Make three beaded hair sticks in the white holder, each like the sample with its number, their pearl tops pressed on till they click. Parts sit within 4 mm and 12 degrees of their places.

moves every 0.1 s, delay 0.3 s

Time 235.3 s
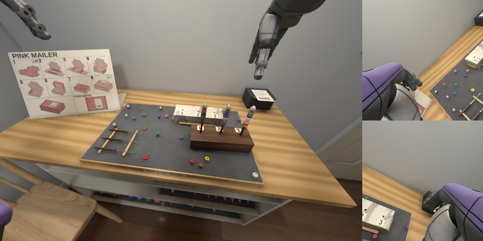C541 R549522328500600500535500594096t515488623i521606624m504606625r487607622e596500259 L421507322500600500465500406096t515512623i521394624m504394625r487393622e382510255 E520541

hold
R500497500 L500497500
R500490499e499494501 L500490499e500494503
R500481499e498488501 L499482498e499488504
R499474500501500500500e497482500 L499476499501500500500e500480502
R500474500e496480500 L500474500e501476500
R500477499e497481499 L500477500e500477500
R500479500e498480499 L500479500e500478500
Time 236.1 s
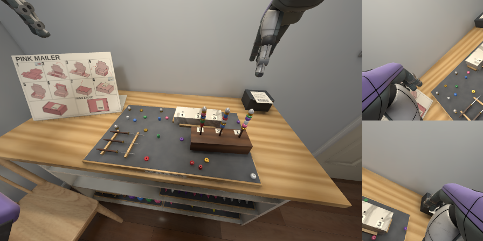C541 R550521328500600500535500594096t515488623i521606624m504606625r487607622e596502260 L421506322500600500465500406096t515512623i521394624m504394625r487393622e382511257 E520541

R500479501e497480498 L500479501e500478500
R500482501e498482498 L501481501e500480501
R500490501e500487499 L501489501e498488504
R501498501499500500500 L501497502499500500500e498497505
hold
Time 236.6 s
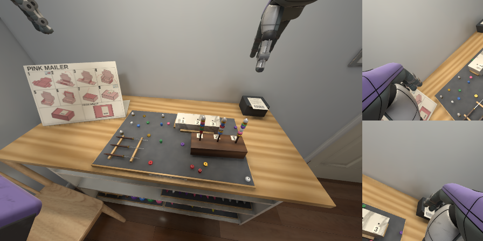C541 R551519331500600501535499594096t515488623i521606624m504606625r487607622e595502262 L422505325500600501465501406096t515512623i521394624m504394625r487393622e383510259 E520541

hold
hold
hold
B500501502
B501506509
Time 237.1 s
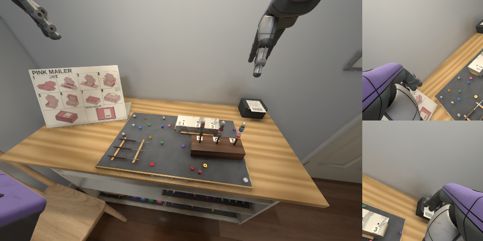C541 R551523332500600500535500594096t515488623i521606624m504606625r487607622e595504263 L423508327500600500465500406096t515512623i521394624m504394625r487393622e383512262 E520541

R499500500 B503514520
B505523531
B506529540
B506532544
B506531543
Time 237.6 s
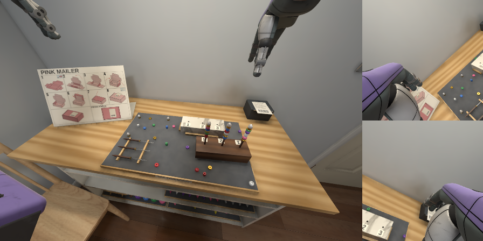C541 R551523332500600500535500594096t515488623i521606624m504606625r487607622e596504262 L423507327499600500465500406096t515512623i521394624m504394625r487393622e384512263 E520541

B506528540
B505522533
B503516523
B501508511
hold
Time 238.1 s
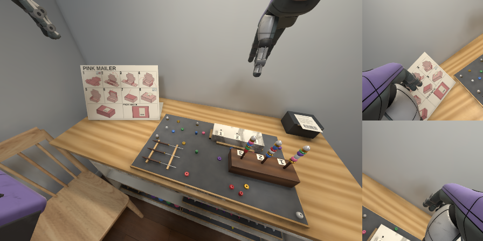C541 R551523332500600500535500594096t515488623i521606624m504606625r487607622e597504261 L423508327500600500465500406096t515512623i521394624m504394625r487393622e386512262 E520541

hold
hold
hold
hold
hold
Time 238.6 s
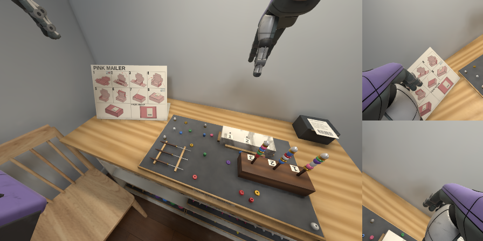C541 R551523332500600500535500594096t515488623i521606624m504606625r487607622e595504263 L423508327500600500465500406096t515512623i521394624m504394625r487393622e383512262 E520541

hold
hold
R499500500
R497502500499500502500
R495504499499499504500
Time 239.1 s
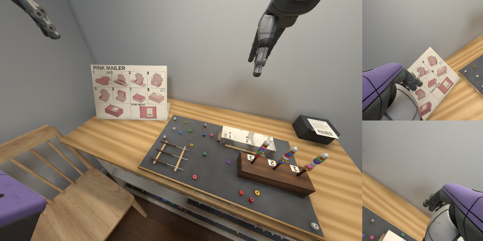C541 R551523332500600500535500594096t515488623i521606624m504606625r487607622e595504263 L423508327500600500465500406096t515512623i521394624m504394625r487393622e383511262 E520541

R492506498498499507500e503501498
R489507496497500509500e503499497
R486508495496500512500e503499497
R483510494495499515500e504503498
R479509492494500518500e505503497
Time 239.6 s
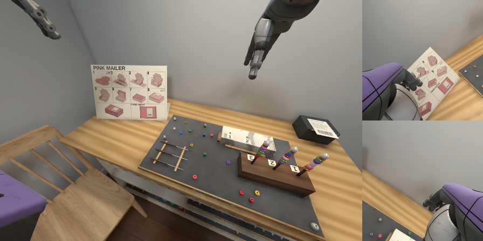C541 R548525332492600498534505594096t515488623i521606624m504606625r487607622e596505263 L423508327500600500465500406096t515512623i521394624m504394625r487393622e383512262 E520541

R477509491492501520500e505502496
R474507489490502523500e506504496
R472504487489504526500e507506496
R471500486487505528500e507504495
R472495487485507530500e508505494
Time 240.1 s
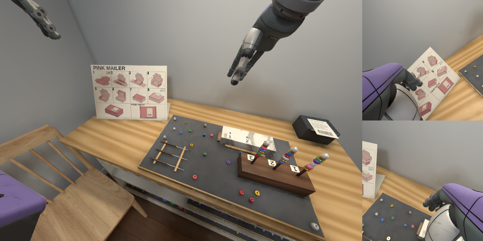C541 R536529327462592487530526592096t515488623i521606624m504606625r487607622e598505261 L423508327500600500465500406096t515512623i521394624m504394625r487393622e383511262 E520541

R473489488483509532500e508505494
R475484489480511534500e508505494
R477478492477514536500e509506493
R482474497474516537500e509507493
R489470503472517537500e509506492
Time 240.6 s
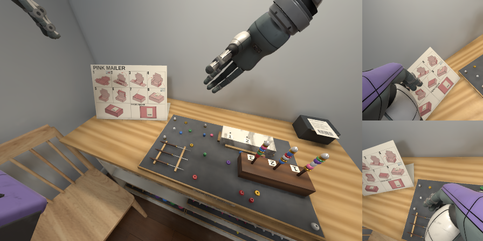C541 R519525320419553475516562577096t515488623i521606624m504606625r487607622e602508259 L423507327500600500465500406096t515512623i521394624m504394625r487393622e384511262 E520541

R497468511469519538500e509507492
R506467518465520539500e509506491
R516471525463521539500e509507491
R525476531462522539500e509508491
R534484537458523540500e510509489
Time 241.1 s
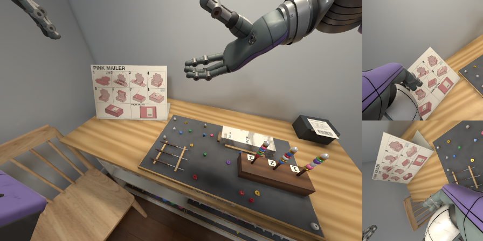C541 R512507322402478498479591535096t515488623i521606624m504606625r487607622e606511255 L423508327500600500465500406096t515512623i521394624m504394625r487393622e384512262 E520541

R542496539457523539500e509507489
R549508540455523539500e509508489
R554521538454523539500e509508488
R557534533454524540500e509508488 Le500501501
R555546526454524539500
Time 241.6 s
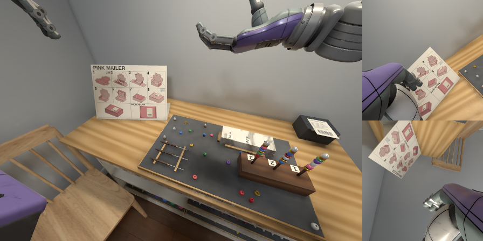C541 R531498343448444565423564493096t515488623i521606624m504606625r487607622e611514249 L423508327500600500465500406096t515512623i521394624m504394625r487393622e384512262 E520541

R552557517453523538500
R548561506455522537500
R545566496457523534500e508505487
R546561486461523526500e508506485
R549546477467520512500e509503482
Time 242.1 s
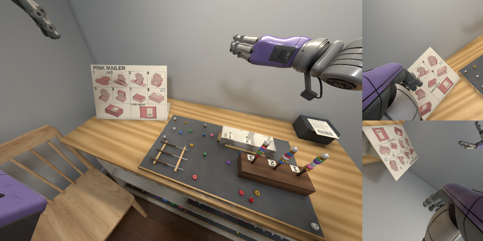C541 R562523358509507599401492509096t515488623i521606624m504606625r487607622e616518243 L423508327500600500465500406096t515512623i521394624m504394625r487393622e384512262 E520541

R552535468470516502500e509500478
R546528460472511498500e509501476
R540520454474508501500e509500474
R543514447475509506500e508500467 Le500500500
R546505444479513512500
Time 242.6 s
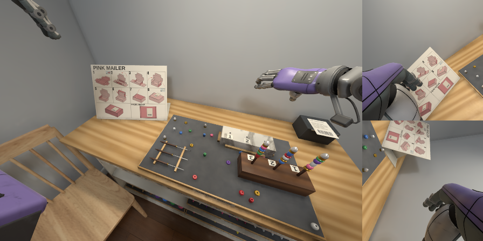C541 R589552346531568567418485554096t515488623i521606624m504606625r487607622e620521234 L423508327500600500465500406096t515512623i521394624m504394625r487393622e383512262 E520541

R543501442482515515500
R535497446485514515500
R527497450487512515500
R520496454489510514500
R514496459490508512500
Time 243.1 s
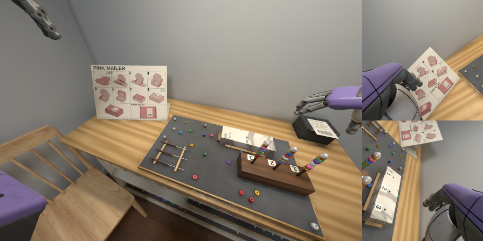C541 R611558315526592529432496573096t515488623i521606624m504606625r487607622e624522215 L423508327500600500465500406096t515512623i521394624m504394625r487393622e383512262 E520541

R511496464492506511500
R508496469494505510500
R505497476495504508500
R503498481496503506500
R502498487497502504500
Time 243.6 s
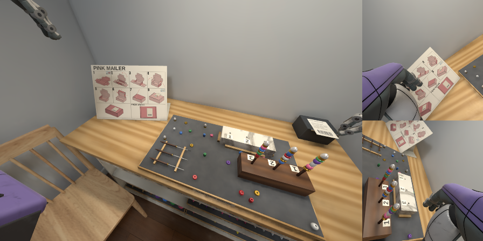C541 R618557292506599509445495583096t515488623i521606624m504606625r487607622e624526199 L423508327500600500465500406096t515512623i521394624m504394625r487393622e383512262 E520541

R501499493
hold
hold
hold
E490502
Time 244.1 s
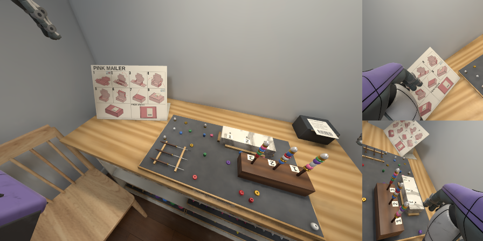C541 R619556284498600504448495585096t515488623i521606624m504606625r487607622e624528193 L423508327500600500465500406096t515512623i521394624m504394625r487393622e383512262 E520541

E466506
E439510
E424512
E431511
E455507
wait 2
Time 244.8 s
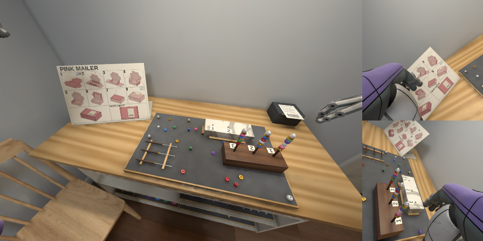C543 R607555306497600504433495574096t515488623i521606624m504606625r487607622e629527218 L405507309500600500484500401096t515512623i521394624m504394625r487393622e380511238 E509543

hold
hold
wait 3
Ri499500500m500490500r500497501
Ri497500500m500466493r500476499
Ri495500500m501445471r501442481
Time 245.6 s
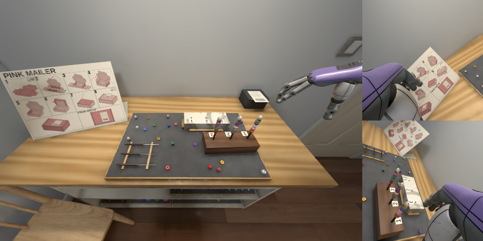C545 R593555321497600503422495562096t515488623i521606624m504606625r487607622e629526238 L394507293500600500499500400096t515512623i521394624m504394625r487393622e380511219 E500544

Ri495500500m502450457r502439455
Rm502472461r503460449
Rm501491479
Rm501498492r501499484
Rm500499494r500501494
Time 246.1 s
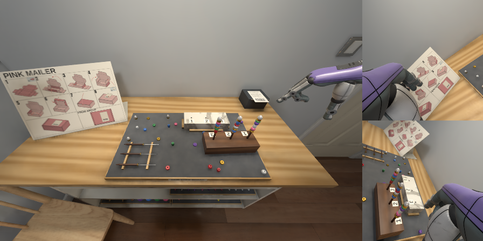C545 R593555321497600503422495562073t515488623i516605624m505548591r489544592e629526238 L394507293500600500499500400096t515512623i521394624m504394625r487393622e380511219 E500544

hold
Rm500500497
hold
hold
hold
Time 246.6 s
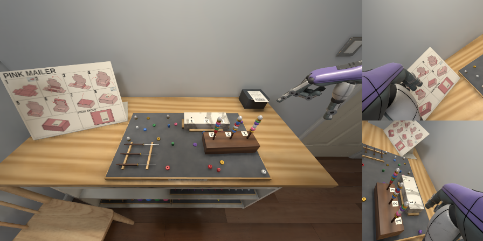C545 R593555321497600503422495562072t515488623i515605624m506543574r490540566e629526238 L394507293500600500499500400096t515512623i521394624m504394625r487393622e380511219 E500544

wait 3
R493500499500501501500t500501500i500495501 L510509506502505499500
R484500498499503502500t500506502i500488502 L519519512503510498500e494525516
R474500496498504503500t500511501i500483501 L523525516504513498500e494529517
R468500495498505504500t500515501i500486501 L524524516504513498500e497516503
R462500494498506504500t500512500i500488500 L526524516505514498500e500502489
R454501493497508505500t500510500i500488500 L528528517505515498500e501497486
R448500493497509506500t500511500i500489500 L531532520505517497500
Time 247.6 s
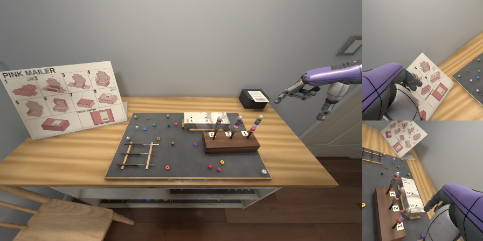C545 R587554320494600502424495565061t515493624i515594625m506543574r490540566e629526237 L401513297502600503488503401096t515512623i521394624m504394625r487393622e378519223 E500544

R444499493497509506500t500512500i500488500 L532534522506518496500
R443500492497509506500t500510500i500488500e495491517 L533535522506518496500
R445500491497509507500t500509500i500487500e492488521 L533533521506518497500
R445500491496510507500t500509500i500494500e491486525 L533534522506518497500
R445501492496510507500t500510500i500495500 L533535522506518497500
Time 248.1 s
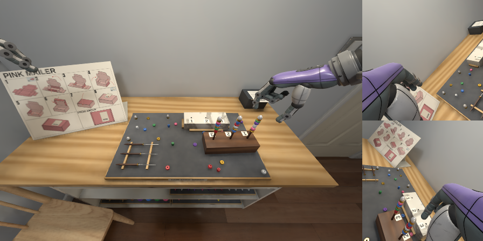C545 R562555317486599498435492576032t515512625i515575626m506543574r490540566e628525242 L417529308508599511460513409096t515512623i521394624m504394625r487393622e378520221 E500544

R444500493497509507500t500511500 L532533522506518497500
R444500492497509506500t500508498i501488497m500500499r500500499 L529530520505516497500
R444500491496510506500t500501500i500499500m499500500r500500499 L524526516504513497500
R444501491496510507500t500502500i500499500m499500500e467483543 L516517511503509498500
R445505492496510507500t502520493i503484493m500500499r500500499e462485543 L508509505502505499500
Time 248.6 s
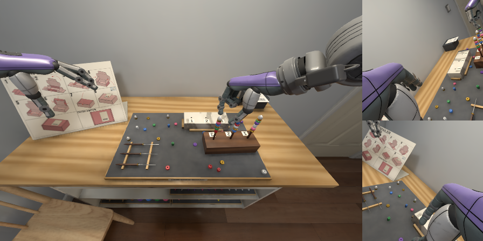C545 R532554312474596496450490586012t515526625i515564626m506543574r490540566e622518257 L435546319518597517433525430096t515512623i521394624m504394625r487393622e378528232 E500544

R447513492496511507500t500502500i500502500m501500500r500500501e457493544 L503503502
R451522492496511507500t499498501i499506501r500500501e457505542
R456532493497510507500m500500501
R462540494497510507500
R466544495497510507500t500499500
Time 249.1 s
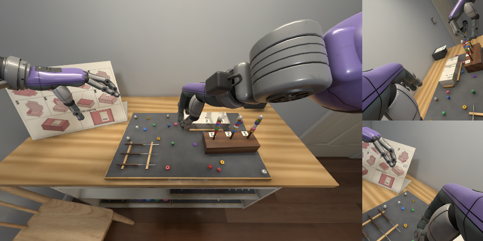C545 R502557308463593495467492594000t516539622i517551622m506544573r490540565e604510280 L443554324524596518425530441096t515512623i521394624m504394625r487393622e379534240 E500544

R467546495497510507500e460542523
R468547495497510506500e461543518
R469545496497509506500e462544511
R470543496497509506500e465543506
R474538496497508505500
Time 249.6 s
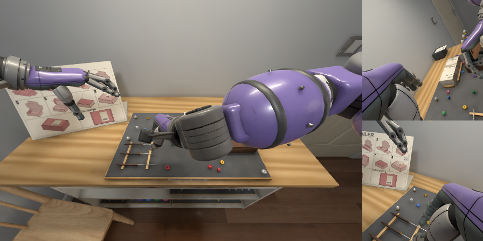C545 R481578305451587497485495599006t515532624i515562625m506544574r490540566e581527298 L443554324524596518425530441096t515512623i521394624m504394625r487393622e379534240 E500544

R483526497498505503500
R491514498499503502500
R497505499
hold
hold
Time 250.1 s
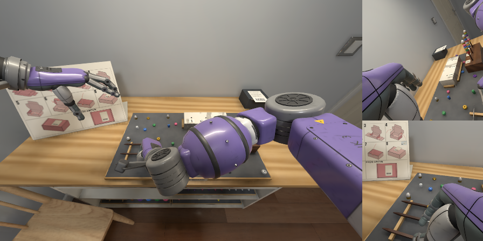C545 R466598303443583500500500600006t515531624i515562625m506544575r490540566e564547301 L443554324524595518425530441096t515512623i521394624m504394625r487393622e379534240 E500544

R495509501
R490516501
R489517501e488509499 L500500500
R491514501
R494508500
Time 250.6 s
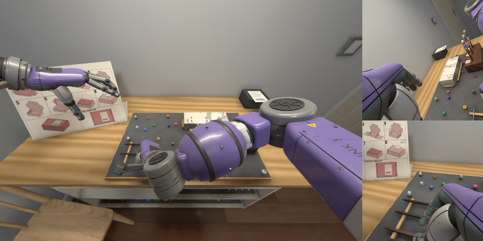C545 R464601303443582500501500600006t515531624i515562625m506544575r490540566e562550300 L443554324524595518425530441096t515512623i521394624m504394625r487393622e379534240 E500544

hold
hold
Rt500503500i500499500
Rt500505500i500496500
hold
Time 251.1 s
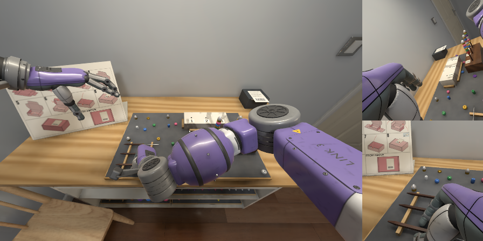C545 R460607303443582500501500600006t515531624i515562625m506544575r490540566e558553300 L443554324524595518425530441096t515512623i521394624m504394625r487393622e379534240 E500544

Rt500504500i500496500
Rt500504500i500496500
Rt500504500i500496500
Rt500504500i500496500
Rt500501499i500498499
Rt501505498i501495498m500500498r500500498
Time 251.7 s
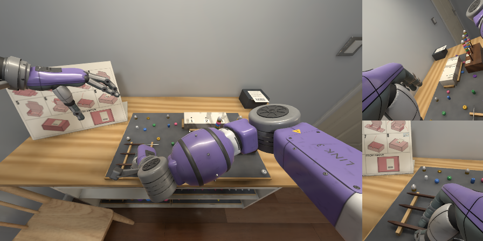C545 R461607303443582500501500600000t515537624i516557625m506544574r490540566e558553300 L443554324524595518425530441096t515512623i521394624m504394625r487393622e379534240 E500544

Rm500500497r500500497
R500498500t501506498i501495498m500500497
R502489501500499499500m500500497r500500497
R506479504501500497500m500500497r500500497
R516474511501501491500m500500497e506469507
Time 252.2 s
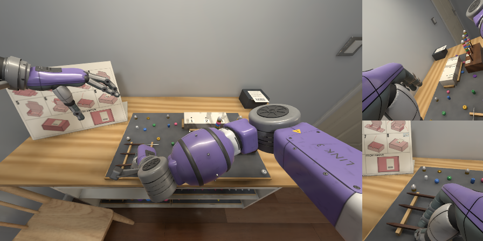C545 R461607303443582500501500600000t515539624i516555625m506544573r490540565e558553300 L443554324524595518425530441096t515512623i521394624m504394625r487393622e379534240 E500544

R526475517501501485500m500500497r500501498e508459507
R531475521501501482500e510457505
R531477520500500481500e509461502
R532477521500501481500e509463500
R532477522501501481500
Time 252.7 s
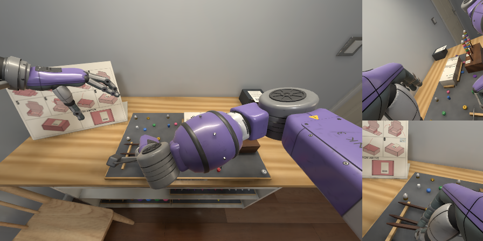C545 R468597308454589502501499600000t515539624i516555625m506544568r490541561e561542302 L443554324524595518425530441096t515512623i521394624m504394625r487393622e379534240 E500544

R532478521501501480500
R532477521501501480500
R533478522501501481500
R533480522501501481500e504474495
R533484521501501481500e501478495
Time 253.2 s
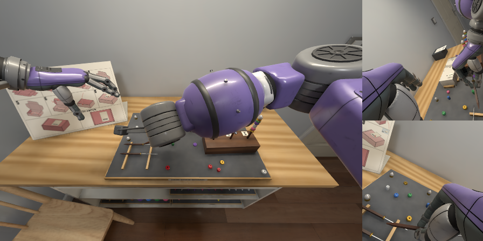C545 R486585318486599503502497600000t515539624i516555625m506544567r490541560e566523302 L443554324524595518425530441096t515512623i521394624m504394625r487393622e379534240 E500544

R532487522501501481500e500483496
R533492523501501481500e502486496
R535497523501501481500
R536501523501501481500
R537501524501501481500
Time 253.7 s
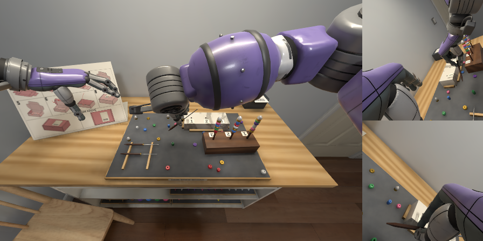C545 R505576330521598504502495600000t515539624i516555625m506544567r490541560e568512300 L443555325524595518425530441096t515512623i521394624m504394625r487393622e379534240 E500544

R537506524501501481500
R537506524501501481500e496500501
R537506524501501481500e495499501
R537506524502501481500
R536508523501500482500
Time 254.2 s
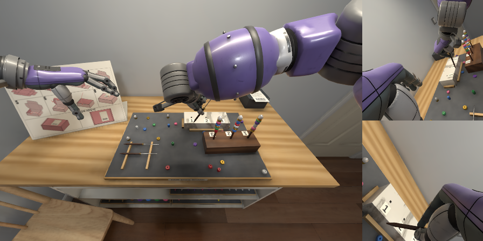C545 R526575342554584505502493600000t515539624i516555625m506544567r490541560e568508298 L443554324524595518425530441096t515512623i521394624m504394625r487393622e379533240 E500544

R534507522501500483500
R525505516501500487500
R514502509501500492500
R506500504
hold
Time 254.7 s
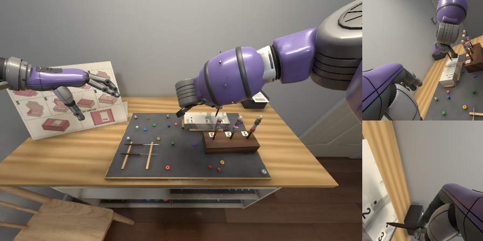C545 R546578355579561505501491600000t515539624i516555625m506544567r490541560e567511300 L443555324524595518425530441096t515512623i521394624m504394625r487393622e379534240 E500544

hold
hold
R499506499499500500500
R499511499e494505502
R499511499499500499500
R500508500
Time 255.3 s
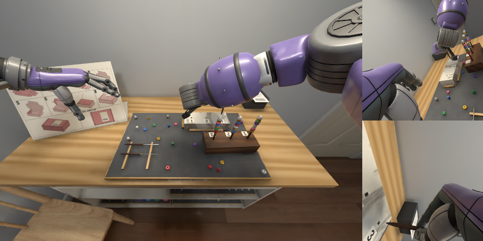C545 R550578358583556505500490600000t515539624i516555625m506544567r490541560e566512300 L443554324524595518425530441096t515512623i521394624m504394625r487393622e379534240 E500544

R501508500
R500508500
R500504500
hold
hold
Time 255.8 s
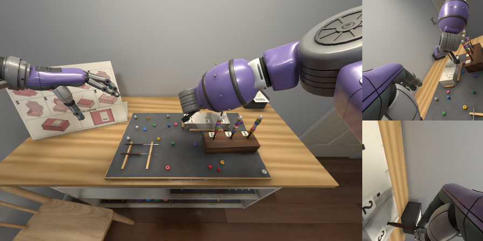C545 R550583357583555504500492600000t515539624i516555625m506544567r490541560e565515301 L443554324524595518425530441096t515512623i521394624m504394625r487393622e379534240 E500544

R500506500
R500512500e502513502
R500516500e504518502
R500514500
R500510500
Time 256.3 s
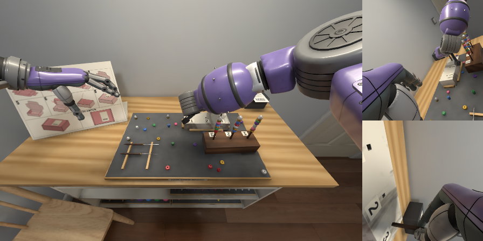C545 R550586357583555504500492600000t515539624i516555625m506544567r490541560e564516301 L443554324524595518425530441096t515512623i521394624m504394625r487393622e379534240 E500544

R500509500
R500505500
hold
hold
R500499500t501504499i500496499m500500499r500500499
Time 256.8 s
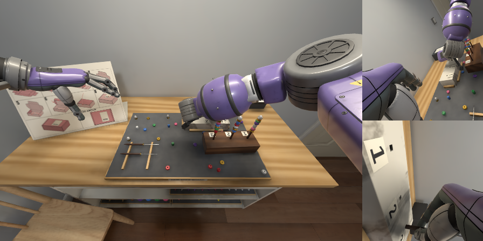C545 R550592357583555504500492600000t515539624i516555625m506544567r490541560e565523302 L443555324524595518425530441096t515512623i521394624m504394625r487393622e379534240 E500544

Rt500501500i500499500
Rt500499500i500501500m500500501r500500501
Rt500499500i500501500m500500501r500500501
R500499500t500498500i500502500
R498497500t500498500i500503500
R490493498500500501500t500497500i500504500
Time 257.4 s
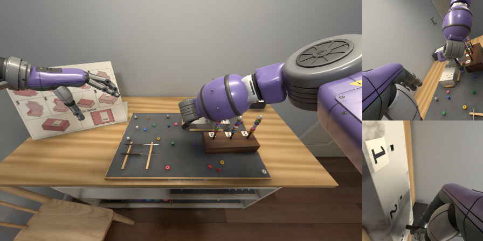C545 R550592357583555504500492600000t515538624i516556625m506544567r490541559e565523302 L443554324524595518425530441096t515512623i521394624m504394625r487393622e379534240 E500544

R481491496500500503500t500496500m500500502r500499502
R474493491500499509500t500496500i499503500m500499503r500499504e500500500
R471498486500498515500m500499504r500499504e507500499
R472501484501498518500m500499503r500500503
R472502483501498519500m500500502r500500502
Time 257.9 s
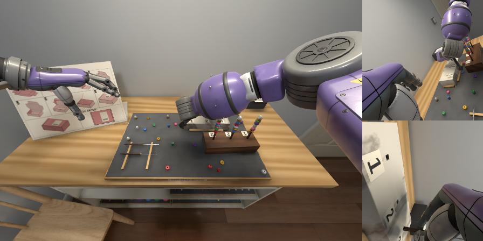C545 R546589357582557504501492600002t515535624i516560625m506544568r490541561e563522302 L443554324524595518425530441096t515512623i521394624m504394625r487393622e379534240 E500544

R471503483500498519500m500500502
R472504483500498519500m500501502
R472503483500498519500
R472503482500499519500e506504499
R472504483500499518500e507509499
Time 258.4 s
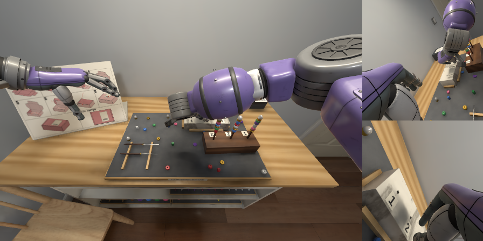C545 R530590348561579508499491600005t515532624i515562625m506543573r490540565e568522301 L443554324524595518425530441096t515512623i521394624m504394625r487393622e379534240 E500544

R472504483501498518500e508514499
R473505483501498519500
R473505483501498519500
R473504484500498519500
R472505483500498519500
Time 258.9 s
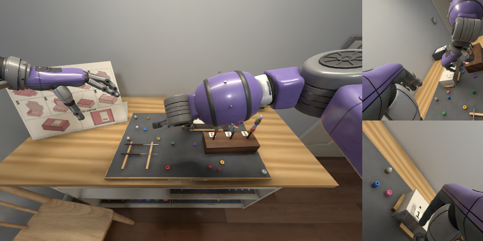C545 R514593339530595510500489599006t515532624i515562625m507544574r490540566e572527301 L443554324524595518425530441096t515512623i521394624m504394625r487393622e379534240 E500544

R472505483501498519500e503515498
R472505483501498519500
R473505483500498519500
R473506483500497519500
R472506483501497519500e500524496
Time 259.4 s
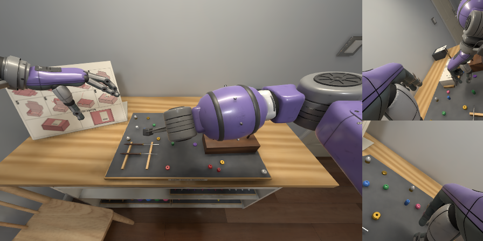C545 R497595330495599512500488599006t515532624i515562625m507544574r490540566e574535300 L443554324524595518425530441096t515512623i521394624m504394625r487393622e379534240 E500544

R472506483501498519500e497523496
R472506483500498519500e496525495
R473506483500498518500e496528494
R474507484501498518500e495529492
R476506486501498516500
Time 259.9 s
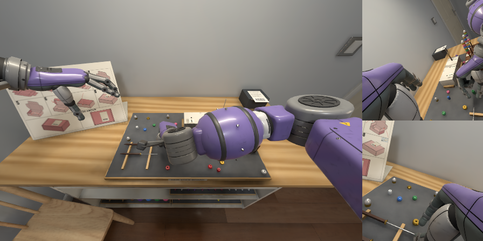C545 R481598321461591512500487599006t515532624i515562625m507544574r490540566e574547298 L443554324524595518425530441096t515512623i521394624m504394625r487393622e379534240 E500544

R484504491500499511500
R491502495500500506500
R497501498
R499501499
hold
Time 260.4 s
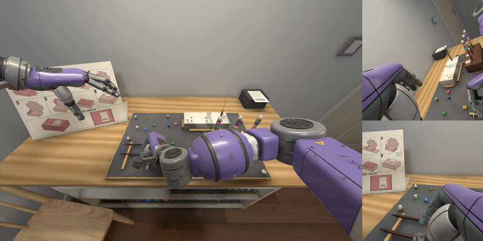C545 R467600314436576511501486599006t515532624i515562625m507544574r490540566e572560295 L443554324524595518425530441096t515512623i521394624m504394625r487393622e379534240 E500544

R500500500
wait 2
R494507501500499501500
R488514502
R486516502e486508500
R488513502
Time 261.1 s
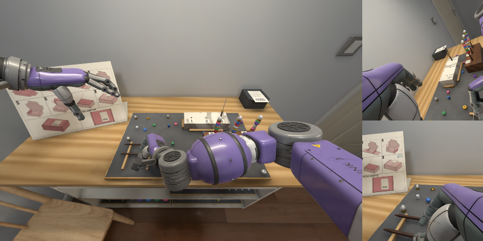C545 R466600313435575511501486599006t515532624i515562625m507544574r490540566e571562294 L443554324524595518425530441096t515512623i521394624m504394625r487393622e379534240 E500544

R493507502
hold
R501500500
Rt500502500i500498500
Rt500504500i500496500
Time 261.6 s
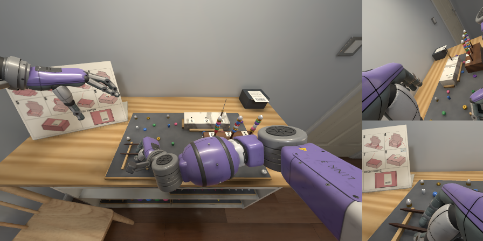C545 R461607314434575511501486599006t515532624i515562625m507544574r490540566e566565294 L443554324524595518425530441096t515512623i521394624m504394625r487393622e379534240 E500544

hold
Rt500504500i500495500
Rt500504500i500495500
hold
Rt500504500i501495500
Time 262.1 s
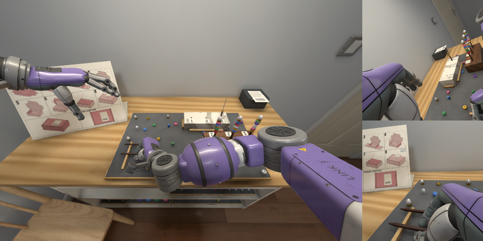C545 R461607314434575511501486599001t515535624i516559625m506544574r490540566e566565294 L443554324524595518425530441096t515512623i521394624m504394625r487393622e379534240 E500544

Rt501502499i501496499
R500498500t501505498i501494497m500500497r500500498
R501489501500500499500r500500497
R504480503500500497500t501508498i501493498m500500497
R512476508500501491500m500500497r500500497e502473511
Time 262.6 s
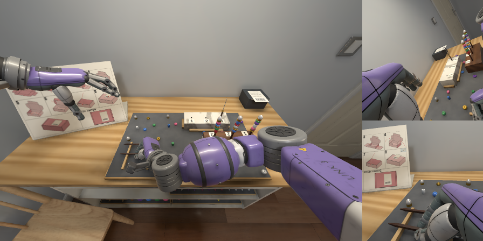C545 R461607314434575511501486599000t515538625i516555626m506544574r490540566e566565294 L443554324524595518425530441096t515512623i521394624m504394625r487393622e379534240 E500544

R519476512500502485500m500500497r500500497e502463514
R523476515500502482500e502460513
R524477515499501481500m500500497r500501498e502462510
R524477516499502481500e501462508
R524477516500502481500
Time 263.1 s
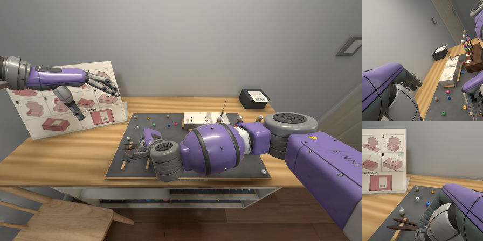C545 R466597317444582512501486599000t515539624i516554626m507544570r490540561e567555298 L443554324524595518425530441096t515512623i521394624m504394625r487393622e379534240 E500544

R524478516500502482500
R524478517500502482500
R524479517499502481500
R524480516499502481500
R525483517500502481500e496472499
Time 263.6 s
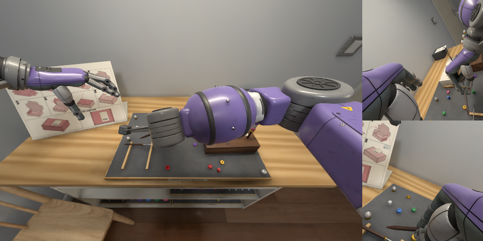C545 R480586326475596513499487599000t515538624i516554626m507544567r490541559e568536302 L443554324524595518425530441096t515512623i521394624m504394625r487393622e379534240 E500544

R526486518500502481500
R527490518500502481500
R527495518500502481500
R527497519500502482500
R528501519500502482500
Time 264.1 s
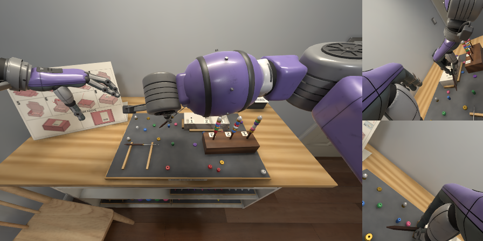C545 R495577335510599512498488599000t515538624i516554626m507544567r490541559e566523302 L443555325524595518425530441096t515512623i521394624m504394625r487393622e379534240 E500544

R530504519500502481500
R530505519500502481500e495494500
R530506520500502481500
R529506520500502482500
R530505520500502482500
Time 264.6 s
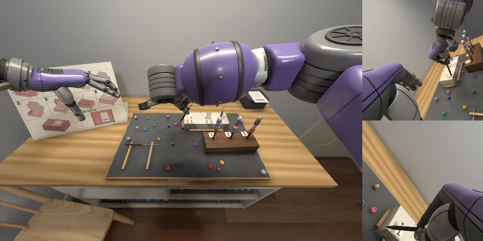C545 R512576345543590510498489599000t515538624i516554626m507544567r490541559e564518302 L443555324524595518425530441096t515512623i521394624m504394625r487393622e379534240 E500544

R528506518500502483500
R522505514500501486500
R514503509500501491500
R507502505
R502501502501500498500
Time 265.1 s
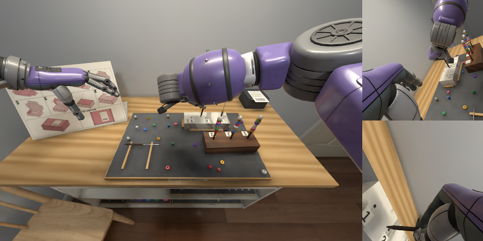C545 R529577355571570507499491600000t515538624i516554626m507544567r490541559e561518302 L443554324524595518425530441096t515512623i521394624m504394625r487393622e379534240 E500544

R500500500
hold
hold
hold
R500505500500500501500e499500500
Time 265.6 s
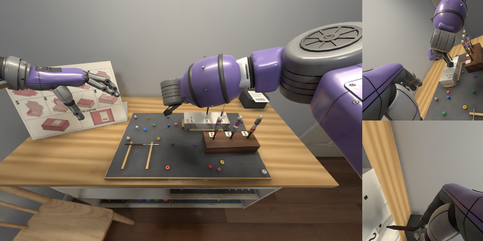C545 R533578358577564507499490600000t515538624i516554626m507544567r490541559e560519302 L443554324524595518425530441096t515512623i521394624m504394625r487393622e379534240 E500544

R500511500500500502500e500502500
R500513501
R500512501
R500510500
R500512499
R500514500
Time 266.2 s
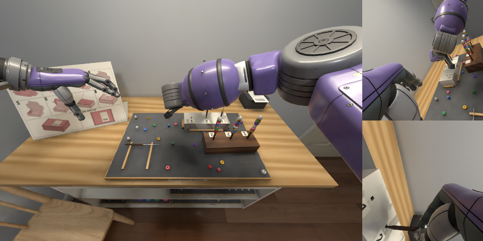C545 R533582358576565507499490599000t515538624i516554626m507544567r490541559e560520302 L443555324524595518425530441096t515512623i521394624m504394625r487393622e379534240 E500544

R500515500
R500513500
R500510500
R500506500
hold
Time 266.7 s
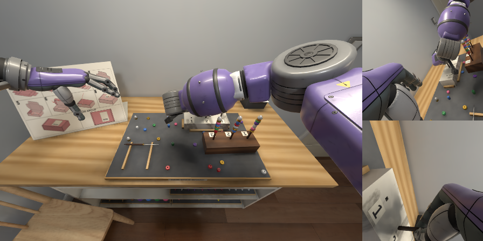C545 R533589358576565507499490599000t515538624i516554626m507544567r490541559e559525303 L443555324524595518425530441096t515512623i521394624m504394625r487393622e379534240 E500544

hold
Rt501505499i501495498
R500499500t500502500i500498500
Rt500499500i500501500
R500499500t500499500i500501500
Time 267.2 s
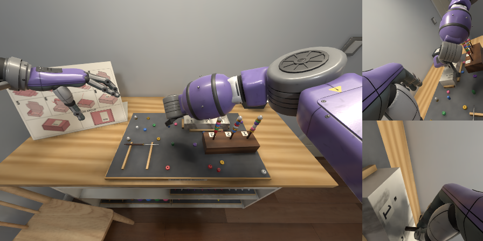C545 R533592358576565507499490599000t515539624i516554626m507544567r490541559e558527303 L443555324524595518425530441096t515512623i521394624m504394625r487393622e379534240 E500544

R500499500t500498499i500501499
R498497500t500498500i499504500
R491492498500500501500t500495499i499510499m500500501r500500501
R482489496500500503500t501494500i499512498m500500504r500499504
R476493492499499509500t500496500i499509498m500500506r500499505e495493500
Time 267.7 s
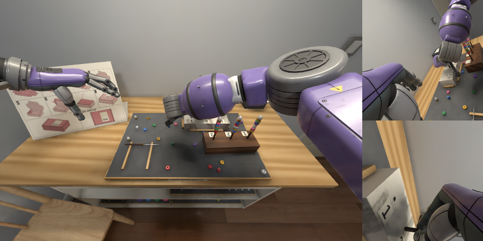C545 R533591358576565507499490599000t515536625i517553626m507544567r490541559e558527303 L443555324524595518425530441096t515512623i521394624m504394625r487393622e379534240 E500544

R475499488499499515500t500499500i499503500r500499505
R474502486499500518500t500501500m500499503
R474503486499500519500m500500502
R474504486498499519500r500500501
R474505486498499519500i500499500
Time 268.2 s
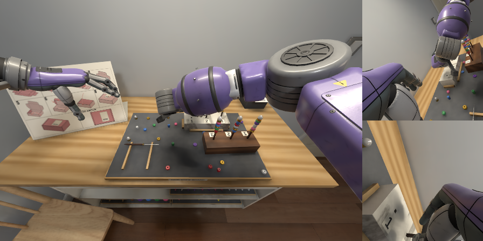C545 R523588355567574508499491600009t515530624i515564625m507544572r490540564e557524303 L443554324524595518425530441096t515512623i521394624m504394625r487393622e379534240 E500544

R475505486499500519500
R474505486499499520500e510507499
R474505486499499520500e509507499
R474505485499499519500
R475506485498499519500
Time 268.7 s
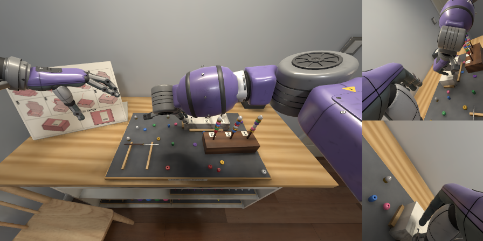C545 R508591347537593506501493600007t515531624i515562626m507544574r490540566e561528303 L443554324524595518425530441096t515512623i521394624m504394625r487393622e379534240 E500544

R475506486498499519500
R475506486499500519500
R474506486499500519500e506516498
R475506486499499519500e506516497
R474506486499499520500e505520496
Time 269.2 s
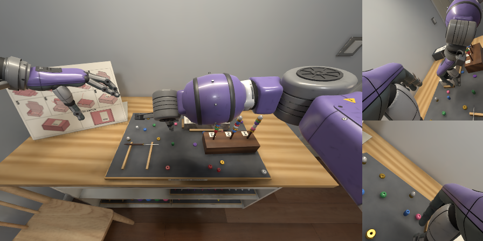C545 R493594339503600504501496600007t515531624i515562626m507544574r490540566e566534302 L443554324524595518425530441096t515512623i521394624m504394625r487393622e379534240 E500544

R474507486499499519500e504523496
R475508486499499519500e503525495
R475507486499499519500e502525494
R476507487499500518500e501525493
R482506489499500514500
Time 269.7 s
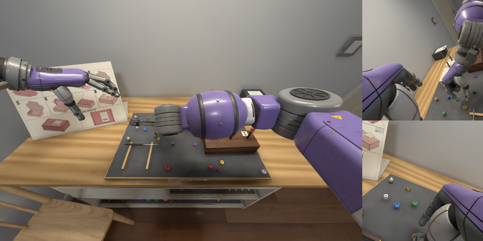C545 R477597332468595502502498600007t515531624i515562626m507544574r490540566e568544300 L443554324524595518425530441096t515512623i521394624m504394625r487393622e379534240 E500544

R489503494499499508500
R495501497500499504500
hold
R500500500
hold
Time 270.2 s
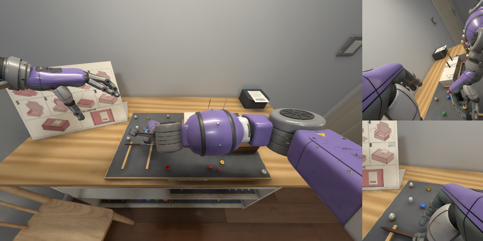C545 R466600326444583500501500600007t515531624i515562626m507544574r490540566e568555298 L443554324524595518425530441096t515512623i521394624m504394625r487393622e379534240 E500544

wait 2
R494508500
R489516500
R487518500
R490514500
R495508500
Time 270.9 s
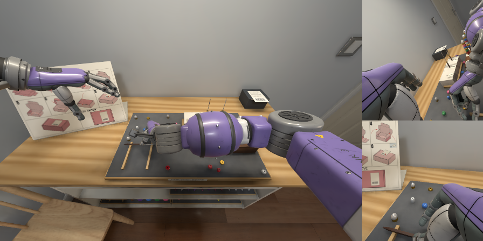C545 R465601326443582501500500600007t515531624i515562626m507544574r490540566e567556297 L443554324524595518425530441096t515512623i521394624m504394625r487393622e379534240 E500544

hold
R500500500
Rt500503500i501496500
Rt500505500i501494500
Ri501494500
Rt500505500i501494500
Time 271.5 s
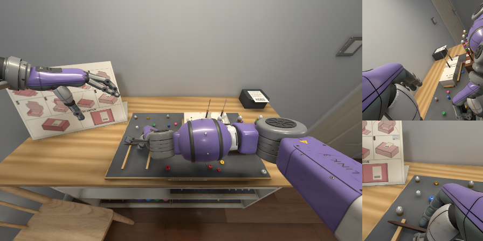C545 R461607326443582500500500600007t515531624i515562626m507544574r490540566e563560296 L443554324524595518425530441096t515512623i521394624m504394625r487393622e379534240 E500544

Rt500505500i501494500
hold
Rt500502499i500496498
Rt500505498i500493497m500500498r500500498
R500498500i501494497m500500497r500500497
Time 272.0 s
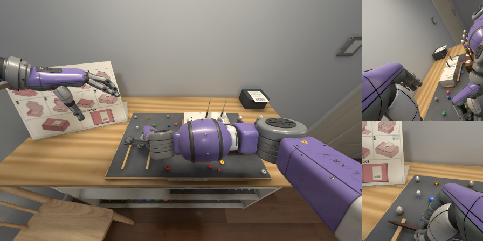C545 R461607326443582500500500600000t515537625i517555626m507544574r490540566e563561296 L443554324524595518425530441096t515512623i521394624m504394625r487393622e379534240 E500544

R501489501t501508498i501493498m500500497e501490504
R503479502500500498500m500500497r500500497e502482507
R509474505500500492500m500500497r500500497e499473509
R514472509500501485500e496466511
R517471512501501482500m500500497r500501498e493462510
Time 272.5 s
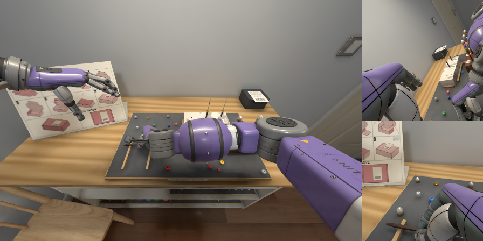C545 R461605326443582501500500600000t515537624i517554625m507544571r490540563e563559297 L443554324524595518425530441096t515512623i521394624m504394625r487393622e379534240 E500544

R518472512501501481500e493463508
R519471512501501481500e492463506
R518474512500501482500e492467504
R518473513500501482500
R518474512501500482500
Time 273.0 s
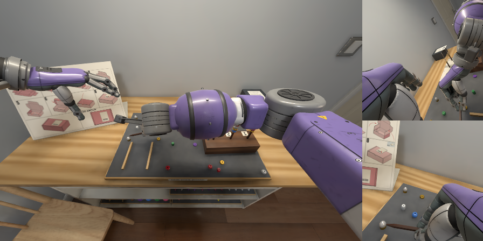C545 R469591331465594502502498600000t515538625i516554626m507544567r490541560e561542302 L443554324524595518425530441096t515512623i521394624m504394625r487393622e379534240 E500544

R519474512501501481500
R519476513501501481500
R520479514501501482500
R522483515501501482500
R523487515501501482500
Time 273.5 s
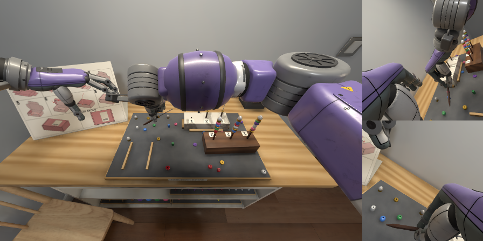C545 R481577337498600504502497600000t515538625i516554626m507544567r490541560e557526303 L443555324524595518425530441096t515512623i521394624m504394625r487393622e379534240 E500544

R524490516501501481500e492483497
R525494517501501481500
R526496517501501481500
R528500517501501482500
R528501518501501482500
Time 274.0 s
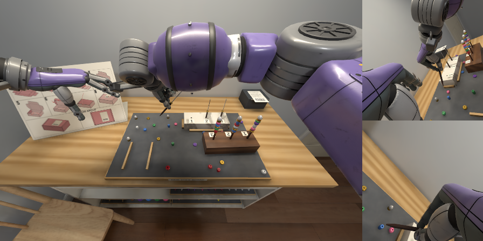C545 R494569345531595505503494600000t515538625i516554626m507544567r490541560e552516302 L443555324524595518425530441096t515512623i521394624m504394625r487393622e379534240 E500544

R525506516501501482500
R522511514501501482500
R516517511501500482500
R511521508501500482500
R506523504501501484500e482523501
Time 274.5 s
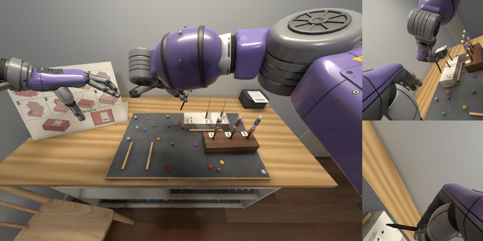C545 R509568354561579505502492600000t515538625i516554626m507544567r490541560e548515302 L443555324524595518425530441096t515512623i521394624m504394625r487393622e379534240 E500544

R502521502501500488500e486528502
R500513500500500493500
R500504500
hold
hold
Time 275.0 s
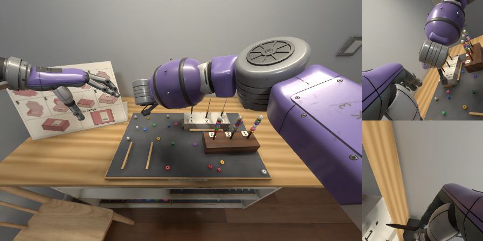C545 R516577358582557505501491600000t515538625i516554626m507544567r490541560e541525302 L443554324524596518425530441096t515512623i521394624m504394625r487393622e379534240 E500544

hold
R500505501500500501500
R500509501e500510501
R500510501e501514501
R500508501e502511500
R500507500e501509500
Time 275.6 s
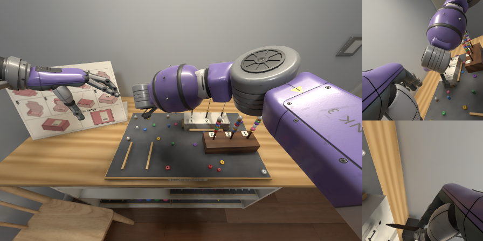C545 R515579358583556505501491600000t515538625i516554626m507544567r490541560e540527302 L443554324524595518425530441096t515512623i521394624m504394625r487393622e379534240 E500544

R500507500e501509500
R500505500
hold
hold
hold
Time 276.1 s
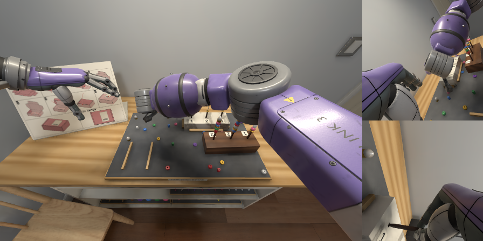C545 R516584358582556505501491600000t515538625i516554626m507544567r490541560e540532303 L443554324524595518425530441096t515512623i521394624m504394625r487393622e379534240 E500544

R500506500
R500512500e500512499
R500515500e501518499
R500514500e501519498
R500512500e501516498
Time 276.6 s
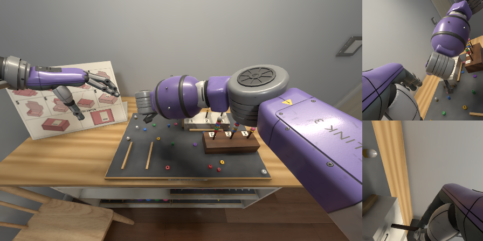C545 R516586358582556505501491600000t515538625i516554626m507544567r490541560e540533302 L443554324524595518425530441096t515512623i521394624m504394625r487393622e379534240 E500544

R500507500e500510499
R500505500
hold
hold
hold
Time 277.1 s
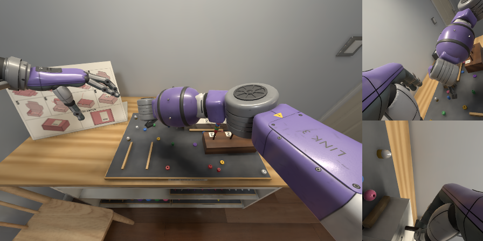C545 R515592358582556504501491600000t515538625i516554626m507544567r490541560e540542302 L443554324524595518425530441096t515512623i521394624m504394625r487393622e379533240 E500544

Lm500501500
Li498500500m500515500r500508501
Li496500500m500547485r500538496
Li495500500m501556465r502563471
Lm502543453r502555450
Li498500500m502519463r503529453
Lr501506471
Lr500500490
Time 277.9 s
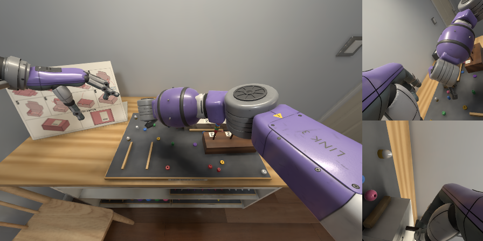C545 R515592358582556505501491600000t515538625i516554626m507544567r490541560e540542302 L443554324524595518425530441081t515512623i518394624m504438612r487432617e379534240 E500544

Lr500499495
Rt501504499i501497499
R500499500t500501500i500499500
Rt500499500i500501500e503505499
Rt500498500i500501500
R501500500t500497500i500502500e502507499
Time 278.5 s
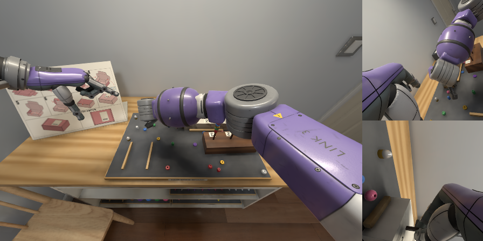C545 R515592358582556505501491600000t515538625i516554626m507544567r490541560e540542302 L443554324524595518425530441072t515512623i516395624m506457575r490460566e379534240 E500544

R500498500t500497500i499503500e502506499
R496494500t500494500i499507500m500500503r500499502e499504499
R488486499499499501500t500497499i499506499m500500502r500499504e492499500
R486473499498497503500m500500502r500499505 L503503501500501501500t500495501i499505501
R491457499496493507500t501500500m500500502 L507510502500504502500t500489501i499511501
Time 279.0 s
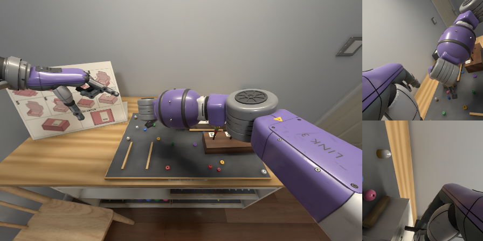C545 R515591358582556505501491600001t514535625i516556626m507544567r490541560e541545301 L443554324524595518425530441072t515512623i516394624m506457575r490459566e379534240 E500544

R499447499495490510500m499501503r500500502 L515520505499508504500t500488501i500511501
R503442500494489511500m499500502r500500501 L524531508498512506500t500489499i500512496
R506445498494488512500m500500502r500500501e534467502 L529538509498515507500t500490494i500513488
R512450495494488512500m500500502e541464498 L530540510498516507500t500488487i501514483
R524459490493488512500m500500502e549472494 L531540509497516507500t500488484i501511487
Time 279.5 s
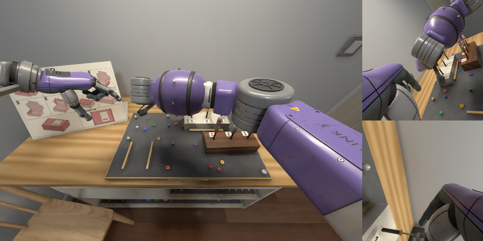C545 R511574358576564509492495600007t515531624i515562625m507544570r490540565e546537303 L446559325522596516421527446057t515503624i515405625m506457575r490459566e380537244 E500544

R536471485493488513500m500500502e562487488 L532541509497517507500t501490487i502510493
R546484481493488513500e568500482 L532541510498517507500t501488493i501510498
R551494479493489511500e568508475 L531539510498516508500t501490498i501505500
R555498477493489511500e568510467 L530539509498516508500t500496499i500505500
R556501477493489511500 L528537508498515507500
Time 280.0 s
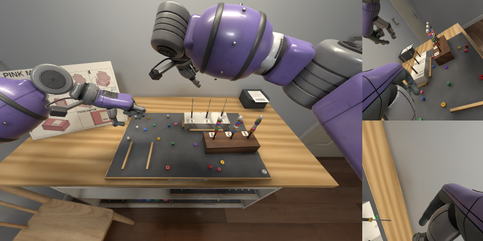C545 R520551354556581516469502595007t515531625i515562625m506544573r490540566e571523301 L462580330513599506405514471029t516485609i516425608m506457575r490459566e391551264 E500544

R555501477493489512500 L522529506499511505500t500501500
R555501477493489512500 L514518505499507503500t500499500i500501500
R555501477493489511500 L507508502t501497500
R554502478493489511500 L502502501500501500500t501500500i500501500
R553503479494490511500 L500501500t500494498i501507497m500500498r500500499
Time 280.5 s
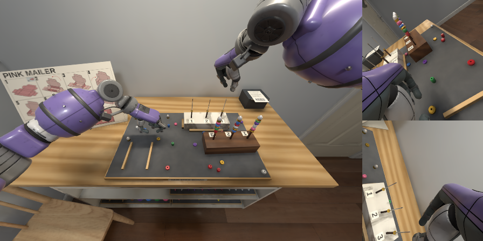C545 R547549342535592516449504586007t515531625i515562625m506544574r490540566e606528282 L476600334501600500400501497018t516477606i517432608m506457575r490459566e406560279 E500544

R554505479494490511500 Lt500498500i500501500m500499500r500501500
R554507479493489511500 Lt500494499i501505498m500500499r500500499
R551509480494489511500 Lt500501501i499496501m500500501r500500501
R544509482495490509500 Lt500501501
R531507487496493507500
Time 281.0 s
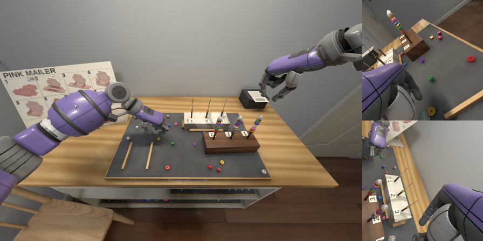C545 R575551330512599511432500574007t515531625i515562625m506544574r490540566e625531252 L478602335501600500400501501011t517473605i518437606m506457573r490460565e409561281 E500544

R517504493497496504500 Li500499501
R507502497
hold
hold
hold
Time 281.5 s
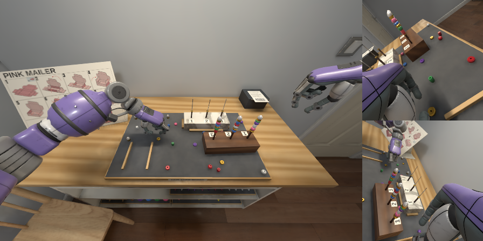C545 R594554321496600504423494563007t515531625i515562625m506544574r490540566e629530238 L478602335501600500400501501013t517473607i517433607m506457574r490460566e409561281 E500544

L502510500
L505521501
L504524500
L502519500
R500500500 L501511500
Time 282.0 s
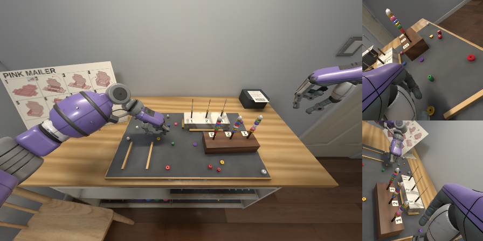C545 R594555321496600503422495563007t515531625i515562625m506544574r490540566e629530238 L478605335501600500400501500013t517473607i517433608m506457574r490460566e409561280 E500544

hold
hold
Lt500497500i500503500
Lt500495500i500505500
Li500505500
Li501505500
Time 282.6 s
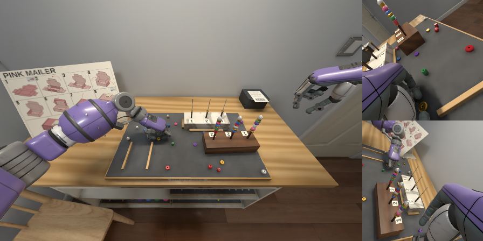C545 R594555321496600503422495563007t515531625i515562625m506544574r490540566e629530238 L479611335501600500400501501013t517473607i517433608m506457574r490460566e411565280 E500544

Li501505500
Lt501499500i501505500
Lt500498500i500505500
Lt501500499i500501499
Lt500497498i500503498m500500498r500500498
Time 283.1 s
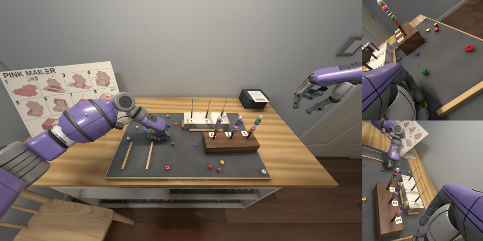C545 R594555321496600503422495563007t515531625i515562625m506544574r490540566e629530238 L479611335501600500400501500005t517468607i518440608m506457574r490460566e411565280 E500544

Li501503497m500500497r500500497
L500499500t500496498i501504498m500500497
L501489501i501505498m500500497r500500497
L503476502500499500500m500500497r500500497e498488506
L510464507500495501500m500500497e500483510
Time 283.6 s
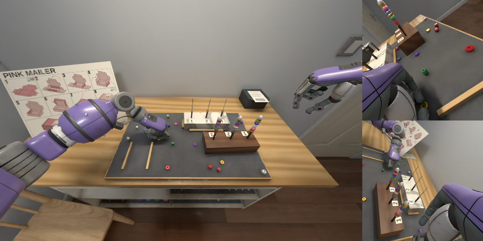C545 R594555321496600503422495563007t515531625i515562625m506544574r490540566e629530238 L479611335501600500400501500004t518468607i518441608m506457572r490460564e411565280 E500544

L518457511500490500500m500500497r500500497
L523451514500488500500
L523452515500487500500m500500497r500499497
L524451516500487500500
L526454517500487500500
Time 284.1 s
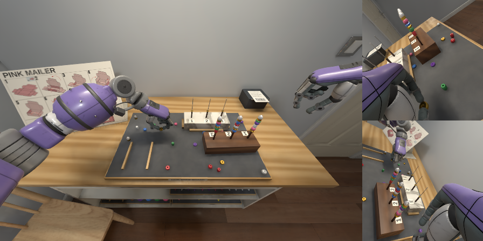C545 R594554321496600503422495563007t515531625i515562625m506544574r490540566e629530238 L484595338500600500400500491004t518468607i518441608m506457568r490459560e412558284 E500544

L532460521500486500500m500499499r500499499
L537469524501486500500
L541480526501487500500e538480519
L541489527500488500500e540483516
L533496522501490500500
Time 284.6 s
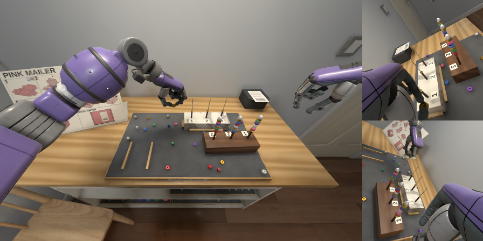C545 R594554321496600503422495563007t515531625i515562625m506544574r490540566e629530238 L499571348500600499406500467004t518468607i518441608m506456565r490458557e423548294 E500544

L522501514501493500500
L511501507
hold
hold
hold
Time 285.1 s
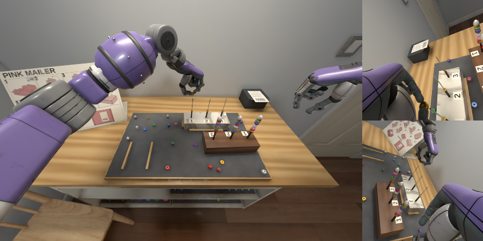C545 R594554321496600503422495563007t515531625i515562625m506544574r490540566e629530238 L516567358500600500413500451004t518468607i518441608m506456565r490458557e440540302 E500544

L500505500
L500509499
L500510499
L500508500
hold
hold
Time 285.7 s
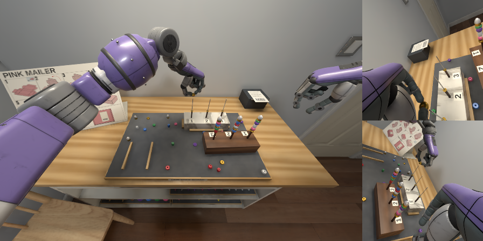C545 R594554321496600503422495563007t515531625i515562625m506544574r490540566e629530238 L516569359500600500413500451004t518468607i518441608m506456565r490458557e441541302 E500544

L500500500
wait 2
L500501500
L501502500
L501504500
L500506500
L500511500
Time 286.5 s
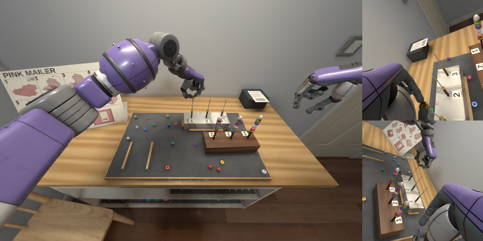C545 R594554321496600503422495563007t515531625i515562625m506544574r490540566e629530238 L516571359500600500413500451004t518468607i518441608m506456565r490458557e441543302 E500544

L500516500
L500524500
L500529500
L499529500
L500523501
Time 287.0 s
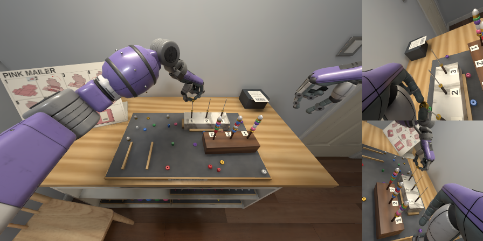C545 R594554321496600503422495563007t515531625i515562625m506544574r490540566e629530238 L517576359500600500413500451004t518468607i518441608m506456565r490458557e441545301 E500544

L500513501
hold
hold
Lt499498499i501504498
L500499500t499499499i500502499
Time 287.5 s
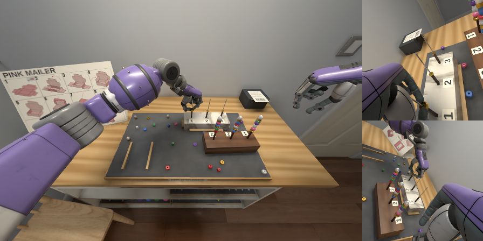C545 R594554321496600503422495563007t515531625i515562625m506544574r490540566e629530238 L517588359500600500413500451004t518468607i518441608m506456565r490458557e441552299 E500544

Lt500501500i500499500
Lt501502500i500498500
L500499500t501503500i500497500
L500496500t500506500i499493500m500501503r500501503
L500487500t500504500m500500506r500501505e498491502
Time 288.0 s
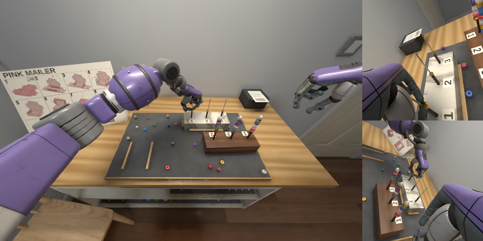C545 R594554321496600503422495563007t515531625i515562625m506544574r490540566e629530238 L517588359500600500413500451004t517468607i518441608m506456565r490458557e441552299 E500544

L500477500i499495499m500500506r500502506e498486503
L500469500m500500506r500501505e500483504
L499466499500499500500r500501504e500483503
L491471498500496500500m500500503e491486500
L481479496499491500500
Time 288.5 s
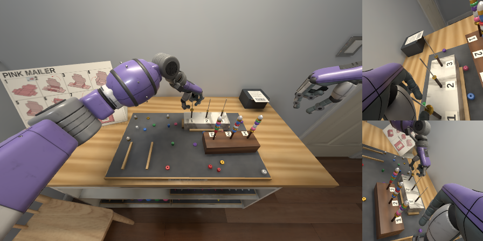C545 R594554321496600503422495563007t515531625i515562625m506544574r490540566e629530238 L516583359500600500413500451013t518473607i517434608m506456570r490459562e441548300 E500544

L474495495499486500500t499500500
L472509495500483500500
L477525496500482500500
L482535497500481500500
L486540498500481500500
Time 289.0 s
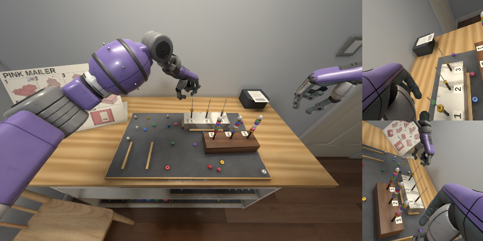C545 R594555321496600503422495563007t515531625i515562625m506544574r490540566e629530238 L510571358500600500420500440014t518473607i517432608m506456574r490460566e434543300 E500544

L487540498500481500500
L488539497500482500500
L488539497500482500500e494518491
L490530498500485500500
L493520499500490500500
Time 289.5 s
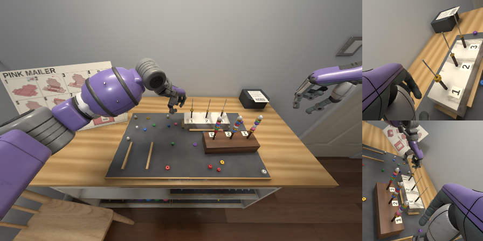C545 R594554321496600503422495563007t515531625i515562625m506544574r490540566e629530238 L500588356500600500445500417014t517473607i517432608m506456574r490460566e425553294 E500544

L496511500
L499504500
hold
hold
hold
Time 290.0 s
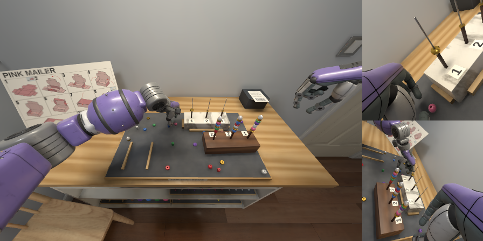C545 R594554321496600503422495563007t515531625i515562625m506544574r490540566e629530238 L495602355500600500465500406014t517473607i517432608m506456574r490460566e423560291 E500544

L503510503
L505521506500499500500t500497500i500503500
L504524505t501495500i501505500
L502518503
L501511501i500504500
Li500503500
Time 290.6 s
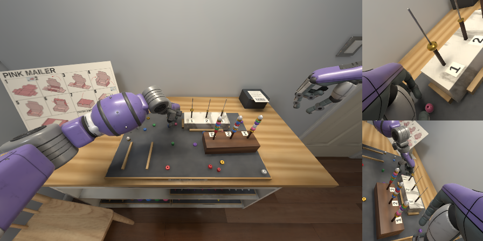C545 R594554321496600503422495563007t515531625i515562625m506544574r490540566e629530238 L497606356500600500465500406013t517473607i517433608m506456574r490460566e425562291 E500544

Lt500499500
Lt499501499
Lt500498498i501504498m500500498r500499498
L500498500t500497498i501505498m500500497r500500497
L500490500m500500497
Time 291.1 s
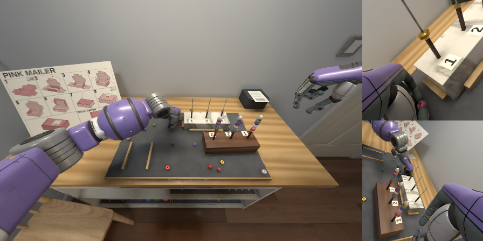C545 R594554321496600503422495563007t515531625i515562625m506544574r490540566e629530238 L497611357500600500466500406006t518468607i518439608m506456574r490460566e427564290 E500544

L501478500500501500500m500500497r500500497
L505466501500504500500t500497499m500500497r500500497e499482508
L509458501500508500500i500504499m500500497e501477510
L511453501500510500500m500500497r500499497e503475511
L512451501500510500500m500500497
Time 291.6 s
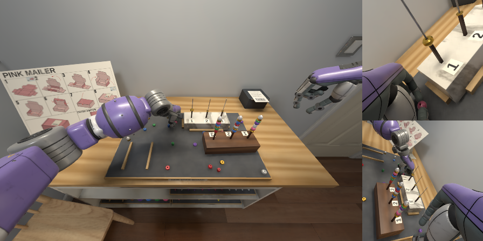C545 R594554321496600503422495563007t515531625i515562625m506544574r490540566e629530238 L497607357500600500465500406004t518467606i518441607m506456571r490460562e426562291 E500544

L512450501499510500500
L513451501500511500500i501504498m500499498r500499499
L520457502500511500500
L527466503500511500500
L528478503500509500500
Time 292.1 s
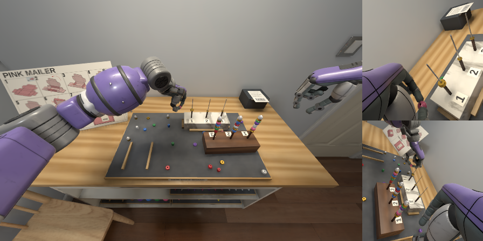C545 R594554321496600503422495563007t515531625i515562625m506544574r490540566e629530238 L503582357500600500450500413003t518467606i518441608m507456566r490459558e428550296 E500544

L521492502500506500500
L512499501
hold
R500500500
L500500500
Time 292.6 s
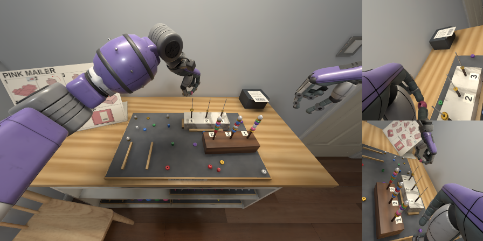C545 R594554321496600503422495563007t515531625i515562625m506544574r490540566e629530238 L515567359500600500436500423004t518467606i518441608m507455565r490458558e439541301 E500544

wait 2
L500505500
L501510499
L501511499
L501507500
L500504500
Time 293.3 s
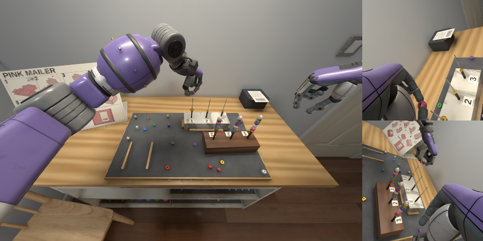C545 R594554321496600503422495563007t515531625i515562625m506544574r490540566e629530238 L516568359500600500435501424004t518467606i518441608m507455565r490458558e440542301 E500544

hold
hold
hold
L500501501
L500502501
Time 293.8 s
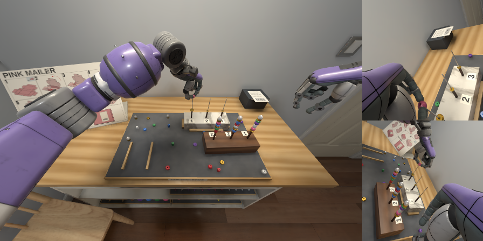C545 R594554321496600503422495563007t515531625i515562625m506544574r490540566e629530238 L516571358500600500435500424004t518467606i518441608m507455565r490458558e440544301 E500544

L500503500
L500505500
L500509500
L500514500e498503499
L500521500
L500526500
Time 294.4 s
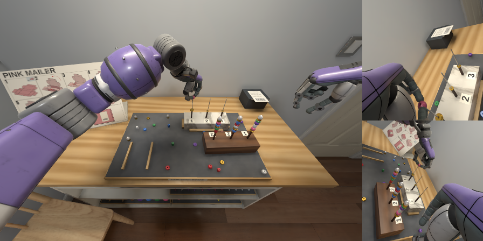C545 R594554321496600503422495563007t515531625i515562625m506544574r490540566e629530238 L516573359500600500435500424004t518467606i518441608m507455565r490458558e440544301 E500544

L500525500
L499520501
L500512500
L500504500
hold
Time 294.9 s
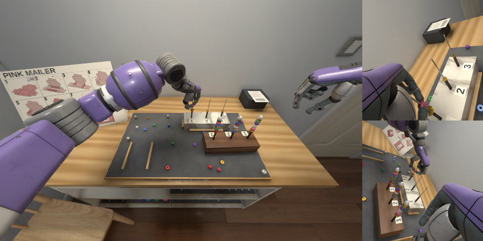C545 R594555321496600503422495563007t515531625i515562625m506544574r490540566e629530238 L516584359500600500435500424004t518467606i518441608m507455565r490458558e439549300 E500544

hold
Lt500499500i500502499
L500499500t501500500i500501500
Lt500501500i500499500
L500499500t500502500i500498500
L500499500t500503500i500497500
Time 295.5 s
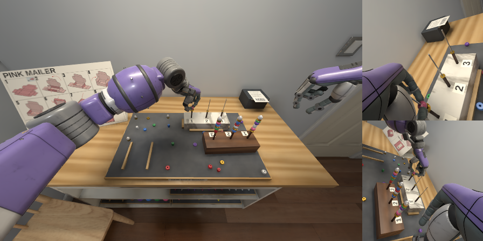C545 R594554321496600503422495563007t515531625i515562625m506544574r490540566e629530238 L516586359500600500435500424004t518467606i518441608m507455565r490458558e439551299 E500544

L500496500t500503500i500497500
L500487500t499504500i499494500m500501503r500501503
L499477500m500501505r500501505
L495470499500501500500m500501507r500501506
L487471498t500501500m500500506r500501505
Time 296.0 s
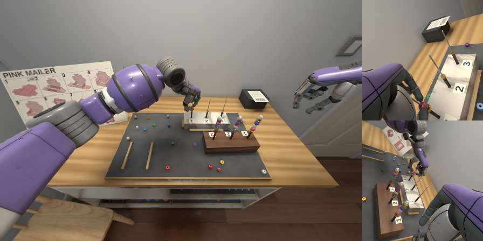C545 R594554321496600503422495563007t515531625i515562625m506544574r490540566e629530238 L516585359500600500435500424009t518470606i518438608m507455565r490458558e439550299 E500544

L471489496500504500500
L457507494500507500500m500500502
L449519494499508500500r500500501e458510482
L450523494499508500500e460509479
L450524493500508500500m500500501
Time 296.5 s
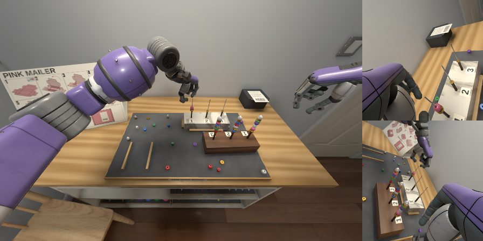C545 R594555321496600503422495563007t515531625i515562625m506544574r490540566e629530238 L510574358500600501433501425014t517473606i517433608m507456573r490460565e434546299 E500544

L450524493500508500500
L449525493499507500500
L449525494499507500500
L450525494500508500500
L449525493500508501500
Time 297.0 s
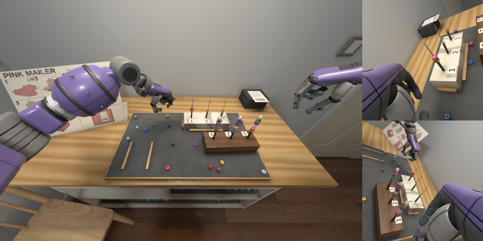C545 R594555321496600503422495563007t515531625i515562625m506544574r490540566e629530238 L483586354500600501423501436014t517473606i517433608m507456574r490460566e413552288 E500544

L455521494500507501500
L461518495500506500500
L474513496
L486507498500502500500e495498496
L494503500
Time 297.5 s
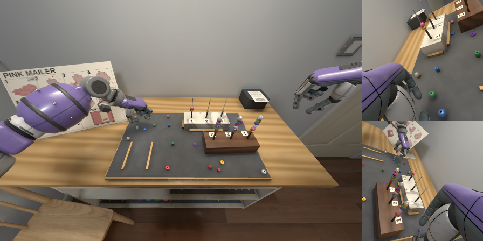C545 R594555321496600503422495563007t515531625i515562625m506544574r490540566e629530238 L457598351500600500415500447014t517473606i517433608m507456574r490460566e401555276 E500544

hold
hold
hold
L504510501
L506520503t500497500i500503500
L505524503t500495500i500505500
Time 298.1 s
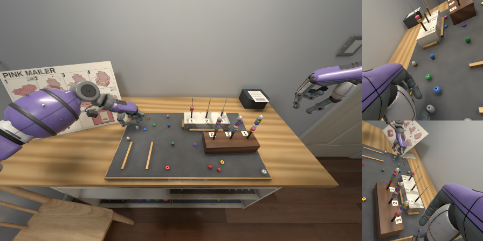C545 R594554321496600503422495563007t515531625i515562625m506544574r490540566e629530238 L449602350501600500413501451014t517473606i517433608m507456574r490460566e398555273 E500544

L503519502i500505500
L501511500i500504500
L500503500
Lt500499500
Lt500501500i500503499m500500499
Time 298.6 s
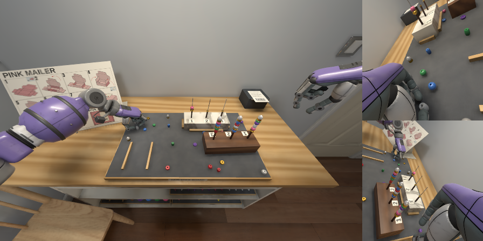C545 R594554321496600503422495563007t515531625i515562625m506544574r490540566e629530238 L451610351501600500413500451008t517469606i518437608m507456574r490460566e401559273 E500544

Lt501499499i501505498m500500497r500500497
Lt501497500i501505500m499500500r500500501
Lt500496500i500505500m500500501r500500501
Lt499500500i499500500
Lt500498498i500502498m500500499r500500499
L500498500t501497498m500500497r500500497
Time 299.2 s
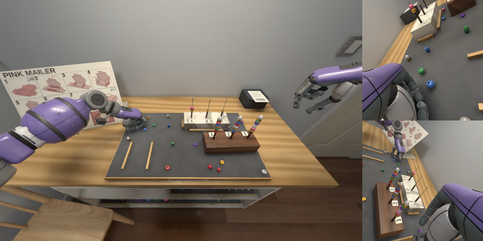C545 R594554321496600503422495563007t515531625i515562625m506544574r490540566e629530238 L451611351500600500413501451003t518467606i519442607m506456572r490460564e401559273 E500544

L501489500t501496498i501504498
L504478501m500500497r500500497
L514469502t500497499m500500497r500500497
L525463503m500500497
L532460504m500500497r500500497
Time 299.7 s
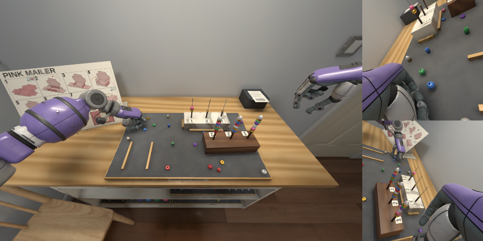C545 R594554321496600503422495563007t515531625i515562625m506544574r490540566e629530238 L451609351501600500413501451001t518466606i518443607m506456571r490460564e401559273 E500544

L534460504e513484520
L535460504m500500497r500499498e514482520
L535460504
L537461504
L538464505m500499499r500499499
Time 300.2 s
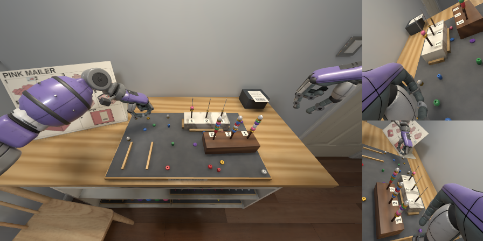C545 R594554321496600503422495563007t515531625i515562625m506544574r490540566e629530238 L464590353500600500413500451001t518466606i519443608m506456567r490460560e404552280 E500544

L543470506
L547478506
L549487506
L550494506500500500500
L550498506e537492515
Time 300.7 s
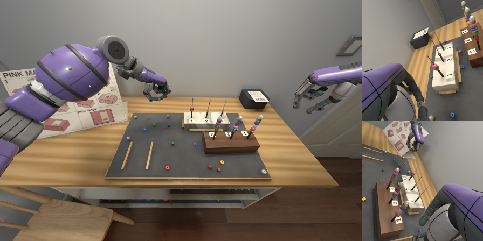C545 R594554321496600503422495563007t515531625i515562625m506544574r490540566e629530238 L484571355500600500413501451002t518466606i519443608m506456565r490458558e416544292 E500544

L546500506
L534499504
L522500502
L510500501
hold
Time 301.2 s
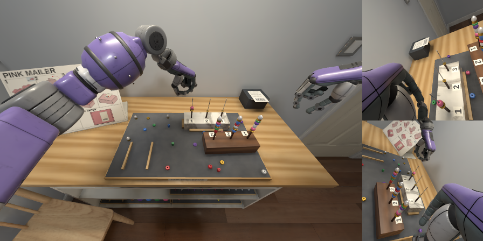C545 R594554321496600503422495563007t515531625i515562625m506544574r490540566e629530238 L510567358500600500413500451002t518466606i519443608m506455565r490458558e436540301 E500544

hold
L501505501
L502509502
L501510501
L500508500
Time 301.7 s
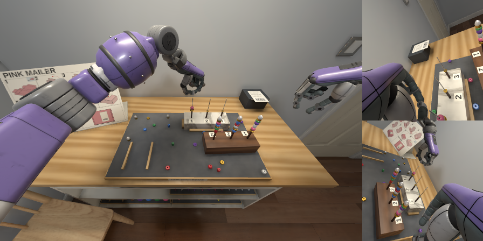C545 R594554321496600503422495563007t515531625i515562625m506544574r490540566e629530238 L516567359500600500413500451002t518466606i519443608m506455565r490458558e441540302 E500544

L499505500
hold
hold
hold
L501501500
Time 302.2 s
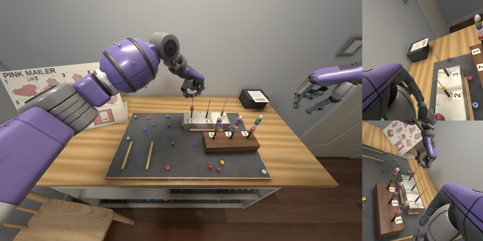C545 R594554321496600503422495563007t515531625i515562625m506544574r490540566e629530238 L517571359500600500413500451002t518466606i519443608m506455565r490458558e441542302 E500544

L501502500
L501503500
L500504500
L500507500
L500510500
L500516499
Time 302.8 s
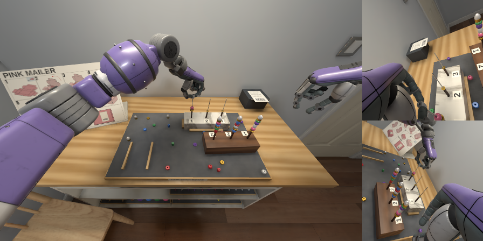C545 R594554321496600503422495563007t515531625i515562625m506544574r490540566e629530238 L517572359500600500413500451002t518466606i519443608m506455565r490458558e441542302 E500544

L500520499
L500519499
L500515499
L500509499
hold
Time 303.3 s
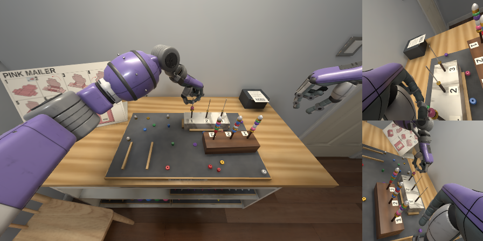C545 R594554321496600503422495563007t515531625i515562625m506544574r490540566e629530238 L517580359500600500413500451002t518466606i519443608m506455565r490458558e441546301 E500544

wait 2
Rt500499500i500502501
Rt499490502i499512503
Rt499474502i499528502
Rt500463499i500536498
Rt501466496i501531495
hold
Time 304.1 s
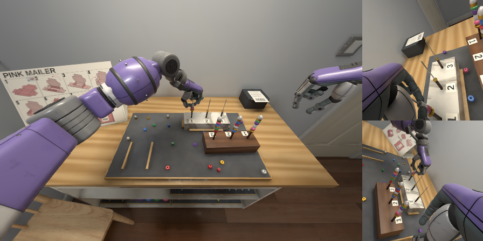C545 R594554321496600503422495563011t515529625i515566627m506544574r490540566e629530238 L517583359500600500413500451002t518466606i519443608m506455565r490458558e441548300 E500544

Rt500490498
hold
Rt500499500
hold
hold
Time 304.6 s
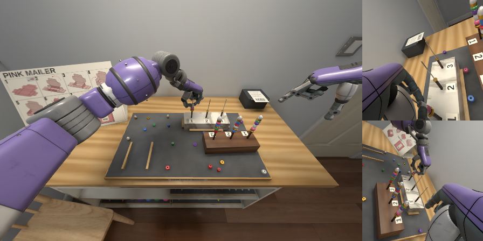C545 R594554321496600503422495563071t515489623i515606624m506544574r490540566e629530238 L517583359500600500413500451002t518466606i519443608m506455565r490458558e441548300 E500544

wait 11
Lt500498500i500505498
hold
hold
hold
R498507506t500506502i500494502 Li501503498
R496515512t500512501i500486502 L500499500t500499499i500501499
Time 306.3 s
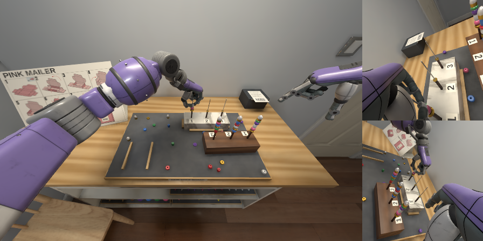C545 R594554321496600503422495563072t515488623i515606623m506544574r490540566e629530238 L517583359500600500413500451002t518467607i518443608m507455565r490458558e441548300 E500544

R494527522499500499500t500515500i500482497 Lt500501500i500499500
R492535529t500512499i500487495
R490541533499501499500t500509494i500490487 L500499501t500502500i500498500
R490541534t501510488i501489485 L500496500t500503500i500498500
R489542535500501499500t501511484i501489488e487515530 L500487500t500505500i499495500
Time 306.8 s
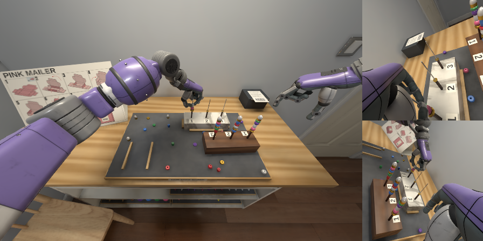C545 R592563328497600502422496563050t515501624i515589624m506544574r490540566e628532243 L517582359500600500413500451003t518467607i518442608m507455565r490458558e441548300 E500544

R489542534500501498500t501509487i501490494e485514530 L498478500t500506501i499492500m500501505r500501504
R490541534t501511493i501491499 L493472497t500503500m500500506r500501505
R490542534500501499500t501510497i501495500 L485470493501499499500m500500506r500501506e482486498
R490538532500501499500t500505499i500496500 L471477486502498497500m500500505r500501504e464494491
R491532527t500501500i500498500 L458484480502498496500r500501503e451502483
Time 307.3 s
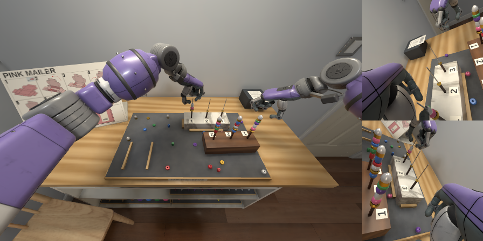C545 R587585346498600501423498564027t516517608i517573607m506544574r490540566e622541259 L516576359500600500413500451012t518473607i518435608m507456567r490459560e441546301 E500544

R494523519500500498500 L451489477502497495500m500501503
R497513511t500502500 L450490477503497495500r500500501
Rt500500499 L451490476503498495500m500500501
Rt500502499i500497499m500500498r500500499 L450490476502498495500
R500500500t500502500i500499500m500499500r500500501 L449491476502497495500
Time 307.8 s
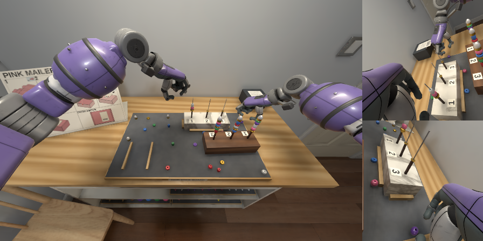C545 R583602360500600499423500564018t517523606i517567607m506544574r490540566e611549273 L498566350507600505416508447014t518473607i517433608m507457574r490460565e421544294 E500544

Rt500501500i500499500r500501500 L450491477502497496500e458495457
Rt500503500i500498500m500500498r500501498 L450491477503497496500
Rt501501500i500501500m500500501r500500499 L450490476503498495500
Rr500499501 L451491476502498495500
L452490478502497496500
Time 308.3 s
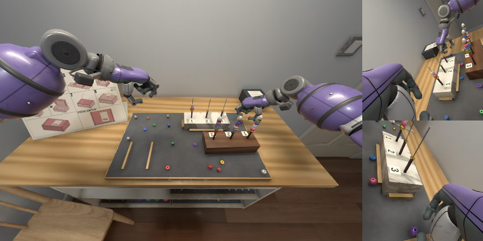C545 R583602360500600500424500564014t517526606i517566607m506543574r490540566e610550274 L471560338515598511419519444014t518473607i517433608m507457574r490460566e397545275 E500544

Rr500500501 L457492481502498496500
L464493483502498497500
L477496489501499498500
L489498495
L496500499
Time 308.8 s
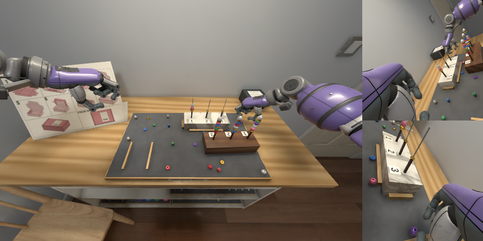C545 R583602360500600500424500564013t518527606i517567607m506543575r490540566e610550274 L447556326522596517424528442014t518473607i517433608m507457574r490460566e381538248 E500544

hold
hold
hold
R499510501
R497520502t500502500i500498500
R497523502t500505500i501496500
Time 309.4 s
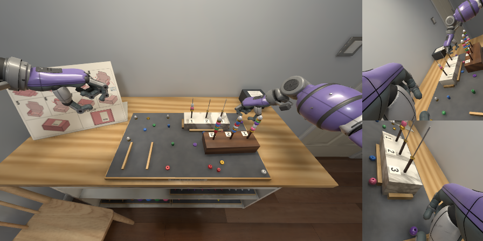C545 R583602360500600500424500565013t518527606i517567607m506543575r490540566e610550274 L442555324523596518425529441014t518473607i517433608m507457574r490460566e379534240 E500544

R499519501
R500510500i501496500
R500504500i500497500
Rt500501500
R500500500t500498500
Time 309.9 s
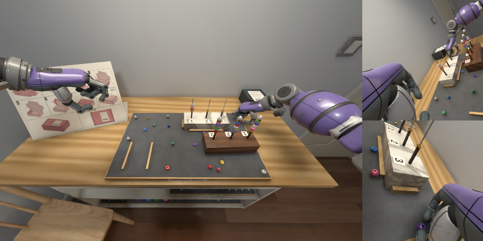C545 R582611361500600500424500564008t518530606i518564607m506543575r490540566e607554275 L442555324523596518425529441014t518473607i517433608m507457574r490460566e379534240 E500544

Rt500502499i500497499m500500497r500500498
R500498500i500496499r500500497
R499488500m500500497
R497476500t500503499i500497499m500500497r500500497
R491463500500499500500i500497499m500500497r500500497
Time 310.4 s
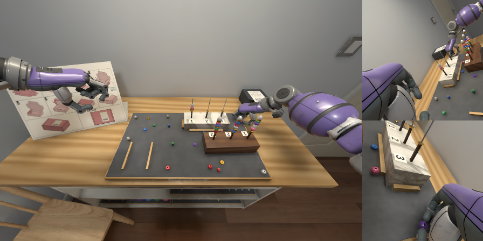C545 R582612361500600500424500564006t518531606i518561607m506543574r490540566e607554275 L442555324523596518425529441014t518473607i517433608m507457574r490460566e379534240 E500544

R483454499500498500500m500500497e505481502
R479449499500497500500i501496499m500500497r500500497e503479505
R478448499500497501500t501503499m500500497e500480507
R476450499500496501500m500500497r500501498e496481509
R471452500500496500500t500503499m500501498
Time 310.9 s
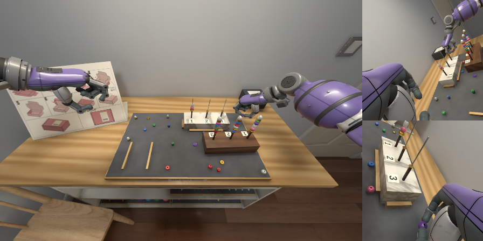C545 R578597361500600500423500563003t518533606i518559607m507543569r490540561e609548275 L442555324523596518425529441014t518473607i517433608m507457574r490460566e379534240 E500544

R462463499499497500500
R453473499499497500500m500501499r500501499
R447485498500496500500
R445494498500496500500e481497516
R444499498500497501500e479498517
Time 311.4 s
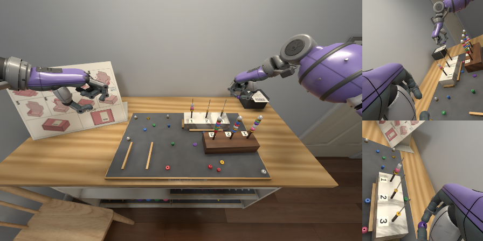C545 R563572360500600500419500559003t518533606i519559608m507544565r490541558e606539281 L442555324523596518425529441014t518473607i517433608m507457574r490460566e379534240 E500544

R443499499500497501500e476499517
R446501498500497500500e474499517
R451500498501497500500
R465500499
R479500499500499500500 L500500500
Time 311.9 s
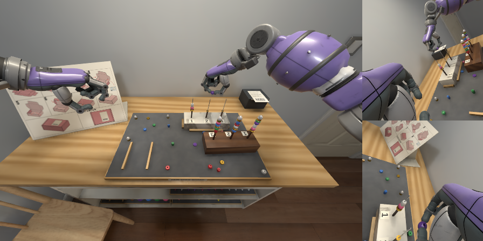C545 R533567359500600499415500553003t518533606i519559608m507544564r490542558e595537290 L442554324523596518424529441014t518473607i517433608m507457574r490460566e379534240 E500544

R492500500
R498500500
hold
hold
hold
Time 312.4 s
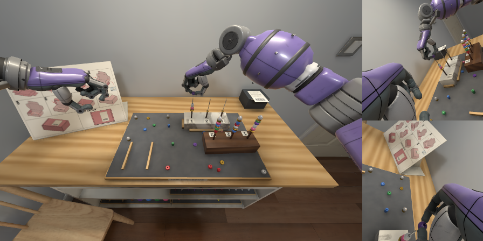C545 R517568359500600500414500551003t518533606i519559608m507544564r490542558e586537295 L442555324523596518425529441014t518473607i517433608m507457574r490460566e379534240 E500544

R500504501
R500508501
R500509501
R500507500
R500504500
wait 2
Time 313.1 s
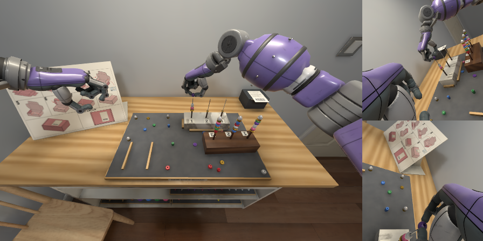C545 R517570359500600500414500551003t518533606i519559608m507544564r490542558e586538295 L442555324523596518425529441014t518473607i517433608m507457574r490460566e379534240 E500544

R500501500
R500502500
R500504500
R500505500
R499508499
R499511499
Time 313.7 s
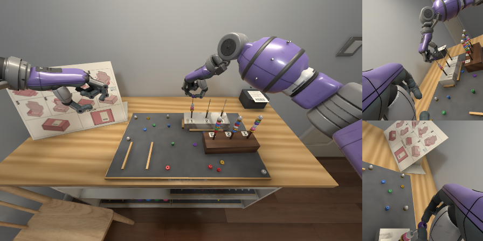C545 R517571359500600500414500551003t518533606i519559608m507544564r490542558e586539295 L442554324523596518425529441014t518473607i517433608m507457574r490460566e379534240 E500544

R500514499
R500515499
R500510499
R500503499
hold
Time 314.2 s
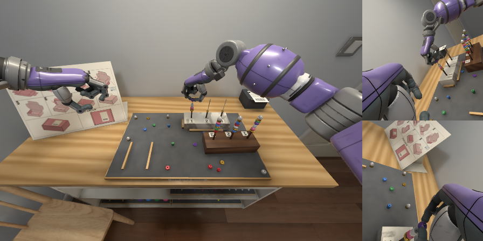C545 R517576359500600500414500551003t518533606i519559608m507544564r490542558e587541294 L442555324523596518425529441014t518473607i517433608m507457574r490460566e379534240 E500544

hold
hold
Rt501503499
R500499500t500501499i500498499
Rt500499500i500501500
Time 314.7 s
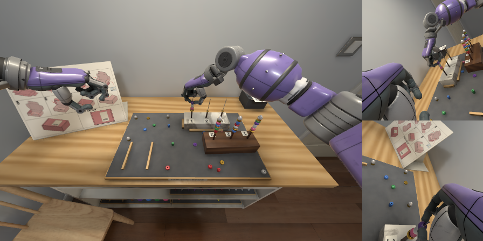C545 R517579359500600500414500551003t518533606i519559608m507544564r490542558e587543294 L442554324523596518425529441014t518473607i517433608m507457574r490460566e379534240 E500544

R500499500
R500499500t500498500i500502500
R500497500t500497500i500502500
R500490500t500496500i500504500
R500482500t499496500i499506500m500499504r500499504
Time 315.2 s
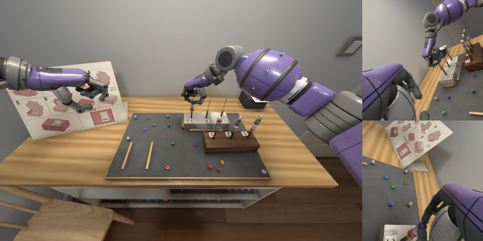C545 R517579359500600500414500551005t518532606i519560608m507544564r490542558e587542294 L442555324523596518425529441014t518473607i517433608m507457574r490460566e379534240 E500544

R500479500m500499507r500499505e500487502
R500482500m500499507r500499506
R500490500m500500506r500499505
hold
hold
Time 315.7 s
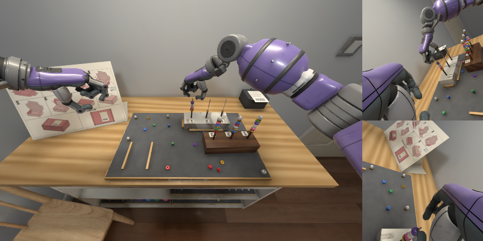C545 R517571359500600500414500551013t517527606i518567608m507543569r490541562e587539295 L442554324523596518425529441014t518473607i517433608m507457574r490460566e379534240 E500544

hold
Re502492500
Re504483499
Re505475498
Re504470498
Re502470498
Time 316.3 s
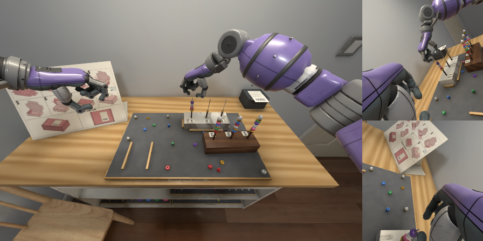C545 R517569359500600500414500551013t517527606i518567608m507543574r490540566e587536295 L442554324523596518425529441014t518473607i517433608m507457574r490460566e379534240 E500544

Re500473498
Re498471497
Re496472498
Re493473497 Le500498500
Re492474497
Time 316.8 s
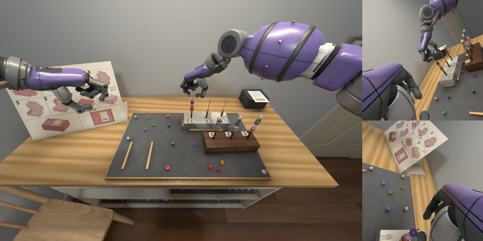C545 R517569359500600500414500551013t517527606i518567608m507543574r490540566e588522294 L442554324523596518425529441014t518473607i517433608m507457574r490460566e379534240 E500544

Re490474497
Re490478497
Re488480498
Re488480497
hold
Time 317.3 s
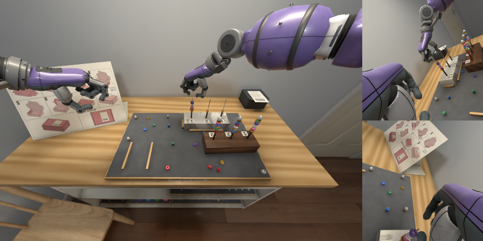C545 R517570359500600500414500551013t517527606i518567608m507543574r490540566e585507293 L442554324523596518425529441014t518473607i517433608m507457574r490460566e379533240 E500544

hold
hold
hold
R500500500
R503500504501496500500
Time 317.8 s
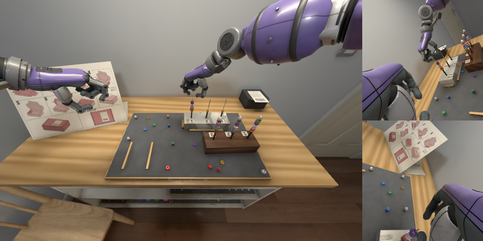C545 R517570359500600500414500551013t517527606i518567608m507543574r490540566e580500292 L442555324523596518425529441014t518473607i517433608m507457574r490460566e379533240 E500544

R507501511504491499500
R511504515506486499500e506528509
R512506517506484498500e506534508
R513511517506484498500e499529509
R511515516506485498500e494524508 Le500499500
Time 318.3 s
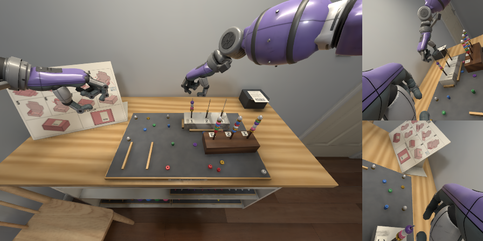C545 R519570362501600504410499543013t517527606i518567608m507543574r490540566e581503293 L442555324523596518425529441014t518473607i517433608m507457574r490460566e379533240 E500544

R510526514505487499500e493527508
R508542512505488499500e491531508
R507550509505489499500
R505552507504490499500
R504543505504492499500
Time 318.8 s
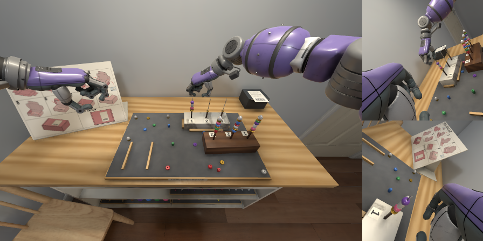C545 R525580370501599514401499516013t517527606i518567608m507543574r490540566e580519297 L442554324523596518425529441014t518473607i517433608m507457574r490460566e379533240 E500544

R502531503503494499500
R501516502502497499500
R500506501
R500502500
hold
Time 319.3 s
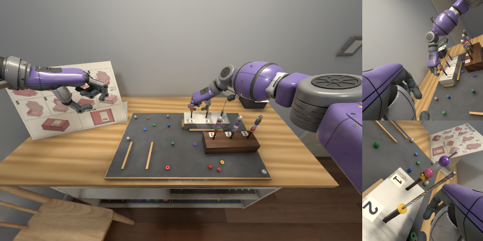C545 R527601373500598520400500501013t517527606i518567608m507543574r490540566e575536300 L442554324523596518425529441014t518473607i517433608m507457574r490460566e379533240 E500544

hold
hold
R502499502500505500500
R504499504500509500500
hold
R502500501500502500500
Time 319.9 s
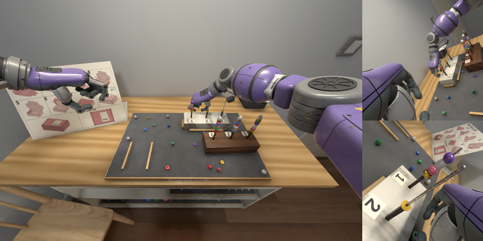C545 R527602374501598521400500502013t517527606i518567608m507543574r490540566e574537300 L442554324523596518425529441014t518473607i517433608m507457574r490460566e379533240 E500544

hold
hold
hold
R498510502
R496520504
R496522505
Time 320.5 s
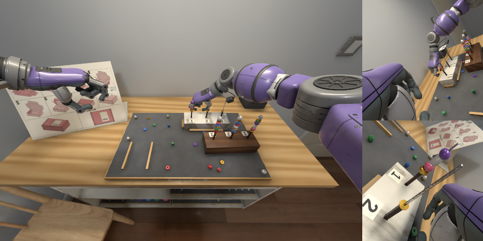C545 R528602375502598521400500509013t517527606i518567608m507543574r490540566e576536299 L442554324523596518425529441014t518473607i517433608m507457574r490460566e379533240 E500544

R498517504
R500510502
hold
hold
Rt500503500i500497499
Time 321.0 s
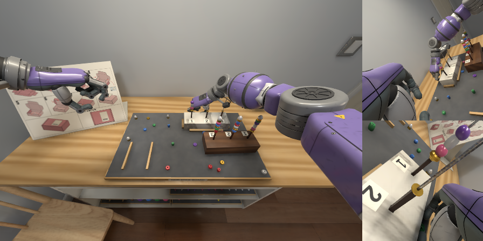C545 R527611376502598520400500509013t517527606i518567608m507543574r490540566e570542300 L442554324523596518425529441014t518473607i517433608m507457574r490460566e379533240 E500544

Rt500505500i500495500
Ri500495500
Ri501495500
Ri501495500
Rt501501500i501495500
Rt500502500i500495500
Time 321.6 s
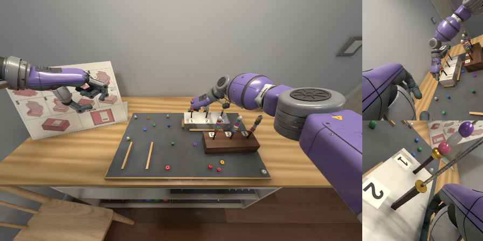C545 R527611376502598521400500509006t517531606i518563608m507543574r490540566e570543300 L442554324523596518425529441014t518473607i517433608m507457574r490460566e379533240 E500544

Rt501500499i500499499
Rt500503498i500497498m500500498r500501498
Rm500500497r500500497
R499499500t500505498i501495498m500500497e499495501
R499490498t500504498m500500497r500500497
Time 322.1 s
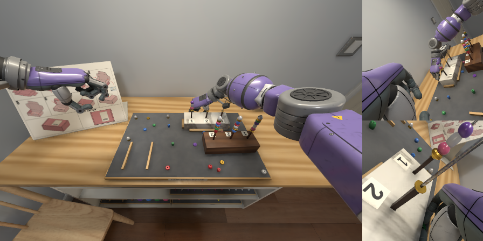C545 R527611377502598521400500509005t517531607i518558608m507543574r490540566e570543300 L442554324523596518425529441014t518473607i517433608m507457574r490460566e379533240 E500544

R499479496m500500497r500500497
R498467493m500500497
R496459491500498500500m500500497r500500497
R494452490500497500500e514468496
R493450489499497500500m500500497r500501498e510466495
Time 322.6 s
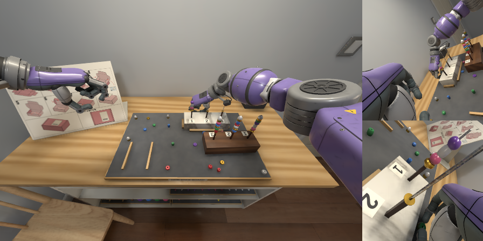C545 R527605375502598521400500509004t517532607i518559609m507544569r490540561e573538300 L442554324523596518425529441014t518473607i517433608m507457574r490460566e379533240 E500544

R493449489499497501500e508469495
R493451487e509471493
R489458481500497500500m500501499r500501499e509473493
R485466476500497500500e509475491
R485480477500498500500
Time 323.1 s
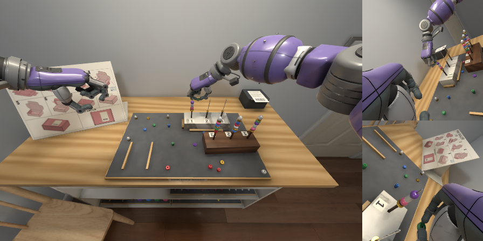C545 R523580370501598521400500505004t517532607i518559609m507544565r490541558e580522298 L442555324523596518425529441014t518473607i517433608m507457574r490460566e379533240 E500544

R488491481499499500500
R493500489499499500500
hold
R500500500
hold
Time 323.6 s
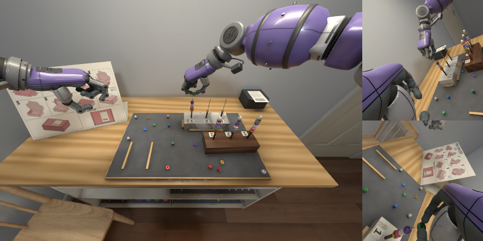C545 R517567359500598521400500501004t517532607i518559609m507545564r490542557e584511294 L442555324523596518425529441014t518473607i517433608m507457574r490460566e379533240 E500544

hold
R499504501
R498508502
R499508502
R499506501
R500504500
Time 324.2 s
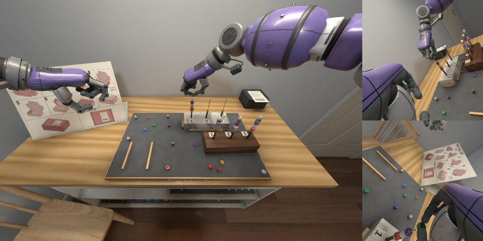C545 R516569359500598521400500501004t517532607i518559609m507545564r490542557e584511294 L442555324523596518425529441014t518473607i517433608m507457574r490460566e379533240 E500544

hold
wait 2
R499501500
R499502500
R499504499
R500505499
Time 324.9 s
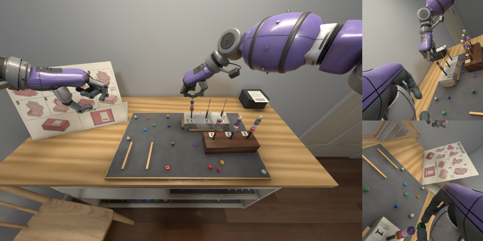C545 R516571359500598521400500501004t517532607i518559609m507545564r490542557e584513294 L442555324523596518425529441014t518473607i517433608m507457574r490460566e379533240 E500544

R501508499
R501510499
R501507499
hold
R500500500
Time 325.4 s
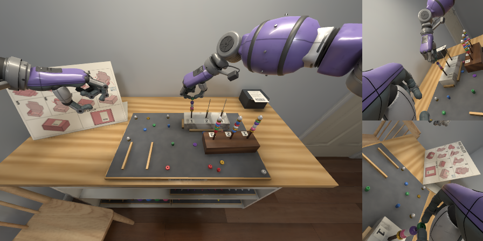C545 R516573359500598521400500501004t517532607i518559609m507545564r490542557e584514295 L442555324523596518425529441014t518473607i517433608m507457574r490460566e379533240 E500544

hold
hold
Rt500502499i501496498
R500499500t500501500i500499500
Rt500499500i500501500
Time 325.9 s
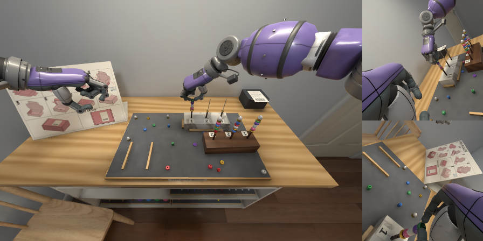C545 R516575359500598521400500501004t517532607i518559609m507545564r490542557e584515295 L442555324523596518425529441014t518473607i517433608m507457574r490460566e379533240 E500544

Rt500498500i500502500
R500499500t500497500i500503500
R499497500t500494501i499508500m500499504r500499503
R496489499500501500500t500496499i499507499m500500506r500499505e497491499
R491483498499502500500t500498499m500500506r500499506e494486499
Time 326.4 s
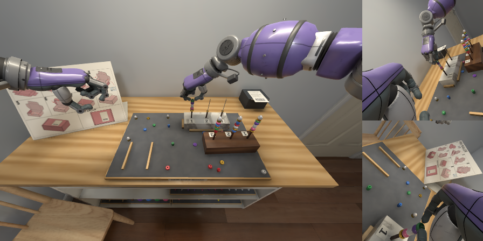C545 R516575359500598521400500501006t517531607i518560609m507545564r490542557e584515295 L442555324523596518425529441014t518473607i517433608m507457574r490460566e379533240 E500544

R475487495498505501500m500500506r500499505e487487502
R459496492496509501500r500499504e476488506
R450502490496511501500e469486507
R450506490496511501500i500499500m499500501e467488506
R452514490496511501500e464492506
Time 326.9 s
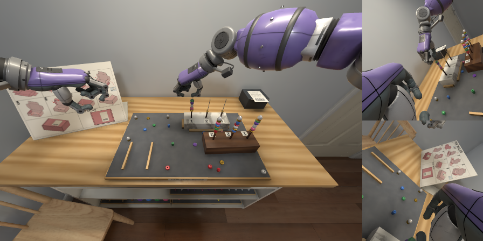C545 R509569357500598518400499506014t517527606i517568608m507544572r490540564e581511295 L442555324523596518425529441014t518473607i517433608m507457574r490460566e378533240 E500544

R456523491495512501500m500500501e465501507
R460530492496512502500m500500501e471512508
R465535493496511502500e475522509
R467540493496511502500e474527508 Le500502500
R468538494496511502500e474527506
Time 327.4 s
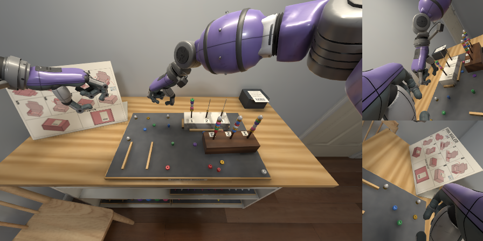C545 R483577352502600510404500528013t517527606i517567608m506544574r490540566e563507299 L442554324523596518425529441014t518473607i517433608m507457574r490460566e379533240 E500544

R469537494496510501500e473528504
R471533495497509501500e475528502
R480524496498507501500e483522501
R489514498499504501500e491513500
R496507499e496506500
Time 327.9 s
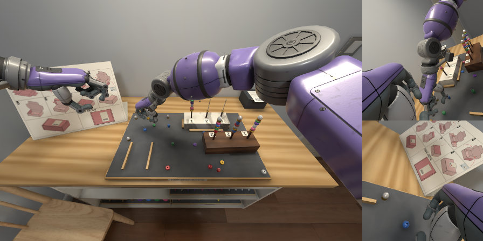C545 R466597348501600501411500546013t517527606i517567608m506544574r490540566e549520303 L442555324523596518425529441014t518473607i517433608m507457574r490460566e379533240 E500544

R499502499500501500500e499501500
hold
hold
hold
R499511502
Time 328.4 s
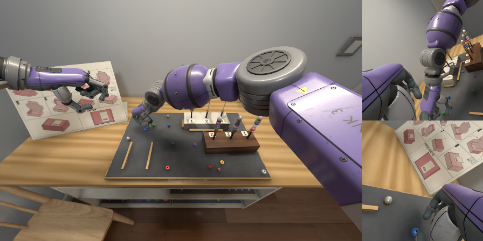C545 R461602347500600500414500551013t517527606i517567608m506544574r490540566e543527303 L442554324523596518425529441014t518473607i517433608m507457574r490460566e379533240 E500544

R498521504t500503500i500497500e497525500
R498523504t500505500i500495500e499529499
R500518503e501523499
R501510501i500496500
Ri500498500
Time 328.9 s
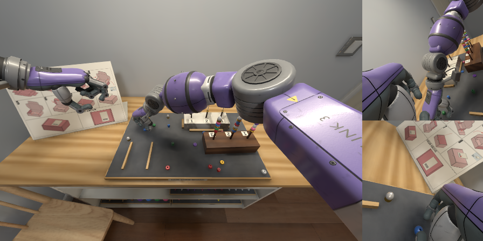C545 R461608348500600500414500551011t517528606i517566608m506544574r490540566e543531303 L442554324523596518425529441014t518473607i517433608m507457574r490460566e379533240 E500544

Rt500501500
Rt500499500i500497499m500500499
Rt500500501i500498500m501500500
Rt500504500i501495500
Ri501495500m500500501
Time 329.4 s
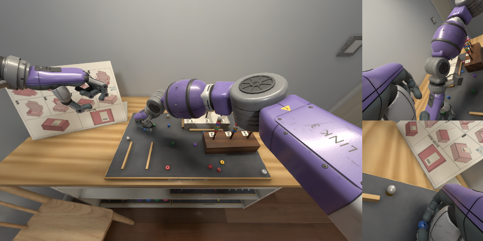C545 R461611349500600500414500551005t517532606i518562608m506544574r490540566e543537303 L442554324523596518425529441014t518473607i517433608m507457574r490460566e379533240 E500544

Rt500501499i500499499m499500500
Rt500502498i500497497m499500498r500501498
R500499500t501503498m500500497r500500497
R502489500t501504498i501496498m500500497
R506477501m500500497r500500497
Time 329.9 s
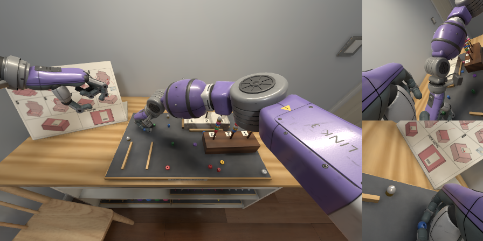C545 R461611349500600500414500551004t517533607i518559608m506543574r490540566e543537303 L442554324523596518425529441014t518473607i517433608m507457574r490460566e379533240 E500544

R518467503m500500497r500500497
R531462504m500500497
R538459506m500500497r500500497e538473499
R539459506
R539458506m500500497r500501498
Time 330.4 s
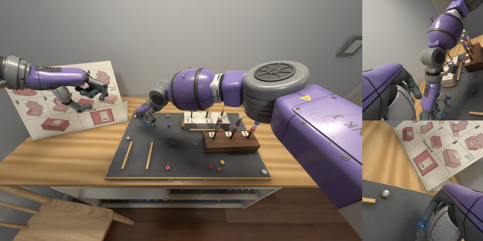C545 R466600349500600500414500551003t518533606i519559608m506544569r490540561e548532303 L442554324523596518425529441014t518473607i517433608m507457574r490460566e379533240 E500544

R540460505
R541462506
R543465506m500501499r500501499e532484489
R548472507
R551480508
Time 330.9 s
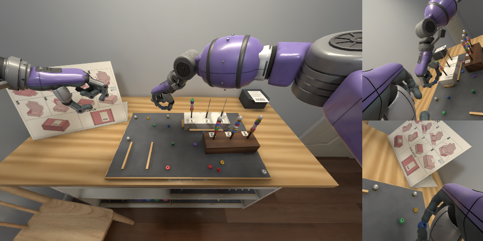C545 R487579352500600500414500551003t518533606i519559608m506544565r490541558e568520301 L442554324523596518425529441014t518473607i517433608m507457574r490460566e379533240 E500544

R554490508
R555496508e531504485
R555499508e528505485
R550500508e523507487
R538502506e516507491
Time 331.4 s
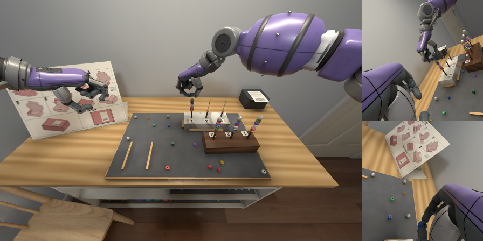C545 R514568356500600500414500551003t518533606i519559608m506545565r490542557e586517294 L442555324523596518425529441014t518473607i517433608m507457574r490460566e379533240 E500544

R523500504e509502494
R510499502
R503500500
R500500500
hold
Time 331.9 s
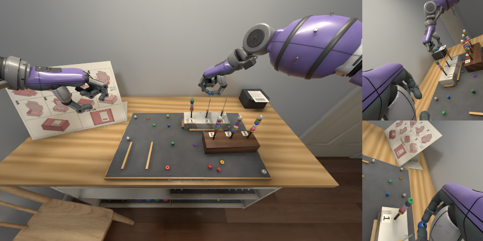C545 R534567359500600500414500551003t518533606i519559608m506545565r490542557e597519288 L442554324523596518425529441014t518473607i517433608m507457574r490460566e379533240 E500544

hold
R500505498
R501509496
R501510496
R501507498
R500504499
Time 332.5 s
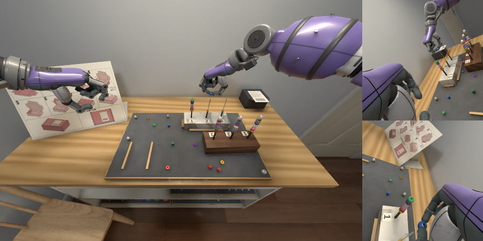C545 R535569358500600500414500551003t518533606i519559608m506545565r490542557e598520288 L442554324523596518425529441014t518473607i517433608m507457574r490460566e379533240 E500544

hold
hold
hold
R500502500
R500503500
R501504500
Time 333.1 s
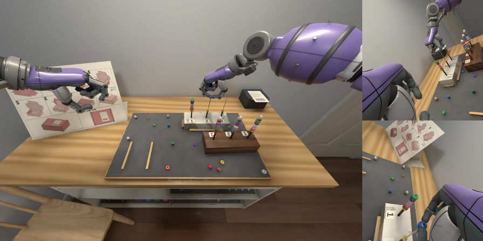C545 R535571358500600500414500551003t518533606i519559608m506545565r490542557e599521287 L442554324523596518425529441014t518473607i517433608m507457574r490460566e379533240 E500544

R501505500
R500510501
R499516501
R499524502
R499529502
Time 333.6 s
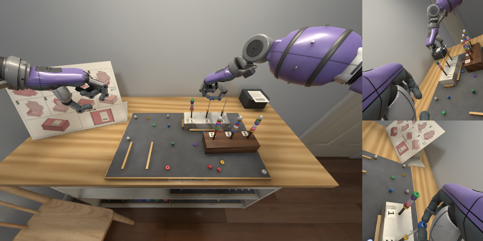C545 R535573358500600500414500551003t518533606i519559608m506545565r490542557e599522287 L442554324523596518425529441014t518473607i517433608m507457574r490460566e379533240 E500544

R499529502e497511503
R499523502e498507501
R499513501
hold
hold
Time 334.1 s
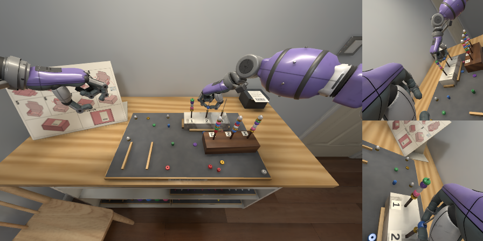C545 R535586359500600500414500551003t518533606i519559608m506545565r490542557e598528288 L442554324523596518425529441014t518473607i517433608m507457574r490460566e379533240 E500544

hold
hold
Rt500502499i500498499 L502506509499499501500
R500499500t500500499i500499500 L504513519498499502500
Rt500499500i500501500 L508521531497500503500
Rt500498500i500502500 L510527539497500505500
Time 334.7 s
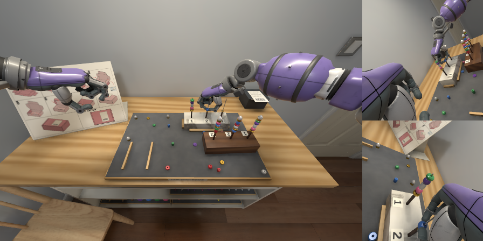C545 R534589359500600500414500551003t518533606i519559608m506545565r490542557e598529289 L442554324523596518425529441014t518473607i517433608m507457574r490460566e379533240 E500544

R500499500t500497500i500503499 L511529544496499506500
R500496500t500496501i500503500 L512531544496499506500
R500487500t499495500i499506500m500499504r500499503 L513533543496499506500
R500478500m500500506r500499505 L513537541496499506500e528511537
R502471499m500499507r500499506 L514540536497499506500
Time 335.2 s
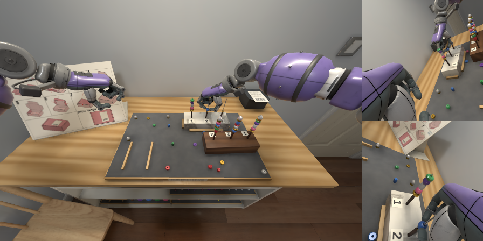C545 R534588359500600500414500551006t518531606i518561608m506545565r490542557e598529289 L446566341517598512423521439014t518473607i517433608m507457574r490460566e386544259 E500544

R503467498m500500505r500499505 L515543531497499506500
R507464495m500500504r500499504 L516545525496499506500
R513464492500501500500e511484489 L516544521497499505500
R522464486500502501500e518483483 L512535515498499504500
R530465481500503501500e524485475 L507523509499500503500
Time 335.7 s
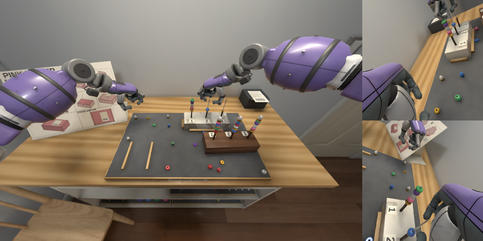C545 R535576358500600500414500551014t517526606i517567608m506544572r490541563e599524288 L453586361507600504423508437014t518473607i517433608m507457574r490460566e402551278 E500544

R537471476500503501500 L503511504
R541478474501503501500
R545488473500503501500
R546494472500503501500
R546498472500503501500
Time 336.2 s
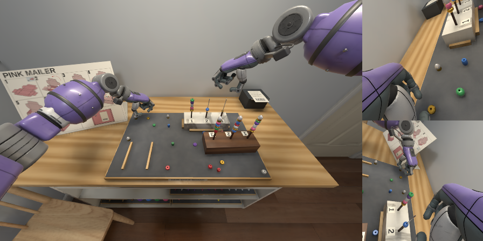C545 R548558350499600501416499554014t517526606i517567608m506544574r490540566e609517277 L459602367500600500423500437014t518473607i517433608m507457574r490460566e412556286 E500544

R547500471500503500500e522509458
R545501471500503500500e518508460
R545500472500503501500e515510462
R544500473
R538501477499502500500
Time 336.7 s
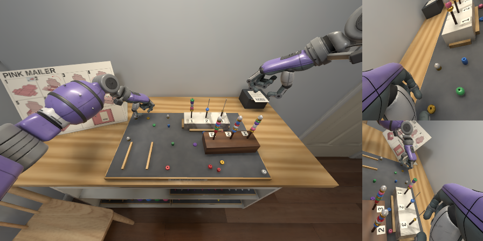C545 R572554335497600503419496559014t517526606i517567608m506544574r490540566e623521256 L459602367500600500423500437014t518473607i517433608m507457574r490460566e412556285 E500544

R527500483500502500500
R515500491500501500500 L500500500
R506500496
hold
hold
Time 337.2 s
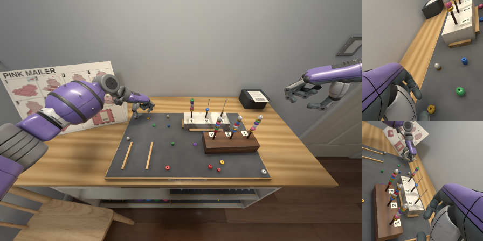C545 R593555322496600503422495562014t517526606i517567608m506544574r490540566e629526238 L458602367500600500423500437014t518473607i517433608m507457574r490460566e412556285 E500544

L503510502
L506521505
L506525504
L503519503
R500500500 L501510501
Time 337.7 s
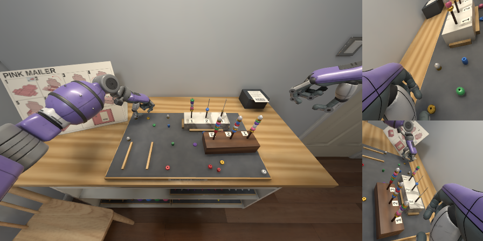C545 R594554321496600503422495562014t517526606i517567608m506544574r490540566e629526237 L459603368500600500423500436014t518473607i517433608m507457574r490460566e413556286 E500544

L500503500
hold
Lt500497500i500503500
Lt500495500i501505500
Li501505500
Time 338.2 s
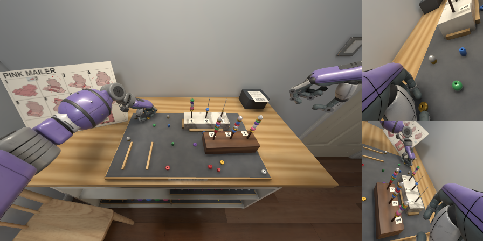C545 R594555321496600503422495562014t517526606i517567608m506544574r490540566e629526237 L461612369500600500423500437014t518473607i517433608m507457574r490460566e416560286 E500544

Li501505500
Li500505500
Lt500498500i500505500
Lt499498500i500505500
Lt500500499i500501499
Lt500497497i501503497m500500497r500500498
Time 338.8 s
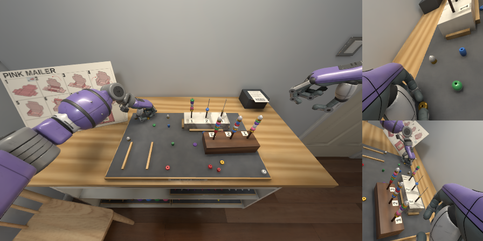C545 R594555321496600503422495562014t517526606i517567608m506544574r490540566e629526237 L461611369500600500423500437005t518468607i518440608m507457574r490460566e416560286 E500544

Lr500500497
L500499500t501495498i501505498m500500497
L502489500t500497498m500500497r500500497
L506476499m500500497r500500497
L517467498m500500497
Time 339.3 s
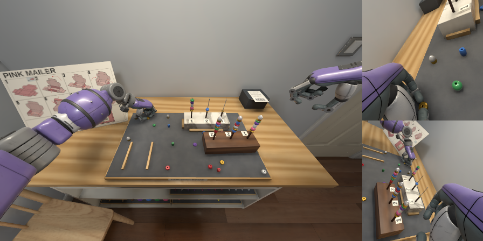C545 R594555321496600503422495562014t517526606i517567608m506544574r490540566e629526237 L460611369500600500423500437004t518468606i518441608m507456572r490460564e416560286 E500544

L530461496m500500497r500500497e502483508
L538459495
L538459495m500500497r500499498
L538460494
L539460494
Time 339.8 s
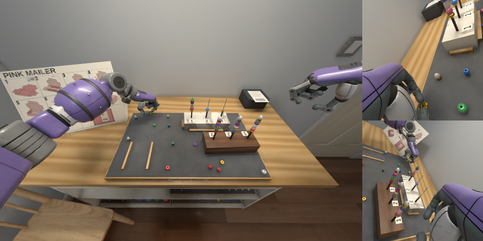C545 R594555321496600503422495562014t517526606i517567608m506544574r490540566e629526237 L468598368500600500423500437004t518468607i518441608m507456568r490460560e416555288 E500544

L542460494t500497498m500499499r500499499
L544464494
L548471494
L552479493e532485514
L554489493e534488512
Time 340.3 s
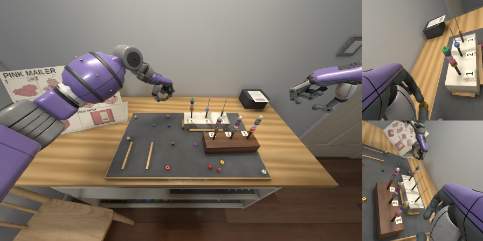C545 R594555321496600503422495562014t517526606i517567608m506544574r490540566e629526237 L489577365500600500423500436004t518468607i518441608m507456565r490459558e424546295 E500544

L556495492
L554499492
L551500493
L539500495
L524500497
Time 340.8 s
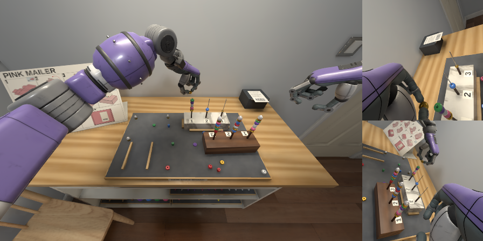C545 R594555321496600503422495562014t517526606i517567608m506544574r490540566e629526237 L516567361500600500423500436004t518468607i518441608m507455564r490458557e441539302 E500544

R500500500 L510500499
hold
hold
L501505499
L502509499
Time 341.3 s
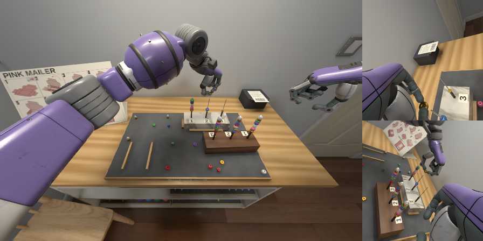C545 R594555321496600503422495562014t517526606i517567608m506544574r490540566e629526237 L533567359500600500423500436004t518468607i518441608m507455564r490458557e455538303 E500544

L502509499
L501507500
L500504500
hold
hold
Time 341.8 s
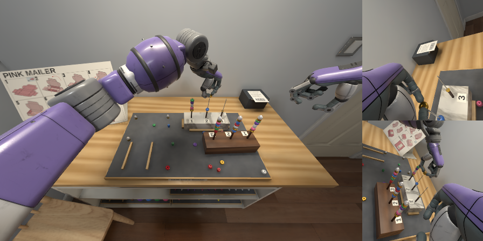C545 R594555321496600503422495562014t517526606i517567608m506544574r490540566e629526237 L534570358500600500423500436004t518468607i518441608m507455564r490458557e455540303 E500544

L499501500
L499502500
L499504500
L500505500
L500508500
L500512500
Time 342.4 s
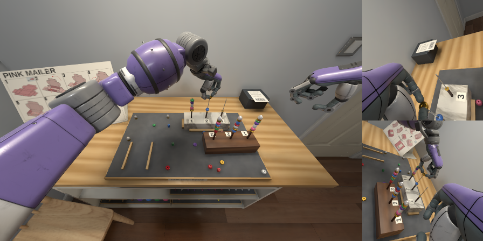C545 R594555321496600503422495562014t517526606i517567608m506544574r490540566e629526237 L534571358500600500423500437004t518468607i518441608m507455564r490458557e455541303 E500544

L500519500e498507499
L500523501
L500523501
L499519500
L500510500
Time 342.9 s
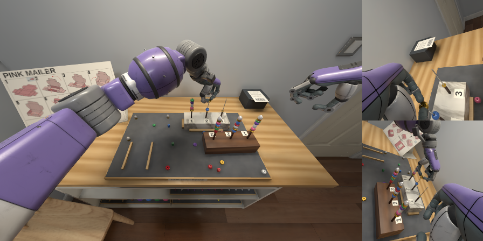C545 R594555321496600503422495562014t517526606i517567608m506544574r490540566e629526237 L534577358500600500423500437004t518468607i518441608m507455564r490458557e454543303 E500544

hold
hold
hold
R498506497 Lt500498499i501504498
R496514493500499500500 L500499500t500499500i500501500
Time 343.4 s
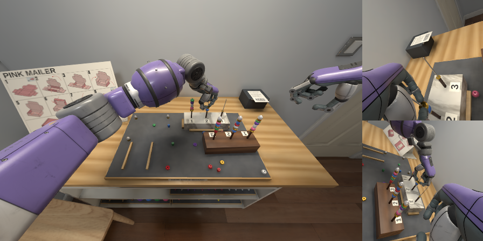C545 R594555321496600503422495562014t517526606i517567608m506544574r490540566e629526237 L534585359500600500423500437004t518468607i518441608m507455564r490458557e454547302 E500544

R492526487499498500500 Lt500501500i500499500
R489535482499497499500 Lt500502500i500498500
R488539479500496499500 L500499500t500503500i500497500
R488541478500496499500 L500496500t500506500i499492500m500501504r500501504
R488543478499496499500 L500487500t500504500m500500506r500501505
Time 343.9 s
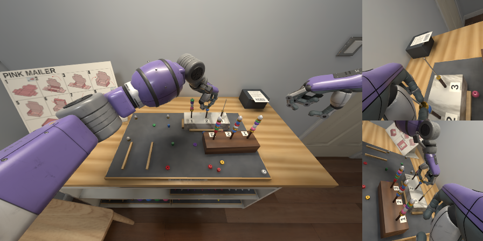C545 R592561318497600502421496561014t517526606i517567608m506544574r490540566e630528234 L534585359500600500423500437005t518468607i518441609m507455564r490458557e454547302 E500544

R487542478499496499500 L499477499i499495499m500500506r500501506
R487542478499496499500 L496469498t499500500m500500506r500501505
R488541479499497499500e499506490 L489467496
R488539480499497499500e500506493 L475470491501500499500r500500502e471489499
R490533483500497500500 L461475485502500497500i500501500r500500501e453495494
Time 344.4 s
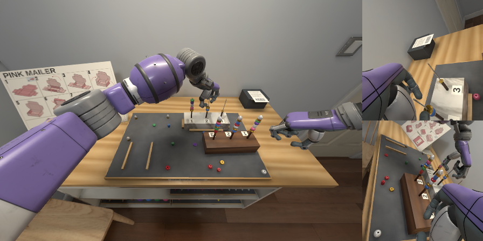C545 R586583307499600501417498555014t517526606i517567608m506544574r490540566e630531225 L534579358500600500423500437014t518473607i517433608m507456570r490459562e454545302 E500544

R492520489500498500500 L452478482503500496500
R496513493 L449484481503500496500
R498505497 L448483481503501496500m500500501
L448484480502501496500
L448485479502501496500
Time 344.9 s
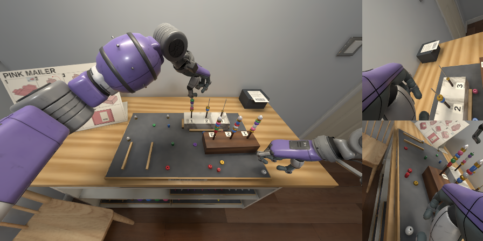C545 R580601297500600500414500551014t517526606i517567608m506544574r490540566e630533222 L519565353504600504423505436014t517473607i517433608m507456574r490460566e437541301 E500544

L447488479502501496500e451499468
L446491480502501497500
R500500501500499500500 L446494480502500497500
L447497480502500496500
R500500500 L447499480503501496500
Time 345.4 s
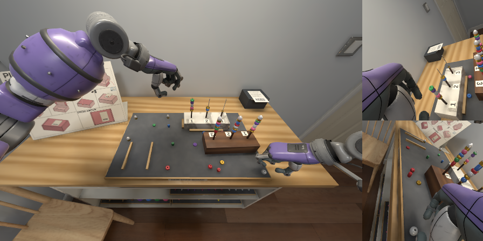C545 R580602297500600500414500551014t517526606i517567608m506544574r490540566e630533222 L492556343512599509423515438013t517473607i517433608m507456574r490460566e409542288 E500544

L445500479503501496500
L446500479502500496500
L450500481502500497500
L454501483502501497500
L468501488501501498500
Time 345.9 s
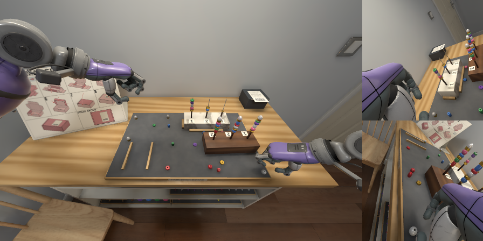C545 R580602297500600500414500550014t517526606i517567608m506544574r490540566e630533222 L463554332518597515424524440013t517473607i517433608m507456574r490460566e387542262 E500544

L480500493501500499500
hold
L497500500
hold
hold
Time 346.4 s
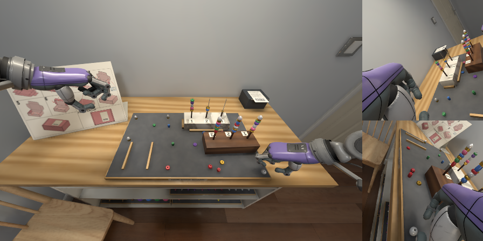C545 R580602297500600500414500550014t517526606i517567608m506544574r490540566e630533222 L443554325523596518425530441013t517473607i517433608m507456574r490460566e379534241 E500544

R498511501
R497521501t500502500i500497500
R498522501t501505500i501495500
R499517501
R499510500i500496500
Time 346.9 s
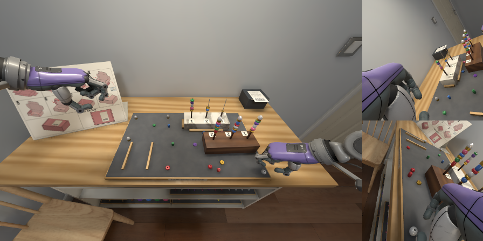C545 R580604297500600500414500550014t517526606i517567608m506544574r490540566e630533223 L442554324523596518425530441013t517473607i517433608m507456574r490460566e379534240 E500544

hold
Rt500501500
Rt500502500i501496500
Ri501495500
Rt500503500i501495500
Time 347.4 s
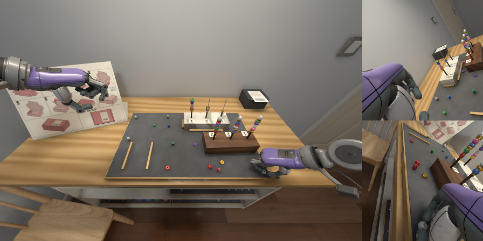C545 R579611297500600500414500550006t518531606i518562608m506544574r490540566e630534227 L442554324523596518425529441013t517473607i517433608m507456574r490460566e379534240 E500544

Rt500500499i500499499
Rt500503498i500498497m500500498r500501498
Rm500500497r500500497
R500499500t500504499i500496499
R500489501m500500497r500500497
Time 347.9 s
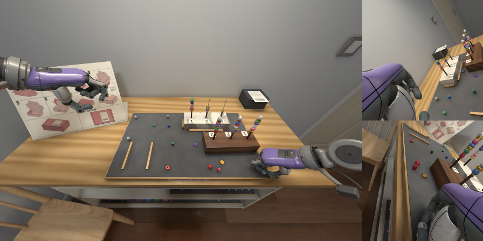C545 R579611297500600500414500550004t518532607i519559609m506544574r490540566e630534227 L442554324523596518425529441013t517473607i517433608m507456574r490460566e379534240 E500544

R499476503m500500497r500500497
R494463508i501496498m500500497
R490454514t501504498m500500497r500500497
R487450517
R487449519m500500497r500501498
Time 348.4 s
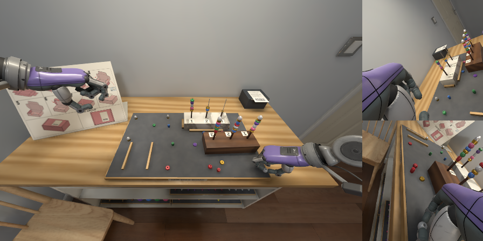C545 R579606298500600500414500550003t517533606i518559608m506544570r490540561e630533225 L442554324523596518425529441013t517473607i517433608m507456574r490460566e379534240 E500544

R486449519
R485449521
R481454525r500501499
R477463531e491482541 Le499500500
R473475538
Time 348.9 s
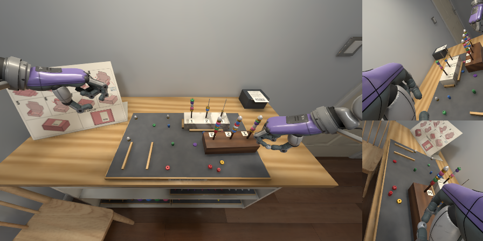C545 R572580307500600500414500550003t518533606i518559608m506544565r490541558e630530232 L442554324523596518425529441013t517473607i517433608m507456574r490460566e379534240 E500544

R469485544 L500500500
R467495545
R467500546
R467504547e469490546
R467506546
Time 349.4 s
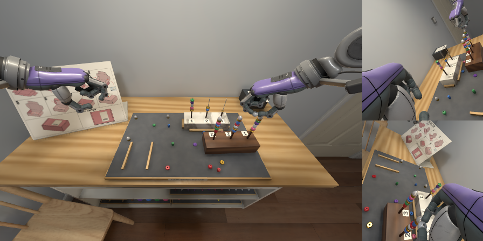C545 R560563324500600499414500550003t518533606i518559608m506544565r490542557e624522255 L442554324523596518425529441013t517473607i517433608m507456574r490460566e379533240 E500544

R468508544
R470511542
R477511534
R485509522
R493505511
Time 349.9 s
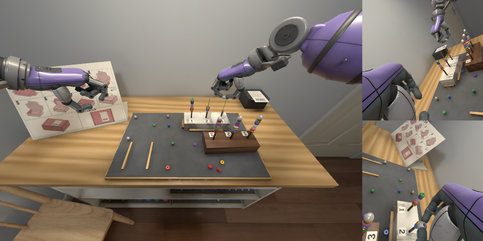C545 R542564348500600499413500550003t518533606i518559608m506544565r490542557e607518279 L442554324523596518425529441013t517473607i517433608m507456574r490460566e379533240 E500544

hold
hold
hold
hold
R500504499
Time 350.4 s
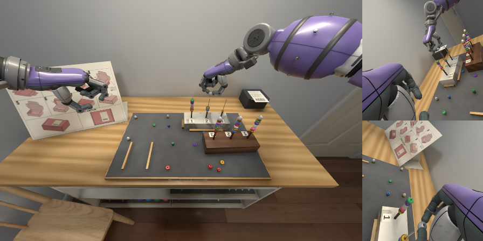C545 R534567359500600500414500550003t518533606i518559608m506544565r490542557e597520288 L442554324523596518425529441013t517473607i517433608m507456574r490460566e379533240 E500544

R499508499
R499509499
R500507499
hold
hold
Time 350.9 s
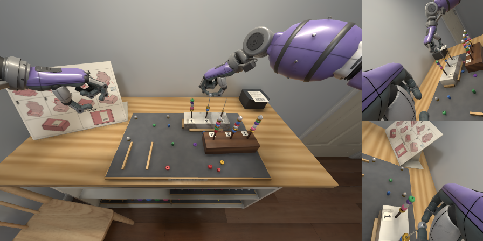C545 R534569359500600500414500550003t518533606i518559608m506544565r490542557e598521288 L442554324523596518425529441013t517473607i517433608m507456574r490460566e379533240 E500544

R500500501
hold
hold
R500501500
R500502500
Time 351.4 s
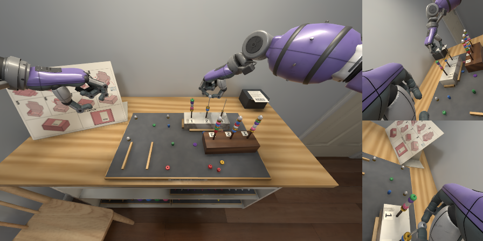C545 R534571359500600500414500550003t518533606i518559608m506544565r490542557e598522288 L442554324523596518425529441013t517473607i517433608m507456574r490460566e379533240 E500544

R499504500
R499505500
R500507500
R500510500e500500500
R500516500
R500520500
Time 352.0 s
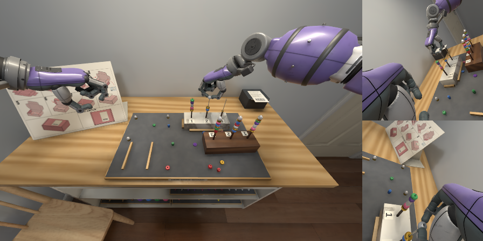C545 R534572359500600500414500550003t518533606i518559608m506544565r490542557e598522288 L442554324523596518425529441013t517473607i517433608m507456574r490460566e379533240 E500544

R500519500
R500515500
R500508500
R500503500
hold
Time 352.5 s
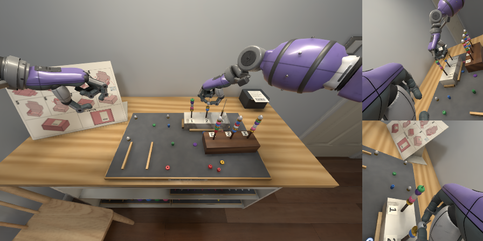C545 R534580359500600500414500550003t518533606i518559608m506544565r490542557e598525288 L442554324523596518425529441013t517473607i517433608m507456574r490460566e379533240 E500544

hold
R500499500t500503499i500497499
Rt500501500i500499500
R500499500t500499500i500501500
R500499500t500498500
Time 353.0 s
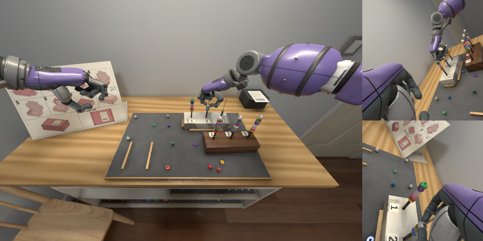C545 R534583359500600500414500550003t518533606i518559608m506544565r490542557e598526288 L442554324523596518425529441013t517473607i517433608m507456574r490460566e379533240 E500544

R500498500t500498500i500502500
R500496500t500497500i500503500
R500487500t500494500i499507500m500500503r500499503
R499479498t500496500i499506499m500500506r500499505
R493477490m500500506r500499506
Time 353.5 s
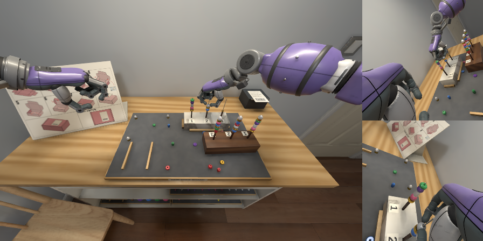C545 R534582359500600500414500550006t518531607i518560608m506544565r490542557e598526288 L442554324523596518425529441013t517473607i517433608m507456574r490460566e379533240 E500544

R486484480m500500506r500499505e505484494
R478500469500499500500r500499504
R473515462500498500500
R471524459499498500500m500500501
R469524458500498500500t499500500
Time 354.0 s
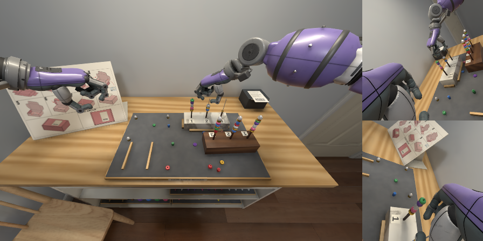C545 R530574353500600500414500550014t518527607i517567608m506544572r490540564e599522287 L442555324523596518425530441013t517473607i517433608m507456574r490460566e379534240 E500544

R470523458500498500500e496498503
R470523459500498500500
R470523458499498500500
R471523459499498501500
R471524458
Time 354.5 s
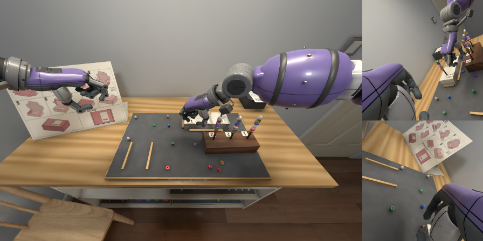C545 R514585331501600500412500547014t517527607i517567608m506544574r490540566e600520286 L442554324523596518425529441013t517473607i517433608m507456574r490460566e379533240 E500544

R470523458500498500500
R473520463
R477518469500499500500e482519511
R485512480e488513507
R492506489e493506504
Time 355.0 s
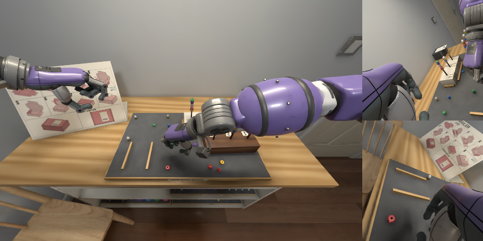C545 R498597309500600500410500544014t517527607i517567608m506544574r490540566e593526292 L442554324523596518425529441013t517473607i517433608m507456574r490460566e379533240 E500544

R497502496
R500501499500499500500
hold
hold
R500500500
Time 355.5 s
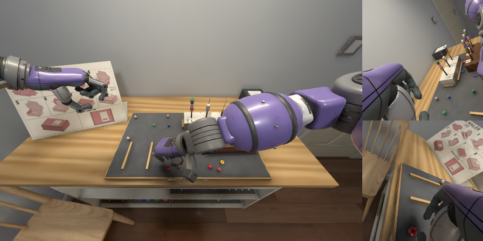C545 R493602301500600500410500543014t517527607i517567608m506544574r490540566e587532295 L442554324523596518425529441013t517473607i517433608m507456574r490460566e379533240 E500544

hold
R499502500
R498511501
R497520502
R497521501
R498518500
R499511500
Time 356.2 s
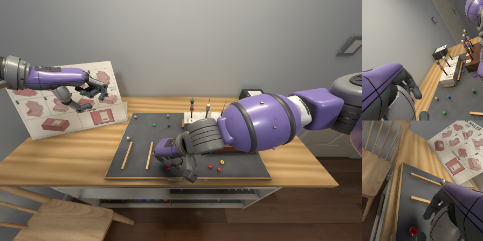C545 R492604301500600500410500543014t517527607i517567608m506544574r490540566e586533295 L442554324523596518425529441013t517473607i517433608m507456574r490460566e379533240 E500544

hold
hold
Rt500503500i500497500
Rt501505500i501495500
hold
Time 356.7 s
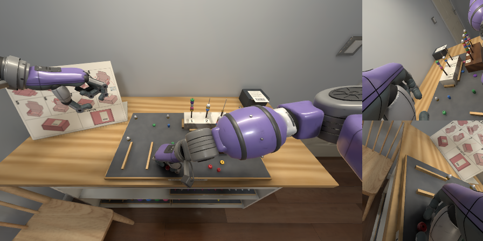C545 R491611302500600500410500543014t517527607i517567608m506544574r490540566e585539295 L442554324523596518425529441013t517473607i517433608m507456574r490460566e379533240 E500544

Ri500495500
Rt500502500i500495500
hold
Rt500502500i501495500
Rt500499499i500499499
Rt500502498i500497498m500500498r500501498
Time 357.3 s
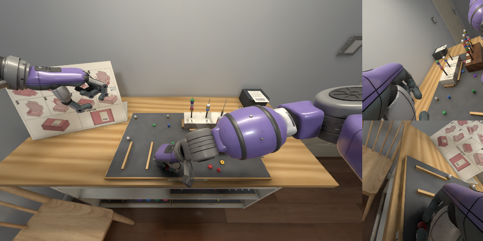C545 R491611301500600500410500543005t518532607i518561608m506544574r490540566e585539295 L442554324523596518425529441013t517473607i517433608m507456574r490460566e379533240 E500544

Rt500503498i500497498m500500497r500500497
R500498501t501504498m500500497
R501489502i501496498m500500497r500500497
R504477505t500503498m500500497r500500497
R511468514500501500500i501495498m500500497e511469496
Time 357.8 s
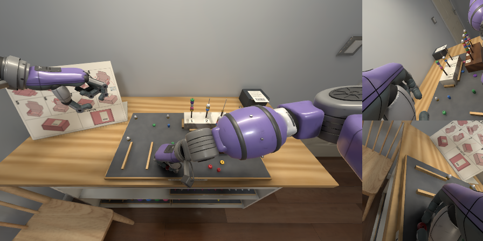C545 R491611302500600500410500543004t518532606i518559608m507544572r490540564e585539295 L442554324523596518425529441013t517473607i517433608m507456574r490460566e379533240 E500544

R517463523m500500497r500500497e516463492
R521459529500502500500e517462489
R522460529m500500497r500501498e517468487
R523459531500502500500e515472486
R523458532
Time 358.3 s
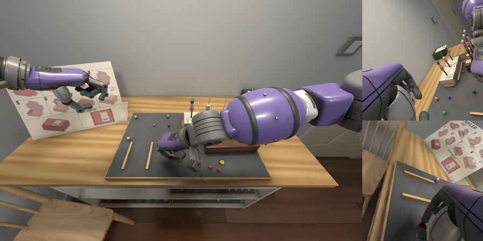C545 R496599308500600500410500544004t518533606i518559608m507544568r490540560e590528294 L442554324523596518425530441013t517473607i517433608m507456574r490460566e379533240 E500544

R524461532499502500500m500501499r499501499
R525466533
R527472537500502500500
R530479541
R532488543500501500500e502504499
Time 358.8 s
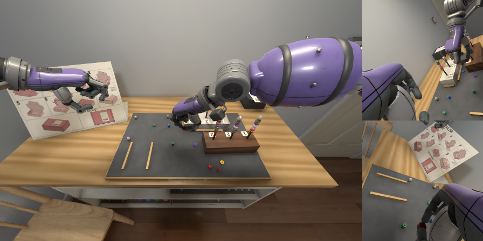C545 R508577324500600500411500547004t518533606i518559608m507544565r490541558e598515287 L442555324523596518425530441013t517473607i517433608m507456574r490460566e379534240 E500544

R533495544500502500500
R532499543
R530501540501501499500
R522501530501501499500
R514500519
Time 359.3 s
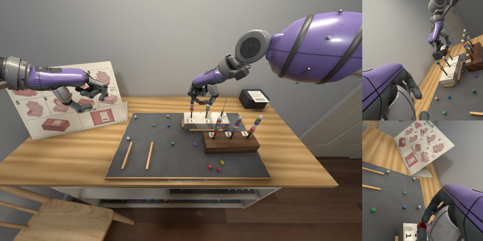C545 R524567345499600499413500549005t518533606i518559608m507545564r489542557e600516285 L442554324523596518425529441013t517473607i517433608m507456574r490460566e379533240 E500544

R506500508
hold
hold
R499504499
R499508499
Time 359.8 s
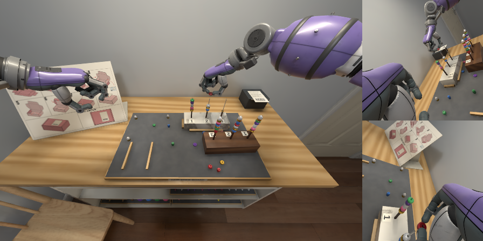C545 R535567359500600500414500550005t518533606i518559608m507545564r489542557e597520288 L442554324523596518425529441013t517473607i517433608m507456574r490460566e379533240 E500544

R499509499
R499507499
R500504500
R500502500e500496499
Re500495499
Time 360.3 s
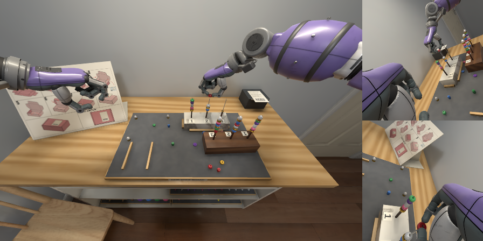C545 R534570359500600500414500550005t518533606i518559608m507545564r489542557e598521288 L442554324523596518425529441013t517473607i517433608m507456574r490460566e379533240 E500544

hold
hold
hold
hold
R501501500
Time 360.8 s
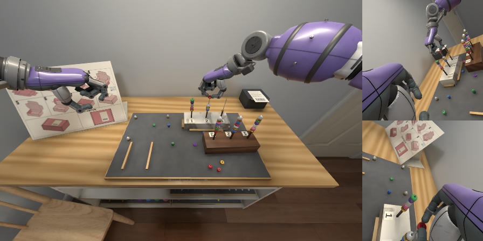C545 R534571358500600500414500550005t518533606i518559608m507545564r489542557e598520288 L442554324523596518425529441013t517473607i517433608m507456574r490460566e379533240 E500544

R501502500
R501504500
R500505500
R500508500
R500511500
R500515500
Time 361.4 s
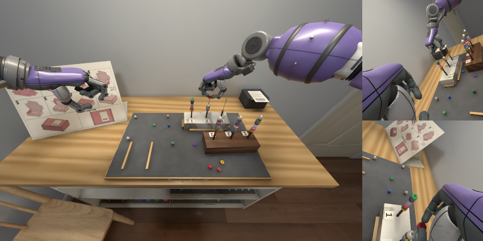C545 R534572358500600500414500550005t518533606i518559608m507545564r489542557e598520288 L442554324523596518425529441013t517473607i517433608m507456574r490460566e379533240 E500544

R500516500
R500511500
hold
hold
Rt500502499i501494497
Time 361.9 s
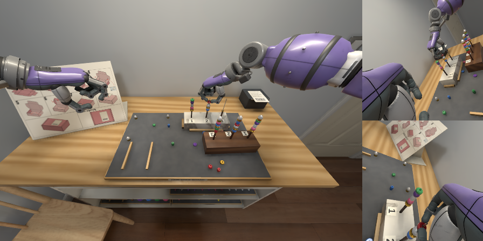C545 R534578358500600500414500550005t518533606i518559608m507545564r489542557e598523288 L442554324523596518425529441013t517473607i517433608m507456574r490460566e379533240 E500544

Ri501496497
Rt500501500i500499499
R500499500t500500499i500501500
Rt500499500i500502501
Rt500497500i500503501
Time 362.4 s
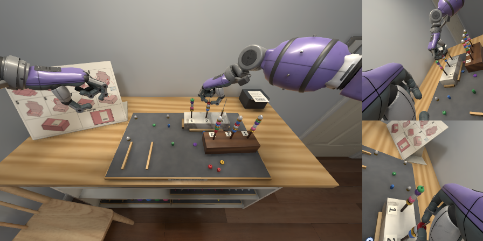C545 R534579358500600500414500550005t518532607i518559608m507545564r489542557e598524288 L442554324523596518425529441013t517473607i517433608m507456574r490460566e379533240 E500544

R500499500t500495500i499506500m500499503r500499502
R500497500t499495500i499506499m500499505r500499505
R499488500t499497500m500500506r501499505
R497480499500501500500m500500506r501499506
R485479498500504500500m500500505
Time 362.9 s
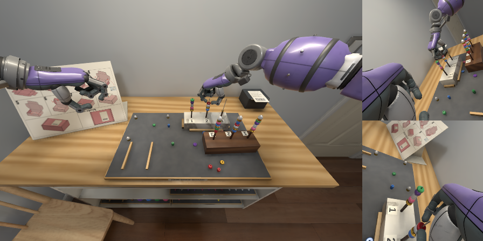C545 R534578358500600500414500550009t518530607i518562609m507545565r489542557e598524288 L442554324523596518425529441013t517473607i517433608m507456574r490460566e379533240 E500544

R471483496500508500500r500500503e489482505
R458490494500512500500e482478508
R451497493500515500500e475479511
R448503493500516500500m500500501e469481513
R450511493500517500500e465483513
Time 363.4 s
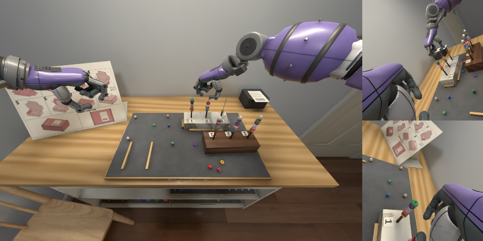C545 R528570358500600500417500556014t517527607i517567608m507544573r490540565e596518289 L442554324523596518425529441013t517473607i517433608m507456574r490460566e378533240 E500544

R455519494500518501500
R462531494500518501500
R471540496500517501500
R479545497500516500500
R483547498500516500500e472522511
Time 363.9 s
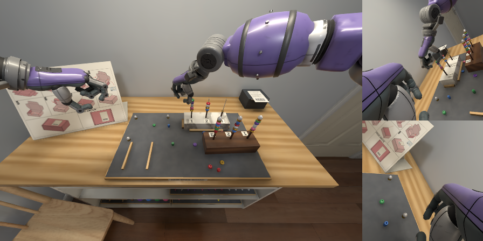C545 R503574354501600500436501577014t517527607i517567608m507544574r490540566e579509295 L442554324523596518425529441013t517473607i517433608m507456574r490460566e379533240 E500544

R485542498501514500500e474522509
R489532498501510501500e485524506
R493520499500506501500e493523504
R497508500500503500500e500514501
Re499507501
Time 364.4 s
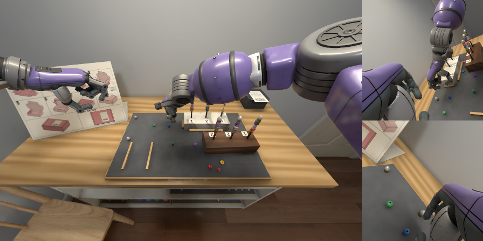C545 R491597353501600500461501592014t517527607i517567608m507544574r490540566e564518302 L442554324523596518425529441013t517473607i517433608m507456574r490460566e379533240 E500544

hold
R500500500
hold
hold
R501511503
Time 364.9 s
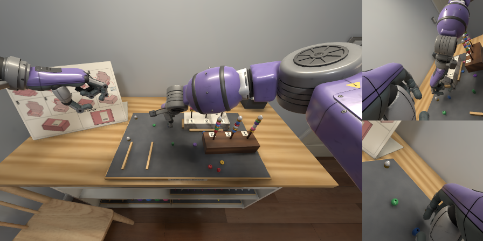C545 R489602352500600500466500594014t517527607i517567608m507544574r490540566e562525303 L442554324523596518425529441013t517473607i517433608m507456574r490460566e379533240 E500544

R502521505t500503500i500497500
R501523505t500505500i500495500
R501518503e495510501
R500510501i500496500
R500504500t500502500i500498500
hold
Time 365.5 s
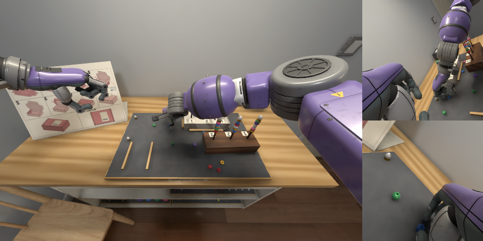C545 R490610354500600500466501594009t517530607i518564608m507544574r490540566e561530303 L442554324523596518425529441013t517473607i517433608m507456574r490460566e379533240 E500544

Rt500499499i500498499m500500499
Rt501501498i501495498m500500497r500500498
Rt500503500i500495500m499500500r500500501
Ri500496501r500500501
Rt500500501i500501501m500500502
Rt500502498i500499498m500500499r500500499
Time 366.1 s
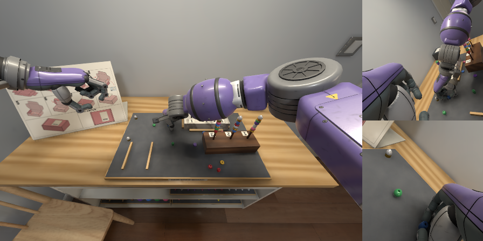C545 R490611354500600500466500594004t518532605i518559607m507544572r490540565e560531303 L442554324523596518425529441013t517473607i517433608m507456574r490460566e379533240 E500544

R500499500i501498498m500500497r500500497
R501490500t501504498i501496498
R502477500500499500500m500500497r500500497
R506465501500495500500m500500497r500500497
R511456502500489500500m500500497e519471495
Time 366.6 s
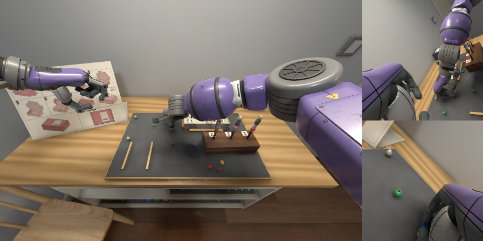C545 R490611354500600500466500594001t517534605i519558607m506544572r490540564e560531303 L442554324523596518425529441013t517473607i517433608m507456574r490460566e379533240 E500544

R514450502500486500500m500500497r500500497e523467492
R515449502500485500500e524470490
R517451501499485500500m500500497r500501498e525478490
R521451503499485501500e526483488 Le499497499
R530461504499484500500
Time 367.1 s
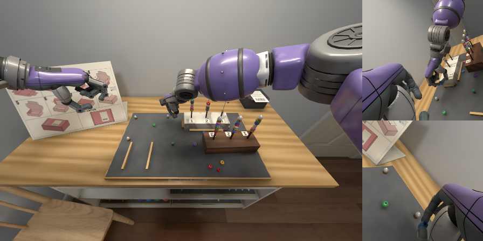C545 R494589355500600500452500588001t518534606i519558607m506544567r490541560e569518301 L442554324523596518425530441013t517473607i517433608m507456574r490460566e379533240 E500544

R540469505500483500500m500501499r500501498
R548480505500483500500
R551493505500484500500
R550499506500485500500e526514488
R547501506500487499500 Le500502499
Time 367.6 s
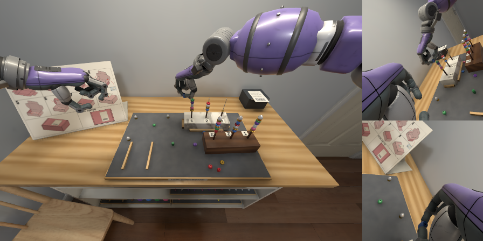C545 R510568357500600500429500570001t518534606i519558607m506544565r490542558e584512294 L442554324523596518425530441013t517473607i517433608m507456574r490460566e379533240 E500544

R534500504500490499500
R521502502500494500500
R509499501500497500500
hold
hold
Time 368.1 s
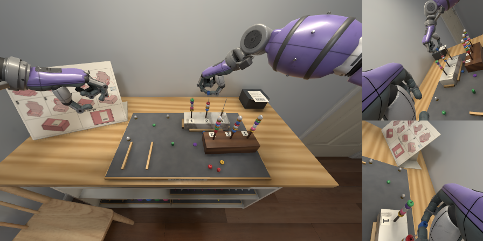C545 R533567359500600500415500552002t518534606i519558607m506545564r490542557e597519288 L442554324523596518425529441013t517473607i517433608m507456574r490460566e378533240 E500544

hold
hold
R499505500
R498509500
R498510500
R499507500
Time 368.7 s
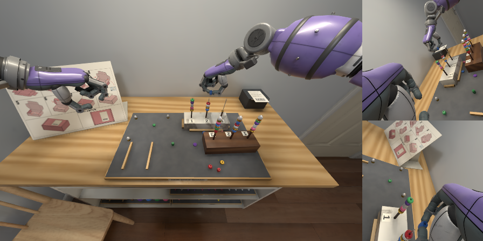C545 R535567359500600500414500551002t518534606i519558607m506545564r490542557e598520288 L442554324523596518425529441013t517473607i517433608m507456574r490460566e379533240 E500544

R500504500
hold
hold
R500501500
R500503500
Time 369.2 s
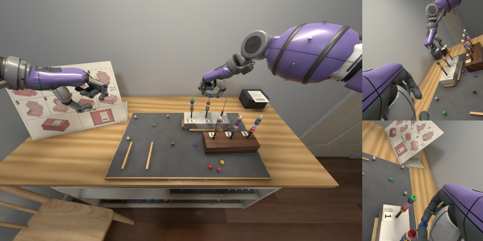C545 R534571359500600500414500551002t518534606i519558607m506545564r490542557e597522288 L442554324523596518425529441013t517473607i517433608m507456574r490460566e379533240 E500544

R500504500
R500505500
R500506500
R501508500
R501511499
R501512499
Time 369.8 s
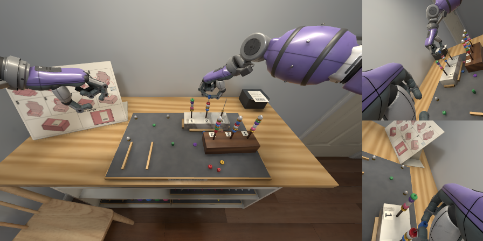C545 R534573359500600500414500551002t518534606i519558607m506545564r490542557e598522288 L442554324523596518425529441013t517473607i517433608m507456574r490460566e379533240 E500544

R501507500
hold
hold
hold
Rt500501500i500498499
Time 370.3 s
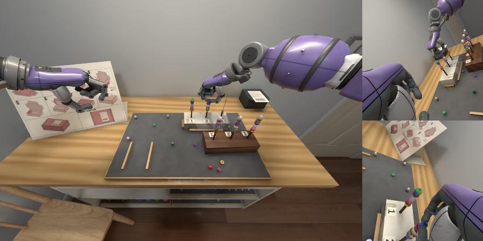C545 R534577359500600500414500551002t518534606i519558607m506545564r490542557e598525288 L442554324523596518425529441013t517473607i517433608m507456574r490460566e379533240 E500544

R500499500t499500500i500499500
Rt500499500i500501500
Rt500498500i500502500
R500499500t501497500i500503500
R500496500t500497500i500503499e500494499
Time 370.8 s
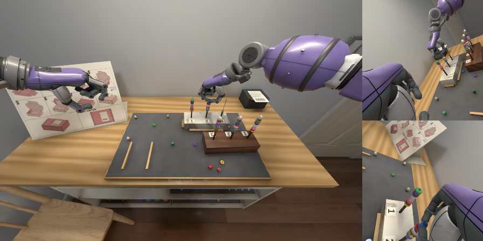C545 R534577359500600500414500551002t518534606i519558608m506545564r490542557e598525288 L442554324523596518425529441013t517473607i517433608m507456574r490460566e379533240 E500544

R500487498t500494501i499507500m500499504r500499503
R500478493500499500500t499496500m500500506r500499505
R502477477500494500500m500499507r500498506
R503480461500488500500m500500506r500499506
R505483451500485500500e524494478
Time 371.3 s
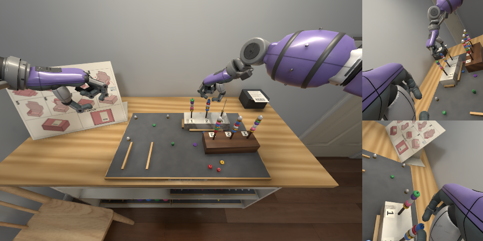C545 R534573358500600500414500551010t518529606i518564607m506544566r490542558e598523288 L442554324523596518425529441013t517473607i517433608m507456574r490460566e379533240 E500544

R505485447499484500500r500500503e524495476
R504489444499483500500m500500501e523498476
R504493444499483500500e521502475 L500500500
R504503446499483500500e519505477
R504515449499482500500e517509479
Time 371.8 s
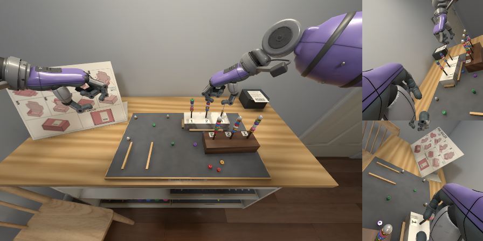C545 R536564336500600500404500529013t517527606i518567608m506544573r490540566e608519278 L442554324523596518425529441013t517473607i517433608m507456574r490460566e379533240 E500544

R503532461499482500500
R503547471499482500500
R502554478499483500500
R501554480499484500500e499519502
R501550481500485500500e498516503
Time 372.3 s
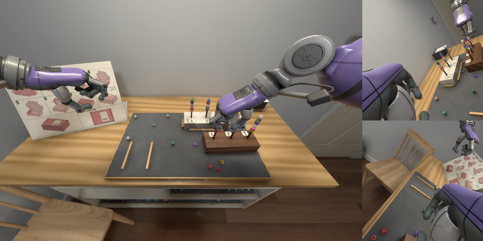C545 R538571311500600501400500498013t517527606i518567608m506543574r490540566e618523267 L442554324523596518425530441013t517473607i517433608m507456574r490460566e379533240 E500544

R501546483500486500500e497516504
R501534487500489500500e497512504
R501521492500493500500e498508502
R501510496
hold
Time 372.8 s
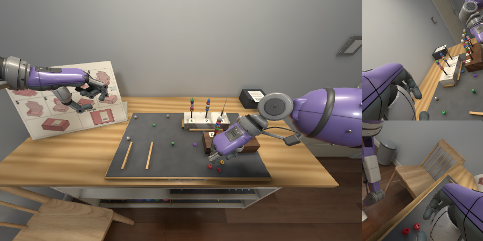C545 R539598301500600500404500470013t517527606i518567608m506543574r490540566e618533267 L442554324523596518425529441013t517473607i517433608m507456574r490460566e379533240 E500544

hold
hold
R498510500
R496521499t500502500i500497500
R496523499t500505500i500495500
R498518499
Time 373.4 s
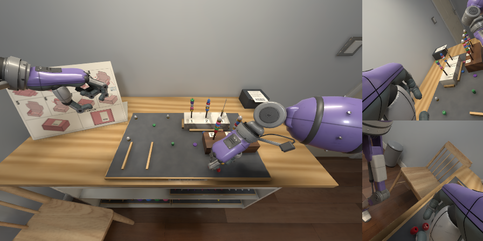C545 R539602299500600500406500467013t517527606i518567608m506543574r490540566e617535268 L442554324523596518425529441013t517473607i517433608m507456574r490460566e379533240 E500544

R500510500i500496500
hold
Ri500499500
Ri501497499m500500499r500500499
Rt500499500i500498500m500500501r499500500
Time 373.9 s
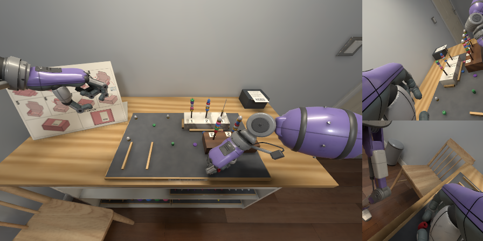C545 R538611299500600500406500467006t517532606i518562608m506543574r490540566e616540270 L442554324523596518425529441013t517473607i517433608m507456574r490460566e379533240 E500544

Rt500504500i500495500m500500501r500500501
Rm500500501r500500501
Ri501495500
Rt501500499i501498498r500500499
Rt501502498i501496497m500500497r500500497
Ri500497497
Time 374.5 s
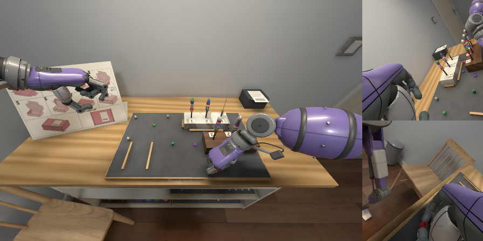C545 R538611299500600500406500467002t517534607i518558608m506543574r490540566e616540270 L442554324523596518425529441013t517473607i517433608m507456574r490460566e379533240 E500544

R500499500t500504499i500496499m500500497r500500497
R500489501m500500497r500500497
R500476503500501500500m500500497e503488498
R502463508500507500500m500500497r500500497e505482495
R504453514500512500500e507479492
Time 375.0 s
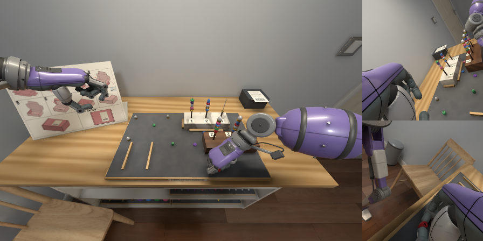C545 R538611299500600500406500467001t518534606i518557608m506543571r490540563e616540270 L442554324523596518425529441013t517473607i517433608m507456574r490460566e379533240 E500544

R504449516500514500500t501504498m500500497r500501497
R504446519500515500500
R504448519499515500500
R505449522499516500500m500501498r500501499
R507454530500517500500e497482503
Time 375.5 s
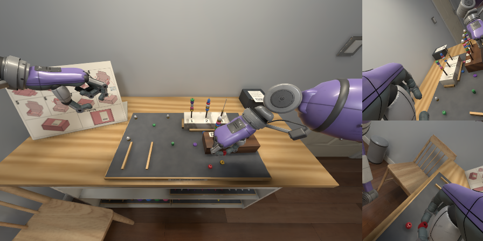C545 R539588305500600501401500483001t517534606i518557608m506543567r490541559e618531266 L442554324523596518425530441013t517473607i517433608m507456574r490460566e379533240 E500544

R509463537500517500500e494483507
R511475546500517500500e491488512
R512488552500517500500e488493517
R512499555500516500500e485497520
R513504556501516500500e483499521
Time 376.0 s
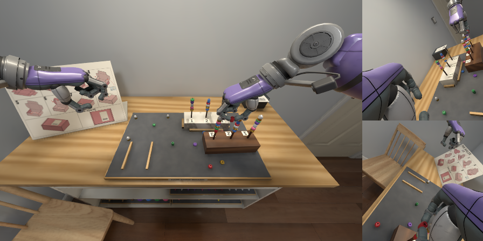C545 R543564321500600500401500514002t518534606i518557608m506544564r490542558e618522266 L442554324523596518425530441013t517473607i517433608m507456574r490460566e379533240 E500544

R513509553501515499500e483502520
R512512550501514499500e481502521
R509512540501511499500
R506510528501508499500
R504506514
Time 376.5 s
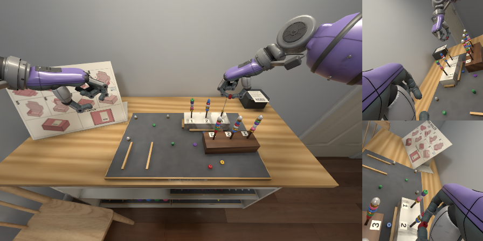C545 R550564349500600499409500542002t518534606i518557608m506544564r490542558e610520277 L442554324523596518425529441013t517473607i517433608m507456574r490460566e379533240 E500544

R502502504501501500500
R500501500
hold
hold
hold
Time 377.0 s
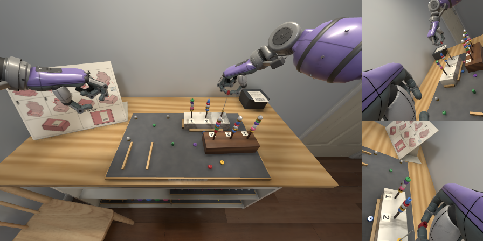C545 R552567359500600500414500550002t518534606i518557608m506544564r490542558e604522283 L442554324523596518425529441013t517473607i517433608m507456574r490460566e379533240 E500544

R499504498
R499508496
R499510497
R500508499
Rt500503499i501496498
hold
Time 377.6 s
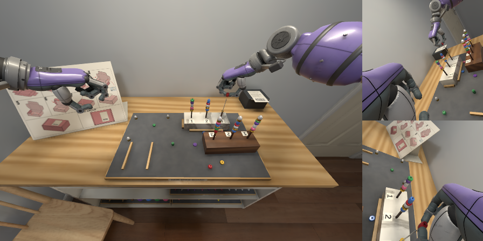C545 R552570358500600500414500550002t518534606i518557608m506544564r490542558e605522282 L442554324523596518425529441013t517473607i517433608m507456574r490460566e379533240 E500544

hold
R500501500
R500502500
R500504500
R500506500
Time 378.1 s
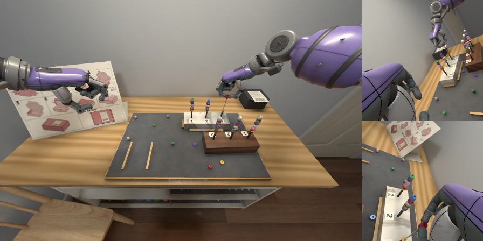C545 R552571358500600500414500550002t518534606i519557608m506544564r490542558e605523282 L442554324523596518425529441013t517473607i517433608m507456574r490460566e379533240 E500544

R500511500
R500516500
R500523501
R500529501
R500528502e498508502
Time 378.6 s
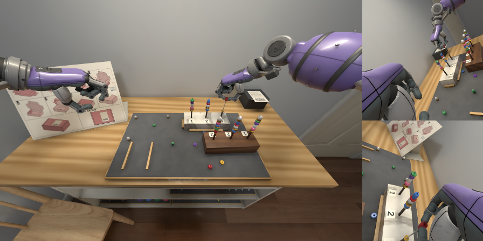C545 R552575358500600500414500550002t518534606i519557608m506544564r490542558e605525282 L442554324523596518425529441013t517473607i517433608m507456574r490460566e379533240 E500544

R500523501e498505502
R500513500e500505500
hold
R500500500
hold
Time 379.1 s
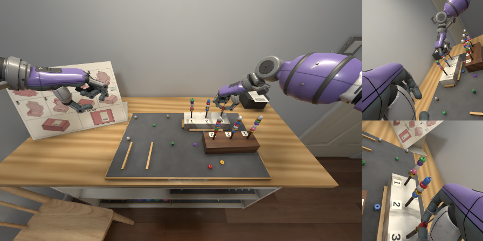C545 R552588359500600500414500550002t518534606i519557608m506544564r490542558e605529283 L442554324523596518425529441013t517473607i517433608m507456574r490460566e379533240 E500544

Rt500502499i501497498
Rt500501500i500499500
R500499500t500499500i500501500
Rt500498500
Rt500498500i500502500
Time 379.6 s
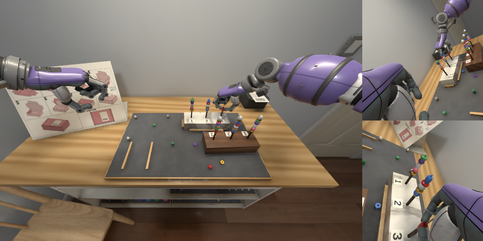C545 R552588358500600500414500550002t518534606i519557608m506544564r490542558e605530283 L442554324523596518425530441013t517473607i517433608m507456574r490460566e379533240 E500544

R500499500t500497500i500502500
R500496500t500495500i499507499m500500502r500500501
R500487500t500495500i499508499m500499505r500499505
R500477500m500499507
R497470499i499503500m500500506r500499505
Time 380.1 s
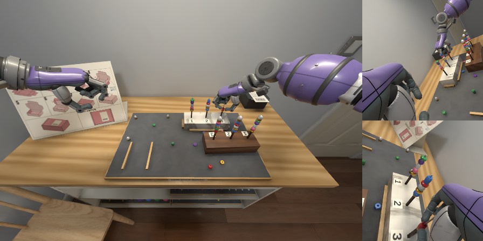C545 R552588358500600500414500550006t518531606i519560609m506544564r490542558e605530283 L442554324523596518425529441013t517473607i517433608m507456574r490460566e379533240 E500544

R493467497500501500500m500500505r500499504
R482471491500502500500e499483500
R469478485500503500500e498483500
R457488479500504500500r500500501e497484500
R452497477500504500500e492486505
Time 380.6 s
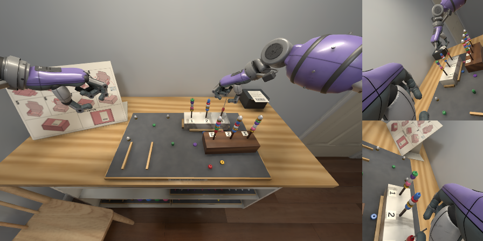C545 R550574358500600500414500551014t518526606i517567608m506544573r490540564e605525282 L442554324523596518425529441013t517473607i517433608m507456574r490460566e379533240 E500544

R449500476500504500500
R449502477499504500500
R448506482499504501500
R448513488500505501500e470492519
R449521497500505500500e464496522
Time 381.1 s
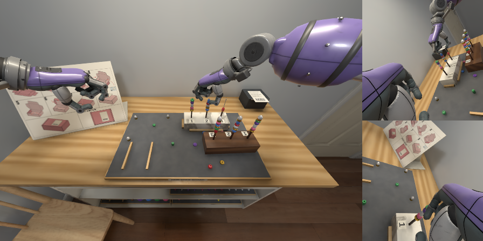C545 R526570346501600500418500557014t518526606i517567608m506543574r490540566e602517284 L442554324523596518425529441013t517473607i517433608m507456574r490460566e379533240 E500544

R452527506500505500500e459503524
R456532513500505501500e457512522
R458535515500505501500e457519520
R458533517501504501500e455520517
R459534517501504500500e454521513
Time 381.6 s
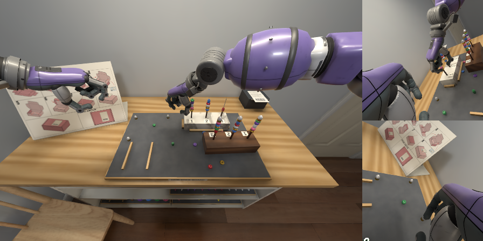C545 R499579344501600499423501564014t518526606i517567608m506543574r490540566e585514294 L442554324523596518425529441013t517473607i517433608m507456574r490460566e379533240 E500544

R460533516500504500500
R464529515500504500500
R476521511501503500500
R487512506
R495505503501501501500
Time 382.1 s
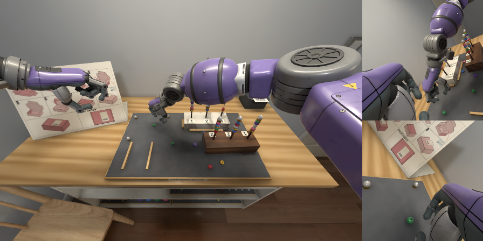C545 R477597352500600499428501569014t518526606i517567608m506543574r490540566e560525303 L442554324523596518425529441013t517473607i517433608m507456574r490460566e379533240 E500544

hold
hold
R501500501
hold
hold
hold
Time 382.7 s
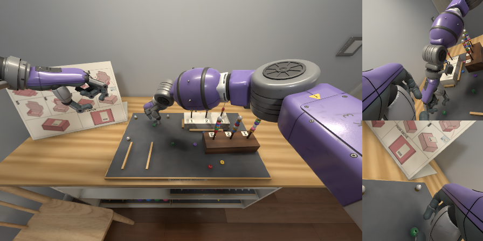C545 R471602355500600500429500571014t518526606i517567608m506543574r490540566e552531303 L442554324523596518425529441013t517473607i517433608m507456574r490460566e379533240 E500544

hold
R499511502
R498521503t500503500i500497500
R498524502t500505500i501495500
R499518502e494508499
R500511500i501496500e495503500
R500503500t500502500e499501500
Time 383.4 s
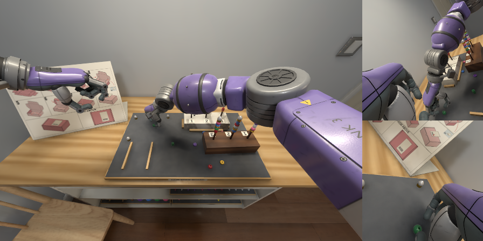C545 R471608356500600500430500571012t518528606i517566608m506543574r490540566e550534303 L442554324523596518425529441013t517473607i517433608m507456574r490460566e379533240 E500544

hold
Rt500499499i500498499
Rt500501498i500496498m500500498r500500498
R500498500t500502498i500495498m500500497r500500497
R502489500m500500497
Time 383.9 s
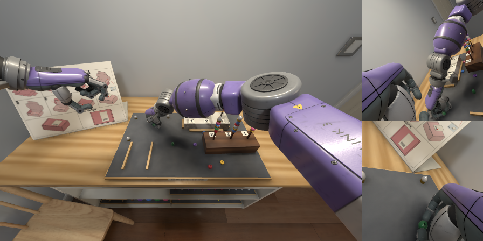C545 R471611356500600500429500571005t518532607i518561608m506543574r490540566e549537303 L442554324523596518425529441013t517473607i517433608m507456574r490460566e379533240 E500544

R505477501t500503500m500500497r500500497
R517467501m500500497r500500497
R529463501500499499500i500496499m500500497
R537459502t500503499m500500497r500500497e538473496
R538459501499498500500i501496499m500500497r500501498e536472494
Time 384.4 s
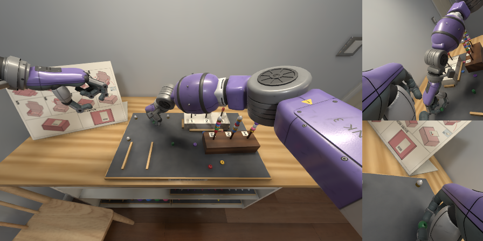C545 R473605356500600500430500571004t518533606i518559607m507543570r490540562e551534303 L442554324523596518425530441013t517473607i517433608m507456574r490460566e379533240 E500544

R539458501
R538460501
R538459502500499500500m500501499r500501499
R539461502500498500500
R543466502499498500500
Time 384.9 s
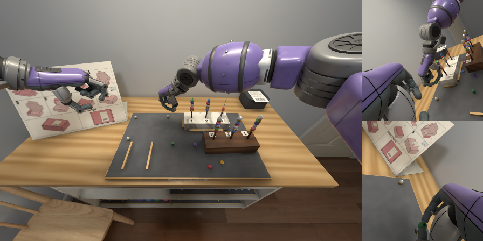C545 R492583357500600500428500569003t517533606i519559608m507543566r490541559e569521301 L442554324523596518425530441013t517473607i517433608m507456574r490460566e379533240 E500544

R547472502499498500500e532492484
R551483502e532497484
R554491503500499500500e532503483
R556502503499498499500e530509483
R554504503e526510483
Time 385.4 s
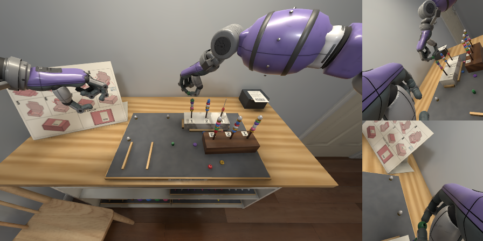C545 R515566358500600500426499567004t517533606i519559608m507544565r490542558e587515293 L442555324523596518425530441013t517473607i517433608m507456574r490460566e379534240 E500544

R553507502500499500500e525510482
R550506502500499500500
R536505501
R521503502
R509502501
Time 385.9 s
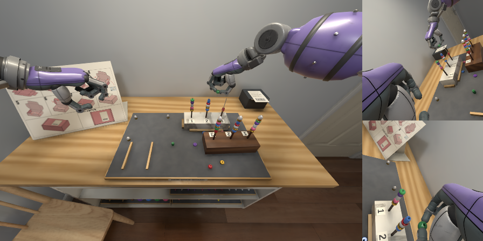C545 R544566359500600500424499565004t517533606i519559608m507544565r490542558e603518283 L442554324523596518425530441013t517473607i517433608m507456574r490460566e379533240 E500544

hold
R501500500
hold
hold
hold
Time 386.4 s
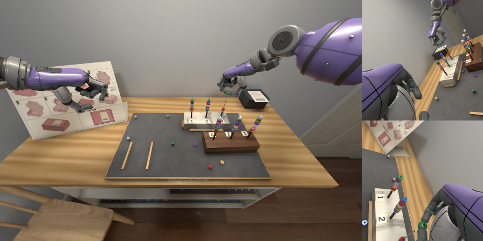C545 R552568359500600500424500565004t517533606i519559608m507544565r490542558e607521280 L442554324523596518425529441013t517473607i517433608m507456574r490460566e379533240 E500544

R499504499
R498508498
R499509499
R500507500
R500505500
hold
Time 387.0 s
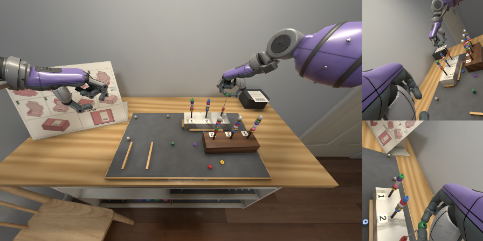C545 R552570359500600500424500565004t517533606i519559608m507544565r490542558e607522280 L442554324523596518425529441013t517473607i517433608m507456574r490460566e379533240 E500544

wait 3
R500501500
R500503500
R500506499
R500508500
R500511500t501503498
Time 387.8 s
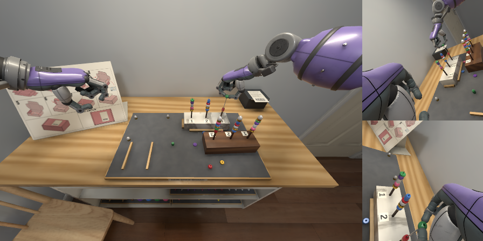C545 R552571359500600500424500565004t517533606i519559608m507544565r490542558e607523280 L442554324523596518425529441013t517473607i517433608m507456574r490460566e379533240 E500544

R500517500
R500523500e499506502
R500522500
R500518500
R500510500
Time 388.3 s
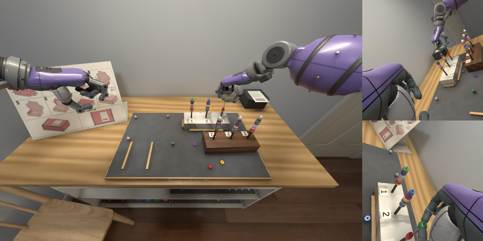C545 R552577358500600500424500565003t518533606i519559608m507544565r490542558e607525280 L442554324523596518425529441013t517473607i517433608m507456574r490460566e379533240 E500544

hold
hold
hold
Rt500502499i500497499 L508504496500503500500
R500499500t500501500i500499500 L518508491501506501500
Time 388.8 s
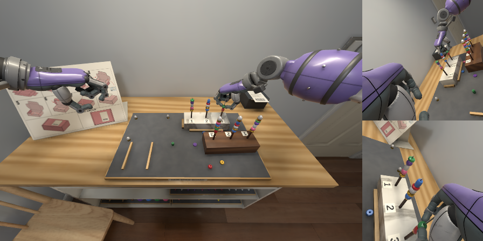C545 R552584359500600500424500565003t518533606i519559608m507544565r490542558e607527281 L442554324523596518425529441013t517473607i517433608m507456574r490460566e379533240 E500544

Rt500499500i500501500 L530514484502509503500
Rt500498500i500501500 L540519479502512504500
R501499500t500498499i500502499 L545522476502515505500
R501496500t500497500i500503500 L546522475502515505500
R500488500t499494500i499507499m500500502r500499502 L547522475503515505500
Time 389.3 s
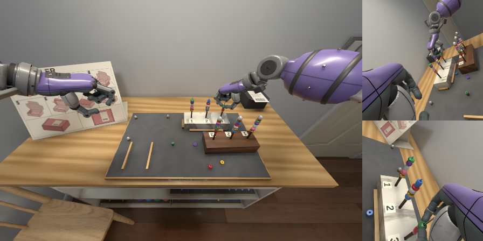C545 R552584359500600500424500565004t518533607i518560608m507544565r490542558e607527281 L450558321522596518420529448013t517473607i517433608m507456574r490460566e379534241 E500544

R500478499t499496500i499506500m500499505r500499505 L547522476503515504500
R503471497m500499507r500499506 L547522476502515504500e516521532
R508470493r500499505 L547522477502515505500
R518473484500499500500m500500504r500499503 L549522483503515505500
R529477475501499501500m500500503r500500502 L551524488503516504500
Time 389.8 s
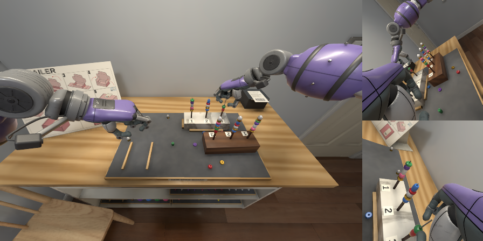C545 R552579358500600500424500565013t517527606i518566608m507544567r490541560e607526280 L474570307518597517406523473013t517473607i517433608m507456574r490460566e383544253 E500544

R536482469e527496465 L551524495502515504500
R539484467500499501500r500500501 L552524501502515505500
R539486466500499501500 L551524506503515505500
R538487467500499501500 L550523508503515505500
R538487466500499501500 L551524508503515504500
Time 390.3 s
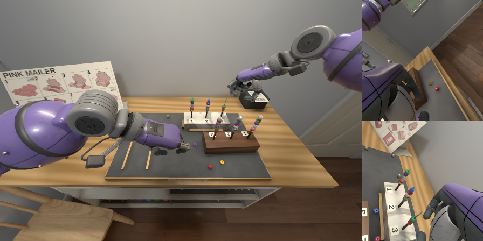C545 R563565348499600501424499565014t517527606i517567608m507543574r490540565e617522268 L500582299515598516401515501013t517473607i517433608m507456574r490460566e401558274 E500544

R539487466500499501500 L551524508503515504500e554505524
R537488469500499501500 L548522507503514504500
R532489473500499501500 L543520507502512504500
R522492481 L531515505502509502500
R511496490 L517508503501505501500
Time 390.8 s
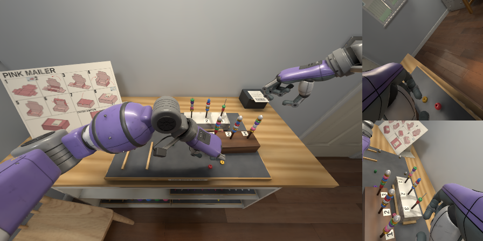C545 R584558330497600503423496563014t517527606i517567608m507543574r490540566e627525247 L528595303511598517405505530013t517473607i517433608m507456574r490460566e430565291 E500544

R504498496 L507503502501502500500
hold
hold
R500500500
hold
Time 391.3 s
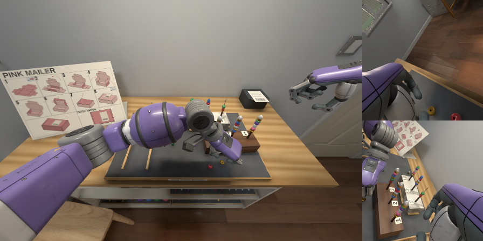C545 R594554321496600503422495563014t517527606i517567608m507543574r490540566e629527238 L542602305509598519410500543013t517473607i517433608m507456574r490460566e446565295 E500544

hold
L504511501
L507521502
L506523503
L503517504
L501510502
hold
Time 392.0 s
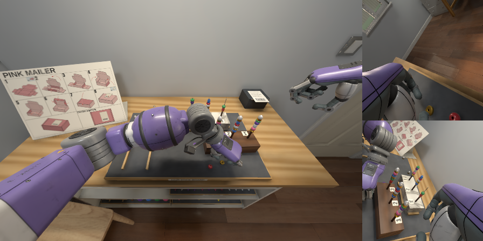C545 R594554321497600503422496563014t517527606i517567608m507543574r490540566e629526238 L543606306509598519410500543013t517473607i517433608m507456574r490460566e447567294 E500544

hold
L500500500t500497500i500503500
Lt500495500i500505500
hold
Li501505500
Lt500498500i500505500
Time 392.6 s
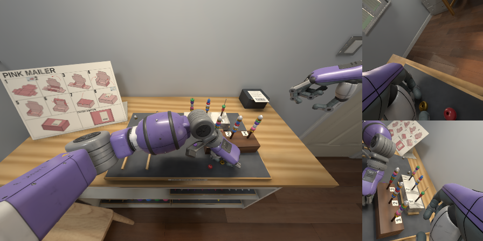C545 R594554321497600503422496563014t517527606i517567608m507543574r490540566e629526238 L544611307509598519410500543013t517473607i517434608m507456574r490460566e448569293 E500544

Li500505500
Lt500498500i500505500
Lt501500499i501501499m500500499
Lt501497497i501503497m500500497r500500497
L500501500
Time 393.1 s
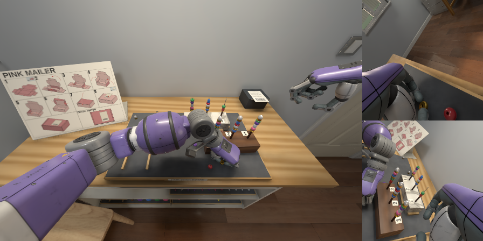C545 R594554321497600503422496563014t517527606i517567608m507543574r490540566e629526238 L544611307509598519410500543004t517468607i518441608m507456574r490460566e448569293 E500544

L500499500t500495498i500505498m500500497r500500497
L499489498m500500497r500500497
L499475498500498500500m500500497
L501461502500494500500m500500497r500500497
L504452507500489500500e503475512
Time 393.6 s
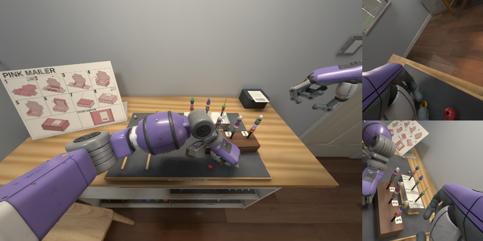C545 R594554321497600503422496563014t517527606i517567608m507543574r490540566e629526238 L544611307509598519410500543004t518467606i518441608m507456571r490460563e448569293 E500544

L505448510500487500500m500500497r500499498
L505445511500486500500
L505445511499486500500
L506445513500485500500m500499498r500499499
L506453520500485500500
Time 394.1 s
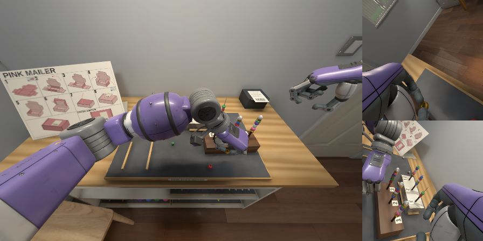C545 R594554321496600503422496563014t517527606i517567608m507543574r490540566e629526238 L545590309506598520405500530004t517468607i518441608m507456567r490460559e449559298 E500544

L507461529500484500500
L507479541500485500500
L507495551500486500500
L505505555500486500500
L504508556501485500500e517491500
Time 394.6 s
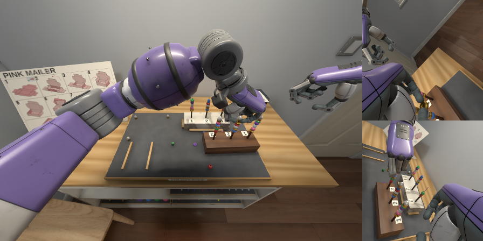C545 R594554321497600503422496563014t517527606i517567608m507543574r490540566e629527238 L548564319501598520400500503004t517468607i518441608m507455564r490458558e456544303 E500544

L504510554501486500500e519485500
L504510551501488500500e520480499
L502507538502491500500e515481499
L501504525502493500500e509486498
L500502513e506493499
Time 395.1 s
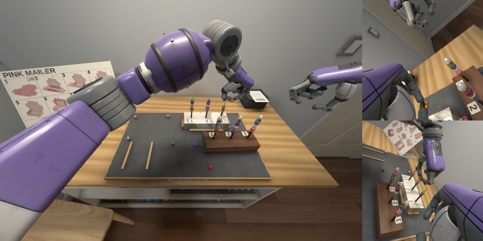C545 R594554321497600503422496563014t517527606i517567608m507543574r490540566e629526238 L551565347495598519403499476004t517468607i518441608m507455564r490458558e466537303 E500544

Le501499499
hold
hold
L501505500
L501509501e499500500
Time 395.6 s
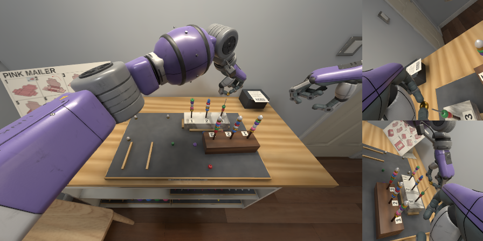C545 R594554321497600503422496563014t517527606i517567608m507543574r490540566e629526238 L551567358493598519406500466004t517468607i518441608m507455564r490458558e471531302 E500544

L501510501e499499500
L500507501e498498500
L500504500
L500502500
hold
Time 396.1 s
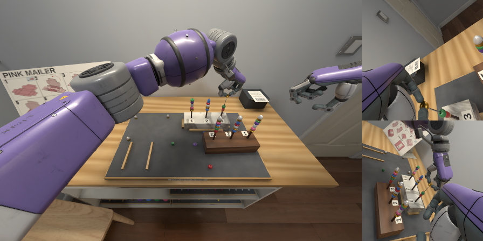C545 R594554321496600503422496563014t517527606i517567608m507543574r490540566e629526238 L552570359493598520406500466004t517468607i518441608m507455564r490458558e471531302 E500544

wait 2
L500501500
L500502500e497497499
L500503500e499496500
L500504500e497497499
L500508500e499501500
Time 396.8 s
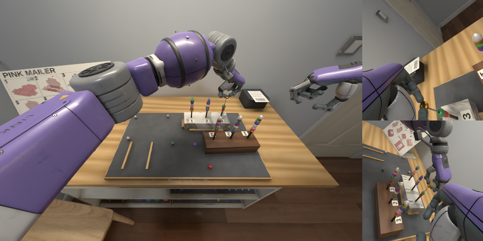C545 R594554321496600503422496563014t517527606i517567608m507543574r490540566e629526238 L552571359493598520406500466004t517468607i518441608m507455564r490458558e471531302 E500544

L500512500
L500516500
L500517500
L500510500
L500503500
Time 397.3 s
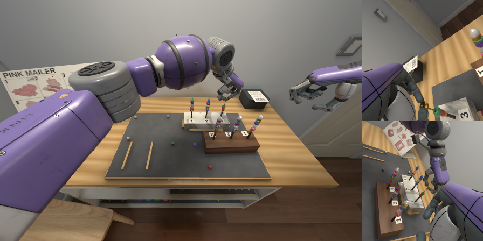C545 R594554321497600503422496563014t517527606i517567608m507543574r490540566e629527238 L552575359493598520406500466004t517468607i518441608m507455564r490458558e470531302 E500544

hold
hold
Lt500498499i501504498
L500499500t500499499i500501499
Lt500501500i500499500
Lt500502500i500498500
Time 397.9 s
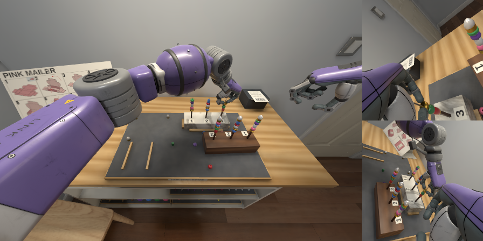C545 R594554321496600503422496563014t517527606i517567608m507543574r490540566e629526238 L552579359493598520406500466004t517468607i518441608m507455564r490458558e470534302 E500544

L500499500t500503500i500498500
L500496500t500506500i499493500m500501503r500501503
L500486500t500504500i499493500m500501506r500501505
L500477500r500501506
L500473500m499500506r500501505
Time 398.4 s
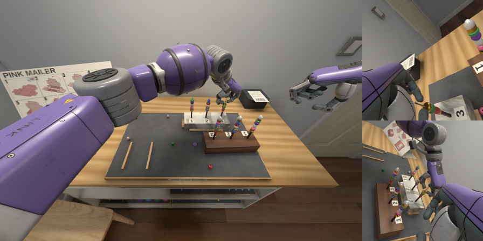C545 R594554321496600503422496563014t517527606i517567608m507543574r490540566e629526238 L552579359493598520406500466008t517470607i518439608m507455564r490458558e470533302 E500544

L500476500m499500504e501482499
L500485500m500500504r500500502e499486499
Lm500500502
L500500500
hold
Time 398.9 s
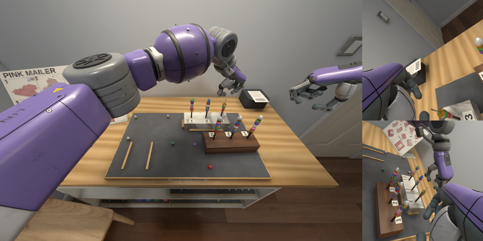C545 R594554321496600503422496563014t517527606i517567608m507543574r490540566e629527238 L552567359493598520406500466014t517473607i517432608m506456573r490460565e471527302 E500544

hold
Lt500502504i499497506
Lt501512513i498485514
Lt501526517i498471516
Lt499534512i499467509
Lt499527504
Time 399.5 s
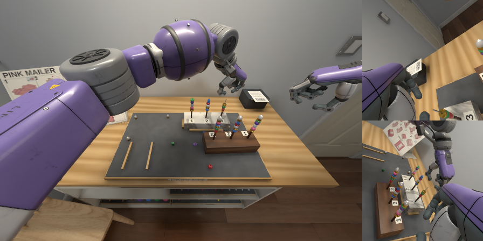C545 R594554321496600503422496563014t517527606i517567608m507543574r490540566e629526238 L552567359493598520406500466016t517475609i517430612m506456574r490460566e471526302 E500544

Lt497515499
hold
Li500499500
hold
hold
L491496493501502499500t500498501i500508502
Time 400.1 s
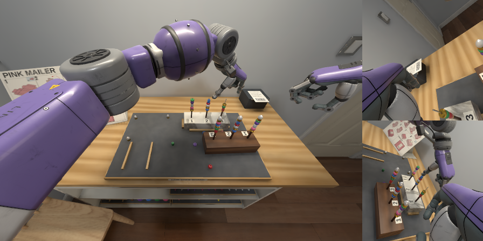C545 R594554321497600503422496563014t517527606i517567608m507543574r490540566e629526238 L552567359493598520406500466071t515512623i515395624m506456574r490460566e471526302 E500544

L481491485501504499500t500492501i500512502
L469488476502506500500t500489501i500511501
L464491470503508500500t500486501i500511500
L469512474503510500500i500511500e453507498
L477536481503510501500t500495499i500512500
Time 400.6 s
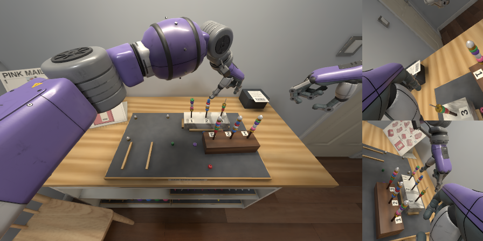C545 R594554321496600503422495563014t517527606i517567608m507543574r490540566e629526238 L546564354494598521405501470063t515509624i515404626m506456574r490460566e464525303 E500544

L486550488502510501500t500497498i500511500
L491553492502509500500t500493499i500511500
L492554493503509500500t500489500i500512500e489529496
L492549494503508500500t500489500i500512500e492525496
L494536495502506500500t500489500i500506500e494519496
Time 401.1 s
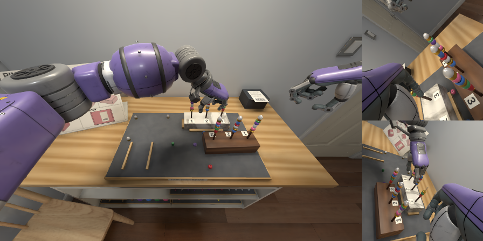C545 R594555321496600503422496563014t517527606i517567608m507543574r490540566e629526238 L534578344498596528401502487041t515495624i515421626m506456574r490460566e443532303 E500544

L497523497501504500500t500490500i500505500
L499510499t500490500
Lt500500499i500505499
Lt500496499i501508498m500500498r500500498
Lt500497500i499500500m500500501r500501500
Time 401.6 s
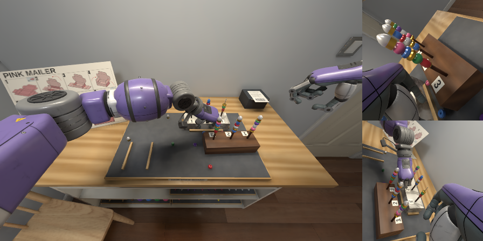C545 R594555321496600503422496563014t517527606i517567608m507543574r490540566e629527238 L531598342502595532400502499019t515479624i515433626m506456574r490460566e438544301 E500544

Lt500497500i500501500m500500501r500501500
Lt500494499i500503499m500500498r500500498
L500501500t500498500i500498500m500500501r500500501
L501508500m500500501
L501515500r500500502
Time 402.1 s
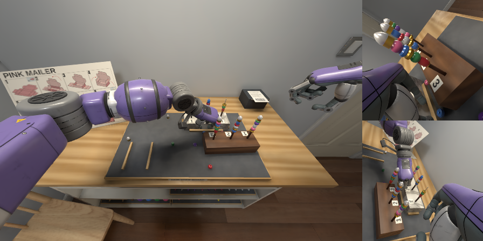C545 R594555321497600503422496563014t517527606i517567608m507543574r490540566e629527238 L531598342502595532400502498012t515474624i515437625m506457574r490460565e438545301 E500544

L501516501
L501514501
L501513500
L500510500
L500506500
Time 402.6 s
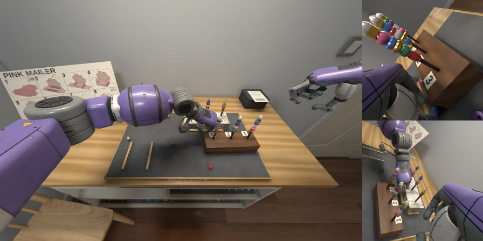C545 R594555321497600503422496563014t517527606i517567608m507543574r490540566e629527238 L531603342502595532400502499011t515472624i515435625m506456575r490460566e439547300 E500544

hold
hold
Lt500497500i500501500
Lt500495500i500504500
hold
Lt499496500i500504500
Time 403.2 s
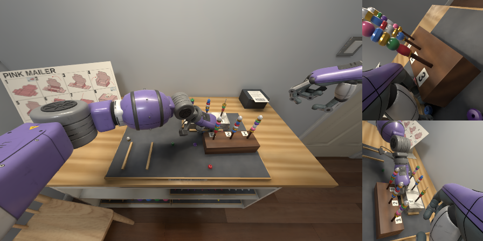C545 R594555321497600503422496563014t517527606i517567608m507543574r490540566e629527238 L532607342502595532400502498011t515472624i515435625m506456575r490460566e440550300 E500544

Lt499497500i500504500
Lt500497500i501504500
Lt500496500i500504500
Lt500496500i500499500
Lt500497499i500503499m500500499r500500499
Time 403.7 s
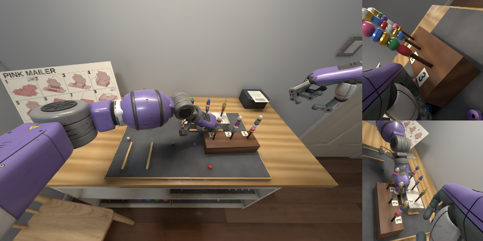C545 R594555321497600503422496563014t517527606i517567608m507543574r490540566e629527238 L532607342502595532400502498003t515466624i516440625m506456575r490460566e440550300 E500544

Li501504499m500500497r500500497
L499500500t501497499i501507499
L493500500i501505499m500500497r500500497
L486501500t501496499m500500497r500499498
L482501500i500503499m500500497r500499498
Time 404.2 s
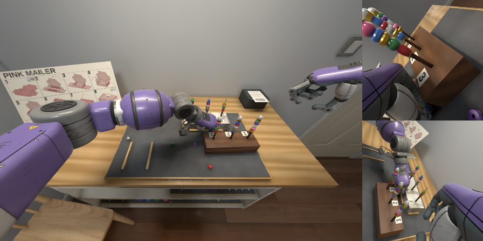C545 R594555321496600503422496563014t517527606i517567608m507543574r490540566e629527238 L532607342502595532400502498000t515465624i516442625m506456573r490460564e440550300 E500544

L481502500r500499498
L482502500m500500498e485496497
L482502499
L481502499
L480502498
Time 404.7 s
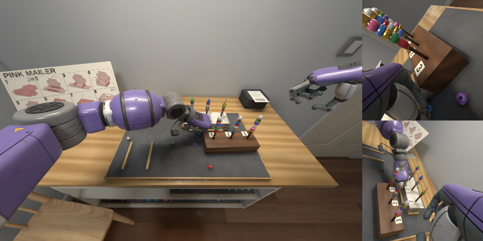C545 R594555321496600503422496563014t517527606i517567608m507543574r490540566e629527238 L524607342502595532400503498000t515462623i516445625m506456569r490459561e434549298 E500544

L481502494
L481502491
L481502488
L482502487
L483502487
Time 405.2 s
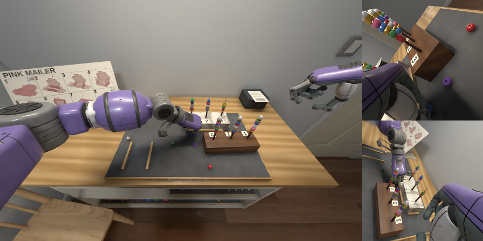C545 R594554321496600503422495563014t517527606i517567608m507543574r490540566e629526238 L514606340502595532400503498000t515462623i516445625m506456568r490459560e425548296 E500544

L485502489
L491502493
hold
L499502500
hold
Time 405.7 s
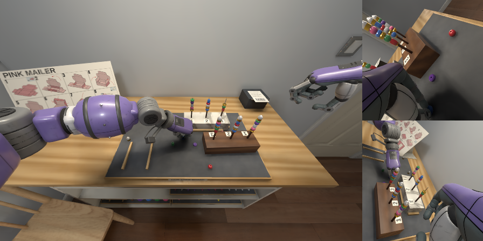C545 R594554321496600503422495563014t517527606i517567608m507543574r490540566e629526238 L506606335502595532400503498000t515462623i516445625m506456568r490459560e416548291 E500544

R498500500
R490499501 L500501500t501502500i500498500m500500501r500500501
R480497503501500500500 Lt500507501i499492501m500501503r500501504
R465496506502500499500 Lt500511501i499489501m500501504r500501505
R453495507502500498500 Lt500511502i499490501m500501504
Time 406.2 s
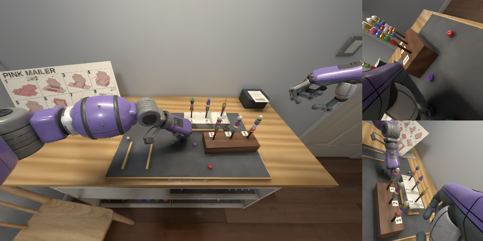C545 R593554321496600503422496563014t517527606i517567608m507543574r490540566e629526238 L506606334502595532400502498000t515461623i516446625m506456568r490459560e415548290 E500544

R448494507501501498500e493489522 L499499501t500509501m500500502r500500502
R446494507501501498500e491486526 L500496501t501506501m500500502
R445494507502500498500e489485529 L500487500t500501500m500499501
R447495507502500498500e486487532 L497478499t500499500
R446495507502500498500e483486534 L487469498499497498500t500498500
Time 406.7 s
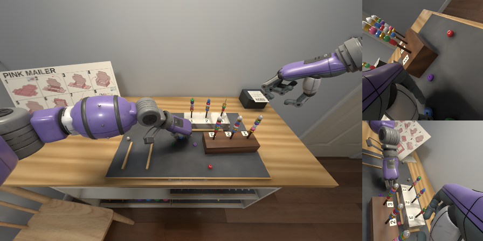C545 R572552325499600505423496563014t517527606i517567608m507543574r490540566e627524245 L505606334502595532400502498012t515473625i515435626m506457573r490460566e415548290 E500544

R445497507502501498500e479485536 L476468496497494496500t500498500
R446500507502501498500e476484535 L465469495496491494500
R446506507502500498500e473485535 L457468494496488493500
R453519506502500498500e475493531 L455470493496488492500
R460531505502500498500e477501528 L455469493496488492500
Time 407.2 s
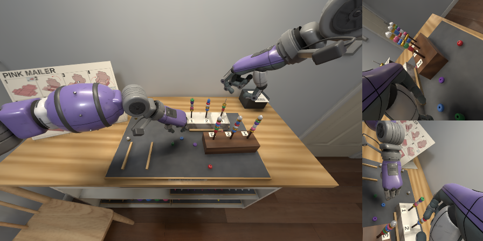C545 R543550329504600508423498564014t517527606i517567608m507543574r490540566e619516263 L498593333503595529400506492012t515473625i515434626m506456574r490460566e409542287 E500544

R469542504502501499500e481507523 L455469494495488492500
R476549503502501499500 L454470493495488492500
R479550502502500498500 L454470493495488493500
R479550502502500498500 L455469493495488493500
R478551503502500498500 L454469494495488492500
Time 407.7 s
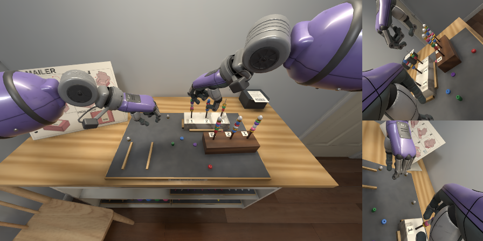C545 R521565332508599511423499564014t517527606i517567608m507543574r490540566e606513279 L475576329512596524407519469012t515472625i515434626m506456574r490460566e390535268 E500544

R479549503502500498500e477524519 L455471494495488492500
R480547502502500498500e479524516 L459473494496489493500
R483541502502501498500e480524513 L467477494497491495500
R489529502e486518508 L478485497498494497500
R494517501 L488492499498497498500
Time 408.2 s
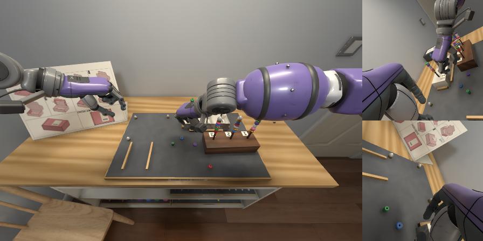C545 R510591333512598514423500564014t517527606i517567608m507543574r490540566e595525290 L451560326520596519419528448012t515472625i515434626m506456574r490460566e380531247 E500544

R498506501501500500500 L496498500
R499502500 L499500500
hold
L500500500
hold
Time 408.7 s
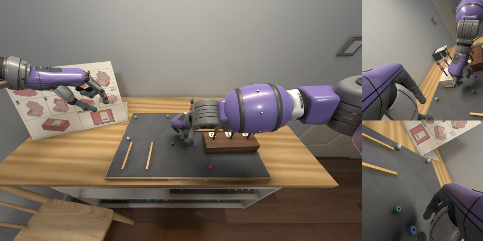C545 R506602334514598515424500565014t517527606i517567608m507543574r490540566e588533294 L442554324524595518425530441012t515472625i515434626m506456574r490460566e378529239 E500544

L500500500
R500501501
R500510503
R499519505
R499522505
R500517504
R501510501
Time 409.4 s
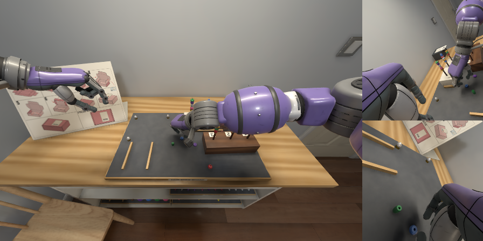C545 R506605335514598515424500565014t517527606i517567608m507543574r490540566e588534295 L442554324523596518425530441012t515472625i515434626m506456574r490460566e378529239 E500544

hold
R500501500
Rt500502500i500497500
R500500500t500505500i500495500
hold
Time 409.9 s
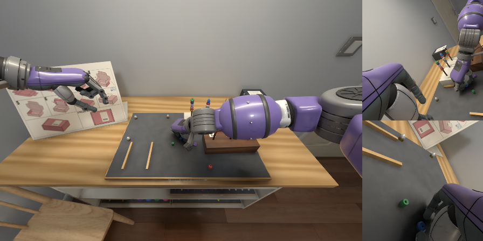C545 R505611336514598515424500565014t517527606i517567608m507543574r490540566e587539295 L442554324523596518425530441012t515472625i515434626m506456574r490460566e378529239 E500544

Ri500495500
Ri500495500
Rt500501500i500495500
Rt501502500i501495500
Rt500501500i500499499
Rt501501499i501498498m500500499r500500499
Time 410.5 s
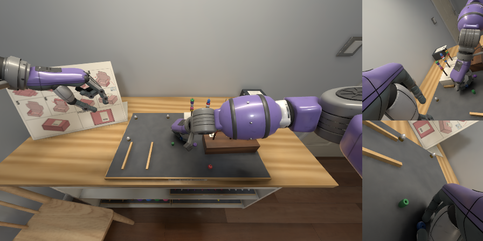C545 R505611336514598515424500565005t517532606i518561608m507543574r490540566e587539295 L442554324523596518425530441012t515472625i515434626m506456574r490460566e378529239 E500544

Rt500503498i500497498m500500497r500500497
R500499500
R499489499t500504498i501495498m500500497r500500497
R500475499t500503498m500500497r500500497e504482500
R506462502m500500497e508472498
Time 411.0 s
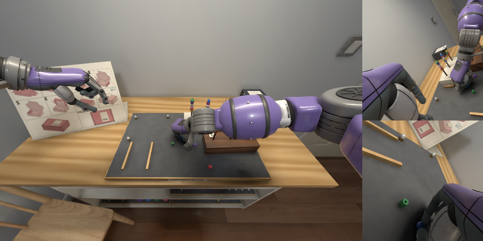C545 R505611336514598515424500565004t518532606i518559608m507543573r490540565e587539295 L442554324523596518425530441012t515472625i515434626m506456574r490460566e378529239 E500544

R512452505m500500497r500500497e513467494
R515448507e514468491
R517446509m500500497r500501498e516468488
R521447511e516470486
R526453513
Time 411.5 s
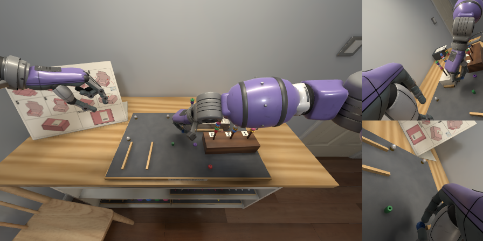C545 R508596337514598516424500565004t518533606i519559608m507543568r490540560e590529293 L442554324523596518425530441012t515472625i515434626m506456574r490460566e378529239 E500544

R535462518m500501498r500501499
R543475522
R548488525
R549496525e518506486
R550500525e515507488
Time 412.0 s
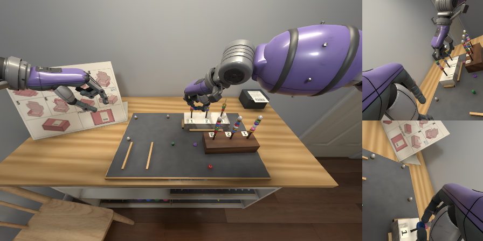C545 R521571343514598516424500565004t518533606i519559608m507544565r490541558e599516286 L442554324524596518425530441012t515472625i515434626m506456574r490460566e379529239 E500544

R547500524e512505491
R534501517e507504494
R520500510
R509500505
R503500502
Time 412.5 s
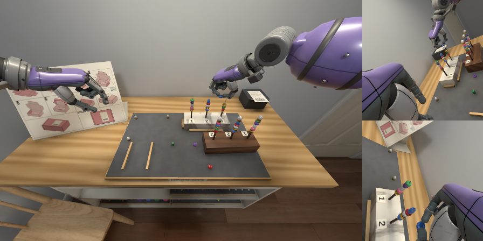C545 R547567356513598515424500565004t518533606i519559608m507544564r490542558e608518278 L442554324523596518425530441012t515472625i515434626m506456574r490460566e378529239 E500544

hold
hold
R500504499
R500508499
R500509499
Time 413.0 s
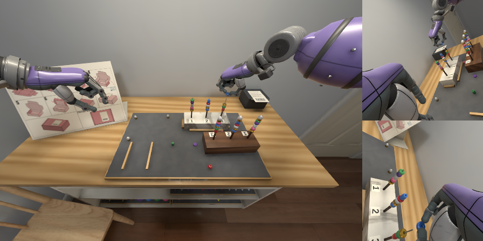C545 R552567359514598515424500565004t518533606i519559608m507544564r490542558e609519278 L442554324523596518425530441012t515472625i515434626m506456574r490460566e378529239 E500544

R499507500
hold
R500501500
hold
hold
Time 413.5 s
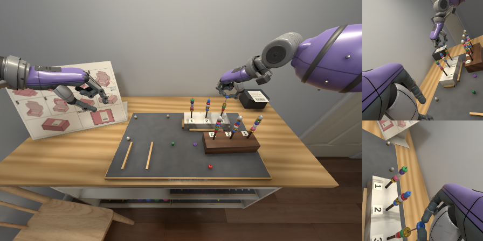C545 R552570359514598515424500565004t518533606i519559608m507544564r490542558e609520278 L442554324523596518425530441012t515472625i515434626m506456574r490460566e378529239 E500544

R500501500
R500502500
R500504500
R500506500
R500508500
R500511500
R500514500
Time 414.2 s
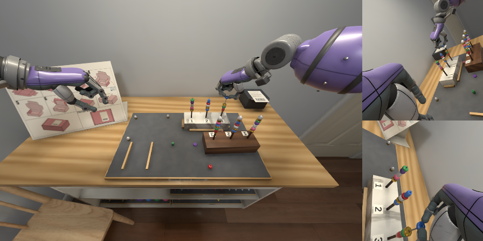C545 R552571359514598515424500565004t518533606i519559608m507544564r490542558e609521278 L442554324523596518425530441012t515472625i515434626m506456574r490460566e378529239 E500544

R500514501
R500510500
R500504500
hold
hold
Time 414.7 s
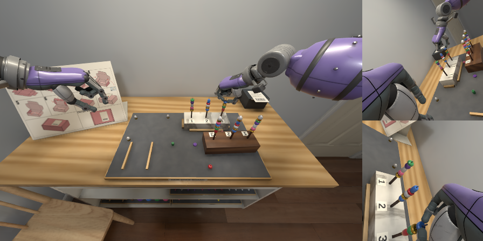C545 R552577359514598515424500565004t518533606i519559608m507544564r490542558e609523278 L442554324523596518425530441012t515472625i515434626m506456574r490460566e378529239 E500544

hold
Ri500496498 L506502501501501500500
R500499500t500501500i500499500 L514505503501502501500
Rt500499500i500501500 L527510505501504502500
Rt500498500 L539515507501506503500
R500499501t500497500i500503500 L548518508502508504500e511502537
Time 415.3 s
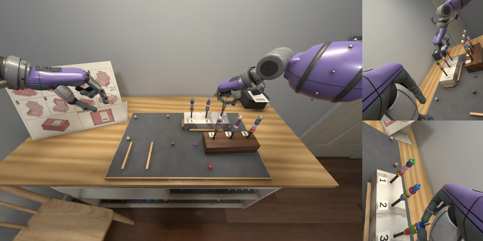C545 R552578359514598515424500565004t518533606i518559608m507544564r490542558e609524278 L443554324524595519425530442012t515472625i515434626m506456574r490460566e379529239 E500544

R500496500t500494501i499507500m500499504r500499503 L552519509502509504500e515501542
R501487499t500496500m500500506r500499505 L552518509502508504500
R503478497m500500506r500499506e503489495 L553520509502508504500
R513474488499500502500m500500506r500499505 L553519509503509504500
R525477478498499503500 L553520509503509504500
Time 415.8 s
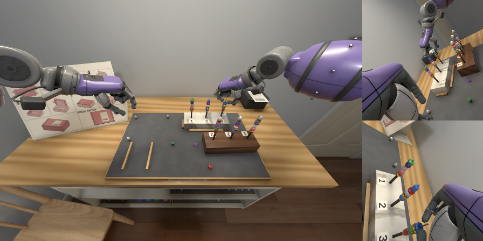C545 R552577359514598516424500565009t518529607i518562608m507544565r490542558e609524278 L464562328520596518417527452012t515472625i515434626m506456574r490460566e383531255 E500544

R536482470497499504500m500500503r500500502 L553519509503508504500
R541484466496499505500i500500499 L553519509502508504500e537505539
R542485464496499505500 L553519509502508504500e541504537
R542485464496499505500 L553519510503509504500e544506534
R542486464495499505500 L552519509503509503500e544507529
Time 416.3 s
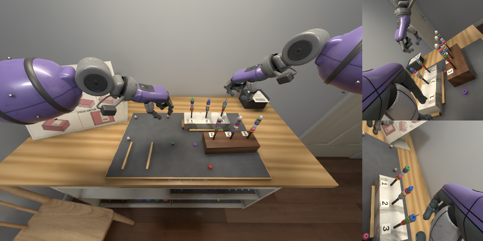C545 R561566351510599514423499564013t518527606i517567608m507544573r490540565e617521268 L492573333515597519408521466012t515472625i515434626m506456574r490460566e398535279 E500544

R542486464495499505500 L552519509503508503500
R539487467496499504500 L551518509503508504500
R534488471496499504500 L551519509502508504500
R525492480 L552519509502508504500
R515495488498500502500 L550519509503508504500e555507510
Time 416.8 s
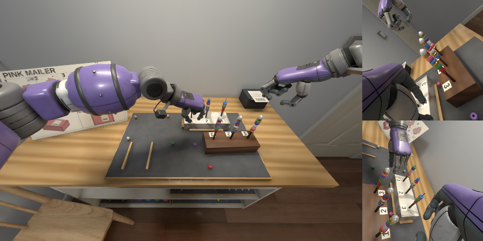C545 R583558331501600507423496563013t518527606i517567607m507544574r490540566e627524246 L520583338512597521403516482012t515472625i515434626m506456574r490460566e422537296 E500544

R506498495 L540515508502507503500e545505505
L529511506502505501500e533505502
L516506504
L508503502501501500500
L503501501
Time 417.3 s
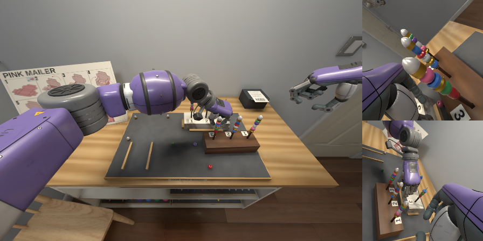C545 R594554321496600503422495563013t518527606i517567607m507544574r490540566e629527237 L545593342508597523400508497012t515472625i515434626m506456574r490460566e450542303 E500544

hold
hold
L502507499
L504514498
L505517498
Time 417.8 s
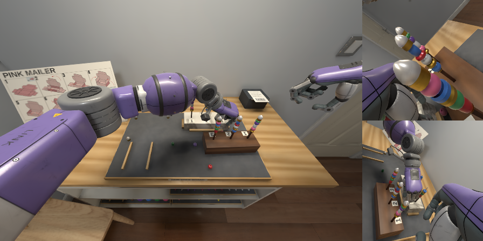C545 R594554321496600503422495563013t518527606i517567607m507544574r490540566e629526237 L551594343508597524400508500012t515472625i515434626m506456574r490460566e456543303 E500544

L504516499
L502515499
L500514499
L500512499
L500509500
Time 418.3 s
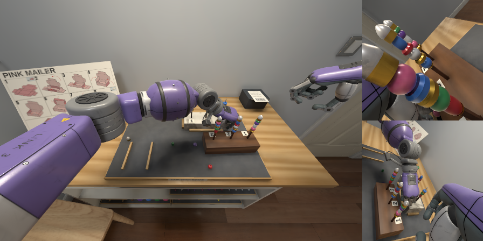C545 R594554321496600503422495563013t518527606i517567607m507544574r490540566e629526237 L552601343508597524400508500012t515472625i515434626m506456574r490460566e458547302 E500544

L500506500
hold
hold
Lt500496500i500504500
Lt500494500i500506500
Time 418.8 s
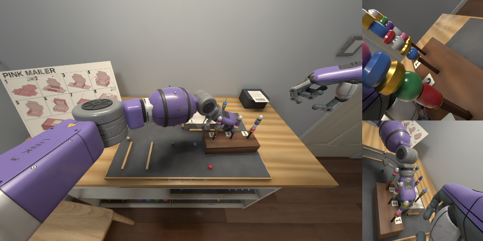C545 R594554321496600503422495563013t518527606i517567607m507544574r490540566e629526237 L552606342508597524400508500012t515472625i515434626m506456574r490460566e459550301 E500544

Li500506500
Lt500494500i501506500
Lt500495500i501506500
Lt500496499i501505499
Lt501492497i501508497m500500497r500500497
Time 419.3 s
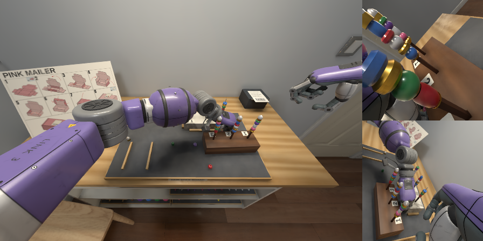C545 R594554321496600503422495563013t518527606i517567607m507544574r490540566e629526237 L552606342508597524400508500004t515467625i515439626m506456574r490460566e459550301 E500544

hold
L500500500t501489497i501510497m500500497r500500497
L500496500m500500497r500500497
L500491500m500500497
L500484500
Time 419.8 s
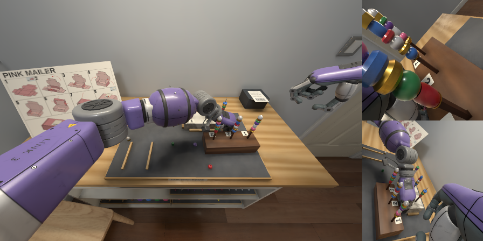C545 R594554321496600503422495563013t518527606i517567607m507544574r490540566e629527237 L552606342508597524400508500002t515466624i516441626m507456571r490460563e459550301 E500544

L501478499t500498499i500503499m500500497r500499497e498486503
L500472500t500497499m500500497e498481504
L500469501t500499501i500501501m500500506r500500506
L500478502t500499501
L500492501t500498501i500502500
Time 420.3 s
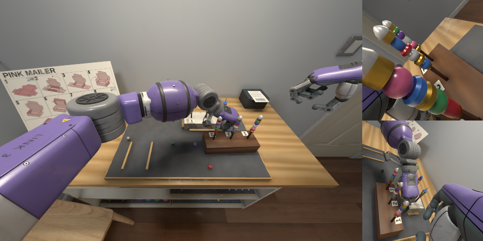C545 R594554321496600503422495563013t518527606i517567607m507544574r490540566e629527237 L553599342508597524400508500000t515459623i517448624m507456567r490459559e458546302 E500544

Lt500498499r500500502
L500500500t500494498i501507498m500500499r500500499
L498503500499499500500t501497499i501504499m500500499
L496507500497498499500t500504500i499496500m500501500r500500499
L495510500496497499500t500511500i499488500m500500501r500500501
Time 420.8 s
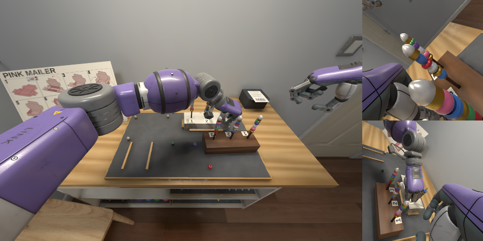C545 R594554321496600503422495563013t518527606i517567607m507544574r490540566e629527237 L552591343508597524400508500000t515460624i516447626m507456574r490460566e458541303 E500544

L495510500496497499500t500511500i499487500
L496507499497497499500t500509500i499490500
hold
L500500500500500500500
hold
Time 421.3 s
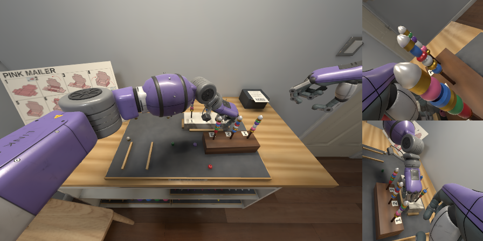C545 R594554321496600503422495563013t518527606i517567607m507544574r490540566e629527237 L550595342508598519401509495007t515469624i516437625m507456574r490460566e456544303 E500544

hold
hold
L503507498
L505514497
L505517497
L503516498
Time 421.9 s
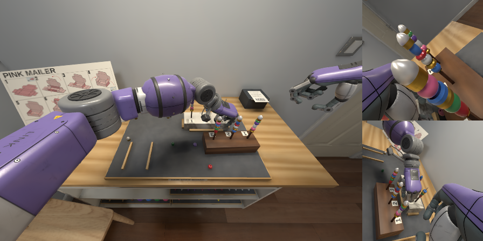C545 R594554321496600503422495563013t518527606i517567607m507544574r490540566e629527237 L550596342508598519401510495011t515472624i515435625m507456574r490460566e456544303 E500544

L502514499
L501511499
L500509500
L500509500
L500505500
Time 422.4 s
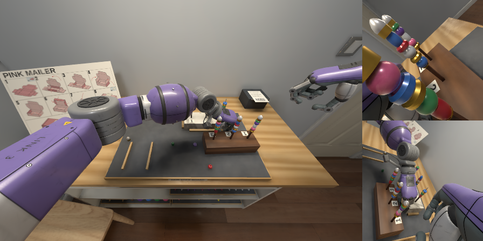C545 R594554321496600503422495563013t518527606i517567607m507544574r490540566e629527237 L552603341508598518401510495011t515472624i515435625m507456574r490460566e458549302 E500544

hold
hold
Lt500497500i500503500
L500500500t500495500i500505500
Li500505500
Lt500496500i501506500
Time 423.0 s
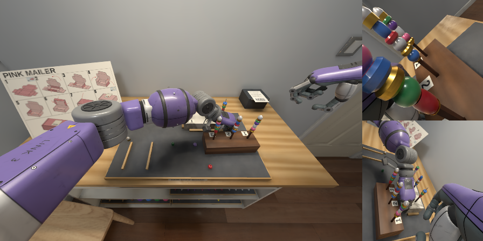C545 R594554321496600503422495563013t518527606i517567607m507544574r490540566e629527237 L552607341508598519401510495011t515472624i515435625m507456574r490460566e458551301 E500544

Lt500496500i501505500
Lt500500499i500502500
Lt500496499i500504498m500500499r500500499
Lm500500497r500500497
Lt501494499i501505498
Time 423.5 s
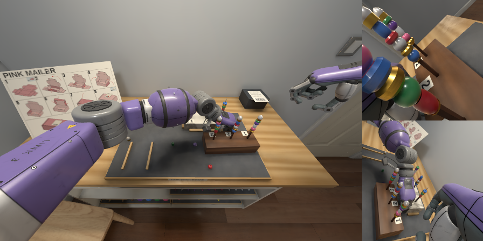C545 R594554321496600503422495563013t518527606i517567607m507544574r490540566e629527237 L552607341508598519401510495004t515467625i516441626m507456574r490460566e458551301 E500544

Lm500500497r500500497
Lm500500497r500499497
hold
hold
L494500500
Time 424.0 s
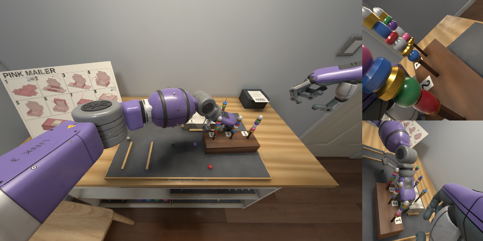C545 R594554321496600503422495563013t518527606i517567607m507544574r490540566e629527237 L552607341508598519401510495003t515466624i516442625m507456571r490460563e458551301 E500544

L489500500
L485500500e485497501
L483500500e484496501
L480500500
L479501499
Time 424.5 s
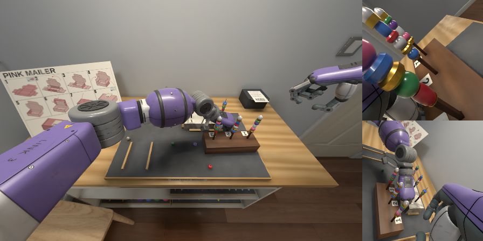C545 R594554321496600503422495563013t518527606i517567607m507544574r490540566e629527237 L550606341508598519401510495003t515466624i516441625m507456569r490459561e456551301 E500544

L478501499
L476500500
L476500500
L477500500
L477500500
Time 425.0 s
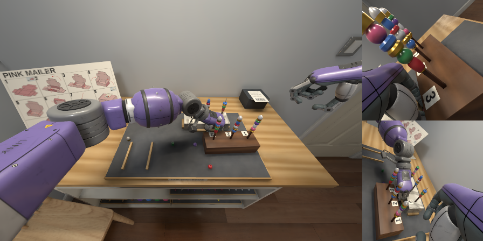C545 R594554321496600503422495563013t518527606i517567607m507544574r490540566e629527237 L540606341509598519401510495003t515466624i516441625m507456569r490459561e446550301 E500544

L478500500e481497496
L477501500e481496495
L477500500
L477500499
L477501498
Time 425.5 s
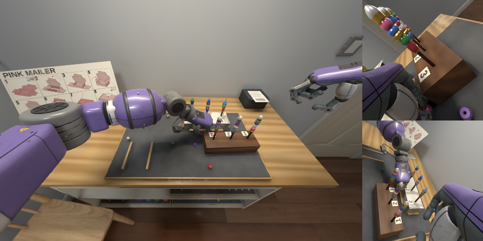C545 R594554321496600503422495563013t518527606i517567607m507544574r490540566e629527237 L527606341509598519401510495003t515466624i516441625m507456569r490459561e435550298 E500544

L479500496
L480500493
L481501491
L482501490
L484500490
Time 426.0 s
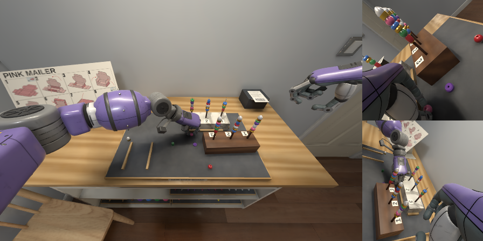C545 R594555321496600503422495563013t518527606i517567607m507544574r490540566e629527237 L515607340509598519401510495003t515466624i516441625m507456569r490459561e424549295 E500544

L486500491
L491500495
hold
hold
hold
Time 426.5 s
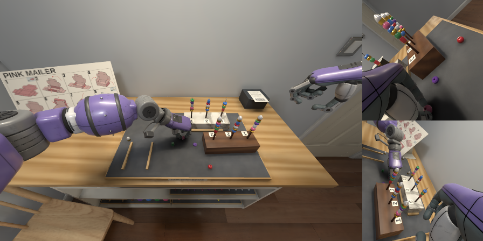C545 R594555321496600503422495563013t518527606i517567607m507544574r490540566e629527237 L506607335509598519401510495003t515466624i516441625m507456569r490459561e415549290 E500544

Lt500497500i500502500
Lt500499500i500501500
Lt500501500i500499500
Lt500502500i500499500
Lt500503500i500498500
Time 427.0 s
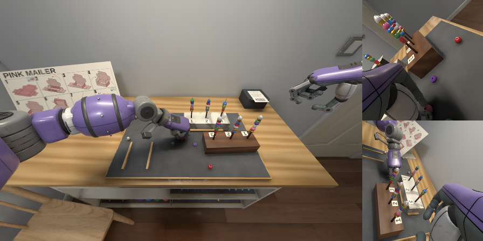C545 R594555321496600503422495563013t518527606i517567607m507544574r490540566e629527237 L505607335508598519401510495003t515466624i516441625m507456569r490459561e414549290 E500544

Lt500503500i499497500
Lt500504500i499496500
Lt500502500m500500502r500501502
Li500497500m500501503r500501504
Lm500501504r500501504
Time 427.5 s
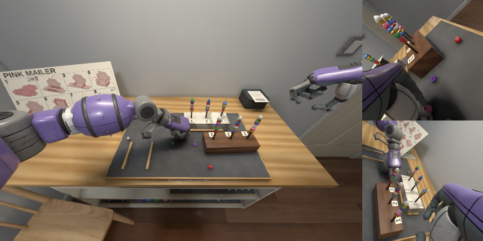C545 R594555321496600503422495563013t518527606i517567607m507544574r490540566e629527237 L505607335508598519401510495007t515469625i516439626m507456569r490459561e415549290 E500544

Lr500500503
Lm499500502
R495500501 L500494500r500500501
R485498502 L499483500e498489502
R472497504501500499500 L494473499500499499500m500500501e492484499
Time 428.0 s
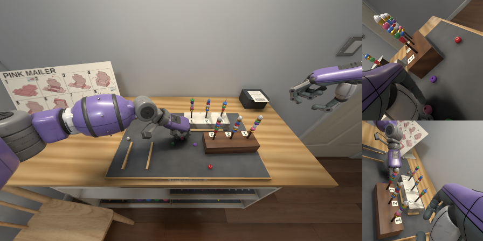C545 R594555321496600503422495563013t518527606i517567607m507544574r490540566e629527237 L505607335508598519401510495010t515471625i515435626m507457573r490460565e415549290 E500544

R458495505502500498500 L485469497499496498500e483483492
R449494506502500498500 L474467496499493497500
R446493507502501498500 L463467494498490496500
R445494507501501498500 L455468493498489495500
R446494507501500498500 L453470492498489495500
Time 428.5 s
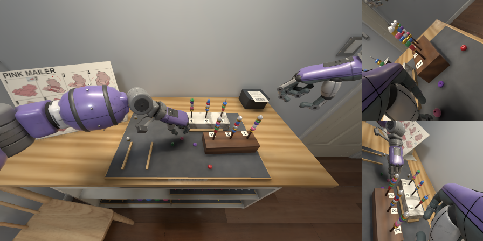C545 R583553323497600504422495563013t518527606i517567607m507544574r490540566e628525241 L502597334509598519401511492011t515471625i515435626m506457574r490460566e410543288 E500544

R446495507502500498500e485485532 L454471492497488494500
R445496507502500498500e481484535 L454469492497488494500
R447499507502501498500e478485535 L455470493498488495500
R445503507502501498500e474484536 L454469493498488495500
R451512506502500498500 L455470492497489495500
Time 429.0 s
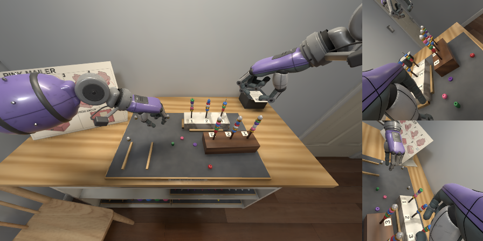C545 R554550327502600507423497563013t518527606i517567607m507544574r490540566e622519257 L480580330515597518406519472011t515471625i515435626m506457574r490460566e392537271 E500544

R457525505502500498500 L454470492497489495500
R465537505502500498500 L457471493498489495500
R473545504502500498500 L462475494498490495500
R477549503502501499500e485515519 L471481496498492497500
R479550502502501499500 L483489498499496498500
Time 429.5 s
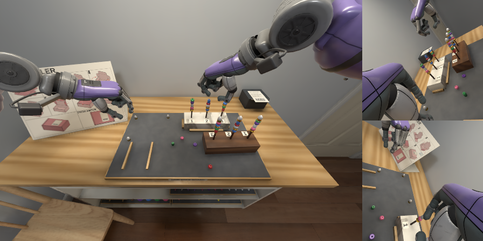C545 R527555331506599510423499564013t518527606i517567607m507544574r490540566e609513276 L455563326520596518417526451011t515471625i515435626m506457574r490460566e381531249 E500544

R479550502502500498500 L493495499500498499500
R479551503502500498500 L497498500500499500500
R480548503502500498500
R481545502502500498500e479524514
R485535502e482519510
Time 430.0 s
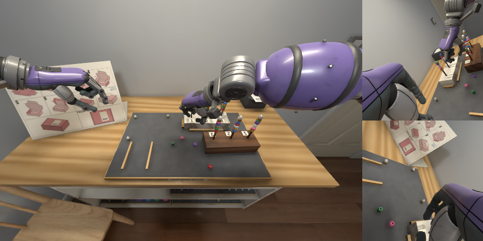C545 R514580332510599513424500564013t518527606i517567607m507544574r490540566e599522287 L442554324524595518425530441011t515471625i515435626m506457574r490460566e378529239 E500544

R490522501502500499500e489513506
R496512500
hold
hold
R500500500
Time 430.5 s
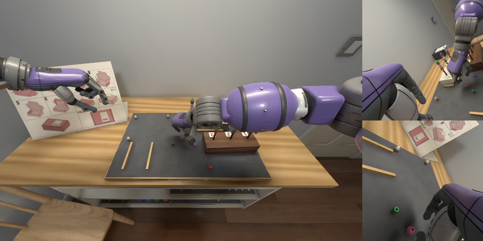C545 R506601334513598515424500565013t518527606i517567607m507544574r490540566e589534294 L442555324523596518425529441011t515471625i515435626m506457574r490460566e378529239 E500544

hold
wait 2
R500510502
R499520505t500503500i500498500
R500523505t500505500i501495500
R501518503
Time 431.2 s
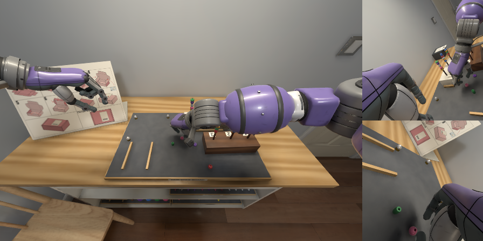C545 R505602334513598516424500565013t518527606i517567607m507544574r490540566e589534294 L442554324523596518425529441011t515471625i515435626m506457574r490460566e378529239 E500544

R501510502
Rt500502500i500498500
R500500500t500499500i499500500
Rt500500499i500497499m500500499r500500499
Rt500502498i500495498m500500497r500500497
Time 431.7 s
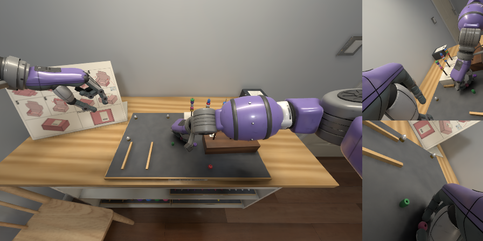C545 R506611336513598516424500565006t518532607i518562607m507544574r490540566e587540294 L442554324523596518425529441011t515471625i515435626m506457574r490460566e378529239 E500544

R500498500
R500488499t500503499m500500497r500500497
R500475499m500500497r500500497e503482500
R505462502500499500500i500497499m500500497e508472498
R511452506500497500500m500500497r500500497e513466494
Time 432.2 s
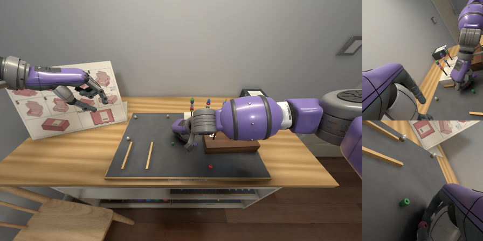C545 R506611335513598516424500565004t518532605i518559607m507544571r490541563e587540294 L442554324523596518425529441011t515471625i515435626m506457574r490460566e378529239 E500544

R516449508499497500500i500496499m500500497r500501497e517467490
R517446509499497500500e517469488
R521449510500496500500t500503499i501495499m500501498e516471486
R525451513500496500500
R534463518500496500500
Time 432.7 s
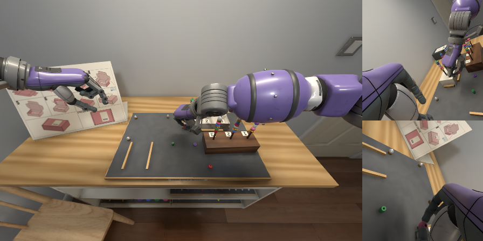C545 R510590338513598517422500562003t518533606i518559607m507544567r490541559e593526292 L442554324523596518425530441011t515471625i515435626m506457574r490460566e378529239 E500544

R543476522499496500500
R549487525499496500500
R551495526500496500500
R549500525500496500500
R545501523500497499500e508505493
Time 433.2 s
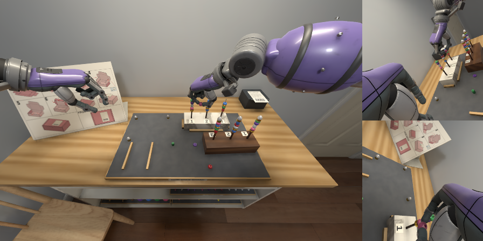C545 R525569346511598517417500556004t518533606i518559608m507545565r490542558e603517284 L442555324523596518425530441011t515471625i515435626m506457574r490460566e378530239 E500544

R535501518500498499500
R520499511
R509500505501499499500
hold
hold
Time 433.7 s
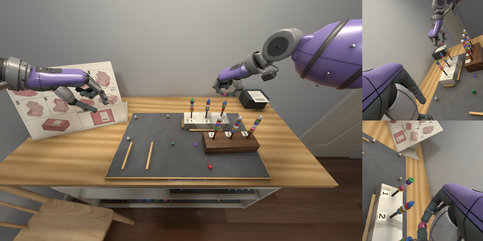C545 R550567358510598517414500551004t518533606i518559608m507545565r490542558e608521278 L442555324523596518425529441011t515471625i515435626m506457574r490460566e378529239 E500544

hold
R500504499
R499508499
R500509499
R500507500
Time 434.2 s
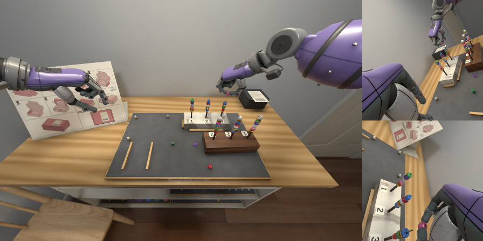C545 R552567359511598518414500551004t518533606i518559608m507545565r490542558e609521278 L442555324523596518425529441011t515471625i515435626m506457574r490460566e378529239 E500544

R500504500
hold
hold
R500501500
R500503500
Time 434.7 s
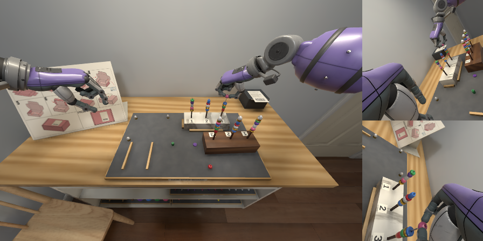C545 R552571359511598518414500551004t518533606i518559608m507545565r490542558e609523278 L442555324523596518425529441011t515471625i515435626m506457574r490460566e378529239 E500544

R500504500
R500505500
R500506500
R500508500t501503499i501495497r500501499
R499509500
R499510500
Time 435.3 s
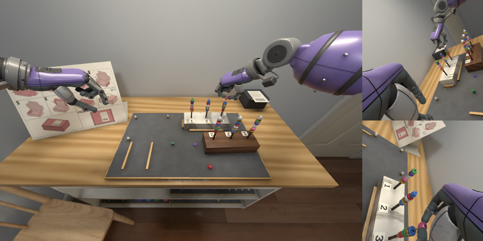C545 R552573359511598518414500551004t518533606i518559608m507545565r490542558e609524278 L442555324523596518425529441011t515471625i515435626m506457574r490460566e378529239 E500544

R500507500
hold
hold
hold
hold
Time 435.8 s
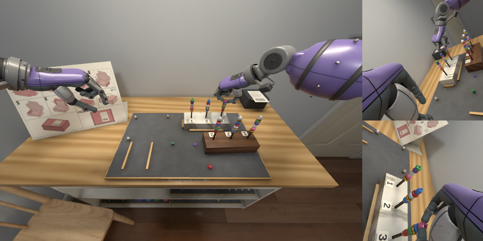C545 R552577359511598518414500551004t518533607i519558608m507545565r490543557e609525278 L442555324523596518425529441011t515471625i515435626m506457574r490460566e378529239 E500544

Lt500502500i499498500
Lt500510502i499488502
Lt500524502i499474502
Lt500534499i500466498
Lt500531497i501472496
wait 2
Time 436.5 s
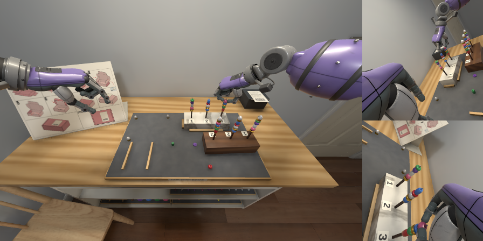C545 R552577359511598518414500551004t518533607i519558608m507545565r490543557e609525278 L442555324523596518425529441026t515481627i514422628m506457574r490460566e378529239 E500544

hold
hold
Rt500501499i500498498 L501506506500500501500t500491501i499506501
R500499500t500501500i500499500 L501515514499500503500t500485501i499511501
R500499501t500499500i500501500 L501526524498499505500t500485499i500511501
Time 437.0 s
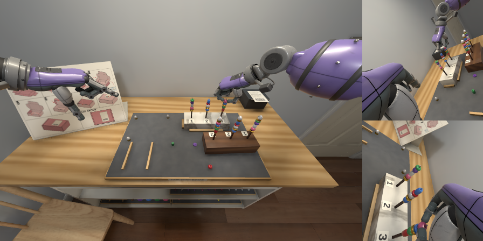C545 R552577359511598518414500551004t518533607i519558608m507545565r490543557e609525278 L442555324523596518425529441071t515512623i515395624m506457574r490460566e378529239 E500544

Rt500498500i500502500 L501535532498499506500t500488493i500512495
R500499500t500497500i500503500 L501540536498499507500t500489487i500513488e511506535
R500497500t500496500i500505500m500500501r500500501 L501541538497499508500t501490485i501514483
R501488499t499495500i499507500m500499505r500498504 L501541539498498508500t501491488i501511487
R505479496499500501500t499497500m500499507r500498506 L501542538498498508500t502488494i502510494
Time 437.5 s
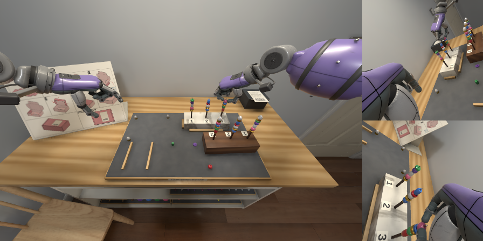C545 R552576359511598518414500551005t518532607i519559608m507545565r490543557e609525279 L442565334517597516424524440047t515495622i515408625m506457574r490460566e381532248 E500544

R517477485498502502500i499503500m499499507r500498506 L501542538498499508500t501490497i501510498
R530481475497503503500r500500505e523494471 L502541538498499508500t501495499i501505500
R539484468496504504500r500500503e526497464 L502539535498499508500i501505500e527511535
R540486466496504505500m500500501r500500502e525501462 L501533530498499506500t500501500e526508529
R540486466496503505500 L500522522499499504500i500502500
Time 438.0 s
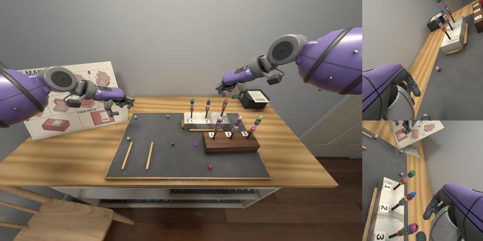C545 R555569356510598517414500551014t517527607i518567608m507544572r490540563e612523275 L443587353504599511422510438020t517478607i517428608m506457574r490460566e390537268 E500544

R540486466495503504500 L500513512500499503500t500497500
R541486465495504504500m500500501 L500506505t500499499i500502499m500500499
R540486465495504504500 Lt500498499m500500497r500500498
R537487468496503504500 Lt500501500i500501500m500499500r500500501
R533489472496503504500 Lt500498500i500501500m500500499r500500499
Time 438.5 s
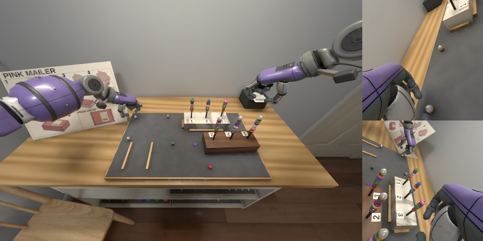C545 R575561338503599510418497557014t517527607i517567608m506544574r490540566e624524255 L443602367494600507423500436017t517477606i517433608m506457574r490460566e402542281 E500544

R523492481 Lt500499501i500499501m500500502r500500501
R513496490498501501500 Lt500498500i500499500
R505499496
R502500499
hold
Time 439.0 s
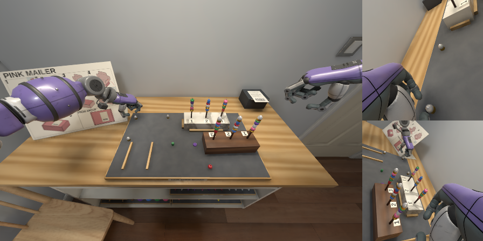C545 R593555323496600504422495562014t517527607i517567608m506543574r490540566e629527238 L443602367493599508423500436014t517474606i517434608m506457573r490460565e402542282 E500544

hold
L502510503
L504521506t500498500i500503500
L504524506t500496500i500505500
L501518504
L500511502t500496500i500504500
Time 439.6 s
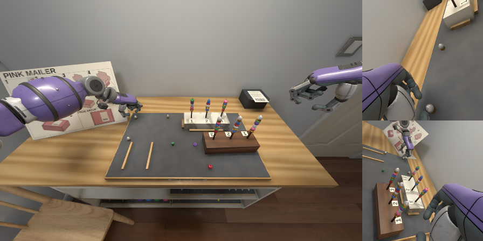C545 R594555321496600503422495563014t517527607i517567608m506543574r490540566e629527238 L443603368493599508423500436013t517473606i517433608m506457574r490460566e403543282 E500544

Li500502500
hold
Lt500502500i500502499
Lt501499499i501505498m500500498r500500498
L500498499t501498499m500500497r500500497
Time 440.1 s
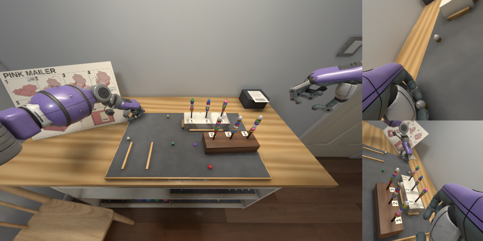C545 R594555321496600503422495563014t517527607i517567608m506543574r490540566e629527238 L444612370493599508423500436006t517468606i518438608m506457574r490460566e406547284 E500544

L503489498m500500497
L508479498t500497499i500503499m500500497r500500497
L523473496m500500497r500500497
L538473494t500497499i501504499m500500497e502483506
L547474493m500500497r500500497e507482509
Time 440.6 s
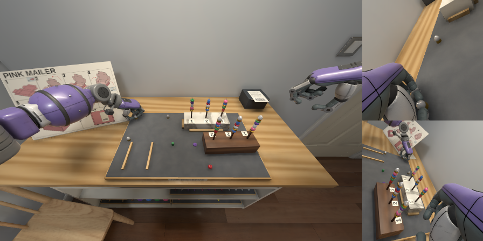C545 R594555321496600503422495563014t517527607i517567608m506543574r490540566e629527238 L444610369493599508423500436004t518468606i518441607m506457572r490460563e406546284 E500544

L548474493m500500497r500499498
L550473493
L548475493m500499498r500499499
L548474493
L550473493e522483515
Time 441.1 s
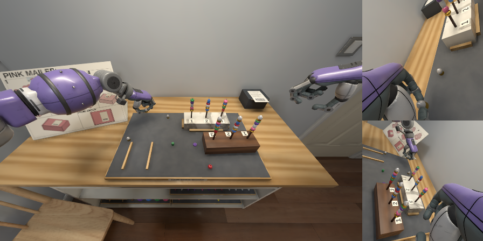C545 R594555321496600503422495563014t517527607i517567608m506543574r490540566e629527238 L464595366493599508423500436003t518467606i519441608m506457567r490459559e408538287 E500544

L549474493e523482514
L549474493e528484515
L549474493e529485513
L547474493e532485513
L542478493e529487510
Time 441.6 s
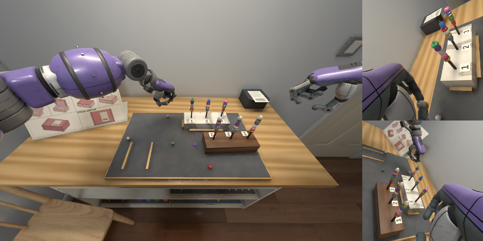C545 R594554321496600503422495563014t517527607i517567608m506543574r490540566e629527238 L490581362493599508423500436004t518467606i519441608m506456565r490458558e418530294 E500544

L536480495
L523488497
L512493499
L503498500
hold
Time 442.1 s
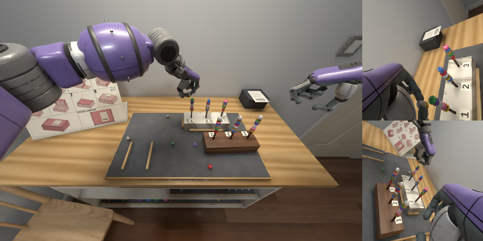C545 R594554321496600503422495563014t517527607i517567608m506543574r490540566e629527238 L513569359493599508423500436004t518467606i519441608m506456565r490458558e434523301 E500544

hold
hold
L499505501
L499510503
L499510503
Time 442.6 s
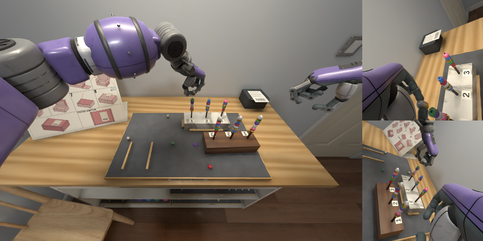C545 R594554321496600503422495563014t517527607i517567608m506543574r490540566e629527238 L516567359493599508423500436004t518467606i519441608m506456565r490458558e437522301 E500544

L499508501
L499504500
hold
hold
L500501501
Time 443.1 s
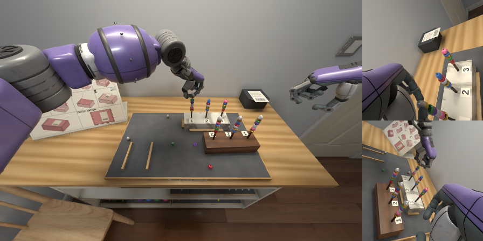C545 R594554321496600503422495563014t517527607i517567608m506543574r490540566e629527238 L516571359493599508423500436004t518467606i519441608m506456565r490458558e436524301 E500544

L500502501
L501504501
L500505500t500498499i501505497m500500499r500499499
L500504497
L499502496
hold
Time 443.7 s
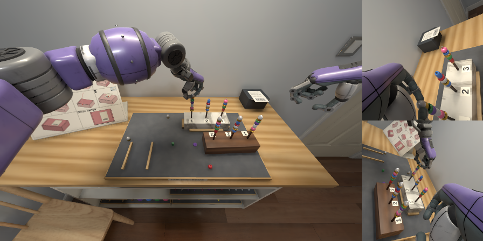C545 R594554321496600503422495563014t517527607i517567608m506543574r490540566e629527238 L516572360493599508423500436004t518467606i519441608m506456565r490458558e437525301 E500544

L500500499
hold
hold
Lt500499499i500504498
Lt500499500i500501500
Lt500501500i500499500
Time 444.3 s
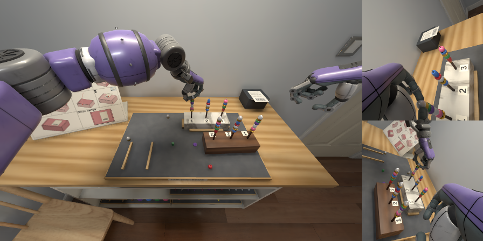C545 R594554321496600503422495563014t517527607i517567608m506543574r490540566e629527238 L516573358493599508423500436004t518467606i519441608m506456564r490457557e436525301 E500544

Lt500502500i500499500
Lt500502500i500498500
Lt500503500i500498500
Lt500505500i500494499m500500502r500501501
Li499495500m500501505r500502505
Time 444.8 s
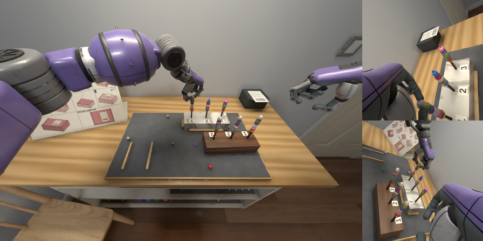C545 R594554321496600503422495563014t517527607i517567608m506543574r490540566e629527238 L516573358493599508423500436005t518468606i519440608m506456564r490457557e436525301 E500544

Li499496500m500501507r500501505
Lm500500506r500501506
L500498500m500500505r500501504
L499488501r500501503
L496481504r500500502
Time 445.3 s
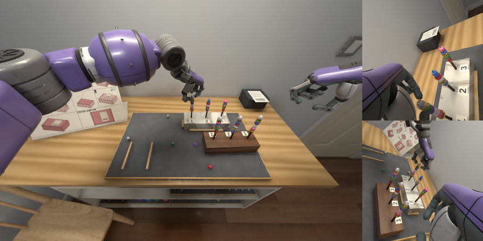C545 R594554321496600503422495563014t517527607i517567608m506543574r490540566e629527238 L516573358493599508423500436013t518473606i518434608m506457569r490459561e436525301 E500544

L487495515499500499500m500500501
L477515527498500498500e499510501
L471530531497500498500
L468536530498500498500
L467541520498500498500
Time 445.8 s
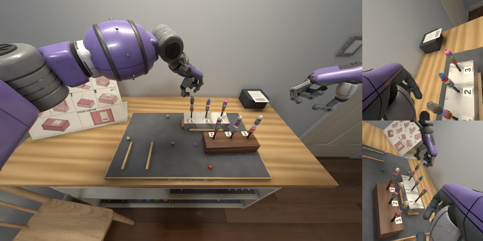C545 R594554321496600503422495563014t517527607i517567608m506543574r490540566e629527238 L513569361494600508423500436014t518474606i518433608m506457574r490460566e435524301 E500544

L465542511498500498500
L465541500498500498500
L467539493498500498500e476519489
L475530491
L484520493499500499500
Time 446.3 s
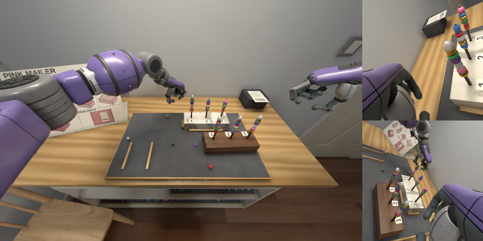C545 R594555321496600503422495563014t517527607i517567608m506543574r490540566e629527238 L497588373498600502423500436014t518474606i518433608m506457574r490460566e432537300 E500544

L493509497
hold
hold
L503510501
L505520502t500497500i500503500
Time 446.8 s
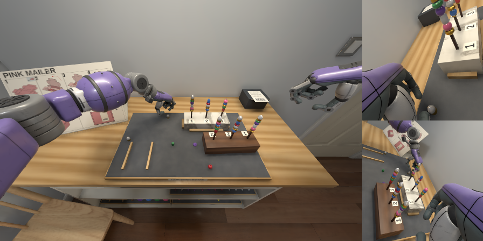C545 R594554321496600503422495563014t517527607i517567608m506543574r490540566e629527238 L485602370500600500423500436014t518474606i518433608m506457574r490460566e424544296 E500544

L504524502t500495500i500505500
L502519502i500505500
L501511501
Lt499498500i500502500
hold
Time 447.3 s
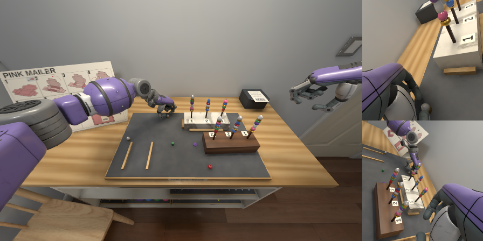C545 R594554321496600503422495563014t517527607i517567608m506543574r490540566e629527238 L486609371500600500423500436010t518471606i518436608m506457574r490460566e427548296 E500544

Lt499502500
Lt501499499i501505498m500500498r500500498
L500498500t501498499m500500497r500500497
L500489499i501505498m500500497
L503477499t500497499m500500497r500500497
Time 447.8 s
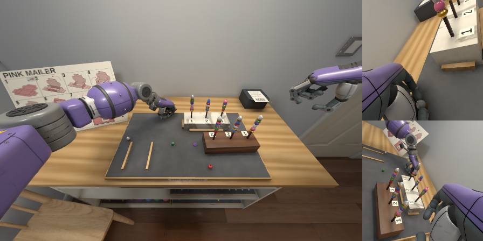C545 R594554321496600503422495563014t517527607i517567608m506543574r490540566e629527238 L487611371500600500423500436006t517468606i518439608m506457574r490460566e428549296 E500544

L511465498t500497499m500500497r500500497e498479504
L519458495i501504499m500500497
L524453493m500500497r500500497
L526452493m500500497
L526452493
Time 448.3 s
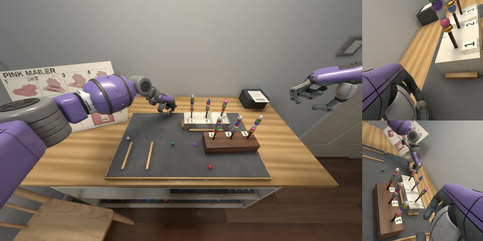C545 R594554321496600503422495563014t517527607i517567608m506543574r490540566e629527238 L489603371500600500423500436004t518468606i518441607m506457570r490459562e427544297 E500544

L526453493m500499498r500499499e512473505
L526452493e514471505
L528454493
L535467491m500500499r500499499
L543481489
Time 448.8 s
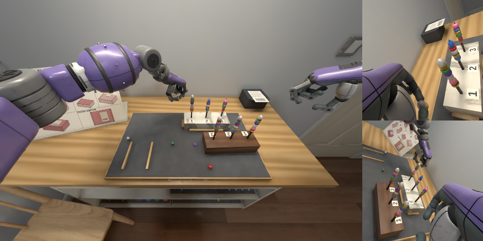C545 R594554321496600503422495563014t517527607i517567608m506543574r490540566e629527238 L502578367500600500423500436004t518467606i519441608m506456566r490459559e430531300 E500544

L548498488
L548508488e533498505
L537512490
L524509494
L512506497
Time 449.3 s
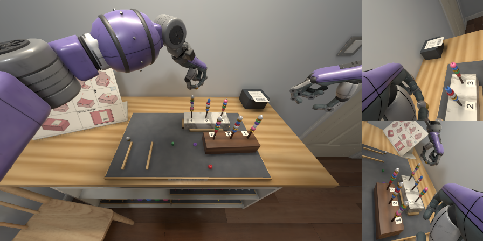C545 R594554321496600503422495563014t517527607i517567608m506543574r490540566e629527238 L522563362500600500423500436004t518467606i519441608m506456564r490458557e444522303 E500544

hold
hold
L499500500
hold
hold
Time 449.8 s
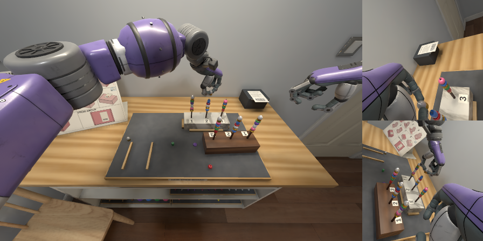C545 R594555321496600503422495563014t517527607i517567608m506543574r490540566e629527238 L534567359500600500423500436004t518467606i519441608m506456564r490458557e452523303 E500544

L500505500
L499509500
L499510500
L500508500
hold
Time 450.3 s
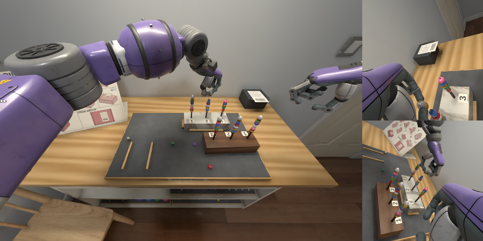C545 R594555321496600503422495563014t517527607i517567608m506543574r490540566e629527238 L533569359500600500423500436004t518467606i519441608m506456564r490458557e452524304 E500544

L500501500
L500500500
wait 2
L500501500
hold
L500503499
L500504500
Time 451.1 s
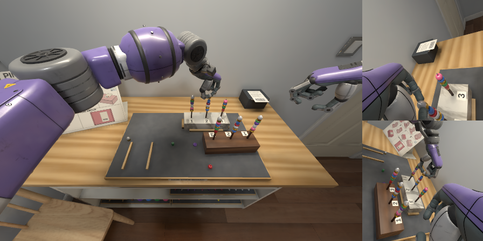C545 R594555321496600503422495563014t517527607i517567608m506543574r490540566e629527238 L533571359500600500423500436004t518467606i519441608m506456564r490458557e451526304 E500544

L500504501
L499503501
hold
hold
hold
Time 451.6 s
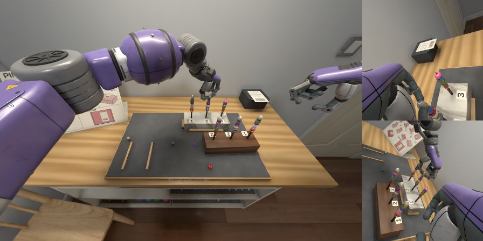C545 R594555321496600503422495563014t517527607i517567608m506543574r490540566e629527238 L533573359500600500423500436004t518467606i519441608m506456564r490458557e451527304 E500544

Lt500499499i500502499
Lt501500500i500501500
Lt500501500i500499500
Lt500502500i500498500
Lt500503500i500498500
Lt500504500i500497499
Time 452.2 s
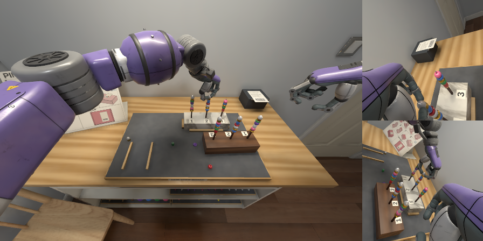C545 R594555321496600503422495563014t517527607i517567608m506543574r490540566e629527238 L533573359500600500423500436004t518467607i519441608m506456564r490458557e451527304 E500544

Lt499505500i499494499m500501504r500501503
Lt499503500m500500506r500501505
Lm500500506r500502506
Lm500500506r500501505
L500494500r500501504
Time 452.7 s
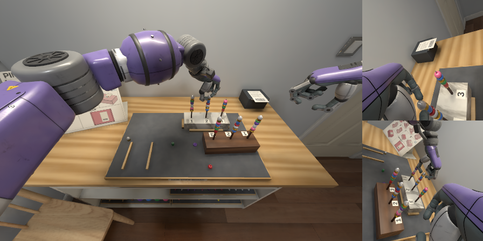C545 R594555321496600503422495563014t517527607i517567608m506543574r490540566e629527238 L533573359500600500423500436012t518473607i518435607m506456566r490458559e451527304 E500544

L499483500
L489478497m500500501
L473482492e471487496
L458490488m500500501
L449496486
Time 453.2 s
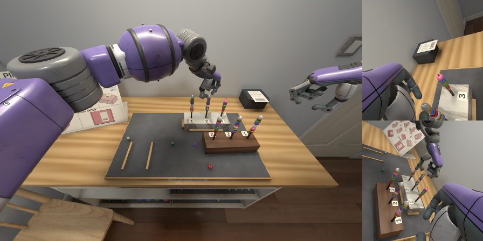C545 R594555321496600503422495563014t517527607i517567608m506543574r490540566e629527238 L533569359500600500423500437014t517474607i518433607m506457573r490460566e451525304 E500544

L447499485
L447501484e450501481
L448503484e453501478
L447507484e456505476
L448513485e457511473
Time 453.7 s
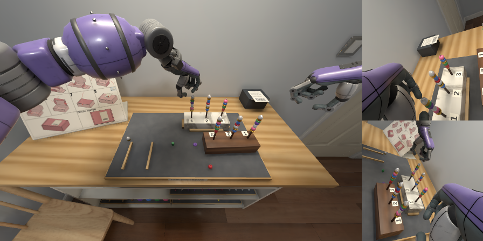C545 R594554321496600503422495563014t517527607i517567608m506543574r490540566e629527238 L509565352500600501423501436014t517474607i518433607m506457574r490460566e429522299 E500544

L451520486e463512473
L453526487
L455531487
L458534488
L460533488
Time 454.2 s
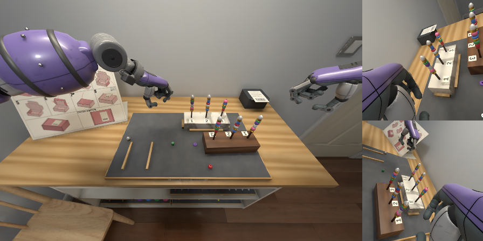C545 R594554321496600503422495563014t517527607i517567608m506543574r490540566e629527238 L482571344500600501423501436014t517474607i518433607m506457574r490460566e405526285 E500544

L458535488
L458535488
L460533489e485506475
L462531489
L470524491
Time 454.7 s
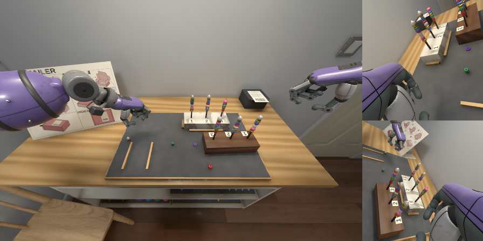C545 R594555321496600503422495563014t517527607i517567608m506543574r490540566e629527238 L459589337500600500423500436014t517474607i518433607m506457574r490460566e391535270 E500544

L482515494
L492507498
hold
hold
L500500500
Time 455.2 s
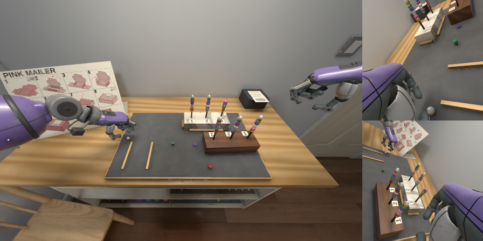C545 R594554321496600503422495563014t517527607i517567608m506543574r490540566e629527238 L444602333500600500423501437014t517474607i518433607m506457574r490460566e385537259 E500544

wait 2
L503511502
L505521504t500497500i500502500
L505523504t500495500i500505500
L503519502
L501511500i500504501
Lt500498500i500502500
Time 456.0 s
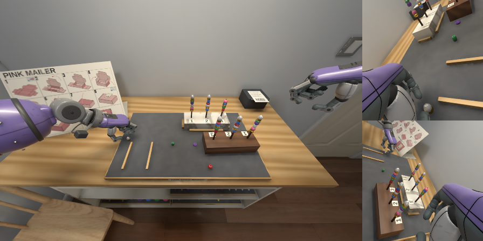C545 R594554321496600503422495563014t517527607i517567608m506543574r490540566e629527238 L444606334500600500423500436013t517473607i518433607m506457574r490460566e386539260 E500544

hold
Lt500501499i500502499
Lt501499498i501505498m500500498r500499498
L500498500t501498498m500500497r500500497
L502488501m500500497
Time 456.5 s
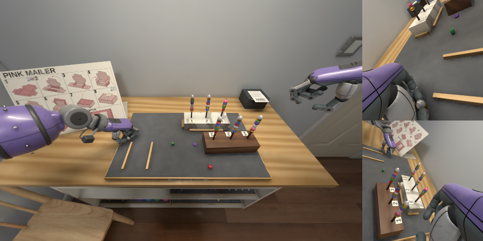C545 R594554321496600503422495563014t517527607i517567608m506543574r490540566e629527238 L445611334500600500423500436005t517468607i518438608m507457574r490460566e387541261 E500544

L506477502t500497499i501503499m500500497r500500497
L519469504i500504499m500500497r500500497
L532467507m500500497e508488517
L541465510m500500497r500500497
L543465511i501504498m500500497
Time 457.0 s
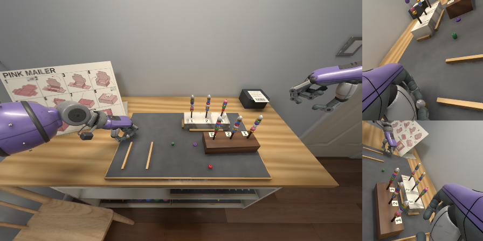C545 R594554321496600503422495563014t517527607i517567608m506543574r490540566e629527238 L446606335500600500423500436004t518467605i519441607m507457571r490460563e387540261 E500544

L543465510
L543465509m500499498r500499499
L542465510
L543465510e527482528
L543464510m500500499r500499499
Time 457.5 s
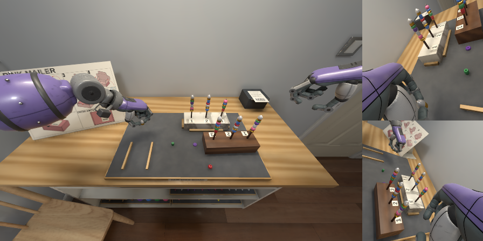C545 R594554321496600503422495563014t517527607i517567608m506543574r490540566e629527238 L466588339500600500423500436003t518466606i518441608m507456566r490460559e394534273 E500544

L543467510
L546471511
L548477511
L550484511e543488523
L552491512e545489520
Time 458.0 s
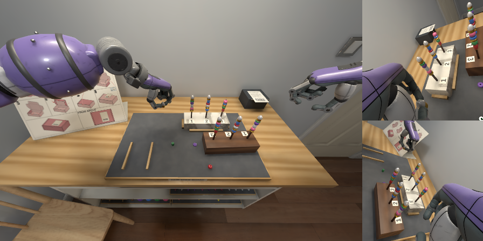C545 R594555321496600503422495563014t517527607i517567608m506543574r490540566e629527238 L489570345500600500423500436003t518466606i519441607m507456565r490458557e409526288 E500544

L554498513e549494518
L553501513e550499515
L553506512e552502512
L553507512e554502508
L552508512
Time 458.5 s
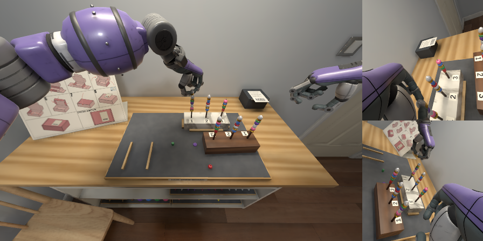C545 R594554321496600503422495563014t517527607i517567608m506543574r490540566e629527238 L517562351500600500423500436003t518466606i519441607m507456564r490458557e433521300 E500544

L549509512
L537509509
L524506506
L511502504
hold
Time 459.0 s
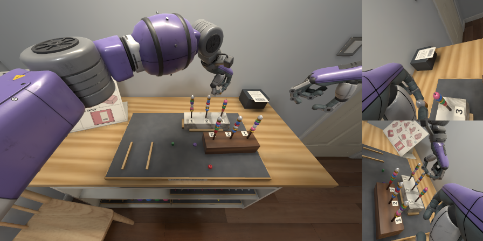C545 R594555321496600503422495563014t517527607i517567608m506543574r490540566e629527238 L544566357500600499423499436003t518466606i519441607m507456564r490458557e462522303 E500544

hold
hold
L501506498
L501511497
L501511498
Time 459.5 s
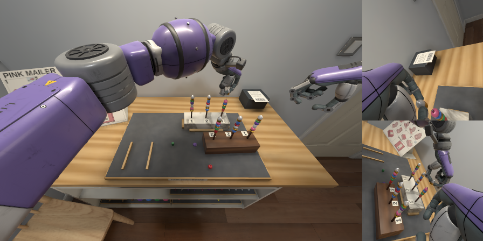C545 R594555321496600503422495563014t517527607i517567608m506543574r490540566e629527238 L551567359500600500423500436003t518466606i519441607m507456564r490458557e470524302 E500544

L500508500
L500505500t499499500i501505498
hold
hold
hold
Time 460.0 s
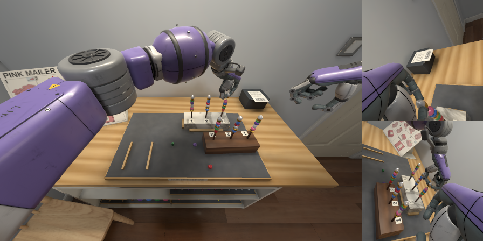C545 R594555321496600503422495563014t517527607i517567608m506543574r490540566e629527238 L551571358500600500423500436003t518466606i519441607m507456564r490458557e470526302 E500544

L500500500
L500501500
L500503500
L500505500
L500504500
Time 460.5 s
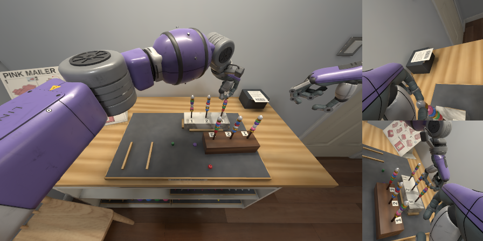C545 R594555321496600503422495563014t517527607i517567608m506543574r490540566e629527238 L551572358500600500423500436004t517467606i519441608m507456564r490458557e469526303 E500544

L499502500
hold
hold
hold
hold
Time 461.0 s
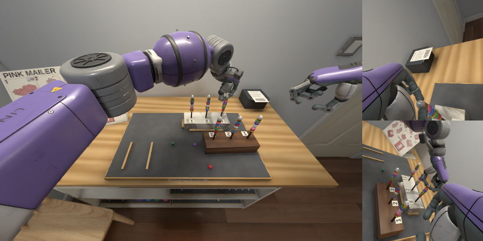C545 R594555321496600503422495563014t517527607i517567608m506543574r490540566e629527238 L551573358500600500423500436004t517467606i519441608m507456564r490458557e469527303 E500544

Lt500499499i500502499
Lt499500500i500501500
Lt500501500i500499500
Lt500502500i500498500
Lt500503500i500498500
Lt500504500i500497499
Lt500505500i499494500m500501504r500501503
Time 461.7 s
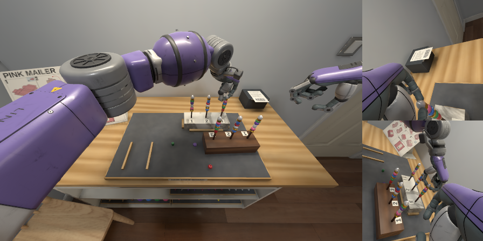C545 R594555321496600503422495563014t517527607i517567608m506543574r490540566e629527238 L551573358500600500423500436004t517468607i519440608m507456564r490458557e469527303 E500544

Lt500503500m500500506r500501505
Lm500501507r500501506
Lm500500506r500501505
L500495501r500501504
L500485501
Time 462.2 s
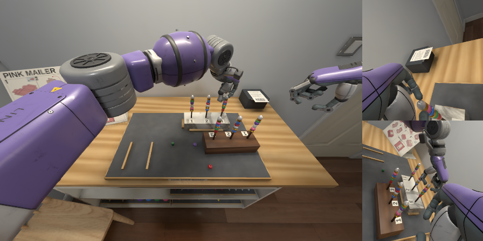C545 R594555321496600503422495563014t517527607i517567608m506543574r490540566e629527238 L551573358500600500423500436013t517473606i518434608m507457568r490459560e469527303 E500544

L501478501501498499500
L502479503503494498500e499484499
L503484505505490497500
L503488505507487496500
L503491505508486496500
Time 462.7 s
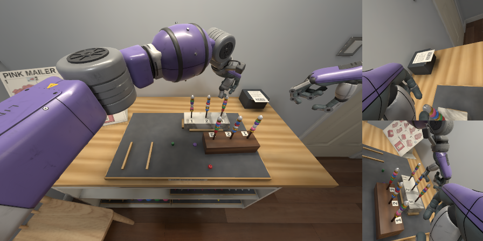C545 R594555321496600503422495563014t517527607i517567608m506543574r490540566e629527238 L551568358501600501423501436014t517473607i518433608m507457574r490460566e469525302 E500544

L504491505509486495500
L506491505509485495500e502497499
L505491506509485495500e505503500
L506492506509485495500e507504499
L505491507509485495500e510505499
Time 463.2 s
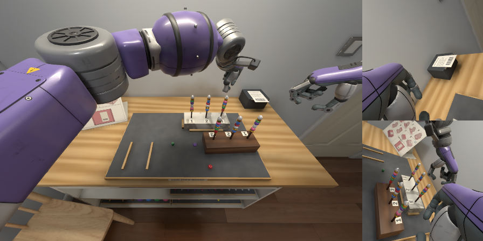C545 R594555321496600503422495563014t517527607i517567608m506543574r490540566e629527238 L553561361506599514441515421014t517473607i518433608m507457574r490460566e468518302 E500544

L505492506508486495500e512507499
L505492506509485495500e513503497
L505492506509486495500
L505493504507489496500
L503496503504492498500
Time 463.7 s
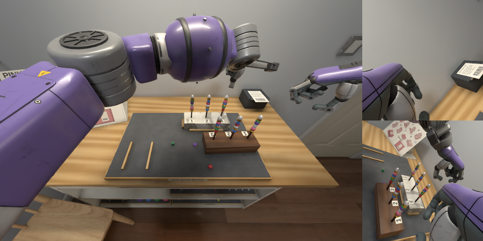C545 R594554321496600503422495563014t517527607i517567608m506543574r490540566e629527238 L556556365509594532466533412014t517473607i518433608m507457574r490460566e472520301 E500544

L501498502502496499500
hold
hold
hold
Lt513493502i499492503m499500506r500500502
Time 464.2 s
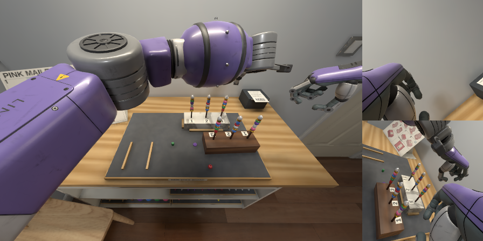C545 R594554321496600503422495563014t517527607i517567608m506543574r490540566e629527238 L558553368508590543484544412014t517473607i518433608m507457574r490460566e478520300 E500544

Lt536476500i499466509m498490532r500501515
Lt547458489i502441501m497447551r497475547
Lt536445475i508439489m498403530r493424548
Lt509444466i508457481m500401496r493402520
Lt490459473i508481486r495417485
Lt488480486i504492493
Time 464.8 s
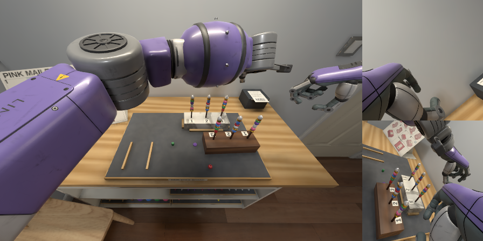C545 R594554321496600503422495563014t517527607i517567608m506543574r490540566e629527238 L558553368508590543484544412015t550454608i516401617m505447607r490461585e478520300 E500544

Lt492492495i502497497m500494494
L500502500t496498500
L500511500r500499499e498511501
L499523500i500501500e499522503
L499537500e498525502
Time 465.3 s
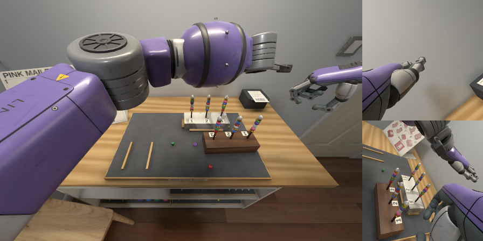C545 R594554321496600503422495563014t517527607i517567608m506543574r490540566e629527238 L558553368508590543484544412030t558397573i527356597m504348603r482356599e478520300 E500544

L500548499i500501500e500533501
L500551499i501496495e501538499
L500550499e501539496
L500539499e502533495
L500528499
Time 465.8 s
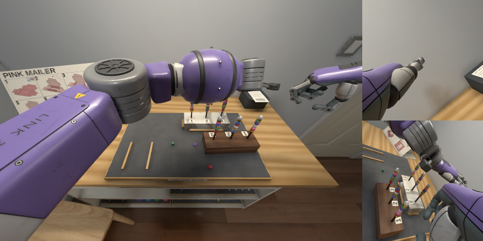C545 R594554321496600503422495563014t517527607i517567608m506543574r490540566e629527238 L558568368508590543484544412027t555396574i526361602m504347602r482355598e478531301 E500544

L500517500
L500510500i500501500
L500506501
L500506501i500501500
L501507501i500495494
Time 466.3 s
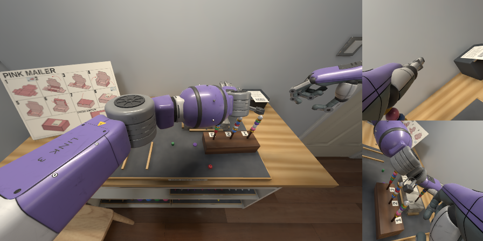C545 R594554321496600503422495563014t517527607i517567608m506543574r490540566e629527238 L558586367508590543484544412028t555396574i527359600m504347602r482355598e478546299 E500544

L501508501
L500510501
L500512501
L500512501i500501500
L499514502i501497496
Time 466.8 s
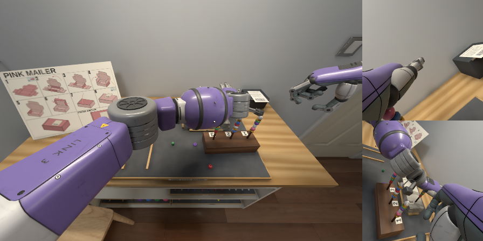C545 R594554321496600503422495563014t517527607i517567608m506543574r490540566e629527238 L558588368508590543484544412027t555396574i526360601m504347602r482355598e480547299 E500544

L499514502
hold
hold
Li500501500
L499513502i500497497
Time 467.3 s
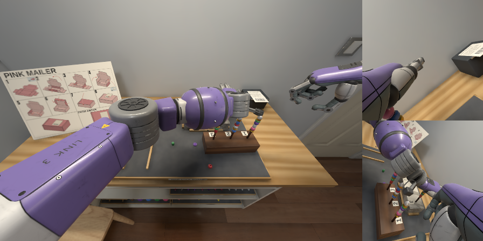C545 R594554321496600503422495563014t517527607i517567608m506543574r490540566e629527238 L558588368507591542483542411028t555396574i526360601m504347602r482355598e480547299 E500544

L499508502
L499503502
L500501503i500500499
L500500502i500500499
L500499501
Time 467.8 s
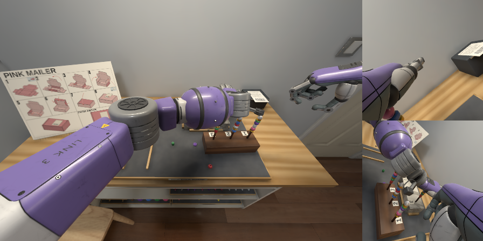C545 R594554321496600503422495563014t517527607i517567608m506543574r490540566e629527238 L558588368507591541483542411029t555396574i527358599m504347602r482355598e480547299 E500544

L499498500i500497496
L499497500
L500495500
L498489501
L494484501500498500500
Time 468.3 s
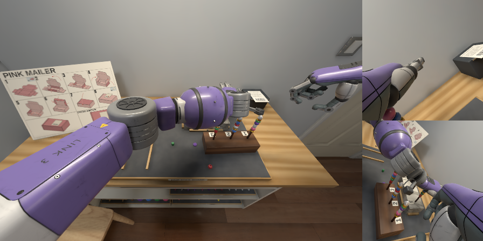C545 R594554321496600503422495563014t517527607i517567608m506543574r490540566e629527238 L558587368508590543484543411028t555396574i526360601m504347602r482355598e479547298 E500544

L484488501499492500500e492491503
L475495501499487500500e491494503
L468499502499485500500
L467500503498485500500
L469502502498485500500
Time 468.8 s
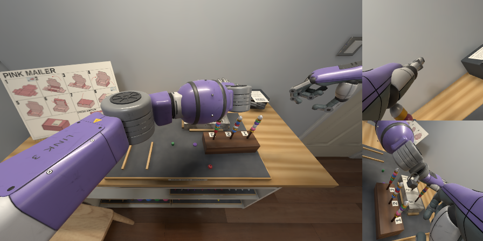C545 R594554321496600503422495563014t517527607i517567608m506543574r490540566e629527238 L553582368505590543491543410028t555396574i526360601m504347602r482355598e477544300 E500544

L473506502498486501500
L482511501499491501500
L492514501
L498513500e500503499
L500510500
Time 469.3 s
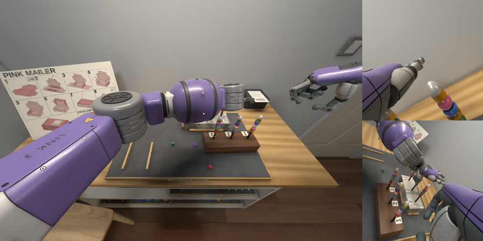C545 R594554321496600503422495563014t517527607i517567608m506543574r490540566e629527238 L537583369494591540514541410028t555396574i526360601m504347602r482355598e472545301 E500544

L501506500
L502506499
L502507499
L502508500
L502510500
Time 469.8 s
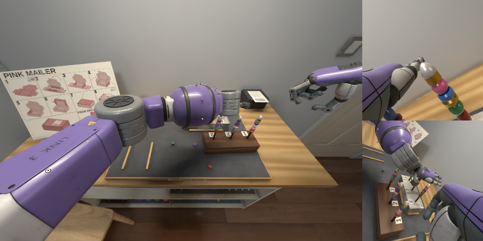C545 R594555321496600503422495563014t517527607i517567608m506543574r490540566e629527238 L536588369493591540515541410028t555396574i526360601m504347602r482355598e472547300 E500544

L501512500
L500513500
L500514501
hold
hold
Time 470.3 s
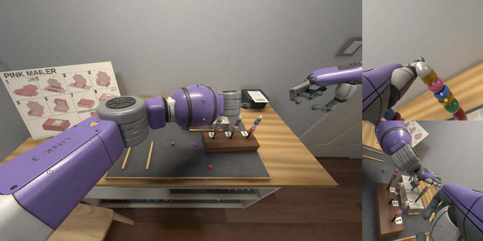C545 R594555321496600503422495563014t517527607i517567608m506543574r490540566e629527238 L537589369493592539515540410028t555396574i526360601m504347602r482355598e473547300 E500544

hold
L499508501
L500503501
L500501502
L501500501
L501499500
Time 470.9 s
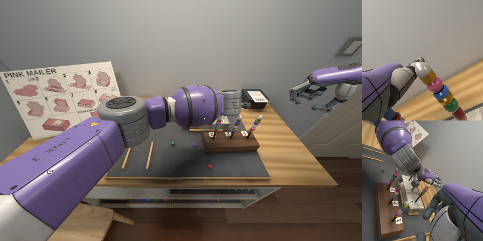C545 R594555321496600503422495563014t517527607i517567608m506543574r490540566e629527238 L537589369493592538515539409028t555396574i526360601m504347602r482355598e473547300 E500544

L501498500
L500497500
L500494500
L498489500
L494484500
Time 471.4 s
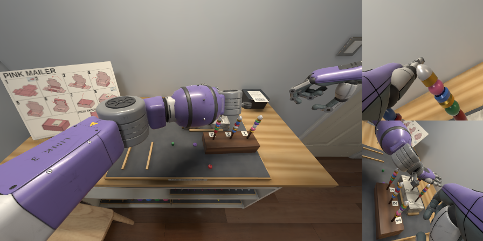C545 R594555321496600503422495563014t517527607i517567608m506543574r490540566e629527238 L537588369493591540515540410028t555396574i526360601m504347602r482355598e473547300 E500544

L480487501502500500500e478492506
L466493502504500500500e466496507
L459499503504500501500e459500504
L462504502504500501500e464503501
L477510501
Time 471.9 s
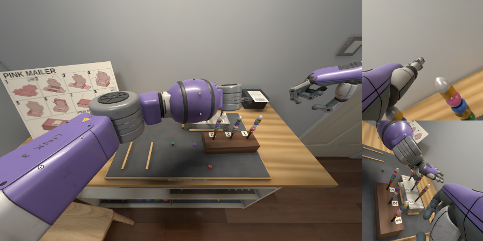C545 R594555321496600503422495563014t517527607i517567608m506543574r490540566e629527238 L533582369493591541515542410028t555396574i526360601m504347602r482355598e468544302 E500544

L492515500
L498513500
L499510501
L501507501
L502506500
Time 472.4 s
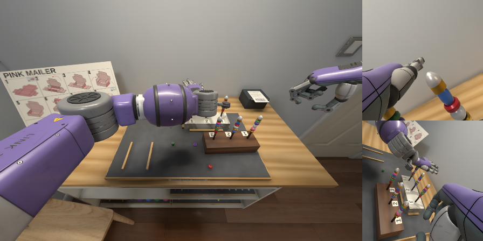C545 R594555321496600503422495563014t517527607i517567608m506543574r490540566e629527238 L519585370493588546514547413028t555396574i526360601m504347602r482355598e454546302 E500544

L502507500
L501508501
L500510501
L500512501
L500513500
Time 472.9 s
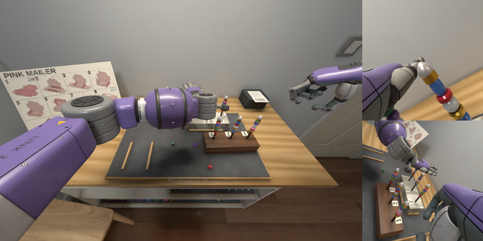C545 R594555321496600503422495563014t517527607i517567608m506543574r490540566e629527238 L519587370492588546514547413028t555396574i526360601m504347602r482355598e455548302 E500544

L500514500
hold
L499514501
hold
hold
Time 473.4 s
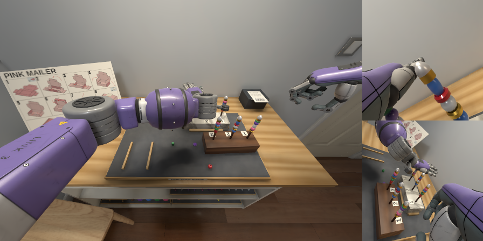C545 R594555321496600503422495563014t517527607i517567608m506543574r490540566e629527238 L519588371492589545514546412028t555396574i526360601m504347602r482355598e455548302 E500544

L499508501
L499503501
L500501501
L500500501
L500499500e500497501
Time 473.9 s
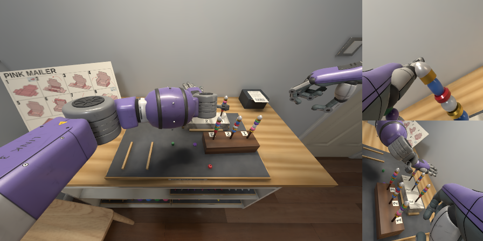C545 R594555321496600503422495563014t517527607i517567608m506543574r490540566e629527238 L519588370492589544514545412028t555396574i526360601m504347602r482355598e455548302 E500544

L500498500
L500497500
L499494500
L496486498501501500500
L490479494501502500500
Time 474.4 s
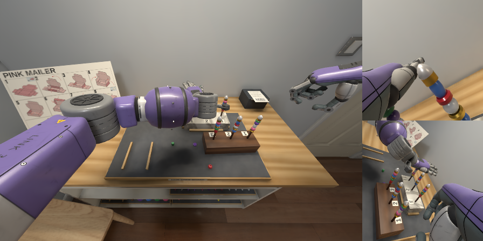C545 R594554321496600503422495563014t517527607i517567608m506543574r490540566e629527238 L519587370492589546514546413028t555396574i526360601m504347602r482355598e455547302 E500544

L475477485500506500500
L462479477500510500500e442486493
L455481474500511500500e435485487
L454481473499511500500e436486480
L454480472499511500500e436487473
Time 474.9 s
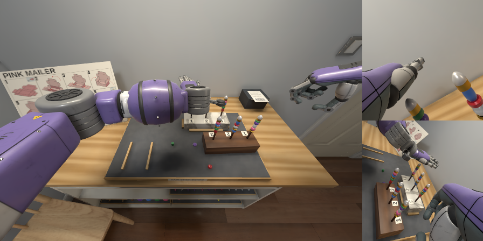C545 R594555321496600503422495563014t517527607i517567608m506543574r490540566e629527237 L511578366495588547509548412028t555396574i526360601m504347602r482355598e446544302 E500544

L454479472500512500500e439486466
L454482473499512500500e441488459
L454481473499511500500e445486453
L454480473499511500500e449486446
L454480473500511500500e453487439
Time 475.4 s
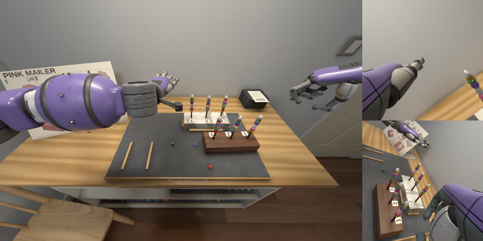C545 R594554321496600503422495563014t517527607i517567608m506543574r490540566e629527238 L488567351505588548490548413028t555396574i526360601m504347602r482355598e412536290 E500544

L454480473500512500500
L455481473499512500500
L455480473499511500500
L456481474500511499500
L462483478500509499500
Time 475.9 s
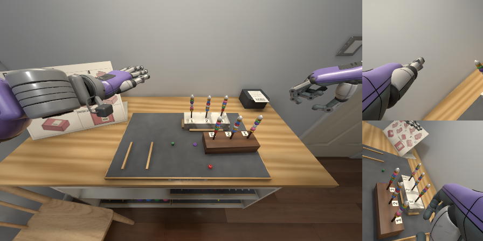C545 R594554321496600503422495563014t517527607i517567608m506543574r490540566e629527238 L463556337515588546472548417028t555396574i526360601m504347602r482355598e385530260 E500544

L469486483500507500500
L481491490499505500500
L490495495
L496498498500501500500
hold
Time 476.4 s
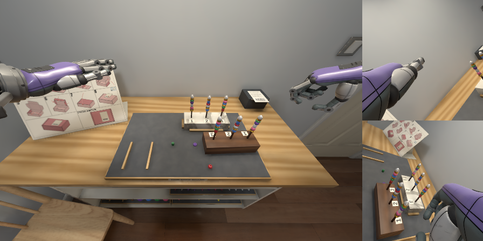C545 R594554321496600503422495563014t517527607i517567608m506543574r490540566e629527238 L444548325522588543459548423028t555396574i526360601m504347602r482355598e377529229 E500544

L500501500
hold
hold
hold
L505503504500499500500
L512506508499497500500
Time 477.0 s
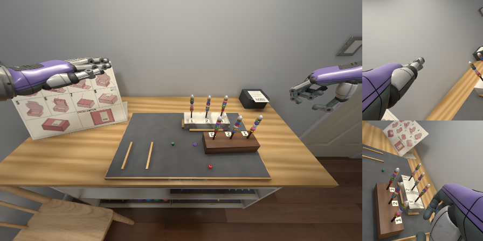C545 R594554321496600503422495563014t517527607i517567608m506543574r490540566e629527238 L442547324523588542457548423028t555396574i526360601m504347602r482355598e377529226 E500544

L524511515499494500500
L534515521500491500500
L540518524500490500500
L543518526500489500500e518500564
L544519527501489500500e526502567
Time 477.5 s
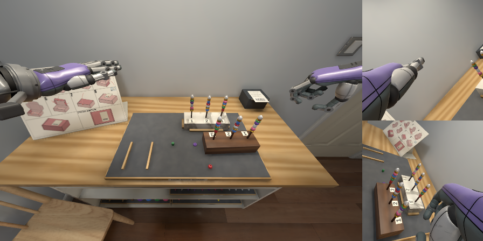C545 R594554321496600503422495563014t517527607i517567608m506543574r490540566e629527238 L450550329520588543462547420028t555396574i526360601m504347602r482355598e378529233 E500544

L544518527501489500500e532506565
L544520526500489500500e540510563
L544519526500489501500e546512558
L543519526500489501500e549511551
L544519526501489500500e554512545
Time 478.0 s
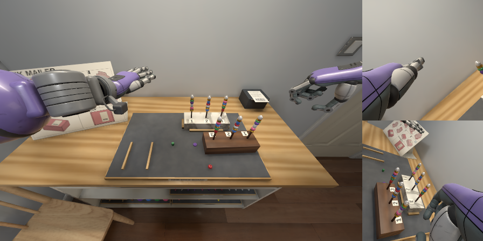C545 R594555321496600503422495563014t517527607i517567608m506543574r490540566e629527237 L472560343512588546479547414028t555396574i526360601m504347602r482355598e389530267 E500544

L544520526501489500500e557512539
L543519526500489500500
L543519527500489501500
L543519527500489501500
L541520525500490500500e562511514
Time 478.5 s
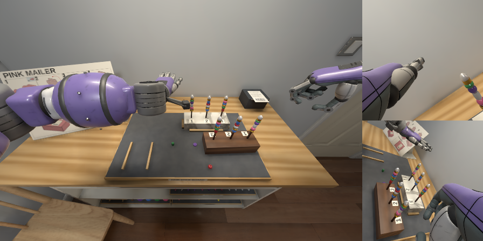C545 R594555321496600503422495563014t517527607i517567608m506543574r490540566e629527238 L495571357502588547497547412028t555396574i526360601m504347602r482355598e416536293 E500544

L538520524500490500500
L526522516
L511522508500498500500
L501516503
L500510501
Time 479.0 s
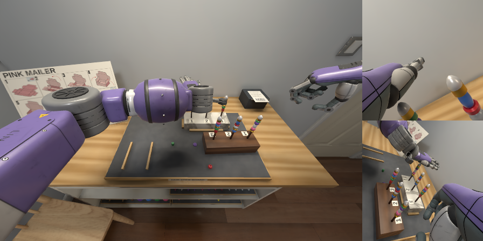C545 R594554321496600503422495563014t517527607i517567608m506543574r490540566e629527238 L517581370493589546514547413028t555396574i526360601m504347602r482355598e449543303 E500544

L500506500501500500500
L500505500
L501504499
L501504498
L502503497
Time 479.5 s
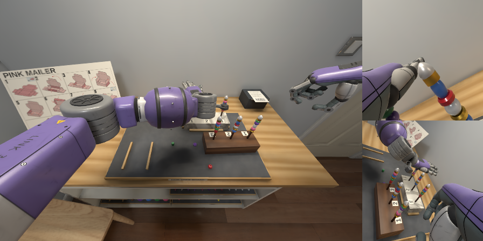C545 R594554321496600503422495563014t517527607i517567608m506543574r490540566e629527238 L518587371492588547515547413028t555396574i526360601m504347602r482355598e454547302 E500544

L502502498
L501501499
L500500500
L499498500
L500495500
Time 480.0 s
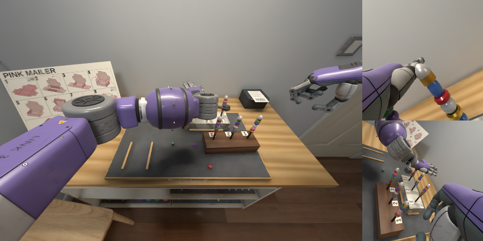C545 R594554321496600503422495563014t517527607i517567608m506543574r490540566e629527238 L519587370492588546515547413028t555396574i526360601m504347602r482355598e455548302 E500544

L505488500500498500500e507491502
L512483500499496500500e518488502
L528487500498490500500e543492498
L539498500497486499500e564498492
L532510498498490499500
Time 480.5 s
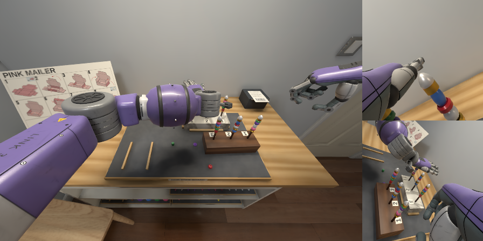C545 R594554321496600503422495563014t517527607i517567608m506543574r490540566e629527238 L521583370491588546516547413028t555396574i526360601m504347602r482355598e456546302 E500544

L516515498500495500500
L503512500
hold
L501501500
hold
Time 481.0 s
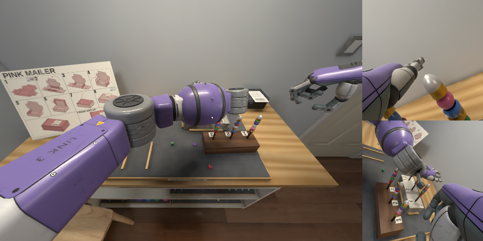C545 R594554321496600503422495563014t517527607i517567608m506543574r490540566e629527238 L533586369485590541530544415028t555396574i526360601m504347602r482355598e478546299 E500544

L500501500
L499503500
L499506500
L500505500
L501504500
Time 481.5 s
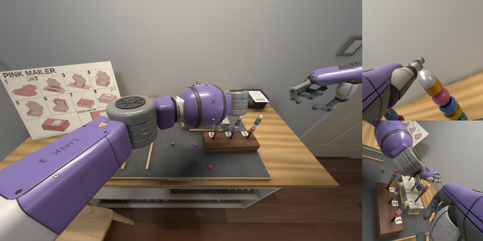C545 R594554321496600503422495563014t517527607i517567608m506543574r490540566e629527238 L534586370485590542530544416028t555396574i526360601m504347602r482355598e479546299 E500544

L502504501
L502504502
L503503502
L502502501
L501501500
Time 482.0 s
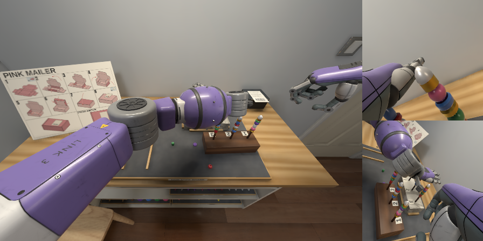C545 R594554321496600503422495563014t517527607i517567608m506543574r490540566e629527238 L534588370485590541530544415028t555396574i526360601m504347602r482355598e479547298 E500544

L500499500
L500497501
L500494500
L496486497501501500500
L488479494500503500500
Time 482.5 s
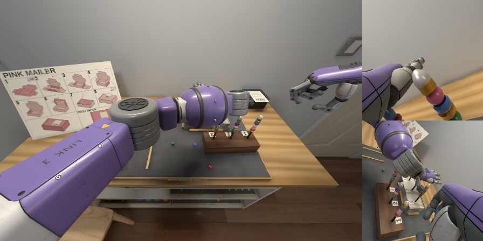C545 R594554321496600503422495563014t517527607i517567608m506543574r490540566e629527238 L535587370485590541530544415028t555396574i526360601m504347602r482355598e480547298 E500544

L472479488500507500500e452489513
L459481481500511500500e432490511
L451482476500513500500e424491505
L450482475500513500500e426491497
L450483475500512500500e428491490
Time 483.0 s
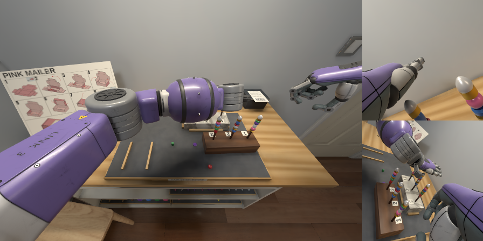C545 R594554321496600503422495563014t517527607i517567608m506543574r490540566e629527237 L527579366488590543524545414028t555396574i526360601m504347602r482355598e469543302 E500544

L450482475500513500500e429489483
L450482475500513500500e431489476
L450482476500513500500e433488468
L449482476500513500500e434488459
L450482476500513500500e437488451
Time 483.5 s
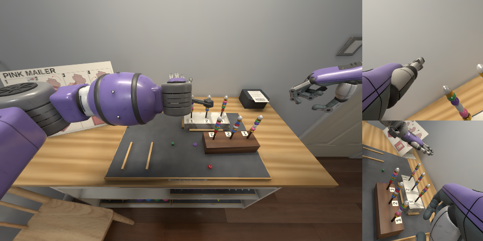C545 R594555321496600503422495563014t517527607i517567608m506543574r490540566e629527237 L501569353499589546503546411028t555396574i526360601m504347602r482355598e430539299 E500544

L449482475500513500500e441488442
L450482476500513500500e448488435
L450481476500513500500
L451483476500512500500
L452483476500512500500
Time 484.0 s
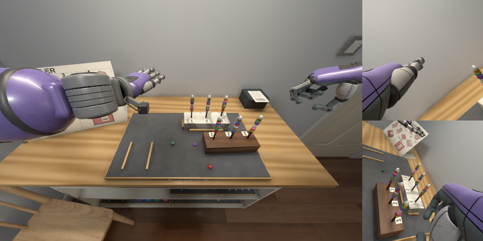C545 R594554321496600503422495563014t517527607i517567608m506543574r490540566e629527237 L475559340510588546481547414028t555396574i526360601m504347602r482355598e396533276 E500544

L453483477500512500500
L459484482500510499500
L469487486500508499500
L481493492500505500500
L490497496500503500500
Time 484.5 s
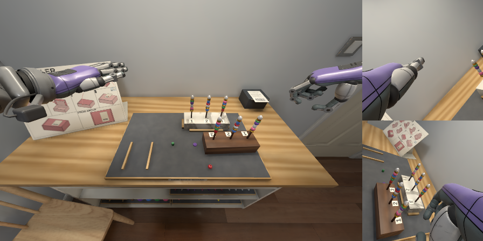C545 R594555321496600503422495563014t517527607i517567608m506543574r490540566e629527238 L450550328520588543462547420028t555396574i526360601m504347602r482355598e378529238 E500544

L496499499
hold
hold
hold
hold
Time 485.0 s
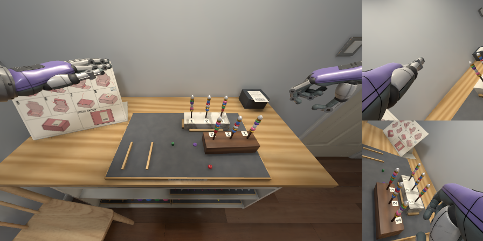C545 R594555321496600503422495563014t517527607i517567608m506543574r490540566e629527238 L442547324524588542457548424028t555396574i526360601m504347602r482355598e377529226 E500544

hold
hold
hold
hold
hold
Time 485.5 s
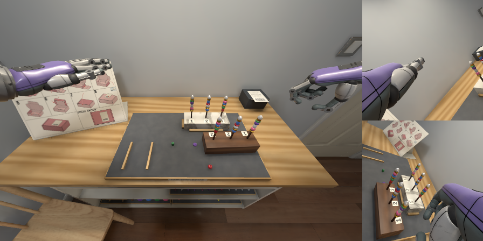C545 R594555321496600503422495563014t517527607i517567608m506543574r490540566e629527238 L442547324524588542457548423028t555396574i526360601m504347602r482355598e377529226 E500544

hold
hold
hold
hold
hold
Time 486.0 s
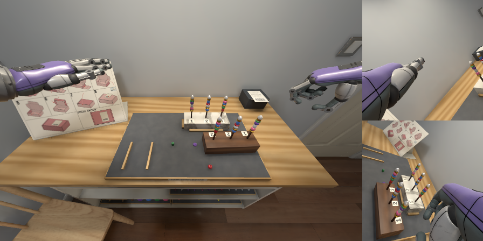C545 R594555321496600503422495563014t517527607i517567608m506543574r490540566e629527238 L442547324523588542457548423028t555396574i526360601m504347602r482355598e377529226 E500544

done
